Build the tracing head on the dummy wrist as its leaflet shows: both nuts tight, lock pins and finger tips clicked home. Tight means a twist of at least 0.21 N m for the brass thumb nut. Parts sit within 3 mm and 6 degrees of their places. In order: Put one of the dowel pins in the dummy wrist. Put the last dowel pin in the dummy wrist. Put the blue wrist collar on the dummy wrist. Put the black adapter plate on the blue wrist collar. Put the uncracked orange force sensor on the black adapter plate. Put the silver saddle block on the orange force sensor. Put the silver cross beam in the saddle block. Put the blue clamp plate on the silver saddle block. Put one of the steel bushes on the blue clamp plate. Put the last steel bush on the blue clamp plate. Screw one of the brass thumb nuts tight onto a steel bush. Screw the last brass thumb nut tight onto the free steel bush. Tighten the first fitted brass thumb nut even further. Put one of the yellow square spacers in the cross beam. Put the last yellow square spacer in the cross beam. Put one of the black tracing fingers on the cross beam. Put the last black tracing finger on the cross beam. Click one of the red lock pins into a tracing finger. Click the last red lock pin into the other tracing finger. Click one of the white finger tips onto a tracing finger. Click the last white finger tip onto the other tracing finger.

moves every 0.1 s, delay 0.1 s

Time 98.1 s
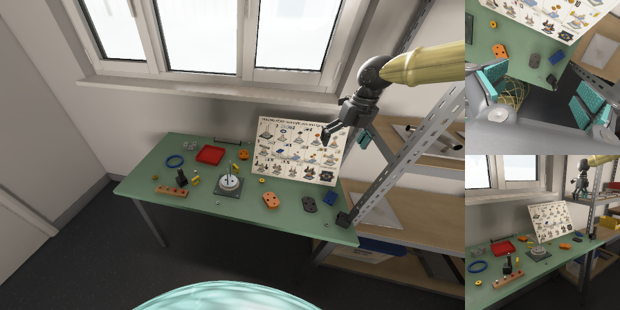C541 R597596373500600500599500487112e645496269 E508540

hold
B499500504
R500500500 B497500516
B494500532
R497499501 B492500547
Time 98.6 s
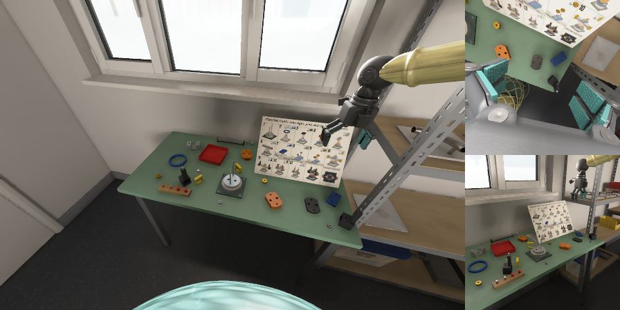C541 R597596373500600500599500487112e645497269 E508540

R496499501 B490499558
B488499566
B487499569
B487499569
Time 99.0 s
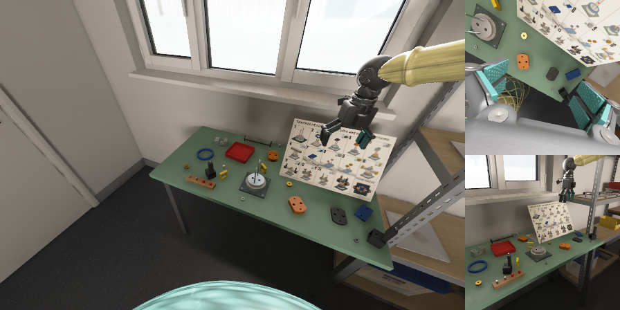C541 R596596373500600500599500487112e645496269 E508540

B488499566
B490499558
B492500546
B494500532
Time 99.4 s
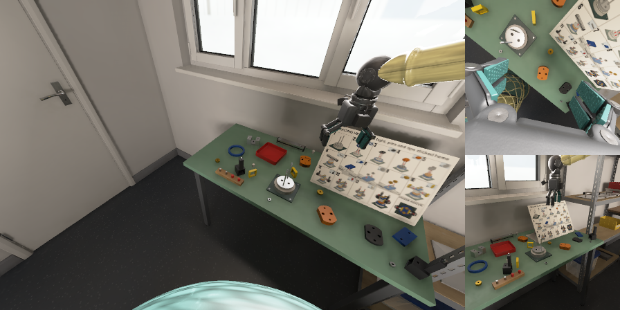C541 R596596373500600500599500487112e645496269 E508540

R501500499 B497500517
R501500499
R502500499
hold
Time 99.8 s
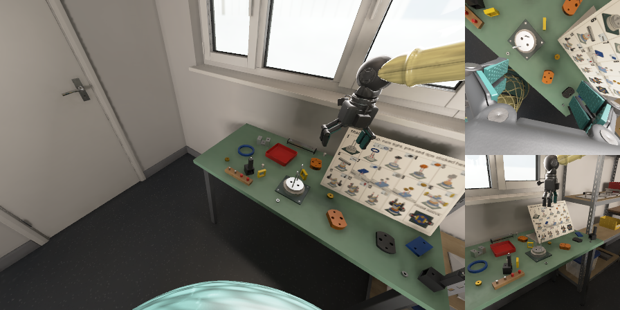C541 R597596372500600500599500487112e645496269 E508540

hold
hold
hold
E488501
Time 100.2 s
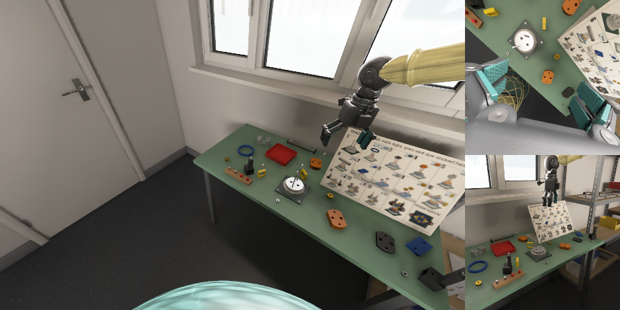C541 R597596372500600500599500487112e645496269 E508540

E462504
E431508
E411510
E411510
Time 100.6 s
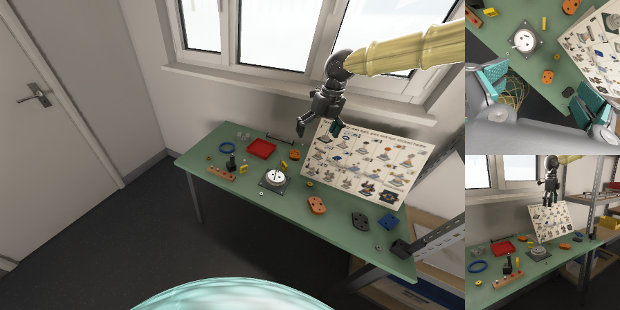C542 R561595390500600500600500510112e632496301 E495542

E433508
hold
hold
hold
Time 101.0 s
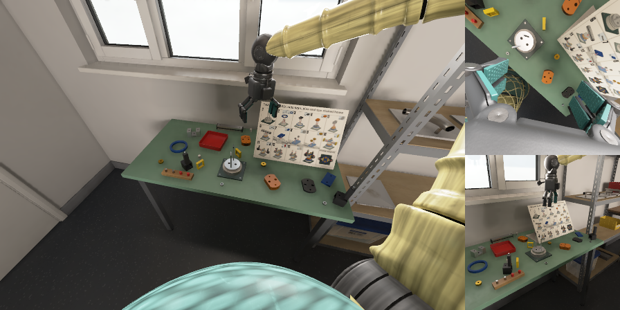C544 R523595400500600500595500532112e612495328 E482543

hold
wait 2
R499500500
R494502500
R488505499500499500493
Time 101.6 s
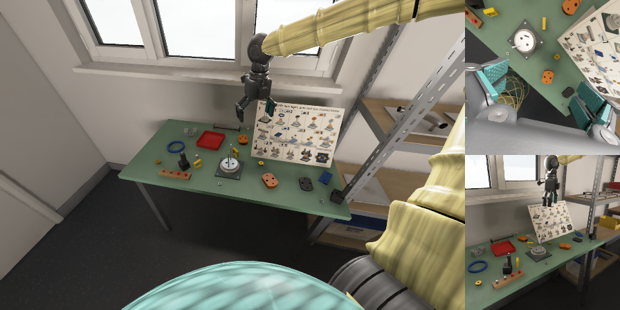C544 R521595400500600500595500532112e611495330 E481543

R477509499
R466513499500498500487e472498517
R457517499500497500500e465499521
R452520499500497500493e459500522
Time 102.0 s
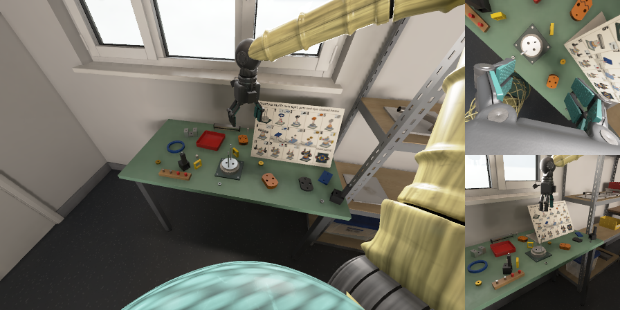C544 R508601400500600500594500535097e599494336 E481543

R450520499500497500500e456502522
R449520499501497500492e455504522
R449520499501497501500
R449520499500497501493
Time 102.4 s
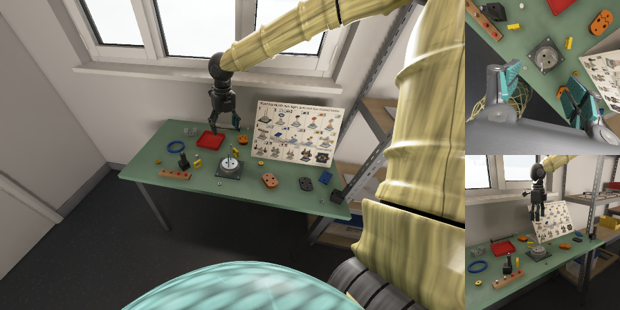C544 R486610399501600500592499540082e579495345 E481543

R450520499500497501500e454509518
R448521499501497501493e454512517
R449521499501497501500e454513516
R449520499500497501493e454514514
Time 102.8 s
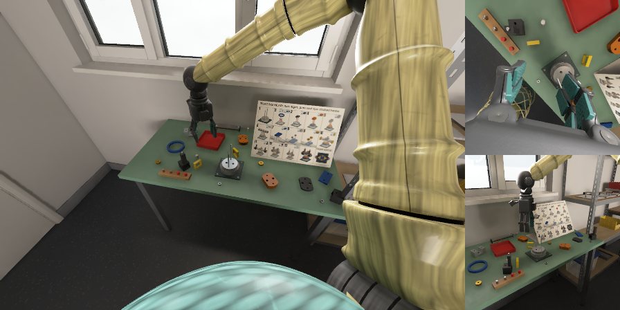C544 R464619398501600500590500544067e559500353 E481543

R450520500500497500500e454516513
R450521500501497500492e454518511
R450521500501497501500e455519509
R449520499501497501493e455520508
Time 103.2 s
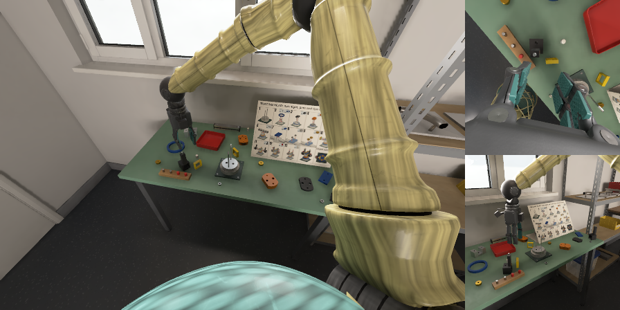C544 R443628398501600499588500548052e539507358 E481543

R449521500501497501500e455522507
R451524500501497501492e456525506
R455530500500497500500e458529506
R461534500500497500495e461531506
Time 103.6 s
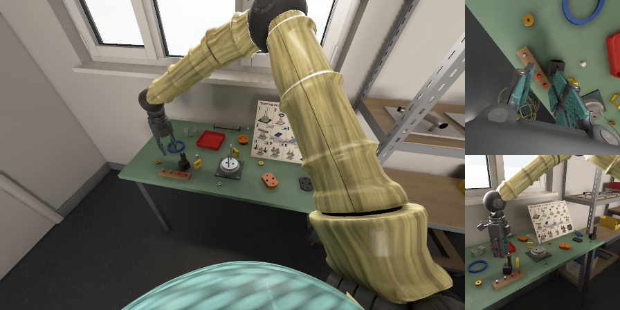C544 R422639398501600499586500552036e519519361 E481543

R471537500501497501500e470528505
R482535500501498501500e479525505
R492526500
R497517501501499501500
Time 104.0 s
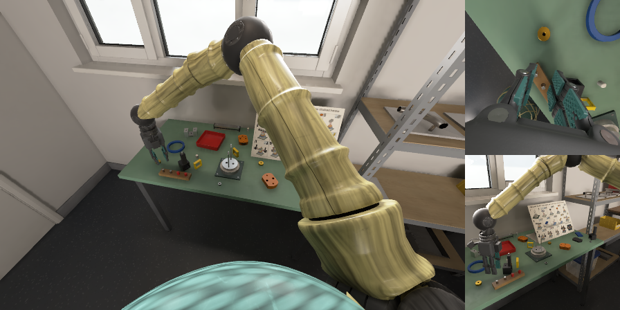C544 R413653397501600499584500554031e509529363 E481543

R499508500
hold
R500499500
hold
R500500500500500500496
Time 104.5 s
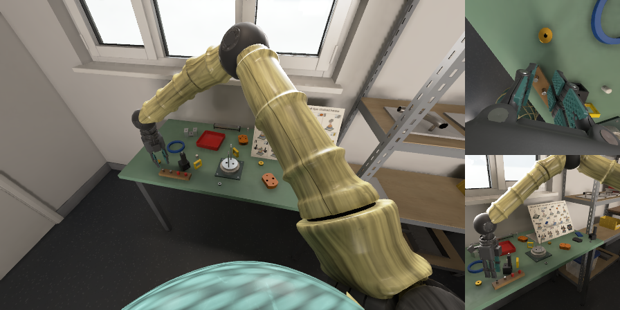C544 R413655397500600500584500555031e508530363 E481543

R499504498
R498508497500500500493
R497515495
R496519495
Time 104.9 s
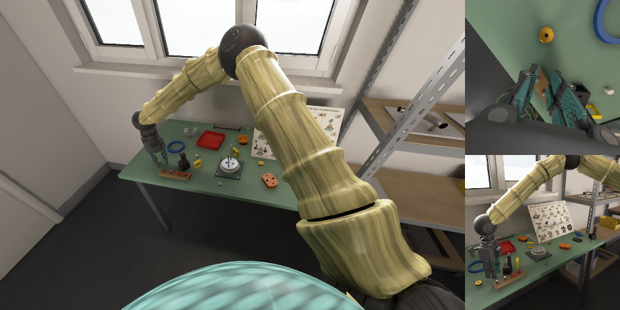C544 R412658397500600500584500555022e507532363 E481543

R497518496
R499511499
R501505500
hold
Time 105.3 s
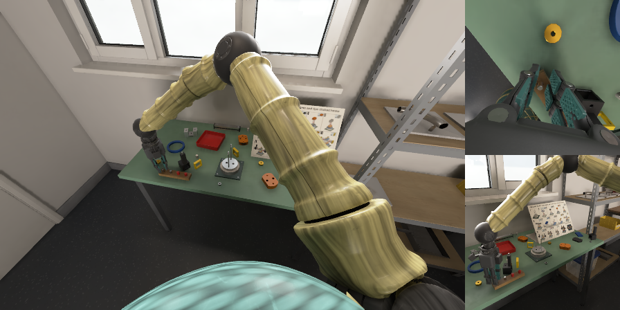C544 R411664395500600500584500555022e505535363 E481543

hold
R499500500500500500478
hold
hold
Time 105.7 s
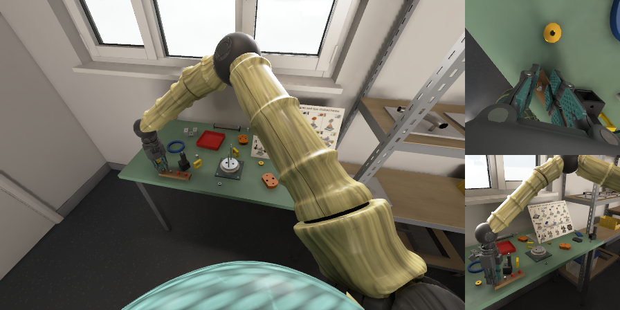C544 R411664395500600500584500555009e504535363 E481543

hold
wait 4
R500499499
hold
hold
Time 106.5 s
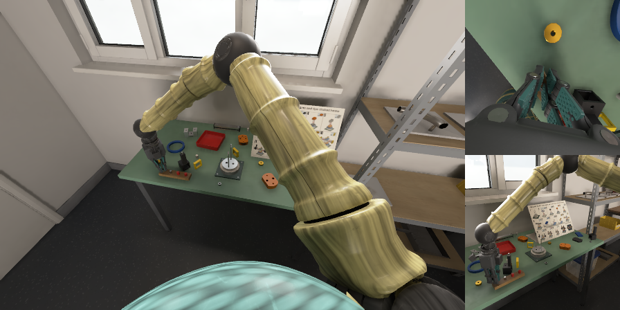C544 R411664395500600500584500555009e504535363 E481543

hold
R500495499e503499501
R500488499e506496501
R500478500
R503470499500498500500
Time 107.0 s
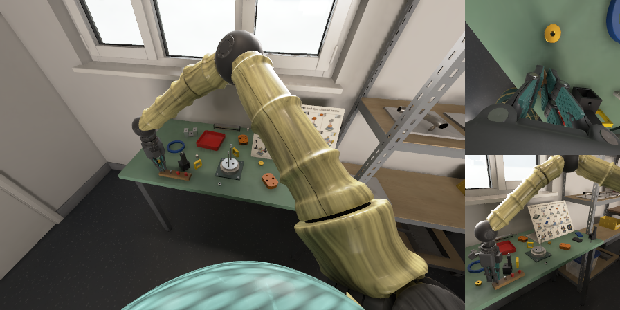C544 R411660395500600500584500555008e506532363 E481543

R514467494500493500500
R528470489499489499500
R539479485499487499500e539476501
R546489483499487500500e544480502
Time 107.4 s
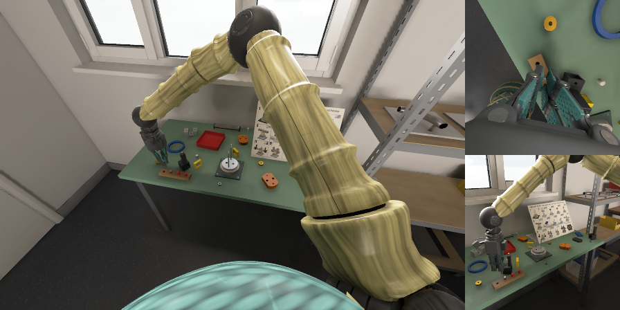C544 R422647391500600500575500566008e518521362 E481543

R549496484499487500500e544484502
R550499487499487499500e543488502
R551499494499487499500e545491503
R552499500499487499500e547495503
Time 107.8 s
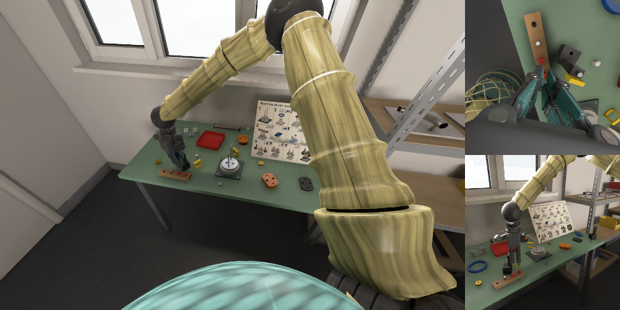C544 R443646386500600500561500579008e537515362 E481543

R552499507499487499500e549499503
R551500512500487499500e548502503
R548499517500487500500e547504502
R546499520500488500500e545506501
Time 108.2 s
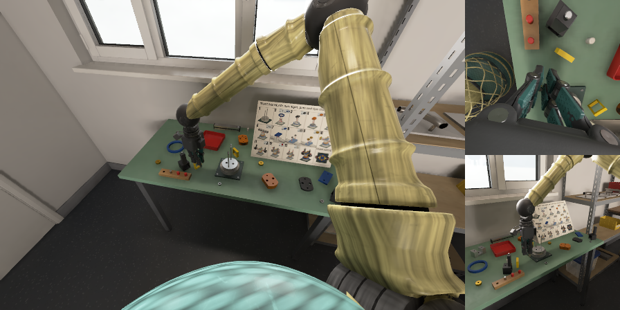C544 R465646391500600500544500590008e559515363 E481543

R546501521499488499500e544509500
R545503521500488499500e542510499
R539505519500489500500e535511500
R531507515500490500500e526510500
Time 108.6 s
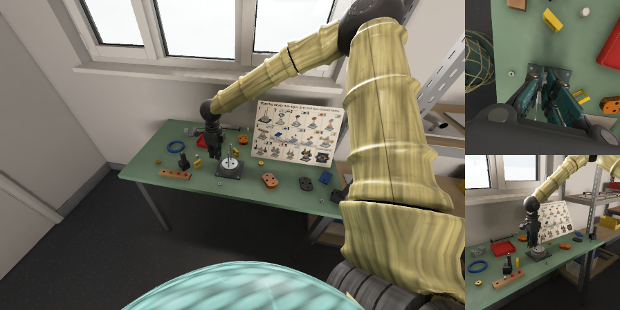C544 R484646400499600500528501596008e577519363 E481543

R519509509500493499500e514509501
R509509504500496499500
R503505502
hold
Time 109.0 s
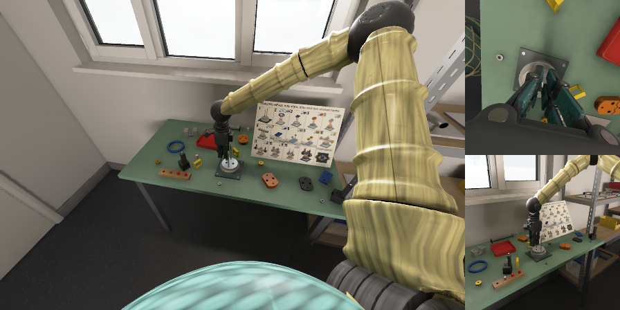C544 R490650403500600499521501598008e581522364 E481543

hold
hold
R498504498
R497508497501500501500
R498509498
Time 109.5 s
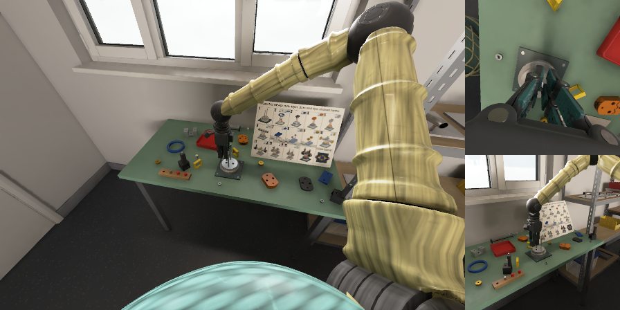C544 R489651403500600500521500598008e580523364 E481543

R499506500
R499504500
R500503500
R500504499
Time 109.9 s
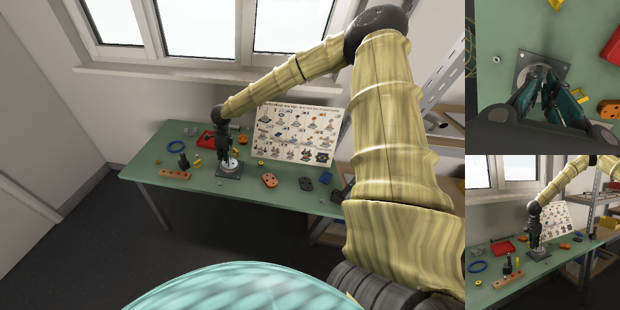C544 R489653403499600500521500598008e579523365 E481543

R500506500
R499507500500499500500
R499506500
R499504500500500500500
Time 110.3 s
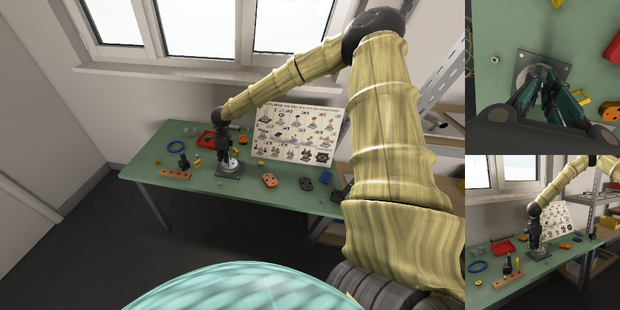C544 R489656403500600500520500598008e578524366 E481543

R500503500
R500502500
hold
hold
R500502500500500500511
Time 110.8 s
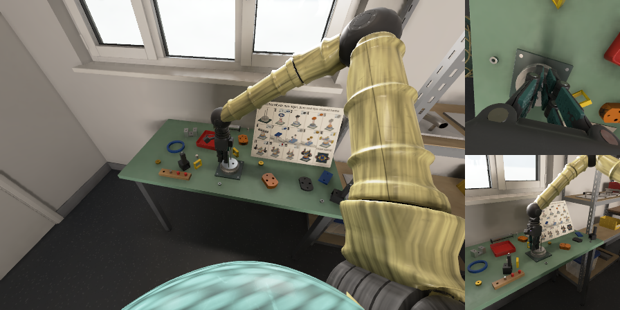C544 R489657403500600500520500598008e578525366 E481543

hold
hold
hold
hold
hold
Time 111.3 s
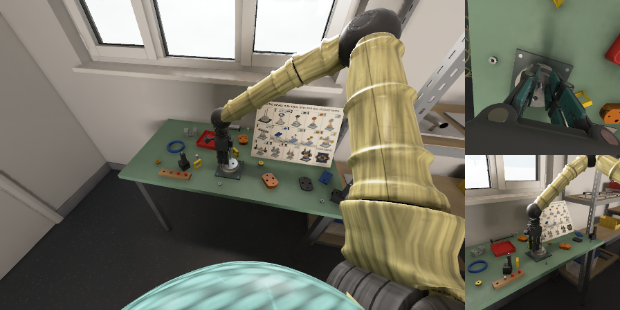C544 R489657403500600500520500598020e578525366 E481543

hold
R499495499e504501500
R499489498500499500500e506497498
R495483494500495500500e503492496
R488480489500491500503e499491495
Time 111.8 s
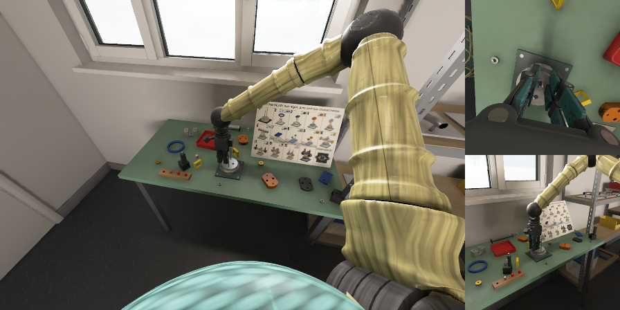C544 R489655402500600500519500598020e579524365 E481543

R478485481500487500500e491492498
R472493474500483500500e483495501
R468500469500482500500e477497503
R467502468500482500500e475500504
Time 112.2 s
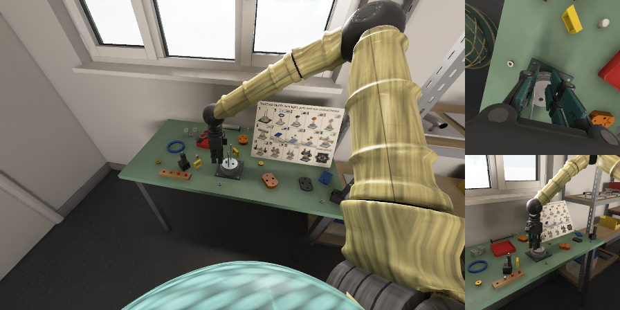C544 R479649393499600500497500600023e573521365 E481543

R466502468500482500500e473501505
R466503468500482500503e471501504
R466504471500482500500e471502504
R467504475500482500500e471505504
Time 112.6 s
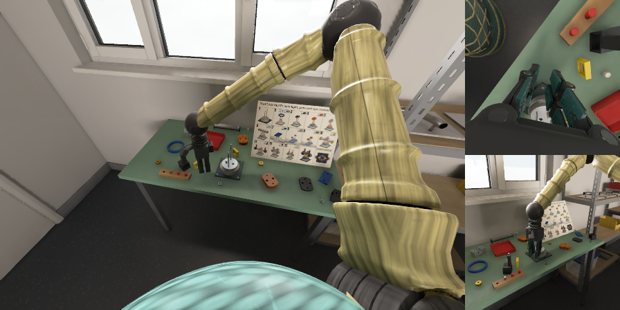C544 R464650379500600500471500596026e560521367 E481543

R467503482499482500500e472507505
R467504489499482500500e474510506
R468504498500482501500e476513506
R468504506500482501500e478517507
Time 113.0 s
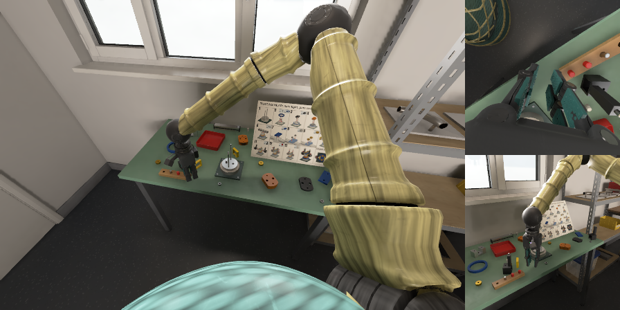C544 R450652372500600500446500584026e548525369 E481543

R469504515500482500503e479519507
R469504522500482500500e478520507
R469505529500482501500e480523508
R470504533501483501500e481523507
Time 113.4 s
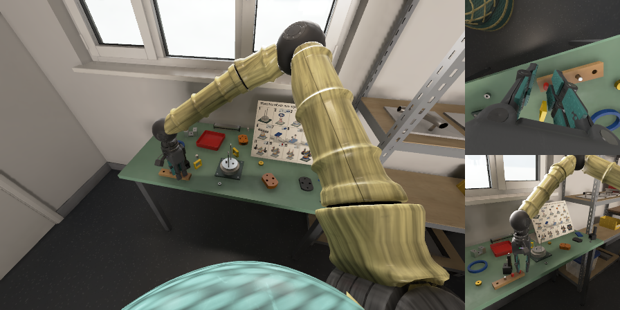C544 R436654380500600499425500566029e539534372 E481543

R474504532501485500500e482523506
R477503527501486500500
R484503520500490501500
R490501512501494501500
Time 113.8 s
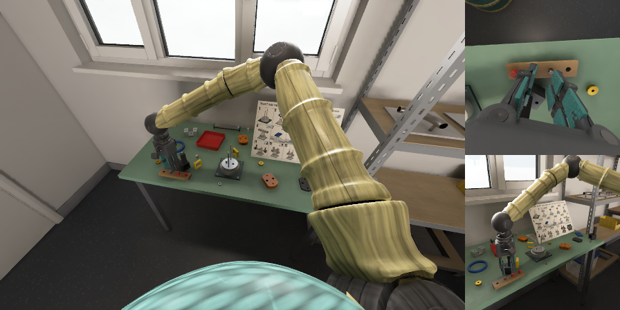C544 R426656392500600499412500548029e532543374 E481543

R496500506
hold
R500500500500500500500
hold
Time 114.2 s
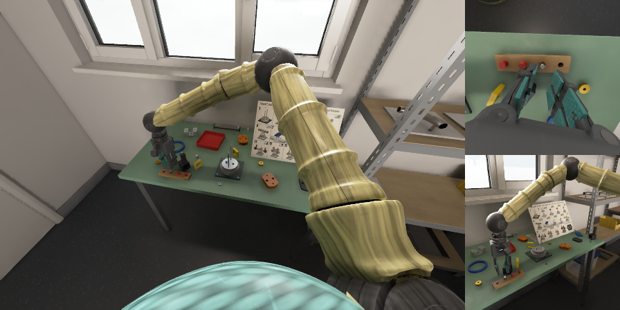C544 R424656394499600500411499545029e531544374 E481543

hold
R501503499500500500497
R501508498
R502515498500500500495
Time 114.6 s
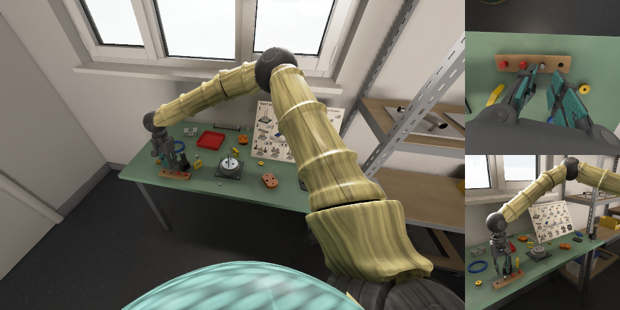C544 R424657394499600500411500545026e531544375 E481543

R502519498
R502516498e500511503
R501511499e500508502
R500505500
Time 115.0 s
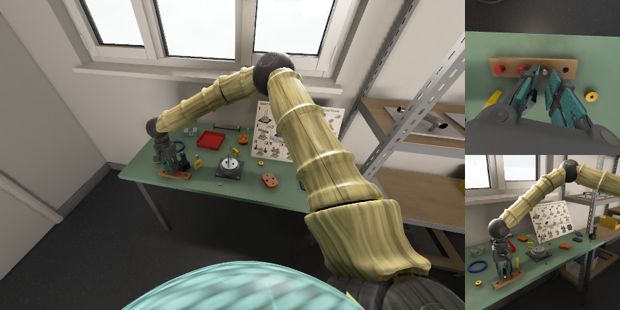C544 R425664393499600499411500545022e530548375 E481543

R499501500
hold
R500500500500500500478
hold
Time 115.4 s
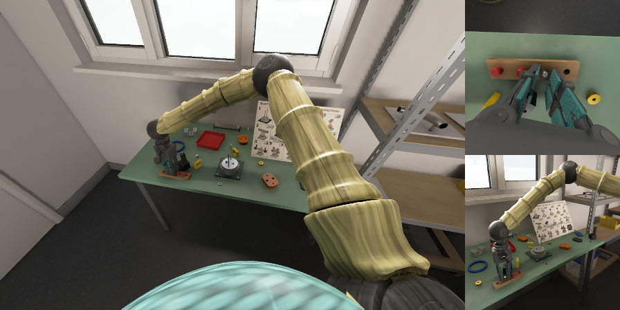C544 R425665394499600500411500545022e530548375 E481543

hold
hold
hold
hold
R500494500
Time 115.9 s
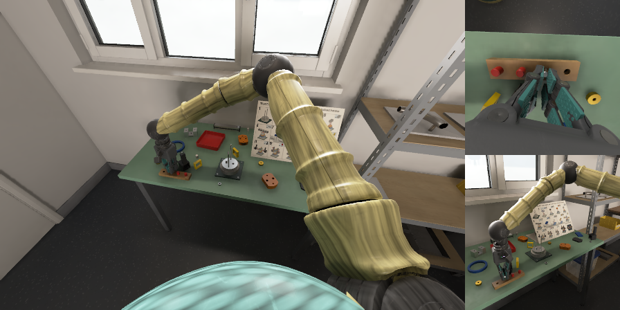C544 R425665394499600499411500545009e530548375 E481543

R500488500
R500477499500501500500
R500468499500503500500e508483496
R501458499500507500500e510478495
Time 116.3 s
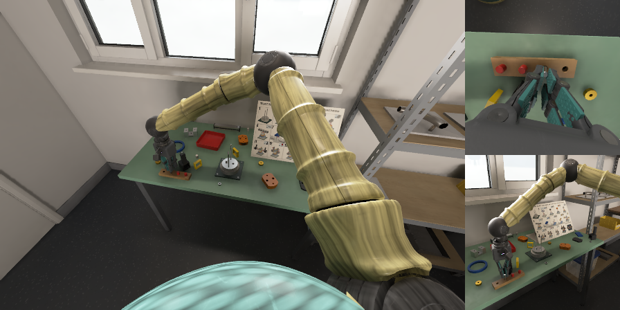C544 R425658393499600500411499546009e532543374 E481543

R503452500500510500500e511474493
R509451501500514500500e515470491
R518455502500516500500e521471491
R529463505499517500500
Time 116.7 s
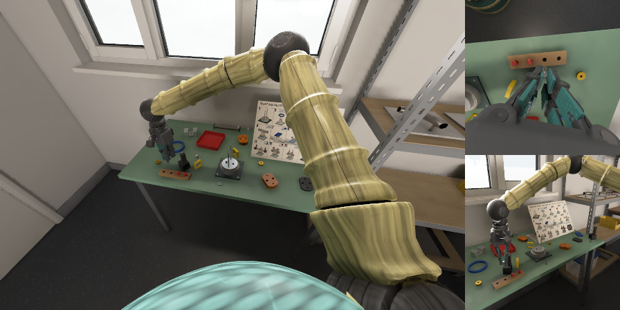C544 R428638394499600501420499561009e539530371 E481543

R538474507499518500500
R545486508499518500500e539484494
R549494508499517499500e542489495
R551499509499517499500e542492494
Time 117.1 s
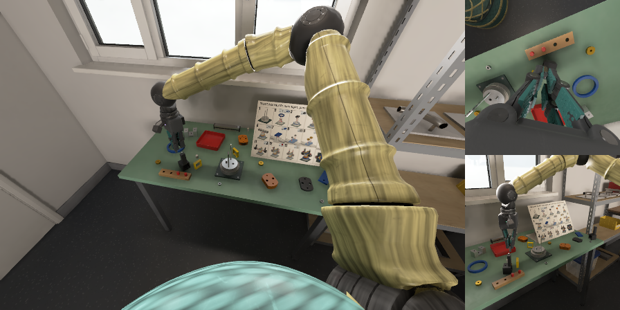C544 R445628397498600500439499579009e556523368 E481543

R552500509500516500500e542493493
R552501509500516500500e543494492
R551501508500516499500e541495491
R551502508499517499500e540497490
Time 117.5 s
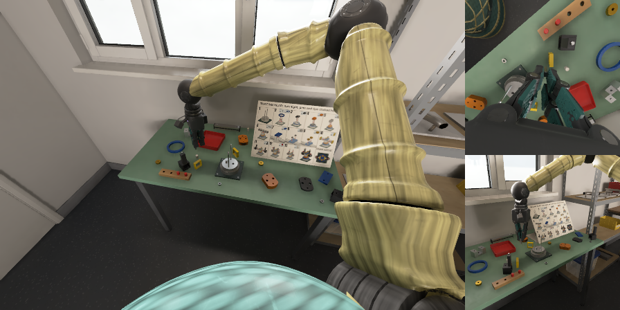C544 R467628401498600500460499592009e575520364 E481543

R551501508499517499500e539498489
R551501507500517500500e540498487
R550502504500516500500e540498486
R546503496500516499500e536498485
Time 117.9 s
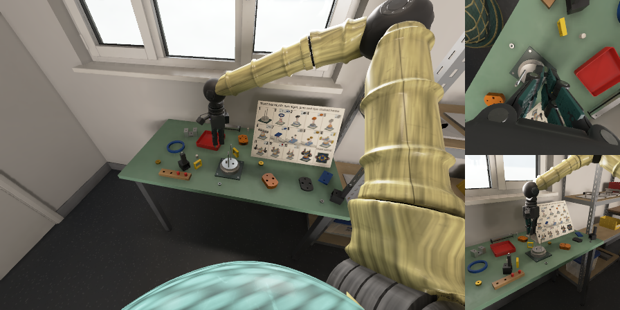C544 R489629405498600500485500599009e593519359 E481543

R538508489499516499500
R524522487500515499500
R511536488500513499500
R504541492500511499500e492511510
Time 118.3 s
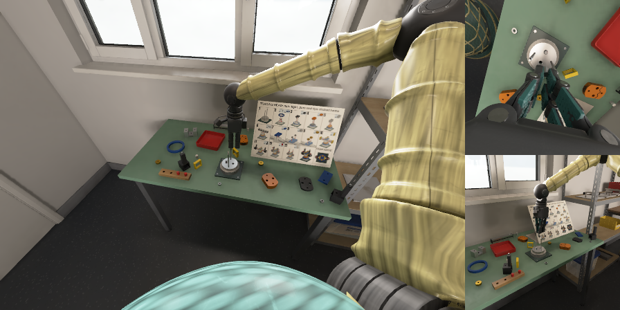C544 R503636401499600500508500600009e599520356 E481543

R501536496500509500500
R501526498500506501500
R500515499500504501500
R499506499500502500500
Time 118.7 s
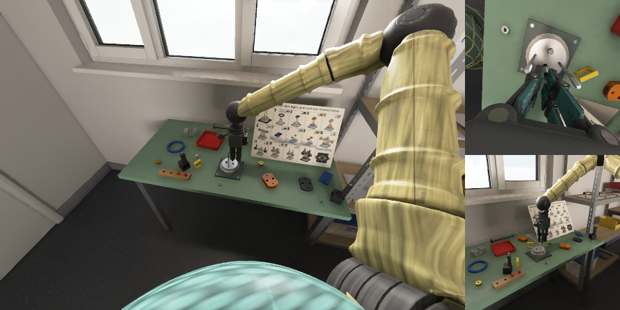C544 R504650399499600500519500598009e597524359 E481543

R500501500
R499500500
hold
hold
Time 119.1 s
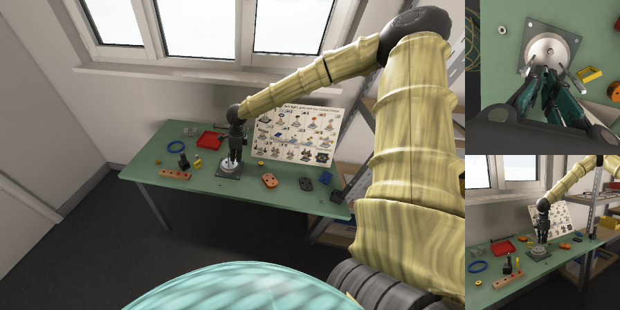C544 R504651399499600500520500598009e596524360 E481543

R501503500
R502506501
R501507501
R500505501
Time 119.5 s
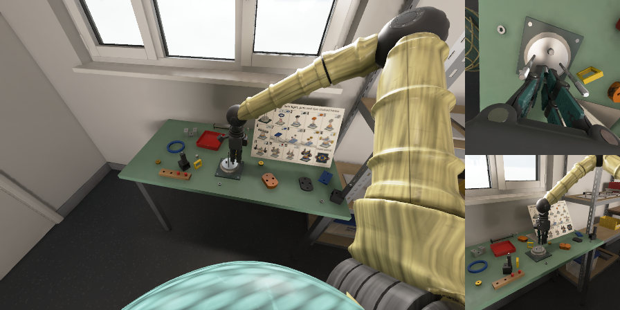C544 R505653400499600500520500598009e596525360 E481543

R500503500
R500503499
R500504499
R500505500
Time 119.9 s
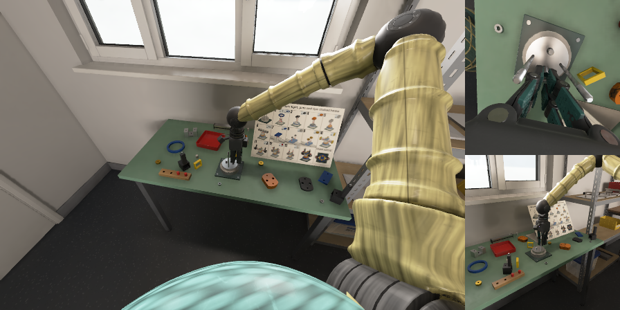C544 R505655400499600500520500598009e595525361 E481543

R499505500e501505502
R499505500
R500504500
R500503500
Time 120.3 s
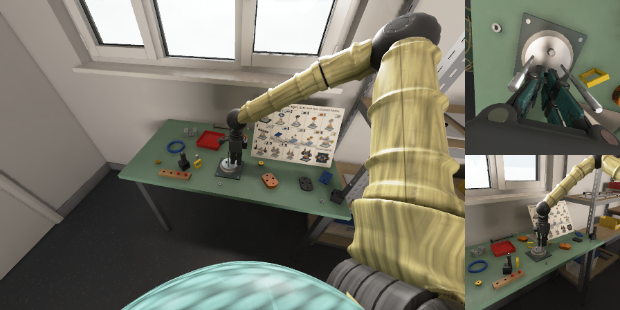C544 R505657399499600500520500598009e595527362 E481543

hold
hold
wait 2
R500501500500500500511
hold
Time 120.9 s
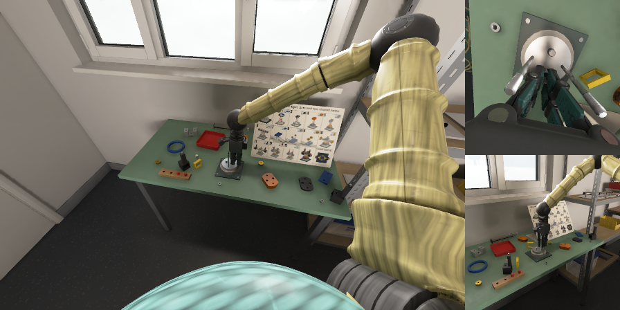C544 R505657400499600500520500598009e595527362 E481543

hold
R499499500
hold
hold
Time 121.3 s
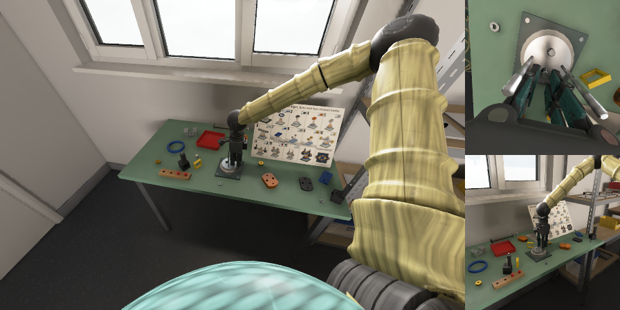C544 R505657400499600500520500598020e595527362 E481543

hold
R500495500
R500487499500500500504
R500475499501498499500
R499465500503495498510e506483489
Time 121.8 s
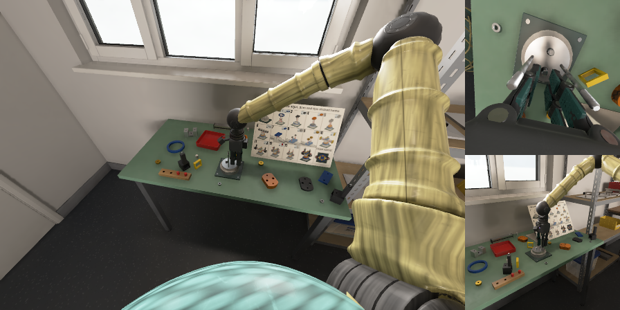C544 R505654399499600500520500598023e596524360 E481543

R499456500504492497500e506479486
R498451501504491496508e503475484
R491451505505488494500e493474487
R483458509506486493510e481477493
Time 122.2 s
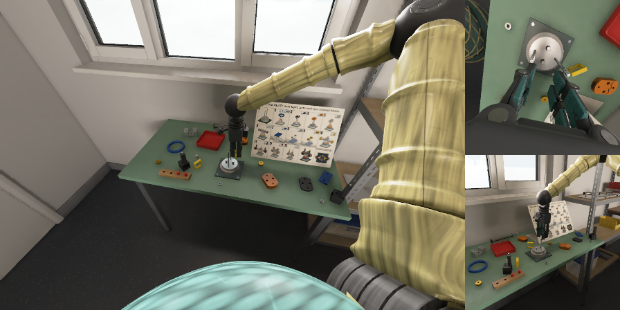C544 R504635400503600506508494599038e597514354 E481543

R470471516507485493500e465481501
R464489520506485491508e453489509
R460505523505485491500e445498515
R457515524505486492508e442505518
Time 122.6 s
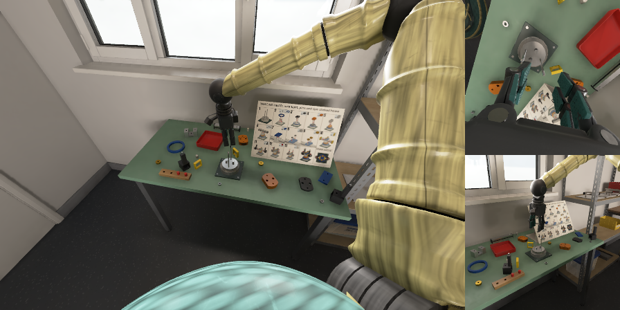C544 R492625407512598517484485598056e579509357 E481543

R456520524506487492500e441509517
R456521524505487492508e441513515
R457521524505487492500e443516513
R457521524505488492508e444518511
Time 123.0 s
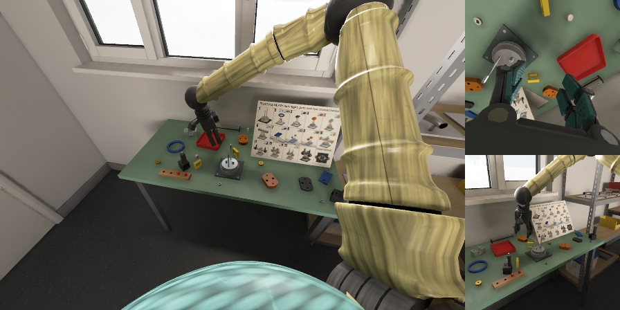C544 R473633417520595526463483591073e554515363 E481543

R456521524505488492500e443521509
R455521524504488491507e443524507
R456521524504488491500e444526505
R457521525504488491508e446529503
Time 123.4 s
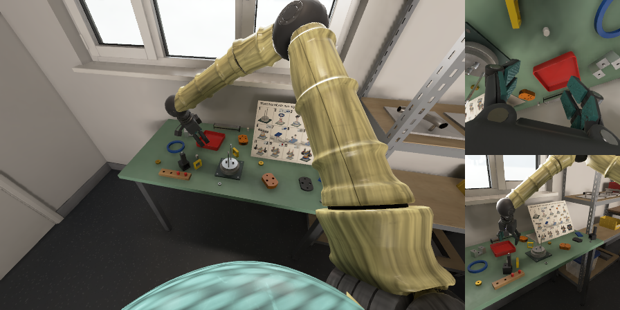C544 R454643427527590535446484582088e529525367 E481543

R458521525504488490500
R457521524504488490508
R456521524503488490500
R458520524503489490506e451541494
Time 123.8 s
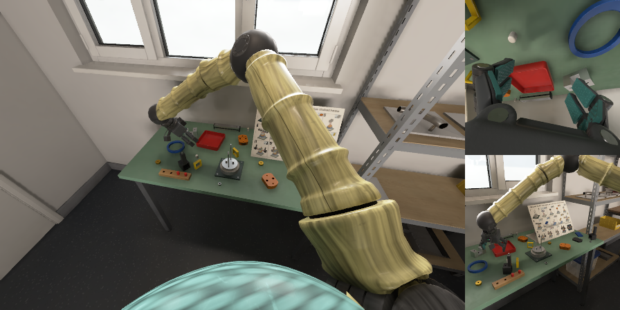C544 R436652438533584543430490571104e506540366 E481543

R462518521503490491500e457542494
R468515517503492492500
R478511512502494494500
R487506508502496497500
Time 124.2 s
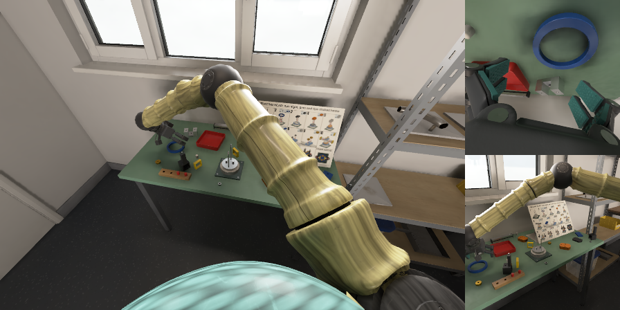C544 R421659446537578550421499561110e490556363 E481543

R495503504
R498501501501499500500
hold
R500499500
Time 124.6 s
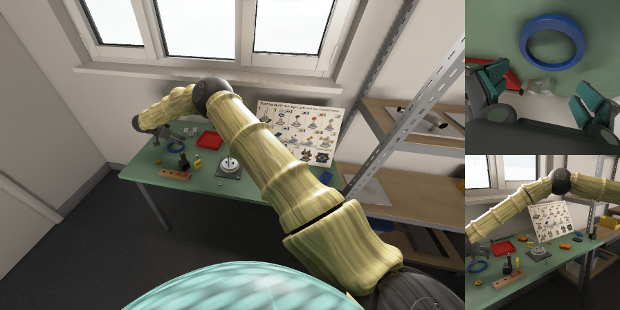C544 R418660447537577551419500559110e488558362 E481543

hold
hold
R501500501
hold
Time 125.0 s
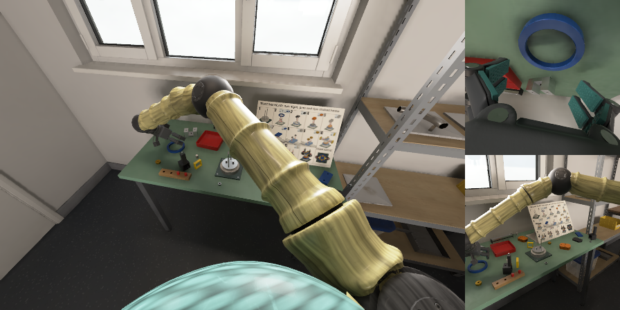C544 R418660447537577552419499559110e488558362 E481543

hold
hold
R500504499
R500509498
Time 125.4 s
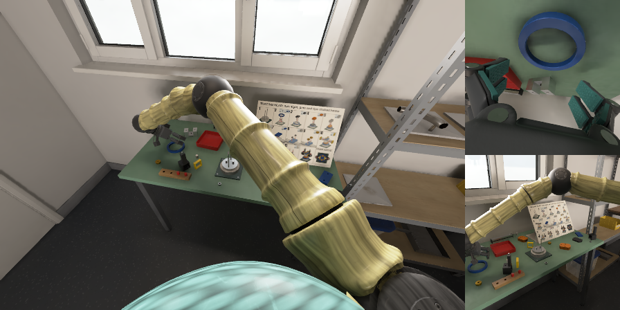C544 R419661447537577552419499559110e488558362 E481543

R499517498
R498521497
R499519497
R500512499e500510502
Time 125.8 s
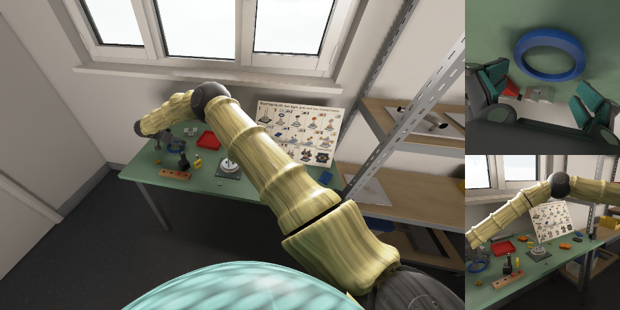C544 R418669446537577552419500559110e486563362 E481543

R501505500
hold
hold
R499499500500500500460
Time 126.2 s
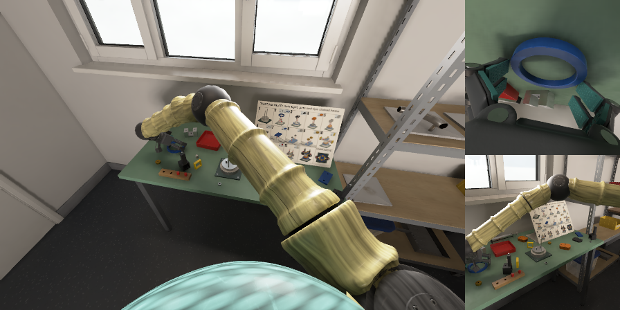C544 R418670446537577552419499559110e487564363 E481543

R499500500500500500460
R500500500500500500460
R500501499500500500490
R500501499500500500490
R500501499500500500490
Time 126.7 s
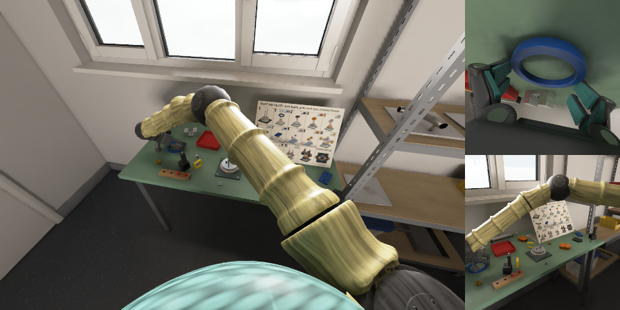C544 R418670446537577552419499559103e487564363 E481543

hold
R500501500
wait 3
R500495500
R502490499500501500500
R510485495499503501500
R519483489499506502500
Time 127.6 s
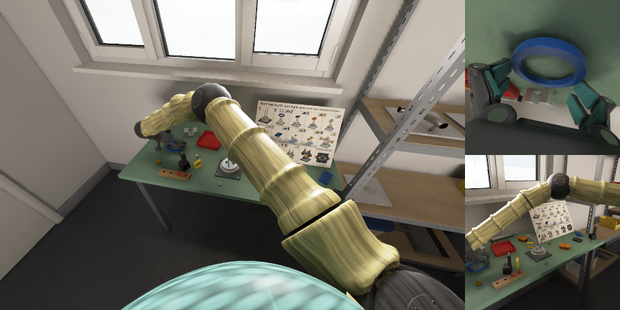C544 R420667445538577551421499561103e488560363 E481543

R529480484498509503500e526468507
R536478480497511503500e531466508
R541476477497513503500e535464507
R542476475497514502500e536466505
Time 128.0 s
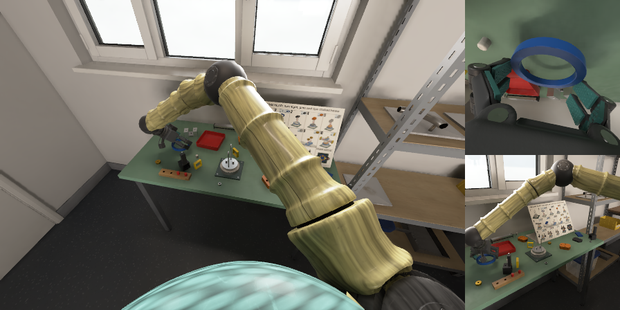C544 R434658437541580543430497572103e501545365 E481543

R543476476497514502500
R543476476497514502500
R543475476497515501500
R543475476497515501500e535473499
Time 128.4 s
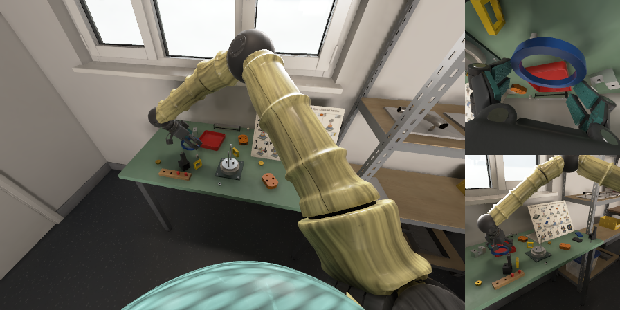C544 R452648427546583532446497584103e516530366 E481543

R542476476497515500500e537475498
R543476476498514500500e536475496
R543475476498514499500e535474494
R542475476498515499500e534476493
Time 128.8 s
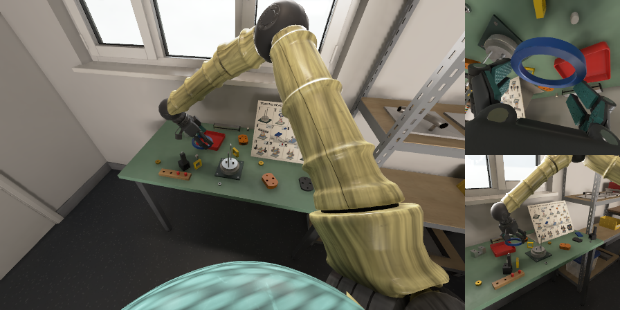C544 R471637417551584520464499593103e532519364 E481543

R542476476498515499500e533477491
R542478476499515498500e533479490
R541483476499515497500e530483492
R539491478499516497500
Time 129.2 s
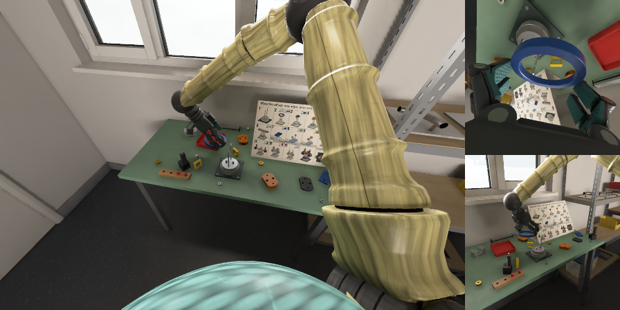C544 R489628407555583508485500599103e546510360 E481543

R533506482499516497500
R526522485499515496500
R516537491499514495500e494521513
R508546496500512496500e488530518
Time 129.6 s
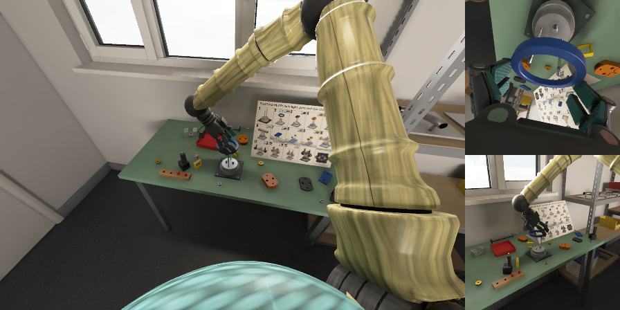C544 R500637401560580494508502600103e549513362 E481543

R503545499500510497500e485530517
R501538499501507498500e486525513
R500526499501505499500e490518508
R500515499501503499500e495511505
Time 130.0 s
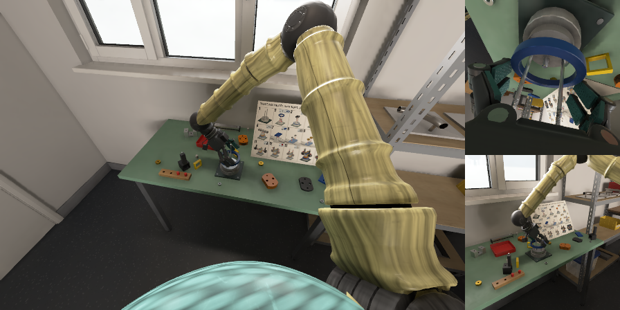C544 R501653400562577487519501598103e543524368 E481543

R500506500e498505502
R499501500
hold
hold
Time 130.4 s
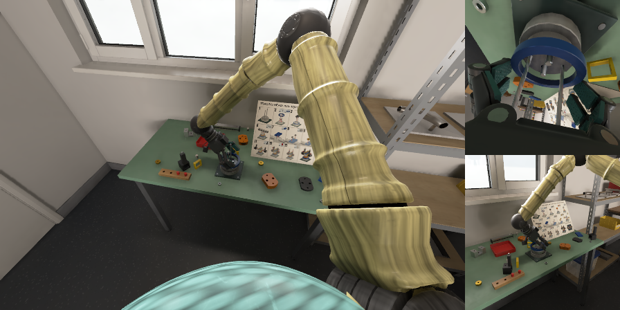C544 R501655400562577487521500598103e542525368 E481543

R499503498
R499506497
R500506498499499499500
R500505499
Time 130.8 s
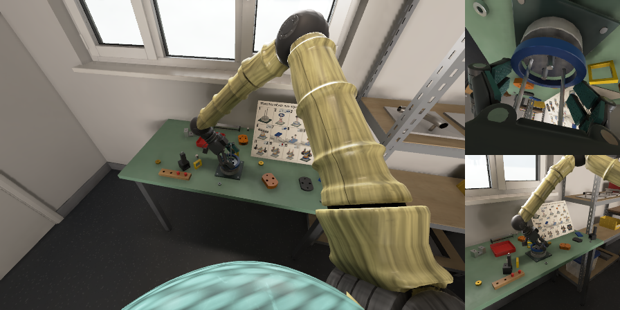C544 R501657400563577487520501598103e541526369 E481543

R500504500500500500500
R500503500
R499503500
R499504499
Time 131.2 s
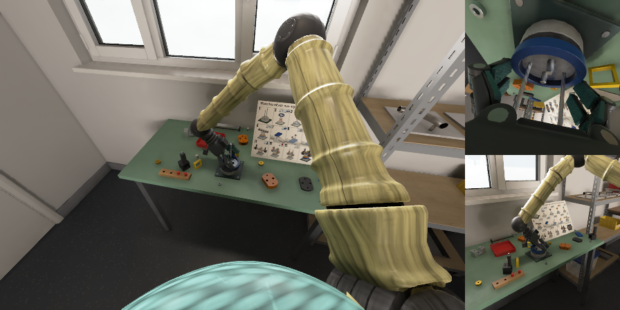C544 R501659400563577487520501598103e540527369 E481543

R500505500
R500505500
R500504500
R499502500
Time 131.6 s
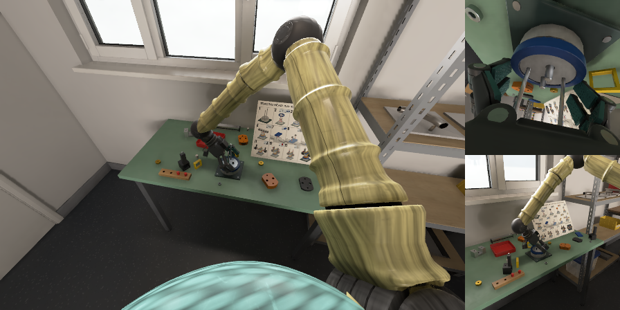C544 R501661400563577487520501598103e540529370 E481543

R499501500
hold
hold
R500500500500500500510
hold
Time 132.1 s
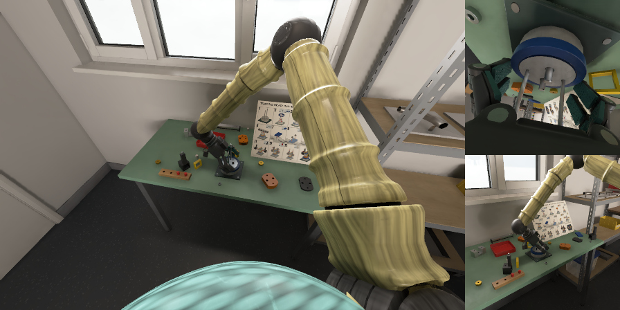C544 R501662400563577487520500598103e539529370 E481543

hold
hold
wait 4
R499500499
hold
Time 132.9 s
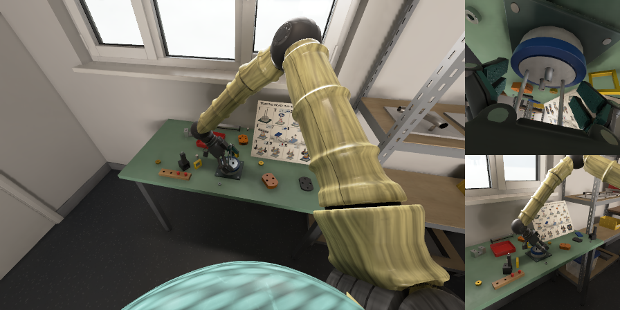C544 R501662400563577487520500598112e539529370 E481543

hold
hold
R500494499
R500487499e507493498
R500476499502503501500e512484494
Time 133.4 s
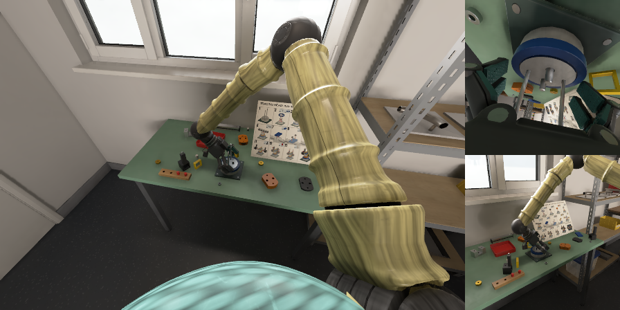C544 R501660399563577487520500598112e540527369 E481543

R501467499505506503495e516475489
R505461498508509504500e522468485
R510461496510512505493e529466483
R517469495511514506500e534470483
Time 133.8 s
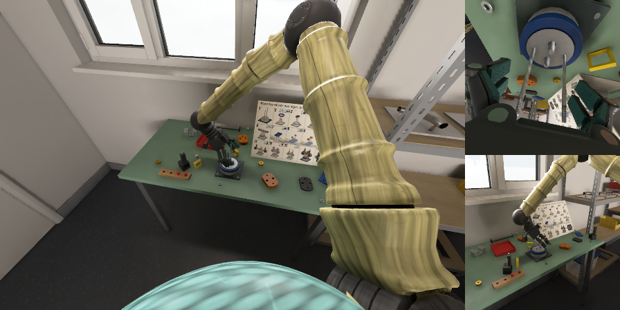C544 R502646399558581488530493595105e550515363 E481543

R522479493510514506497
R527489492509514506500
R531497491509514506496
R536505489509515506500e542490487
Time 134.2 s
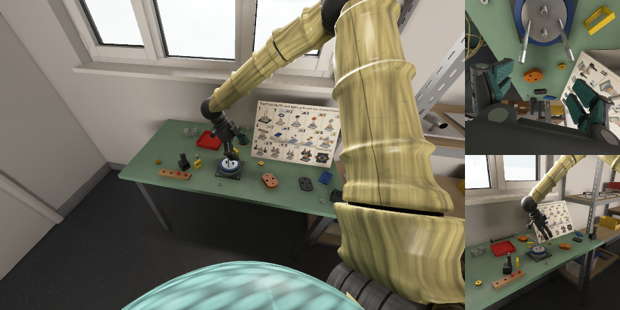C544 R512638396548587490550482585098e565505357 E481543

R539510488509515506497e545495488
R541513488508515506500
R541514488507515507497
R540514488507515507500e545499484
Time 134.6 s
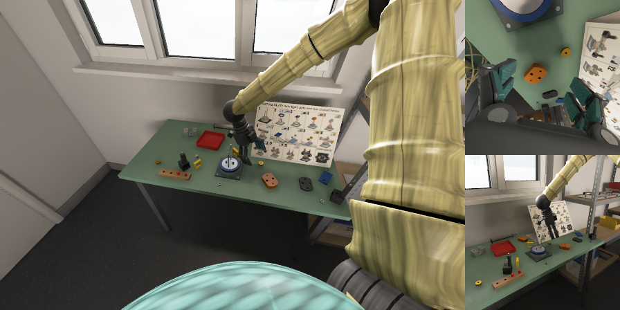C544 R529643392537592492570478568091e584503351 E481543

R540513488507515507497e546501483
R541513488506516507500e546503482
R541514488506516507496e545504480
R540514487506516506500e545506478
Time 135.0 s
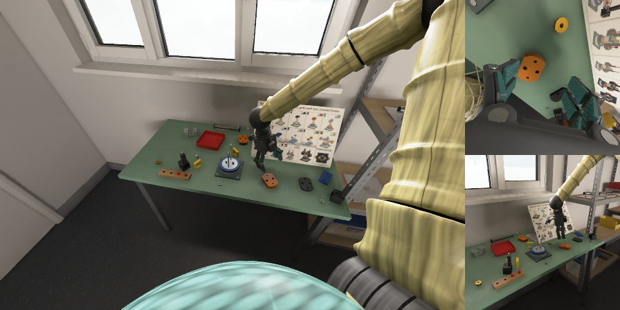C544 R548649387525597494586481548084e605505343 E481543

R540514487505516506497
R540513488504516507500
R540513488504516507497e546511473
R540514488504516507500e546513471
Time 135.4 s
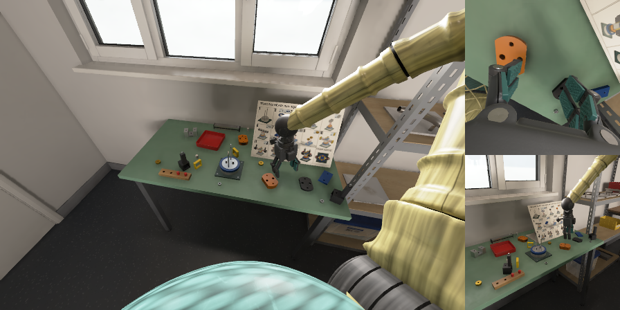C544 R565654382514599496596488524077e625509332 E481543

R540514488503516507497e542514470
R536513489502515506500e536513471
R531511491502513505500
R523507493501510504500e515503483
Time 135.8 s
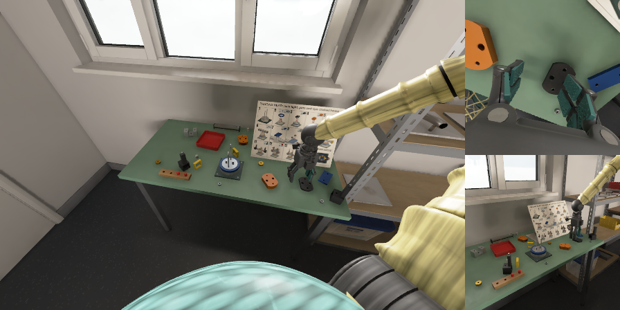C544 R582660377502600499600498501073e641514319 E481543

R514504496500506502500e504496492
R506501498e497495499
hold
R500499500500500500500
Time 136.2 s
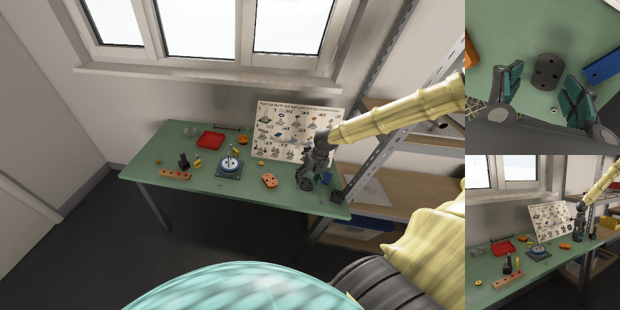C544 R588662375499600499600501493073e642513317 E481543

hold
R500500500
R500502501
R501506502
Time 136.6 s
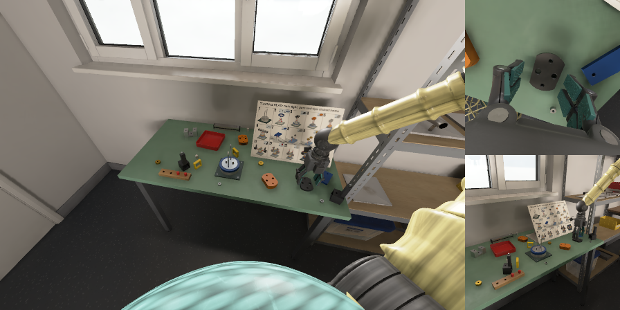C544 R588662376499600499600501493073e642514317 E481543

R503511503
R505514503
R504512502e501508506
R501508500e501506504
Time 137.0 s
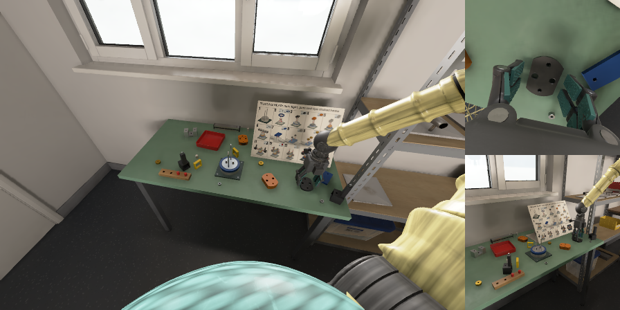C544 R590667377499600499600501493073e642517320 E481543

Re500502502
hold
hold
R500500500500500500460
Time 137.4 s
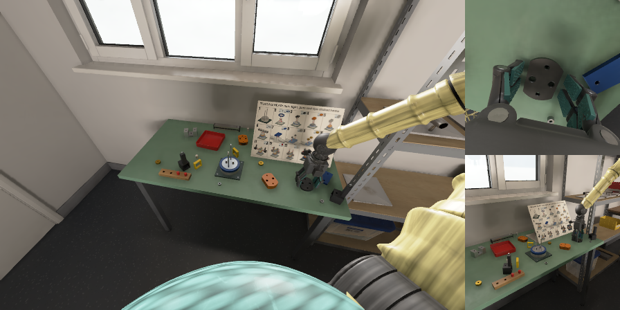C544 R590669377499600499600501493073e643518321 E481543

R500500500500500500460
R499500500500500500460
R499499499500500500460
R500500500500500500490
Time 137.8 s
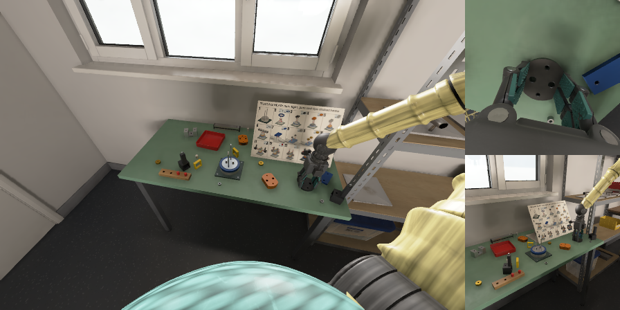C544 R590669377499600499600501493056e642518321 E481543

R500500500500500500490
R499499500500500500490
hold
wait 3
R500494499
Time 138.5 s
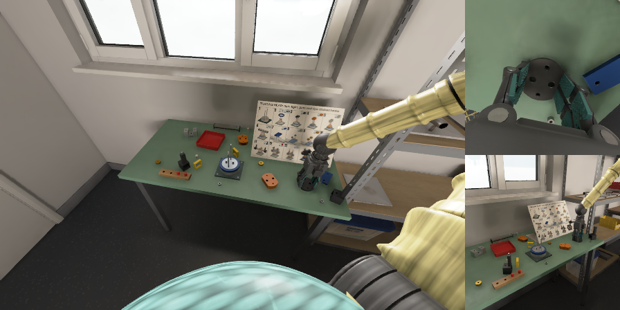C544 R590669377499600499600501493055e642518321 E481543

R498487500e501493492
R489478502500501500500e497489493
R477472505500502499500e491486498
R464471509e483485508
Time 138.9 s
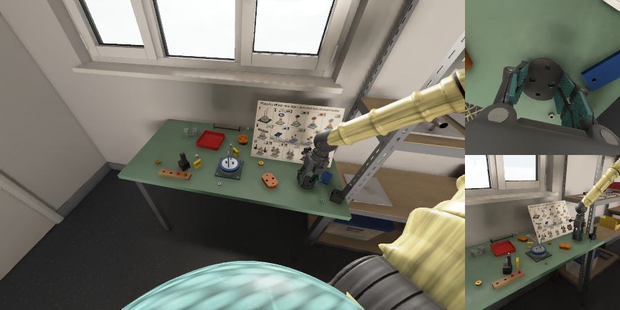C544 R587662378499600499600501492055e640513319 E481543

R455475511500502500500e477486516
R451478513e472487520
R450479513500502501500e470489520
R449479513500502500500e469489520
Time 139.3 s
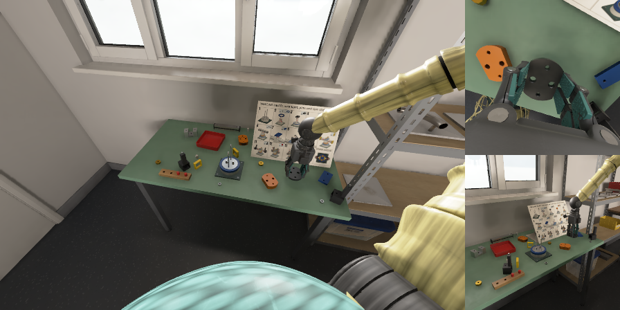C544 R567652383500600499599500489055e628507327 E481543

R449480513e468489519
R449480513500502501500e467490518
R449480514e466490517
R448480513501502501500e465490517
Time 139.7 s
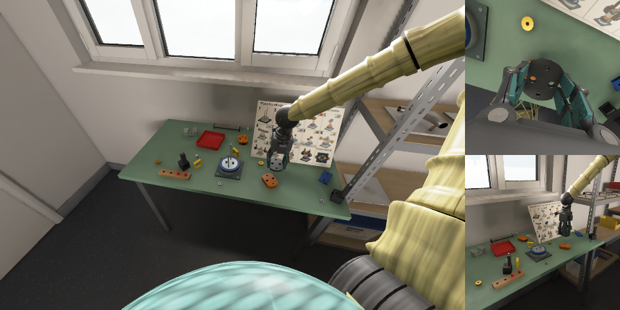C544 R545643388500600499599500486055e613502335 E481543

R448480513501502501500e465491515
R449480513500502501500e465493514
R450480514500502500500e465494513
R450480514500502500500
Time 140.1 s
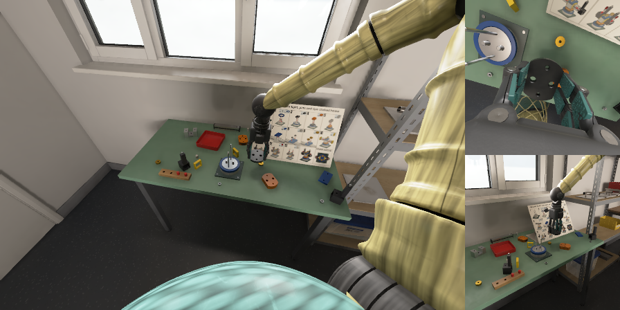C544 R523635393500600499599500484055e597498341 E481543

R450482514500502501500
R453486512501502501500e466498511
R460492510
R473499508500501500500
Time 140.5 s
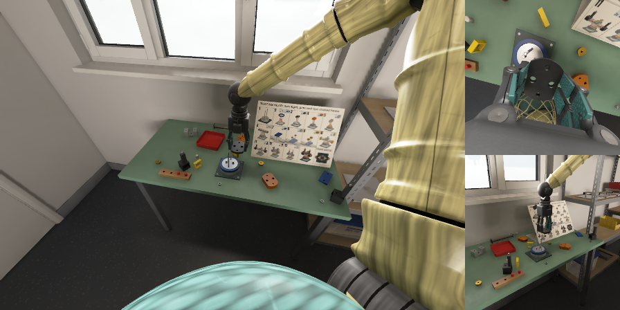C544 R502629399500600499598500481055e581497346 E481543

R486505504500501501500
R495505501
R499501500
hold
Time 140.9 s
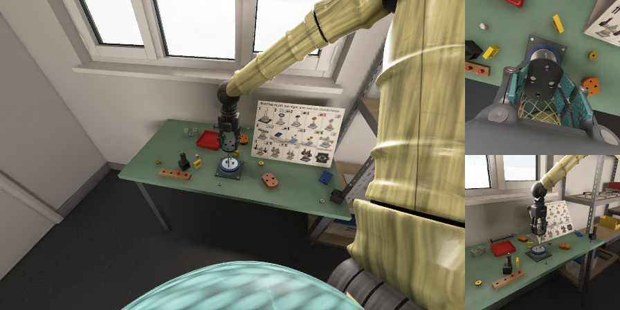C544 R496630400499600499598501480055e577498348 E481543

hold
R502503502
R503506504499501500500
R502507504
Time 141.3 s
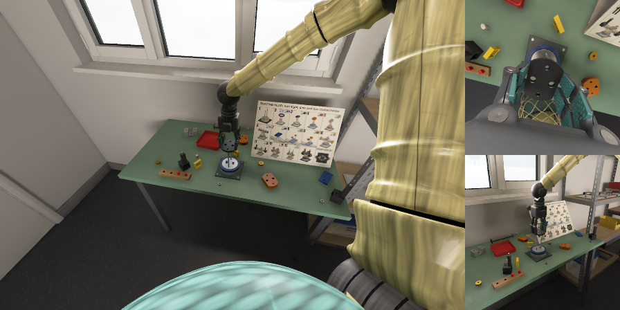C544 R497631401499600499598501480055e577499349 E481543

R500505502
R499503500
R500503499
R500505500
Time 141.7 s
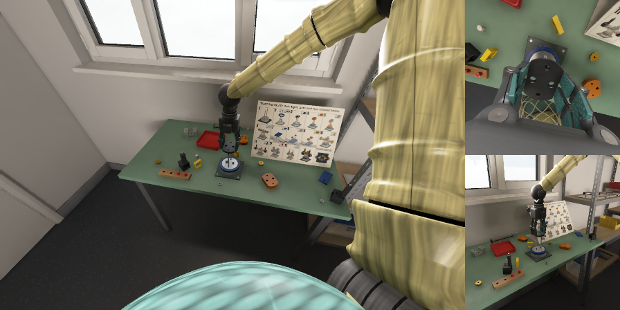C544 R497633402499600499598501479055e577500350 E481543

R500508500e499504504
R500511500e497506505
R500516500e495507507
R500524501e492511510
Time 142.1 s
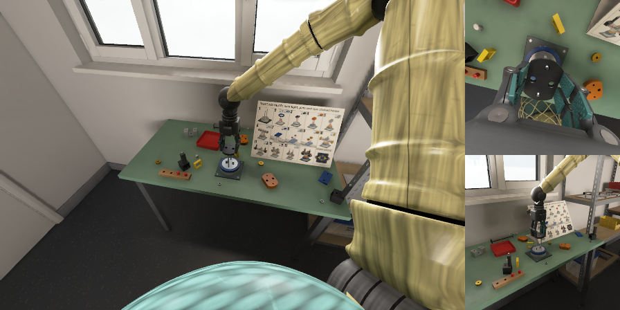C544 R497637402499600498598501479055e575502352 E481543

R500530501e490513512
R500532501e489515513
R500530501e489514512
R500524501e490511510
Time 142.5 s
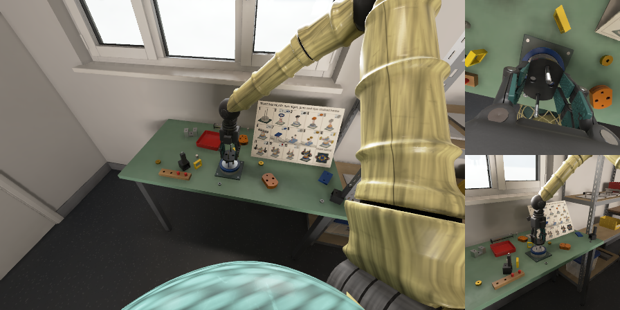C544 R497650401499600498598501479055e571508357 E481543

R500517501e493508507
R500511501501500500500e495506504
R500507501e497504502
R501505501e498503502
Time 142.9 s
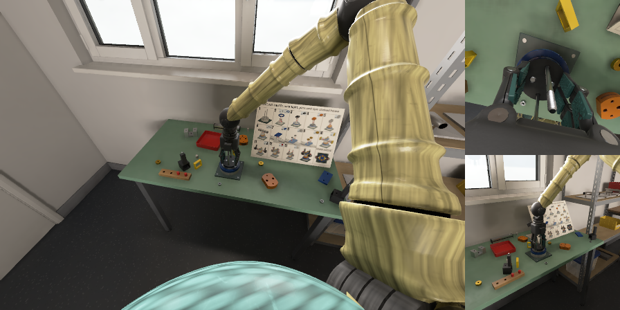C544 R497657401499600499598501479055e568511360 E481543

R500503501
R500502501
hold
hold
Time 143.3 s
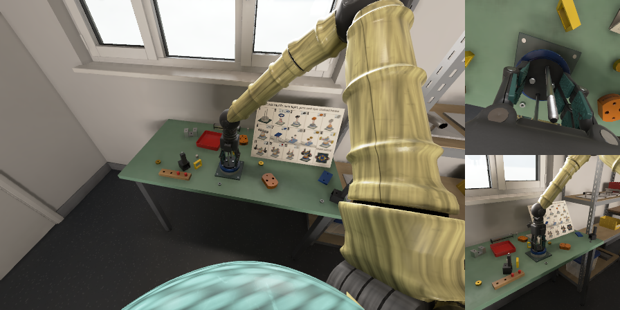C544 R497658402499600498598501479055e568511360 E481543

R500502501500500499510
R500502501500500499500
R500502501
hold
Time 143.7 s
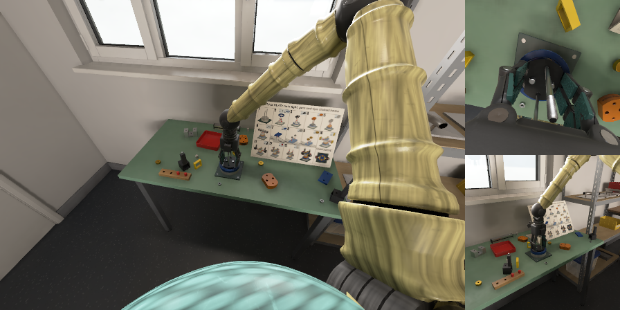C544 R497658402499600499598501479066e568511360 E481543

hold
hold
R500496500
R500489500
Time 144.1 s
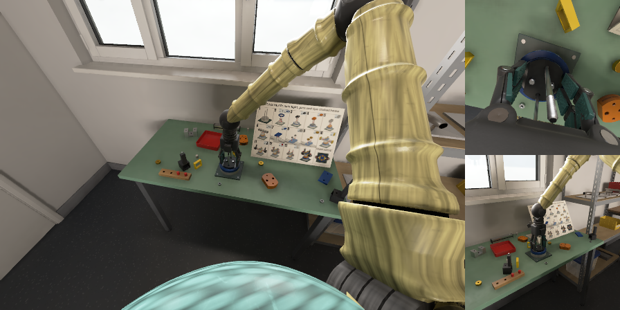C544 R497658402499600499598501479066e568510359 E481543

R499476500499498500500
R499464499500495500500e517487488
R500454498500493500500e523483484
R504451497500492500503e525482481
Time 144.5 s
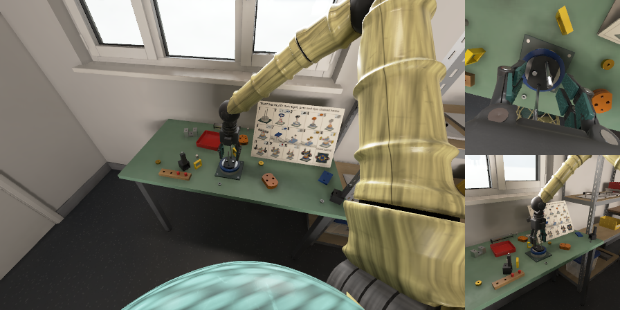C544 R497644402499600499599501486066e575505354 E481543

R510455495500490500500e529485480
R519467490500488499500e533490482
R530488485499487499500
R537507483499486500500
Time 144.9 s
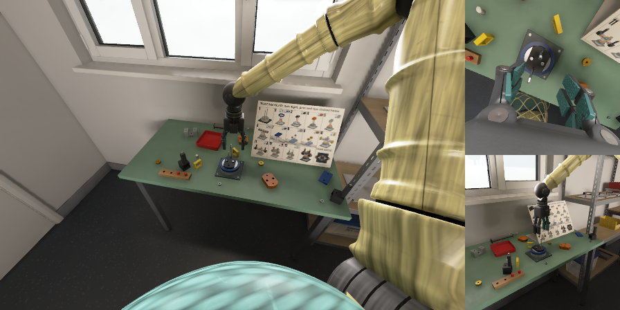C544 R505630398500600499600501502069e589500347 E481543

R540522481500487500500
R540529481500489500503e531512495
R539531481500490499500e530514496
R539532481500490499500e528514496
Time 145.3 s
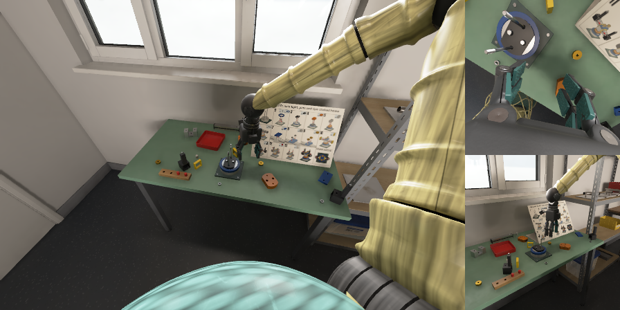C544 R523641390499600500598501520072e603505344 E481543

R538532481500490500500e527514495
R537531481500490500500e526514495
R534527483500491499500e523513495
R529523486500493499500
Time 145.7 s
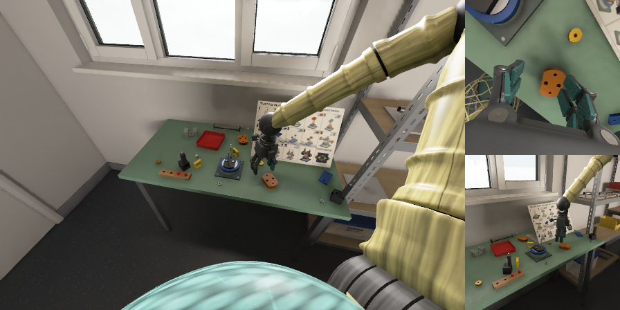C544 R539654382499600500594501534072e615511341 E481543

R520516490500495500500
R511509494500497500500
R505504497
hold
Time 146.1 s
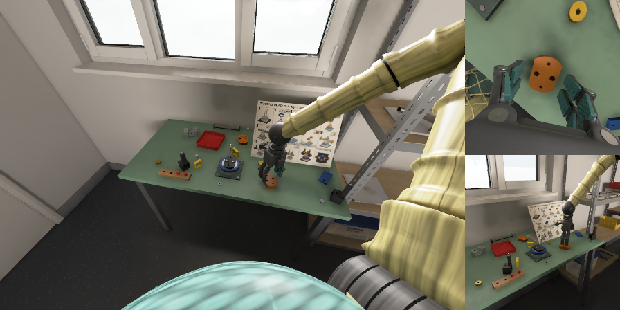C544 R545659380499600500592501539072e619513340 E481543

hold
hold
R500503500
R501508501
R501515501e496508509
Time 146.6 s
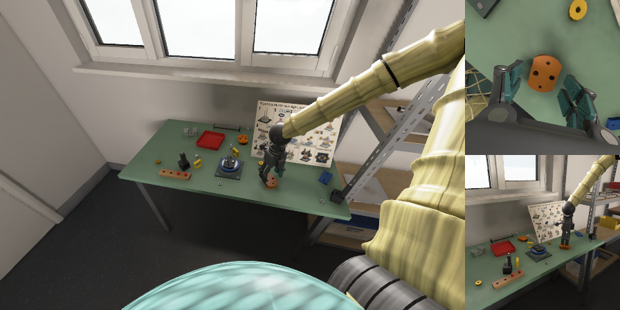C544 R545660380499600500592501539072e618514341 E481543

R501519501e494510511
R501517500e494508510
R500511500e497505506
R500504500
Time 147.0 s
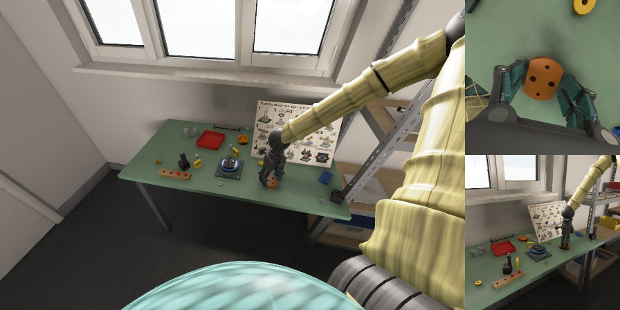C544 R546668380499600499592501539072e616517345 E481543

hold
R500499500500499499460
R500500499500499499460
R499500500500500500460
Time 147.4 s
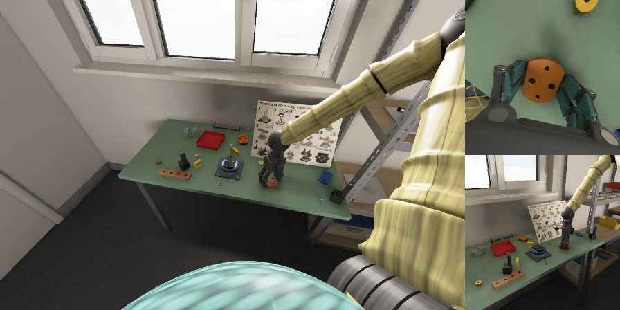C544 R546668380500600499592500540067e615517346 E481543

R499499500500501500460
R500499500500500500490
R500499500500500500490
R500499499500500500490
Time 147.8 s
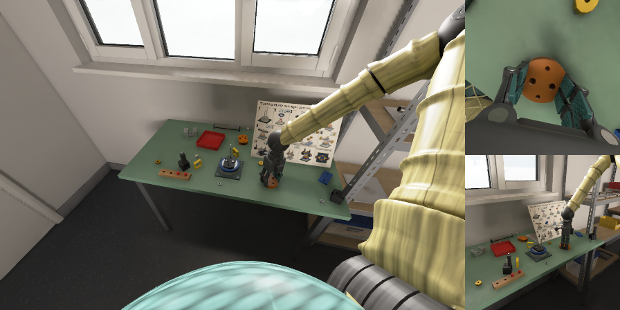C544 R546668380500600499592500540055e615517345 E481543

hold
hold
R499499500
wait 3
R500494500
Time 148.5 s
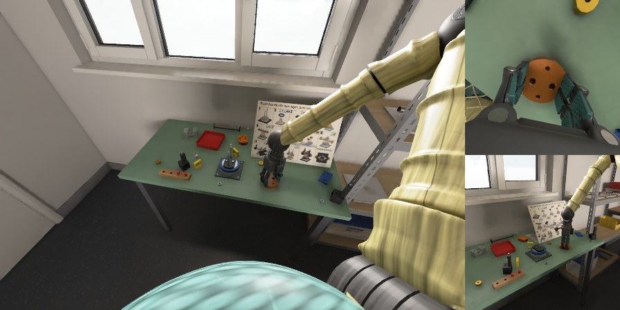C544 R546668380500600499592500539055e615517346 E481543

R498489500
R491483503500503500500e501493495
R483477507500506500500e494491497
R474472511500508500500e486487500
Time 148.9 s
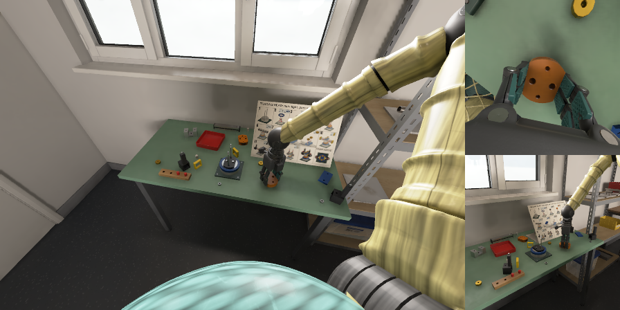C544 R543663381500600499593500537055e615514344 E481543

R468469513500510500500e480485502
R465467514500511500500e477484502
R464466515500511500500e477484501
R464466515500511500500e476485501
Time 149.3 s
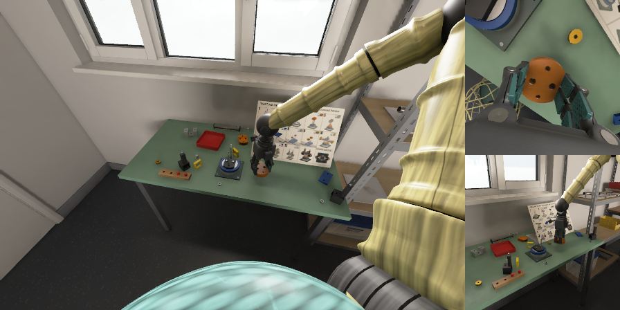C544 R530650387500600499598500522050e605507344 E481543

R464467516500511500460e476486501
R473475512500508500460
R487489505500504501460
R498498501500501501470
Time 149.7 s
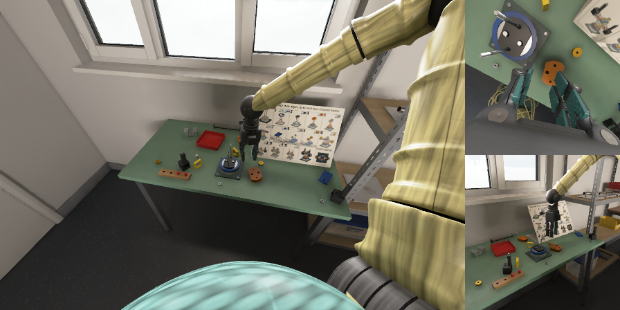C544 R517637392501600499600499509017e598502345 E481543

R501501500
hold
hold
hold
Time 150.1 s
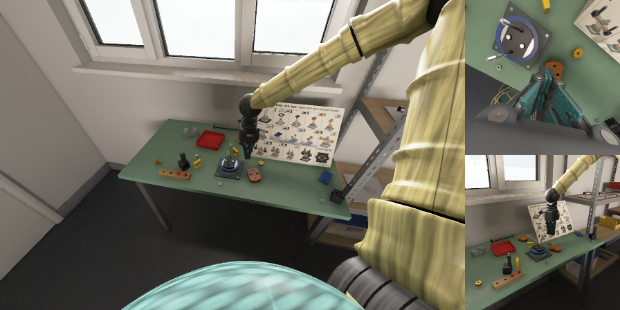C544 R517638392500600499600500508000e598503345 E481543

hold
R502504499500499500510
R503508498500499500526
R507516496500498500500
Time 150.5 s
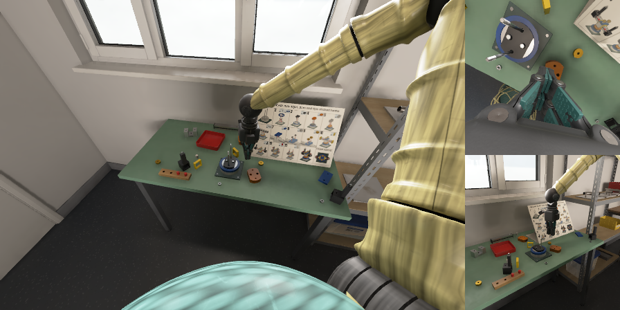C544 R517639392500600499600500509008e598503345 E481543

R510522495500497500527
R512527494500496500500e504512507
R513527494500495500528e505513508
R513527494501496500500e504511507
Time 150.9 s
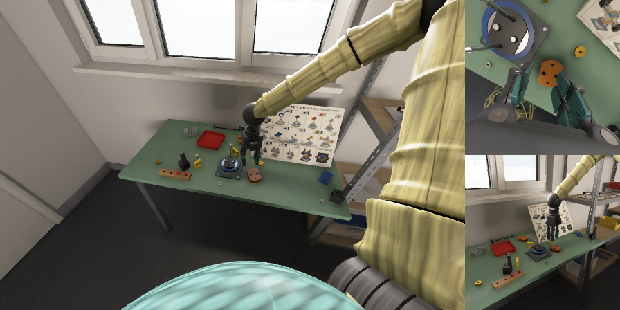C544 R522649390500600499599500514049e599508348 E481543

R511524494501496500514
R508518496
R505511497500498500500
R503505498
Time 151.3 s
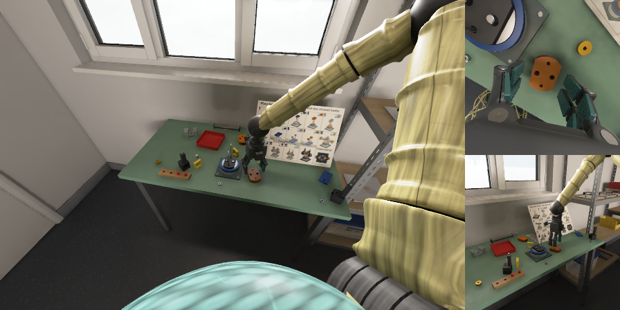C544 R526658388500600500598500519072e599511350 E481543

hold
hold
hold
R500504500
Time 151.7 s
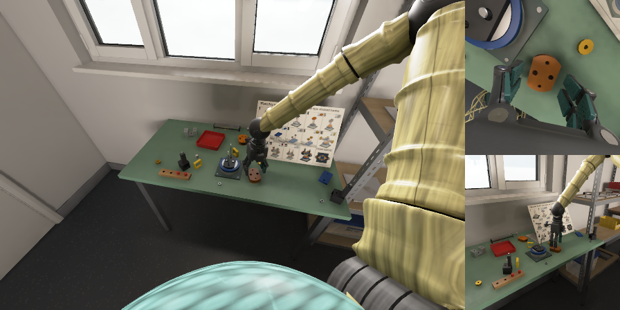C544 R527659388500600500598500520072e599511350 E481543

R500509500500501500500
R500515501
R500518501e493510510
R500516500e495508508
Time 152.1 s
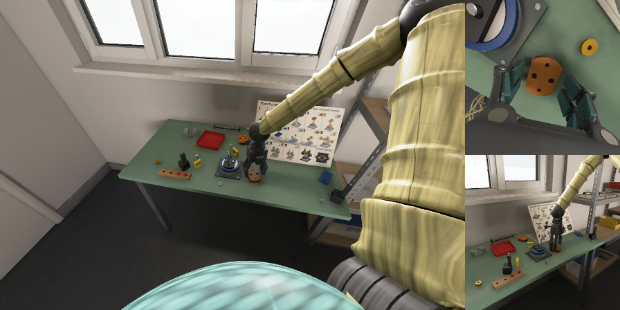C544 R527665388500600499598500519072e597514354 E481543

R500511500e496506505
hold
hold
R499499500500500500460
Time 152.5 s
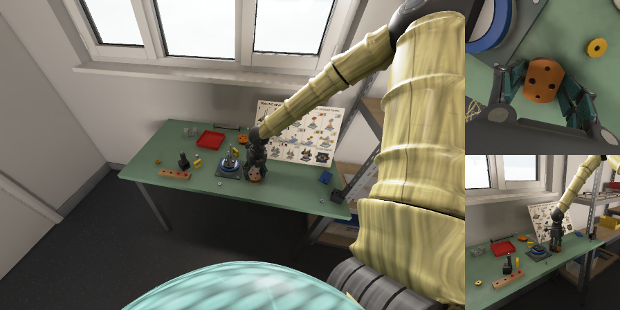C544 R527668388500600499598500519072e596515355 E481543

R499500500500500500460
R500500500500500500460
hold
hold
hold
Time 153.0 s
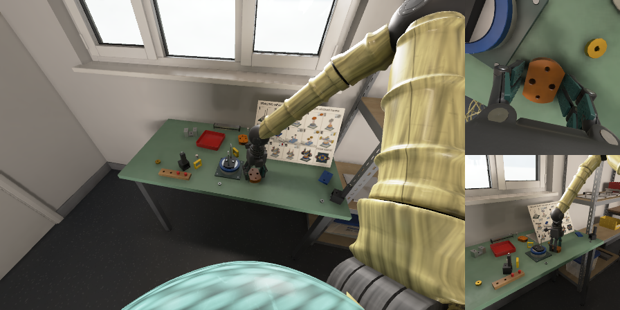C544 R527668388500600499598501519071e596515355 E481543

R499500500500500500460
R500500500500500500490
R500500500500500500490
R500500500500500500490
hold
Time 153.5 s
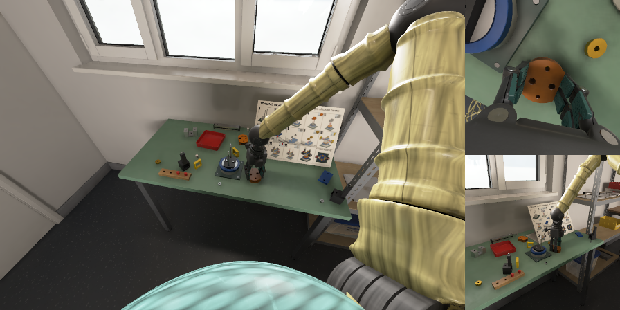C544 R527668388499600499598501519056e596515355 E481543

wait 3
R499495499
R499488499
R499477500500502500500
R499467500500504500500e512485485
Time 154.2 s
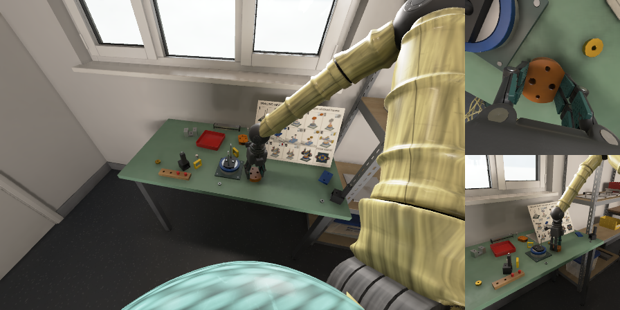C544 R527663388499600499598501518056e597512352 E481543

R498457500500506500500e515481480
R496452501500507500500e513479477
R490451503500508499500e506480480
R482453507500509499500
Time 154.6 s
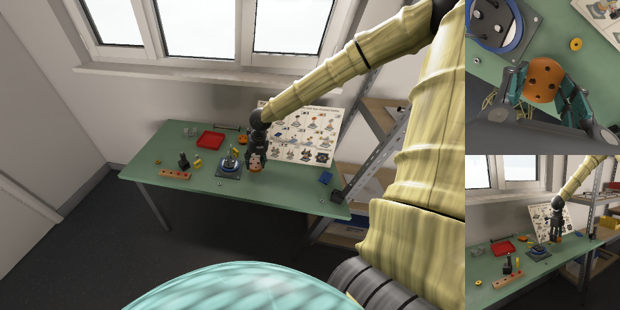C544 R525644389499600500600501508056e602504343 E481543

R473459511499509500500
R466466515499510500500
R461475518500510500500e468491507
R458483519501510500500e465495511
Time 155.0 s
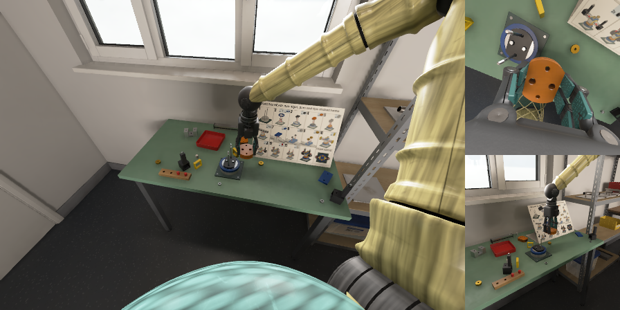C544 R511629395500600499600500493056e593498343 E481543

R461491517500509500500e465498512
R468497514500508500500e469500511
R480502509501506501500
R490505504501503501500
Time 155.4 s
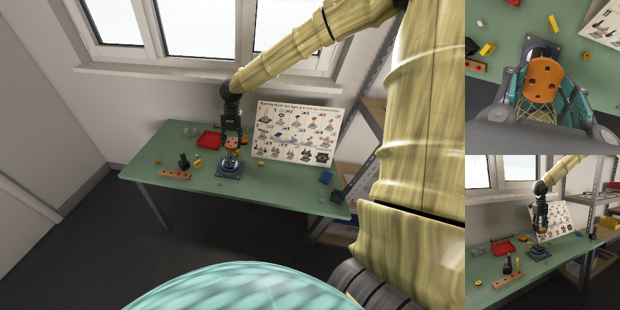C544 R498628401500600499598500481056e580498347 E481543

R497504501
hold
hold
hold
R500502500
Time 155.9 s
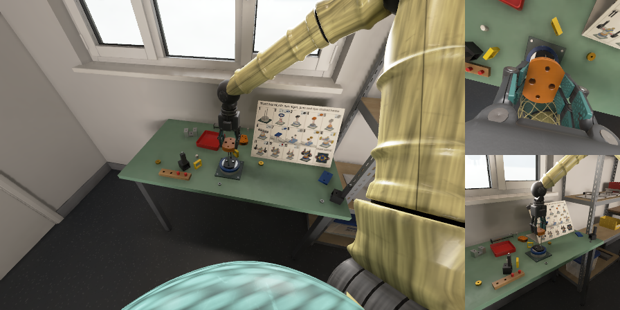C544 R497629401500600500598500480056e578498348 E481543

R500505500500501500500
R499505500
R499503500
R500503500
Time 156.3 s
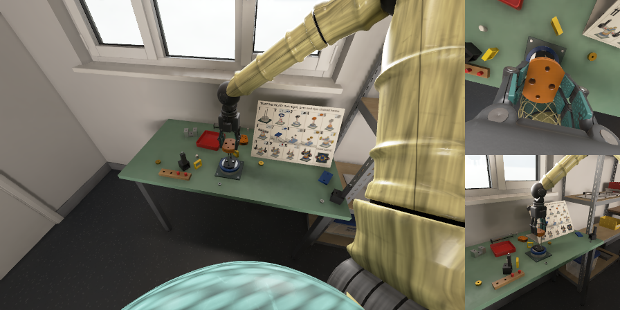C544 R497631401499600499598500479056e577499349 E481543

R500503500
R500504500
R500505500
R500509499
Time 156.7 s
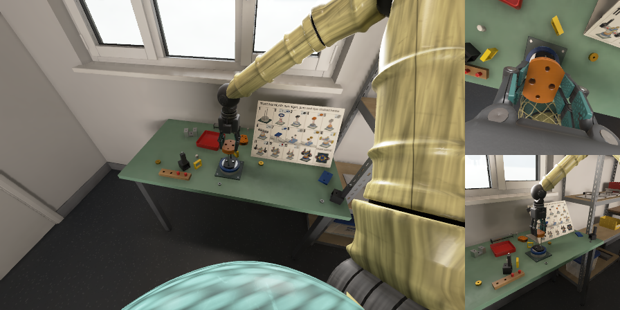C544 R497633401499600499598500479056e576499350 E481543

R500514499e497508506
R500522500e495511510
R500527500e491513512
R500528500e490512511
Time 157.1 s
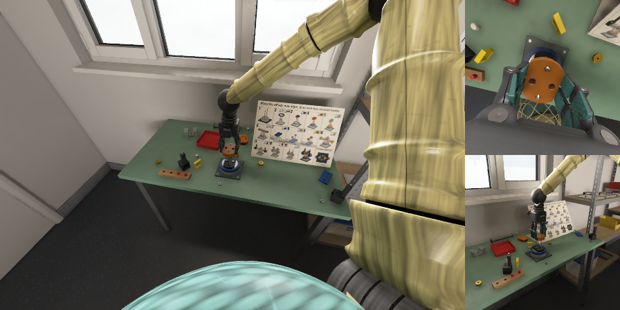C544 R497641401500600499598500479056e574504354 E481543

R500526500e490512510
R499520500e492510508
R500514500
R500509500
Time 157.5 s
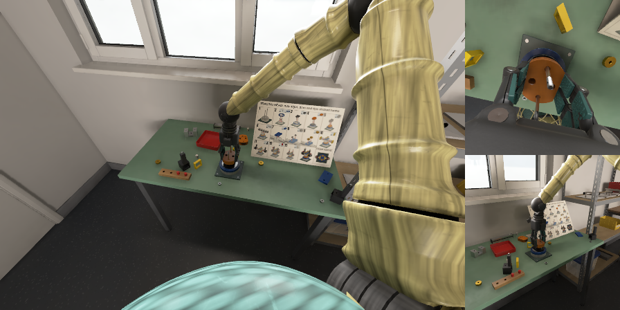C544 R497651401500600499598500480056e570508357 E481543

R500506500
R500504500
R500503500
hold
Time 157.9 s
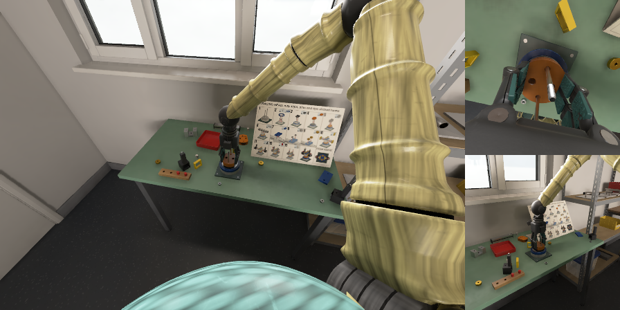C544 R497654401499600499598500479056e569509358 E481543

hold
R500500500500500500510
hold
hold
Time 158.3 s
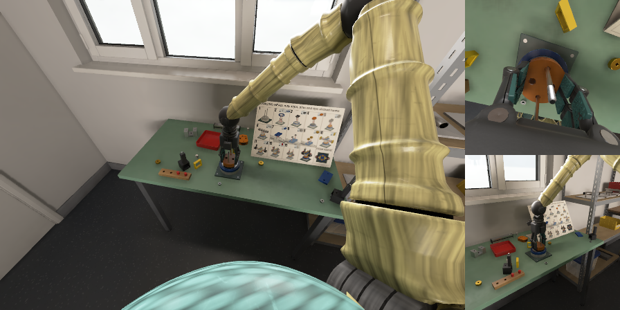C544 R497654401499600499598501479062e569509358 E481543

hold
hold
hold
R499494500
R499487500
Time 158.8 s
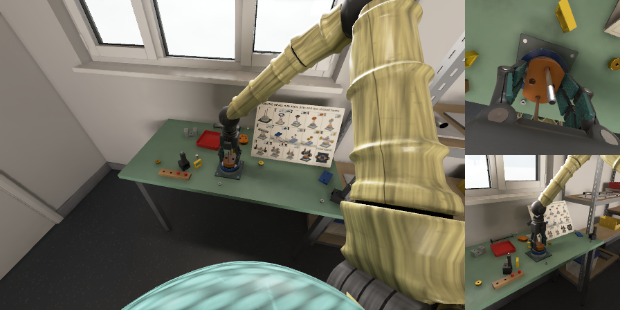C544 R497654401499600499598501479066e570508358 E481543

R500475499500502500500e510489491
R500465499500505501500e515485486
R498455502499509503500e517481482
R494451505499513504500e516482482
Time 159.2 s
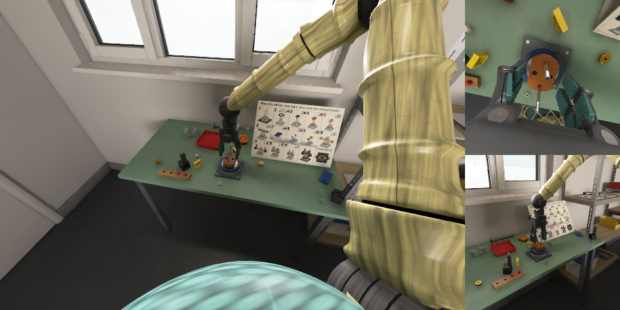C544 R496639402497600499596503472066e575502352 E481543

R488456513499516504500e508488489
R482468521498517504497e497496498
R475486530497517504497e485506509
R469500535497517504500e477515517
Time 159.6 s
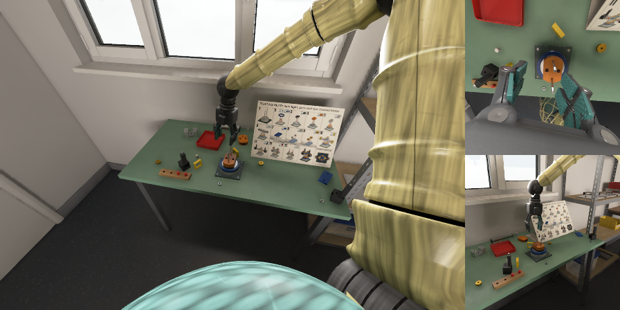C544 R489626411491600498586507449063e575500351 E481543

R467510539498517505500e472521521
R467516540498516505500e470525523
R467518539498516504500e469529523
R467519539498516504500e469531522
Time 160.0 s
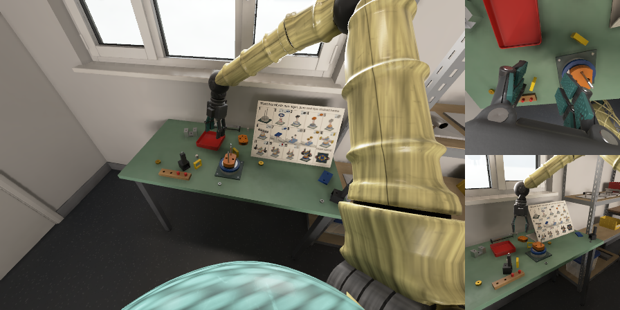C544 R475631427484599497570509430063e562510360 E481543

R467520540498515504500e469533521
R466519540498515505500e468534520
R466519540497515505500e467537519
R467519540497516504500e466539517
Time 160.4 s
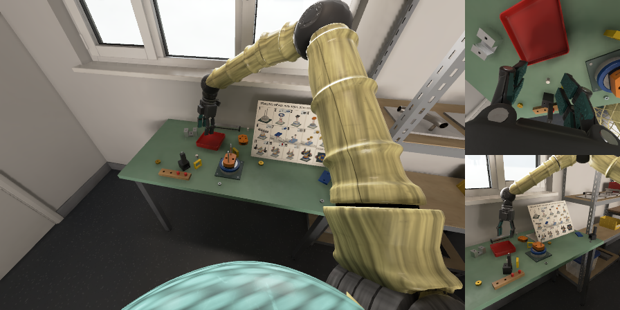C544 R461639444478597495552508415063e548525369 E481543

R466519540497516504500e466543516
R466519539497515504497
R466520540497515504500
R466519539497515504500
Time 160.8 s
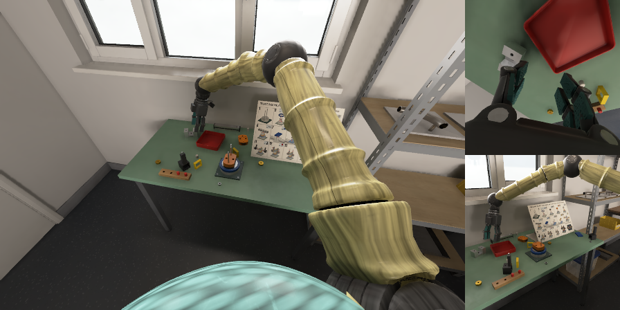C544 R446647461472596495531504405060e531546375 E481543

R470517535497513504500
R475515530498511503500
R482511521499508502500
R488507512499505501500
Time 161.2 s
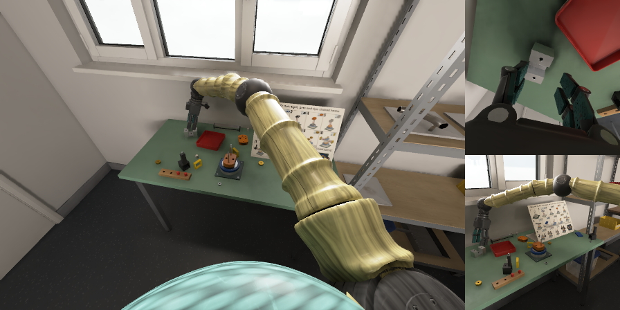C544 R436653473467594494515499401060e514569375 E481543

R495503506500503501500
hold
hold
hold
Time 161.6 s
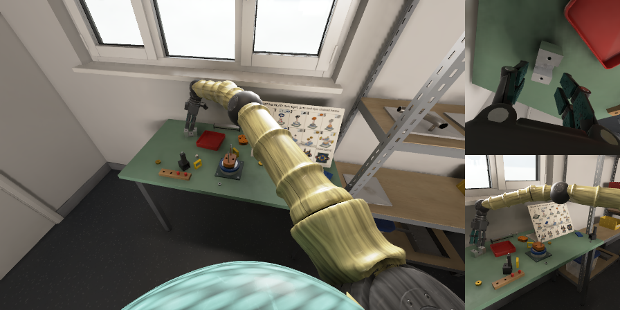C544 R435654475466594495513499401060e512573375 E481543

R500505500
R501512500
R501521499
R501525499
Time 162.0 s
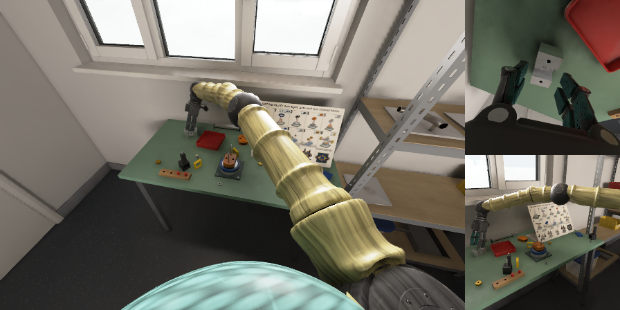C544 R435659475466594495513499401060e512576375 E481543

R500522499
R500514500
R500506500
hold
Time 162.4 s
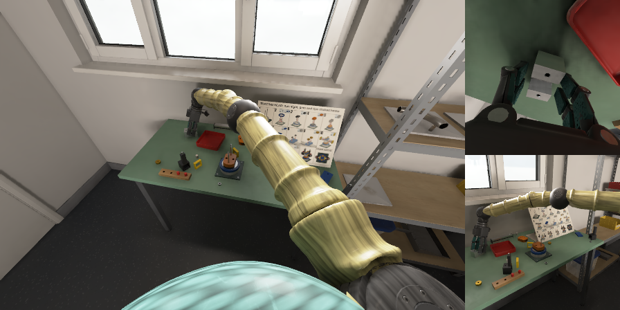C544 R435666475466594495512499401060e511581375 E481543

hold
R500500500500500500460
R500500500500500500460
R500500500500500500460
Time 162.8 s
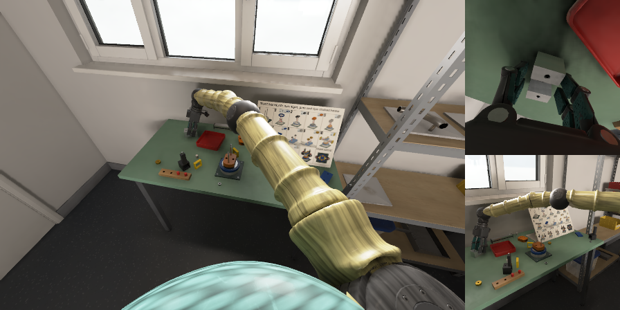C544 R435666475466594495513499401044e511581375 E481543

R500499500501500500460
R500499500501500500490
R500499500500500500490
R500499500500500500490
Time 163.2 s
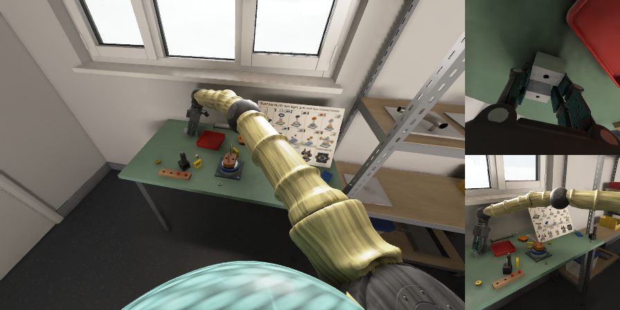C544 R435666475466594495513500401044e511581375 E481543

hold
hold
hold
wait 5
R500493500
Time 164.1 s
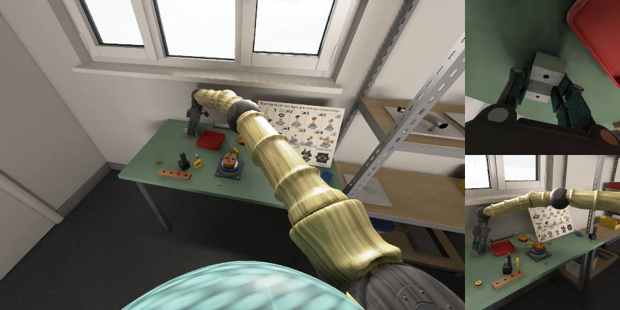C544 R435666475466594495513500401044e511580375 E481543

R501487499
R503476496500496499500
R507467492501492499500e515469504
R515465483501488498500
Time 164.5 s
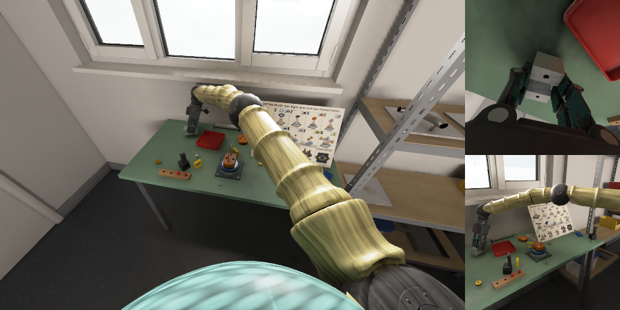C544 R437657473467594494518500402044e515571375 E481543

R524468473501485498500
R529472466500483498500
R531477463499482498500
R532481462499482498500e540459496
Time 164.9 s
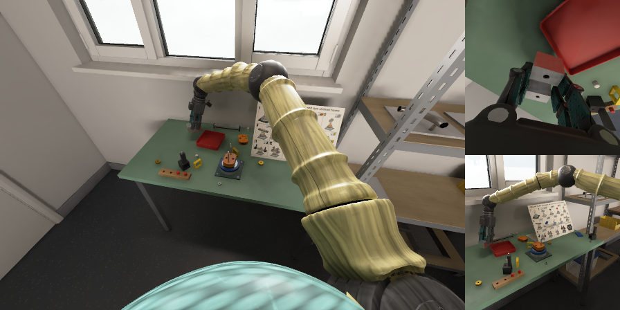C544 R448646460472595489541502409044e531547375 E481543

R533482461499482498500e541463494
R533481460499483498500e538466493
R532481460499483498500e538469491
R532482461499482499500
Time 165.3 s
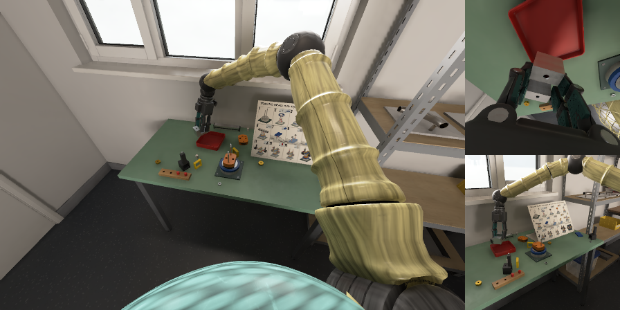C544 R462639444478596483563501422044e549532372 E481543

R533482461498482499500
R533482461498483500500
R532482461498483500500e537481487
R533482461497482500500e538485487
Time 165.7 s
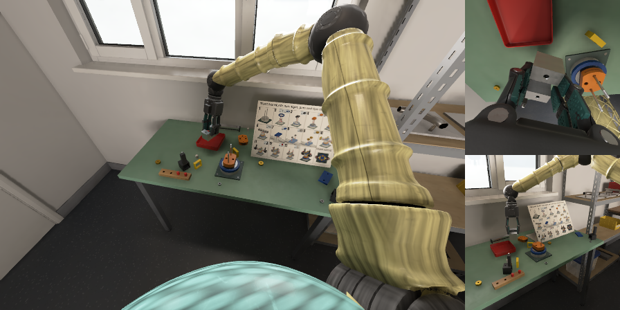C544 R476631427483596477581500441044e565521366 E481543

R532483461497482500500e537486487
R532484461497482500500e536487486
R531485462497483500500e534490486
R527490466497484501500
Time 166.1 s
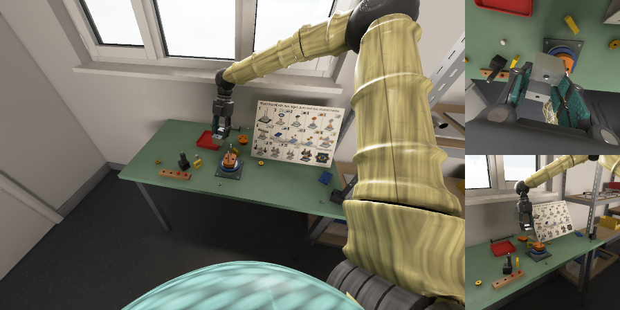C544 R490624411489595471593499463044e581515360 E481543

R523495473497485501500
R515502482497489501500
R507505491498494500500
R502504497499497500500
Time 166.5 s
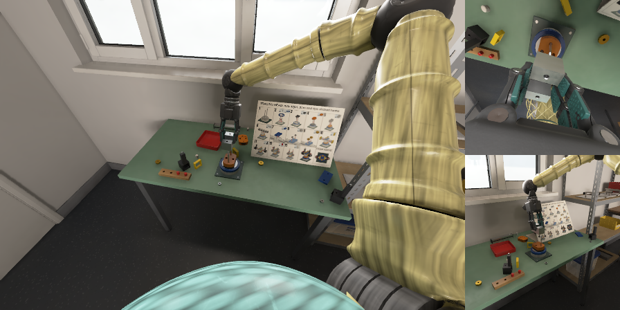C544 R497625403493594467598500479044e588515358 E481543

hold
hold
R500503500
R501507500
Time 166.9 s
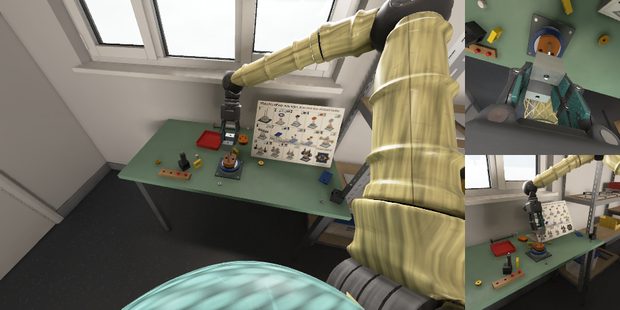C544 R497625403493594466598500480044e588516358 E481543

R501507500
R500504500
R499503500
R499503500
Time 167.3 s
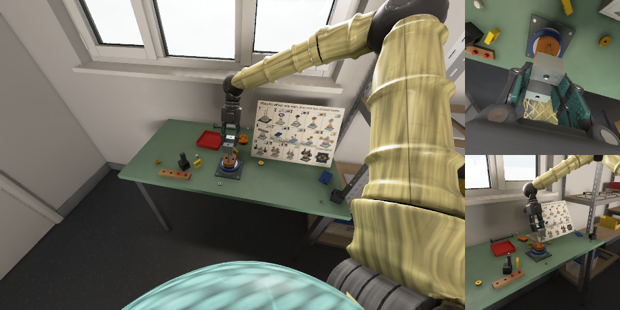C544 R497628403493594466598500480044e588517359 E481543

R500504500e500504503
R500506500e500505503
R500510500e499506504
R500514499e497507505
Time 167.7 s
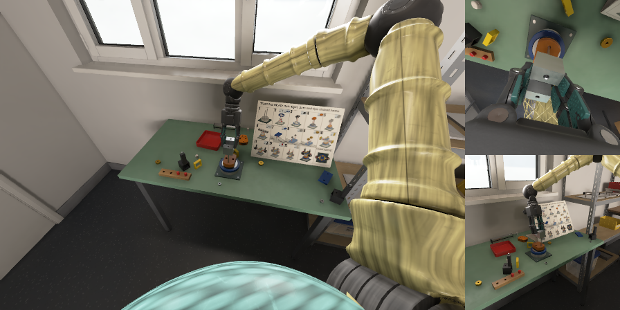C544 R497632403493594466598500480044e588519360 E481543

R500520500e496510507
R500525500e495512508
R500522500e495511507
R500517500e497508505
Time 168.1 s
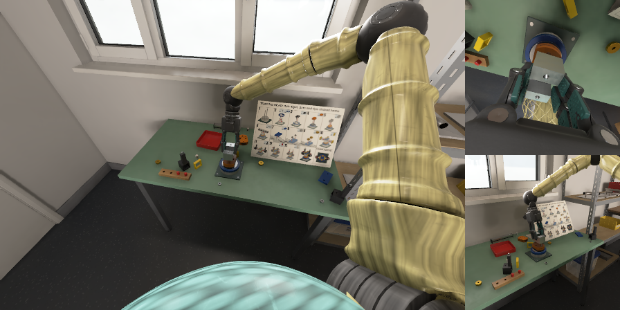C544 R497642403493594466598500480044e586523363 E481543

R500511500e498506504
R500507500e498504503
R500504500e499503502
R500503500e499502501
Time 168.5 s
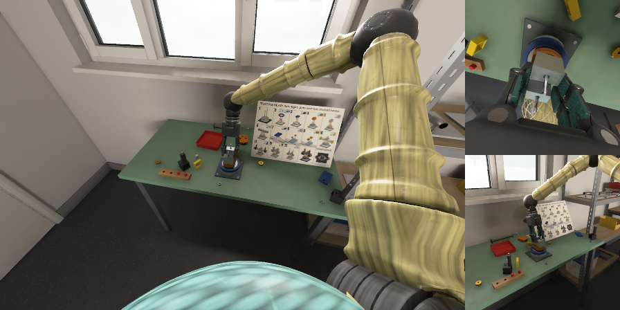C544 R497646403493594466598500480044e585525364 E481543

Re499500500
hold
hold
R500501500500500500510
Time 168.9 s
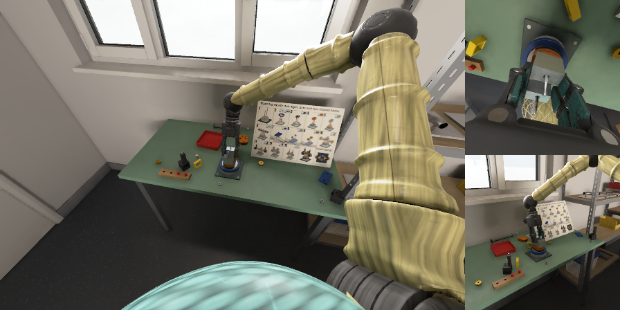C544 R497646403493594466598500480044e585525364 E481543

hold
hold
hold
hold
hold
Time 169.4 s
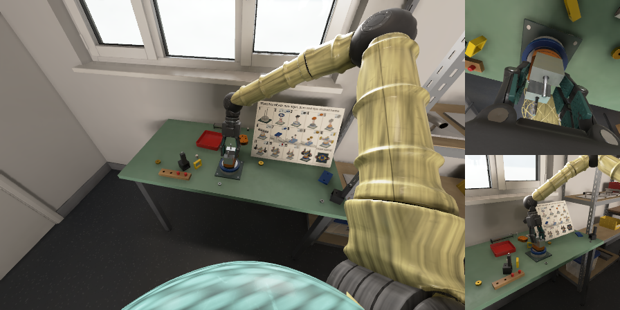C544 R497646403493594466598500480054e585525364 E481543

R500494499
R500487499
R499475500501503500500e506489492
R499466501502506499500e508483488
R498464505504511499500e507478485
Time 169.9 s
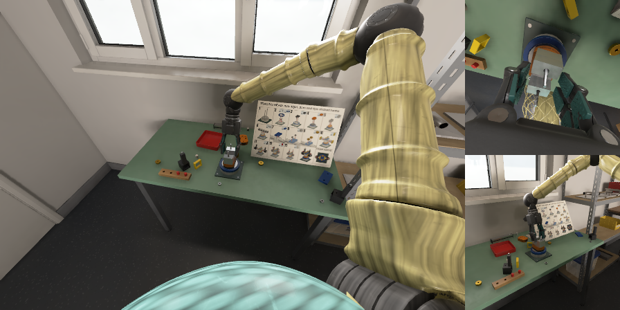C544 R497639403492594468597500477054e587520361 E481543

R497468510505515500497e505477485
R495477516506516500500e501483489
R494485522506517500500
R494495526505517501500
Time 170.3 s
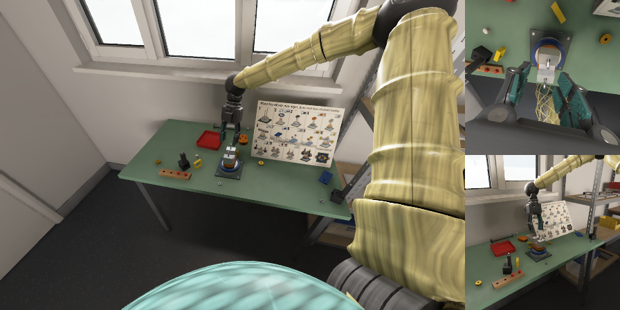C544 R496626409487596477590502457051e587512356 E481543

R493501530505517501500
R492508533505517502500e488503506
R491512535505517503497e488507509
R491516536505517503500e487510510
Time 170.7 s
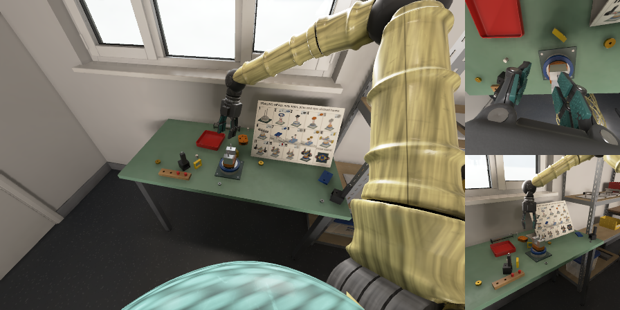C544 R493628422480597488576508435051e583513358 E481543

R491516537505517503500
R491517537504517504500
R491516537504517505500
R491517537504517505500e486515512
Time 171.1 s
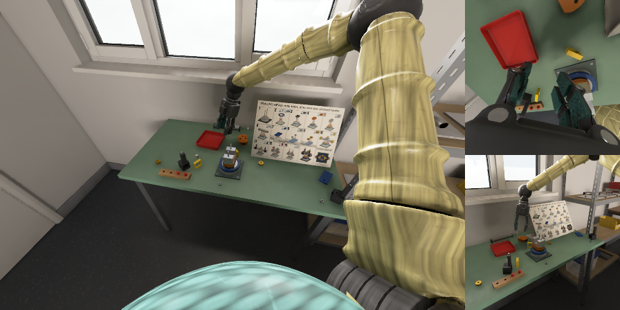C544 R489635438474596499556515419048e576518363 E481543

R491516538504517505500e486516512
R491517537504517506497e486518512
R490517537503517506500e486519511
R490516537503517507500
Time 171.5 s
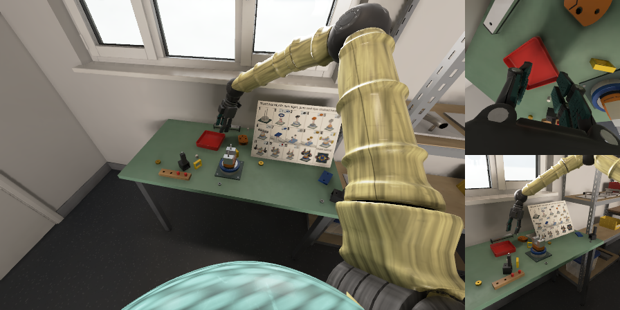C544 R485642454467594511533522408045e569526368 E481543

R491516538503516508500
R491517537503516508500
R490517537502516508500
R490516537502516509497
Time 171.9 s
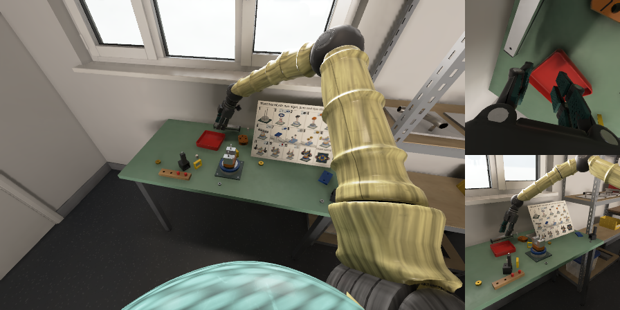C544 R481649470461590521507526404045e563537373 E481543

R491515537502515509500e491531511
R494513536502513508500e492532510
R497511534502509506500
R499506526501505503500
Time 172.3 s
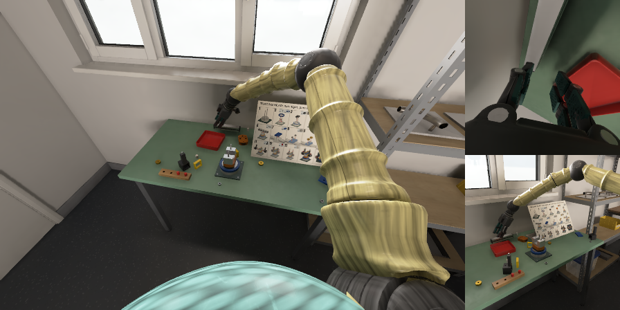C544 R478655486456585531484527405042e558550377 E481543

R501501516501502501500
R501499507
hold
hold
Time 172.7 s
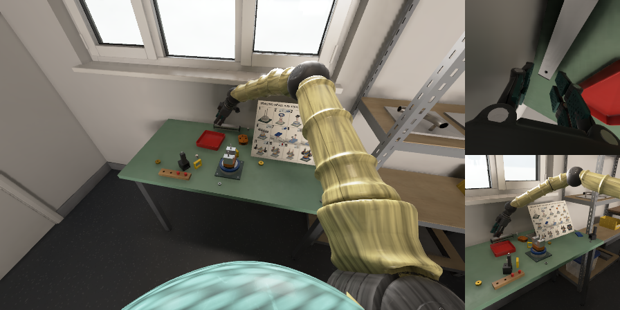C544 R478656492456584533481527406042e557553379 E481543

R500500500
hold
hold
R500503500498500501500
R500506501495500501500
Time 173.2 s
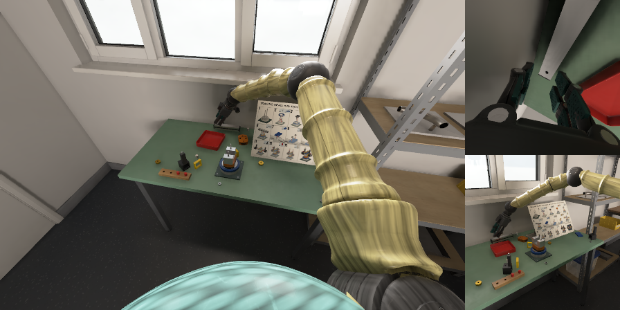C544 R478657492456584533481527406042e557554379 E481543

R500511501491501502500
R499513502488501503500
R500515502486500503500
R499515502487500503500
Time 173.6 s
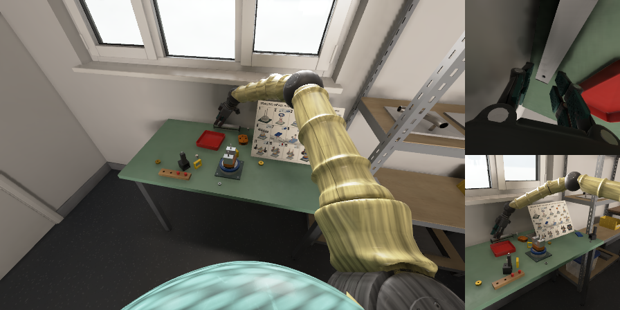C544 R479661493453586521479512403042e553566381 E481543

R499512501491500502500
R500508500495500501500
R500503499
hold
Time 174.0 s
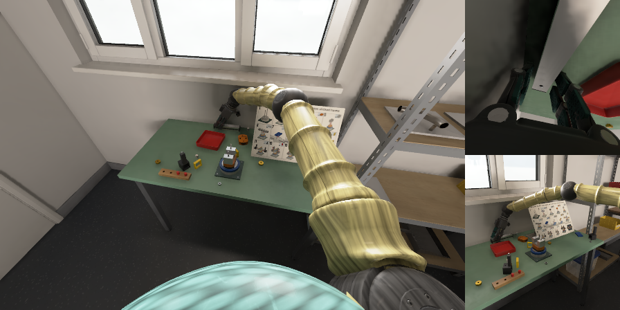C544 R479666493451587510479499402042e548575381 E481543

hold
R500499500500500500460
R500499500500500500460
R499500500500500500460
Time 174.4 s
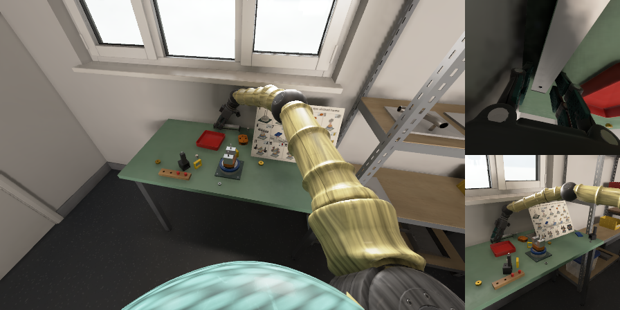C544 R479666493451587510479499402035e548575381 E481543

hold
R499500499
hold
hold
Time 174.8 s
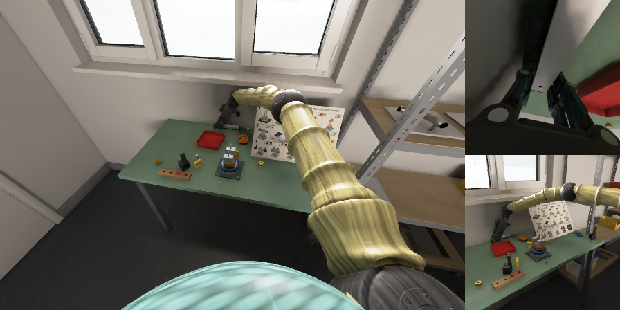C544 R479666493451587510479499402030e548575381 E481543

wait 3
R500501500
hold
hold
R499496499
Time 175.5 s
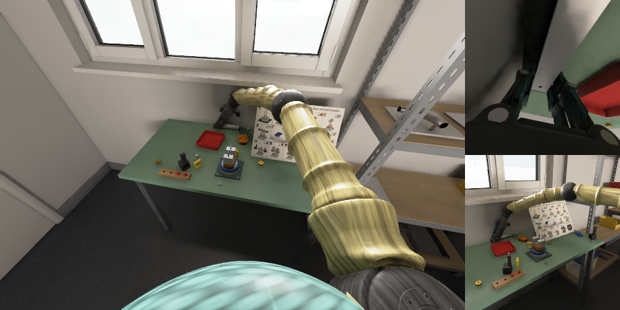C544 R479666493451586510479499402030e549575381 E481543

R499491495502500499500
R497488485505500499500
R495485473507500498500e528454495
R497479465503499499500e528453492
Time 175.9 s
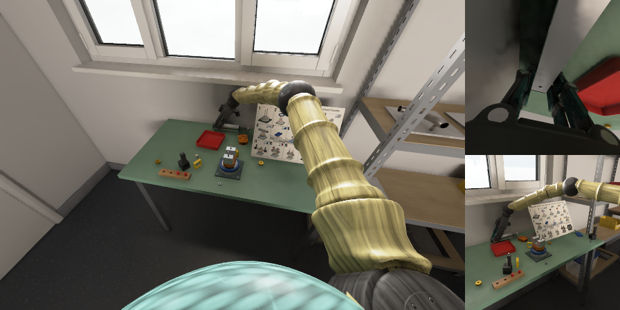C544 R477663487452586516479506402030e556562380 E481543

R499473463499497499500e523458492
R502470465496493499500e519465491
R504470467494489498500e514473492
R505476473496485496500e510483494
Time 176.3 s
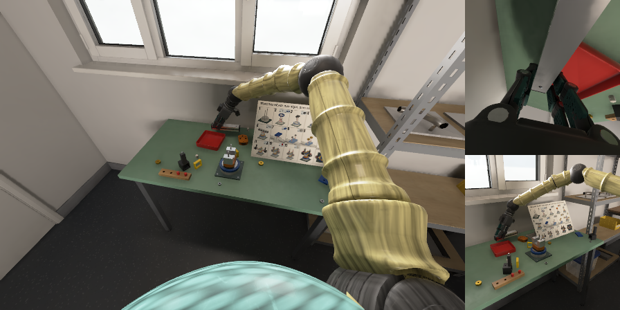C544 R478651472452587509488503401030e565546376 E481543

R507482478499482494500
R509484477500477493500
R510482474500471492500
R512479470500466492500
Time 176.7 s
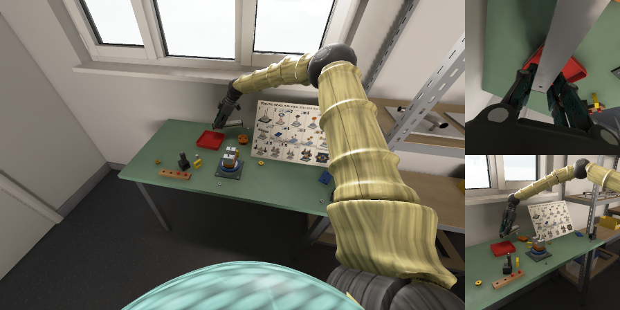C544 R481644462459591494522504402030e568541374 E481543

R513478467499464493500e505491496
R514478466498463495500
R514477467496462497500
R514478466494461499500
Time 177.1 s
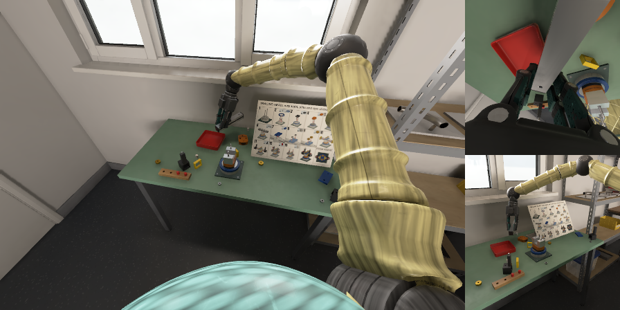C544 R487635447474593475569500428030e571536372 E481543

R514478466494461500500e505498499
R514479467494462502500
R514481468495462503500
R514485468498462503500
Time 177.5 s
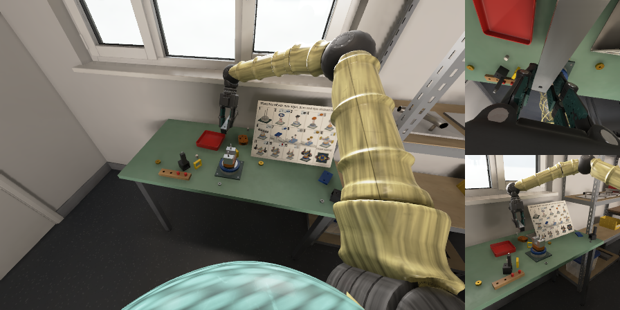C544 R493627433490590458597499476030e575534371 E481543

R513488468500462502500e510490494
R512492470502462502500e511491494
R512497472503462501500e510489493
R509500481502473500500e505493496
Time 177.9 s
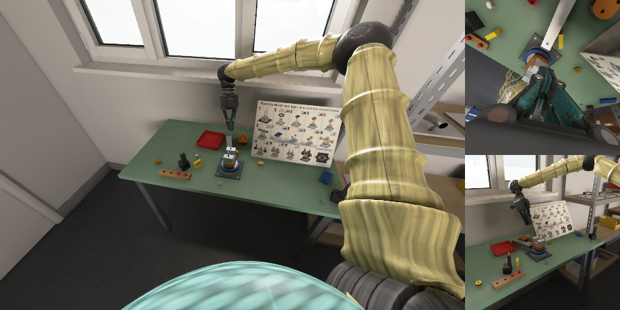C544 R499623420510592462595502532000e580529367 E481543

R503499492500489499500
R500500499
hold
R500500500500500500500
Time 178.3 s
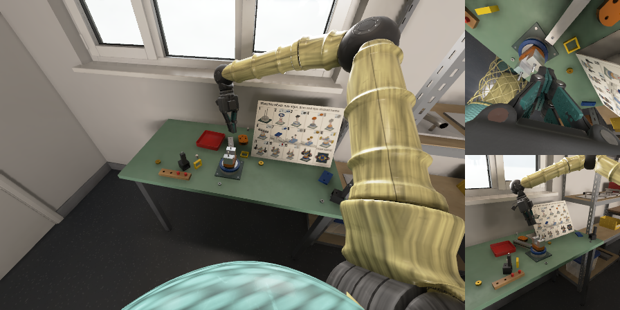C544 R500623418514592464591502541000e580528367 E481543

R500499499
R499500500501500500506
R499504504502501500500
R499509509503503500509
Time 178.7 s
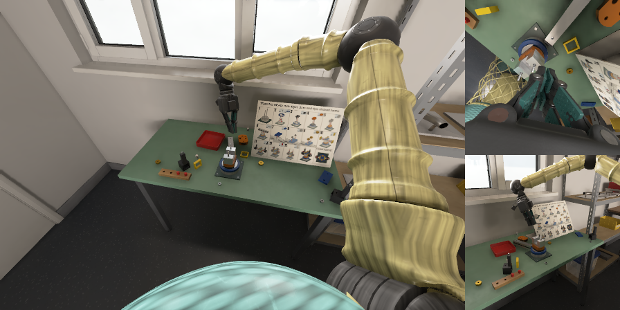C544 R500624419514593465591501540002e580528367 E481543

R499517518506505501500
R498524526508507501511
R497531533511510502500e494515508
R496536538513512502511e494518509
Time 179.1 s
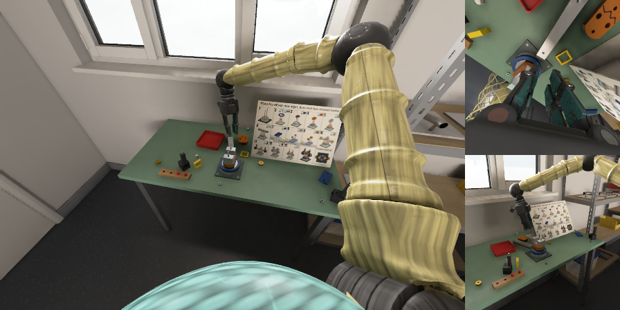C544 R499634429510596474595499531022e578533369 E481543

R497538540513512503500
R497536539513511503508
R497532534512510503500
R497526528510509503503
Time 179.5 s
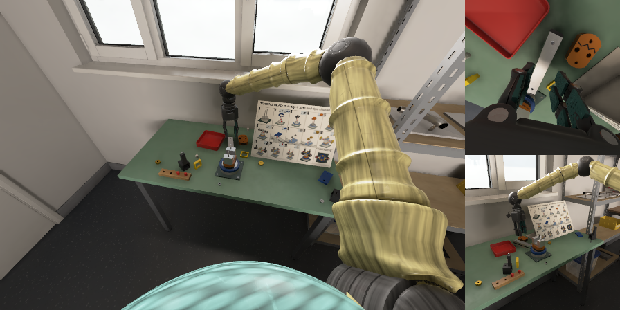C544 R498650445503599490599498514040e573540373 E481543

R498517521507507502500e498513504
R499511512505504502500e500509503
hold
R500500501
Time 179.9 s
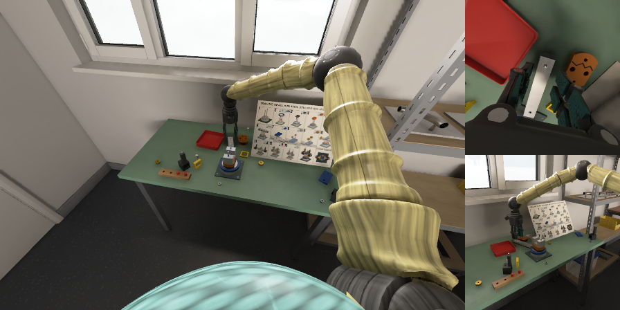C544 R497655451500600496600500507043e572544374 E481543

hold
hold
R500505500
R500511499500501500500
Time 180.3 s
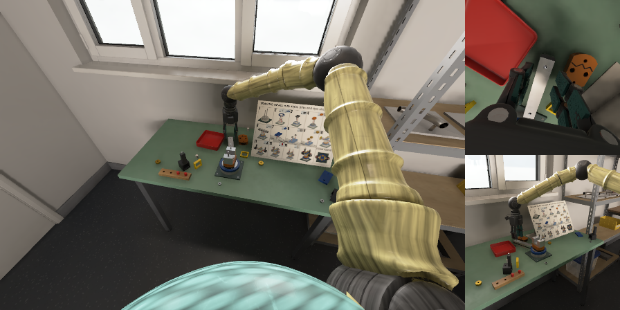C544 R497656452500600497600500507043e572544375 E481543

R500520499
R500525499
R500522500
R499514500e499510503
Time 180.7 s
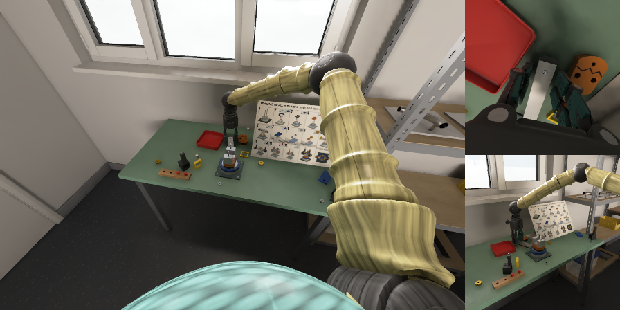C544 R497665451500600496600500506043e570548376 E481543

R499506499
hold
hold
R500499499500500500460
R500500500500500500460
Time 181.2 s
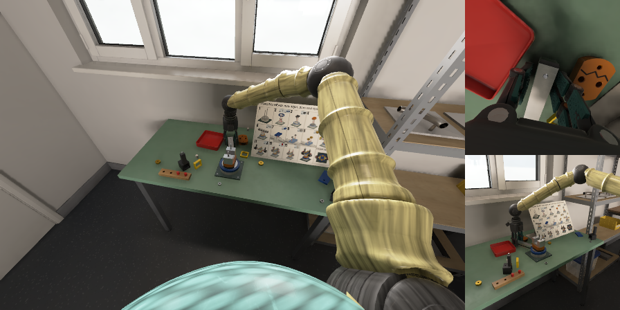C544 R497667451500600497600500506043e571550376 E481543

R500500500500500500460
R499500499500500500470
hold
hold
hold
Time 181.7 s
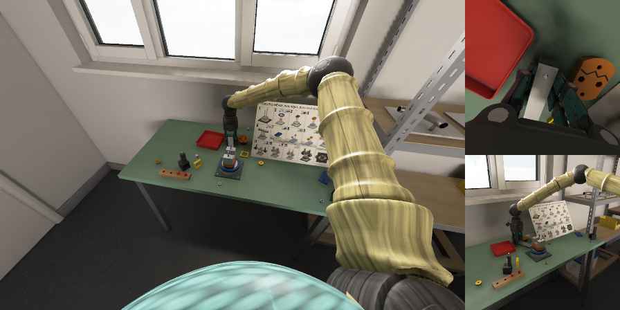C544 R497667451500600497600500506030e570550376 E481543

R500495502
R499488504
R499476505500496500500
R499465503500492500500
R500456499500488500500e510483494
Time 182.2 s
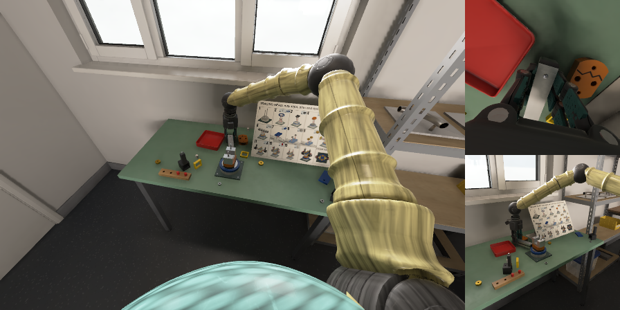C544 R497660453500600497599500511030e571546375 E481543

R499452495500484500500e513481492
R499454490500482500500e513480491
R498458485500482500500
R497466477499482500500
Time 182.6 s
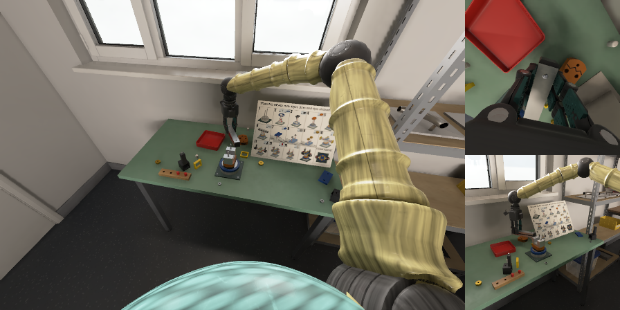C544 R497641450500600498594501534030e577536371 E481543

R496473470499482500500
R494480466499482500500e517486490
R492484464499482500500e516489491
R491487463499482500500e513489492
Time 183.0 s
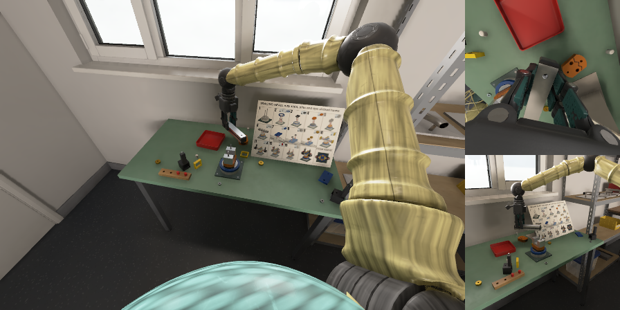C544 R495630438500600499581501558030e584530367 E481543

R489487462499482500500e511489492
R487488462500482500500e508490493
R487490463500482500500e507493494
R488493465499483500500
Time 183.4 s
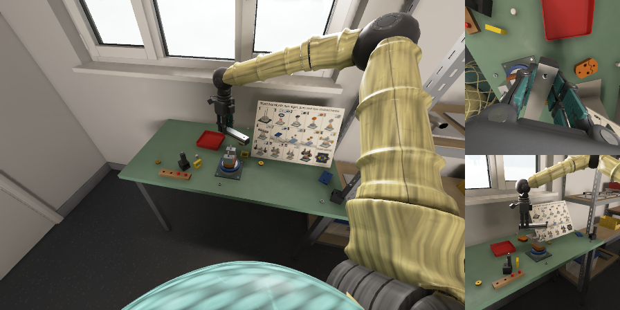C544 R490625422500600500563500578030e589525363 E481543

R489497468499483500500
R490504471499482500500
R491511475500482500500
R493518481500483500500e499509505
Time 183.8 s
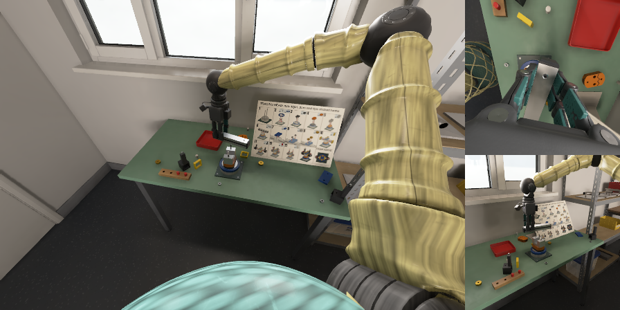C544 R486625408500600499540501592030e589524363 E481543

R495523488500485500500e498513507
R498521494499490500500e497511506
R499514497500494499500e498507504
Re498503502
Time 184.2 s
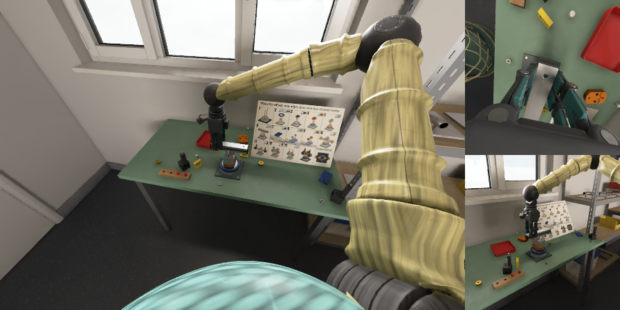C544 R484635404500600499522501598030e589529365 E481543

R499500499500499500500
hold
hold
R500502500
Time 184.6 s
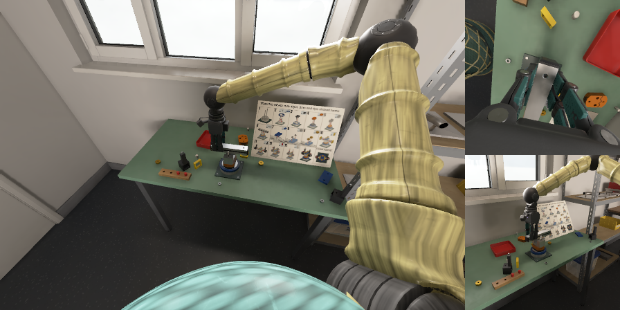C544 R484635404499600500520501598030e589529365 E481543

R500504500500500500500
R500505500
R501504500
R500503500500500500500
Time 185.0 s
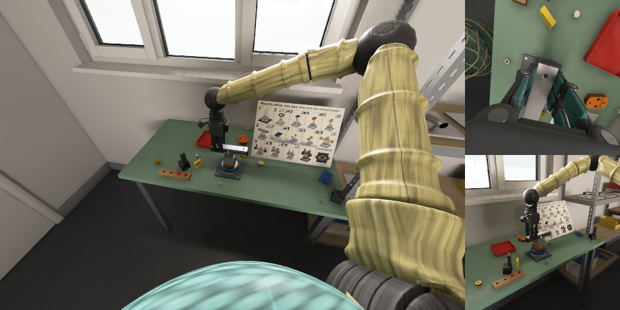C544 R484637404499600500520501598030e589530365 E481543

R500503499
R500505500
R500506500
R499507500
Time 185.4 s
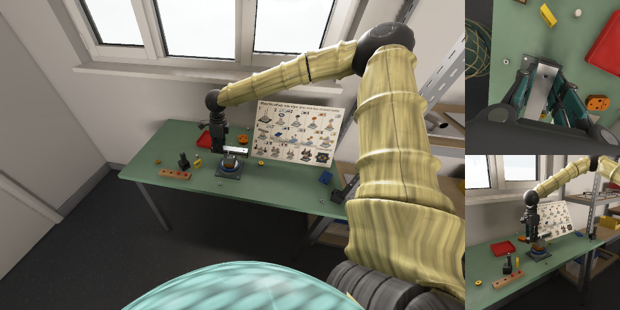C544 R484640404499600499520501598030e588531366 E481543

R499508500
R500507500
R501504500
R500503500
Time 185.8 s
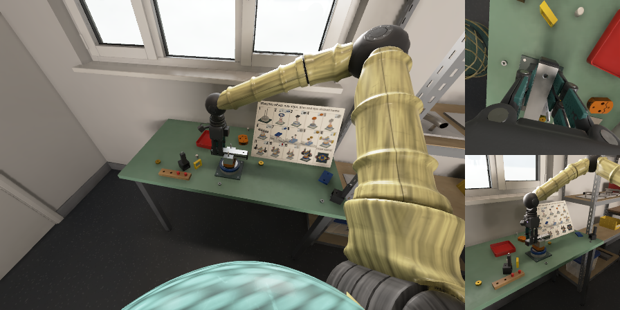C544 R484643404499600499520501598030e588532367 E481543

R500503500
R500503500
R500502500
hold
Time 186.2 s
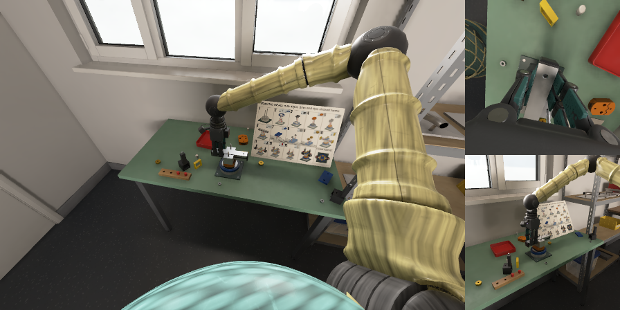C544 R484645404499600499520501598030e587533367 E481543

hold
hold
R500500500500500500510
hold
hold
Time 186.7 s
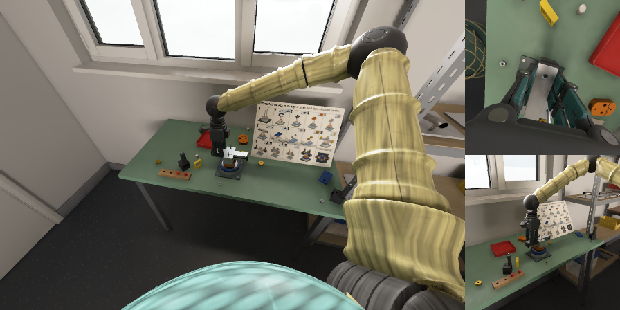C544 R484645404498600500520501598036e587533367 E481543

hold
hold
hold
R499497499
R499493499
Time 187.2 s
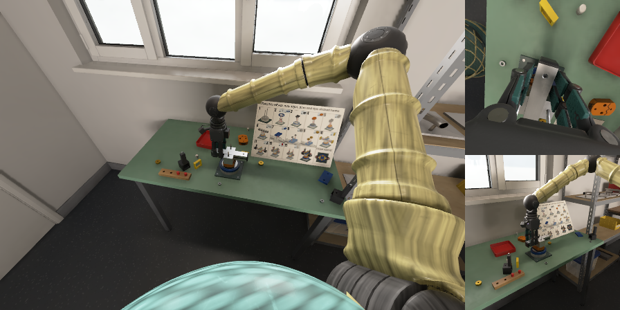C544 R484645404499600499520501598040e587533367 E481543

R500488500e504498498
R500485500e505497497
R500487500
R499491500
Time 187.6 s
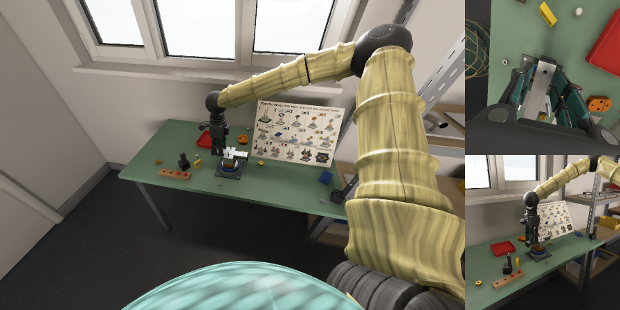C544 R484639404498600500520501598040e589531366 E481543

hold
R500499499
hold
hold
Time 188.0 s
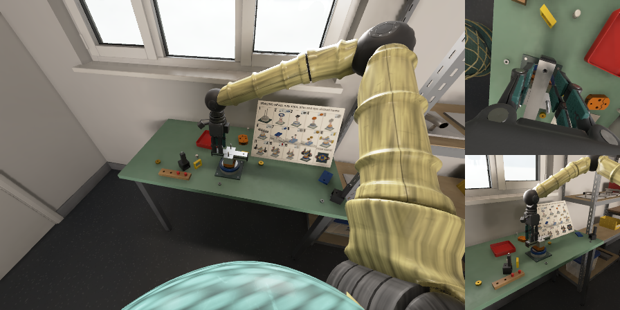C544 R484638404499600499520501598040e589530365 E481543

hold
Re492487497
Re483472492
Re478467490
Re477468489
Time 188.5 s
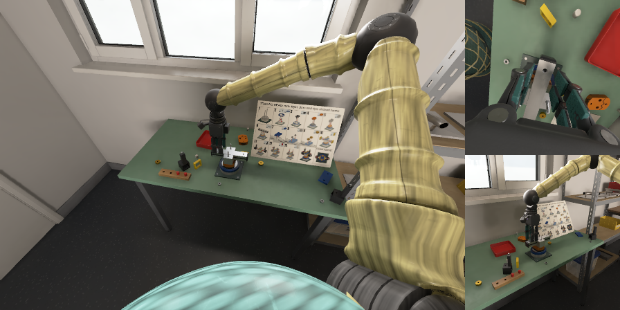C544 R484639404499600499520501598040e583521363 E481543

Re475469488
Re474470487
R500499500e473471487
R500498500e472473487
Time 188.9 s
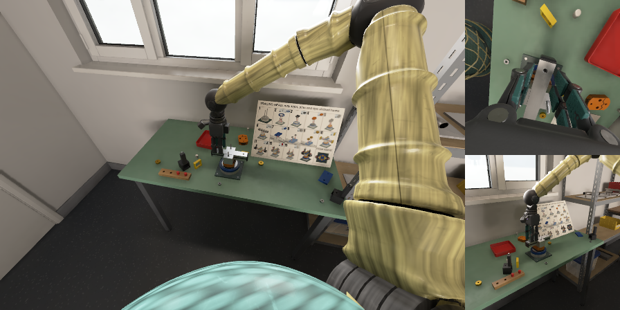C544 R484638404498600499520501598040e572509358 E481543

Re471475486
Re470477486
R500499500e473481488
Re484489493
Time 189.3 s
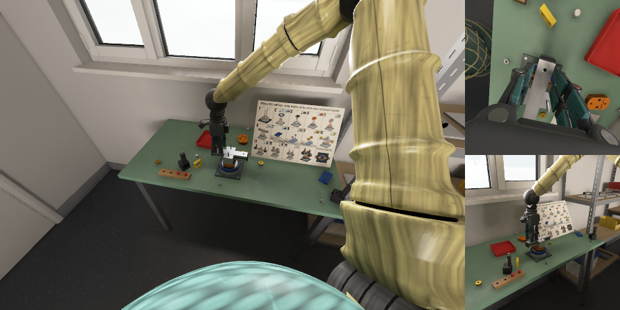C544 R484638404499600499520501598040e560499352 E481543

hold
hold
hold
hold
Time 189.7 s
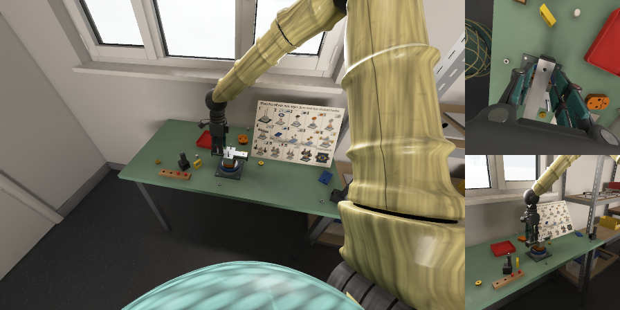C544 R484638404499600499520501598040e558498352 E481543

R500494500500501500500
R501488500500501500504
R505477499500502500500
R511469497500504500510
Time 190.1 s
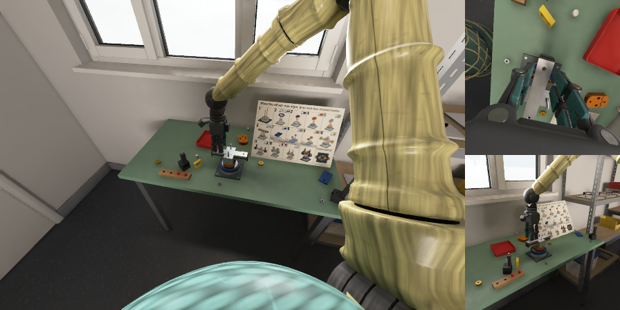C544 R485635404499600499521501598043e560496349 E481543

R524470496500505500500
R537479494500506500504
R546494493500506500500
R550507492499506500504e534497489
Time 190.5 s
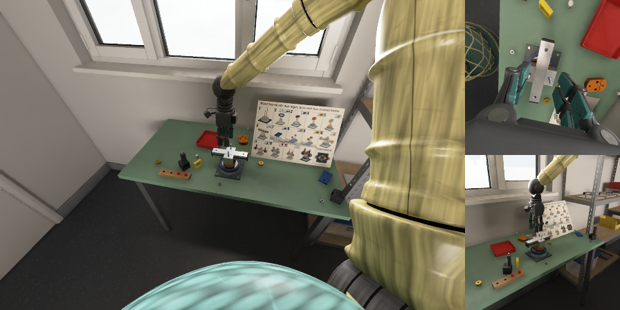C544 R497624402498600500529500596054e572489341 E481543

R550514492499505499500e534501492
R550516493500505499504
R549516492500505500500
R549517492500505500504
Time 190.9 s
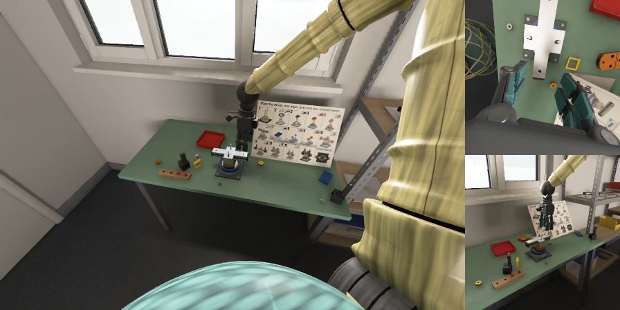C544 R519630399498600500536501593062e587490337 E481543

R549517493500505499500
R549517493499505499504e527504491
R549517492499505499500e529506491
R550516492500505499504e527505490
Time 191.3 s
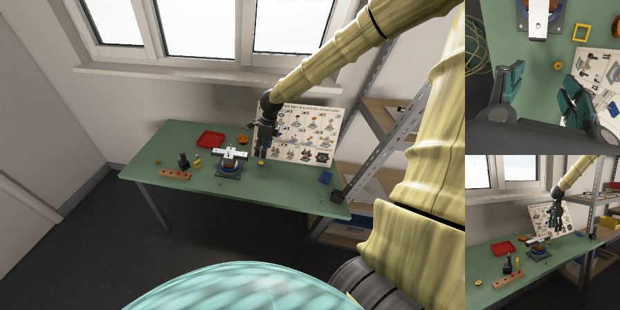C544 R541637396498600499543501590071e600492333 E481543

R549516492500506499500e525505490
R549517492500506499504
R549517492500505499500
R549516493500505499504
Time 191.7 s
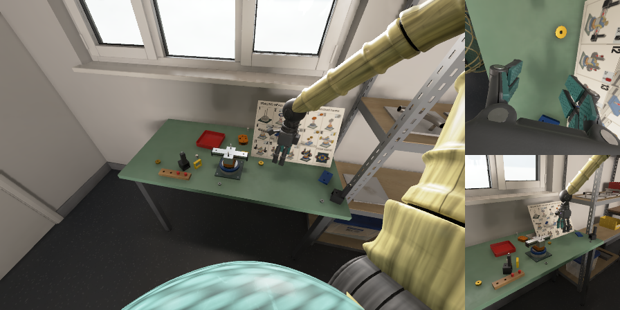C544 R563645393499600500551501586079e611495329 E481543

R549516493500505499500e526509490
R549517493500505499504
R549517493500505500500
R549517493500505499504
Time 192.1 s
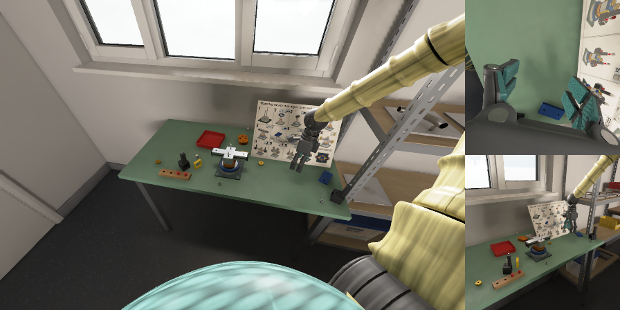C544 R584652390499600500557501582088e623500324 E481543

R549516492500505499500e523511489
R548515493500505499503e524513488
R543515494500505499500
R536513495500504499500
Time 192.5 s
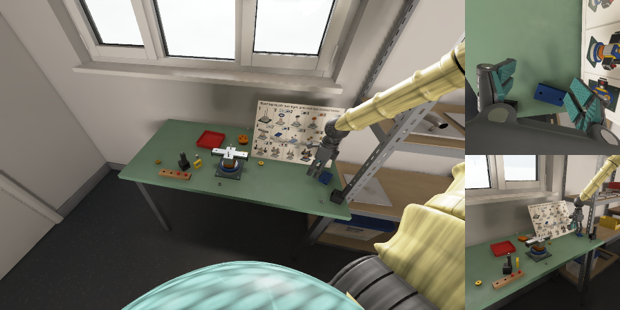C544 R605659387499600500563501578095e633505319 E481543

R525508496
R515504497500501499500
R506501499
R502500500
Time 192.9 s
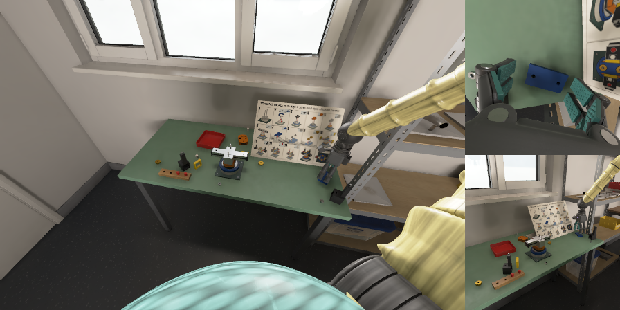C544 R615662386499600500565501576095e637507318 E481543

R500499500
hold
hold
hold
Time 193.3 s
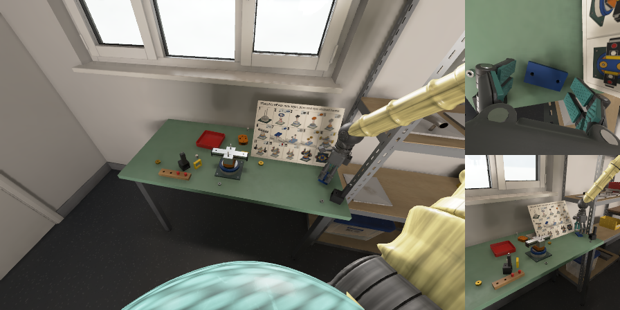C544 R616662386499600500565501576095e636507318 E481543

hold
R499499500
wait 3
R501502500
R502506501
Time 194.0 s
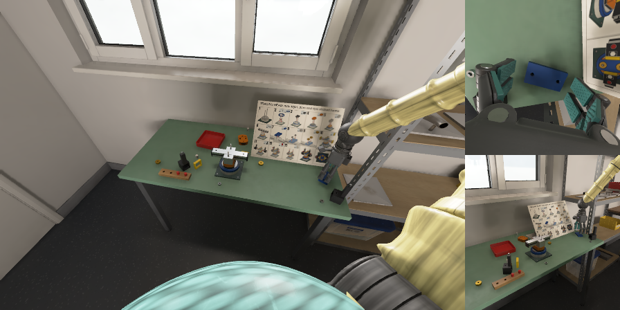C544 R616662386499600500565501576095e636507318 E481543

R503512502
R503515503e504512507
R502513501
R500508500
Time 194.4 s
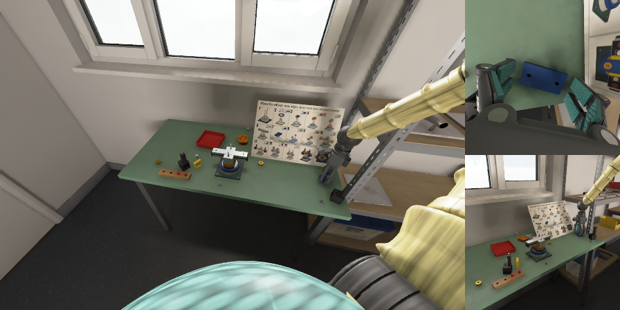C544 R617668387499600499565501576095e637511320 E481543

R499503500
hold
hold
R499499499500500500460
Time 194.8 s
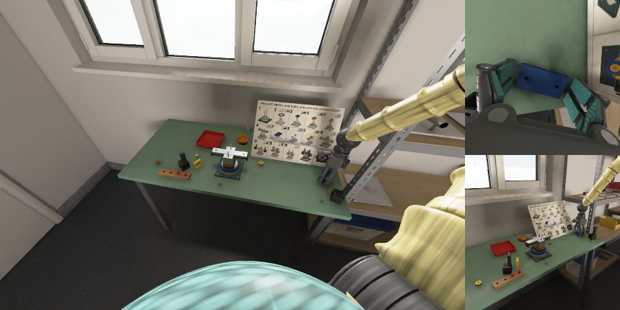C544 R617669387499600500565501576095e637512321 E481543

R500499499500500500460
R500499500500500500460
R499500500500500500460
R499500499500500500490
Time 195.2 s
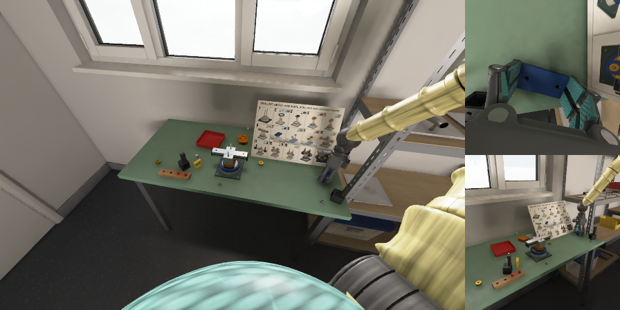C544 R617669387499600500565501576079e637512321 E481543

R500499500500500500490
R500499500500500500490
hold
hold
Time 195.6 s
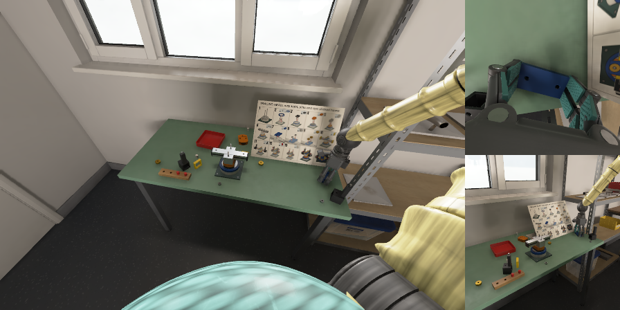C544 R617669387499600499565501576080e637512321 E481543

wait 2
R499494500
R497488500
R487485501500499500500
R474485502500497500500
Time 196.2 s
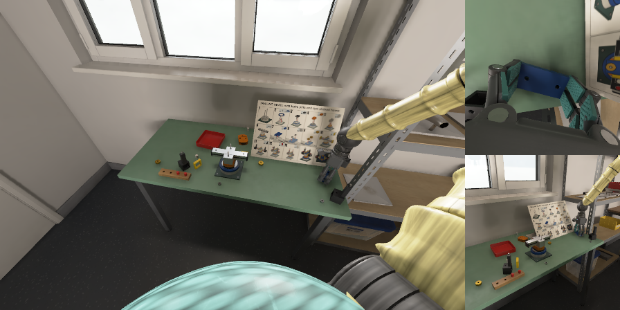C544 R616666387499600500565501576080e636509320 E481543

R461484504500495499500e482487508
R453482506500495500500e479486510
R449481506500494500500e476486512
R448481506500494500500
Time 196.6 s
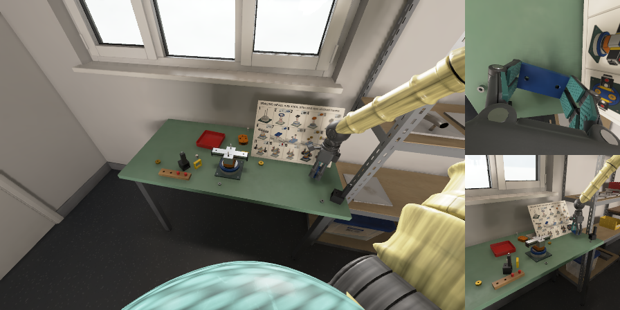C544 R599660389500600500560500580080e626503325 E481543

R447481506500494501500
R447481506500494501500
R448481506500493501500e476491509
R447481506500494501500e477492509
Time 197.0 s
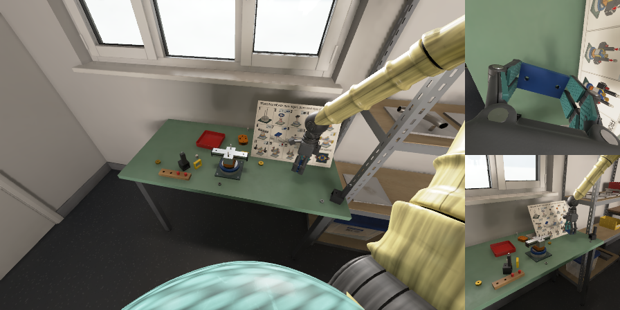C544 R576652392500600499552501585080e614498330 E481543

R447481507500494500500e476492509
R447481507500494500500e475493510
R447481507500494501500
R448481506500494501500
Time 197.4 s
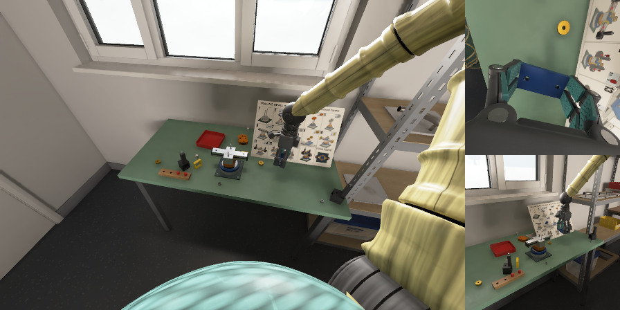C544 R553644394500600499544501590080e602494334 E481543

R448482506500493501500
R447481507501493501500
R447481507501494501500e473496509
R448481507500494500500e474498510
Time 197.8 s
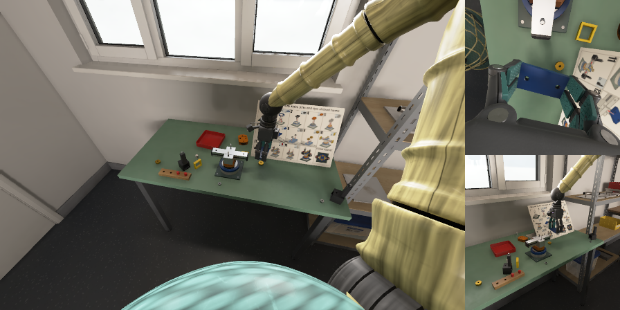C544 R530636397500600500535500594080e589491338 E481543

R448482507500494500500e473499510
R448484507500494501500
R451488506500494501500
R458493505500494500500
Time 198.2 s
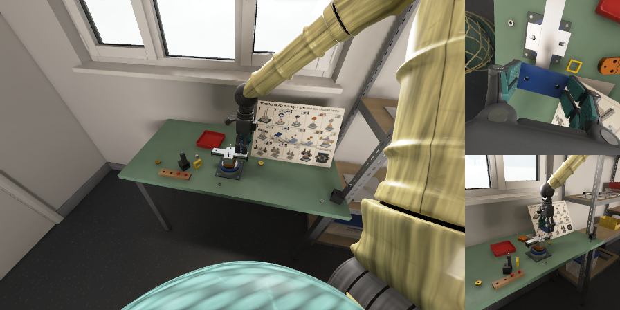C544 R507629400500600499526501597080e576491342 E481543

R472500503500496500500
R486505502500497501500
R495505501
hold
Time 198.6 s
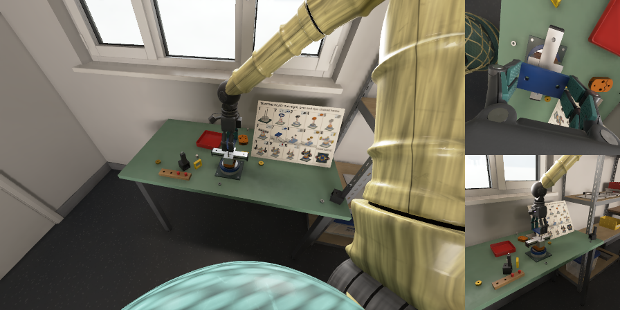C544 R497630401500600499520501598080e570493345 E481543

hold
hold
R500503500
R500508501
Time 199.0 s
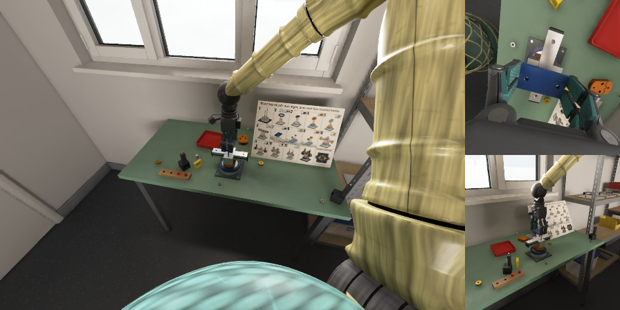C544 R497630401499600499520501598080e570493346 E481543

R500508501
R499505500
R499503499
R500503499
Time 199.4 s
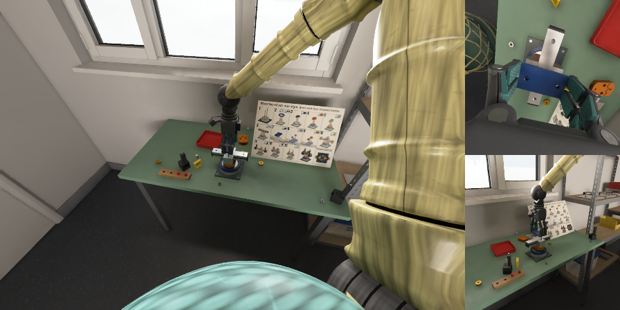C544 R496634401499600499520501598080e569494347 E481543

R500504500
R500506500
R500509500
R500511500
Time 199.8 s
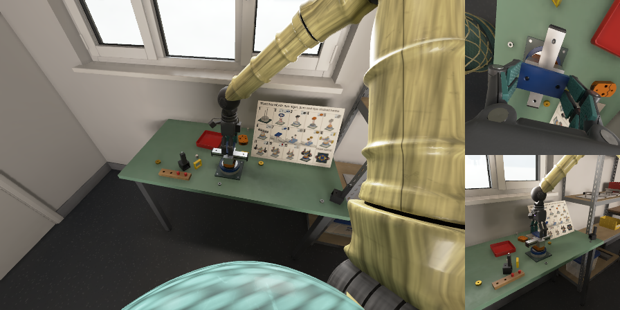C544 R497636401499600499520501598080e568496348 E481543

R499510500
R499508500e500505504
R500505500501500500500
R500503500
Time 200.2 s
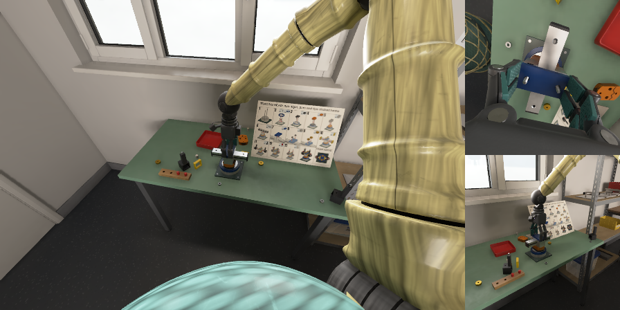C544 R497640401499600499520501598080e567497350 E481543

hold
R500501500
hold
hold
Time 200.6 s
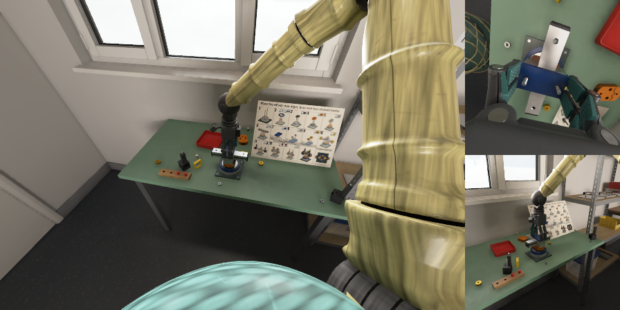C544 R497641401499600500520501598080e567497350 E481543

R500501500500500500510
hold
hold
hold
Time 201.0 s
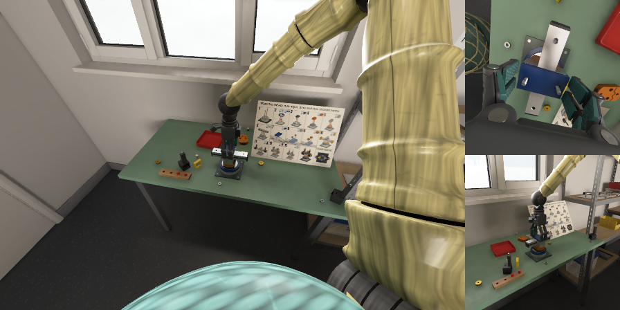C544 R497641401499600499520501598090e567498350 E481543

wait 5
R500500499
hold
hold
hold
R500495500
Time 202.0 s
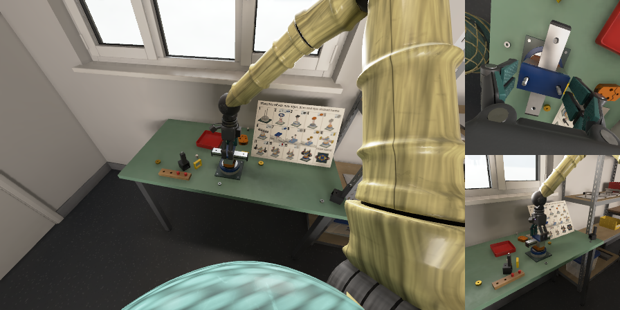C544 R497641401499600499520501598090e567498350 E481543

R499488499500500500494
R498478496
R495471490500499500483
R488473477500498500500
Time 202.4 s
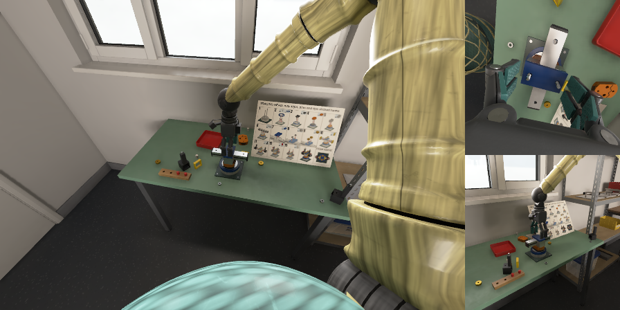C544 R496633399499600500520501598073e569493346 E481543

R482481465500497500485
R480495459500497499500e486485487
R480509460500497499487
R484526469
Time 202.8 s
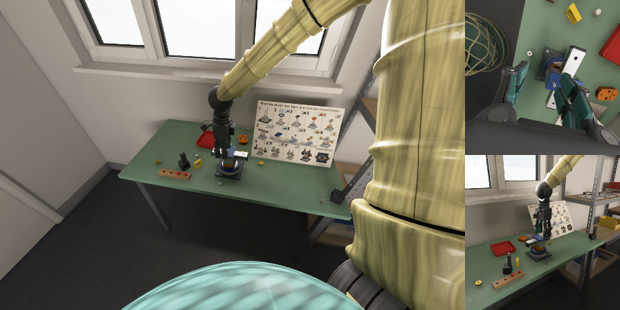C544 R488630383500600500515500599047e563486340 E481543

R489540479499498500490
R494548489499498500500
R498549495500498500495
R500544498500498500500e475521519
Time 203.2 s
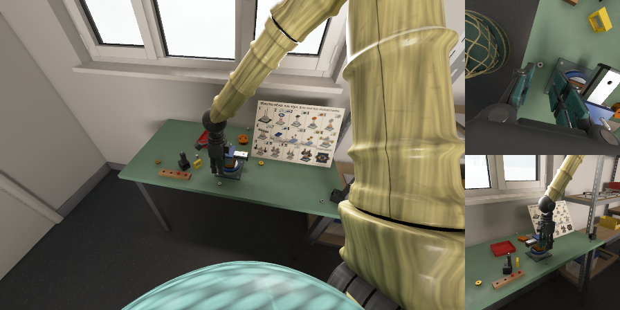C544 R485649377500600499513501599032e548492346 E481543

R500536499e481520517
R500525500e486514511
R500515500
R500506500
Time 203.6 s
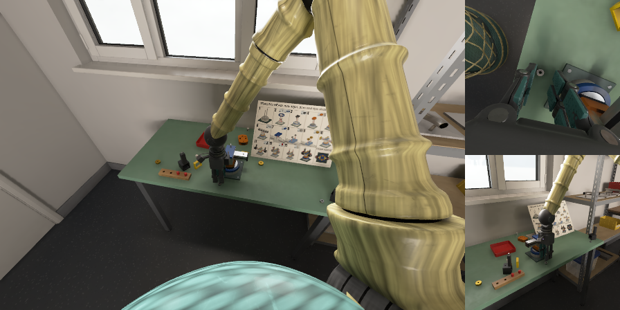C544 R485661377500600499512501599032e542499352 E481543

R500502500501499500497
R500500500501499500497
hold
hold
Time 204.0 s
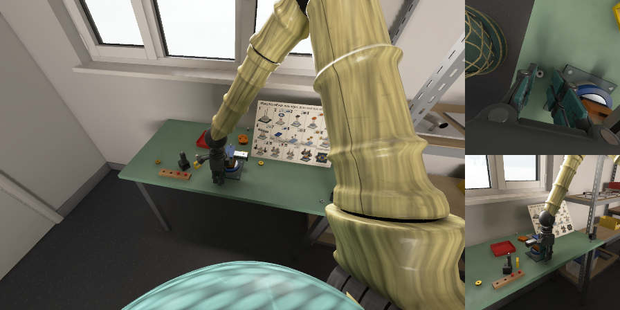C544 R485662377500600500511500599029e541499351 E481543

hold
R500503499
R500507498
R499512497
R499515496
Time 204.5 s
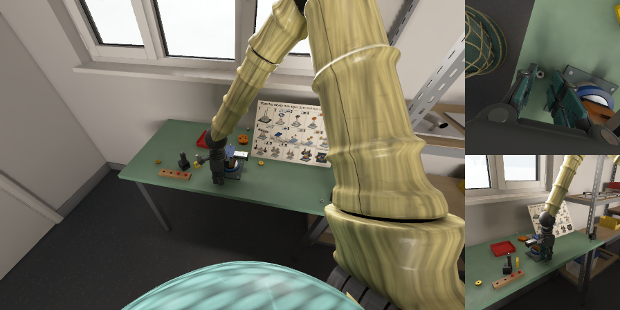C544 R485664376500600500511500599029e538500352 E481543

R500514497
R500509499
hold
R500501500
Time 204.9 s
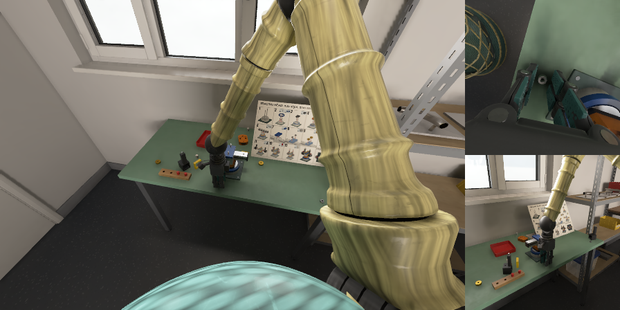C544 R485669375500600500511500599029e535502353 E481543

R500500500500500500471
hold
hold
hold
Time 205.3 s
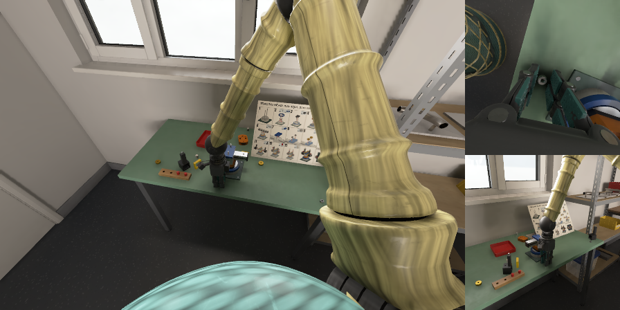C544 R485669375500600500511500599011e535502353 E481543

hold
hold
R500495499
R500488499
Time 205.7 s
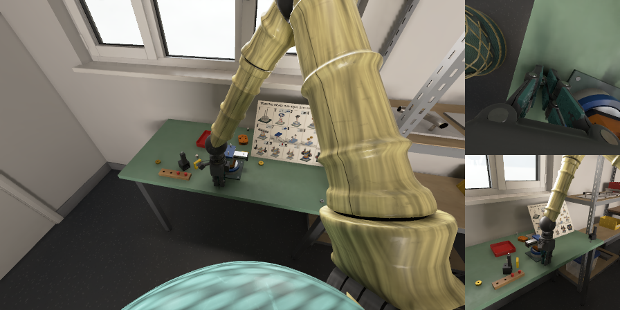C544 R485668375500600500511500599011e535502353 E481543

R500476499500501500500
R500466500
R500456501499502500500e534479486
R501451503499502500500e539479484
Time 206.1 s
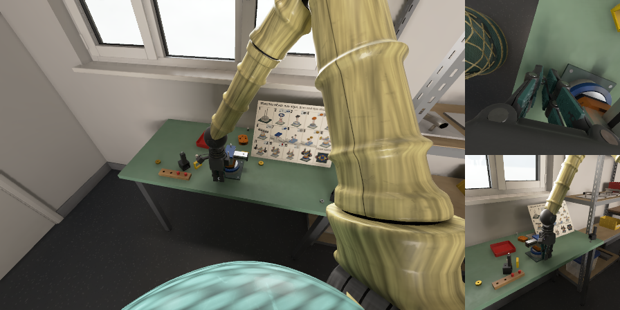C544 R485654375500600500513500599011e545494348 E481543

R505450507500502500500e539480482
R507451513500503500500
R512457522499503500500
R516466530499503500500
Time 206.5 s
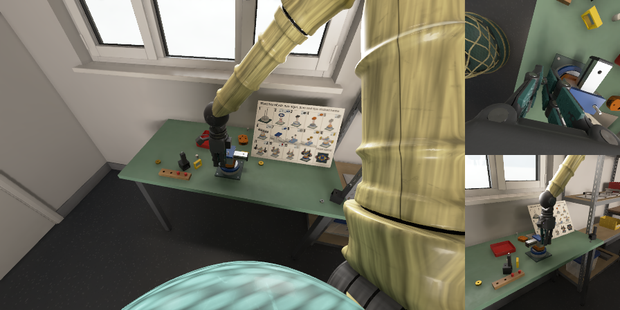C544 R488634381499600500516500599011e561487341 E481543

R518478533
R517488531500502500500
R511499520
R505506510501501499500
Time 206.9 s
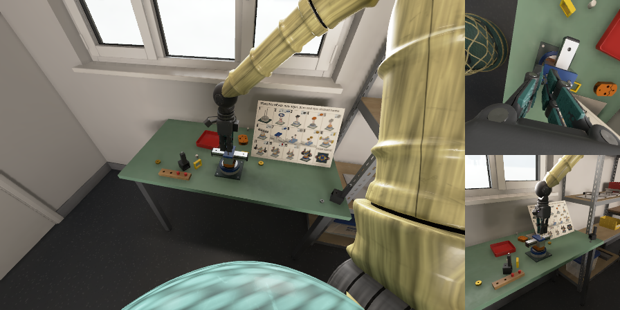C544 R495628393499600499519501598011e570489342 E481543

R501506503501501499500
hold
hold
hold
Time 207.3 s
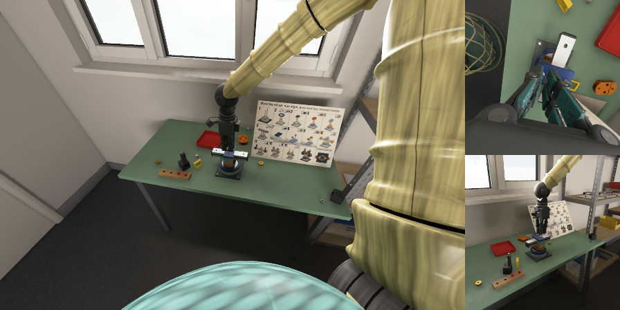C544 R495629394500600500520500598011e568489342 E481543

R500504501
R500507501
R500507500
R500504500
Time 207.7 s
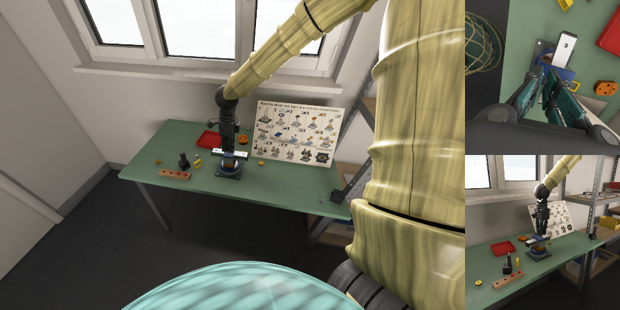C544 R495632394500600500520500598011e568490343 E481543

R500503500
R500503500
R500505500
R500508500
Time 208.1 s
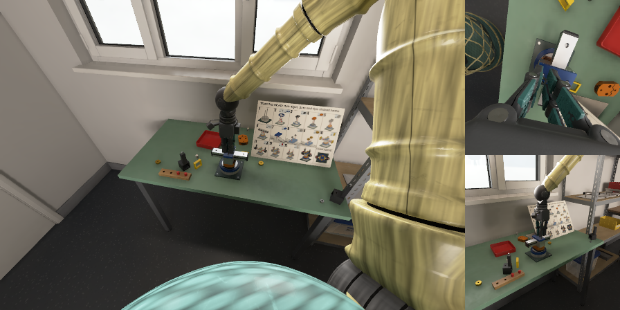C544 R495633395500600500520500598011e567491344 E481543

R500508500
R500507500
R500505500e501505504
R500504500e502504503
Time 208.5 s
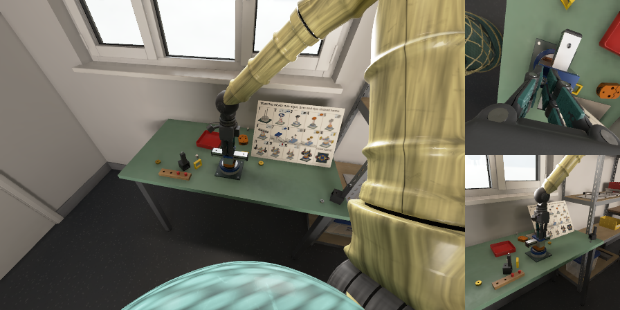C544 R495636395500600500520500598011e566492346 E481543

Re501502502
hold
hold
hold
R500500500500500500511
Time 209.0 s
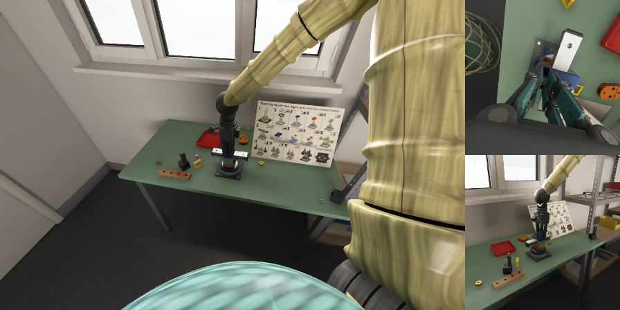C544 R495637395500600500520500598011e567493346 E481543

hold
hold
hold
hold
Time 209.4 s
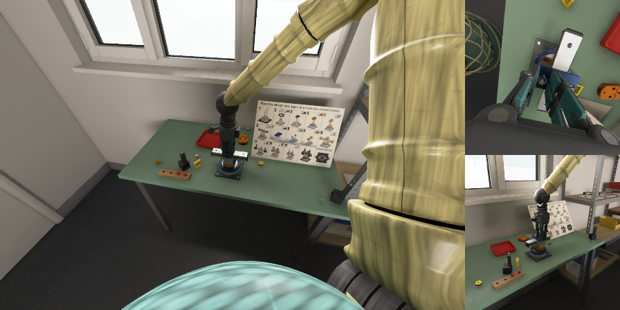C544 R495637395500600500520500598022e567493346 E481543

hold
R500495500
R501489499
R506481496500498500500
R514478493500495500500
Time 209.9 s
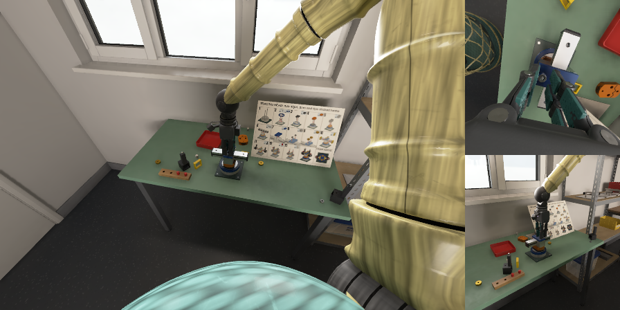C544 R497633394500600500519500598022e570491344 E481543

R528486488500493500500
R541499483499492500503
R546509480499491500500
R546514480500492500500e539503488
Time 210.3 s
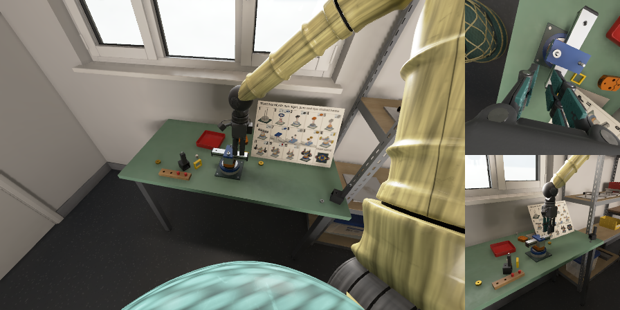C544 R512630388499600500507500600025e585489337 E481543

R545516480500492500500
R545516481500492499500
R545517481500493499500
R544517480499493499500e534507487
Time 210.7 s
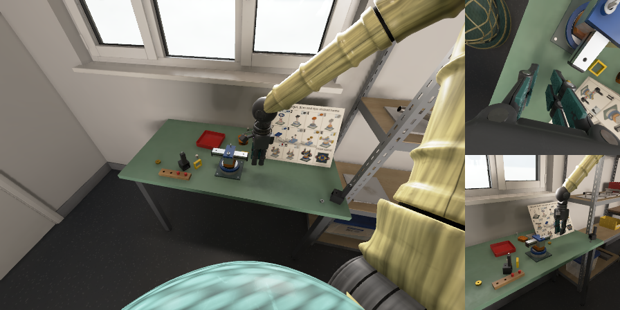C544 R532638380499600500496500600025e600491332 E481543

R544517480499493500500e536509486
R546517481500492500503e534508485
R545516482500492499500e533508484
R544516481500493499500e531509482
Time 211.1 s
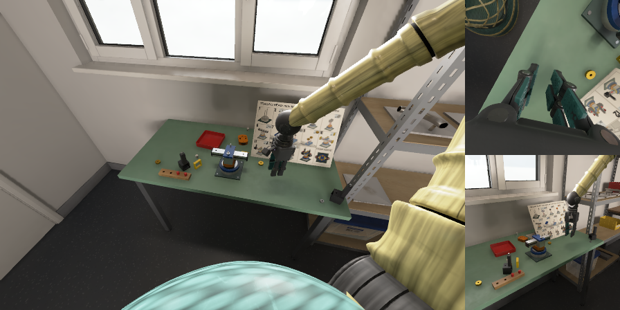C544 R552645372499600500484500599028e616495325 E481543

R544517481500493499500e530508481
R545517481500492499500e529508480
R545517481500492499500e527508480
R545517481500493499500e513499483
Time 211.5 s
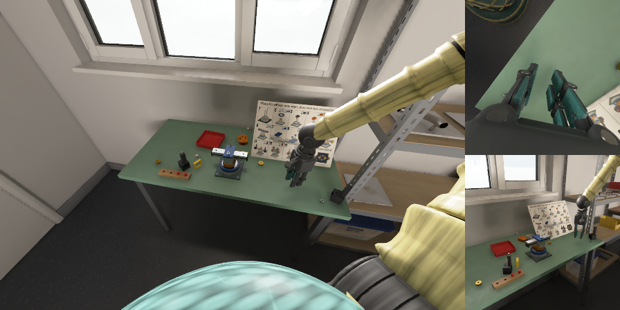C544 R572652364499600500473500596028e630499316 E481543

R545516482500493499500e490484492
R544515482500493499500e476478500
R539513484500494499500e474481505
R533511486500495499503e479488507
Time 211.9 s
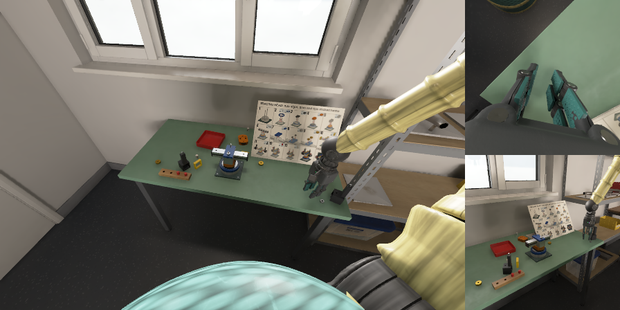C544 R591659356499600500463500593028e625493314 E481543

R524508490500496499500e485493506
R514504494e490496505
R506501498e494498503
Re497499502
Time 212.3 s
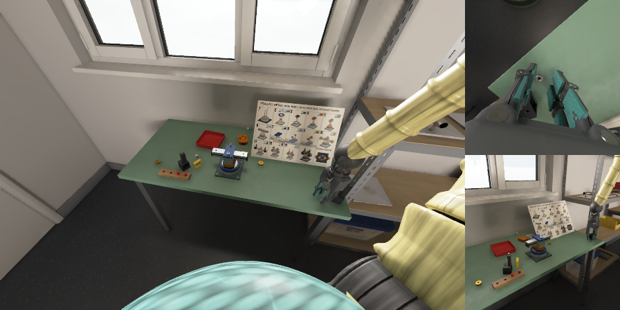C544 R598662353499600500460500592031e621491316 E481543

hold
hold
hold
hold
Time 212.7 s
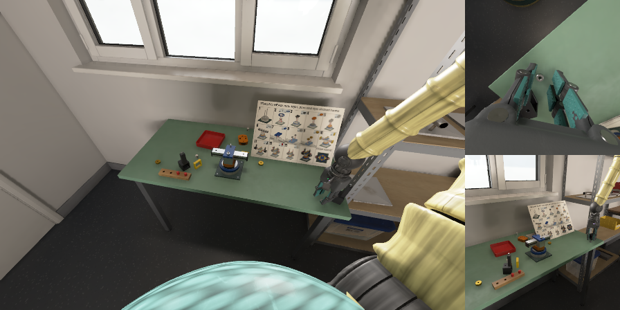C544 R598662353500600500460500592031e621491316 E481543

R501503499
R502507499500499500497
R504512500
R505515500500500500500
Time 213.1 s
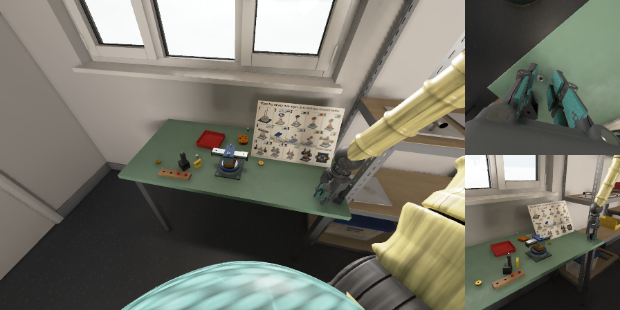C544 R599665353499600500459500591028e620493319 E481543

R503513499
R500508499
R499503499
hold
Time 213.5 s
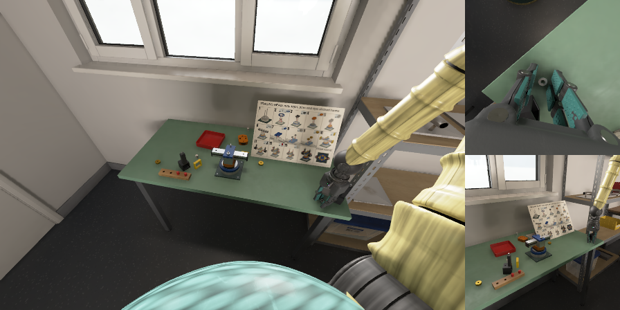C544 R600669353500600499459500591028e618495324 E481543

R500500500
R500500500500500500472
hold
hold
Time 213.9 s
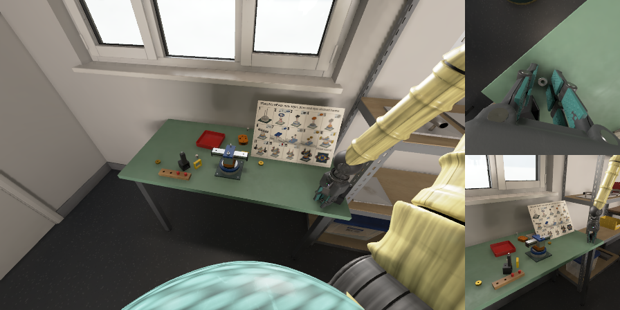C544 R600669353499600499459500591012e617495324 E481543

hold
hold
hold
R499494500
R497489500
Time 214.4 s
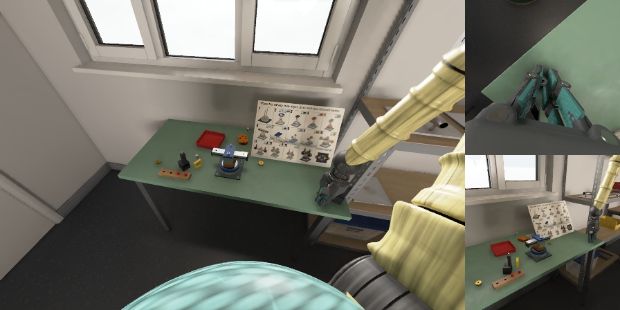C544 R600668353500600499459500591011e618495323 E481543

R490486505
R480486511
R469485518500501500500
R461483521
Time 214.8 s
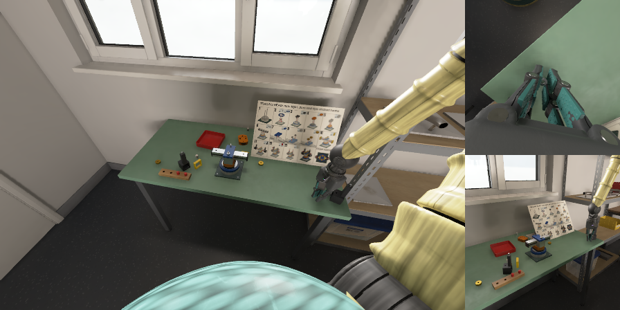C544 R591662357500600500460500592011e616491321 E481543

R457481523500501500500
R455481524500501500500
R455482524500502500500
R455482524e488499507
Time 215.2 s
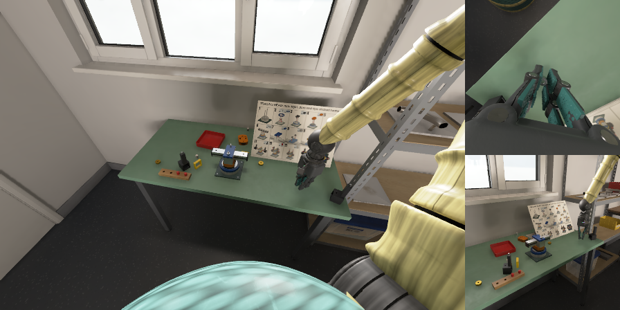C544 R572654368501600499462501592011e606488325 E481543

R456481524500501501500e490500507
R456481524e486499509
R455481525500501501500e482499510
R455482525e481499511
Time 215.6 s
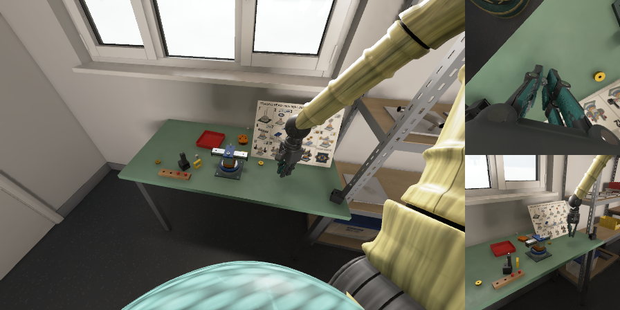C544 R553646378500600499463501593011e599488329 E481543

R456481524501502501500e480500511
R456481525
R456482525500501500500
R455481525500501500500
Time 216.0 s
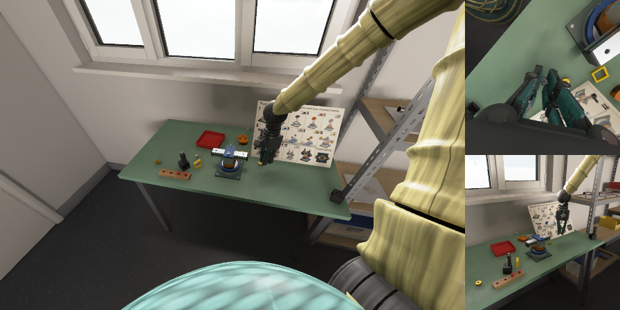C544 R533639389500600499465501594011e589488334 E481543

R455481524
R455481524500501501500
R455483524500502501500
R456484525
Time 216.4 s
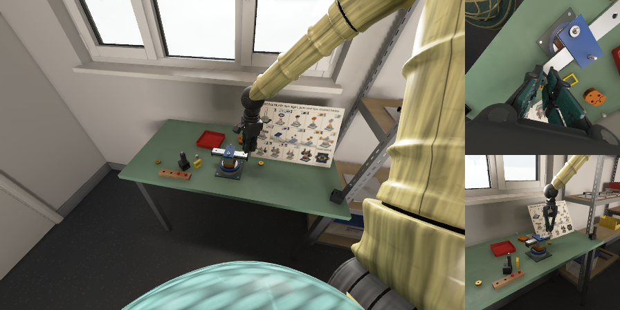C544 R514631399500600499467501594011e577488339 E481543

R459488523501501500500
R465493519
R477501512
R488506506
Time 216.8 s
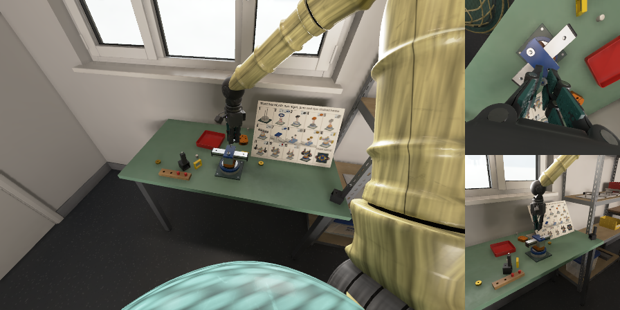C544 R499628407500600499468501595011e566491344 E481543

R497505502
hold
hold
R500499500500501500500
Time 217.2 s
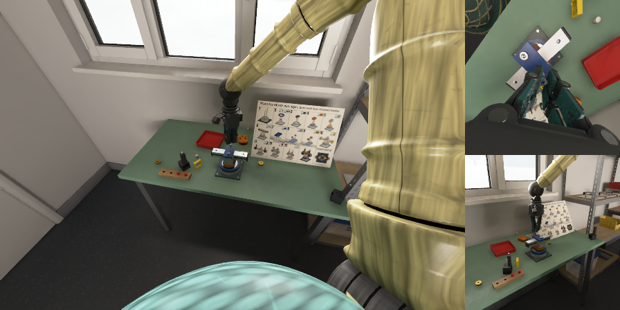C544 R498629407500600499468500595011e565491345 E481543

hold
R500501500
R500504501
R500508501
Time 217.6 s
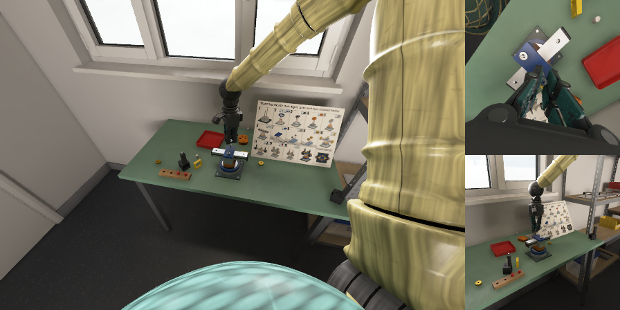C544 R498630408500600499469500595011e565492345 E481543

R500508501
R500506501
R500503500
R500503499
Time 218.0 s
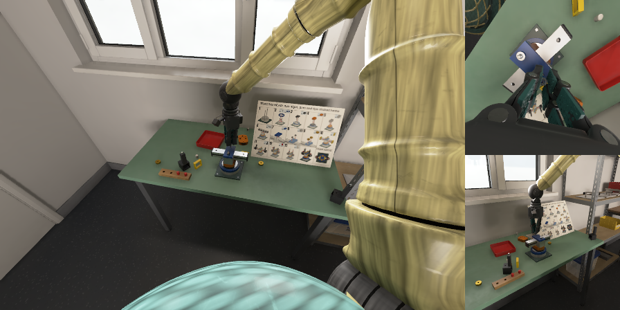C544 R498633408500600499469501595011e564493347 E481543

R500505500
R500507500
R500509500
R500508500e498505504
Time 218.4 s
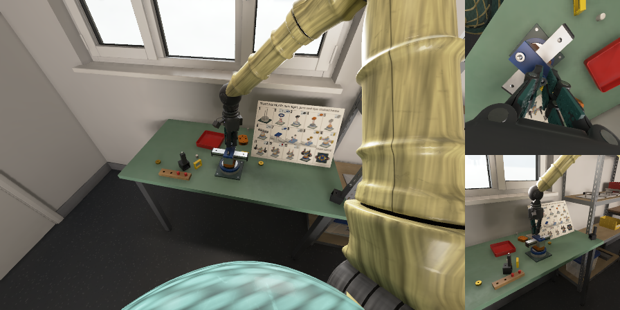C544 R498636408500600499469501595011e563494348 E481543

R500506500e498504503
R500504500e498503502
Re498501501
hold
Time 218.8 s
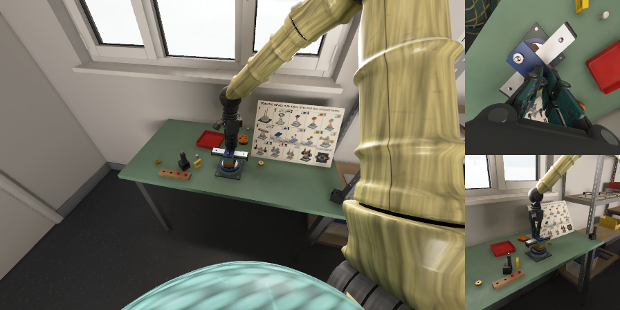C544 R498637408500600499469501595011e563495349 E481543

R500500500
hold
R500500500500500499511
hold
hold
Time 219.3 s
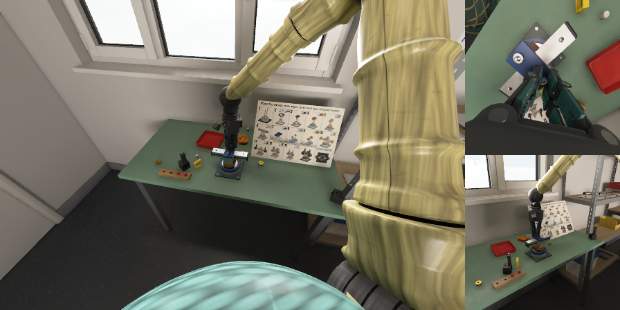C544 R498637408500600499469501595022e562495349 E481543

hold
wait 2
R499495500
R500489500500499500503
R506481500501496500500
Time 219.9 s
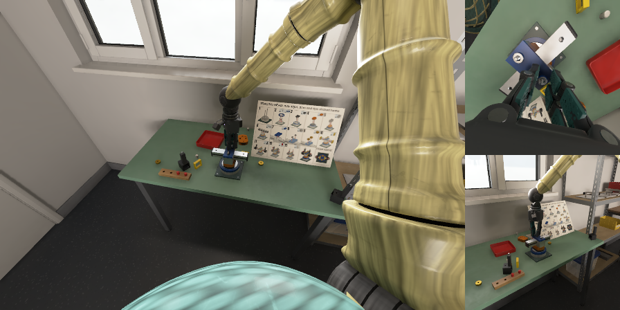C544 R498636408500600499468501595022e563494347 E481543

R514478500500493500507
R528486500500489500500e538500493
R541500500500486501503e546506496
R548511500499486501500e545510498
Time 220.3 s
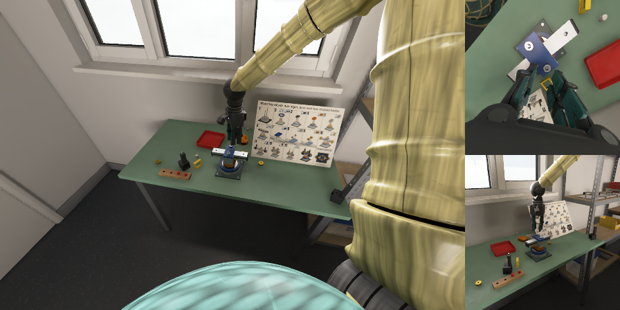C544 R507629408500600500456500590032e577493345 E481543

R547516501500487500503e540513499
R544523500500487499500
R540529500500487499504
R534536500500488500500
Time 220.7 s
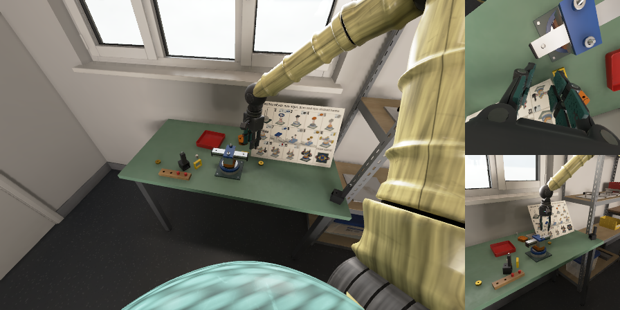C544 R527637409500600500439500579038e593500345 E481543

R526540500500488500500
R517539500500490500500
R508534500500492500500
R503524500501495500500
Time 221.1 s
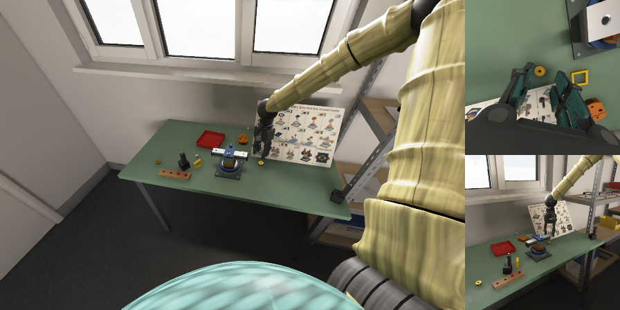C544 R537654409499600499427500568040e597510350 E481543

R501514500501497500503
R500505499
hold
hold
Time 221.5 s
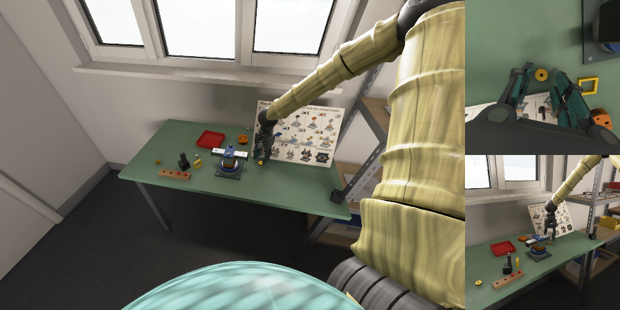C544 R538660409499600500424499565043e596512352 E481543

hold
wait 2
R500503500500501499500e500504502
R500508501500502499500e498506505
R501514501500502500500e496507507
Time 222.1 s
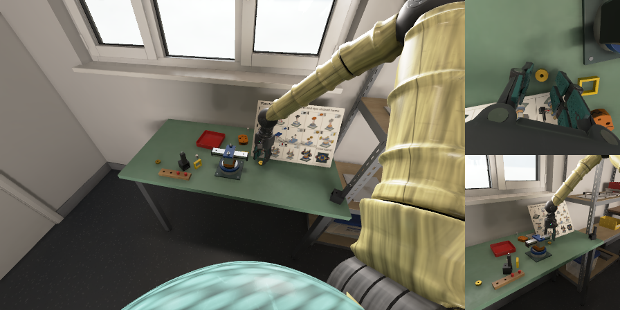C544 R538661409500600500425500567043e596513353 E481543

R501517501500502500500
R501514500500502500500
R500509500
R500504500
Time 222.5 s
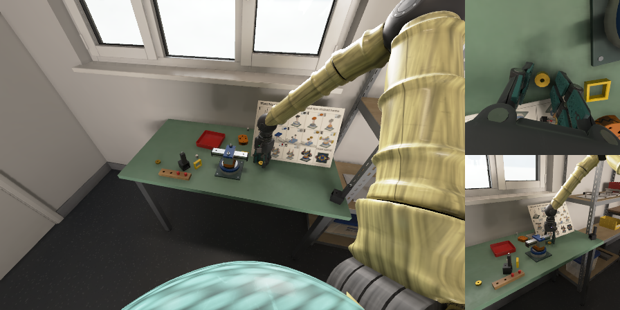C544 R538668409500600500427500568043e594516356 E481543

hold
hold
R499499499500500500460
R499499499500500500460
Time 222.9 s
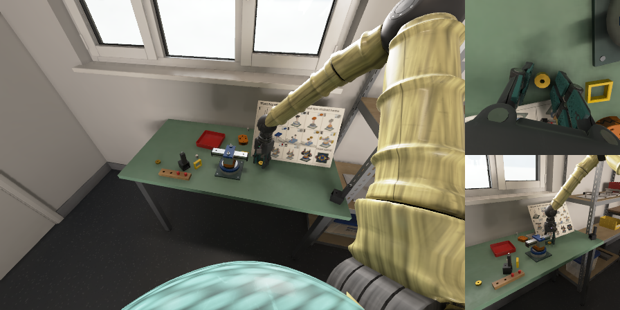C544 R538668409500600500427500568039e594516356 E481543

R500500500500500500461
R500500500
hold
hold
R500494500
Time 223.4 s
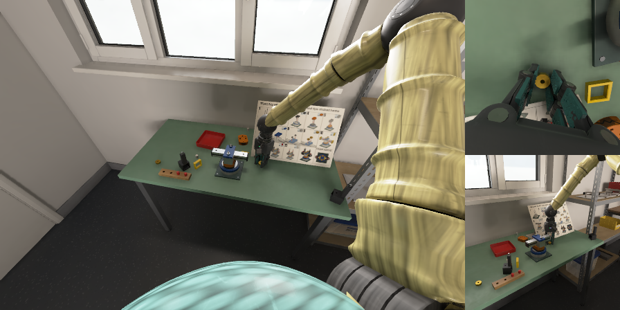C544 R538668409500600500427500568024e594516356 E481543

R499487500500499500500
R498475499500496500500
R496465499500491500500
R490457499500486500500
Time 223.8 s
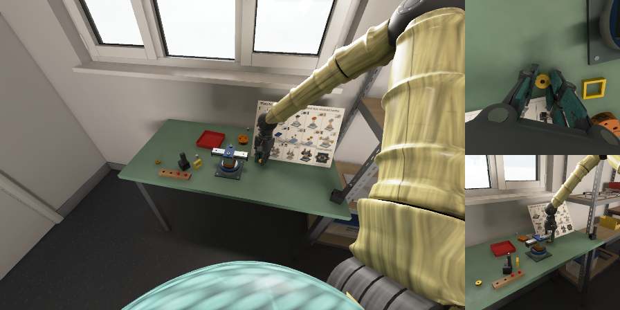C544 R538661409499600500424500565024e597511351 E481543

R482455499500483500500
R473457499500482500500e504489490
R467462499500482500500e497493495
R462469499499481500500e489495501
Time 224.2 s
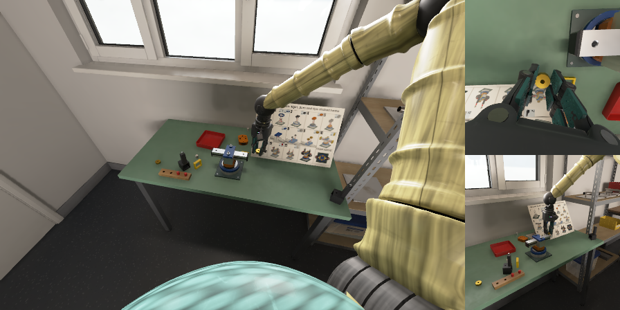C544 R529642409499600500410499544024e599506347 E481543

R458473499499481500500e484496504
R456476499500482500500e481496506
R456479498500482500500e480498507
R459484498500482500500e480500508
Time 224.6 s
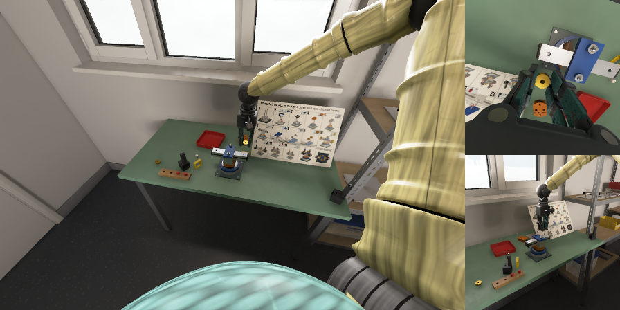C544 R511630408500600500402500518024e591504349 E481543

R465490499500483500500
R477497500500488501500
R488504499500493501500
R496504500500496501500
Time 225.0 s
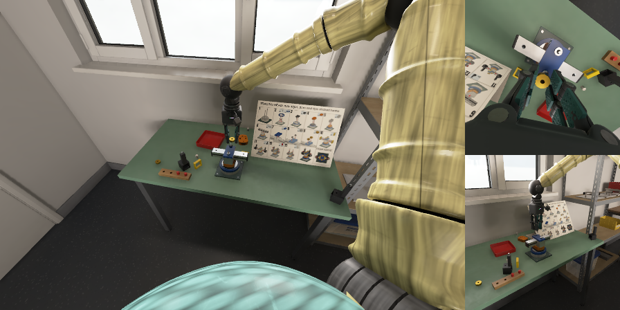C544 R499627408500600499400500496024e585505352 E481543

hold
hold
hold
R500503500501500500500
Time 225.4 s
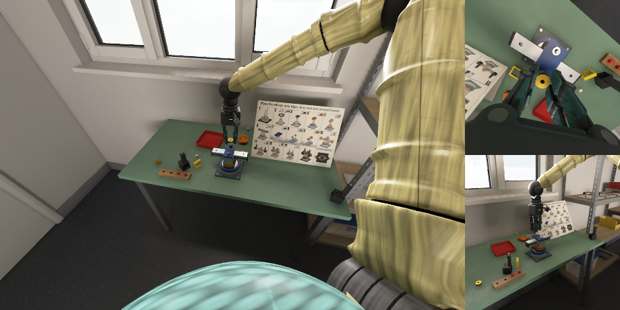C544 R498628408499600499400499494024e585506353 E481543

R500507500
R501507500
R500505500
R500504500
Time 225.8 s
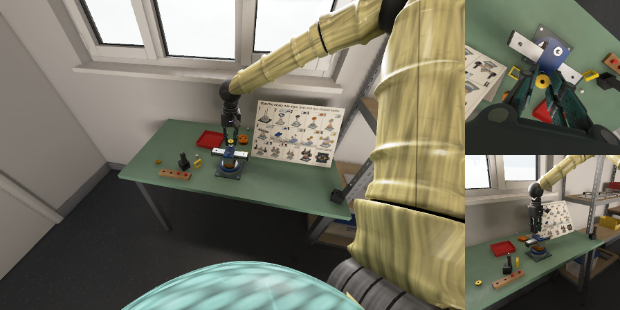C544 R498631408499600500400499494024e584507353 E481543

R500504499
R499504500
R499504500
hold
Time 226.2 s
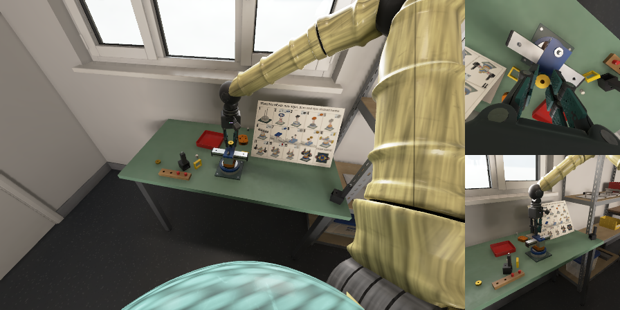C544 R498633408500600500400500494024e584507354 E481543

hold
R500501500500522500500
R500501500500544500500
R500501500500552500500e475480491
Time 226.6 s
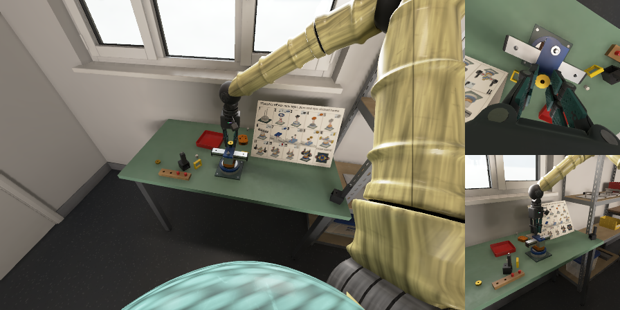C544 R498633408499600500403499525024e579503352 E481543

R500501500500553500500
R500500500500553500500
R500500501500552499500
R500500501500552499500e465481488
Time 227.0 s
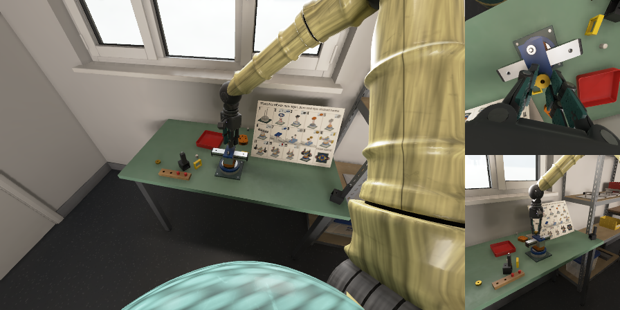C544 R498633408499600500449500586024e567495348 E481543

R500500501500552499500
R500500501500552499500
R500500501500552499500
R500500501500552499500
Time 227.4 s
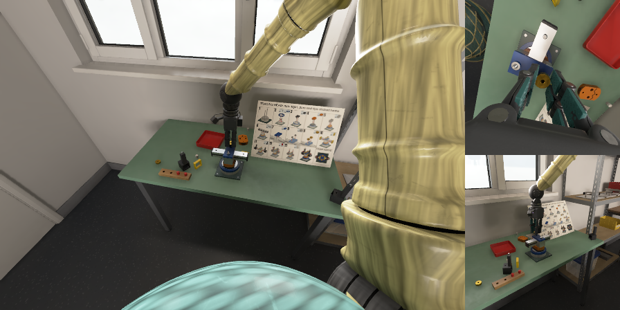C544 R498633408499600500525500597024e552488342 E481543

R500499501500552499500
R500499501500552499500
R500499501500552500500
R500499501500552500500
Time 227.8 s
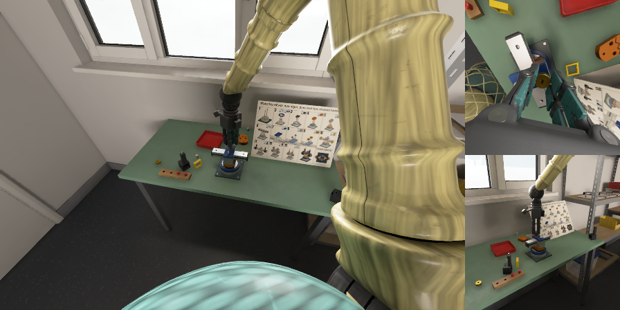C544 R498633408499600500586501552024e535484336 E481543

R501499501500552500500
R501498501500552500500
R501498502500552500500
R500498502500552500500
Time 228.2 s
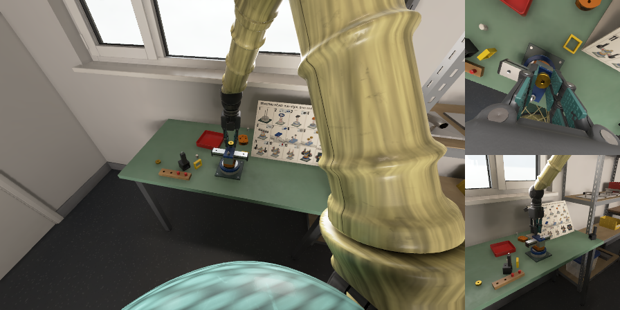C544 R498633408499600500597501476024e518483330 E481543

R500498502500552499500
R501498502500552499500
R501497502500552499500
R501497502501550499500e464509487
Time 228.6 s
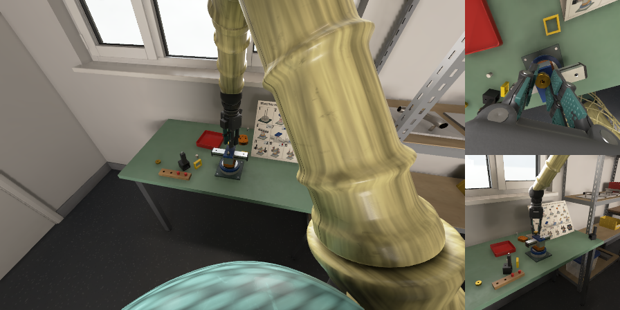C544 R498634407499600499552500415024e501487325 E481543

R500497502501547499500e479506492
R501497502500545500500e491503496
R501497502500545500500e497501498
R501497502500545500500e499499499
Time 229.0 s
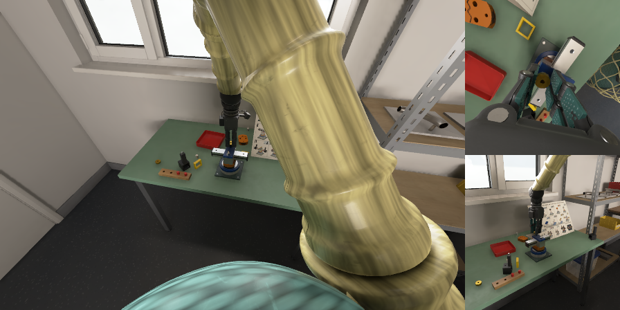C544 R498634407499600500486499401024e496488323 E481543

R500497502500545500500e499499499
R500497502500541500510e497500498
R500497502500525500506
R500498501
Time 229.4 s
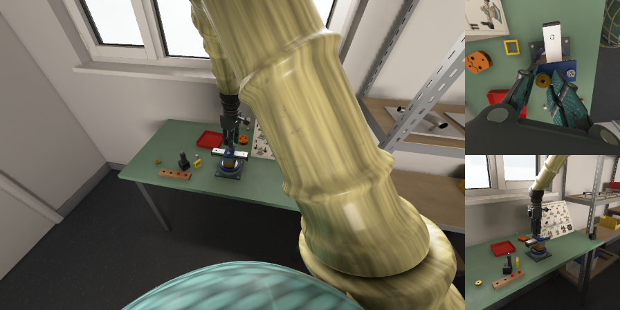C544 R498633408500600500436500423031e494489323 E481543

hold
hold
hold
R500500500500478500500
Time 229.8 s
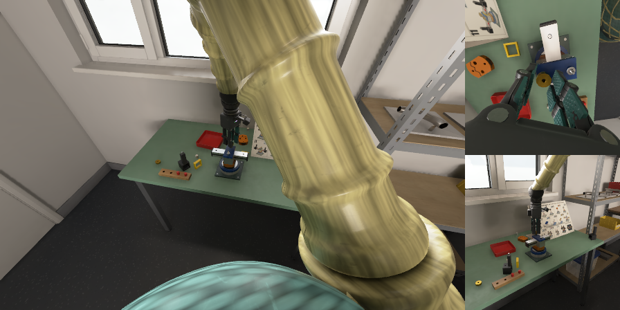C544 R498633408500600500435500424031e494489323 E481543

R500501500500456499500
R501500500501447500500e541488513
R500500500500446500500
R500500499500446500500
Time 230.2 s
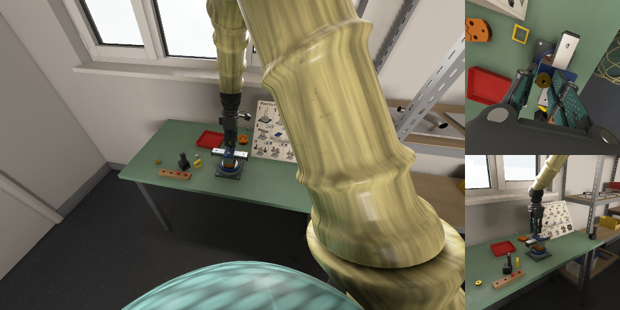C544 R498633408500600500502500400031e509485328 E481543

R500501499500447500500e542495514
R500500499500447500500
R500500500500447500500
R499500500500447500500e541502514
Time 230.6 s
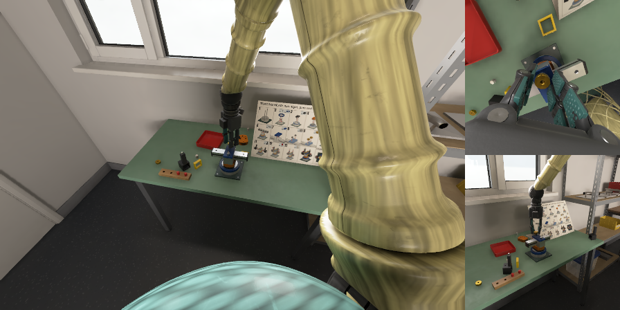C544 R498633408500600500573500432030e527483333 E481543

R499500500500447500500
R500500500500447500500
R500500499500447499500e540508514
R500500499500447499500
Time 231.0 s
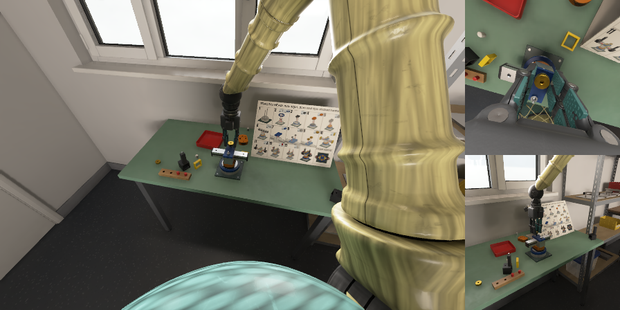C544 R498633408500600500600500505030e544486339 E481543

R500500500500447500500
R499500500500447500500
R499500499500447500500
R499501499500447500500
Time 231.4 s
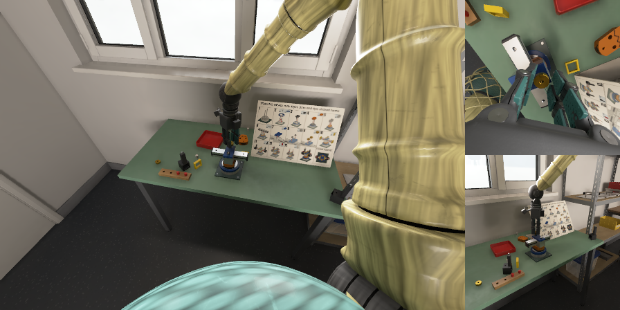C544 R498633408500600500566500575030e560491345 E481543

R500501499500447500500e539521514
R500500500500447500500
R500500500500447500500
R499500500500447500500
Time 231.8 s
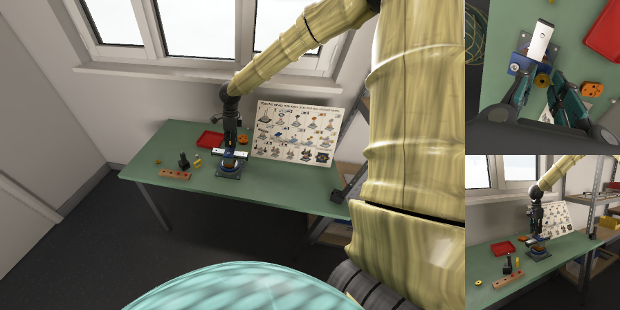C544 R498633408500600500492500600030e575500351 E481543

R499500499500447500500e528524511
R499500499500447500500
R500501500500447500500
R499500500500447500500e521523509
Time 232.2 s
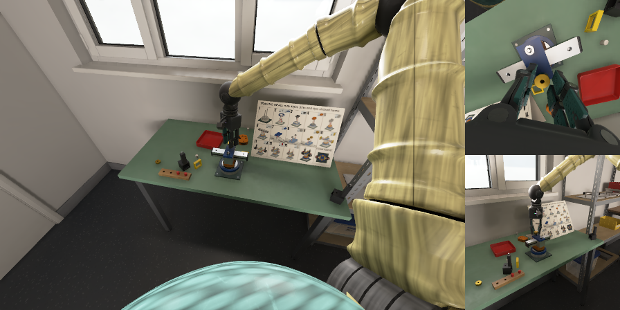C544 R498633408500600500423499564030e586510355 E481543

R499500499500447500500
R500500499500447500500
R499501499500447499500e515521507
R499500500500447499500
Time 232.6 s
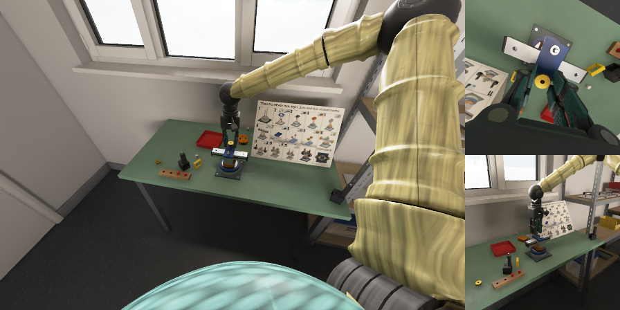C544 R498633408500600500401500489030e593519358 E481543

R499500500500450500500
R499499500500469501500
R500500499500489500500
hold
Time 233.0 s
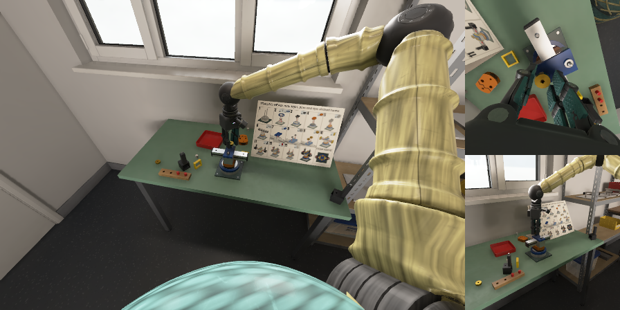C544 R498633408500600500417500445030e596523359 E481543

hold
R500499500500500500488
hold
hold
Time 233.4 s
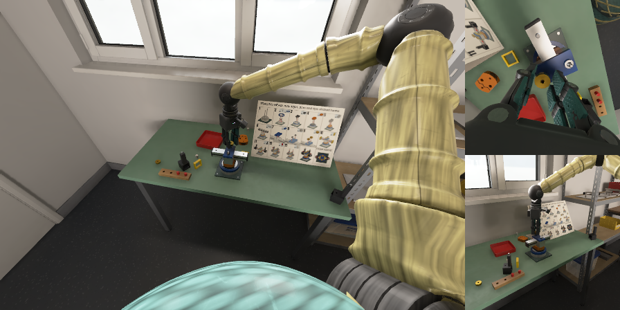C544 R498633408500600500417500444025e596523359 E481543

R499500500
R499500500500504500500
R499500500500522500500e496495499
R499500500500542500500
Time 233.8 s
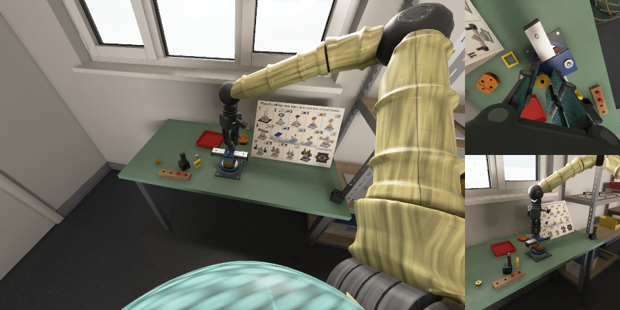C544 R498633408500600500410500456025e596522359 E481543

R499500500500552500500e488483495
R499500500500554500500
R499500500500554500500e486481494
R499500500500553500500
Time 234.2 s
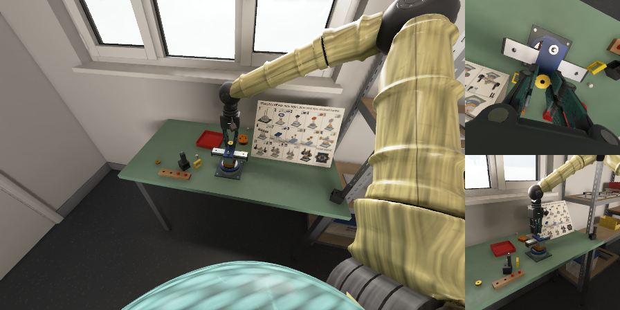C544 R498633408500600500406500533025e590514357 E481543

R499500500500553500500
R499500500501554500500e479478491
R499500500501554500500
R499500500500553500500
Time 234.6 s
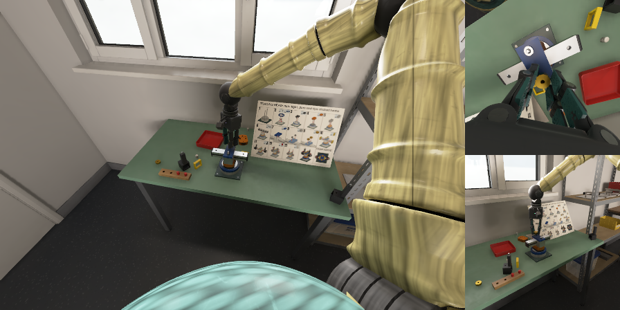C544 R498633408499600500458500591025e581505353 E481543

R499499500500553500500e472477490
R500499500500554500500
R500499501500554500500
R500499501500553499500e465480487
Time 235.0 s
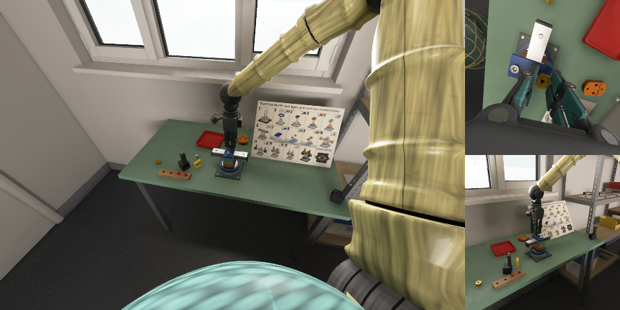C544 R498634408499600500536501593025e569496349 E481543

R500499501500553499500
R500499501500554499500
R500499501500554499500
R500498501500553499500e461486486
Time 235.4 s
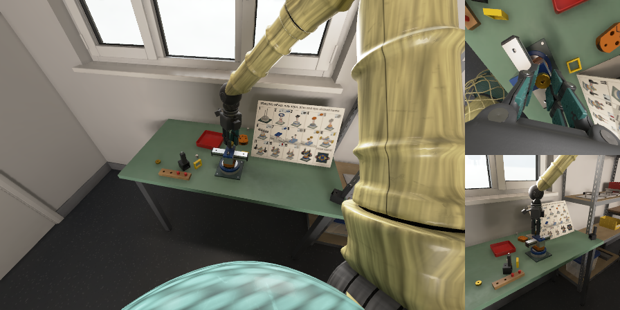C544 R498634408499600499592501539025e553488343 E481543

R500498501500553499500
R500498501501553499500
R500498501501553499500
R500498501501553499500e459494485
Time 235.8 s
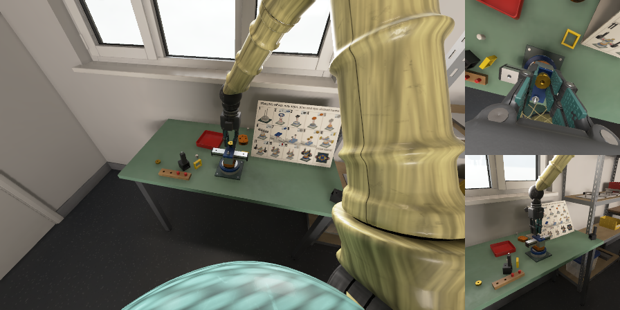C544 R498634408499600500592501462025e536484337 E481543

R501497501500554499500
R501497501500554500500
R501497501500553499500
R501497502500553499500
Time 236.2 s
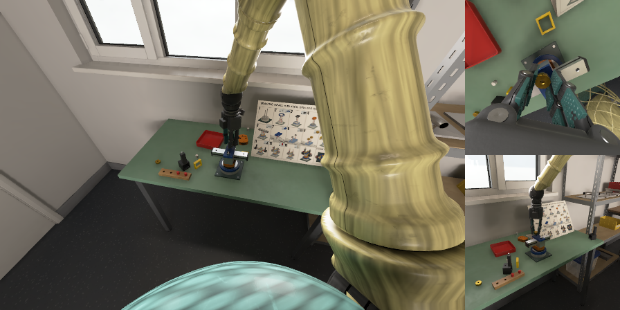C544 R498634407499600499537500407025e520484331 E481543

R500497502500553499500
R501497502500553499500e457506485
R501496502500554499500
R501496502501550499510
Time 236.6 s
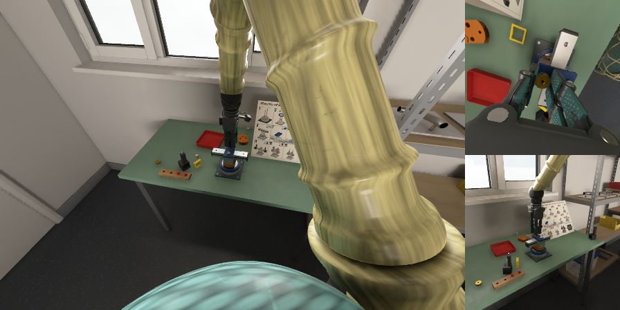C544 R498634407499600499459499409025e503487326 E481543

R500496502501531499506
R500498501500511499500
hold
hold
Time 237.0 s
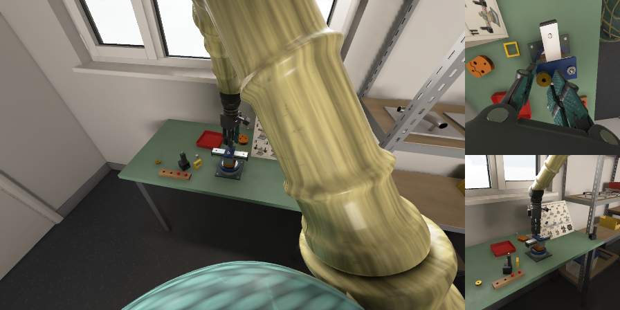C544 R498633408499600500435499424031e495489323 E481543

hold
R500501499500477500500
R500501499500455500500e535489511
R501500500501447500500
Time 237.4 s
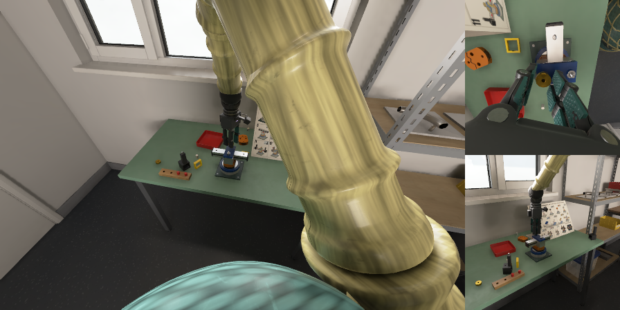C544 R498634408500600500463500407031e503486326 E481543

R501500500501447500500
R499500499500447499500e541494514
R500500499500447499500
R500500500500447500500
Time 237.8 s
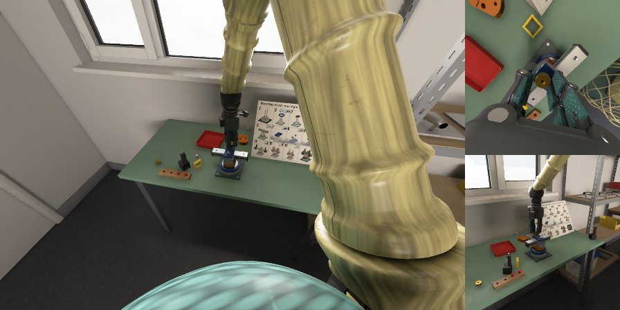C544 R498634408500600500541500409031e520483331 E481543

R500500500500447500500
R499500499500447500500
R499501499500447500500
R500501500500447500500e541507515
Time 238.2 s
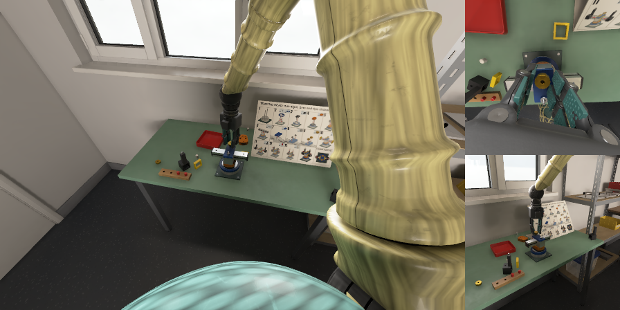C544 R498633408499600500594501466031e537484337 E481543

R500500500500447499500
R500500499500447499500
R499500499500447500500e541514515
R499500499500447500500
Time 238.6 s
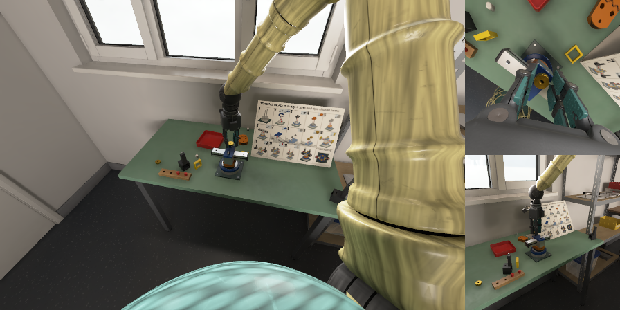C544 R498633408500600500590500544031e554489343 E481543

R500500500500447500500
R500500500500447500500e538520514
R499500500500447500500
R500500500500447500500
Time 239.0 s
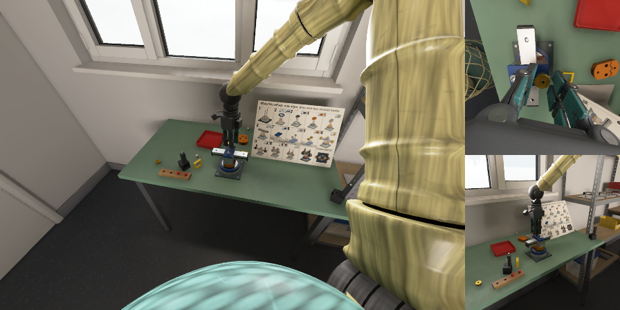C544 R498633408499600500531500595031e570496349 E481543

R500501499500447499500e531523513
R499500499500447500500
R499500500500447500500
R499500500500447500500
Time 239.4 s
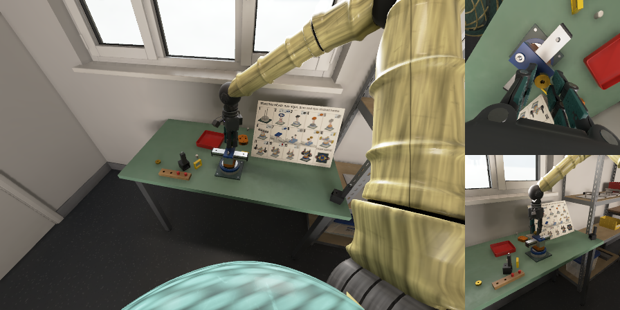C544 R498633408500600500454500589031e582506353 E481543

R499501499500447500500e522523509
R499500499500447500500
R500500500500447500500e519522508
R500500500500447500500
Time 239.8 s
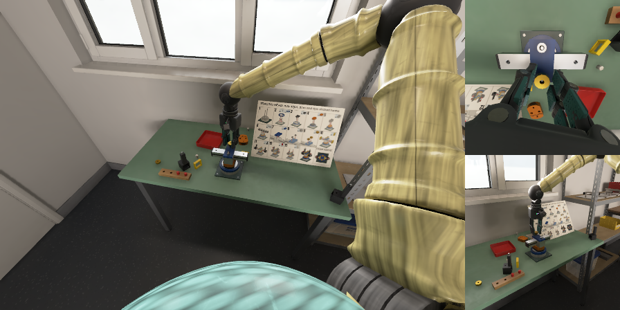C544 R498633408500600500404500529031e591515357 E481543

R499501500500447500500
R499500499500446500500e513519505
R499499500500450500500
R500500500500469500500
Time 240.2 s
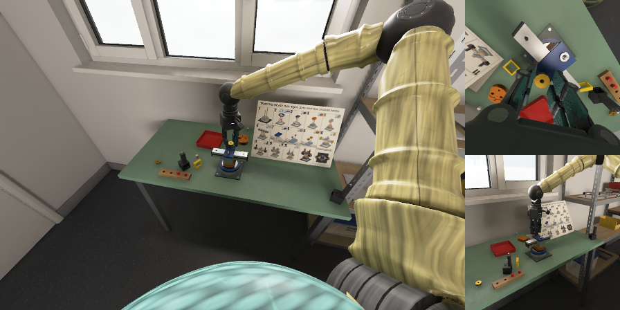C544 R498633408500600500412500453031e596523359 E481543

R500500500500489500500
hold
hold
R500500499500500500488
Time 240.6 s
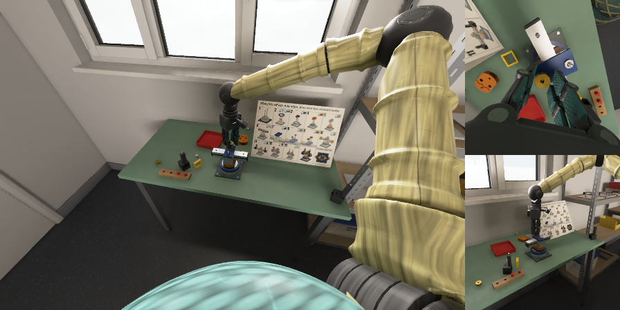C544 R498633408500600500417500445031e597524359 E481543

hold
hold
hold
R499499500500504500500
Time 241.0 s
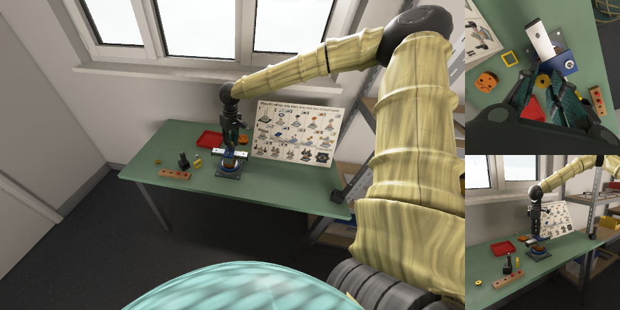C544 R498633408500600500417500444025e597524359 E481543

R499499500500523500500e497495499
R499499500500542500500
R499499500500551500500e489484495
R499499499500553500500
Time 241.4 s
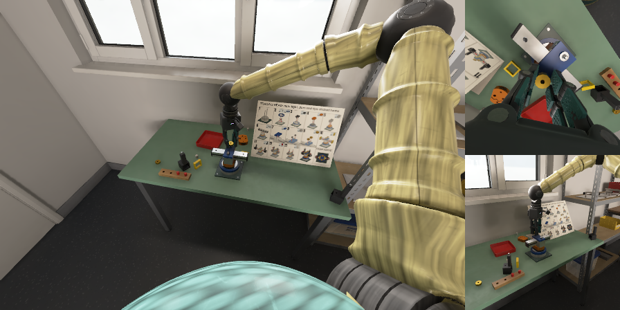C544 R498634408500600500400500493025e594519358 E481543

R499499499500554500500e485481494
R499499499500554500500
R499499500500553500500
R499499500500553500500e480479492
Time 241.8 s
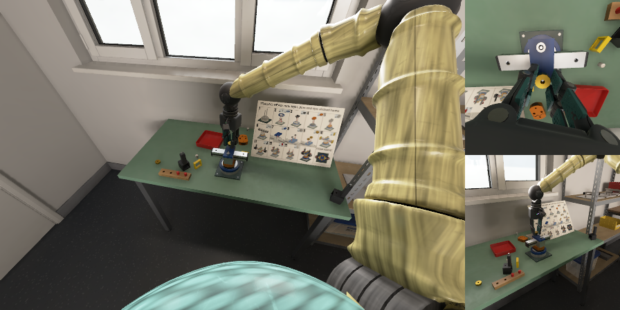C544 R498634408500600500426500567025e586511355 E481543

R499499500500554500500
R499499500500554500500e476478491
R499499500500553500500
R499499500500553499500
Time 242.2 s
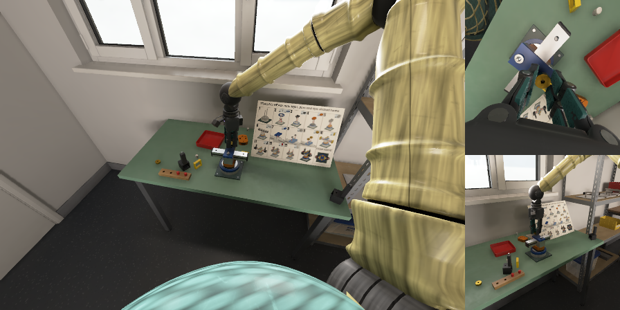C544 R498634408499600500496500600025e577502352 E481543

R499499501500553499500e467478488
R499498501500553499500
R499498501501554500500
R499498501501554500500e464481486
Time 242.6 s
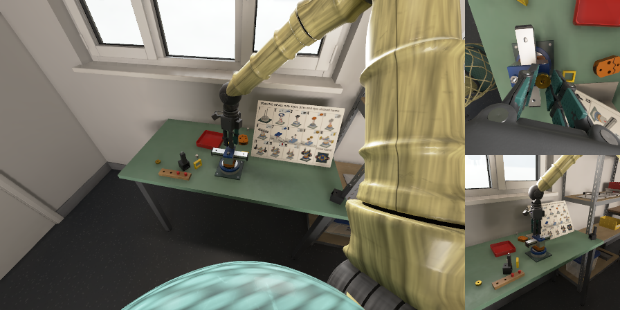C544 R498634408499600499569501572025e562492346 E481543

R500498501501553500500
R500498501500553500500
R500498502500553499500
R500497502500554499500
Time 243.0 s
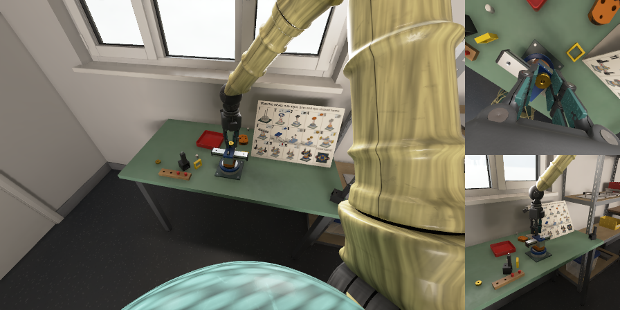C544 R498634408499600499600501501025e546487341 E481543

R500497502501554499500e459491485
R500497502501553499500
R501497502501553499500
R501497502501553499500
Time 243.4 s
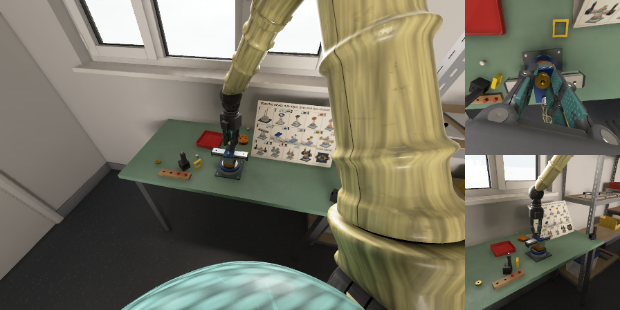C544 R498634407499600499570500429025e530484335 E481543

R501497502501553499500
R501496502500554499500
R501496502500554499500e458503485
R501496502500553499500
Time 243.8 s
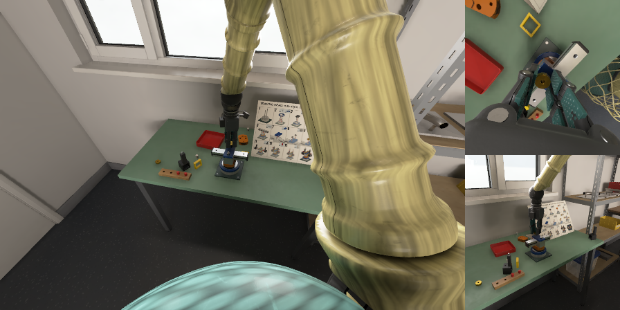C544 R498634407499600499497499400025e513485329 E481543

R501496502501553499500
R501496502501550499510
R501496502501531499506
R500497501500511499500
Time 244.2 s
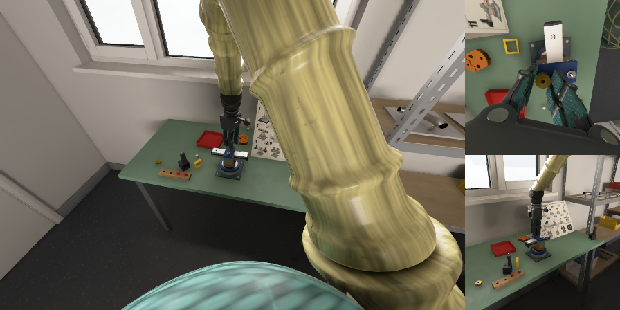C544 R498634408499600500436500423034e498488324 E481543

hold
R500500500500496500500
R500500499500477500500
R500500499500461499500
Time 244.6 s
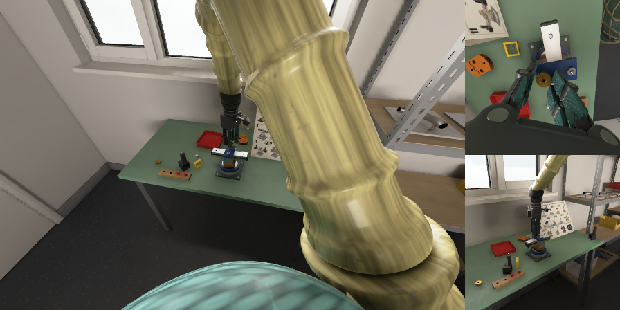C544 R498634408499600500446499416031e500487325 E481543

R501500500501471499500
R500500500500489500500
hold
hold
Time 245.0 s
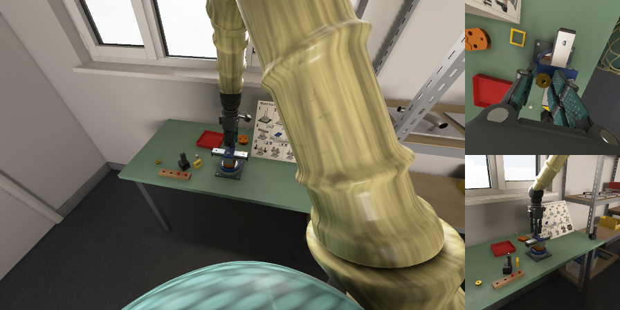C544 R498634408500600500470500404031e505486326 E481543

hold
hold
R499500499500478500500e520496506
R500500500500455500500
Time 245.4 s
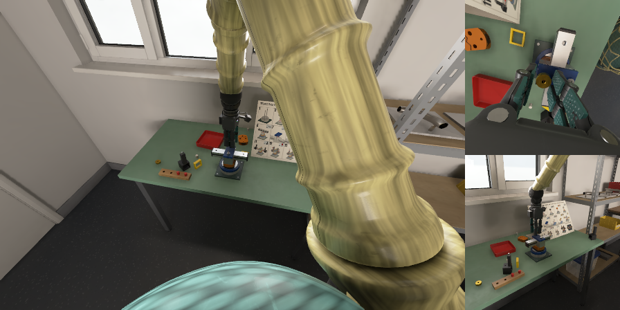C544 R498634408500600500482500402031e509485328 E481543

R502500501500447500500
R501500500500447500500
R499500499501447500500
R499500499500447500500e541500514
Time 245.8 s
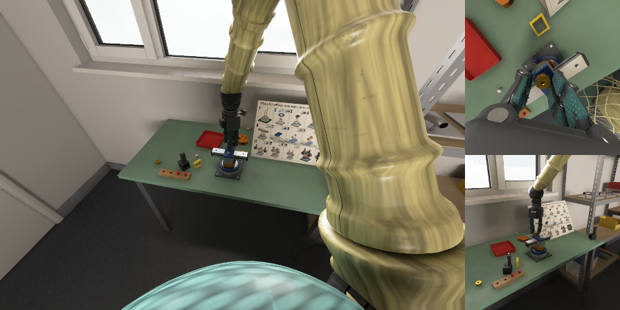C544 R498634408500600500558500419031e525483333 E481543

R500500500500447499500
R500501500500447500500
R499501499500447500500e542508515
R500500499500447500500
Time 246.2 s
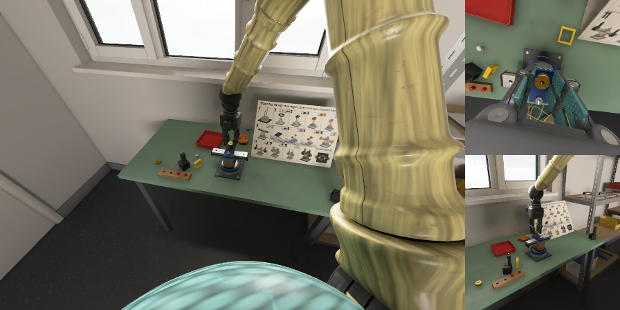C544 R498634408500600500599500485031e542485339 E481543

R500500500500447500500
R500500500500447500500
R499500500500447500500e539516514
R500500499500447500500
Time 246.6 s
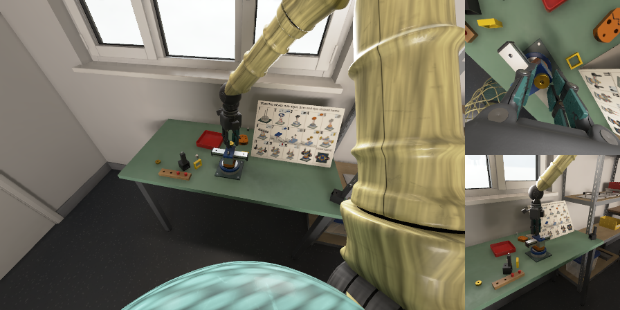C544 R498634408500600500579500561031e559491345 E481543

R500501499500447500500e537520514
R499500500500447500500
R499500500500447500500
R499500500500447500500e531522511
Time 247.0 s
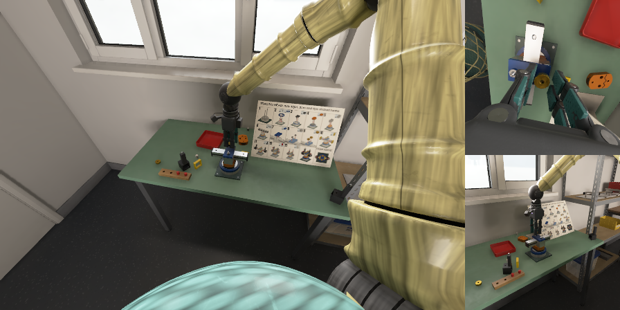C544 R498634408500600500512500599031e574500351 E481543

R500500499500447500500
R500501499500447500500e526523510
R499501499500447500500
R499500500500447500500e522523509
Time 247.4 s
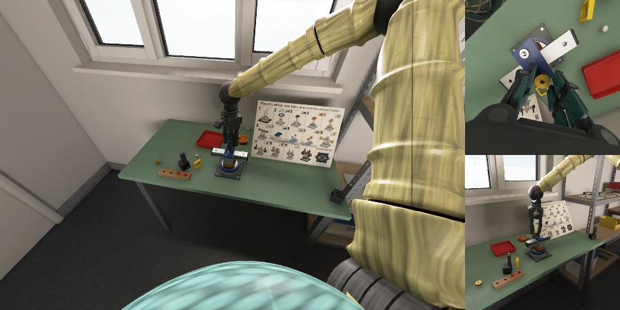C544 R498634408500600500437500578031e585509355 E481543

R500500500500447500500
R500500500500447500500
R499500499500447500500e516520506
R499500500500447500500
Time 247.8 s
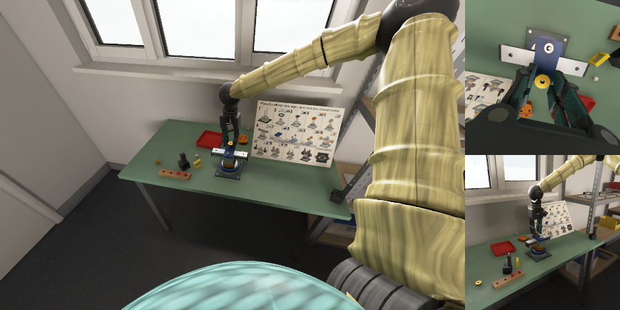C544 R498633408500600500400500509031e593518358 E481543

R500501500500447500500
R500500500500450500500e513516504
R499500499500469500500
R500499499500489500500
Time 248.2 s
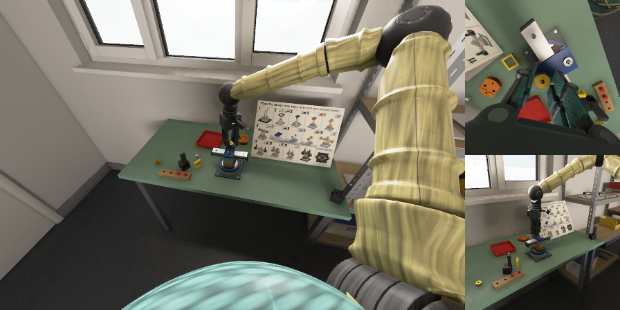C544 R498634408500600500416500446031e597525360 E481543

hold
R499500500500500500488
hold
hold
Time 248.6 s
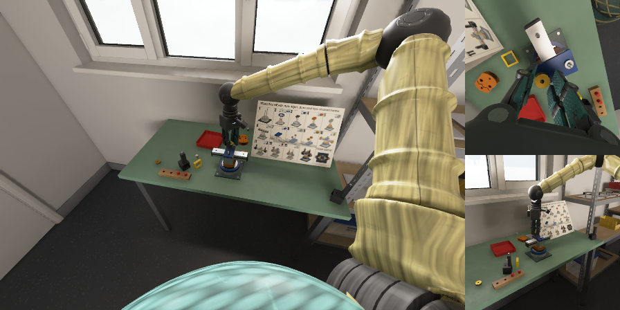C544 R498634408500600500417500444025e597525360 E481543

hold
R499500500500504500500
R499500500500523500493
R499500500500542500504e492488497
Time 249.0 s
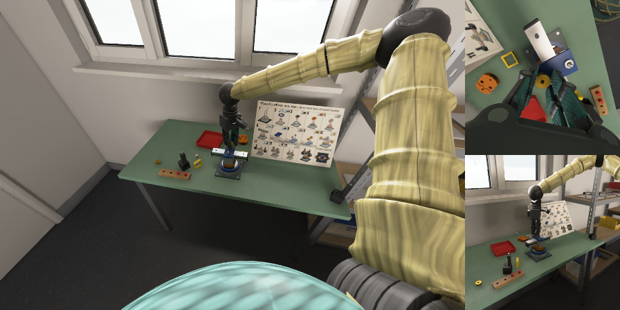C544 R498634408500600500410500457025e596523359 E481543

R499500500501551500500
R499500500501554500500e488482494
R499500500500554500500
R499500500500553500500
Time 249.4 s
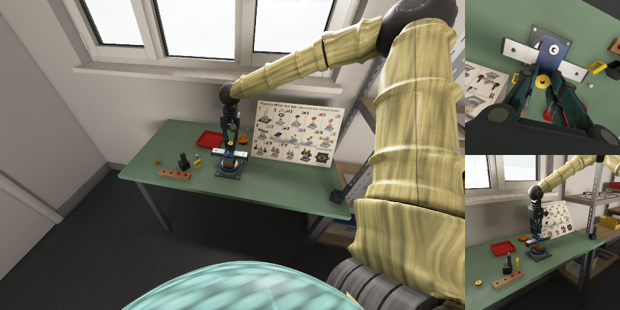C544 R498634408500600500406500533025e591516357 E481543

R499500500500553500500e482479493
R499499500500554500500
R499499500500554500500e479478492
R499499500500553500500
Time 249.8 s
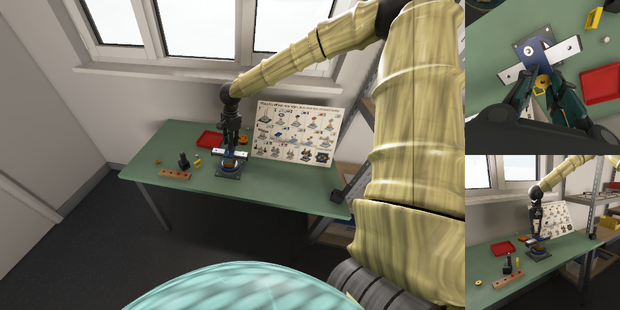C544 R498634408499600500458500591025e583507354 E481543

R499499500500553499500e473478490
R499499500500554499500
R499499501500553500500
R500499501500553500500e467478488
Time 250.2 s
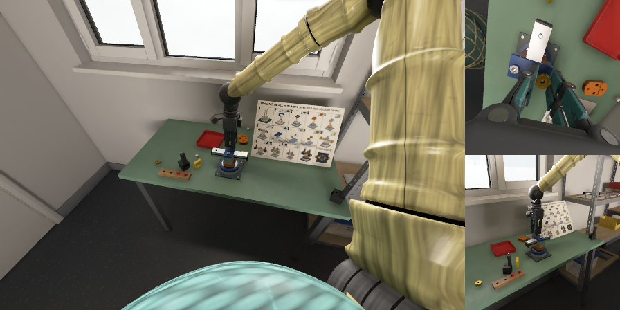C544 R498634408499600500535501593025e571498350 E481543

R500499501500554499500e465480488
R500499501500554499500
R500498501500553499500
R500498501501553499500
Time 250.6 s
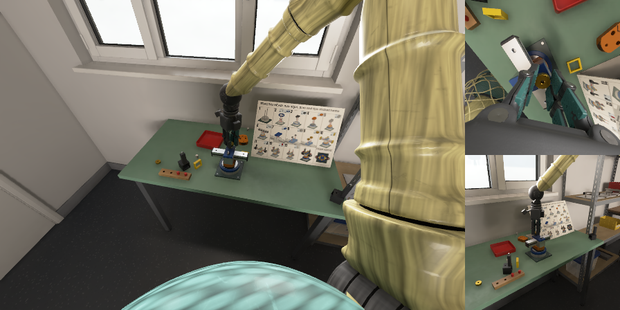C544 R498634408499600499592501540025e556490344 E481543

R500498501501554499500e460486485
R500498501501554499500
R500498501500553499500
R500497501500553499500
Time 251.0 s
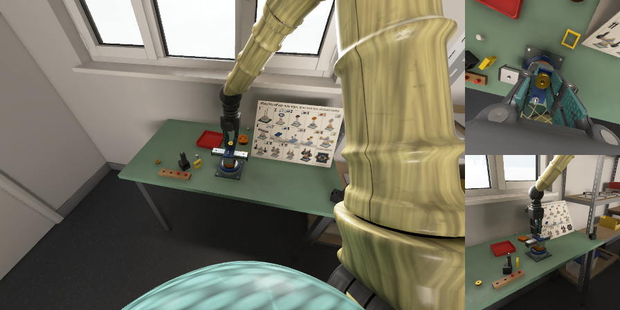C544 R498634408499600500592501461025e539485338 E481543

R501497501500553499500
R501497501501553499500
R501497501501553499500e458498485
R501497502500553499500
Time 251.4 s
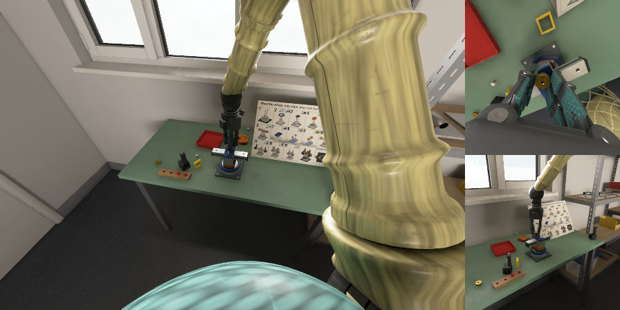C544 R498635407499600500537500407025e522484333 E481543

R501497502500554500500
R501496502500554499500
R501496502500553499500
R500496502501549499500e461508485
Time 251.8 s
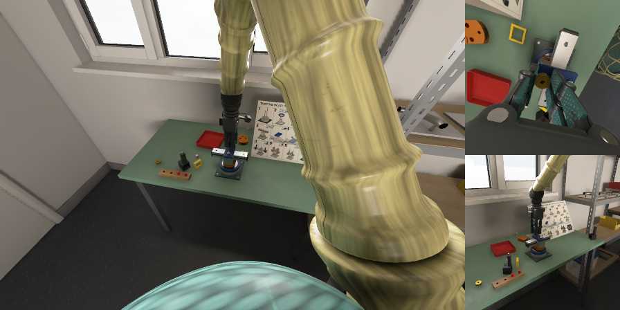C544 R498635407499600499459499409025e505486327 E481543

R501496502501531499500
R501496502501512499500
hold
hold
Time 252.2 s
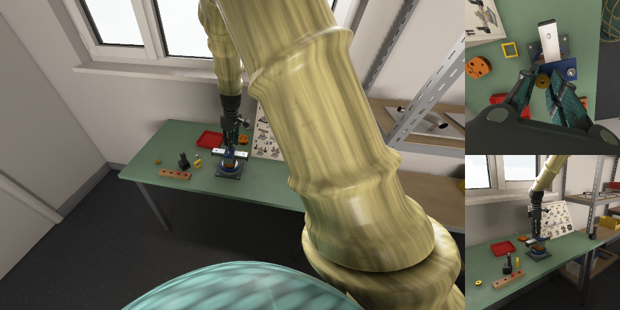C544 R498635407499600500435499424025e499488325 E481543

R501496502501499500510
R501496502501499500508
hold
hold
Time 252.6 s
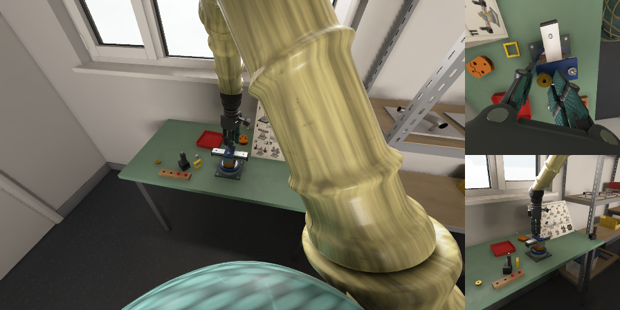C544 R498634408499600500435500424033e499487325 E481543

hold
hold
R500494499
R499489499500498500500
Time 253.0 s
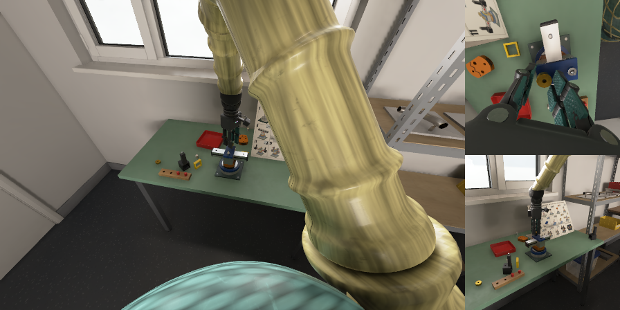C544 R498633408499600500435500424033e499487324 E481543

R495485500500491499500
R489485500500483499500
R479489501500473500500
R470495501500465500503
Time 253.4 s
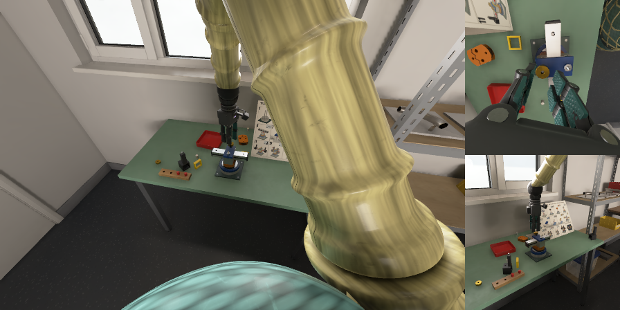C544 R493627408500600501456500410033e501484322 E481543

R464500501500462500500
R461504501500461500500
R460505502500461500500
R460506502500462500500
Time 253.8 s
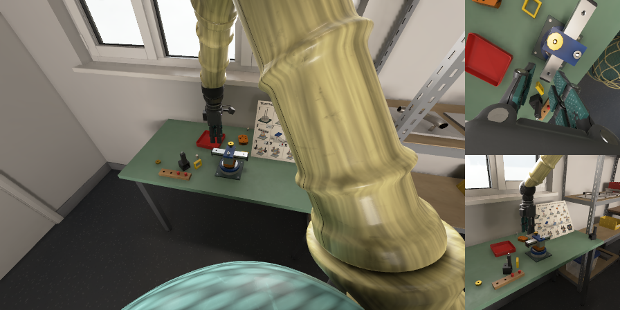C544 R477628409500600500513500401036e503486325 E481543

R460506501500462500500e506510516
R460506501500461500500
R461506502500461500500
R461506502500462500500
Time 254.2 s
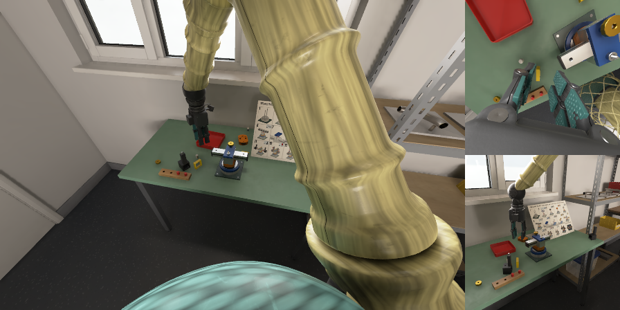C544 R460631409500600500566500424036e504490332 E481543

R460506502500462500500
R460506501500462500503
R460507501500461500500
R460506501500461501500
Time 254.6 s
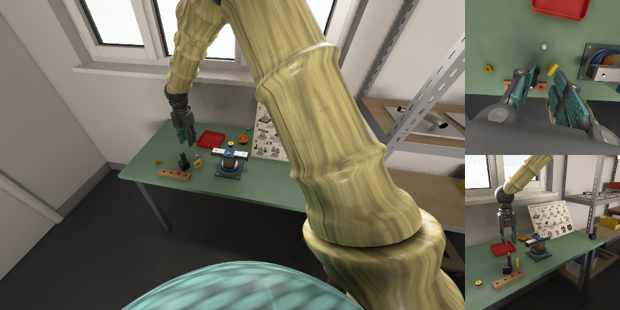C544 R442634410500600500596500473039e503498339 E481543

R460506501500462500500e499522519
R460506501500462500500e497524519
R460507502500461500500
R460507502500461501500
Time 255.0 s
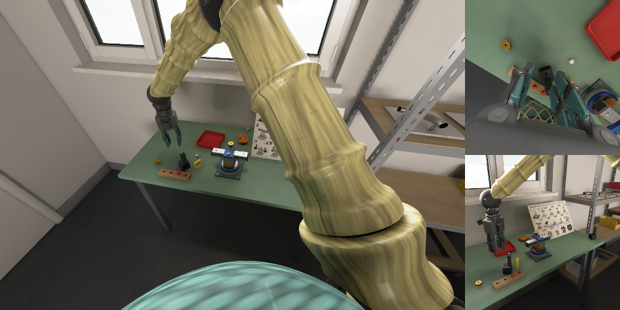C544 R425636410501600500595500530039e501508346 E481543

R461507501500462501500
R462509501500462500503
R465514501500461500500
R469520501500461500500
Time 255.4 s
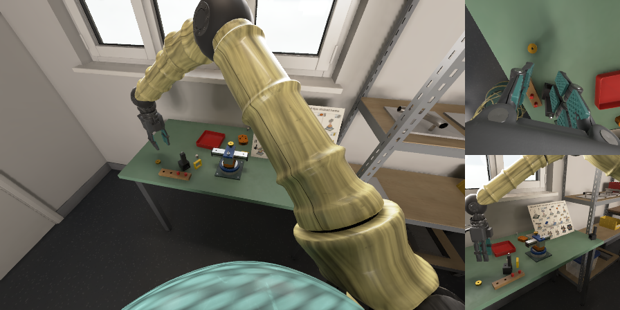C544 R409641411500600499563500578042e496521352 E481543

R476526501500461501500
R481531500501463501500
R487533500501467501500e497532513
R492531500500473500500e499529511
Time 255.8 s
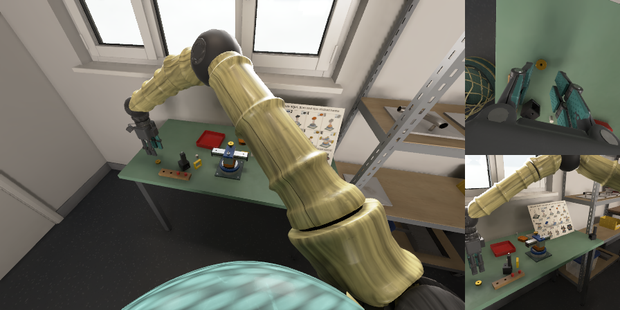C544 R400653411500600500513500599042e492536358 E481543

R498523501500482500500e500520508
R499514500500489500500
R500506499
R500502499501499501500
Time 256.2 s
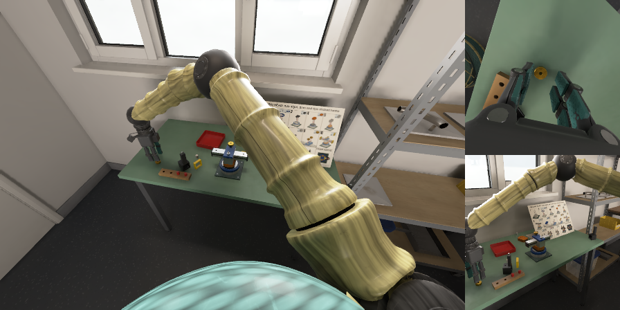C544 R400660411500600499494501600042e492543360 E481543

hold
R501499500500500500500
R500499500
hold
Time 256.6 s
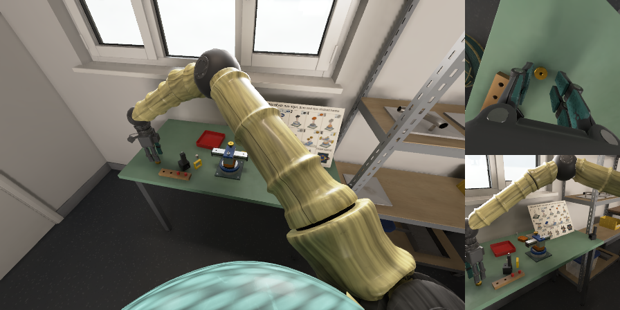C544 R400660411500600500493500600042e492542360 E481543

R500501499
R500503499
R500507499
R500513498
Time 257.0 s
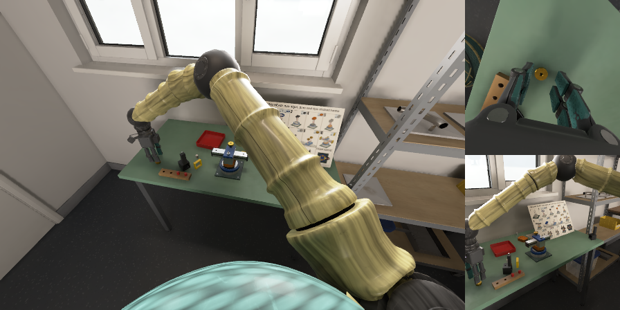C544 R400662411500600500494500600042e492543360 E481543

R500518498
R500516498
R500510499
R500504500
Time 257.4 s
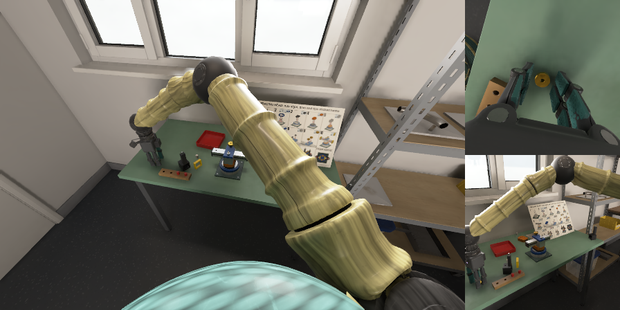C544 R400668410500600500494500600042e491547361 E481543

hold
hold
R500499500500500500460
R500499500500500500460
R500499500500500500460
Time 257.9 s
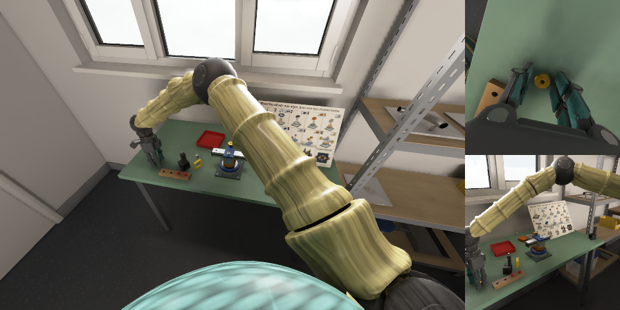C544 R400668410500600500494500600042e491547361 E481543

hold
hold
hold
R500500499500500500464
hold
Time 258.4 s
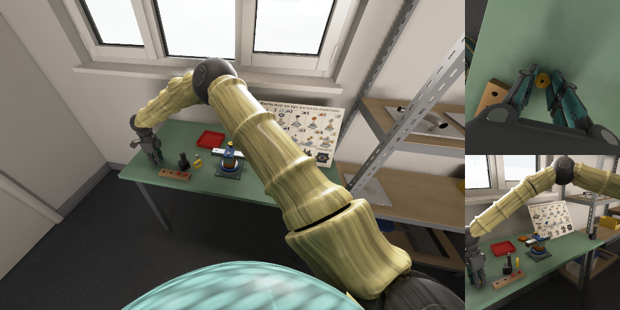C544 R400668410500600500494500600025e491547361 E481543

hold
R500500500
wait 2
R500494500
R501486500500499500500
R501473500500495500500
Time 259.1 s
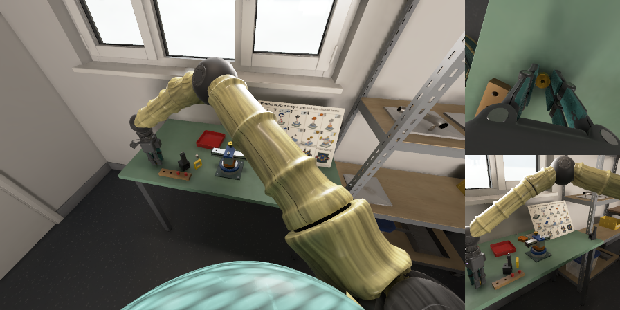C544 R400667410500600500493500600024e491545360 E481543

R502463499500491500500
R508456497500486500500e520473500
R516454496500482500500e528470502
R525458496499481500500e533470503
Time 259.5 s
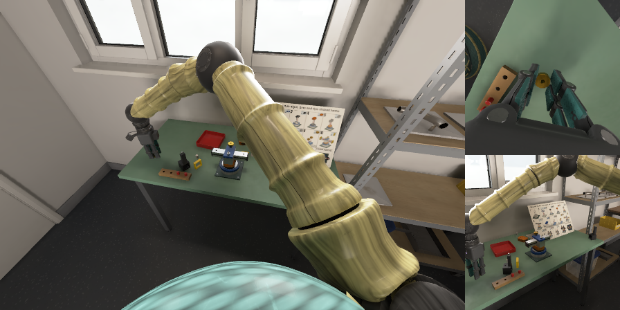C544 R402651410500600501477499597024e500533360 E481543

R532467494499481499500e536472503
R538477493499481499500e541475504
R543483492499481500500e545478505
R547488491499480500500e548481505
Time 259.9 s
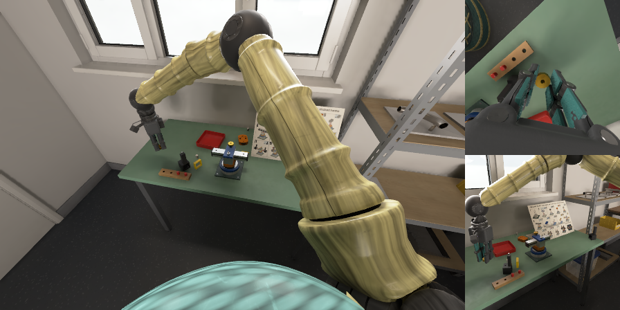C544 R416638407499600500451499587024e517522361 E481543

R550491491499480499500e549484504
R551492491499481499500e550486503
R551492491499481499500e551488501
R551492490499481499500e551490500
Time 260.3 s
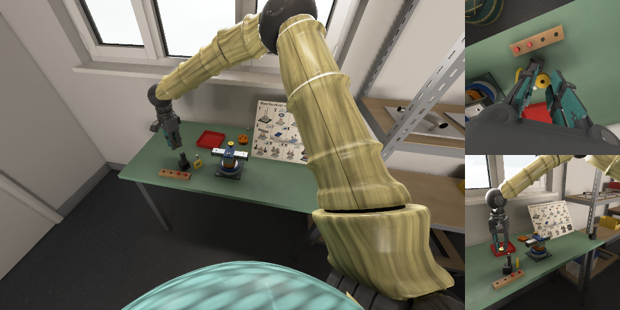C544 R438633404499600500428499569024e538515362 E481543

R550492490500480499500e551492498
R550492491500480499500
R551493491499481499500
R551493491499481500500
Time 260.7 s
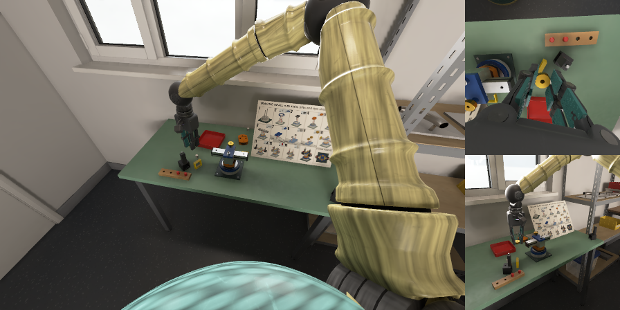C544 R459629400500600501411499545024e561511361 E481543

R550493491499481500500
R549493491499481499500e553503492
R548494491499480499500e552506491
R544499492500481499500e547507491
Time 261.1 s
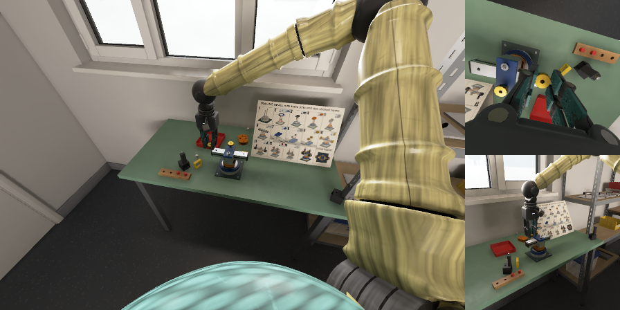C544 R481626396499600500402499518024e584512357 E481543

R538503493500483499500
R525507495499488499500
R513508497499492499500
R505506499
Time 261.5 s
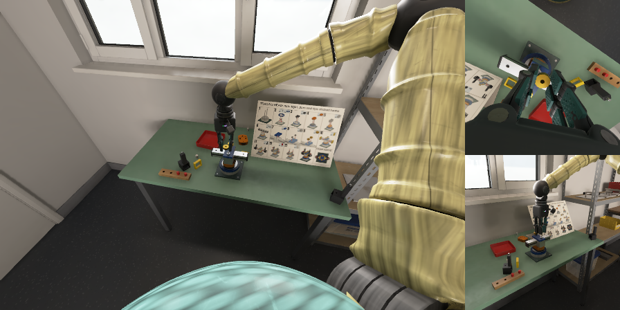C544 R494628394499600500400499496024e595515355 E481543

hold
hold
hold
R500503501501500500500
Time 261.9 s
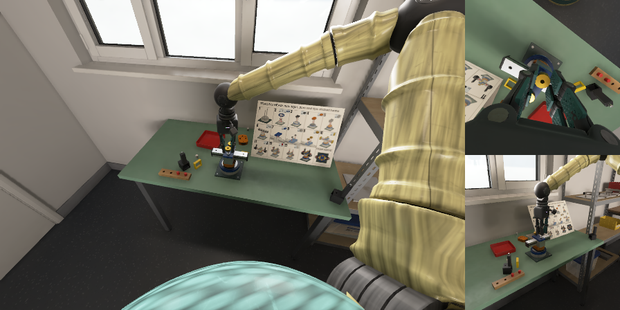C544 R495629394500600500400500494024e596515355 E481543

R500505502
R500505502501500500500
R500504501
R500504500
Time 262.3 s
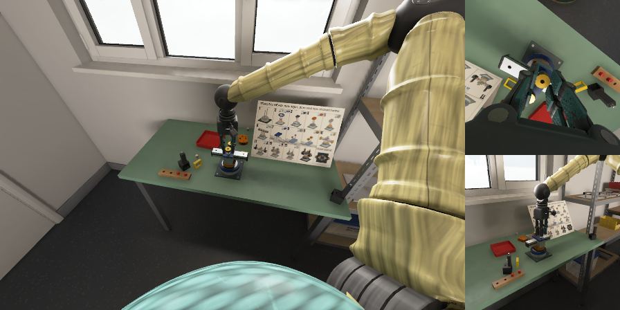C544 R495631395500600501400500494024e595515355 E481543

R500504500
R500504500
R500503500
hold
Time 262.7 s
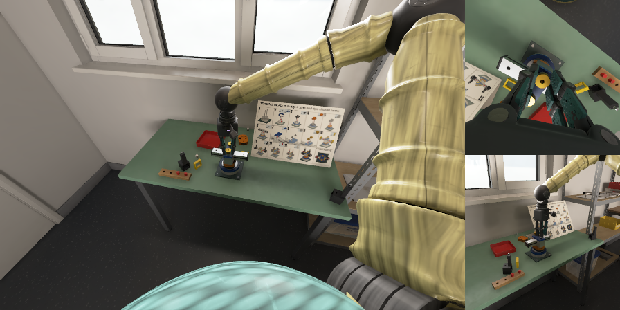C544 R495632395500600501400500494024e595516356 E481543

hold
R500501500500523501500e496494498
R500501500500545501500
R500501500501554501500e485481493
R500501500501554500500
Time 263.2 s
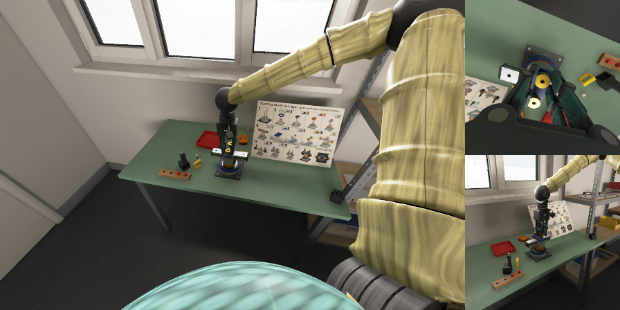C544 R495633395499600501407499536024e591511354 E481543

R500501500500554501500
R500501500500555501500e479478490
R500500500500554500500
R500500500500554500500e473477489
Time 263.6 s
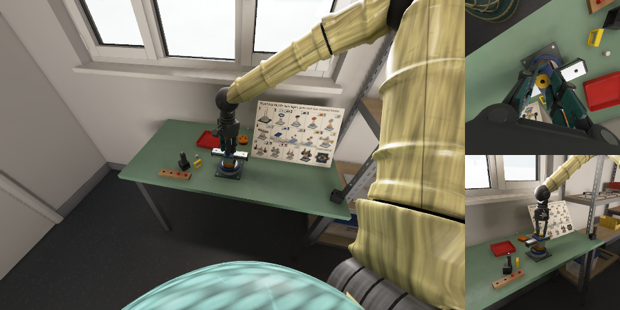C544 R495633395499600501462499593024e582501350 E481543

R500500500500554500500
R500500500500554500500
R500500500500554500500e466477485
R500500500500554500500
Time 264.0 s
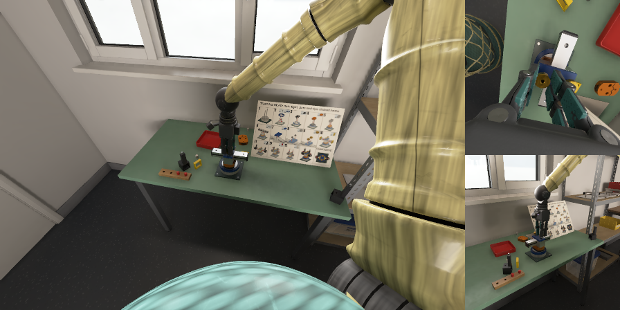C544 R495633395499600501541500591024e569491344 E481543

R500500500500554500500
R501500500500554500500e462482484
R501499500500554500500
R501499501500554500500
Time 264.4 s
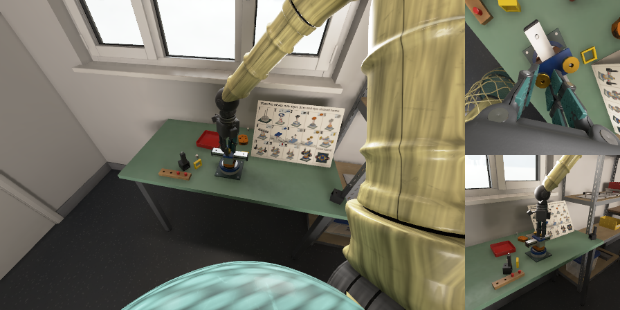C544 R495633395499600501594500533024e553483337 E481543

R501499501500554500500
R500499501500554500500e461490484
R501499501501554500500
R501498501501553500500
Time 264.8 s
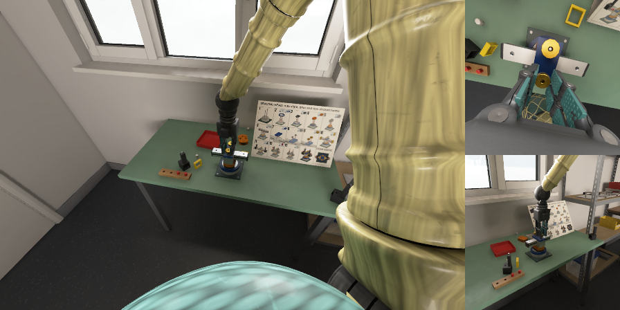C544 R495633394499600500589501455024e535479331 E481543

R501498501501553500500
R501498501501554500500e461498484
R501498501501554501500
R501498501501554501500
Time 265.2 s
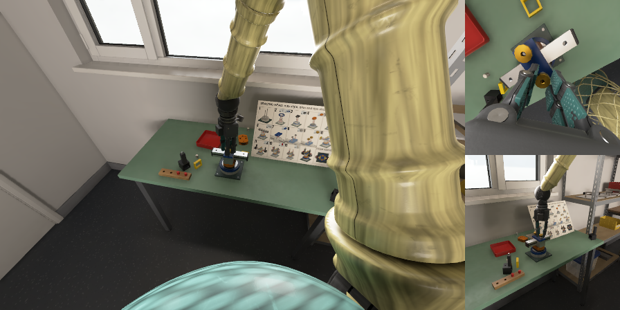C544 R495633394499600500529500404024e520478324 E481543

R501498501500554500500
R501498501500550500510
R501497501500531499506
R501498501500511499500
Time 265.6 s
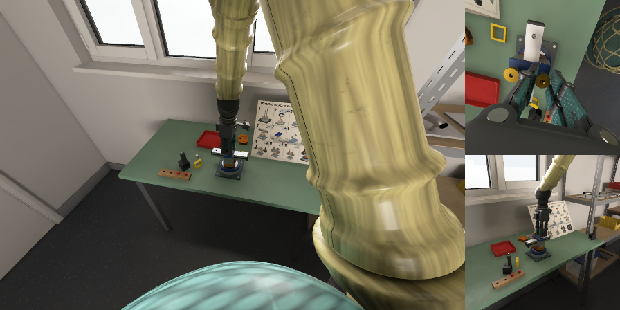C544 R496633395499600501456500410030e505480318 E481543

hold
R499501500500496500500
R499500500500478499500
R500500499500458499500e531494512
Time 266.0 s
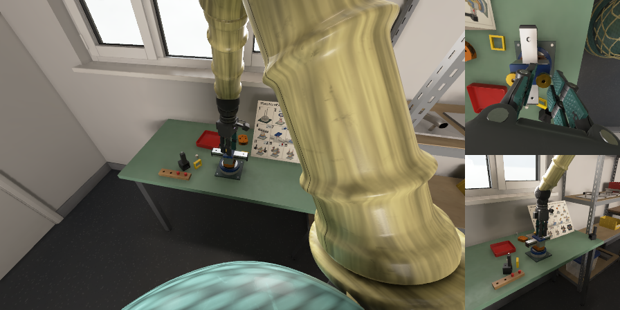C544 R495633395499600501458500409030e506480319 E481543

R500500499500449499500
R501500500500447500500
R500500500500447500500
R499500500500448499500e540500515
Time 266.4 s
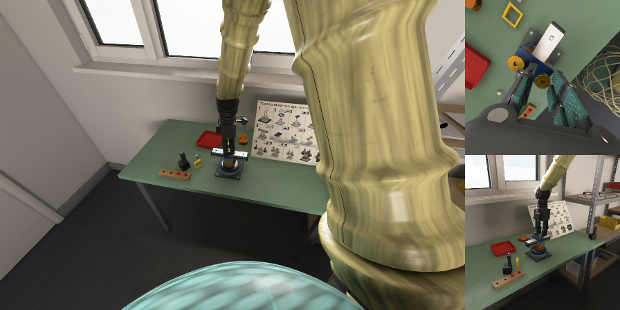C544 R496633395499600501532501405030e523478325 E481543

R500501499500448499500
R500501500500448500500
R500500500500448500500
R499500499500448499500
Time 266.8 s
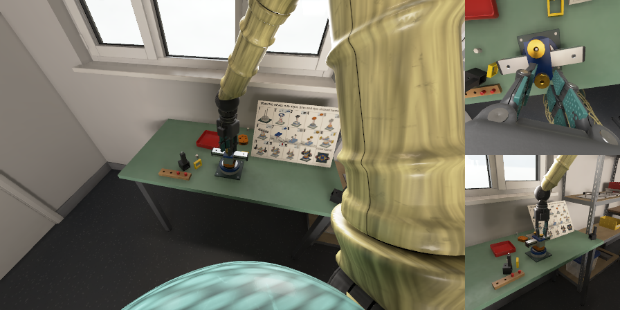C544 R495633395499600501590501456030e539480332 E481543

R499500499500448499500e539510516
R499500500500448500500
R501500500500447500500
R500501499500447499500e539516516
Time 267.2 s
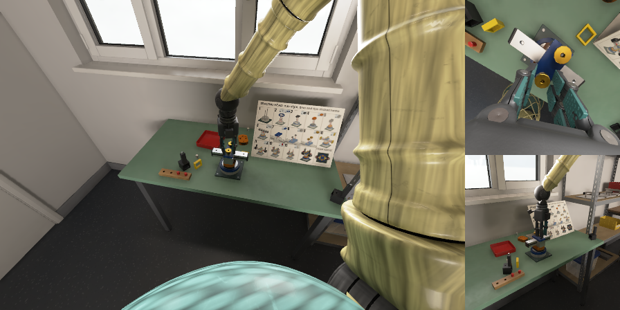C544 R495633395499600501595500533030e556485339 E481543

R499500499500448499500
R499500500500448500500
R500501500500448500500
R500500500500448499500e533523514
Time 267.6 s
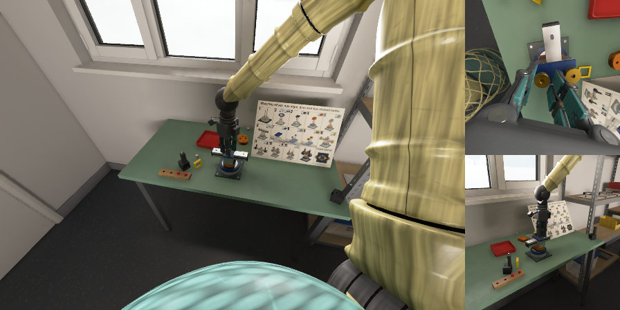C544 R495633395500600501543500590030e572493346 E481543

R499500499500448499500
R499500500500447500500
R500500499500447500500e527524512
R500500499500448499500
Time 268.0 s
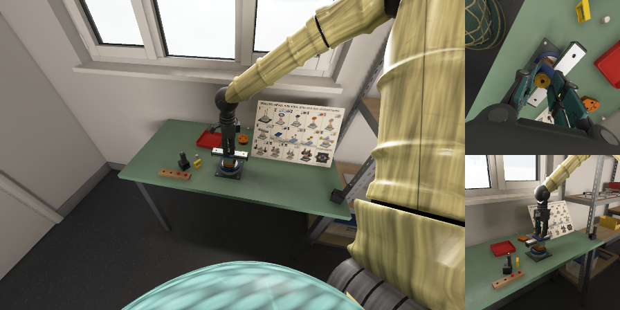C544 R495633395500600501466499594030e584503351 E481543

R499501500500448499500e521523510
R498500500500447500500
R500500500500447500500
R500500499500448500500e516520507
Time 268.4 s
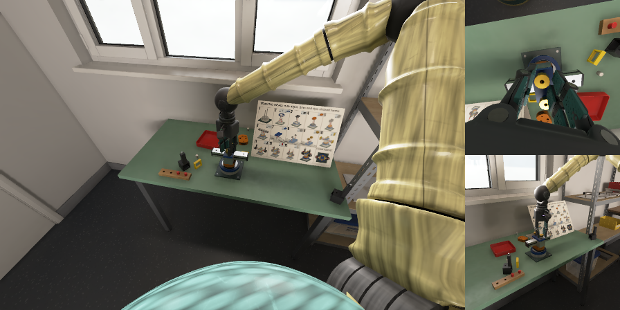C544 R495633395500600501409499542030e592512354 E481543

R499500499500448499500
R499500500500447499500e512519507
R500500500500447499500
R500501500500451500500
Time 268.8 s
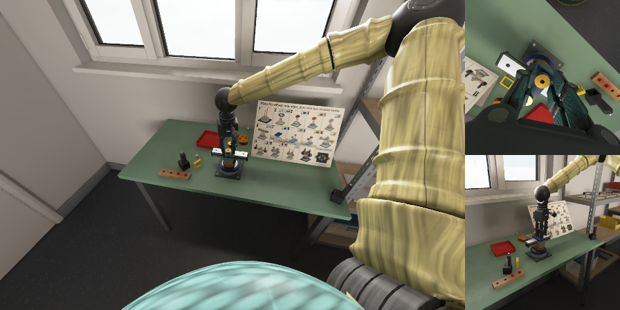C544 R495633395500600501406500466030e598521357 E481543

R499500500500469500500e507511503
hold
hold
R500500499500500500488
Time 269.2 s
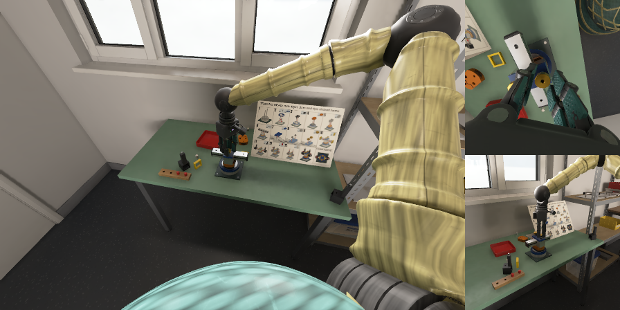C544 R495633395500600501425500434030e599523358 E481543

hold
hold
hold
hold
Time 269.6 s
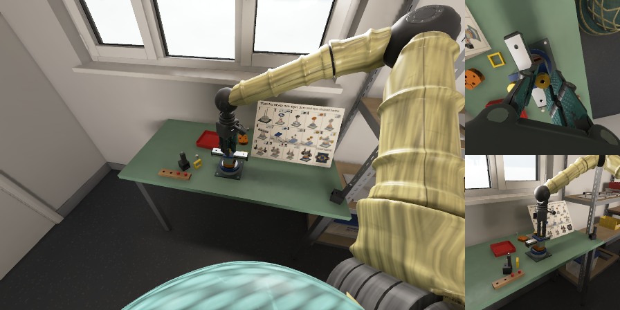C544 R495633395500600501425501434025e599523358 E481543

hold
R499500500500522500500
R499500500500544501500e492487496
R499500500500552501500
R500500500500552501500e490484494
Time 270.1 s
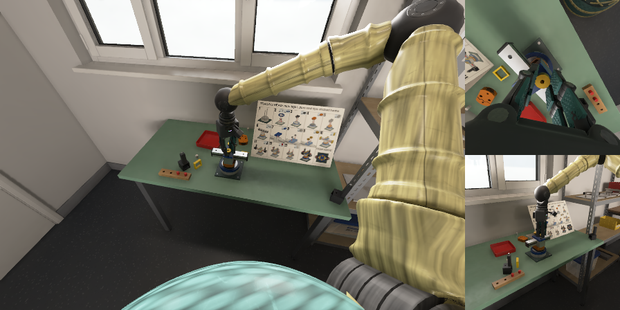C544 R495633395500600501402500479025e596518357 E481543

R500499500500552501500
R500499500500552501500e487482494
R500499500500552501500
R500499500501552501500e484480492
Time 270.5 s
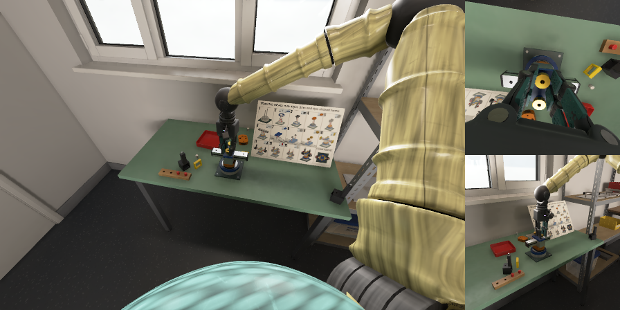C544 R495633395499600500416499554025e590511354 E481543

R500499500501552500500
R500499500500552500500
R500499500500552500500e478478490
R500499500500552500500
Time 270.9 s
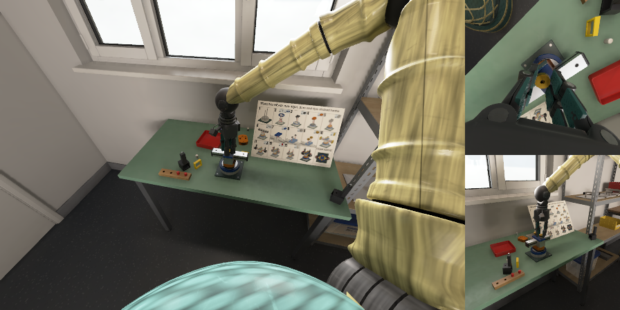C544 R495633395500600500478499598025e582502350 E481543

R500499500500552500500
R500499500501552500500e471477487
R500499500501552500500
R500499500500552500500
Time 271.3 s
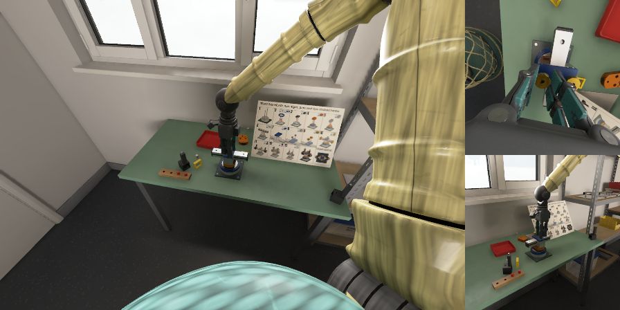C544 R495633394499600501553500585025e569492345 E481543

R500498500500552500500
R500498500500552500500
R501498500500552500500e463483484
R501498501500552500500
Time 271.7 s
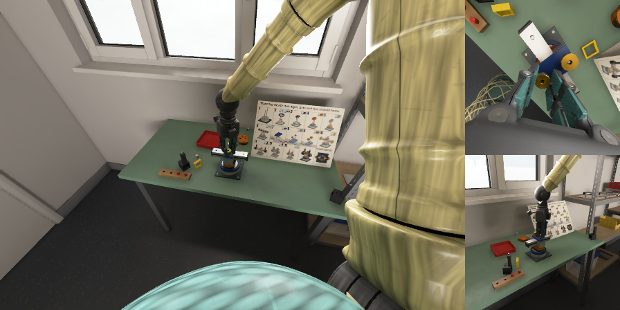C544 R495634394499600501597501523025e554484338 E481543

R501498501500552500500
R501498501500552500500e461489482
R501497501501551500500
R501497501501551500500e461492483
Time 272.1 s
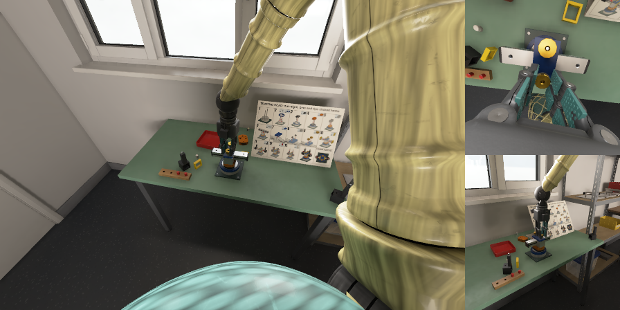C544 R495633394499600500586501448025e537480332 E481543

R501497501500552500500
R501497501500552500500
R501497501500552499500
R501497501500552499500e459500482
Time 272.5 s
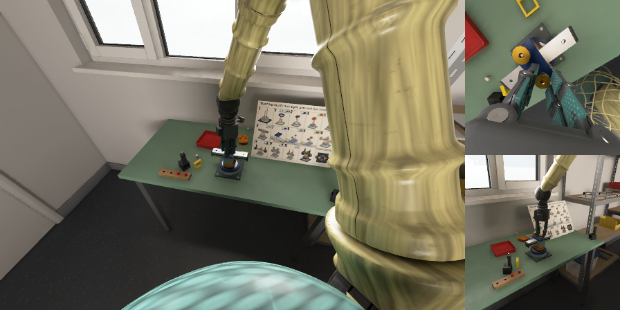C544 R495634394499600500524500403025e521479325 E481543

R501496501500552499500
R501496501501548500500
R501496501501530500500
R501496501501511499500
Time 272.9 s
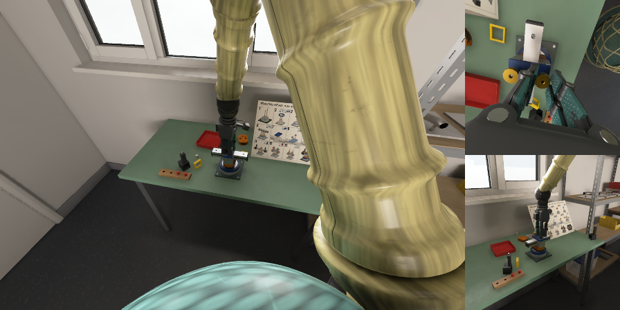C544 R496634394499600501461500408025e508480320 E481543

hold
hold
R501496501500499500510
R501496501500499500506
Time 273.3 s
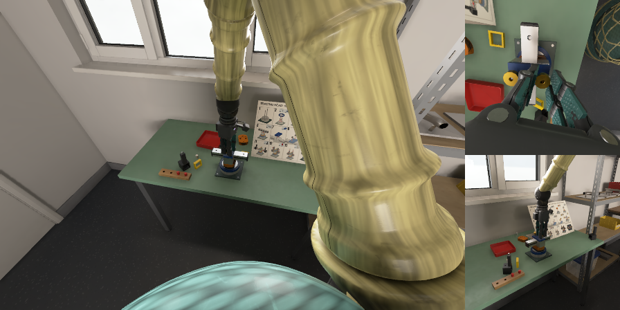C544 R495634394499600501459500409028e507480320 E481543

hold
hold
R499501500500496499500
R500501500500478499500
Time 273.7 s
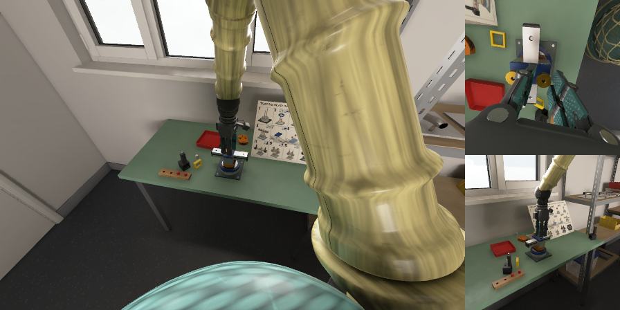C544 R495633395500600501461501408031e507480319 E481543

R500500499500459499500e533495512
R501500499500450500500
R501500500500448500500
R499500500500448499500
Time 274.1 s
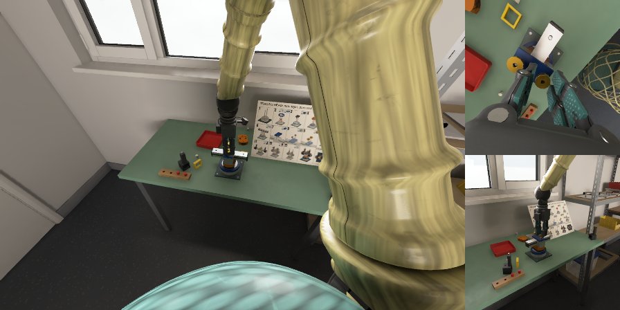C544 R495633395499600501529501404031e522478325 E481543

R498500499500448499500
R499500499500448500500e540503516
R501500500500448500500
R501501500500449499500e540508516
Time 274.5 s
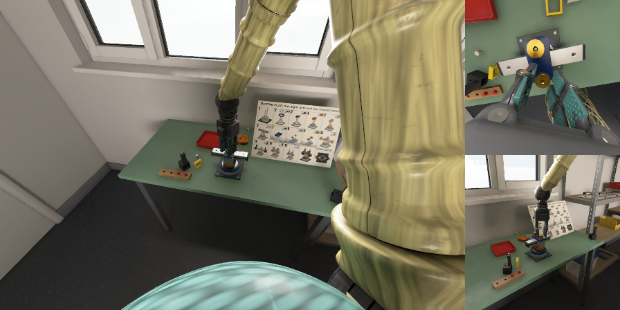C544 R495633395499600501588501453031e538480332 E481543

R499501500500449499500
R499500500500448499500
R500499500500448500500
R500500499500449500500e540515516
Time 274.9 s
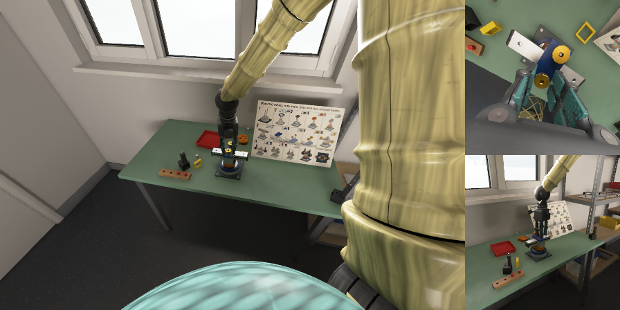C544 R495633395500600501596500528031e554484338 E481543

R500501499500449499500
R499501500500448499500
R499500500500448500500e537522515
R500500500500449500500
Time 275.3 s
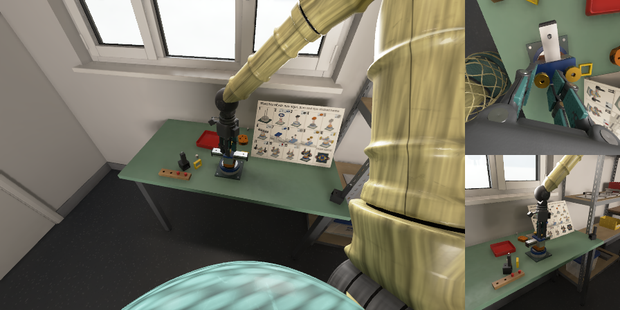C544 R495633395500600501549499587031e570492345 E481543

R500500499500449499500e532523514
R499500499500448499500
R499500500500448500500
R500500500500448500500e525523510
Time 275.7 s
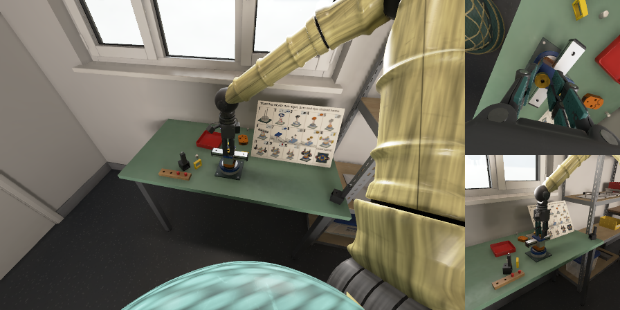C544 R495633395500600501473499596031e583502350 E481543

R500500499500448499500
R499501499500448499500e520522509
R499501499500449499500
R500500500500449500500
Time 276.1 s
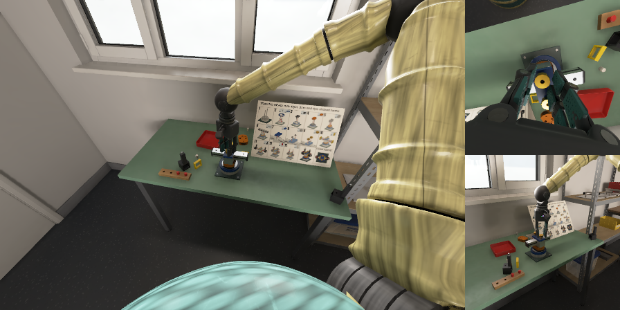C544 R495633394500600501413500550031e591511354 E481543

R500500500500448500500e516521507
R499500500500448499500
R499500499500448499500e512518506
R499499500500448500500
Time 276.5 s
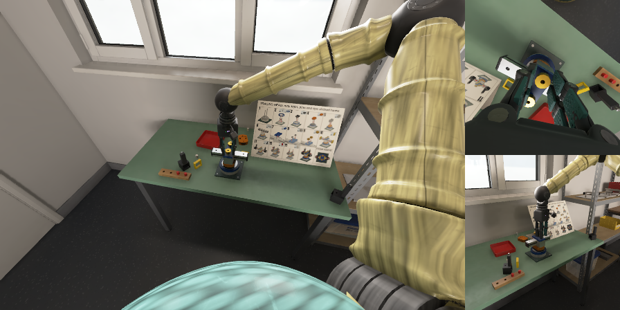C544 R495633395500600501403500475031e597519357 E481543

R500500499500452500500e510517505
R500500500500470499500
R499501500500489499500
R499500500500498500500
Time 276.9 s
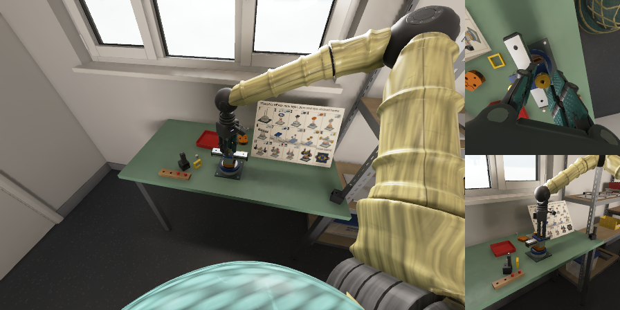C544 R495633395500600501425501434031e599524358 E481543

hold
hold
R500500500500500500488
hold
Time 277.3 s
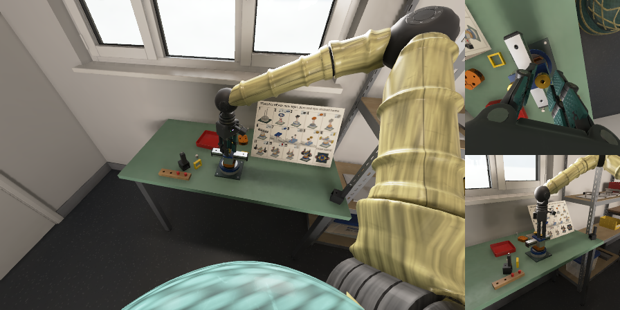C544 R495633395500600501425500434027e599524358 E481543

R499499499
hold
R499499500500504500500
R499499500500522500500
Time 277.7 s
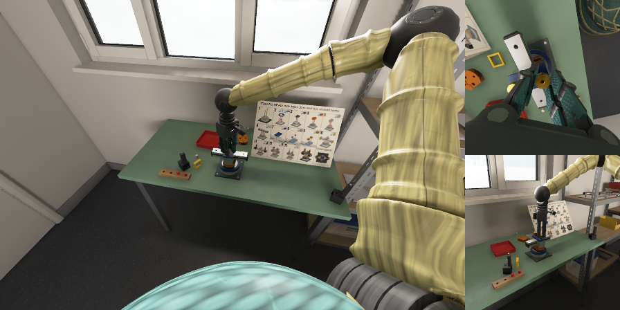C544 R495633395500600501424500435025e599524358 E481543

R500499500500541501500e494489496
R500499500500550501500
R500499500500552501500e491484495
R499499500500552501500
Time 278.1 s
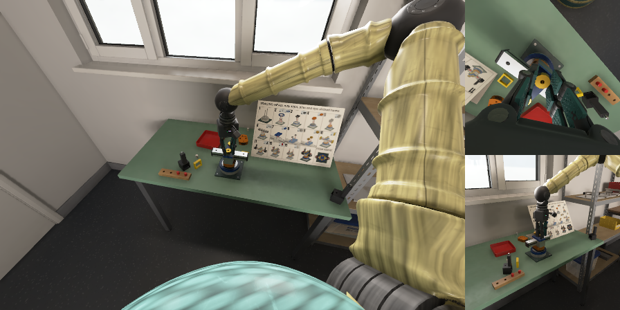C544 R495633395500600501400500498025e595518357 E481543

R499499500500552501500e488482494
R500499500500552501500
R500499500501552501500e485481492
R500499500501552500500
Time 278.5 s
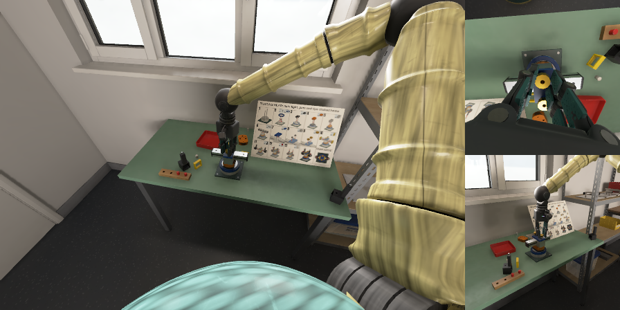C544 R495634395500600501427499569025e589510354 E481543

R500499500500552500500e480479491
R500499500500552501500
R500499500500552501500e476477489
R500498500500552500500e473477488
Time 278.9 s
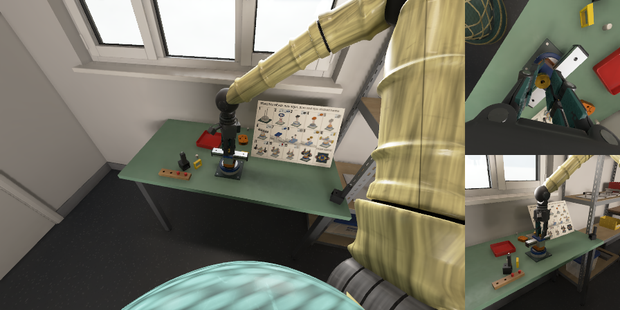C544 R495634395499600500497500600025e580500350 E481543

R500498500500552500500
R500498500500552500500e468477486
R500498500500552500500
R500498500500553500500e464479485
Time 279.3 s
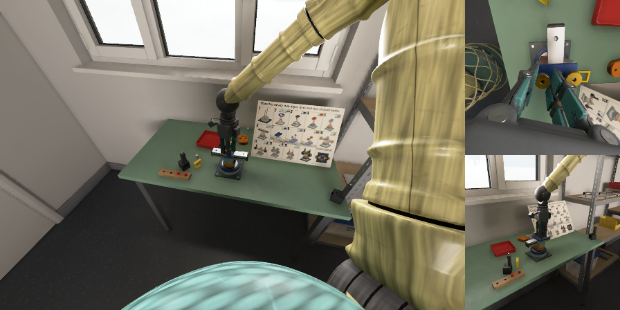C544 R495634394499600501568500573025e567491344 E481543

R500498500500552500500
R500498500500552500500
R500497501500552500500e462485484
R501497501500552500500
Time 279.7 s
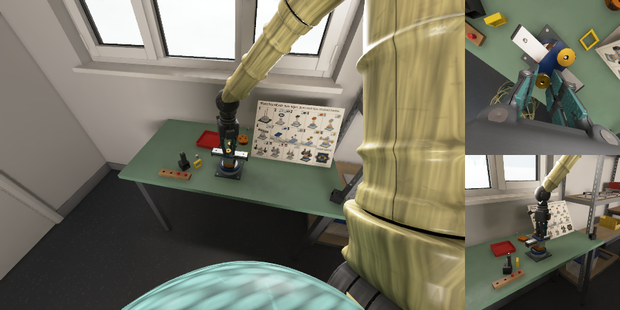C544 R495634394499600501600501504025e551483337 E481543

R501497501500552500500
R501497501500552500500
R501497501500552500500e461492483
R501497501500552500500
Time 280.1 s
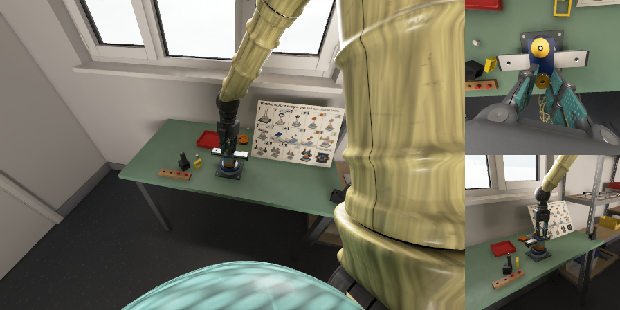C544 R495634394499600500574501432025e535480331 E481543

R501496501500551499500e461495483
R501496501500552499500e460497483
R501496501501552500500e459499482
R501496501501552500500e459501482
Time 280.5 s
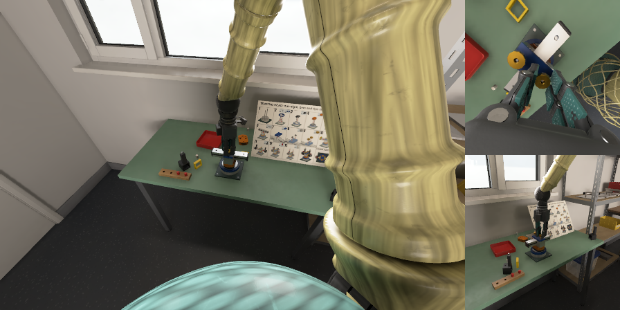C544 R495634394499600500505500400025e519479325 E481543

R501496501500548499500e462503483
R501496501500530499500e474502488
R501496501501511499500
hold
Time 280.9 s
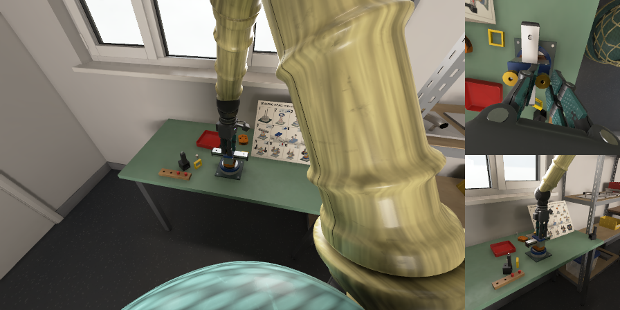C544 R495634394499600500459500409025e509480321 E481543

hold
R501496501501499500510
R501496501501499500506
hold
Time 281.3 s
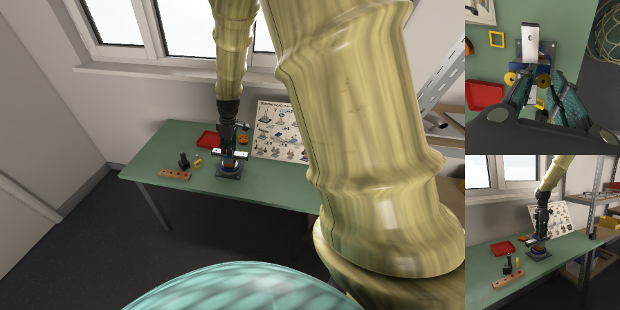C544 R495633395499600501459501409034e509479320 E481543

hold
R499501500500496499500
R500500499500478499500
R500500499500459499500
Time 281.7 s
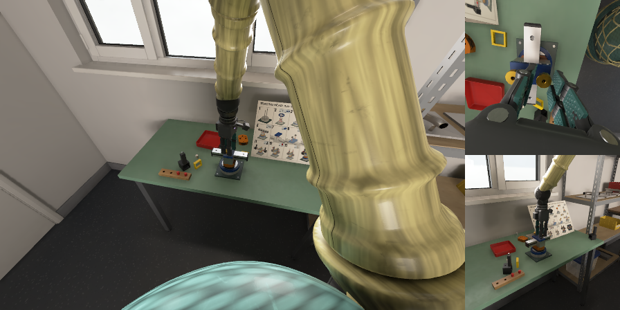C544 R496633395500600501472501404031e511479321 E481543

R500500500499450500500
R500501500499448500500e542499517
R500501500500448499500
R500500499501448499500e539502515
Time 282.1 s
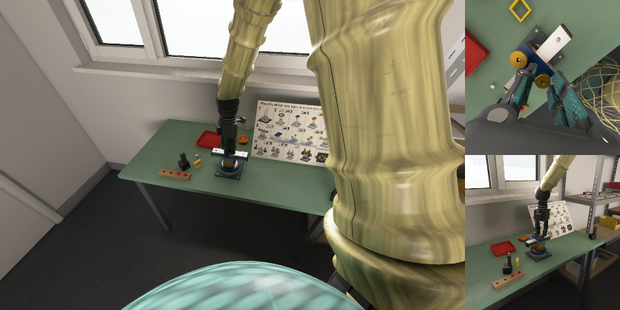C544 R495633395500600501547501412031e527479327 E481543

R499499499500448499500
R500500500500449499500
R500501500500449500500
R499500499500448500500e542511517
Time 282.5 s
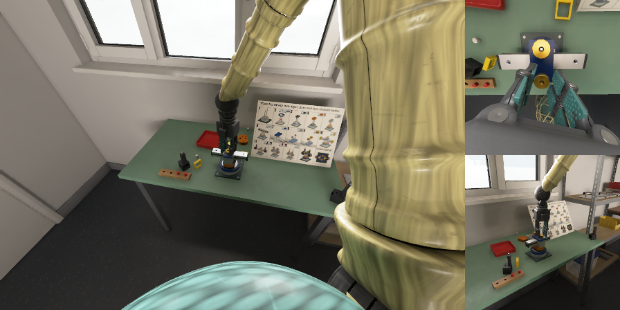C544 R495634395500600501595501470031e543481334 E481543

R500500499500448499500
R500500500500449499500
R499500500500449499500e539517517
R499500500500448499500
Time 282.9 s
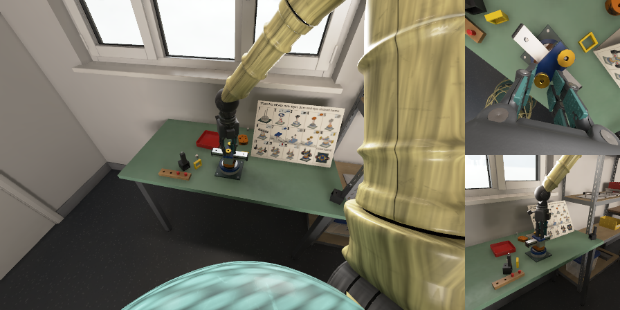C544 R495633395500600501589500546031e560487341 E481543

R500500500500448500500
R500501499500448500500
R500500499500449499500e533523514
R499500499500449499500
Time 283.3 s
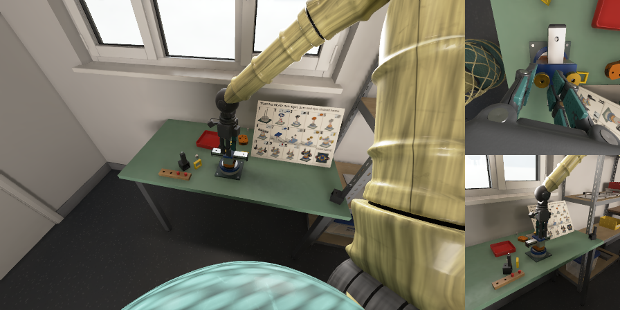C544 R495633395500600501531499595031e575496347 E481543

R499500500500448499500
R499501500500448499500e526524512
R499500500500448500500
R500500500500448500500
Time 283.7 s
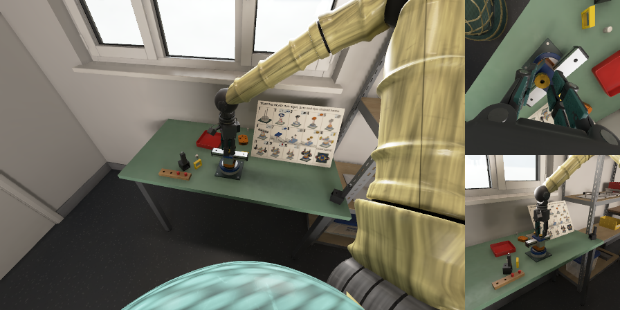C544 R495633395500600501455499589031e586506352 E481543

R500500500500448499500e519521508
R499500499500448499500
R499500499500449499500
R500500499500449500500e515520507
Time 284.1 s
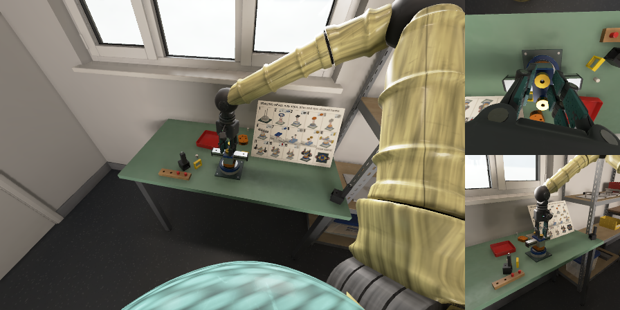C544 R495633395500600501405500532031e593514355 E481543

R500500500500448500500
R500500500500448499500e512519506
R499500500500448499500
R499500499500451499500
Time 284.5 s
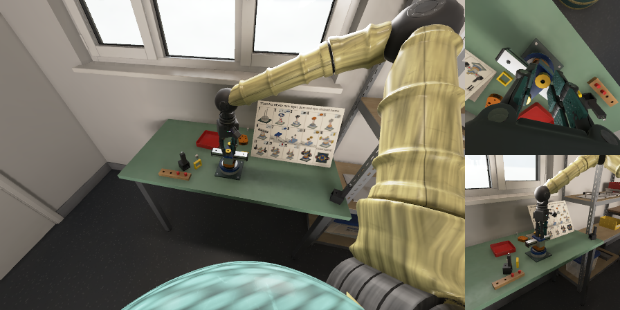C544 R495633395500600501410500457031e599522358 E481543

R499500499500470500500
R499500499500489500500e503506502
R500500500
hold
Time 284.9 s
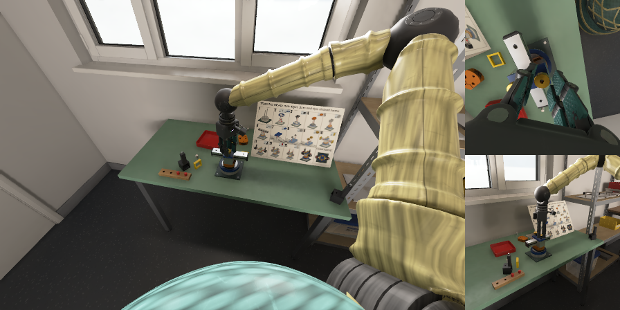C544 R495633394500600501425501434031e600525359 E481543

R500499500500501500488
hold
hold
hold
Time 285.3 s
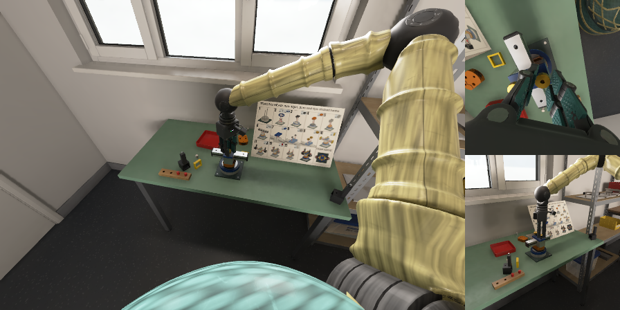C544 R495633395500600501425501434025e600525359 E481543

R499500500500503500500
R499500500500521500500
R499500500500541501500e493487496
R499500500500551501500
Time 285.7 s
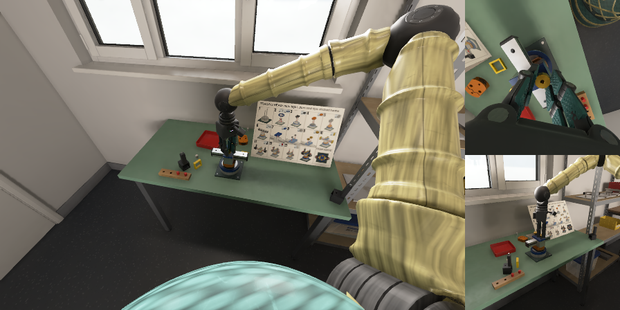C544 R495633395500600501408500460025e598522358 E481543

R500500500500552501500e490485495
R500500500500552501500
R500500500500552501500e489484494
R500500500500552501500
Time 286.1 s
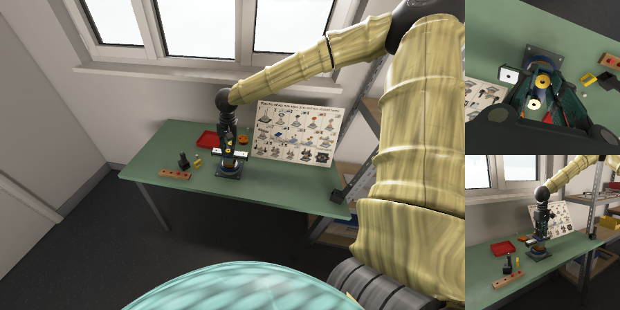C544 R495633395500600501407500536025e593514356 E481543

R500500500500552501500e485481493
R500500500500552500500e484480493
R500500500500552500500
R500500500500552500500e479478490
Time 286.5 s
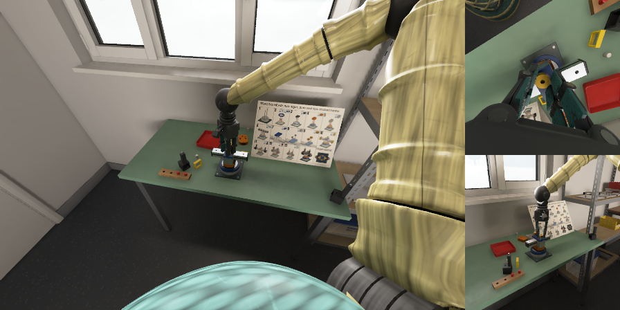C544 R495634395499600500459499591025e586506352 E481543

R500499500501552500500
R500499500501552500500e474477489
R500499500500552500500
R500499500500552500500
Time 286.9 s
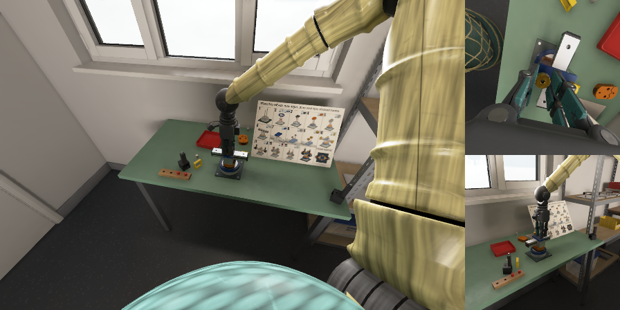C544 R495634395499600501535500594025e576497348 E481543

R500499500500552500500e466477485
R500499500500552500500
R500499500500552500500e464480484
R500499500500552500500
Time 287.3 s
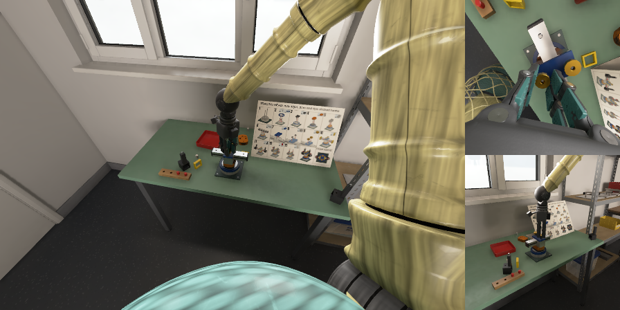C544 R495634394499600501591501542025e561488341 E481543

R501498500500552500500
R501498501500552500500e461485484
R501498501500552500500
R501498501500552500500e461489483
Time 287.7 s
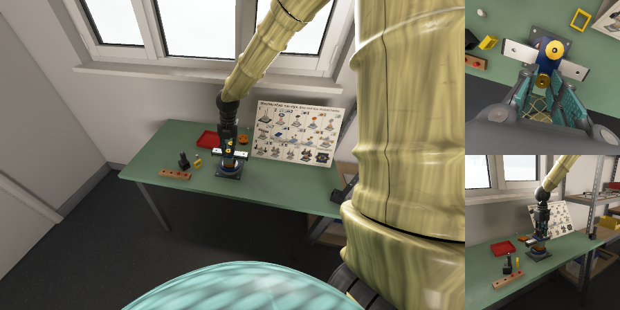C544 R495634394499600500594501466025e545482335 E481543

R501498501500552500500
R501498501500552499500e460493483
R501497501500552499500
R501497501501552500500
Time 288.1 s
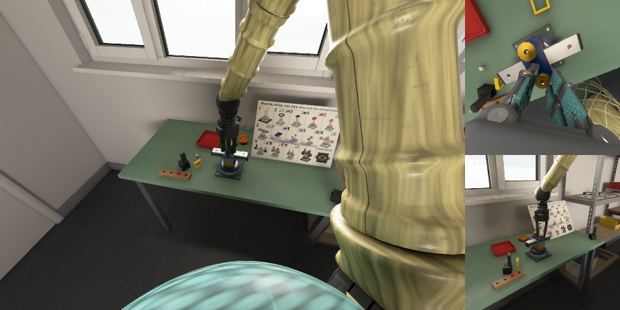C544 R495634394499600500543501410025e529479329 E481543

R501497501501552500500
R501497501500552499500e460500483
R501497501500548499510
R501497501500530499506
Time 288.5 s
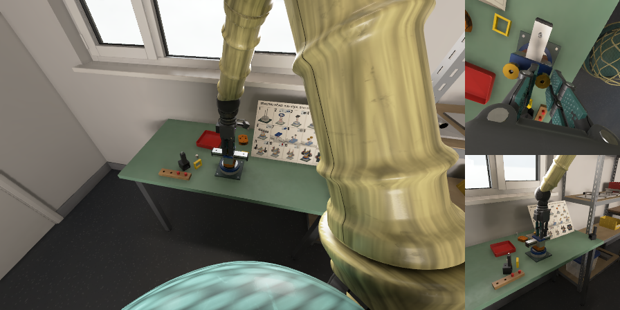C544 R495634394499600500469500405025e513479322 E481543

hold
hold
R499501500500500500500
R499500500
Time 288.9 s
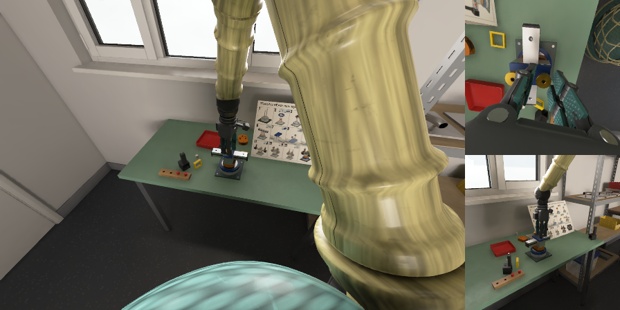C544 R495634395500600501459500409031e510480321 E481543

hold
hold
R500500499500478500500
R500501499500456499500
R501501500501448499500
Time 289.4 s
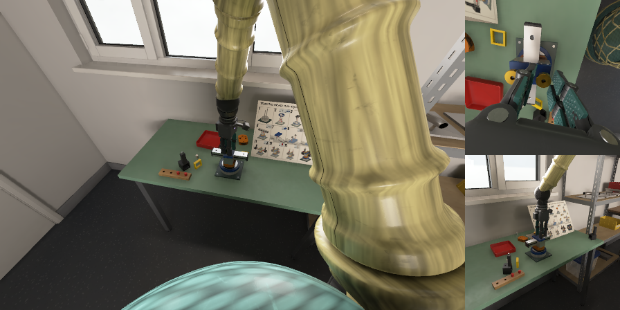C544 R496633395500600501480501402031e517479324 E481543

R500500500500448499500e540499515
R499499499500448499500
R500500500500448500500
R500501500500449500500
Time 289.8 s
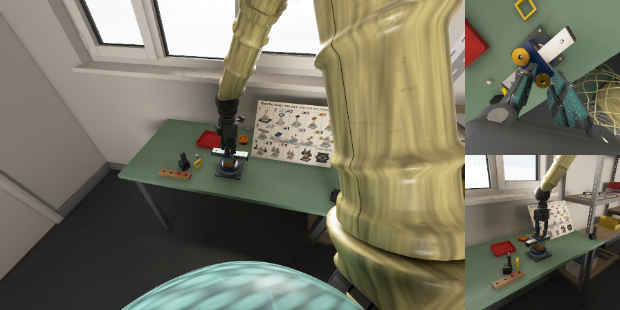C544 R495633395500600501555501417031e533479330 E481543

R500501500500449499500
R500500499500448499500e539509516
R499499499500448499500
R500500500500449500500
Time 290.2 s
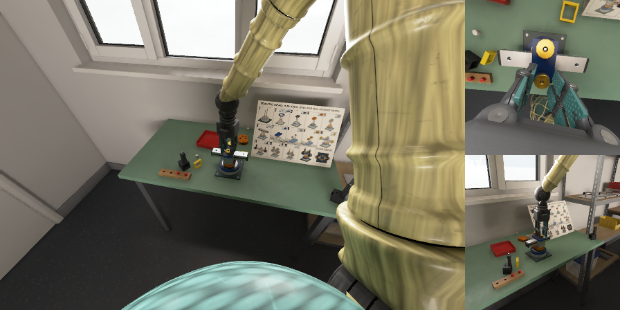C544 R496633395500600501598500480031e549483336 E481543

R499501500500449499500e540516517
R499501500500448499500
R500500500500448499500
R500500499500449500500
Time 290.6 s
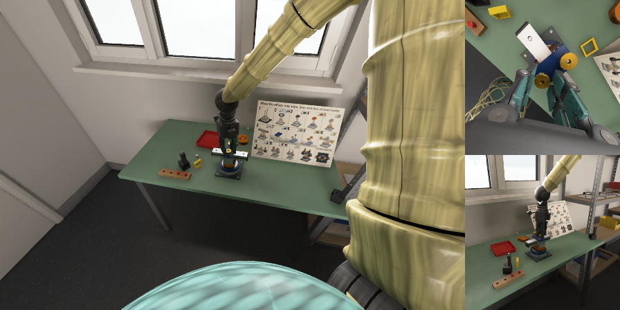C544 R495634395500600501584499554031e565490343 E481543

R499500499500448500500e535522515
R499500499500448499500
R500501500500449499500e530524513
R499500500500448499500
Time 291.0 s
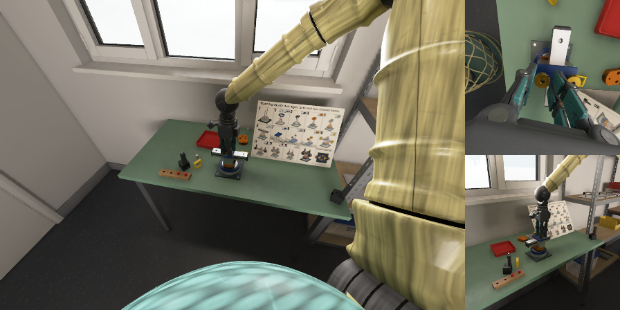C544 R495634394500600501522499598031e579500349 E481543

R500500500500448499500
R500500499500448499500e523523510
R499500499500448500500
R499500500499449500500
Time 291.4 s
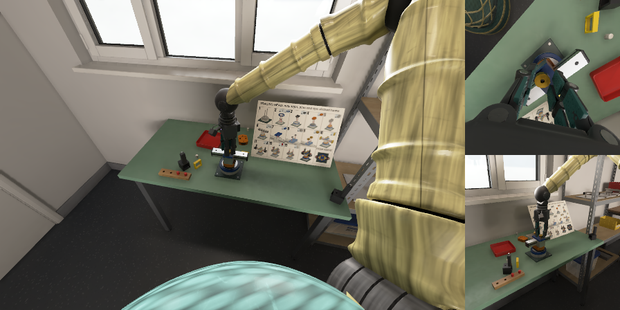C544 R495633395500600501447499585031e589509354 E481543

R500500500500449499500e516520508
R499500499500448499500
R499500499500448500500
R500501500500448500500e513519506
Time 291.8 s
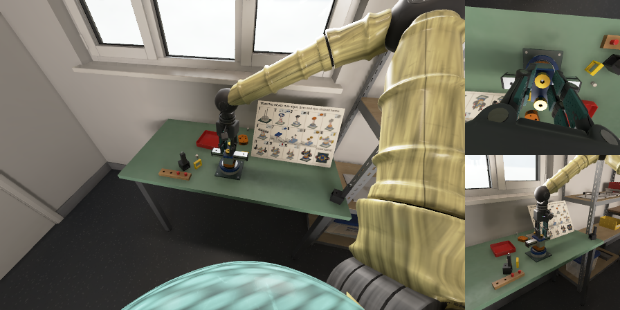C544 R495633395500600501403500523031e595517356 E481543

R500500500500448499500
R500500499500448499500e510518505
R499499500500451500500
R500500500500470500500
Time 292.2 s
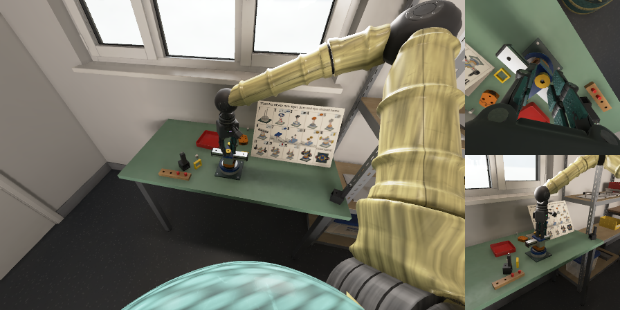C544 R496633395500600501414500448031e600524359 E481543

R500500500500489500500
R499500499
R499500499500500500488
hold
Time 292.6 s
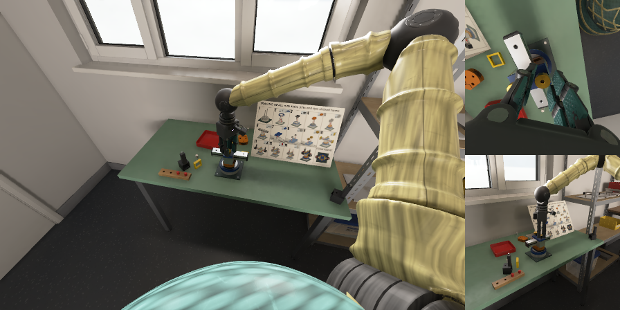C544 R495633395500600501425500434030e600525359 E481543

hold
hold
R499500500500504500493
R499500500500522500504e497495499
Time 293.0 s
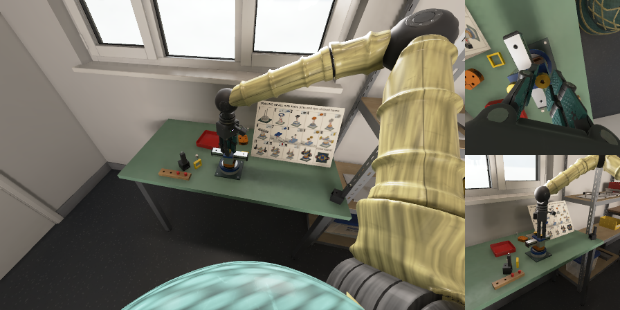C544 R495633395500600501425500434025e600525359 E481543

R499500500500541500500
R500500500500550501500e492486496
R500500500500552501500
R500500500500552501500e490484495
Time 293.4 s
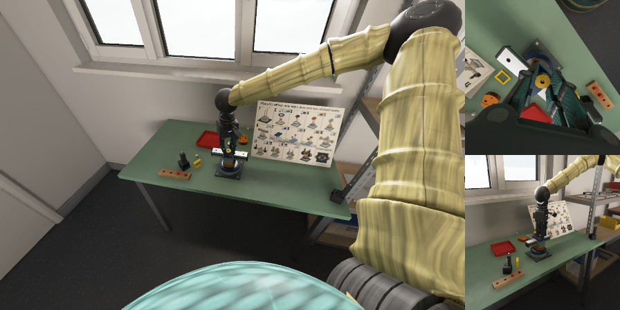C544 R496634395500600501401500488025e596519357 E481543

R499500500500551501500
R499499500500551501500e488483494
R499499500500552501500
R500499500501552501500e485481492
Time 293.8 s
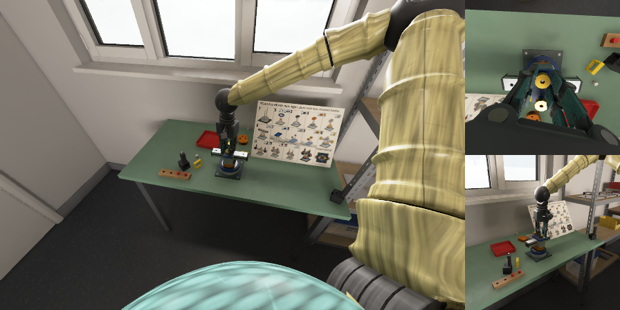C544 R495634395500600500421500561025e590511355 E481543

R500499500501552500500
R500499500500552500500
R500499500500551501500e479478490
R500499500500551500500e478479490
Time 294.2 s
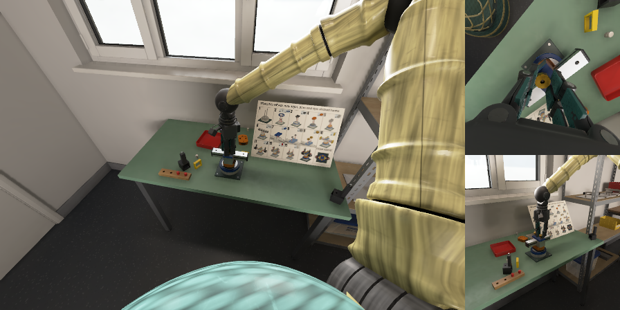C544 R495634395499600500486499599025e582502351 E481543

R500499500500552500500
R500499500500552500500e470477487
R500499500500552500500
R500499500500552500500e467478486
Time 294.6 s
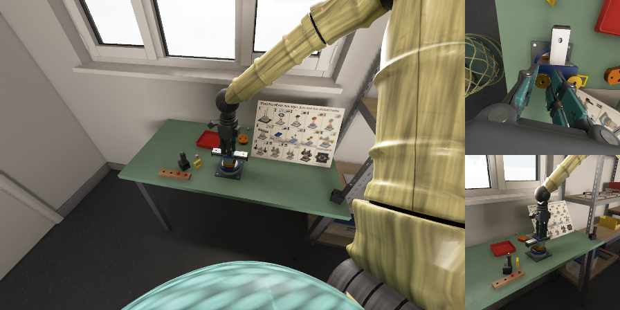C544 R495634395499600501559500581025e570493346 E481543

R500498501500552500500
R500498501500551500500
R500498501500552500500e462483484
R500498501500552500500
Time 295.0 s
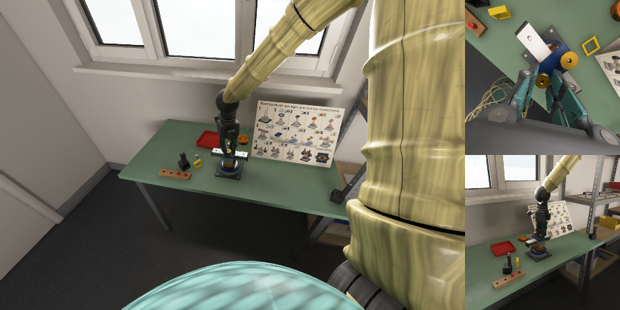C544 R495634394499600500599501517025e555485339 E481543

R501498501500552500500e461486483
R501498501501552499500
R501498501501552499500e459490483
R501498501500552500500
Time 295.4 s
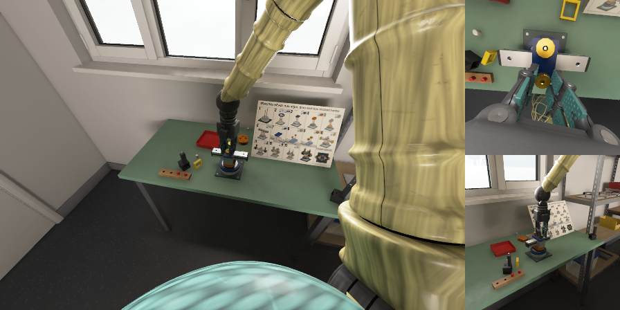C544 R495634394499600501582501443025e539480333 E481543

R501498501500549500500
R501498501501531500500
R500498501501511499500
hold
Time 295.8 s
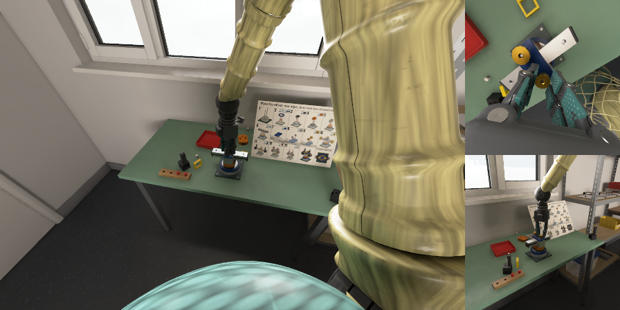C544 R496634395499600501540501408025e529479329 E481543

R501498501
hold
R501498501500503500500
R501498501500521500500
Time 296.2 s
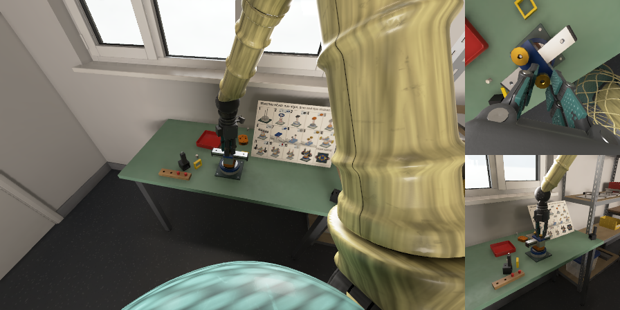C544 R495634394499600501539501408025e529479329 E481543

R501498501500542500500
R500497501500553500500e461500484
R500497501500553500500
R501497501501536500500
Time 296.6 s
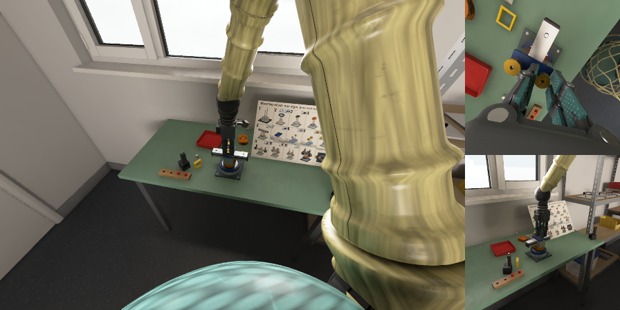C544 R495634394499600500480500402025e515479323 E481543

R501497501501515499500
hold
hold
R501497501500524500500e485502493
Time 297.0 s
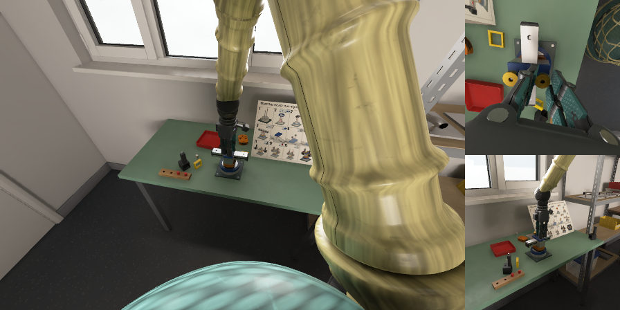C544 R495635394500600501459500409025e511480322 E481543

R501497502500546501500
R501497502500552500500
R500498502501549500500e475505489
R501499502501534500500e494501496
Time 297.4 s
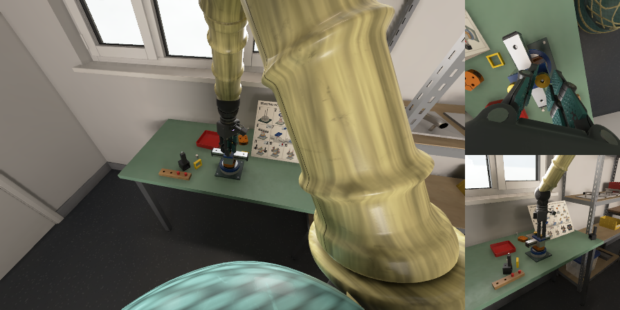C544 R495634394499600500414499449025e500482317 E481543

R501499502501515500500
hold
hold
R501499501500500500510
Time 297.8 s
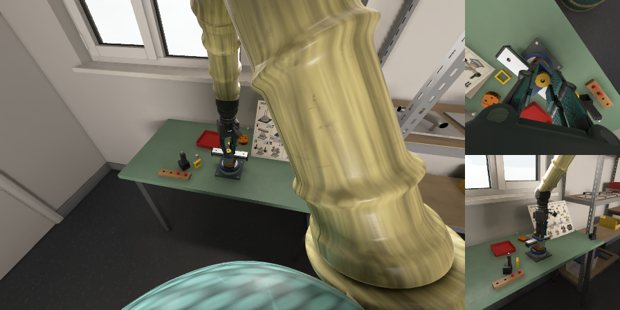C544 R495634394500600501405500469025e499482317 E481543

R501499501500500500508
hold
hold
hold
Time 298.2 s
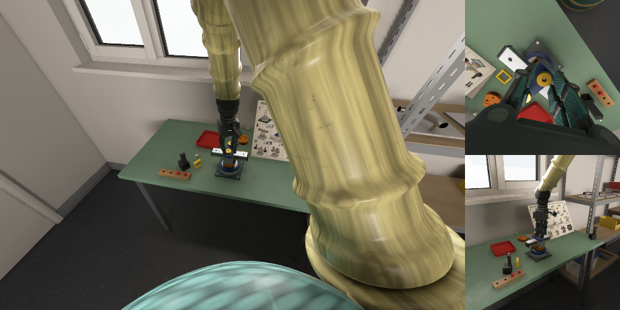C544 R495633395499600501405500469033e499482317 E481543

hold
R500499500500494500500
R500498499500486500500e513495504
R500496499500474499500
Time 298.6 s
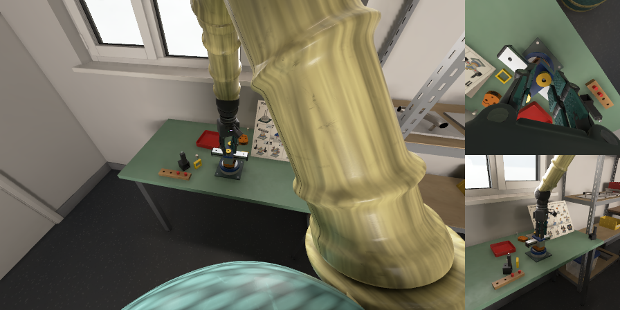C544 R496633395500600501407500463033e502481317 E481543

R500494499500463499503
R500492500500457499500e536490508
R500492500500454500500
R500493502500452500500
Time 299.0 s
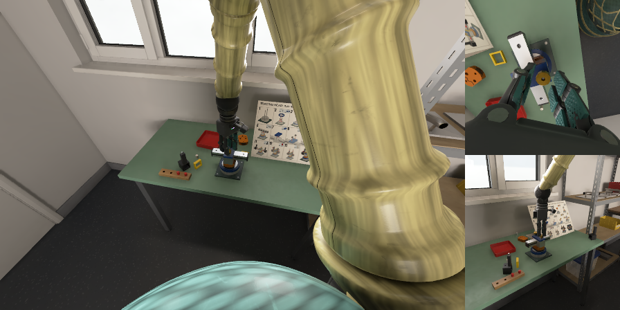C544 R496631395500600501441501419036e515477321 E481543

R500495503500452499500
R500497505500452499500e538500516
R501499506500452500500e542504519
R502500507500452500500e541507519
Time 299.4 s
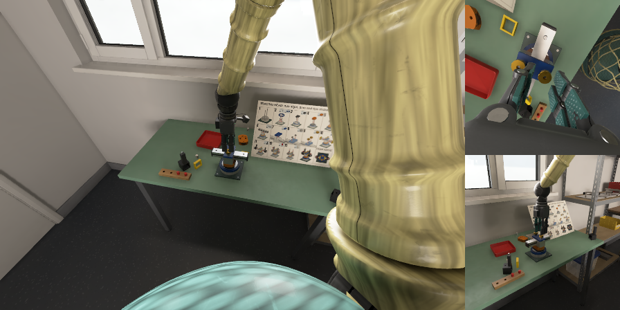C544 R496629396500600501509501400036e532477327 E481543

R502501507500452499500e539509519
R501500507500452499500e538510519
R501500508500452500500e538512519
R502500508500452500500e538514518
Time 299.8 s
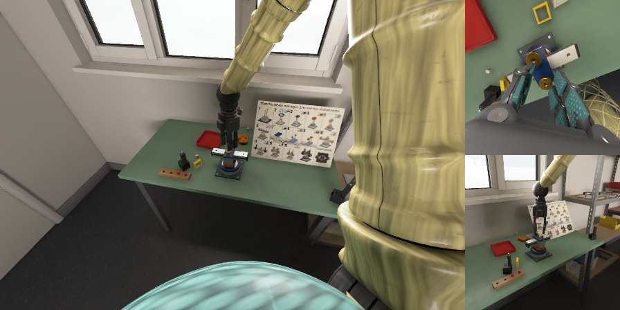C544 R496629400500600501573501432036e548481335 E481543

R502500507500452499500e538516518
R501500506500452499500
R500500507500452500500
R501500508500452500500
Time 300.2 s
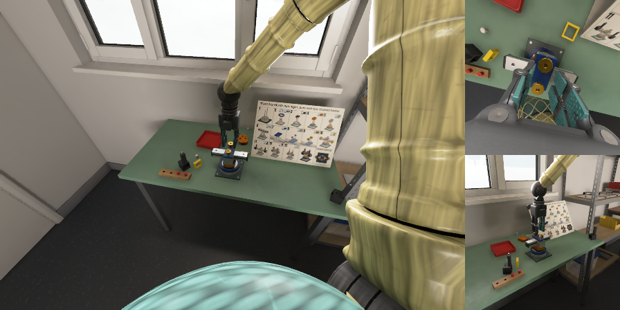C544 R497629403500600501600500498036e564489342 E481543

R501500507500452500500e534524516
R501500507500452500500e533525516
R501501507500452499500e529525515
R501502506500452499500e526524514
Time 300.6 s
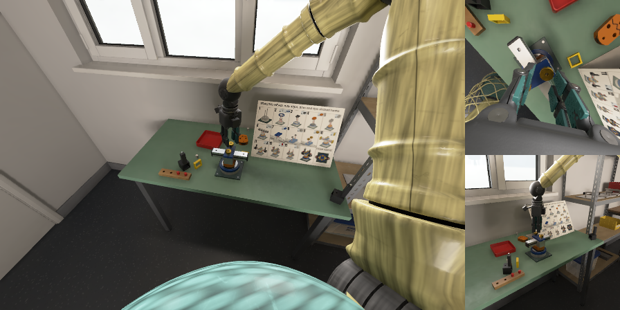C544 R498629406499600500576500565036e578499349 E481543

R500504504500452500500e523524512
R500506502500452500500e521523511
R500508500500452500500e518523511
R499508499500455500500e516522510
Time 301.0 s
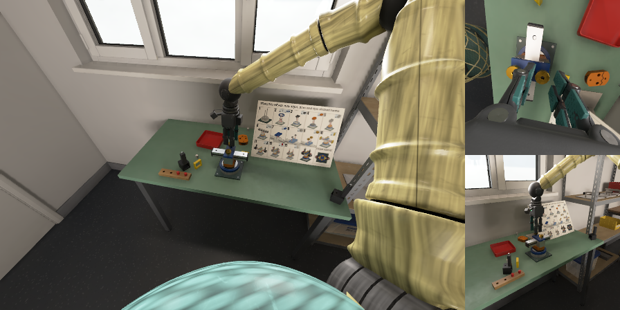C544 R498631408500600500514500599036e587509354 E481543

R499507499500459500500
R500505499500470500500
R499503500500481500500
R499502500500491500500
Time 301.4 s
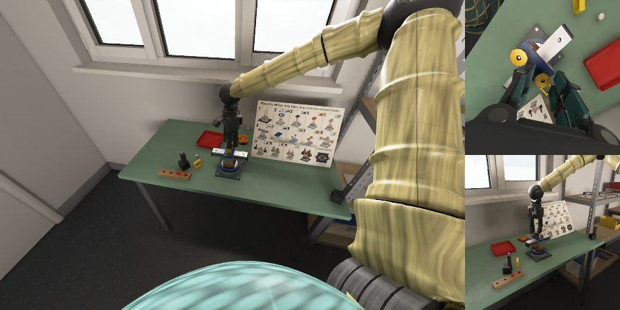C544 R498633408500600500462500593036e590515357 E481543

hold
hold
hold
R500499499500500500483
hold
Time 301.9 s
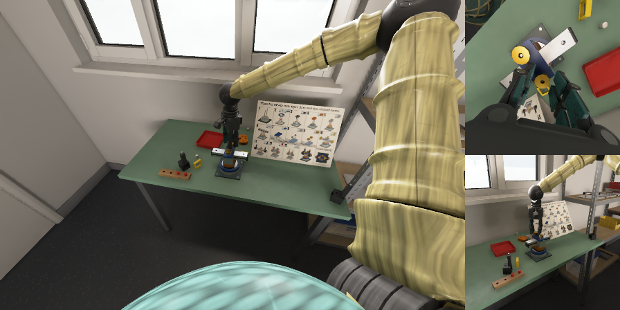C544 R498634408500600500458500591036e591515357 E481543

hold
hold
hold
R500500500500500500494
R500500500500512500500
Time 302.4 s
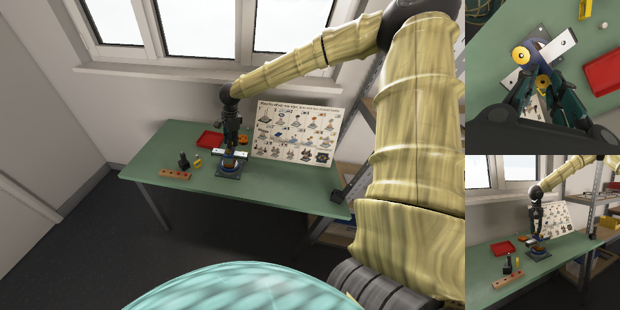C544 R498634408500600500458500591025e591515357 E481543

R500500500500532500500e492489496
R500500500500546500500
R500500500500551500500e481480493
R500500500500552500500
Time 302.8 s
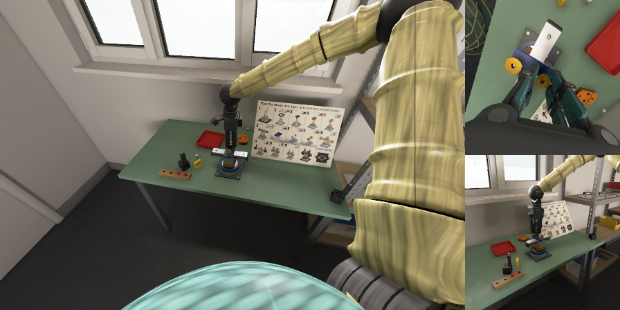C544 R498634408499600500516500599025e585509355 E481543

R500500500500552499500e476479491
R500500500500552499500
R500499500500552500500
R500499500500551500500e471478489
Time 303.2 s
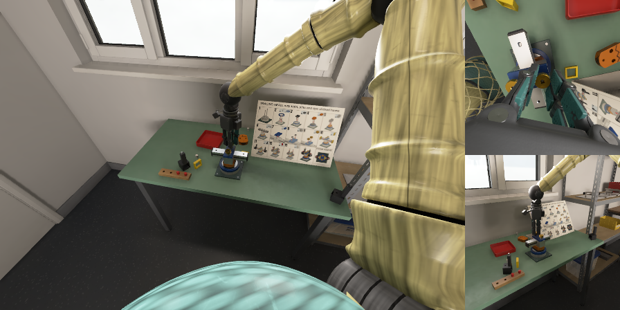C544 R498634408499600500580501560025e574500351 E481543

R500499500500551499500
R500499500500552499500e467480488
R500499500500552499500
R501499500500552500500
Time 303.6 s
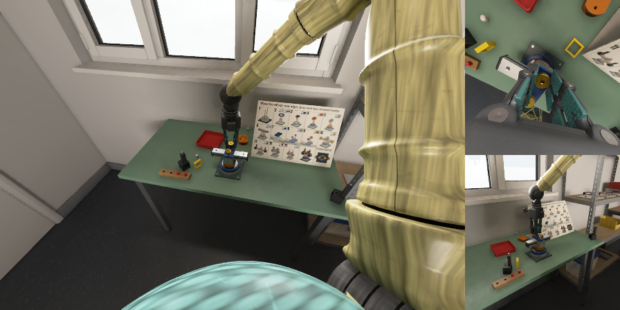C544 R498634408499600500599501488025e561492346 E481543

R501499500500552500500e462484486
R501498500500552499500
R501498500500552499500e460488486
R501498501500552499500
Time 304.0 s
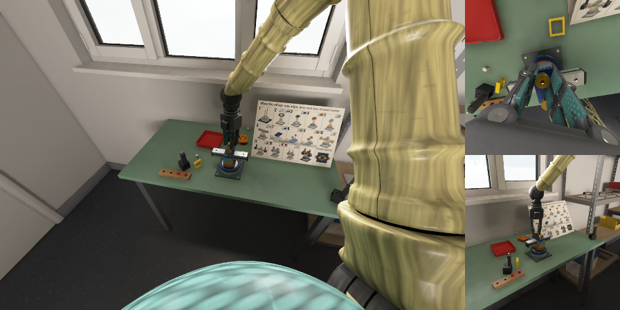C544 R498634408499600500563501422025e546486340 E481543

R501498501500552499500
R501498501500540499500
R501498501500520499500
hold
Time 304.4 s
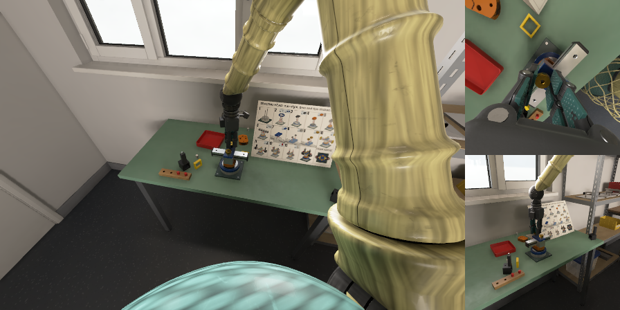C544 R498634408499600500513500401025e533484336 E481543

R501498501
hold
R501498501501513500500e493498496
R501498501500535500500
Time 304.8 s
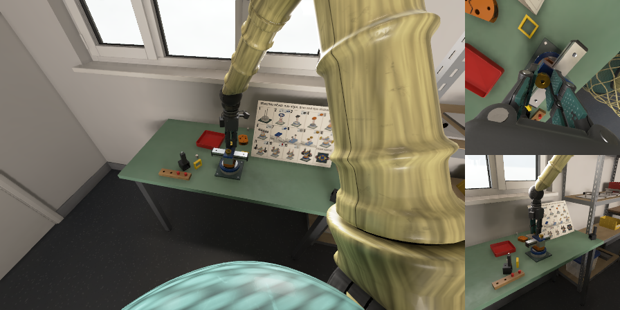C544 R498634408499600500505500400025e532484336 E481543

R501497501500550500500
R501497501500555499500e456500484
R501497501501545499500
R501498501501522499500
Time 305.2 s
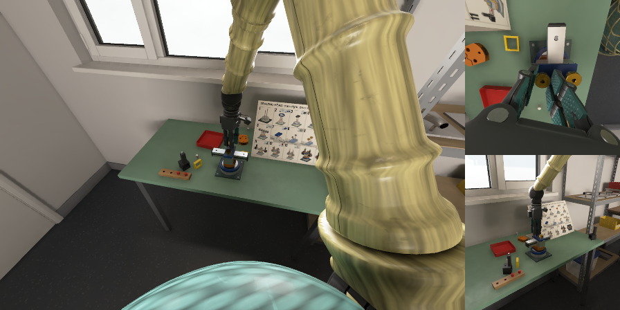C544 R498634408499600500439499421025e517484330 E481543

hold
hold
R501499501500500500510
R501499501500499500506
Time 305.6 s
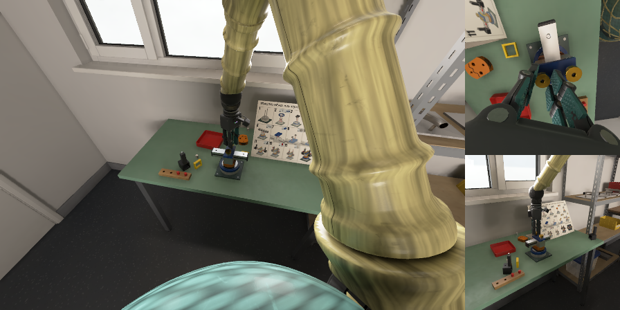C544 R498634408499600500434499425025e515484330 E481543

hold
hold
R499500499500496500500
R500500499500478499500
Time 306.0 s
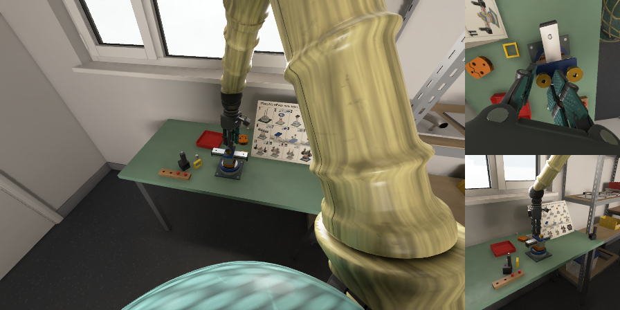C544 R498634408499600500437499423031e516484330 E481543

R500500500500459499500e531498510
R500500500500450500500
R501500500500448500500
R500500499500447500500e540503514
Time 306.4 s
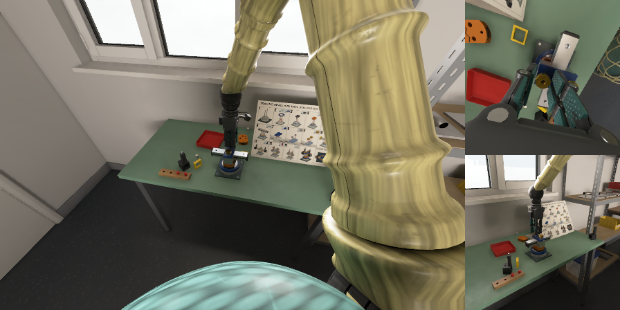C544 R498634408500600500500500400031e530484335 E481543

R499500499500447500500
R500501500500448500500
R500501500500452500500e537509513
R499500500500470500500
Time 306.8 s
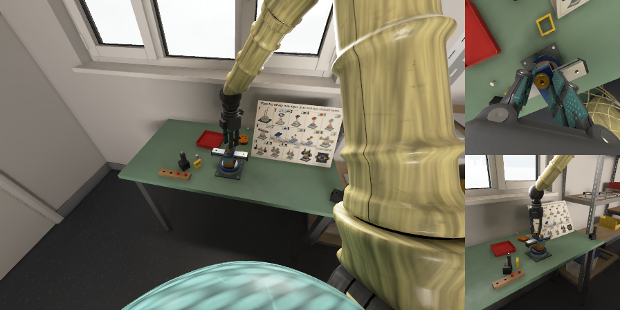C544 R498634408500600500570500428031e546486341 E481543

hold
R499499499500499500500
R499499499500500500488
hold
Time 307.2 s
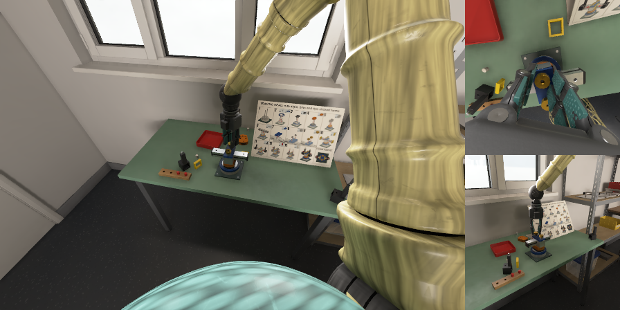C544 R498634408500600500576500435029e549487341 E481543

hold
hold
R501500500500504500500
R501500500500524500500
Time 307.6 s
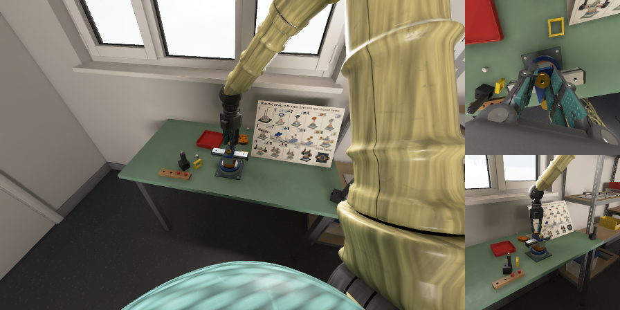C544 R498634408499600500575500434025e549487341 E481543

R501499500500544500500e468492489
R500499500500554499500
R501499501500553499500e459494486
R501499501500534499500
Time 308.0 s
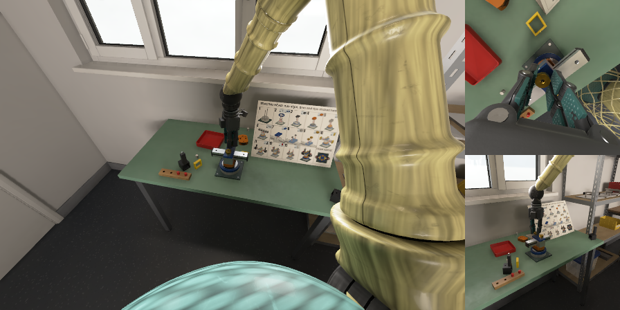C544 R498634408499600500515500401025e534484336 E481543

R501499501501513500500
R501499501501503500500
hold
R501499501500500499510
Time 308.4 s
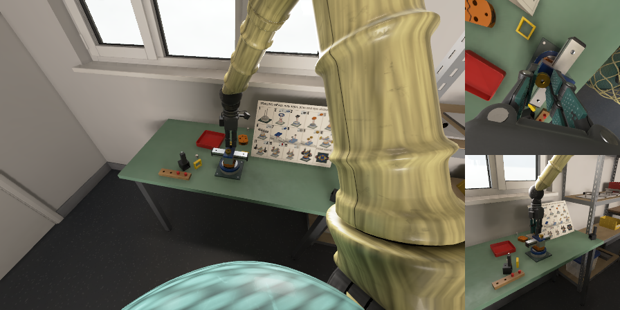C544 R498634408499600500504500400025e532484335 E481543

R501499501500500500509
hold
hold
hold
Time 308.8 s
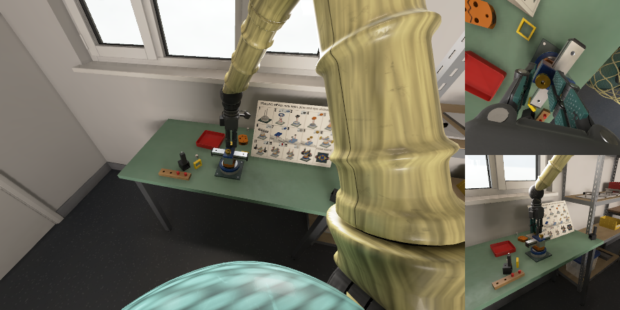C544 R498633408499600500504500400034e532484335 E481543

hold
hold
hold
R500494499
R500489499500499499500
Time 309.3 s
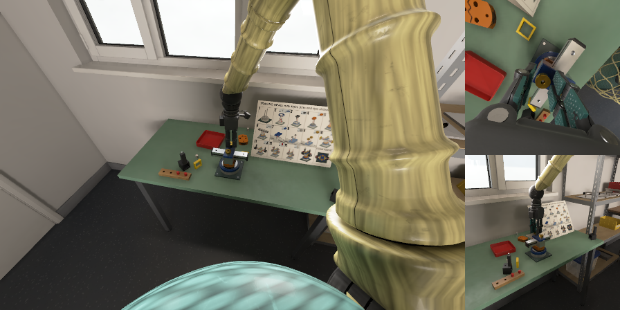C544 R498633408499600500504500400034e532483335 E481543

R503488501500492497500
R506491503498484496503
R509494507496474494500
R512497511495465491500e510508512
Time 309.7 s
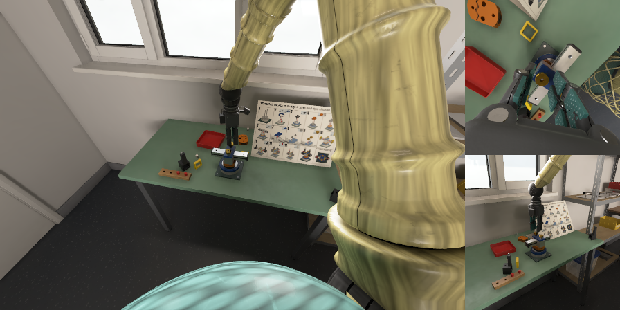C544 R500629409504600498520498402037e534483335 E481543

R514498513493462490500
R513498514491462491504
R513498515490462492500
R513499515489462492500
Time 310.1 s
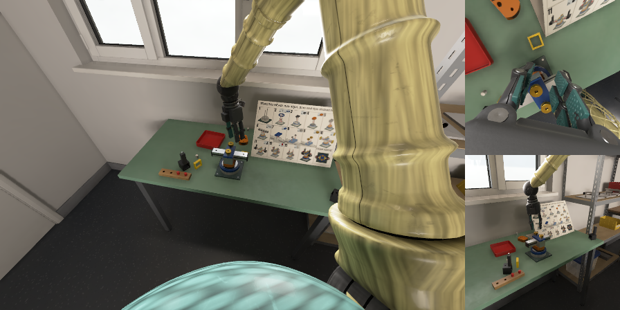C544 R506628414519598494568482429041e539488342 E481543

R513501514487462492500e510518519
R511503513485463492504e510520520
R510506512484464493500
R509509510483464494500
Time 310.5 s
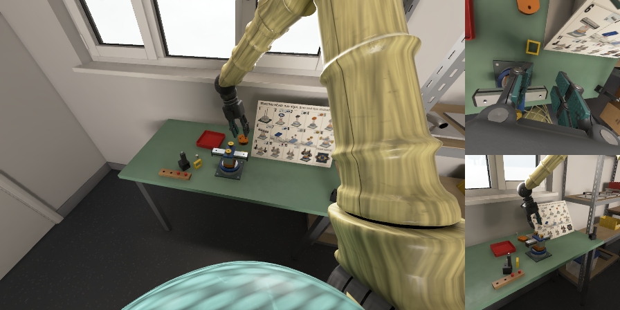C544 R511629421534593489592464482045e542497350 E481543

R507511508482464494500
R506514506480465494504e499526519
R504518505478467495500e498529520
R504522504477467495500e495530520
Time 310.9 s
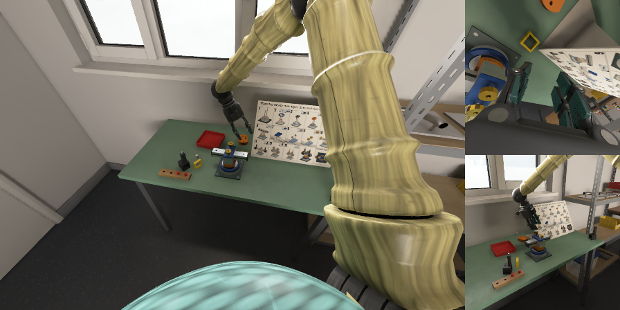C544 R514634424549586485582460541049e542508358 E481543

R502524502476468496500e493530519
R501526500476469496503e491531518
R500525500477472497500e491531516
R500524500478476497500
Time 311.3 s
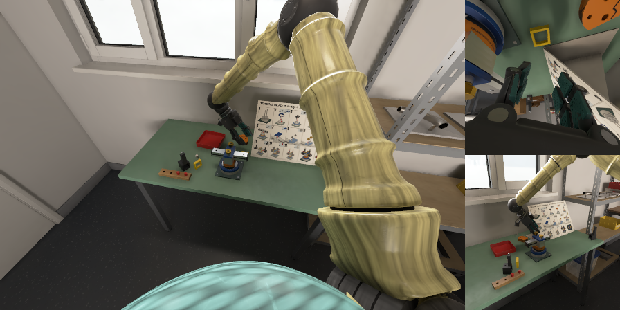C544 R515645425561577482550480584052e539521366 E481543

R500523500483482498500
R500523499488488499500
R500519499494494499500
R500515500
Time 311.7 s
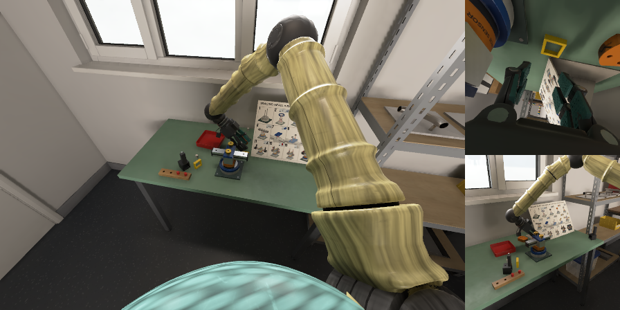C544 R515655425568571480528500596052e535531370 E481543

R500509500
hold
hold
hold
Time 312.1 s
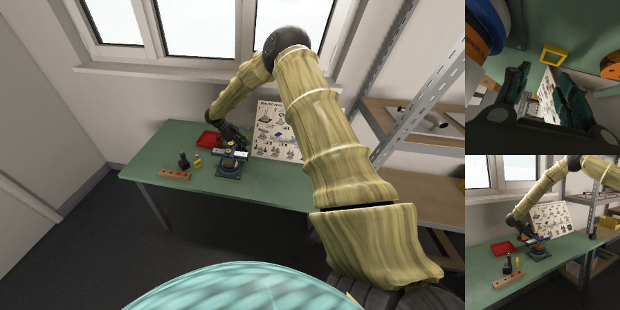C544 R515658425568571480528500596052e534532371 E481543

R500503501
R501507502
R502514504500500501500e503511505
R502518504e502514506
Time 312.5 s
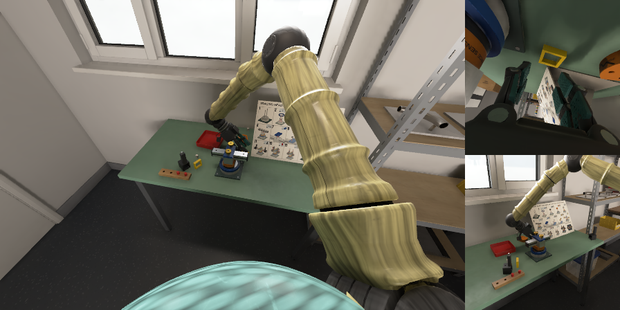C544 R516660425568571480528500596052e535535372 E481543

R502516503e500513505
R500510501
R500505499
R500501499
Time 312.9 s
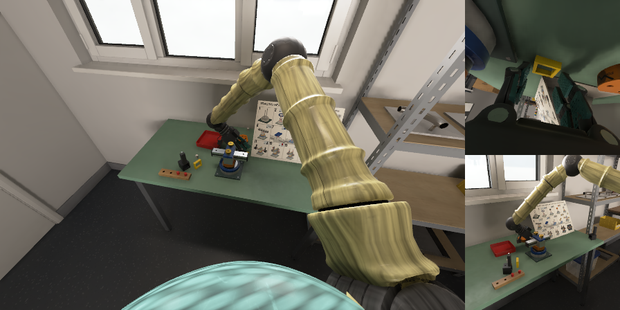C544 R516666426567571480528500596052e535539373 E481543

hold
R500499500500500500460
R500500500500500500460
R500500500500500500460
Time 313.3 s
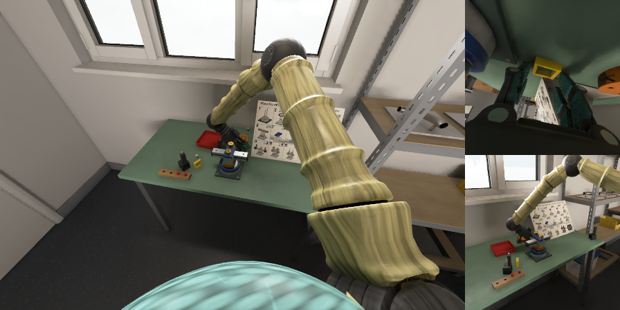C544 R516666426567571480528500596041e535539373 E481543

R499500500500500500490
R499500500500500500490
R500500500500500500490
hold
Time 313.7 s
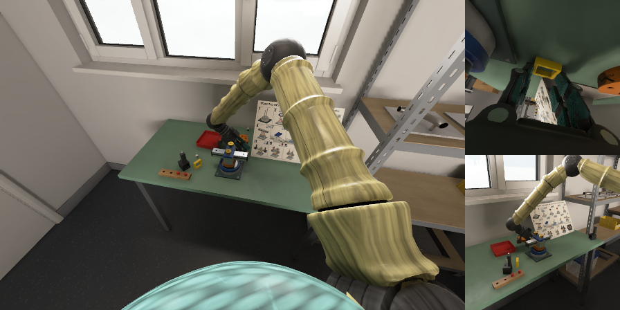C544 R516666426567571480528500596041e534539373 E481543

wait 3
R500494499
R500487499500500501500
R499476500502499506500
R499467499503499512500e535466490
R500457497504500519500e555458485
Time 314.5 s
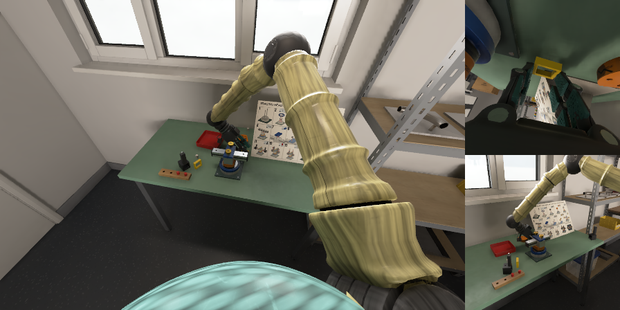C544 R516659426563575482527500596041e542529370 E481543

R502453494505500524500e570456479
R504456488505500527500
R506462482505500528500
R508471476506499528500
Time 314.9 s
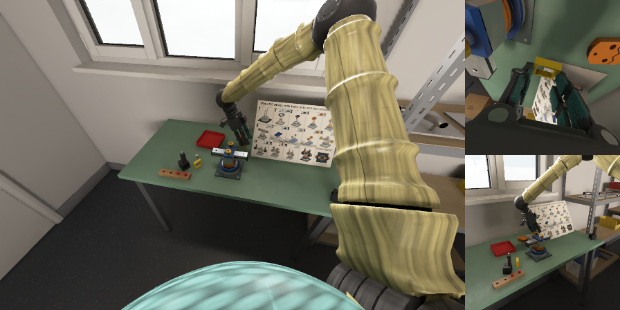C544 R517640423533594489526502597041e574512360 E481543

R511479472506499528500e580481463
R513486467506499528500e569480458
R514491463506499528500e564483456
R514499463506499528500e563494458
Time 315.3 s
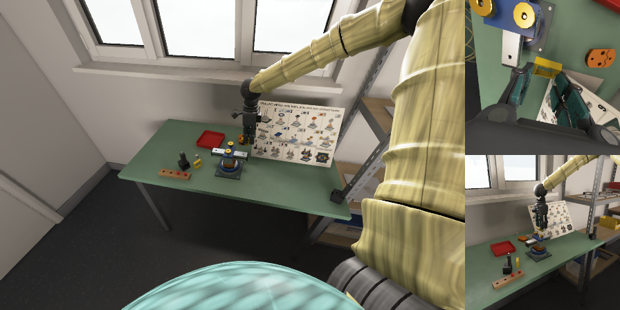C544 R522632411493600499523502597041e604504342 E481543

R514506466506499528500e563508463
R511515473506499527500e562524472
R508521478506499525500e561539480
R505527484505500523500e558553487
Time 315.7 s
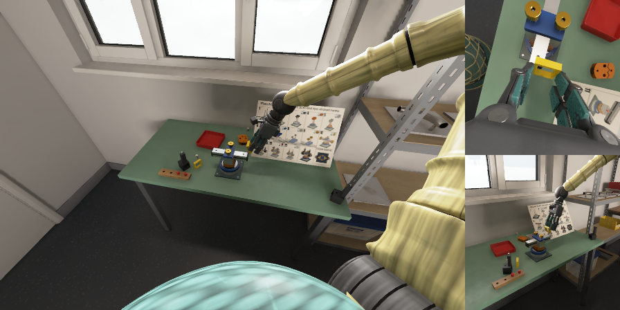C544 R528635398455589508521502598041e630512330 E481543

R503530490505500521500e555564491
R502528494504499517500e544562494
R501520497503500511500e530548495
R500512499502500505500
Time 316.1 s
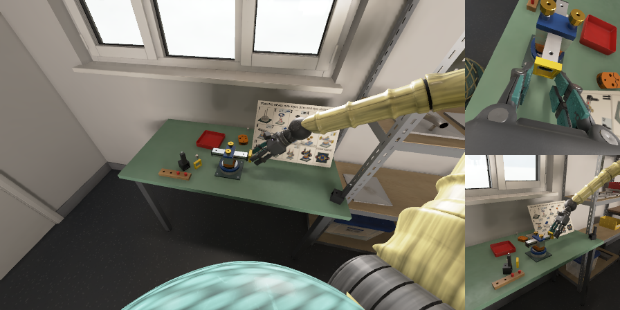C544 R529646394433573513520501598041e648536327 E481543

R499504499501500502500
hold
hold
hold
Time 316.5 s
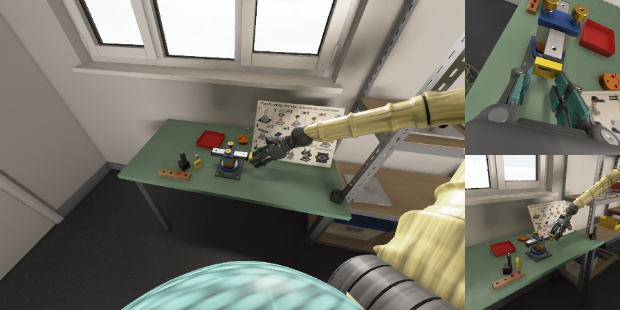C544 R530648394430570514520500598041e650539327 E481543

R498499502
R495497504
R495497503
R496499502
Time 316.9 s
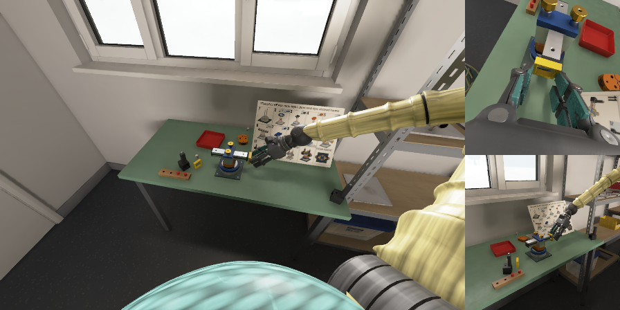C544 R528648395430571514520500598041e649539328 E481543

R495500501
R494500501
R491499501
R487499502
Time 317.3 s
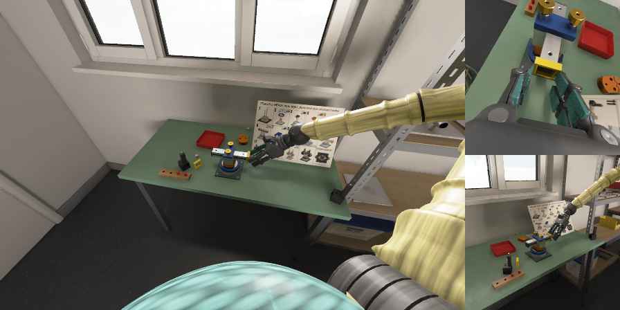C544 R526648396430570514520500598041e647538330 E481543

R480499504
R476500505
R477500504
R482499504
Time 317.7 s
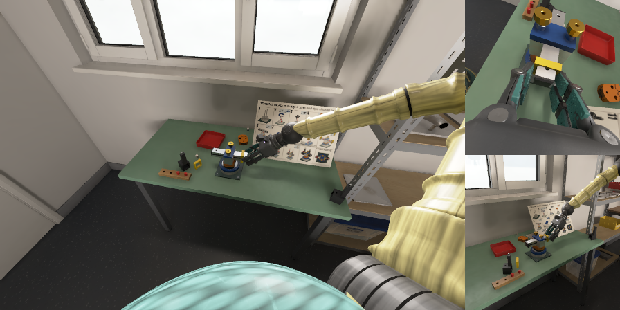C544 R518648398431571514520501598041e639535337 E481543

R487499503
R491499502
R494499501
R496499501
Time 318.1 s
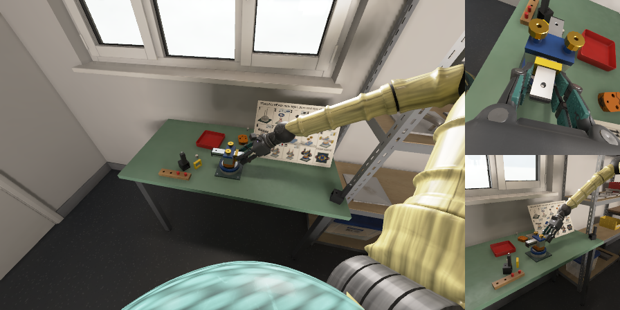C544 R512648399430570514520501598041e635534340 E481543

hold
hold
hold
R499500500500501500511
hold
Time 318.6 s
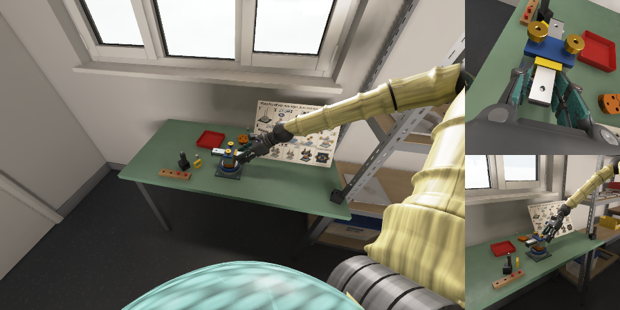C544 R512648399430570514520500598041e634534341 E481543

hold
hold
hold
hold
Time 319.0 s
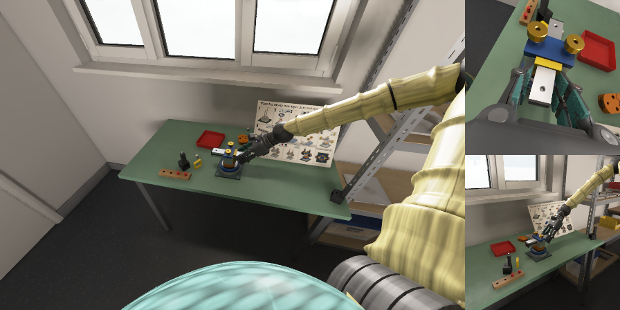C544 R511648399430570514521500598049e634534341 E481543

hold
R500499499
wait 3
R501495500
R502488499
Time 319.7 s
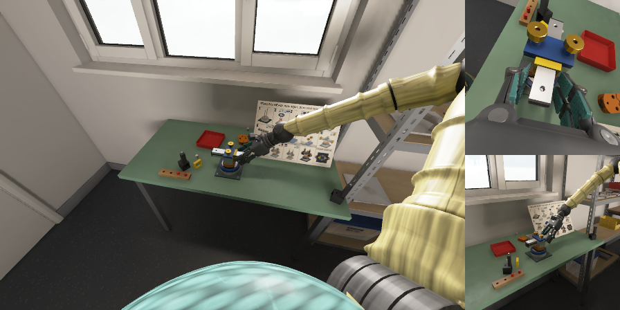C544 R512647399431570514521501598052e635533340 E481543

R503480498498502500500
R504474498495505499500
R501470499488512498500
R497468500480519498500
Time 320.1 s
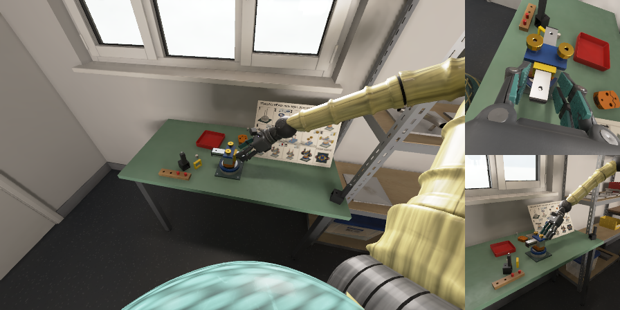C544 R513638398432572514526506596052e633523335 E481543

R492469500476525497500
R488472500475528497500
R483477501475530496500
R480483501476530496503
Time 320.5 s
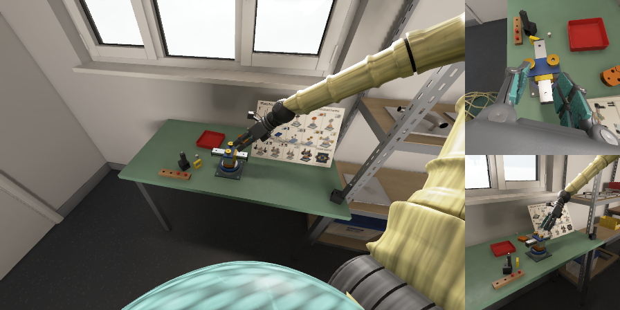C544 R510626399439579513560535572052e613499332 E481543

R476489502477531496500
R474493502478532496500
R471496502480532496500
R469499502481532496500
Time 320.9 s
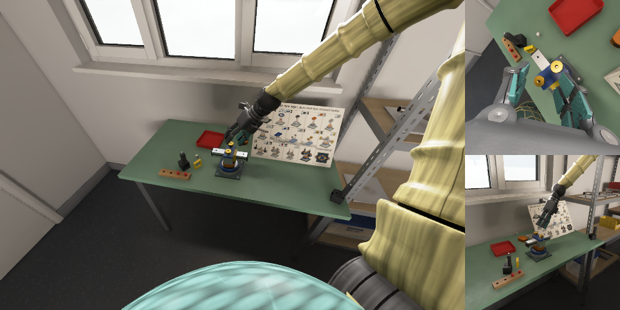C544 R499622399450586510585547522055e582483332 E481543

R469500503481533496500
R469501503482534496500
R468500502484534495500
R468500502485534495500
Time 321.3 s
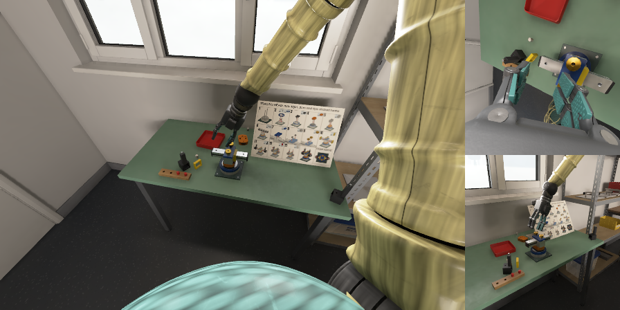C544 R485622400460591508585540465055e546476328 E481543

R469500502486535495500
R470501502487535495500
R472503502488535495500
R474505502489534495500
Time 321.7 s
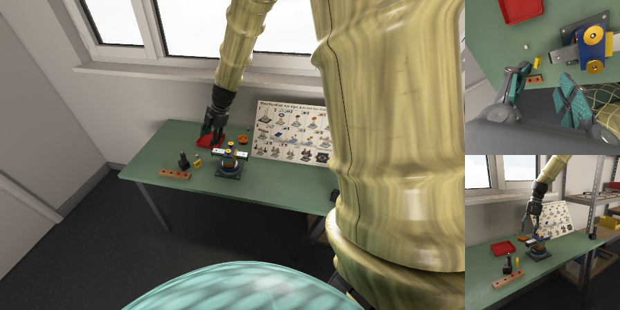C544 R472623401472596506557522421055e510478318 E481543

R483504501493522497500e465511492
R494502501498508499500e507500506
Re528495514
Re532496515
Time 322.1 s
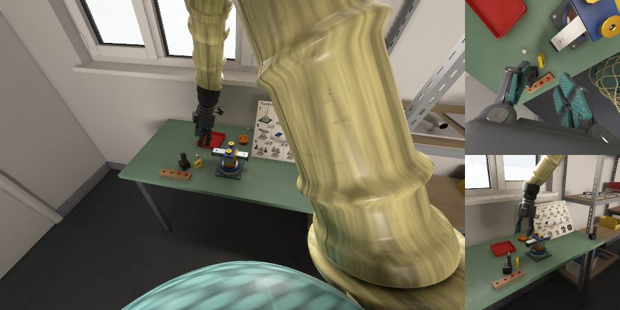C544 R466624401477597504534512407055e506480319 E481543

R499500499500500500500e530497514
Re528499513
R500500499e527500513
Re527501513
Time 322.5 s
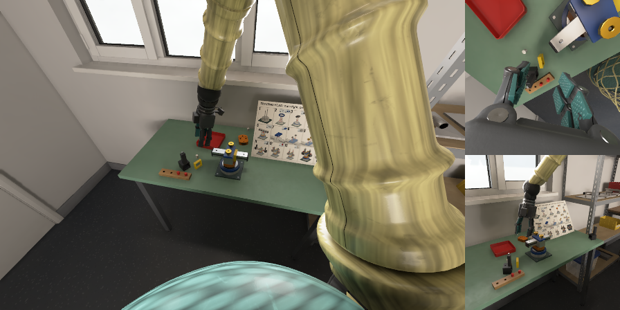C544 R466624401477597505534513407055e518479324 E481543

Re526501513
R500500500e525502513
R500500500e524503513
Re524504512
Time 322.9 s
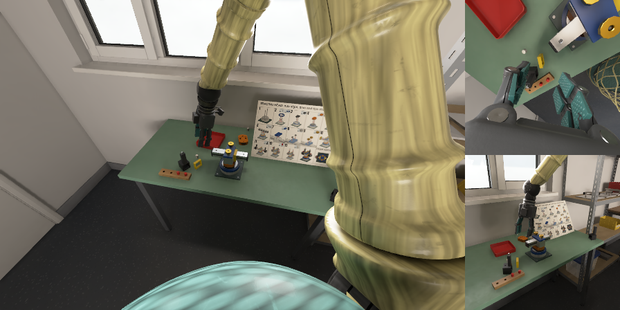C544 R466624401477597505534513407055e528480330 E481543

R498502500499503499503e515505510
R491508500496517497500e482506502
R484515501493530495500e449508493
R482523501492536494500e438513492
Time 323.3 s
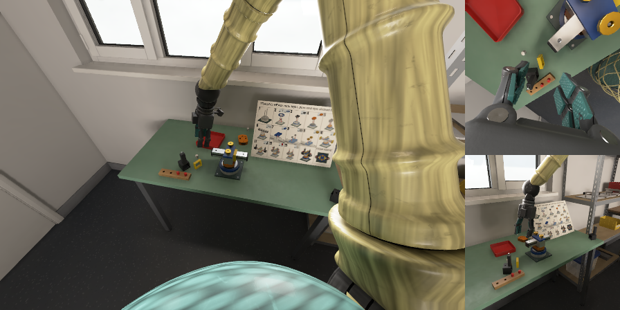C544 R464627401480598504518508402058e521483331 E481543

R487528501493538493500e440519494
R494534502494538493500
R497538501496536494500
R498536500498532494500
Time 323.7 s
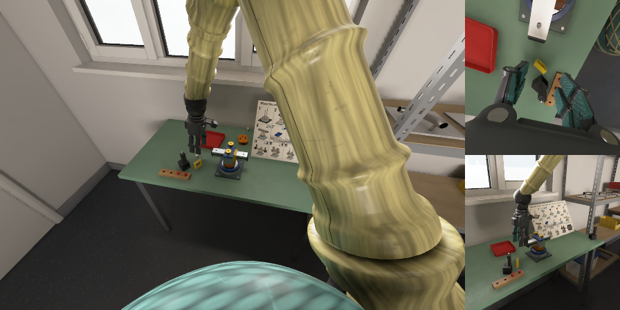C544 R459640402492600501463498407058e497492329 E481543

R500531500498526495500e466524500
R501521500499518496500e483516504
R501513500500511498500e493509504
Re497503501
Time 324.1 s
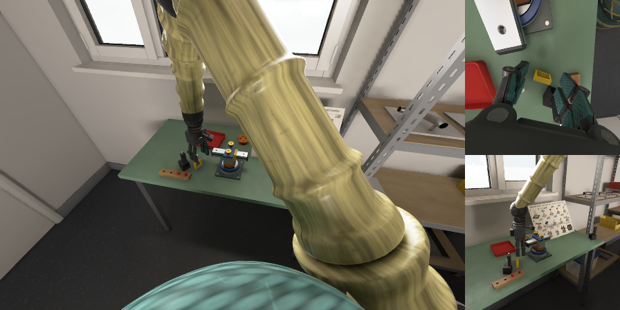C544 R459652402500600500434499425058e487500330 E481543

hold
R500499500
hold
hold
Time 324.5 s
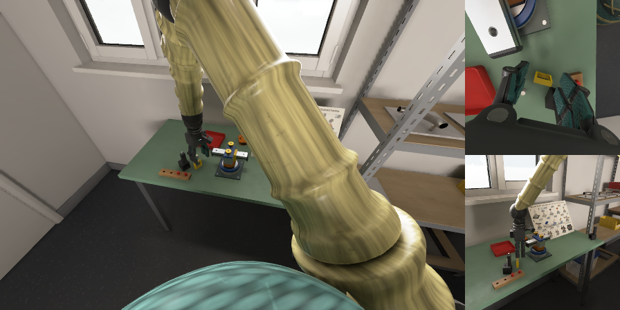C544 R459653402500600500432500426058e487500330 E481543

hold
R500500500500498500500
R501500500500496500500
hold
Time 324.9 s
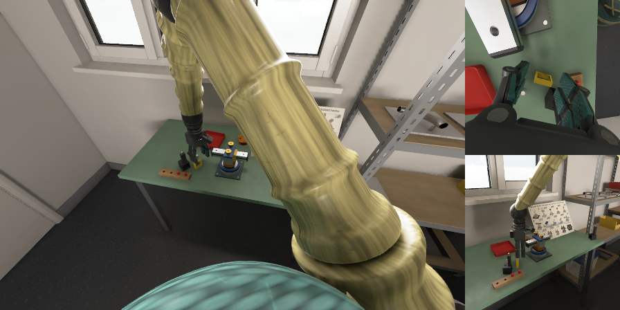C544 R459653402500600500435500424058e488500330 E481543

R500499500500498500500
hold
R500500500
hold
hold
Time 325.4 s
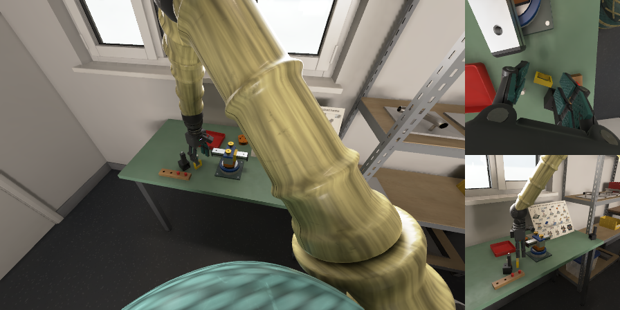C544 R460653402500600500436500423058e488500330 E481543

R499505498500501500500
R497512497500502500500
R496521497500503499500
R497527497
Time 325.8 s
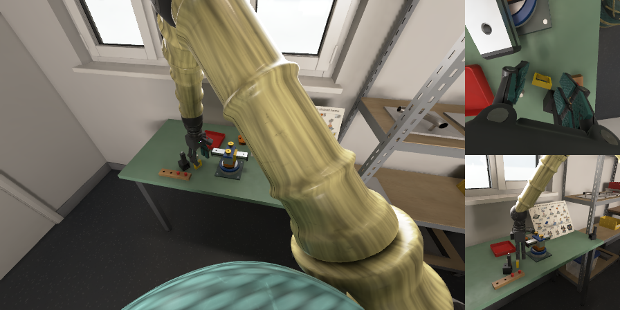C544 R459658401500600500434500425058e485504332 E481543

R498524498500501500500
R500515500
R501506500
hold
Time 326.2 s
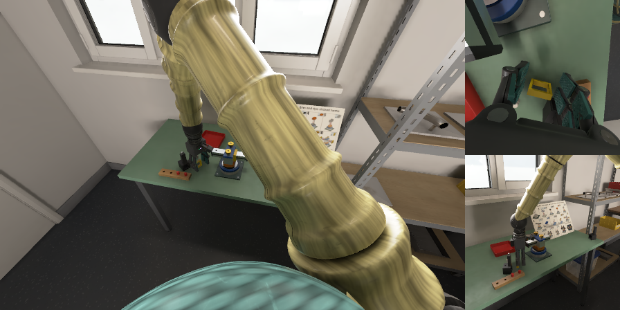C544 R458665400500600500433500426058e483508334 E481543

hold
R500500500500500500460
R500500500500500500460
R500500500500500500460
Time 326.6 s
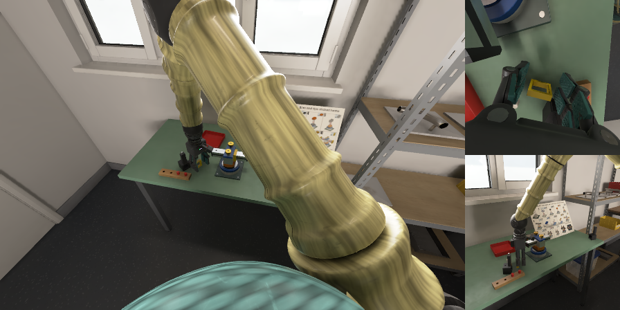C544 R458665400500600500433500426042e483508334 E481543

R499500499500500500460
R500500500500500500490
R500500500500500500490
R500500500500500500490
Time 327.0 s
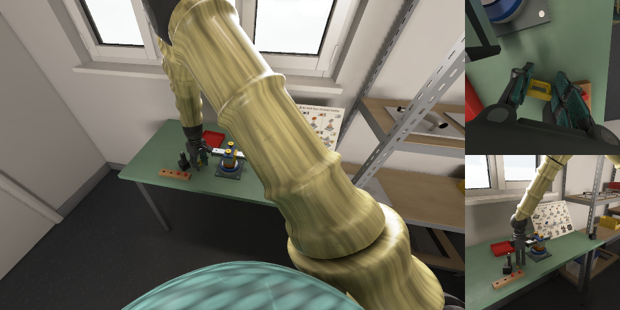C544 R458665400500600500433500426041e483508334 E481543

hold
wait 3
R500494500e505496500
R500489500500498500500
R500484499500491500500
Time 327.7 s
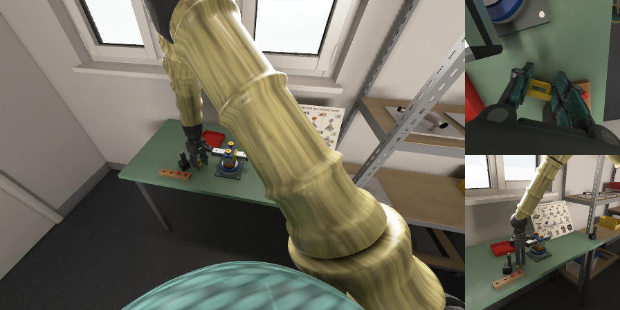C544 R458663400500600500434500425041e485506334 E481543

R499482499500482500500
R500479500499472500500
R501477500499466500500
R500476500500463500500
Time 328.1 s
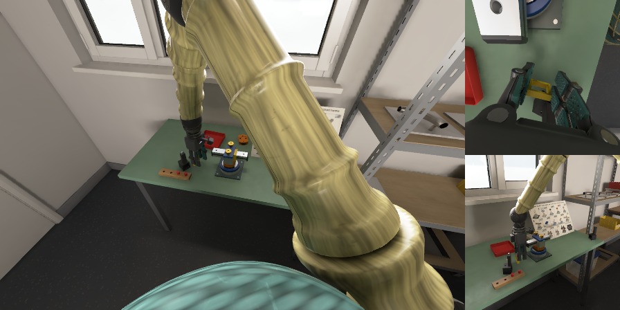C544 R458654400500600500467500406041e493500334 E481543

R500476499500462500500e530484505
R500475499500462499500e532485506
R500475499499462499500e532487506
R500475499499462500500
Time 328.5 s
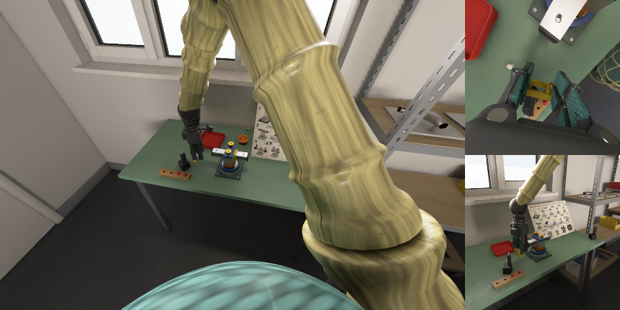C544 R458644400501600500524500403041e505494336 E481543

R499475500499462500500
R500477500499462500500
R500478500500462500500
R501480500500462500500e533497509
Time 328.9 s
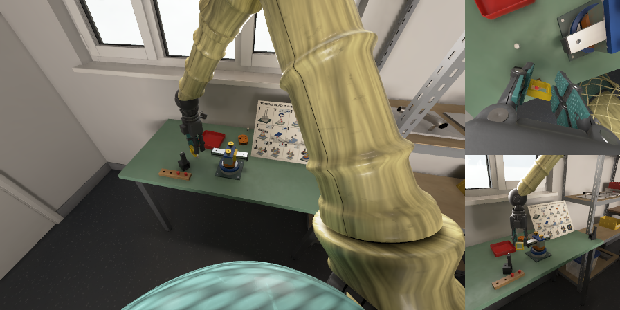C544 R458633400500600500573500431041e519490338 E481543

R502483501500462500500e533501512
R502489502499463500500e531505514
R502493503499463500500e529508515
R504498504500462500500e528511516
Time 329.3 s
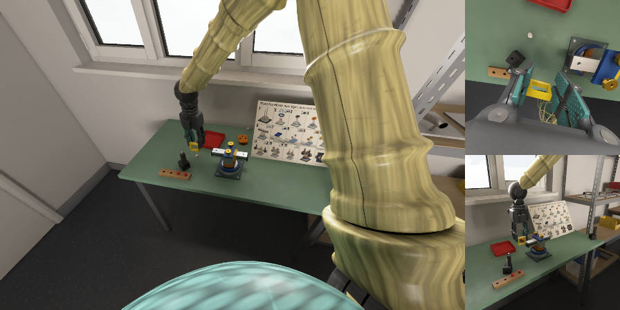C544 R459628401500600500598500481041e532491343 E481543

R505501505500462500500e526514518
R506507506500462500500e524518519
R506511507500462500500e523520520
R507516507500462500500e522523521
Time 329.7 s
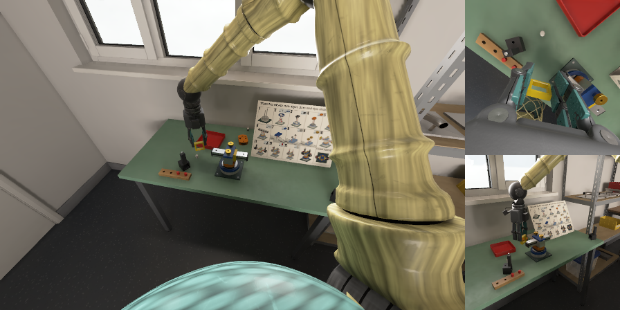C544 R462630404500600500592500538041e543498352 E481543

R508517507500462500500e520524520
R507520507500462500500e519525519
R506520506500462500500e517525518
R505519505500464500500e515524516
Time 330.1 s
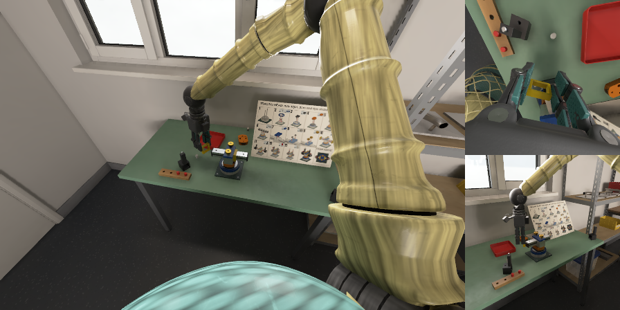C544 R465638407500600500557500582041e552509360 E481543

R504518504500467500500e513522514
R502514502500475500500e508517510
R501509500500485500500e504511506
R500504499501493500500
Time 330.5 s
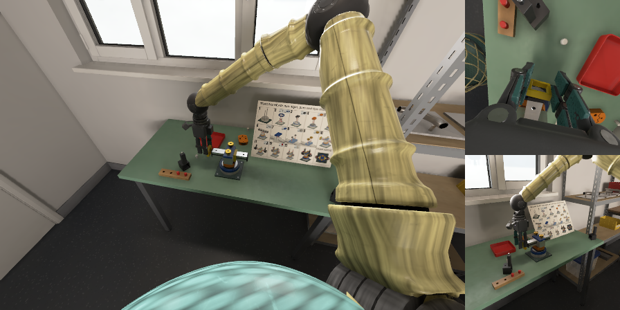C544 R466644408500600499523501597041e556517364 E481543

hold
hold
hold
R502499497499499500500
R504498495
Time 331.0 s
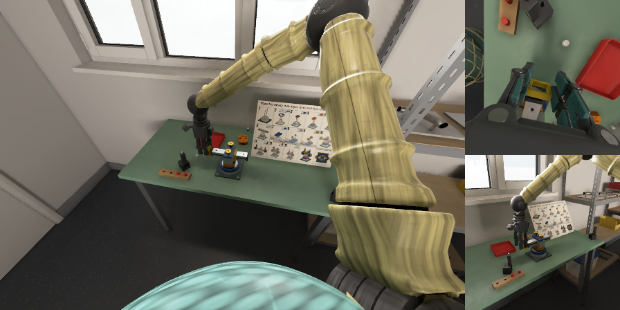C544 R466645408500600500520500598041e556517364 E481543

R505498496
R504498499
R503499499
R504500499
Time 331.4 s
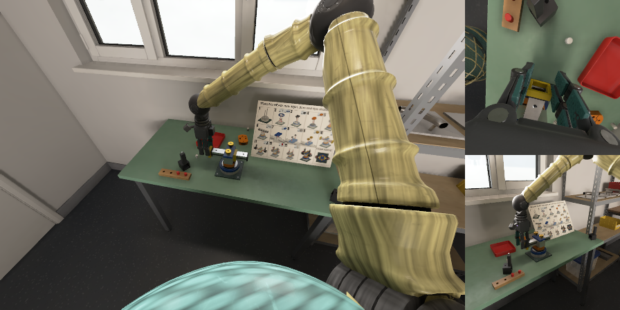C544 R468644407500600500520500598041e558516364 E481543

R506500499
R507500498
R511500497
R515500496
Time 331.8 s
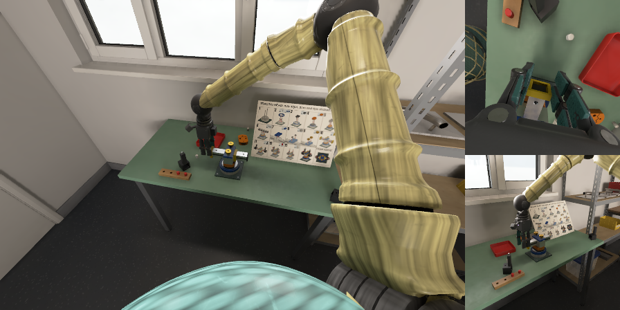C544 R471644406500600500520500598041e561515363 E481543

R520500495499500500500e519498497
R523500494e522499497
R521500495e519498496
R515500496e513498497
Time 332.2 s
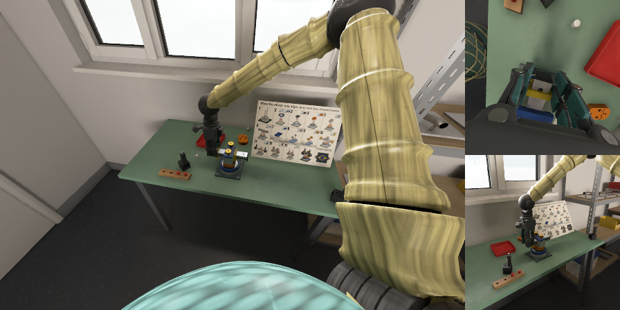C544 R480644404500600499520501598041e569514361 E481543

R510500497
R507500498
R505500498
R503500498
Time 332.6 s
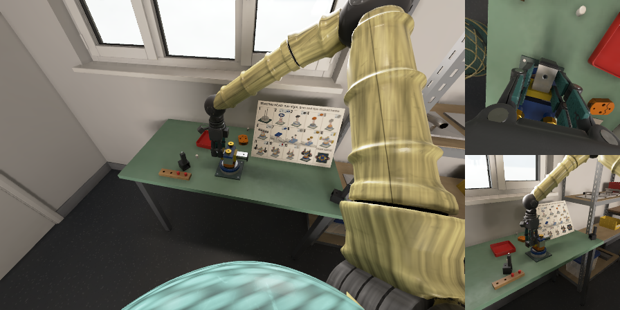C544 R484644404500600499520501598041e572513361 E481543

R502500499
hold
hold
R499500499500500500511
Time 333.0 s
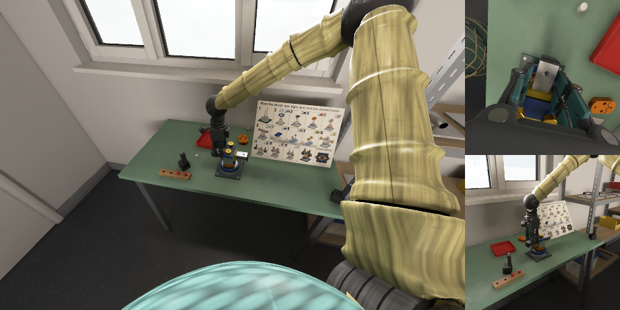C544 R485644403500600499520501598041e572513361 E481543

hold
hold
hold
hold
R500499500
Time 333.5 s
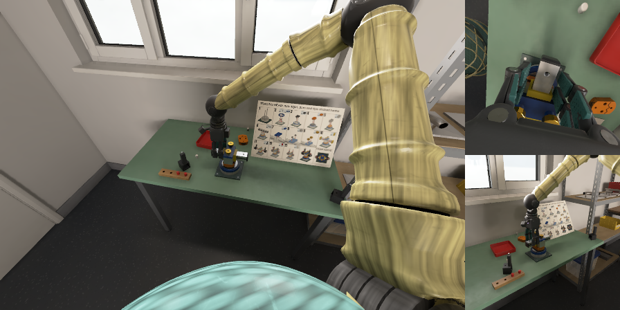C544 R485644403500600499520501598052e572513361 E481543

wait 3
R500495500
R500489500
R499480500500501500500
R496474499500503500503e503490493
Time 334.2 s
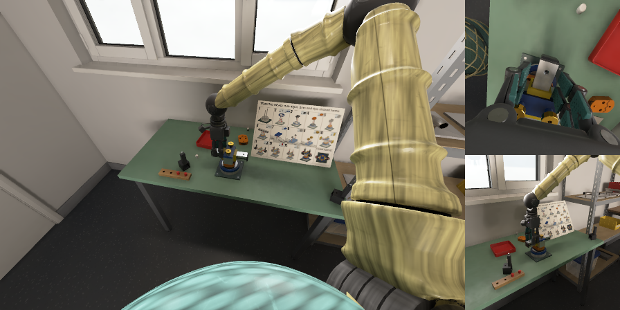C544 R485641403500600499520501598052e573511359 E481543

R482477500500508500503e489490495
R468484501500513499500e471491499
R456492502500515499500e458495502
R450496502500516500500e453497502
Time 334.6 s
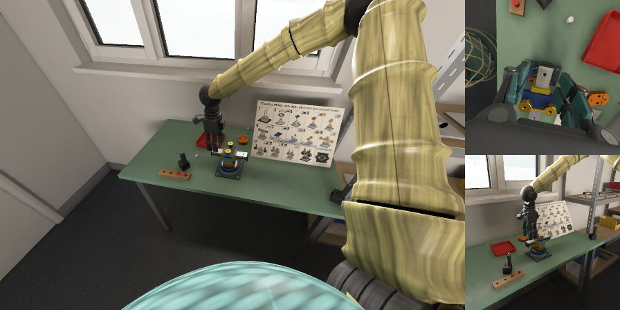C544 R475632404500600499533501594055e563507358 E481543

R450499502501517500500e452500502
R451501503501517500504
R451503502501516501500
R452504502501516501500
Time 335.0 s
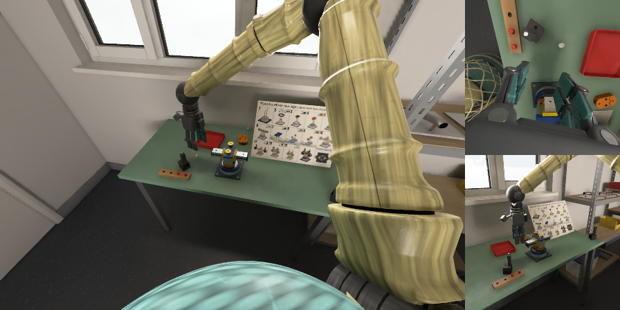C544 R454632405500600499556500583059e542508359 E481543

R459506502501514501500
R467509501500512500500
R480510501500509500500e481509502
R491509501501505501500e492507502
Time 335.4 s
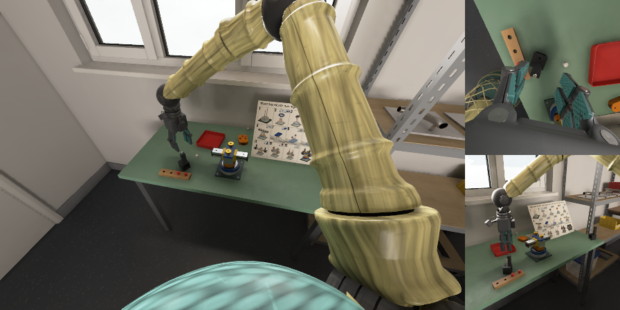C544 R437636405501600499571500570059e527511358 E481543

R498505500
hold
R500499500500500500500
hold
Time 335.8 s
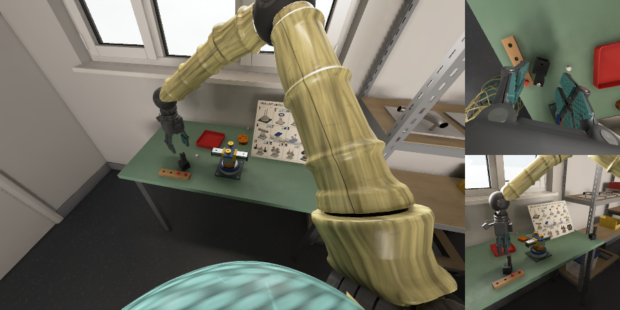C544 R436637405500600500573500568059e526512359 E481543

R500501500
R500505499500499500500
R499510498
R499520498500499500500
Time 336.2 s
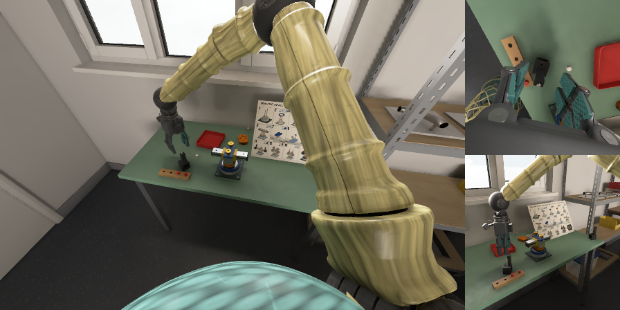C544 R436639405500600500573500569059e525513359 E481543

R499530499
R500536500
R500537500e492520510
R500535499
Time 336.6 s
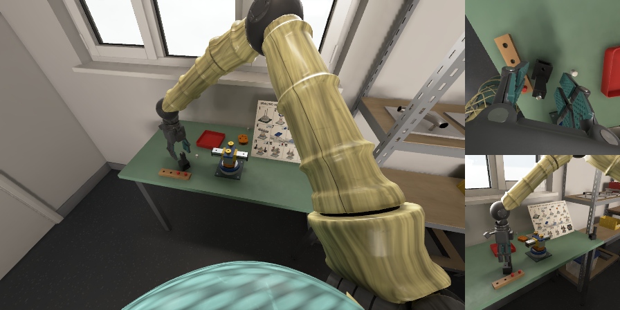C544 R436652405500600500572500569059e522520362 E481543

R500531500
R500523500
R500514500
hold
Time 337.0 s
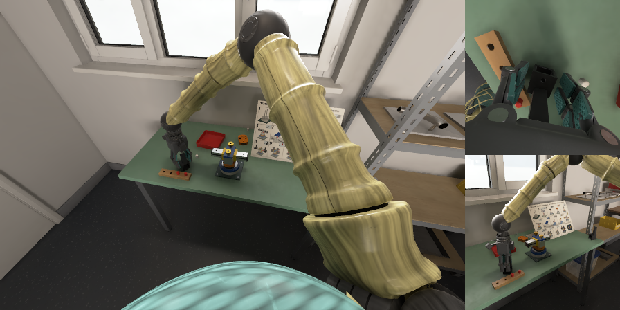C544 R436664404500600499572500569059e518527365 E481543

R500501500
R500499500500500500460
R500500500500500500460
R500499500500500500460
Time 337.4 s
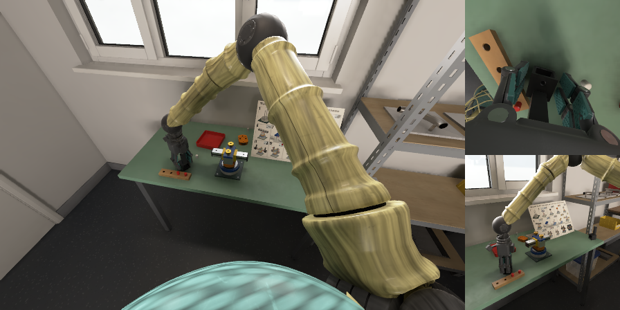C544 R436665404500600500572501569049e518527365 E481543

R500500499500500500460
R499500500500500500490
R500500500500500500490
R500500500500500500490
hold
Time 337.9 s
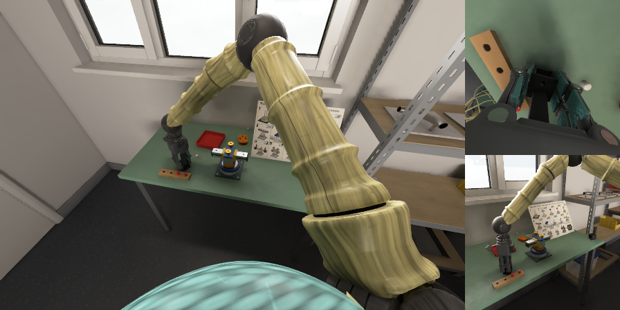C544 R436665404500600500572501569041e518527365 E481543

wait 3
R500494499
R502487500500498500500
R511481501500494500500e518490500
R522479502500489500500e529488501
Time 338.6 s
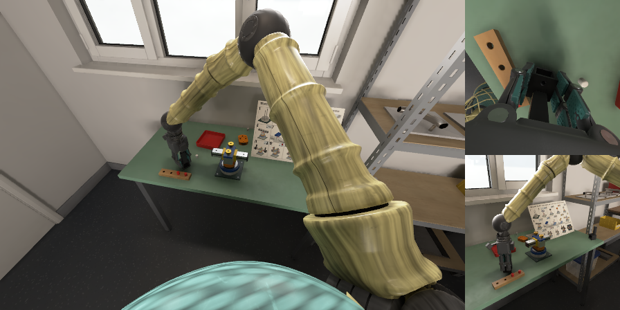C544 R438660405500600500569500572041e522524364 E481543

R531476503500485500500e538486501
R534473503500482500500
R535473502499481500500
R534475503499481499500
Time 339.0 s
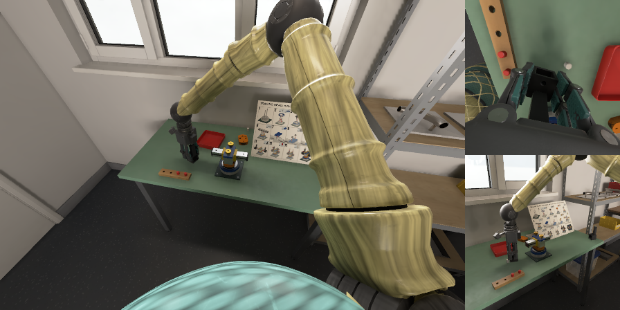C544 R452649406499600500549500587041e539517364 E481543

R533481503499481499500
R530486503500481499500
R521495502500485500500e526502502
R511501501500491500500e515505503
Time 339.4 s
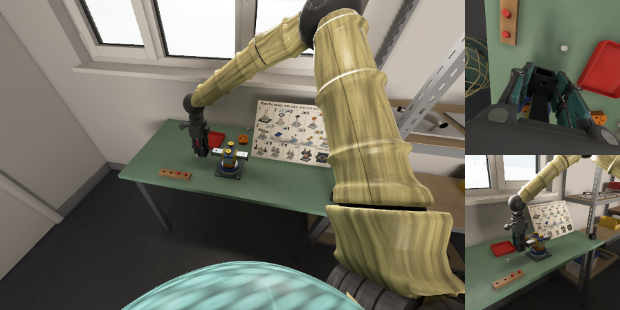C544 R464643408499600500524500597041e554515364 E481543

R504504500500495499500
hold
hold
R500499500
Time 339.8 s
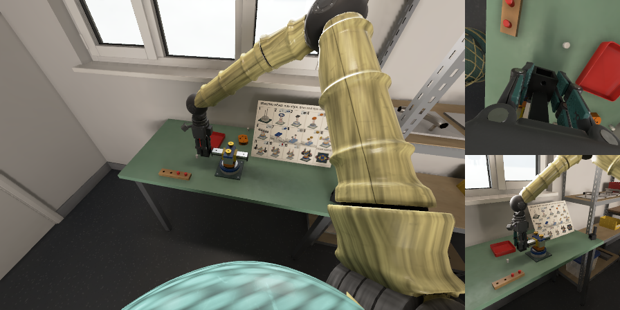C544 R465644408500600500520500598041e555516364 E481543

hold
hold
R503499498
R507500497
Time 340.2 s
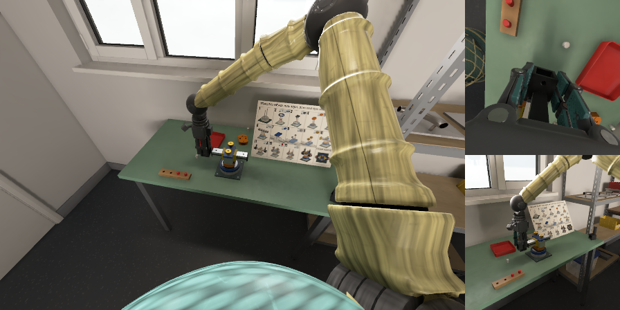C544 R466644408500600500520500598041e555516364 E481543

R507500498
R505499499
R504499499
R504499499
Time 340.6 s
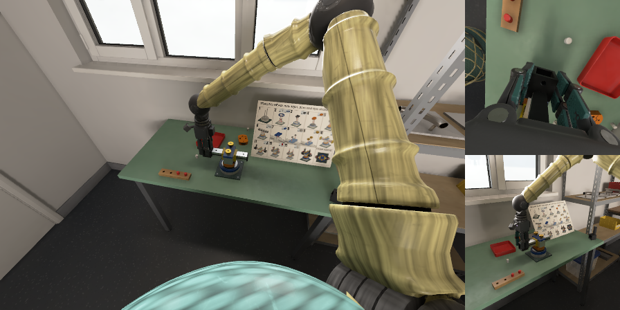C544 R468644407500600500520500598041e557515363 E481543

R506500498
R508500498
R513500497
R517500496
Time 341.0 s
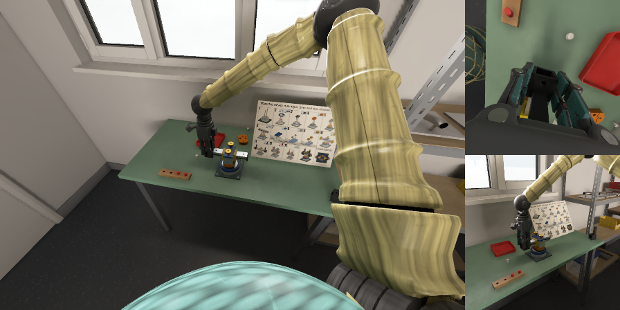C544 R472644406500600500520500598041e560514363 E481543

R518499495
R518499495e518498497
R514499497
R510500498
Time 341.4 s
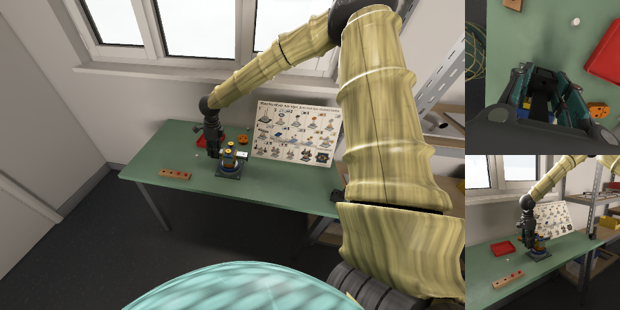C544 R479644405500600500520500598041e567513361 E481543

R506500499
R503500499
R502499499
hold
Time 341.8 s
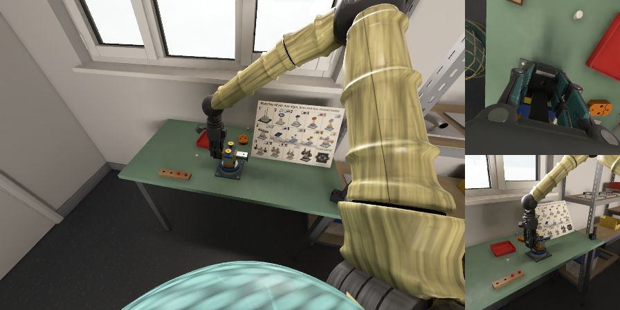C544 R482644404500600500520500598041e568513361 E481543

hold
R499500499
hold
hold
R500500500500500500511
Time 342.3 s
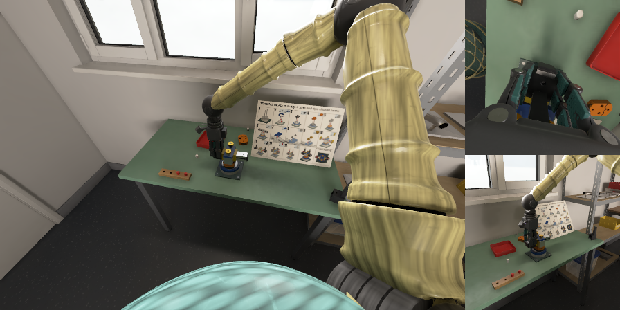C544 R481644404500600500520500598041e568513361 E481543

hold
hold
hold
hold
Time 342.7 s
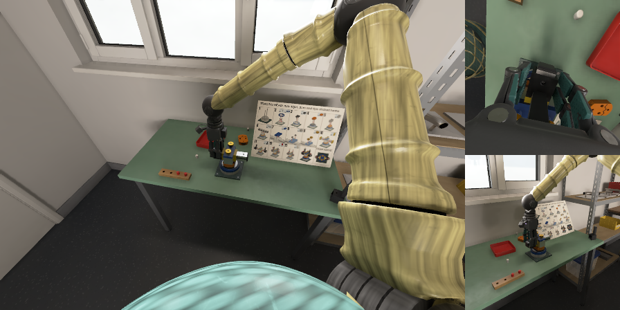C544 R481644404500600500520500598052e568513361 E481543

hold
R500494499
R500486499
R499474499
R500464499e510486489
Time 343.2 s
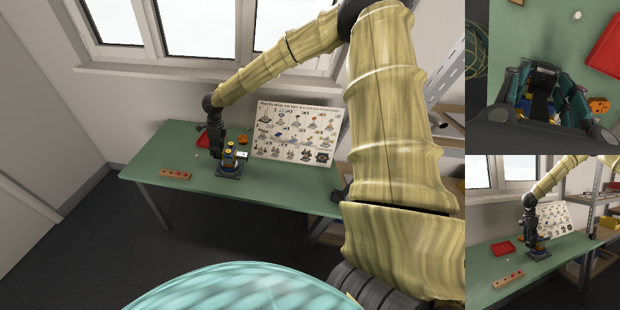C544 R481638404500600500520500598052e570510359 E481543

R505456498499502498500e514483486
R512452496498503497500e517481482
R524458491498504497500e523480479
R536469486498504496500e530483479
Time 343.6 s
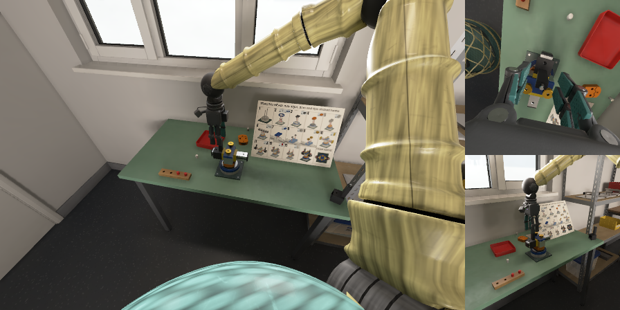C544 R487619402503600499524501597052e578501351 E481543

R545484483497504496500
R549498481497504496503
R550507481498503496500
R551510481498503496500e535501484
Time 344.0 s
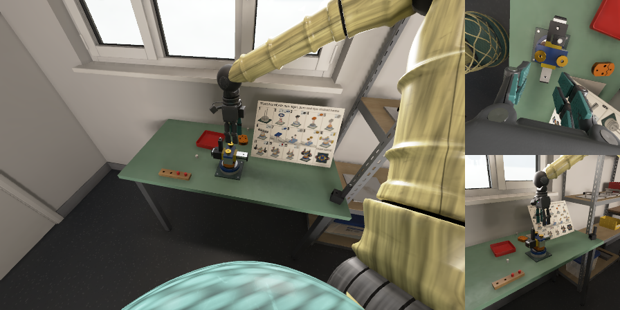C544 R507617395508600496529502596055e593498343 E481543

R551511481498503496500e537503484
R551511481498503496500e535503483
R550511481498503496500e534503482
R550511481498504496500e533504481
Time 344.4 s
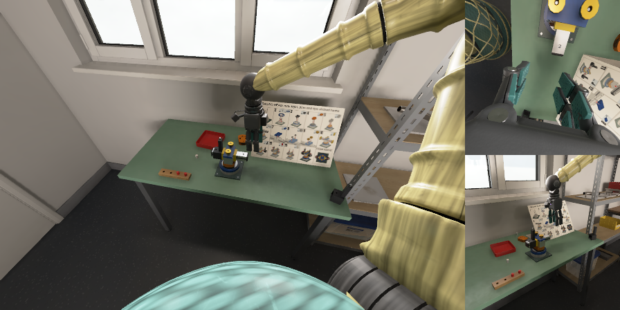C544 R529621387512599493533503594055e609499335 E481543

R550510481498504496500e533504480
R551510481498503496500e533505479
R551511481498503496500e532506478
R550511481498503496503e531507477
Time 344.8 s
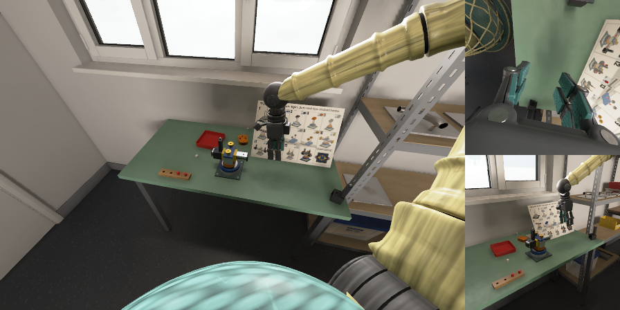C544 R551625379516598490538503592055e624502326 E481543

R549511481499503496500e531508475
R550511480499503495500e529508474
R550510481498503495500e527507474
R549510482498503496500e525506474
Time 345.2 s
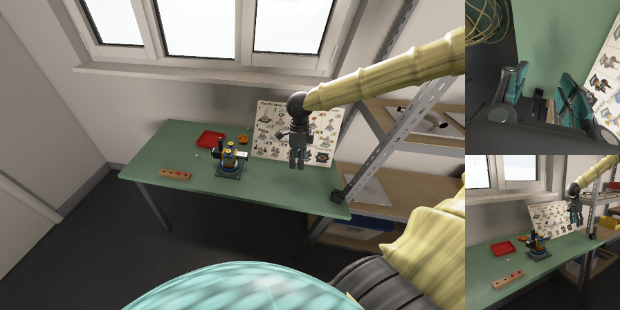C544 R572629371520597488543503590058e638506314 E481543

R543509484499503496500e519503476
R536508485499502496500e507494481
R533507487499502496500e483471487
R537507486499502496500e460451491
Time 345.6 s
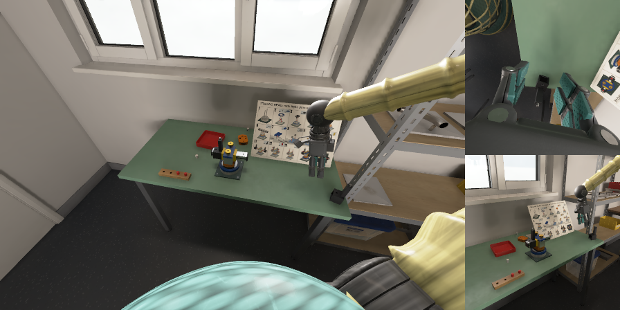C544 R589633365524596485546502589058e640502305 E481543

R542507484499503496500e455452492
R542506483499503497500e461463495
R539506485499502497500e465472500
R530506489500502497500e471480503
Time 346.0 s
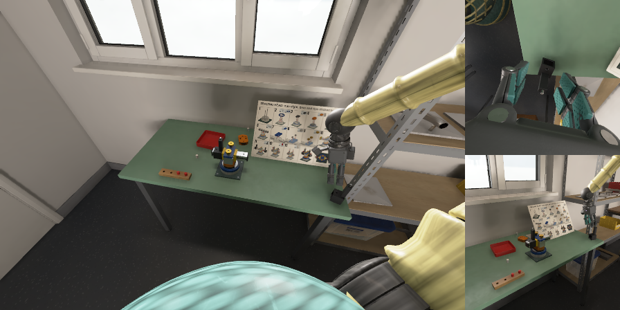C544 R607637359527595483549501587058e624486303 E481543

R518503493e480488504
R509500496e489493503
Re495498502
hold
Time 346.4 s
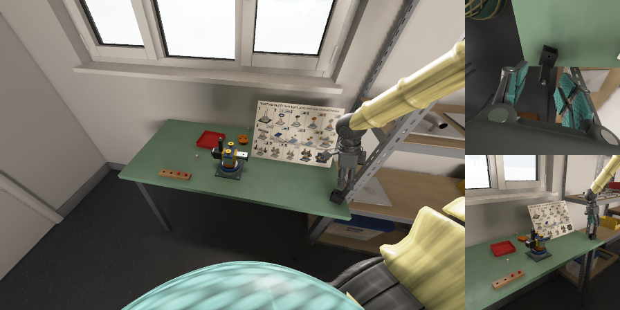C544 R613638357529594483550500586058e619482304 E481543

hold
hold
hold
R502504502e495501507
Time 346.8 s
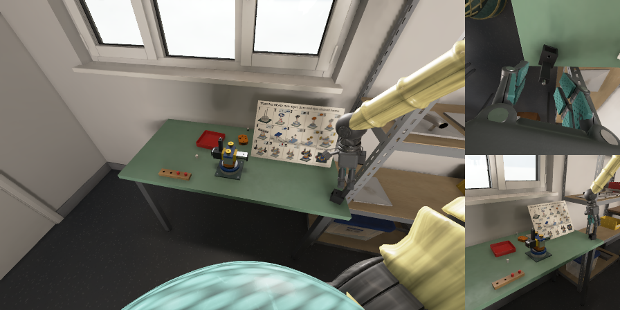C544 R613638357529594483550500586058e619482304 E481543

R503510504500501500500e488501516
R503520503e475502530
R502528502e466505540
R501534501500500499500
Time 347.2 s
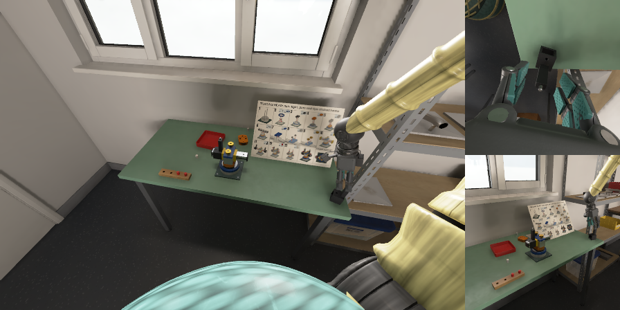C544 R614646358529594482551501586058e609483316 E481543

R500536500
R500535500
R500531500
R499522500
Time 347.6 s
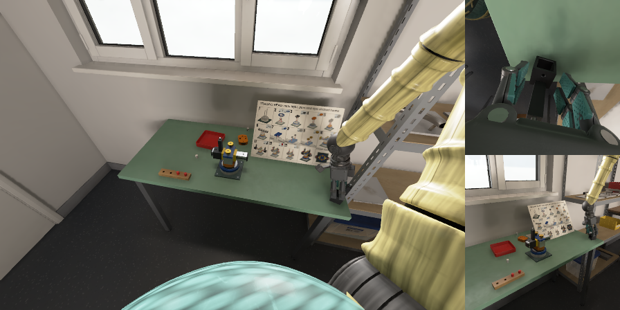C544 R614661358529594482551501586058e603492331 E481543

R499513499e500510511
R500505499e503505504
Re502501500
R499500500
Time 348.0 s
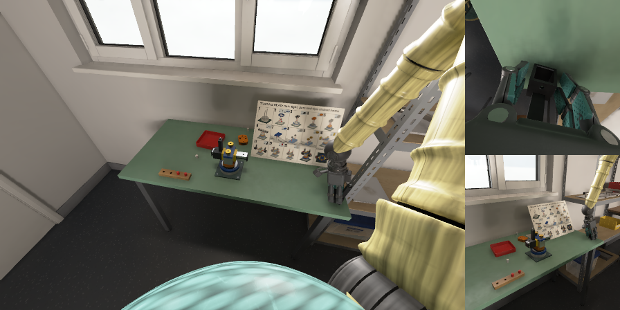C544 R614665358529594482551500586058e603495334 E481543

R499500500500500500460
R500499500500500500460
R500499500500500500460
R499500499500500500490
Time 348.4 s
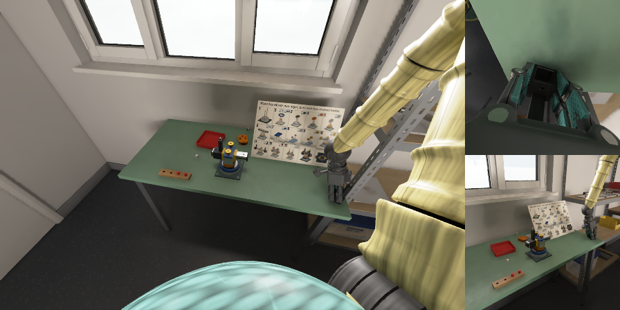C544 R614665358529594482551500586041e603495334 E481543

R499499499500500500490
R499499500500500500490
R500500500
hold
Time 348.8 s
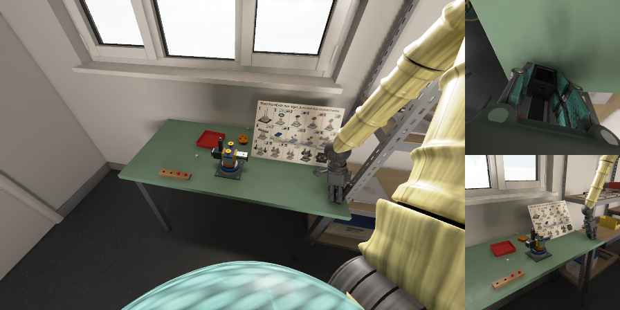C544 R614665358529594482551500586041e603495334 E481543

hold
hold
hold
R499494500
R498489501501502500500
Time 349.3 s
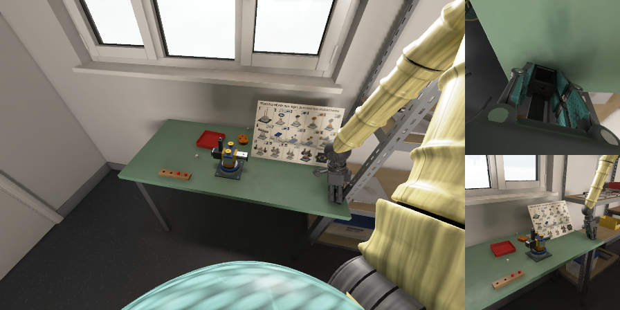C544 R614664358529594482551500586041e603494333 E481543

R491487503503509501500
R481489507506516501500
R471490512508525501500
R463489516510532502500e488491497
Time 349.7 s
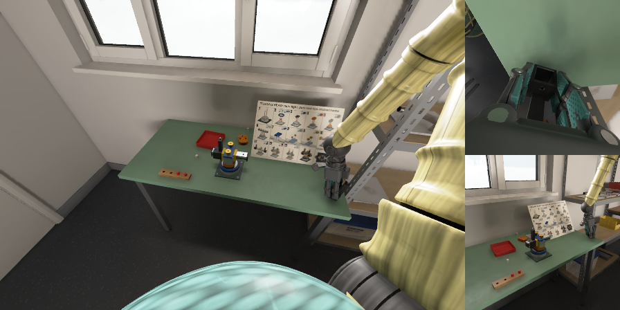C544 R606660361524596484569494572041e600490331 E481543

R459488517511536503500e489491495
R459488517510538504500e487491496
R458489518509539505500e487492497
R457488519508539506500
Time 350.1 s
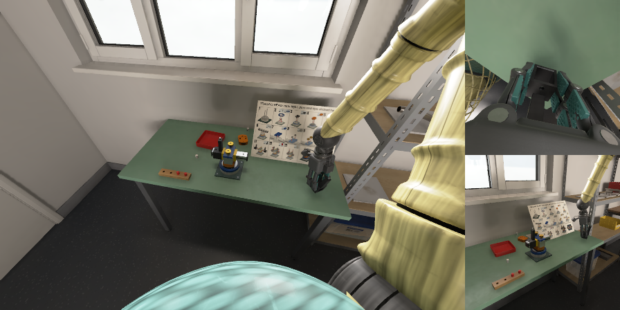C544 R589655369512599489597491523041e593486330 E481543

R457488519506539506500
R458488518505540506500
R457489518504540507500
R457488518503540508500
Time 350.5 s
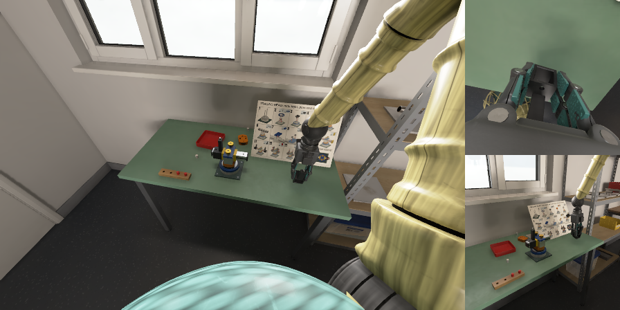C544 R570650376498600494593499464041e585483330 E481543

R458488518501539508500e494497500
R458488519500539509500
R458488519499539509500
R458488518497539510500
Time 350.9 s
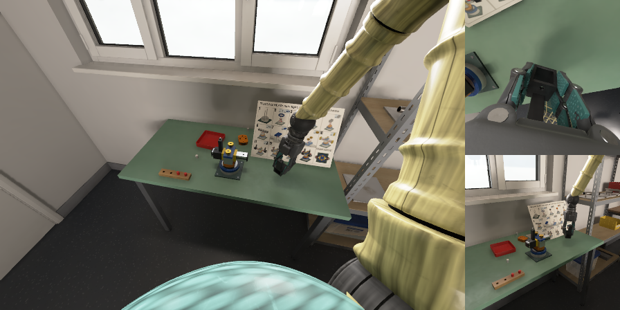C544 R552646384485599499557508418041e580481330 E481543

R458489517496539510500
R460491518495538510500
R464496516494535511500
R470501513494532510500
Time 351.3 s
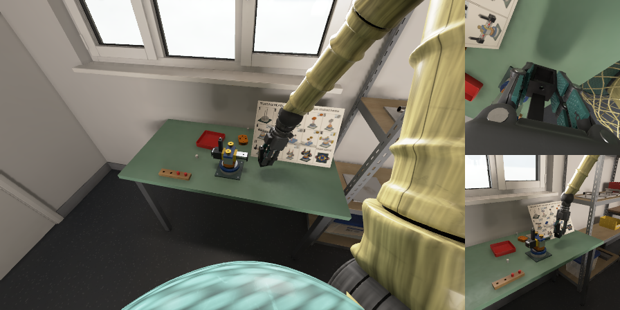C544 R535642392472596504504505400041e575482333 E481543

R482505508496523508500
R491506504497514505500
R497504501
R499501500500502501500
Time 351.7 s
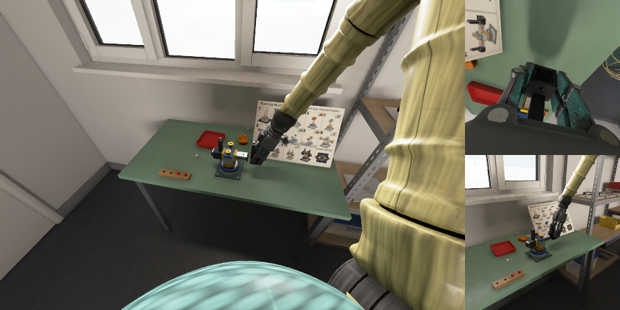C544 R530645394466594506480499402041e576485336 E481543

hold
hold
R496501502
R493502503
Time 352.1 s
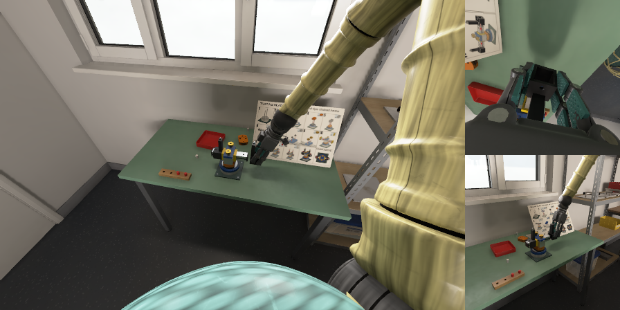C544 R529645394466594507479500402041e576485336 E481543

R493501503501499499500
R494499501
R495499500
R496499501
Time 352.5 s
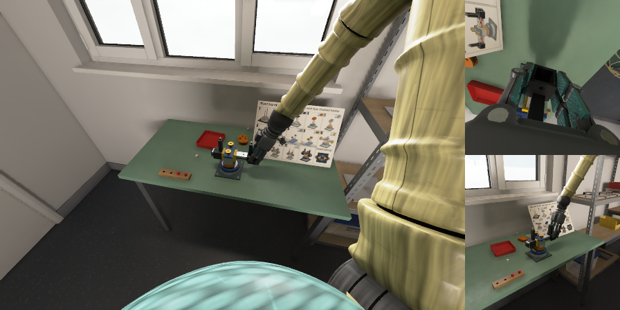C544 R527645395467594508480501402041e574485337 E481543

R495499502
R492499501
R487499502
R483499503
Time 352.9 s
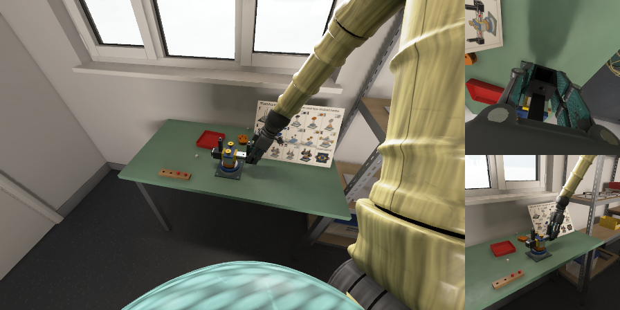C544 R523645396467594507480501402041e570485338 E481543

R481499504
R481499504
R485499503
R490499502e498502502
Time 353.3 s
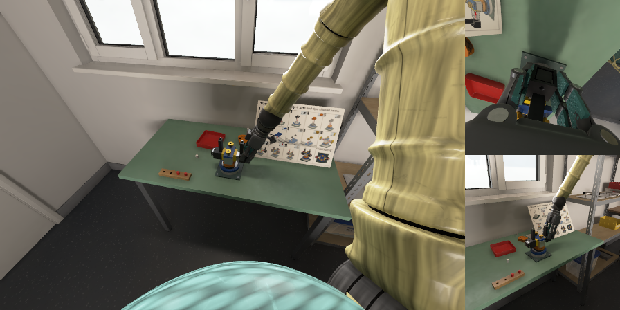C544 R516645397467594507480501402041e564486339 E481543

R494499501
R496499500
R497499500
hold
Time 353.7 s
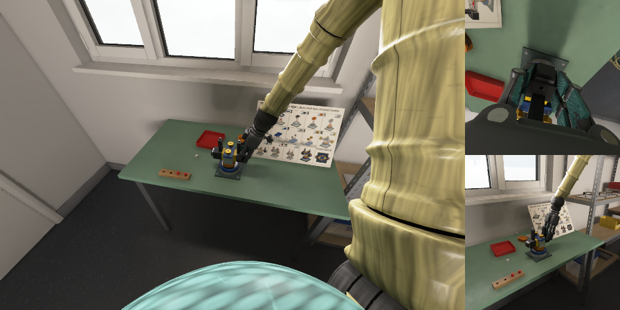C544 R513645398467594507480501402041e564486340 E481543

hold
hold
R500499500500500500511
hold
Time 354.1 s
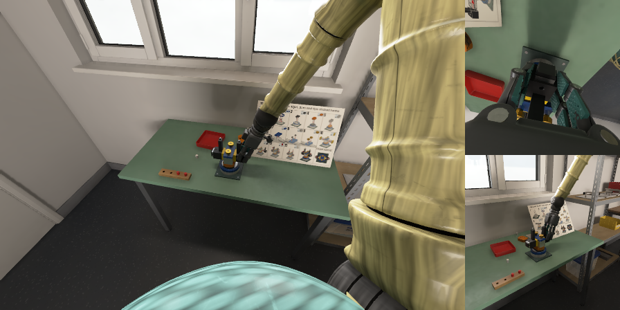C544 R513645398467594507480501402043e564486340 E481543

hold
hold
hold
hold
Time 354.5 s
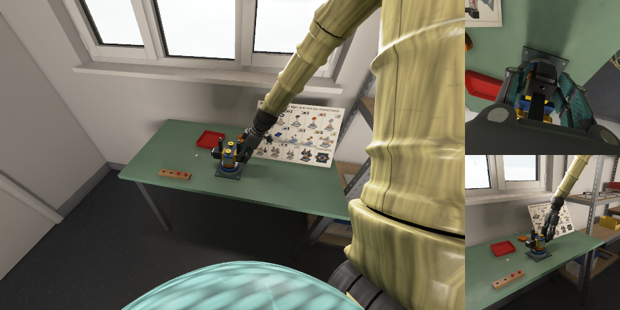C544 R513645398467594507480501402052e564486340 E481543

R500494499
R500487499
R500475499501498500500
R499465499502494499497
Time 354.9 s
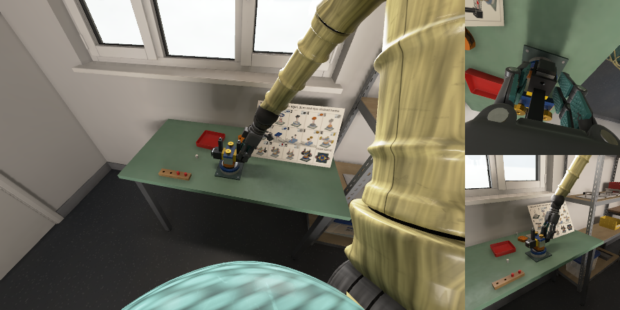C544 R514639398467594508481501402052e563482335 E481543

R499455499504486497500
R497450498506479495496
R491454496508474494500
R484462493508471494500
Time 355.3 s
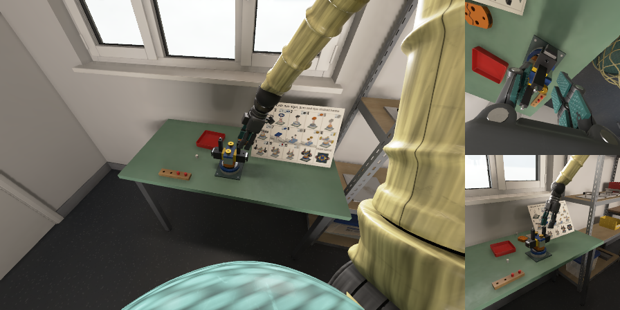C544 R512620397470595507510510401048e560471321 E481543

R475476490507469494500e492490484
R469490488507469493496e488495493
R463503485507469493500e481500501
R458511482507469494500e475503506
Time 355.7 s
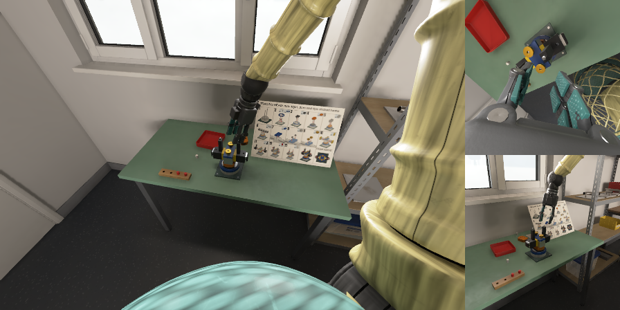C544 R499614392477597505554517418044e554469317 E481543

R455517481506469495500
R455519481505469495496
R455520484505469495500
R455520488505469495500
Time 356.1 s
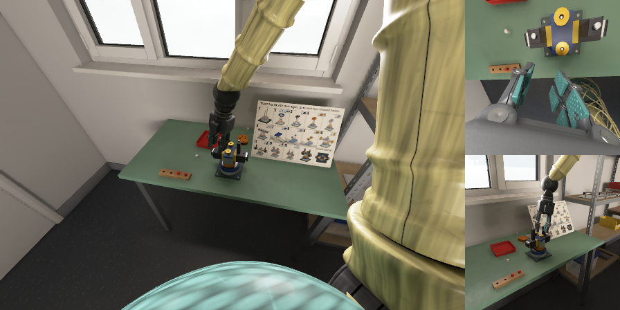C544 R480622383483598504587517453040e540472321 E481543

R454520494504469495500
R454520499503469495496
R455521504503469495500
R455522509503469496500e473528526
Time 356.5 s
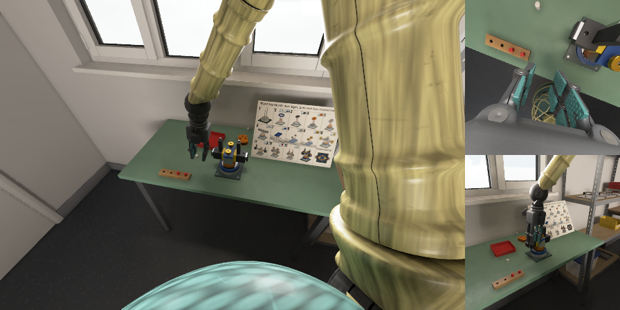C544 R460631382489599502599511499036e525480329 E481543

R455523513502468496500e475533529
R456524517502468496496e475536530
R458527517502469496500e475539529
R462529515501470496500
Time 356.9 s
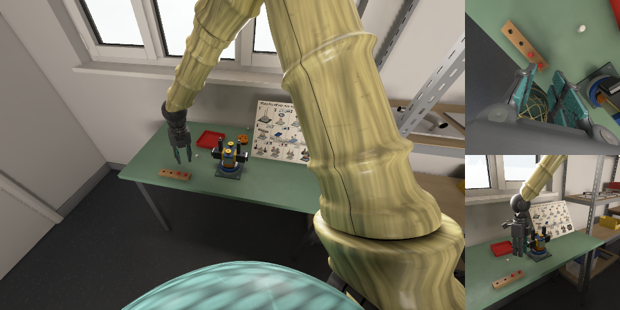C544 R441642388495600501589504545032e514496342 E481543

R471530512500473496500
R480529509500477497500
R489523504501484499500
R496515501501491500500
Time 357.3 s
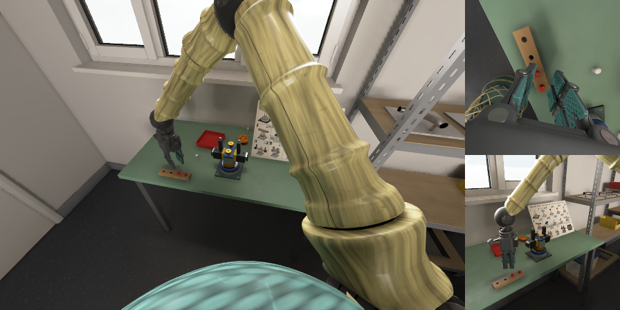C544 R431654392500600500569501572032e507510350 E481543

R500506500
R500502500
hold
hold
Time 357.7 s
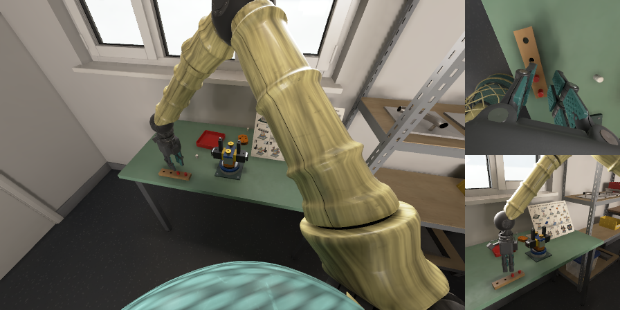C544 R431656392499600500567500574032e506511351 E481543

R500504498500500500497
R498509497500500500494
R496516496
R496520495
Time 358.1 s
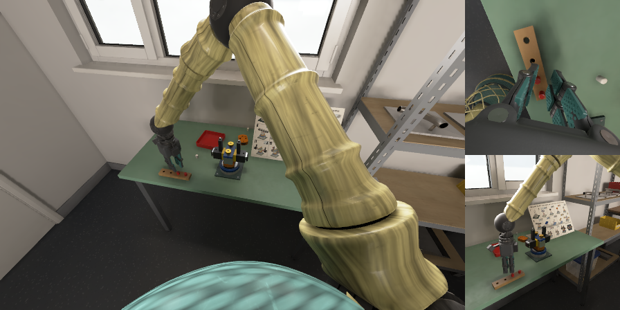C544 R430660391499600500567500574026e504513351 E481543

R498518497
R500512499
hold
R500501500
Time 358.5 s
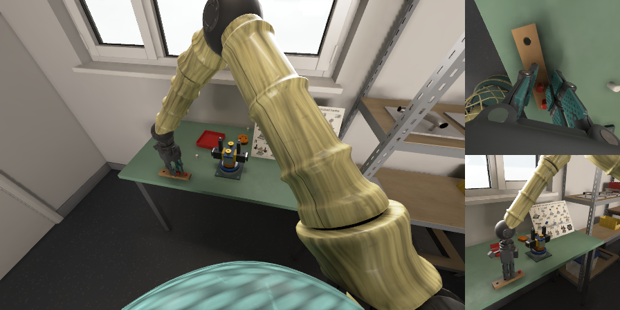C544 R430665390499600500567500574026e502516352 E481543

hold
R500500500500500500474
hold
hold
hold
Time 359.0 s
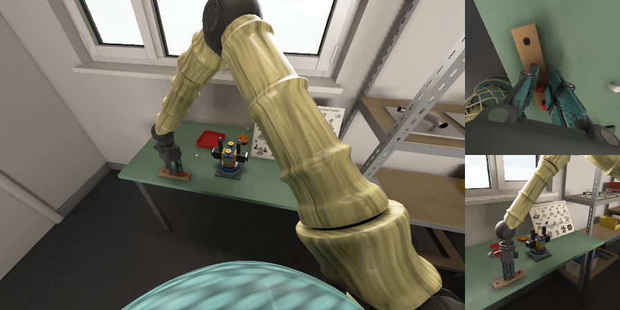C544 R430665390499600500567500574013e502516352 E481543

hold
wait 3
R500494499
R500487499
R503480501500499500500e511489498
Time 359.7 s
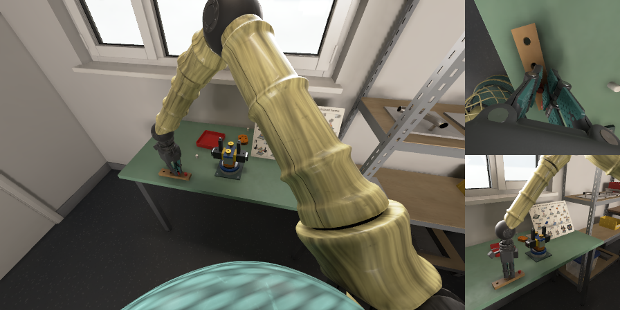C544 R430664390499600500567500574012e502515351 E481543

R508476502500497500500e517486499
R519474506500494500500e527484501
R530474509500491500500
R539472511499489500500
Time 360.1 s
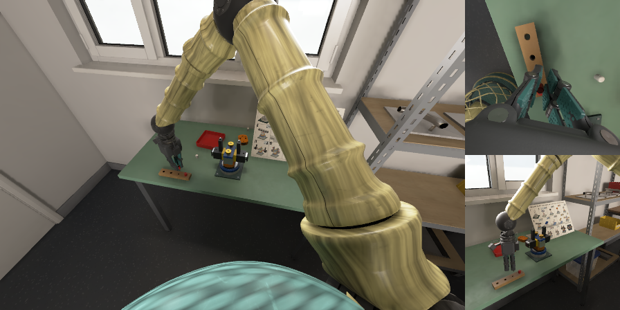C544 R436654392499600501562500579012e514508352 E481543

R543470513499487499500
R544469513500487499500
R544469512500487499500
R543469513500487499500e554488500
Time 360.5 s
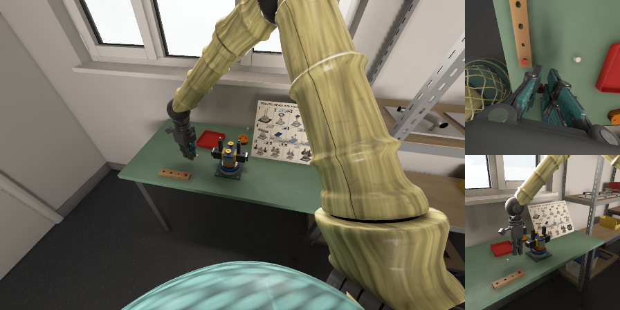C544 R454640398499600501546500589012e535500351 E481543

R543471513499486499500e553492500
R541477513499487499500e547495498
R535483510500488500500
R523493507500491500500
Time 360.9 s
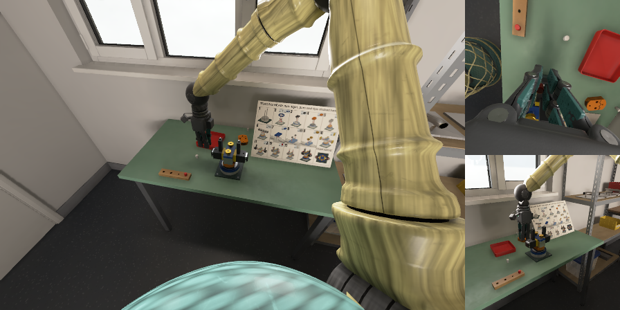C544 R472629404499600500528500596012e556497351 E481543

R513502504500494499500
hold
hold
R500499500
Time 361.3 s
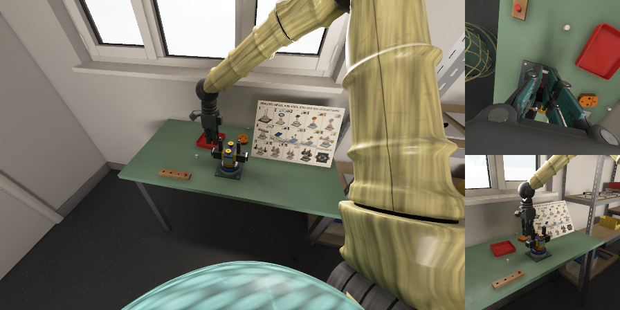C544 R477629405500600500520500598012e559498351 E481543

hold
hold
hold
R498507499500499500500
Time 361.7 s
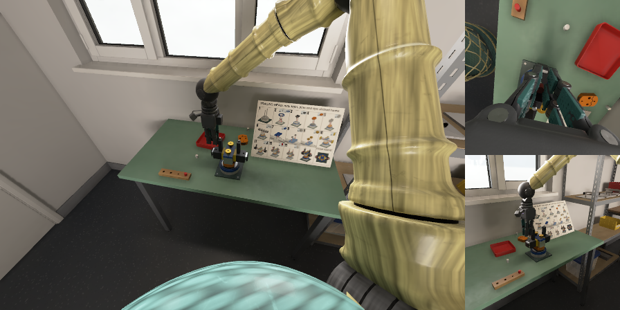C544 R477629406500600500520500598012e558498351 E481543

R497513499
R498513499
R499509499500500501500
R499505499
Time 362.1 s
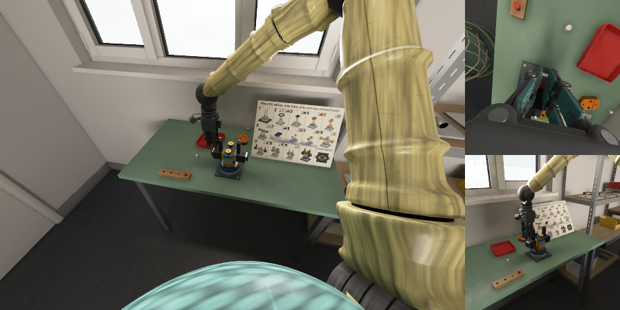C544 R477634405500600500520500598012e557500353 E481543

R500504500
R500503500
R499503500
R499503500
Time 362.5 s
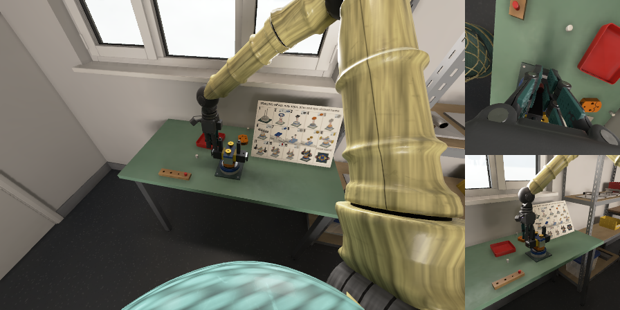C544 R477635405499600500520500598012e556501354 E481543

R499505500
R500506500500500500500
R500507500
R500509500
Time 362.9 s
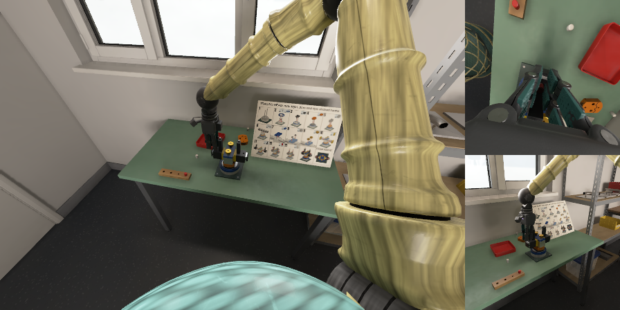C544 R476637405499600500520500598012e555501354 E481543

R500512500
R500511500
R500508500
hold
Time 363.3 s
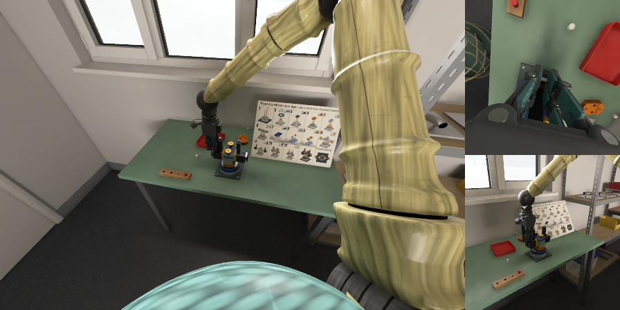C544 R476639406500600500520500598012e554502355 E481543

hold
R500503500
R500499500
hold
hold
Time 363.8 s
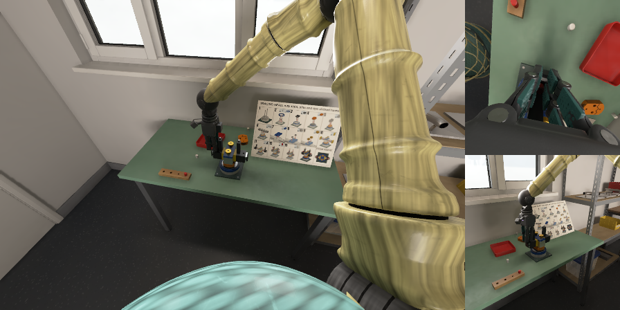C544 R476638405499600500520500598012e555502354 E481543

R499500500
R499501500500500500511
hold
R500501500
Re503502502
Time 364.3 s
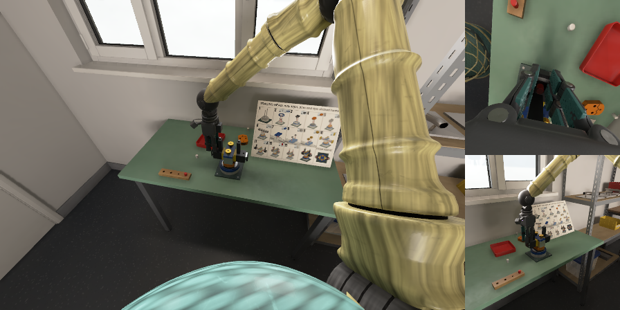C544 R476639405499600500520500598024e555502355 E481543

hold
hold
hold
R499495500
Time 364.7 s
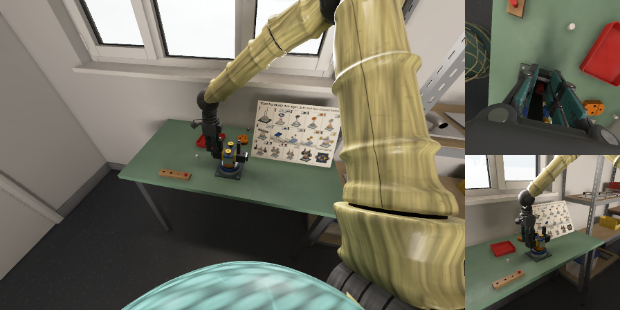C544 R476639405499600500520500598024e556503355 E481543

R499489499
R494483496
R486483491500500500503
R473493484
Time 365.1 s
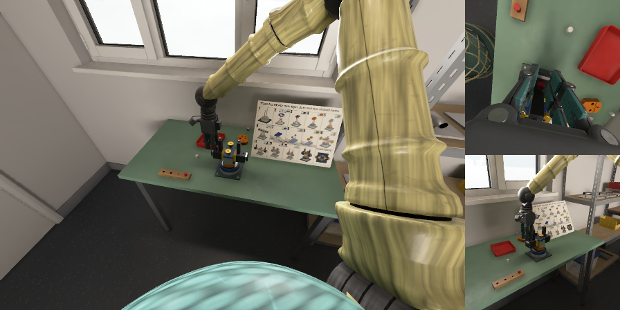C544 R473633404499600500520500598024e555499353 E481543

R463505478500500499504e470499499
R459514476e463503501
R459518476
R463526478
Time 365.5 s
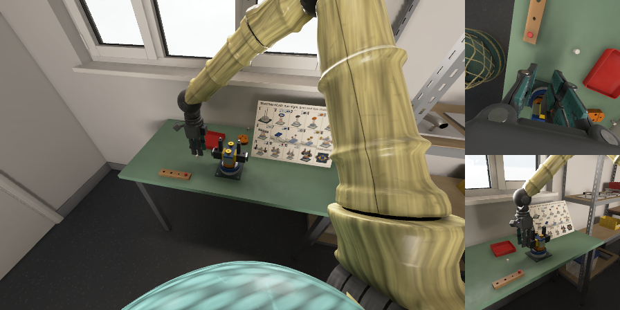C544 R457638394500600500520500598028e539500352 E481543

R468532481
R478535487
R487532492500501501503
R495524496
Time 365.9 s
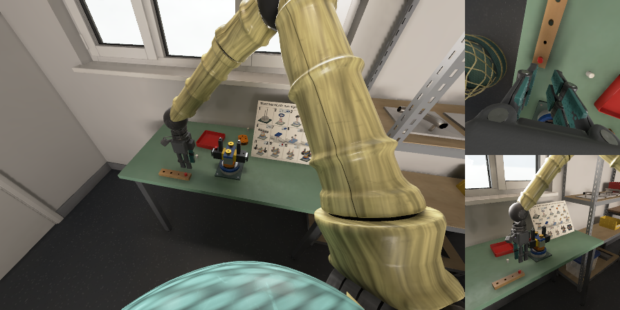C544 R447652387500600500520500598028e525506354 E481543

R498515499
R500507500e500506504
hold
hold
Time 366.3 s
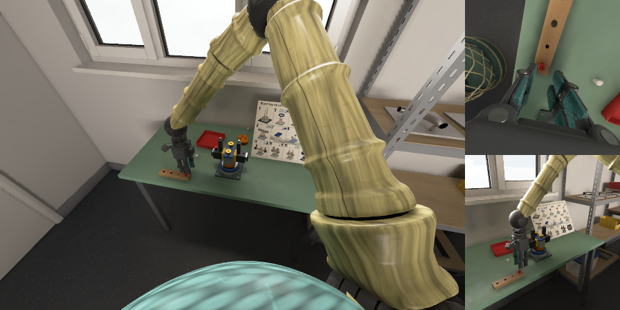C544 R446656387500600500520500598031e523509356 E481543

hold
hold
hold
R500504499500500500497
R499509497500500500495
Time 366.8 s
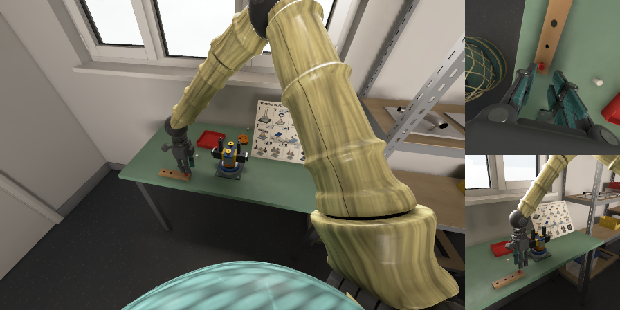C544 R446657387499600500520500598029e523509356 E481543

R499516496
R499520497
R499518498
R499512499
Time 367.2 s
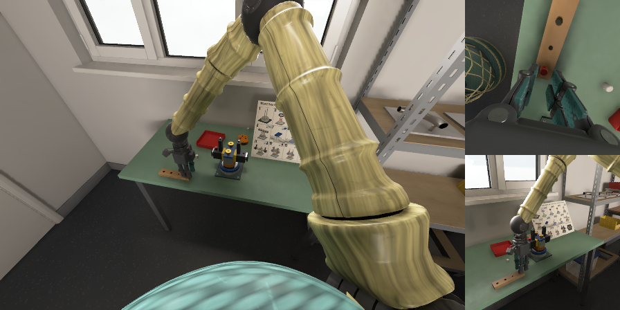C544 R446664385500600500520501598026e519513357 E481543

hold
hold
R501500500500500500474
hold
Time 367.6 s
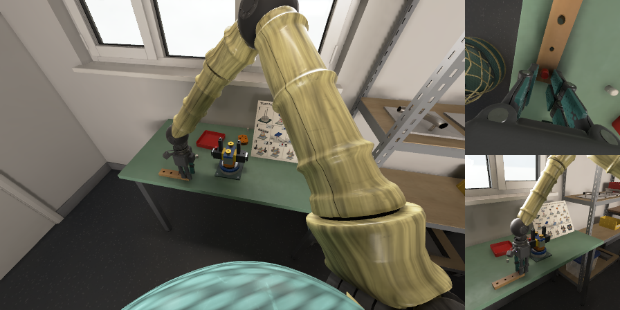C544 R446665385499600500520500598022e519514358 E481543

hold
hold
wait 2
R500494500
R500487499
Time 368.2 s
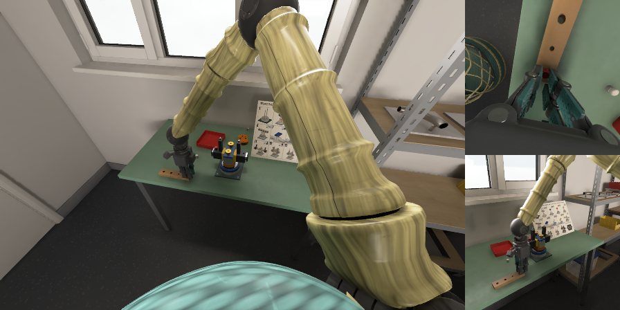C544 R446665385500600499520501598012e519513357 E481543

R501476499
R505468497e518481492
R517464493e528475489
R530463489e535470486
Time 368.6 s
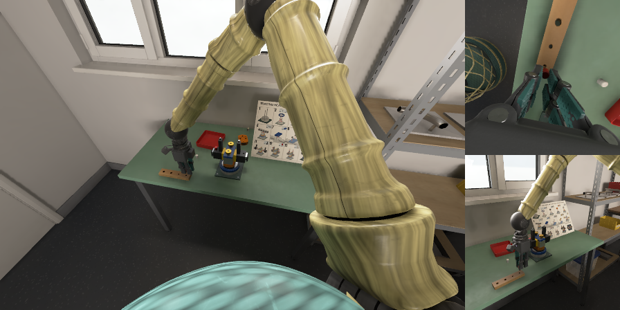C544 R448654384499600500520500598012e527505353 E481543

R537464486e540469484
R540467485e542471482
R541469487e544475482
R542468491
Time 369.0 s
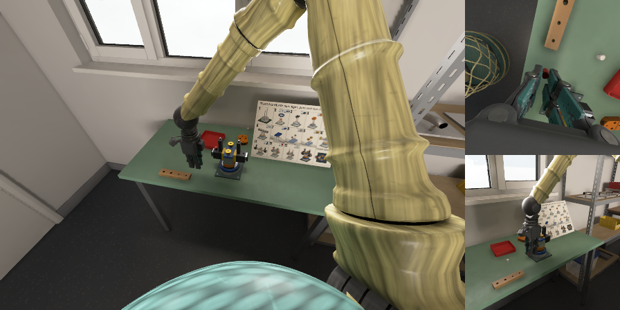C544 R464639379499600501520500598012e544492346 E481543

R543469497
R544470503
R544471509
R544472514e551496487
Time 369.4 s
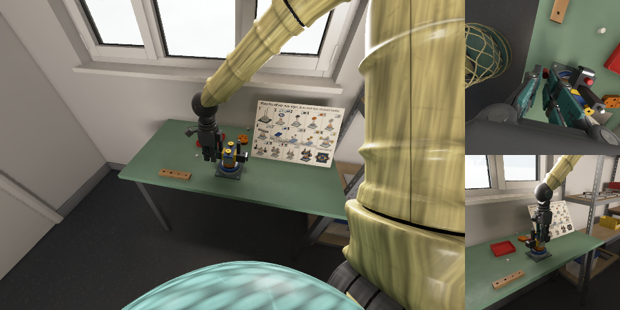C544 R482625379499600500520500598012e565484338 E481543

R542473519
R542475523
R542480524
R541488524e537508495
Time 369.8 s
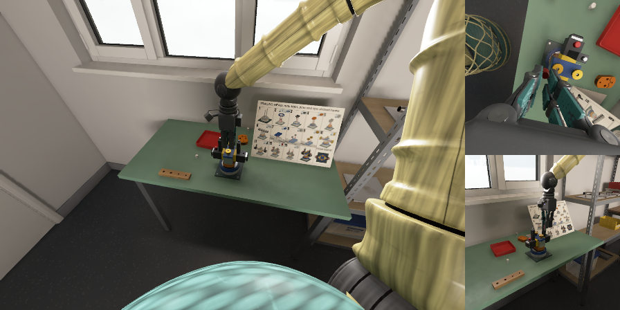C544 R501614388499600500520500598012e585485333 E481543

R536505522e527513503
R529523518e514515510
R518534511500499499500e502514514
R508535506
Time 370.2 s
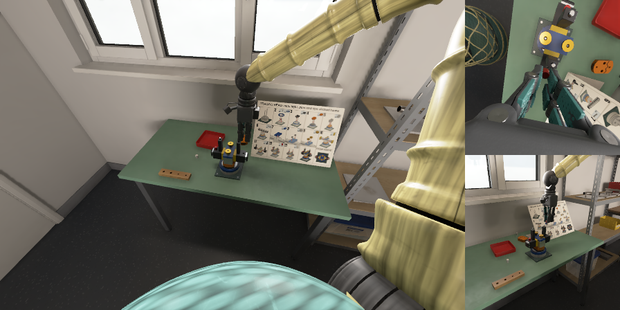C544 R515619396500600500520500598012e593491336 E481543

R503527502
R500517500
R500508499
hold
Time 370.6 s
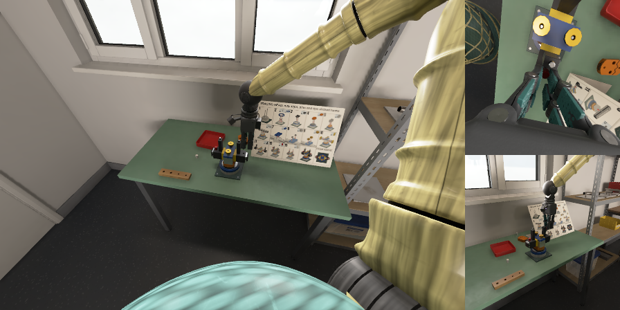C544 R516629397500600500520500598012e590493340 E481543

hold
hold
R500506501
R500511502
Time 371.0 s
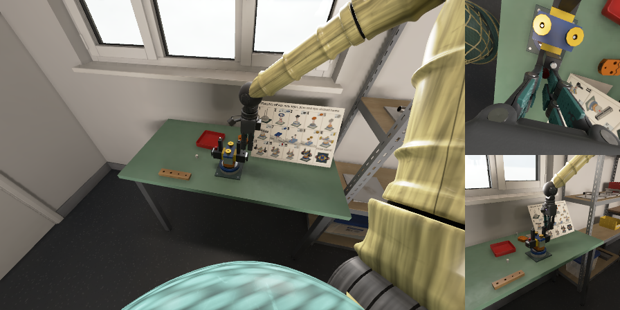C544 R517630397500600500520500598012e590494340 E481543

R500511502
R500508500
R500505499
R499503499
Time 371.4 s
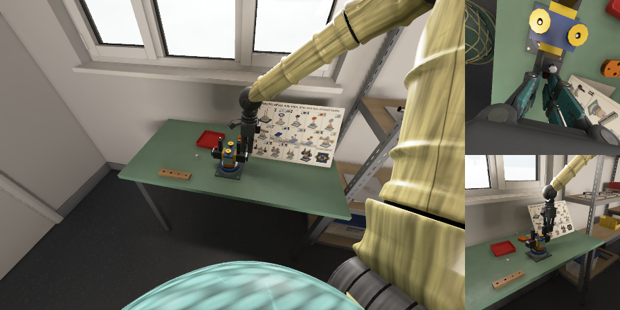C544 R517634397500600500520500598012e589495342 E481543

R499503500
R500503500
R500503500
R500505500
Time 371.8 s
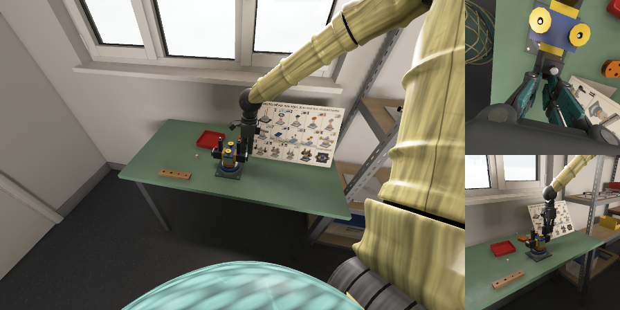C544 R517635397500600500520500598012e588496343 E481543

R499505500
R499506500
R499509500
R499511500
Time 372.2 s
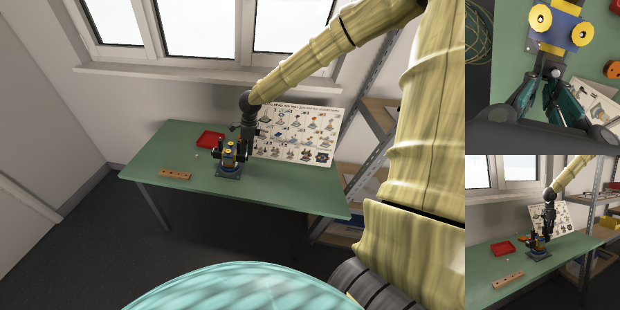C544 R517637397500600500520500598012e587496344 E481543

R499510500
hold
hold
R499502500
R499498500
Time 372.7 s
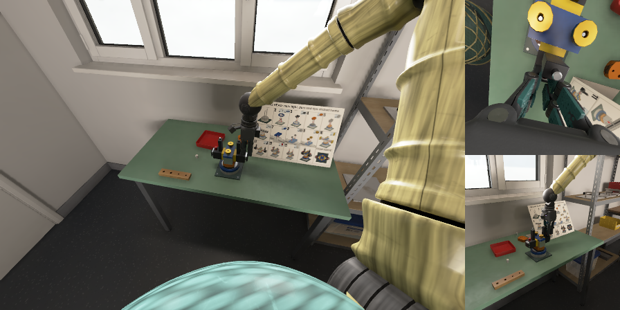C544 R517638398500600500520500598012e587497344 E481543

Re503501500
R499498500
hold
hold
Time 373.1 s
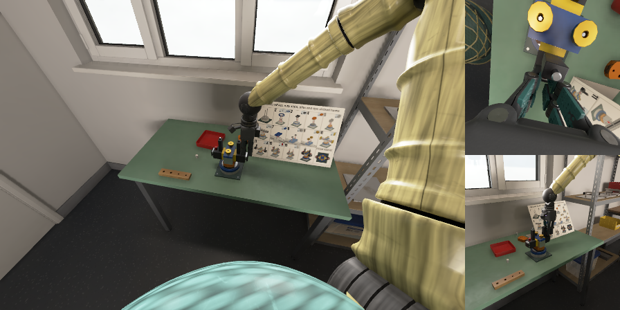C544 R517638397500600500520500598012e587497344 E481543

R499499500
R499500500500500500511
R499501500
hold
R500500500
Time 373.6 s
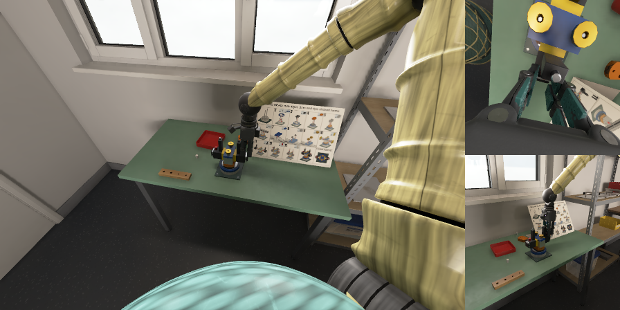C544 R517639397500600500520500598024e587497344 E481543

hold
hold
hold
R500494500
R500487500
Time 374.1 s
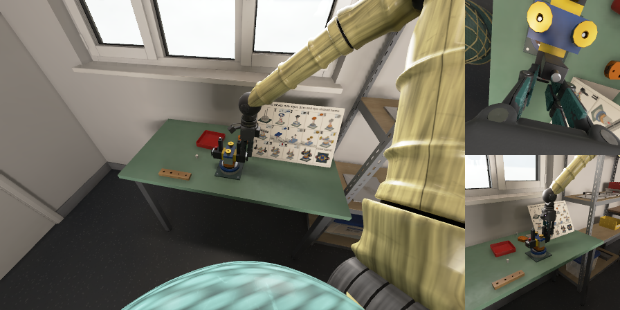C544 R517638397500600500520500598024e588497344 E481543

R499476499
R499466499500498500500
R496455501500497500500e516489482
R492451503500496500503
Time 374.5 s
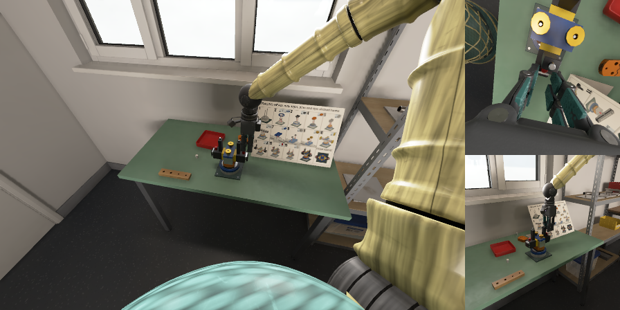C544 R517626397500600500518500598024e592492338 E481543

R482456507500496500500
R469466512500495500500
R458483517499494500500
R453498519499494500500
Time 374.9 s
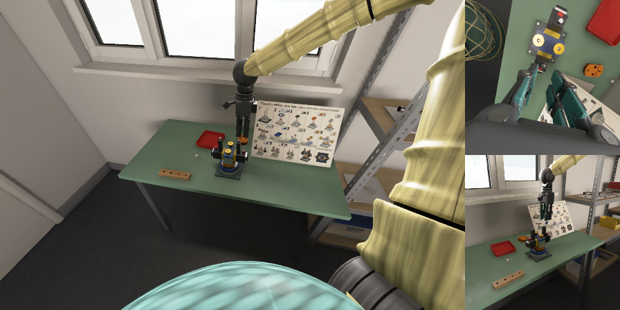C544 R507609401500600500511500599027e587490338 E481543

R452509520500495500500e459512526
R451513520501496500500e458515526
R451515519501496500500
R451515519501495500500
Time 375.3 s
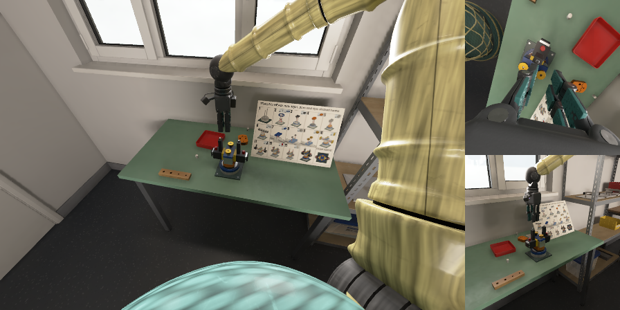C544 R486613410500600500504500600027e568495348 E481543

R452516520501495501500
R452518519500495501503
R455523518500496501500
R458529517501495501500e463529520
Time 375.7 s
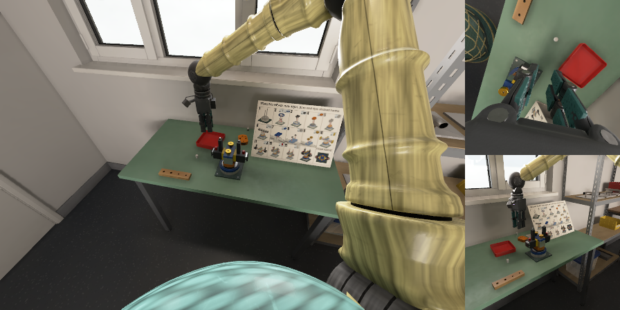C544 R465620417500600499496501600030e550505357 E481543

R466538514501495500500e468531519
R474545511501495500500e472532518
R483550507501496501500e479531516
R491552504501497501500e485530514
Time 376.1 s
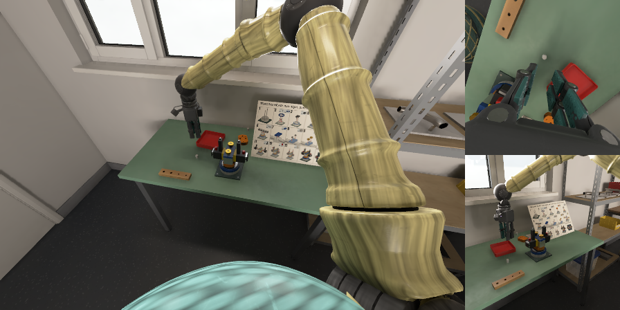C544 R452637423500600499489501599030e537519365 E481543

R497548502501497501500
R500541500501497501500
R500529500
R500518500501499500500
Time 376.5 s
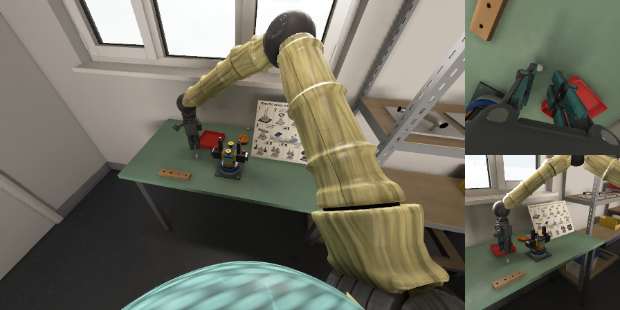C544 R451656423500600499485501599030e533528369 E481543

R500507500
hold
hold
R500505498
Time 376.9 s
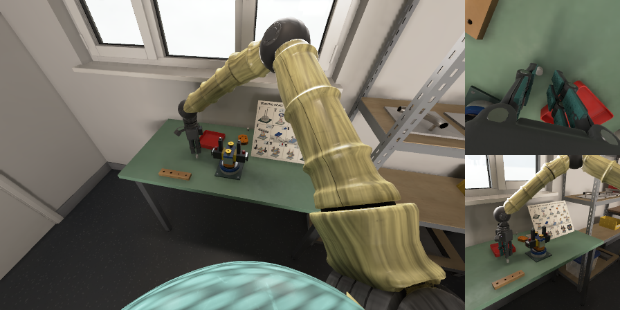C544 R450659423500600500485500599030e533529369 E481543

R500510497
R500517496
R501521495
R501519496
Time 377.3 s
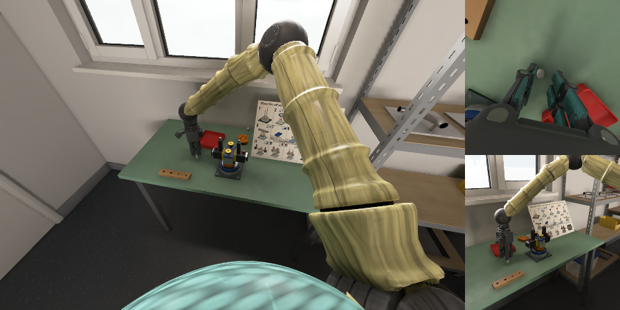C544 R451664422500600500485500599030e531532370 E481543

R500512499
R500506500
hold
hold
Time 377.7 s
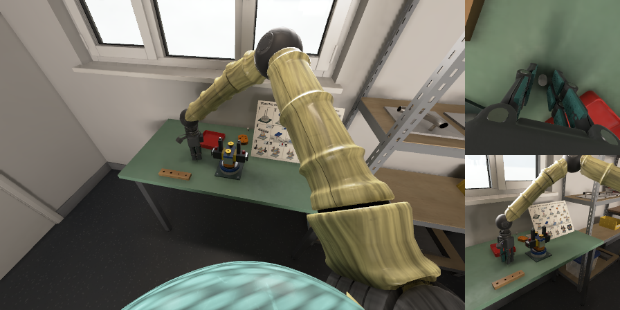C544 R451669421500600500485500599030e530534370 E481543

R500499500500500500470
hold
hold
hold
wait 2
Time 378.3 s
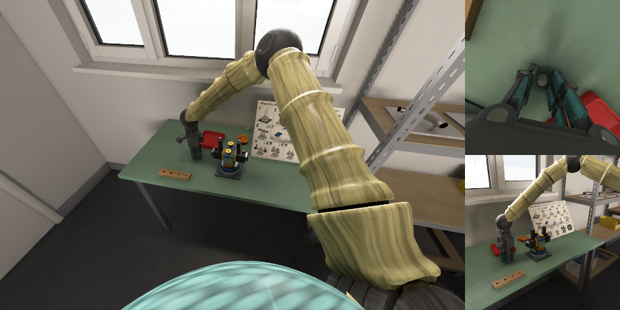C544 R451669422500600500485500599023e530534370 E481543

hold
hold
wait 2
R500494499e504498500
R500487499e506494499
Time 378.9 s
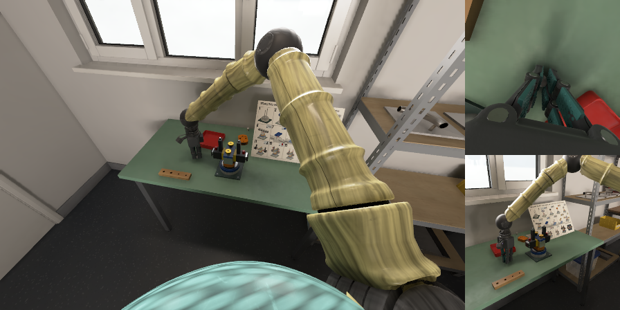C544 R451669421500600500485500599010e531533370 E481543

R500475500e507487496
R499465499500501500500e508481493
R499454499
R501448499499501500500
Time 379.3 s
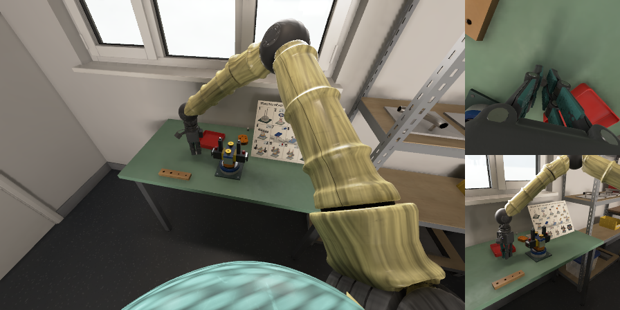C544 R451657421499600500485499599011e534525367 E481543

R504446498499502500500
R508448495
R516451491500502500500e524470485
R524455487e531470484
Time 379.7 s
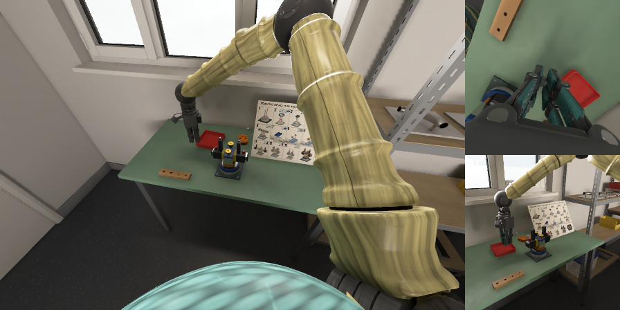C544 R453634420499600500487500599010e542511361 E481543

R533462483499502500500e536471482
R538470480499502499500e539474481
R542477478499502499500
R545483477499502499500
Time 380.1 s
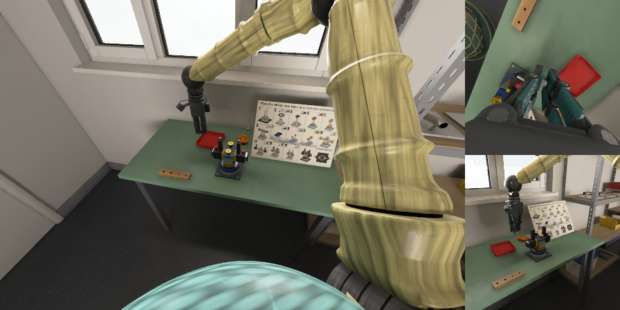C544 R468618413499600501490499600010e559500353 E481543

R542489478499502500500
R535495482
R523502488499501499500
R512507493
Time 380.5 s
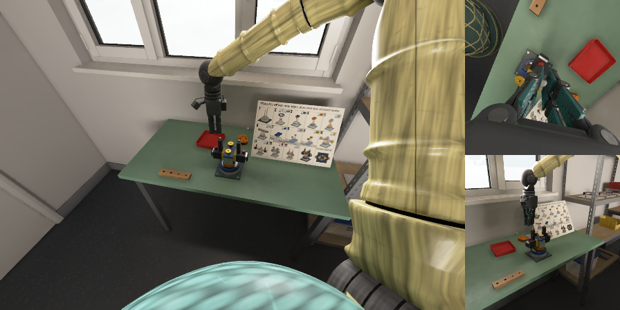C544 R484614405499600500493499600009e572494346 E481543

R505506498
hold
hold
hold
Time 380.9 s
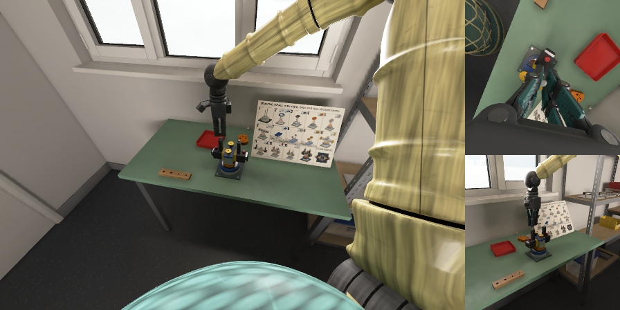C544 R486616404500600500493500600009e573494346 E481543

R498504499500501500500
R498507499500502500500
R499507499
R499505500
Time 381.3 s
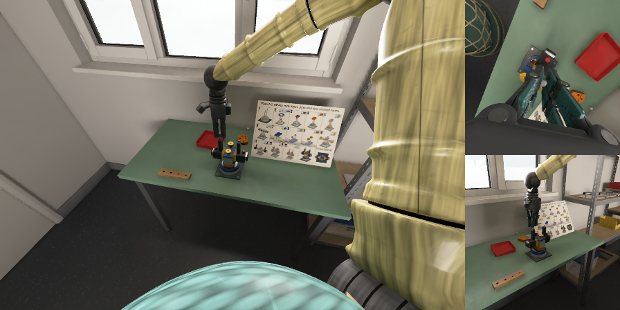C544 R486618403500600500495500600009e571495347 E481543

R500504500
R500503500
R500504500
R500506500
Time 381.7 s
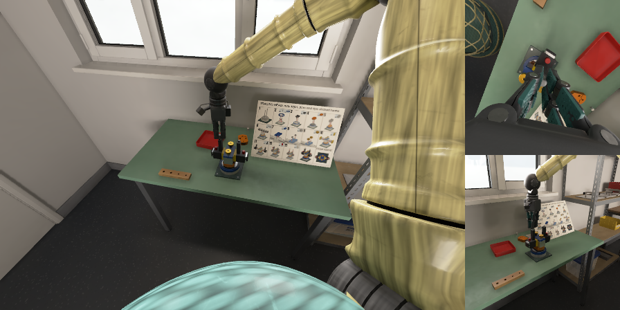C544 R486619404500600500495500600009e571495347 E481543

R500510500
R500512500e500506506
R500512500
hold
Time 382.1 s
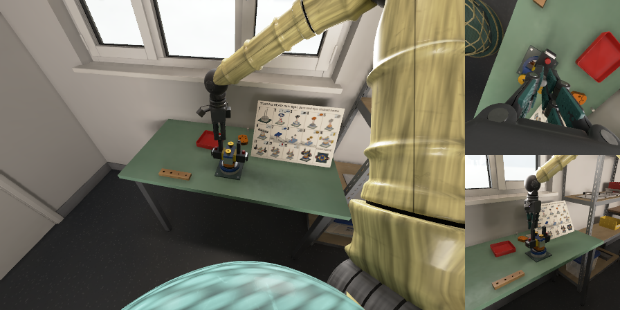C544 R486622404500600500495500600009e571496349 E481543

hold
R500503500
R500499500
R500498500
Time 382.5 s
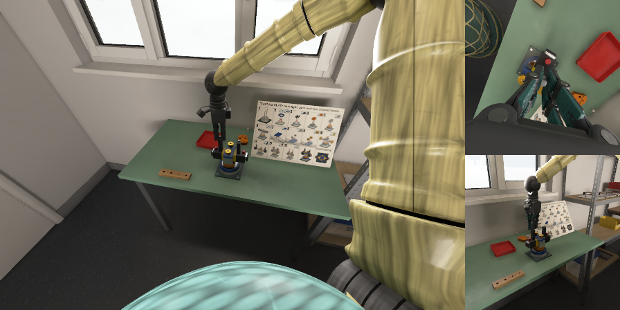C544 R486621403500600500495500600009e571496348 E481543

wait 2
R500500500
R500501500500500500513
R500502500
hold
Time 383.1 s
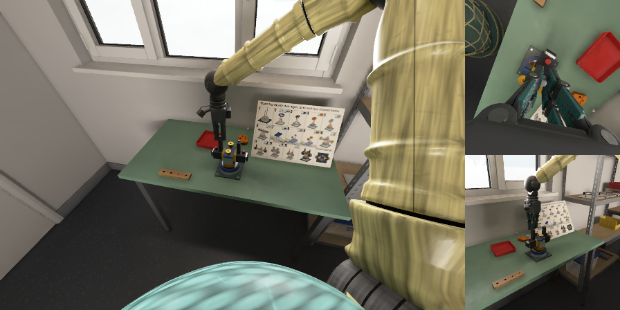C544 R486621404499600500495500600009e571496348 E481543

hold
hold
hold
hold
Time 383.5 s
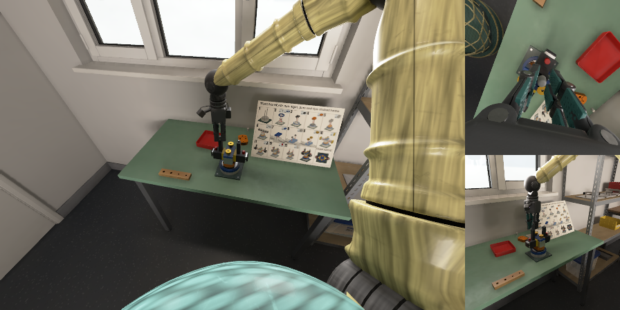C544 R486622404500600500495500600022e571496348 E481543

hold
R499499499
hold
hold
R500495500
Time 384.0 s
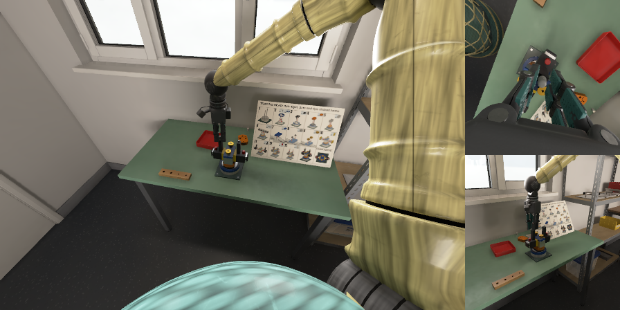C544 R486622403500600500495500600023e571496348 E481543

R501489500
R503483503501497500500
R505481507501494500500
R510482515502489499500
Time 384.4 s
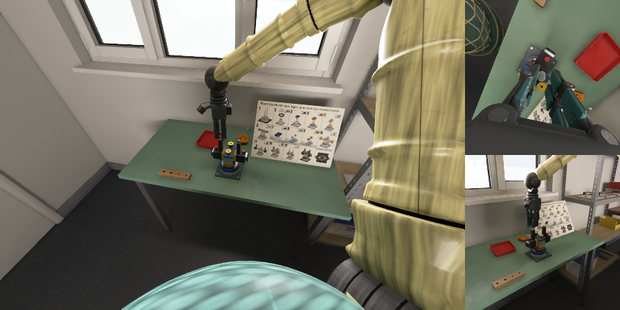C544 R487615405499600501490499600023e574495346 E481543

R515485522504485499500
R517491527507484498500
R517498529508485497500e510506502
R515506530510485496500e504507504
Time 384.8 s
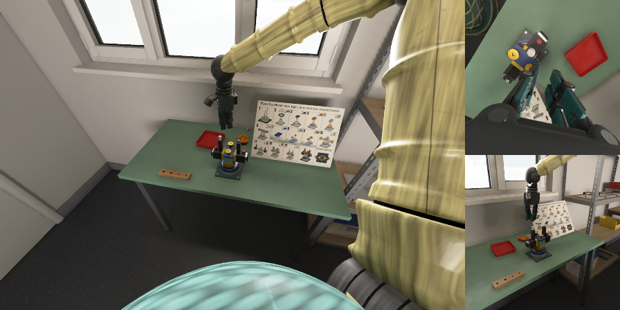C544 R494611416501600509468491594023e579496347 E481543

R514512532511486495503e499505505
R514515532512486495500
R513517531512487494500
R513519531512487493500
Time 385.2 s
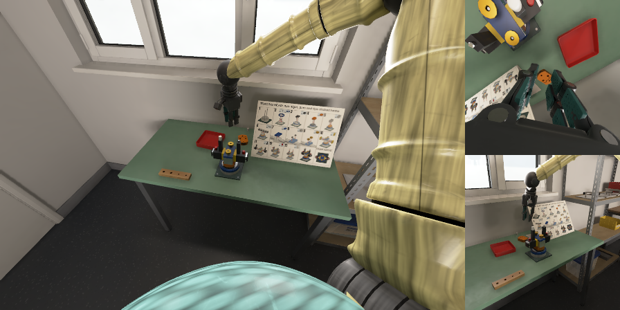C544 R500618430505596526448480583026e578499349 E481543

R512520532512487493500
R512520531512487493500
R513521531512488492503e483506508
R513521532511488490500e480508510
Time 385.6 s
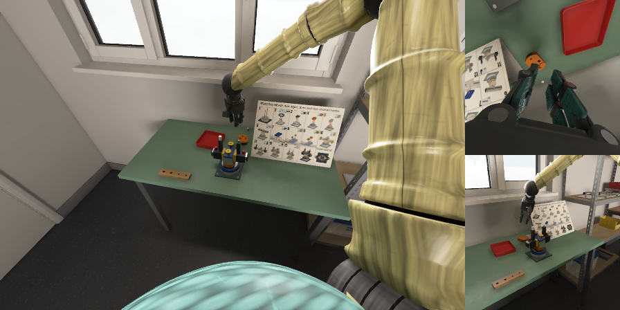C544 R506626444508590543431474568028e572501352 E481543

R512521532511488490500e477508510
R512522532511488489500e475509511
R513522531511488488500
R513523532510489488500
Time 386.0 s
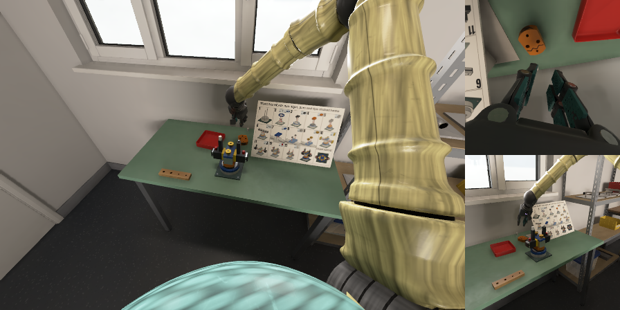C544 R512636458513581557417478550029e562506357 E481543

R513523532509490487500
R512521530508491487500e478522514
R511520528508492488500e483523514
R511519527508493489500e484524514
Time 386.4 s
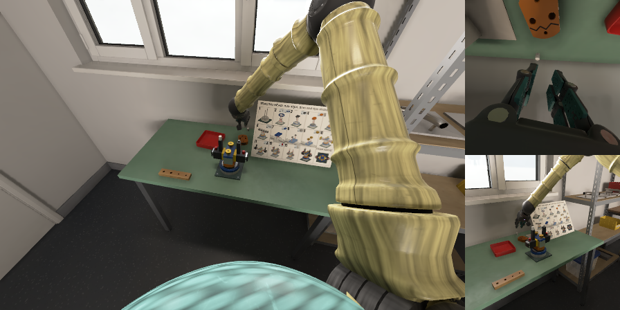C544 R517645471518571568407489536029e553515363 E481543

R511518527507494489500e486525514
R512519526507494491500
R512517523507495493500
R510513517506496496500
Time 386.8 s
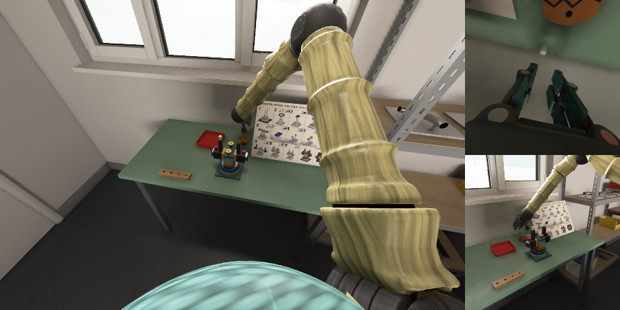C544 R522653482521561576404499528029e549525369 E481543

R506508510504497498500
R503503504
hold
R500500500
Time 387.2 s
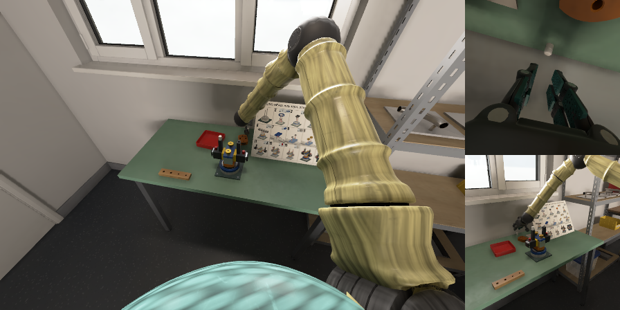C544 R524655485520558579403499525029e550528370 E481543

hold
R500501500
R501504501
R502510504
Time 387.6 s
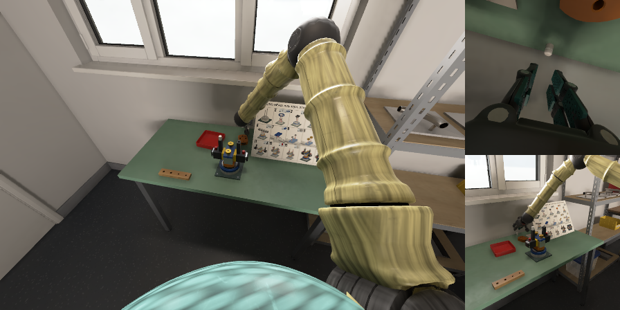C544 R524656485520558579403499525029e550529371 E481543

R503519506
R503524506
R502521503501500500500
R500513501e503513505
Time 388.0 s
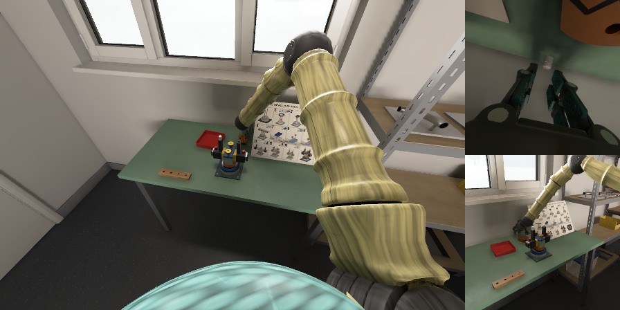C544 R526665487520558579403499525029e549537373 E481543

R499506499
hold
hold
R500499500500500500471
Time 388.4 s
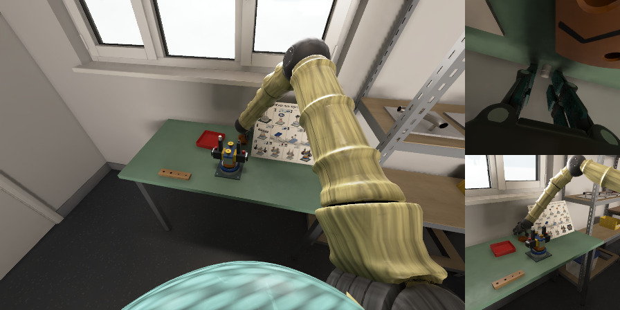C544 R525667487520557579403499525029e550539374 E481543

hold
hold
hold
hold
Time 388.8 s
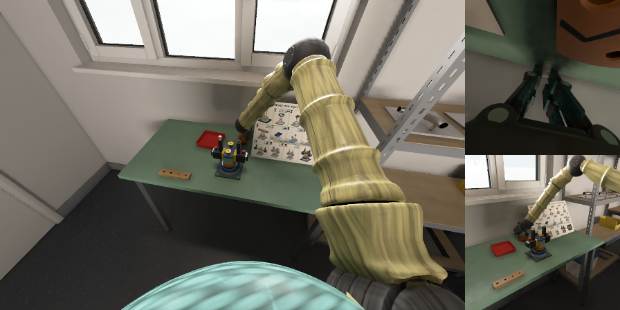C544 R526667487520557579403499525014e550539374 E481543

hold
R499494498
R498489495
R494485489501500500500
R490484482502501499500
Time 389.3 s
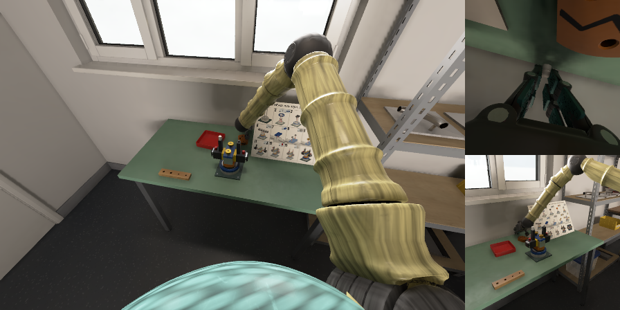C544 R524663485520557580403499525013e550535373 E481543

R486483478502501499500
R484482475502501500500
R485482473e499480491
R487481472
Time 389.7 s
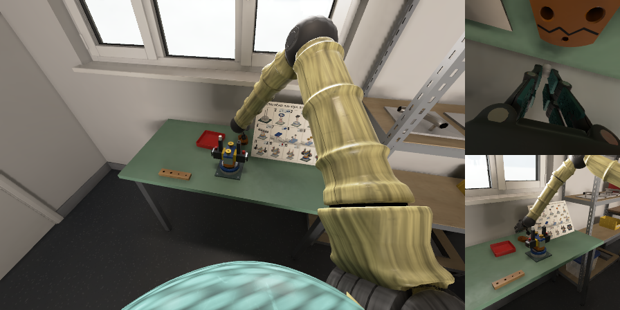C544 R518656475521554581403498526013e548526369 E481543

R489479471
R489476468499500501500
R490472464497500501500e504467481
R491469460497500500500e505463477
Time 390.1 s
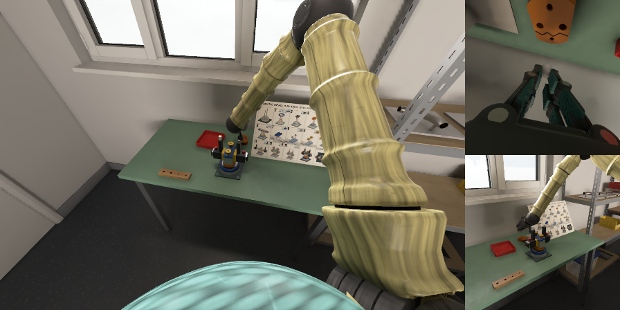C544 R514645461520556581403498526013e549513362 E481543

R492468458497499499500e503462475
R493468458497499499500e502462473
R494468458497500499500e502464471
R495469457498500499500e503466470
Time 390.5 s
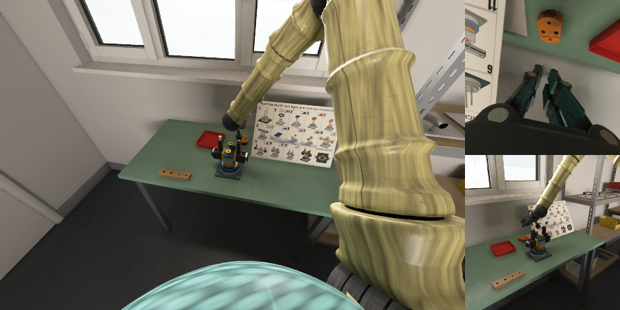C544 R511631443519558579403500524013e551497351 E481543

R495470456499499499500
R495471455
R496472454500499500500e504470468
R496472454e506472468
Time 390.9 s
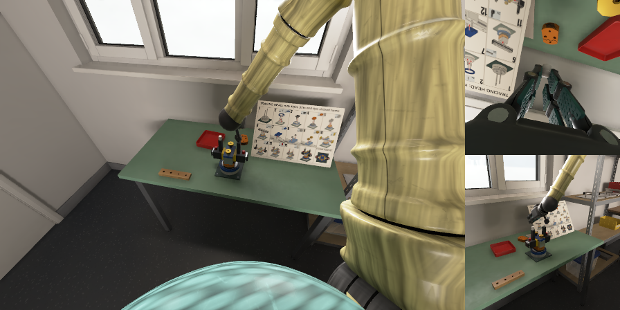C544 R509618424518558579402500522013e553483337 E481543

R496474454500499500500e506474468
R497478455e504477470
R497489460501499500500e501485480
R498501468e498494491
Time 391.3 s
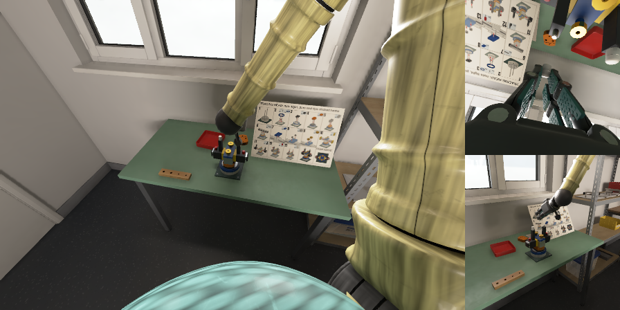C544 R508610405516558580402500520013e555474326 E481543

R498510482
R499512493
hold
R500502500
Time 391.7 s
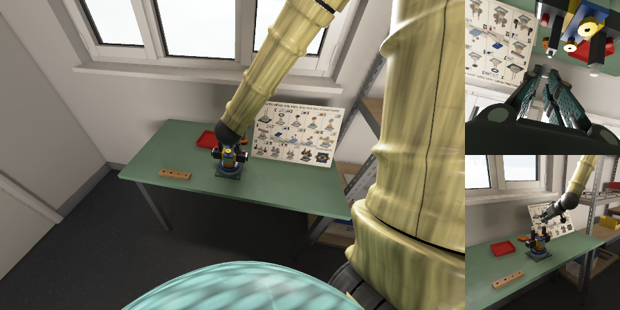C544 R507613399516557580402500520013e553475327 E481543

hold
hold
R499505499500499500500
R499508499
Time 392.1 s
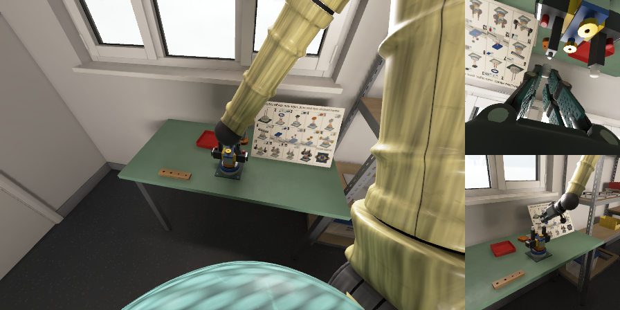C544 R507614400516558580402500520013e553475327 E481543

R499508500
R499506500
R500504499
R500503499
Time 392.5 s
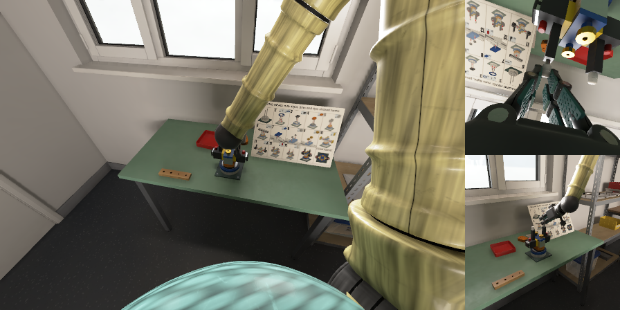C544 R507617399516558580402500520013e552477330 E481543

R500504500
R500505500
R500508500
R500510500
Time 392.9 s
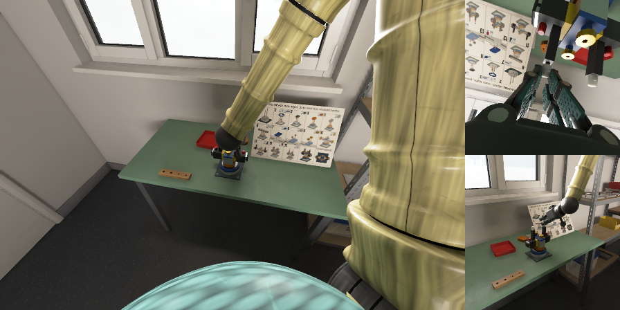C544 R507618400516557581402499520013e551478331 E481543

R500510500
R500506500
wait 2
R500502500
R500500500
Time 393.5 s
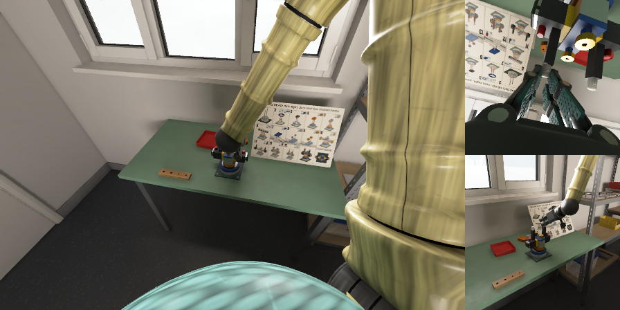C544 R507619400516557581402500520013e551479332 E481543

R500499500
hold
hold
R500500500
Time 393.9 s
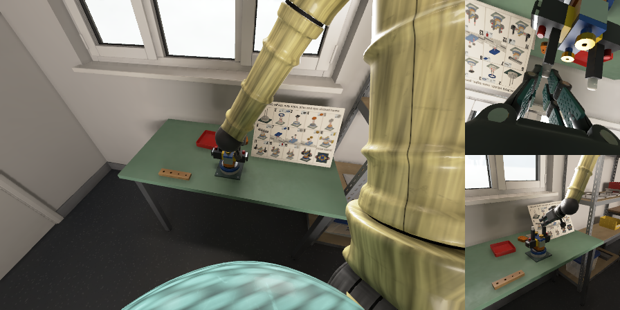C544 R507619399516558580402500520013e551478331 E481543

R500502500500500500511
hold
hold
hold
R499499499
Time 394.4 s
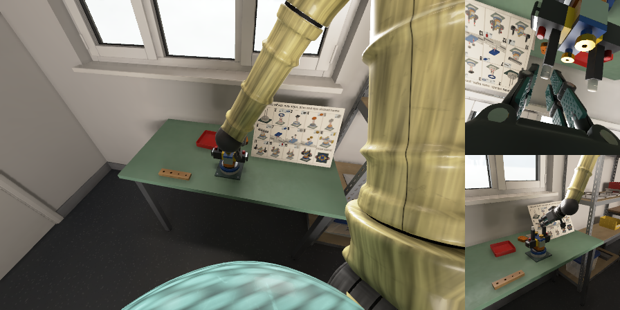C544 R507620399516558580402500520025e551479332 E481543

hold
hold
hold
R500495498e505498498
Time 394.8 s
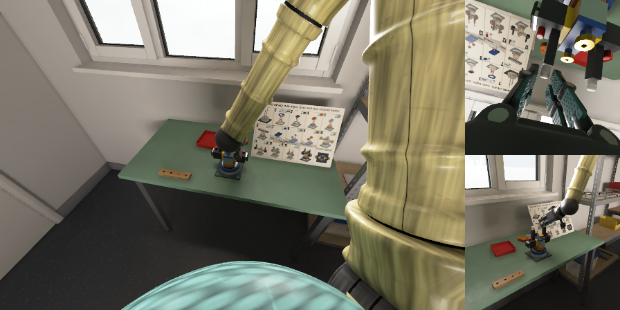C544 R507620399516558580402500520025e551479332 E481543

R500490497
R500483495
R501477494500500500511
R509472495
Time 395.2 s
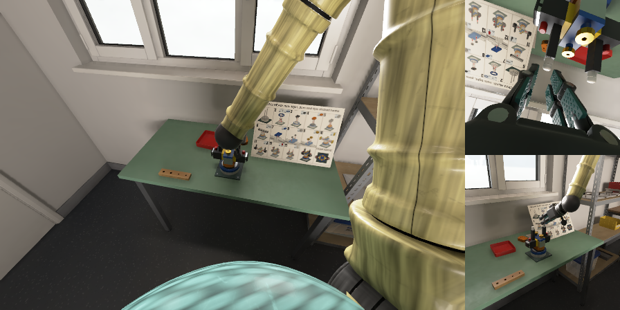C544 R507613398516558580402499520027e554474326 E481543

R519471496500500500522e527483472
R526468497e535483467
R528465497500500500510e536483462
R525467497
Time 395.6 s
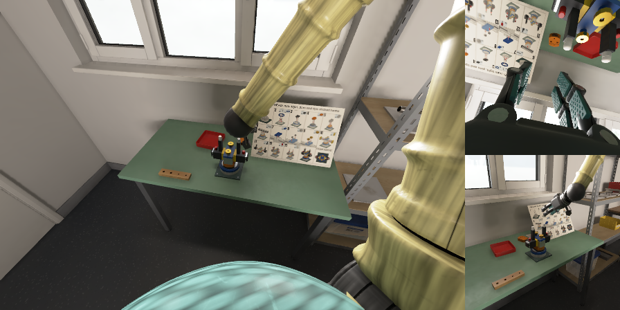C544 R517599396515557580402499519057e567467311 E481543

R520473497
R513482499500500500503
R508489499
R504495499
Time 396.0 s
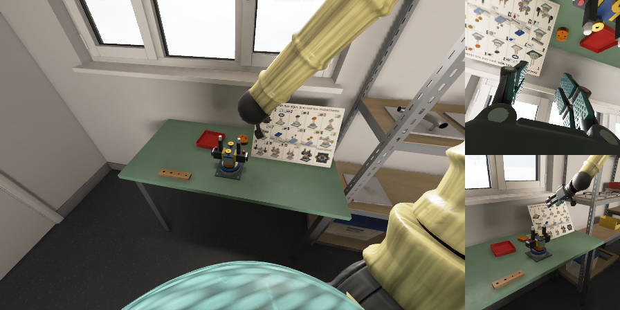C544 R524590396515558580402499519060e575463301 E481543

R501498500
hold
hold
hold
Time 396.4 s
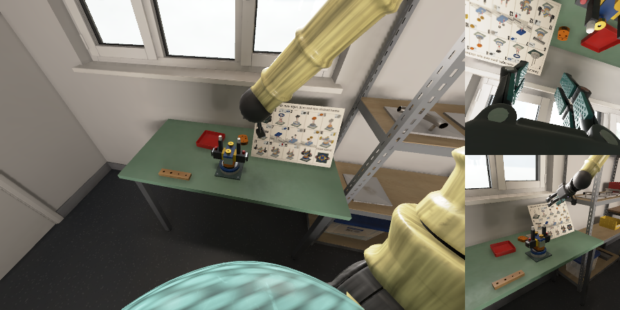C544 R524590396515557580402499519060e575463300 E481543

hold
hold
hold
hold
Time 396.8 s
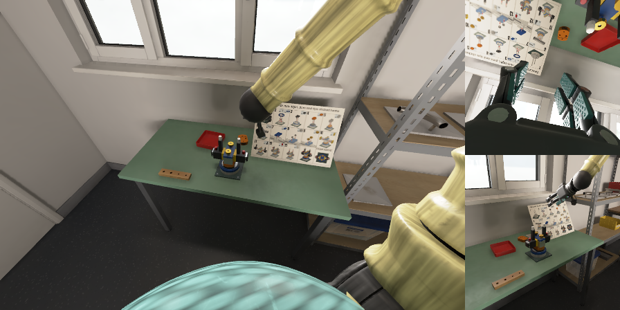C544 R524590396515557580402499519060e575463301 E481543

hold
hold
hold
hold
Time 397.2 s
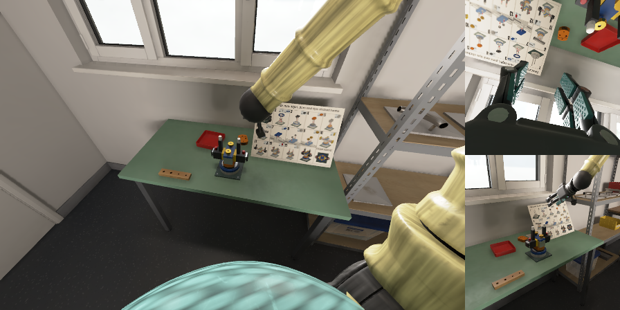C544 R524590396515557580402499519060e575463301 E481543

done
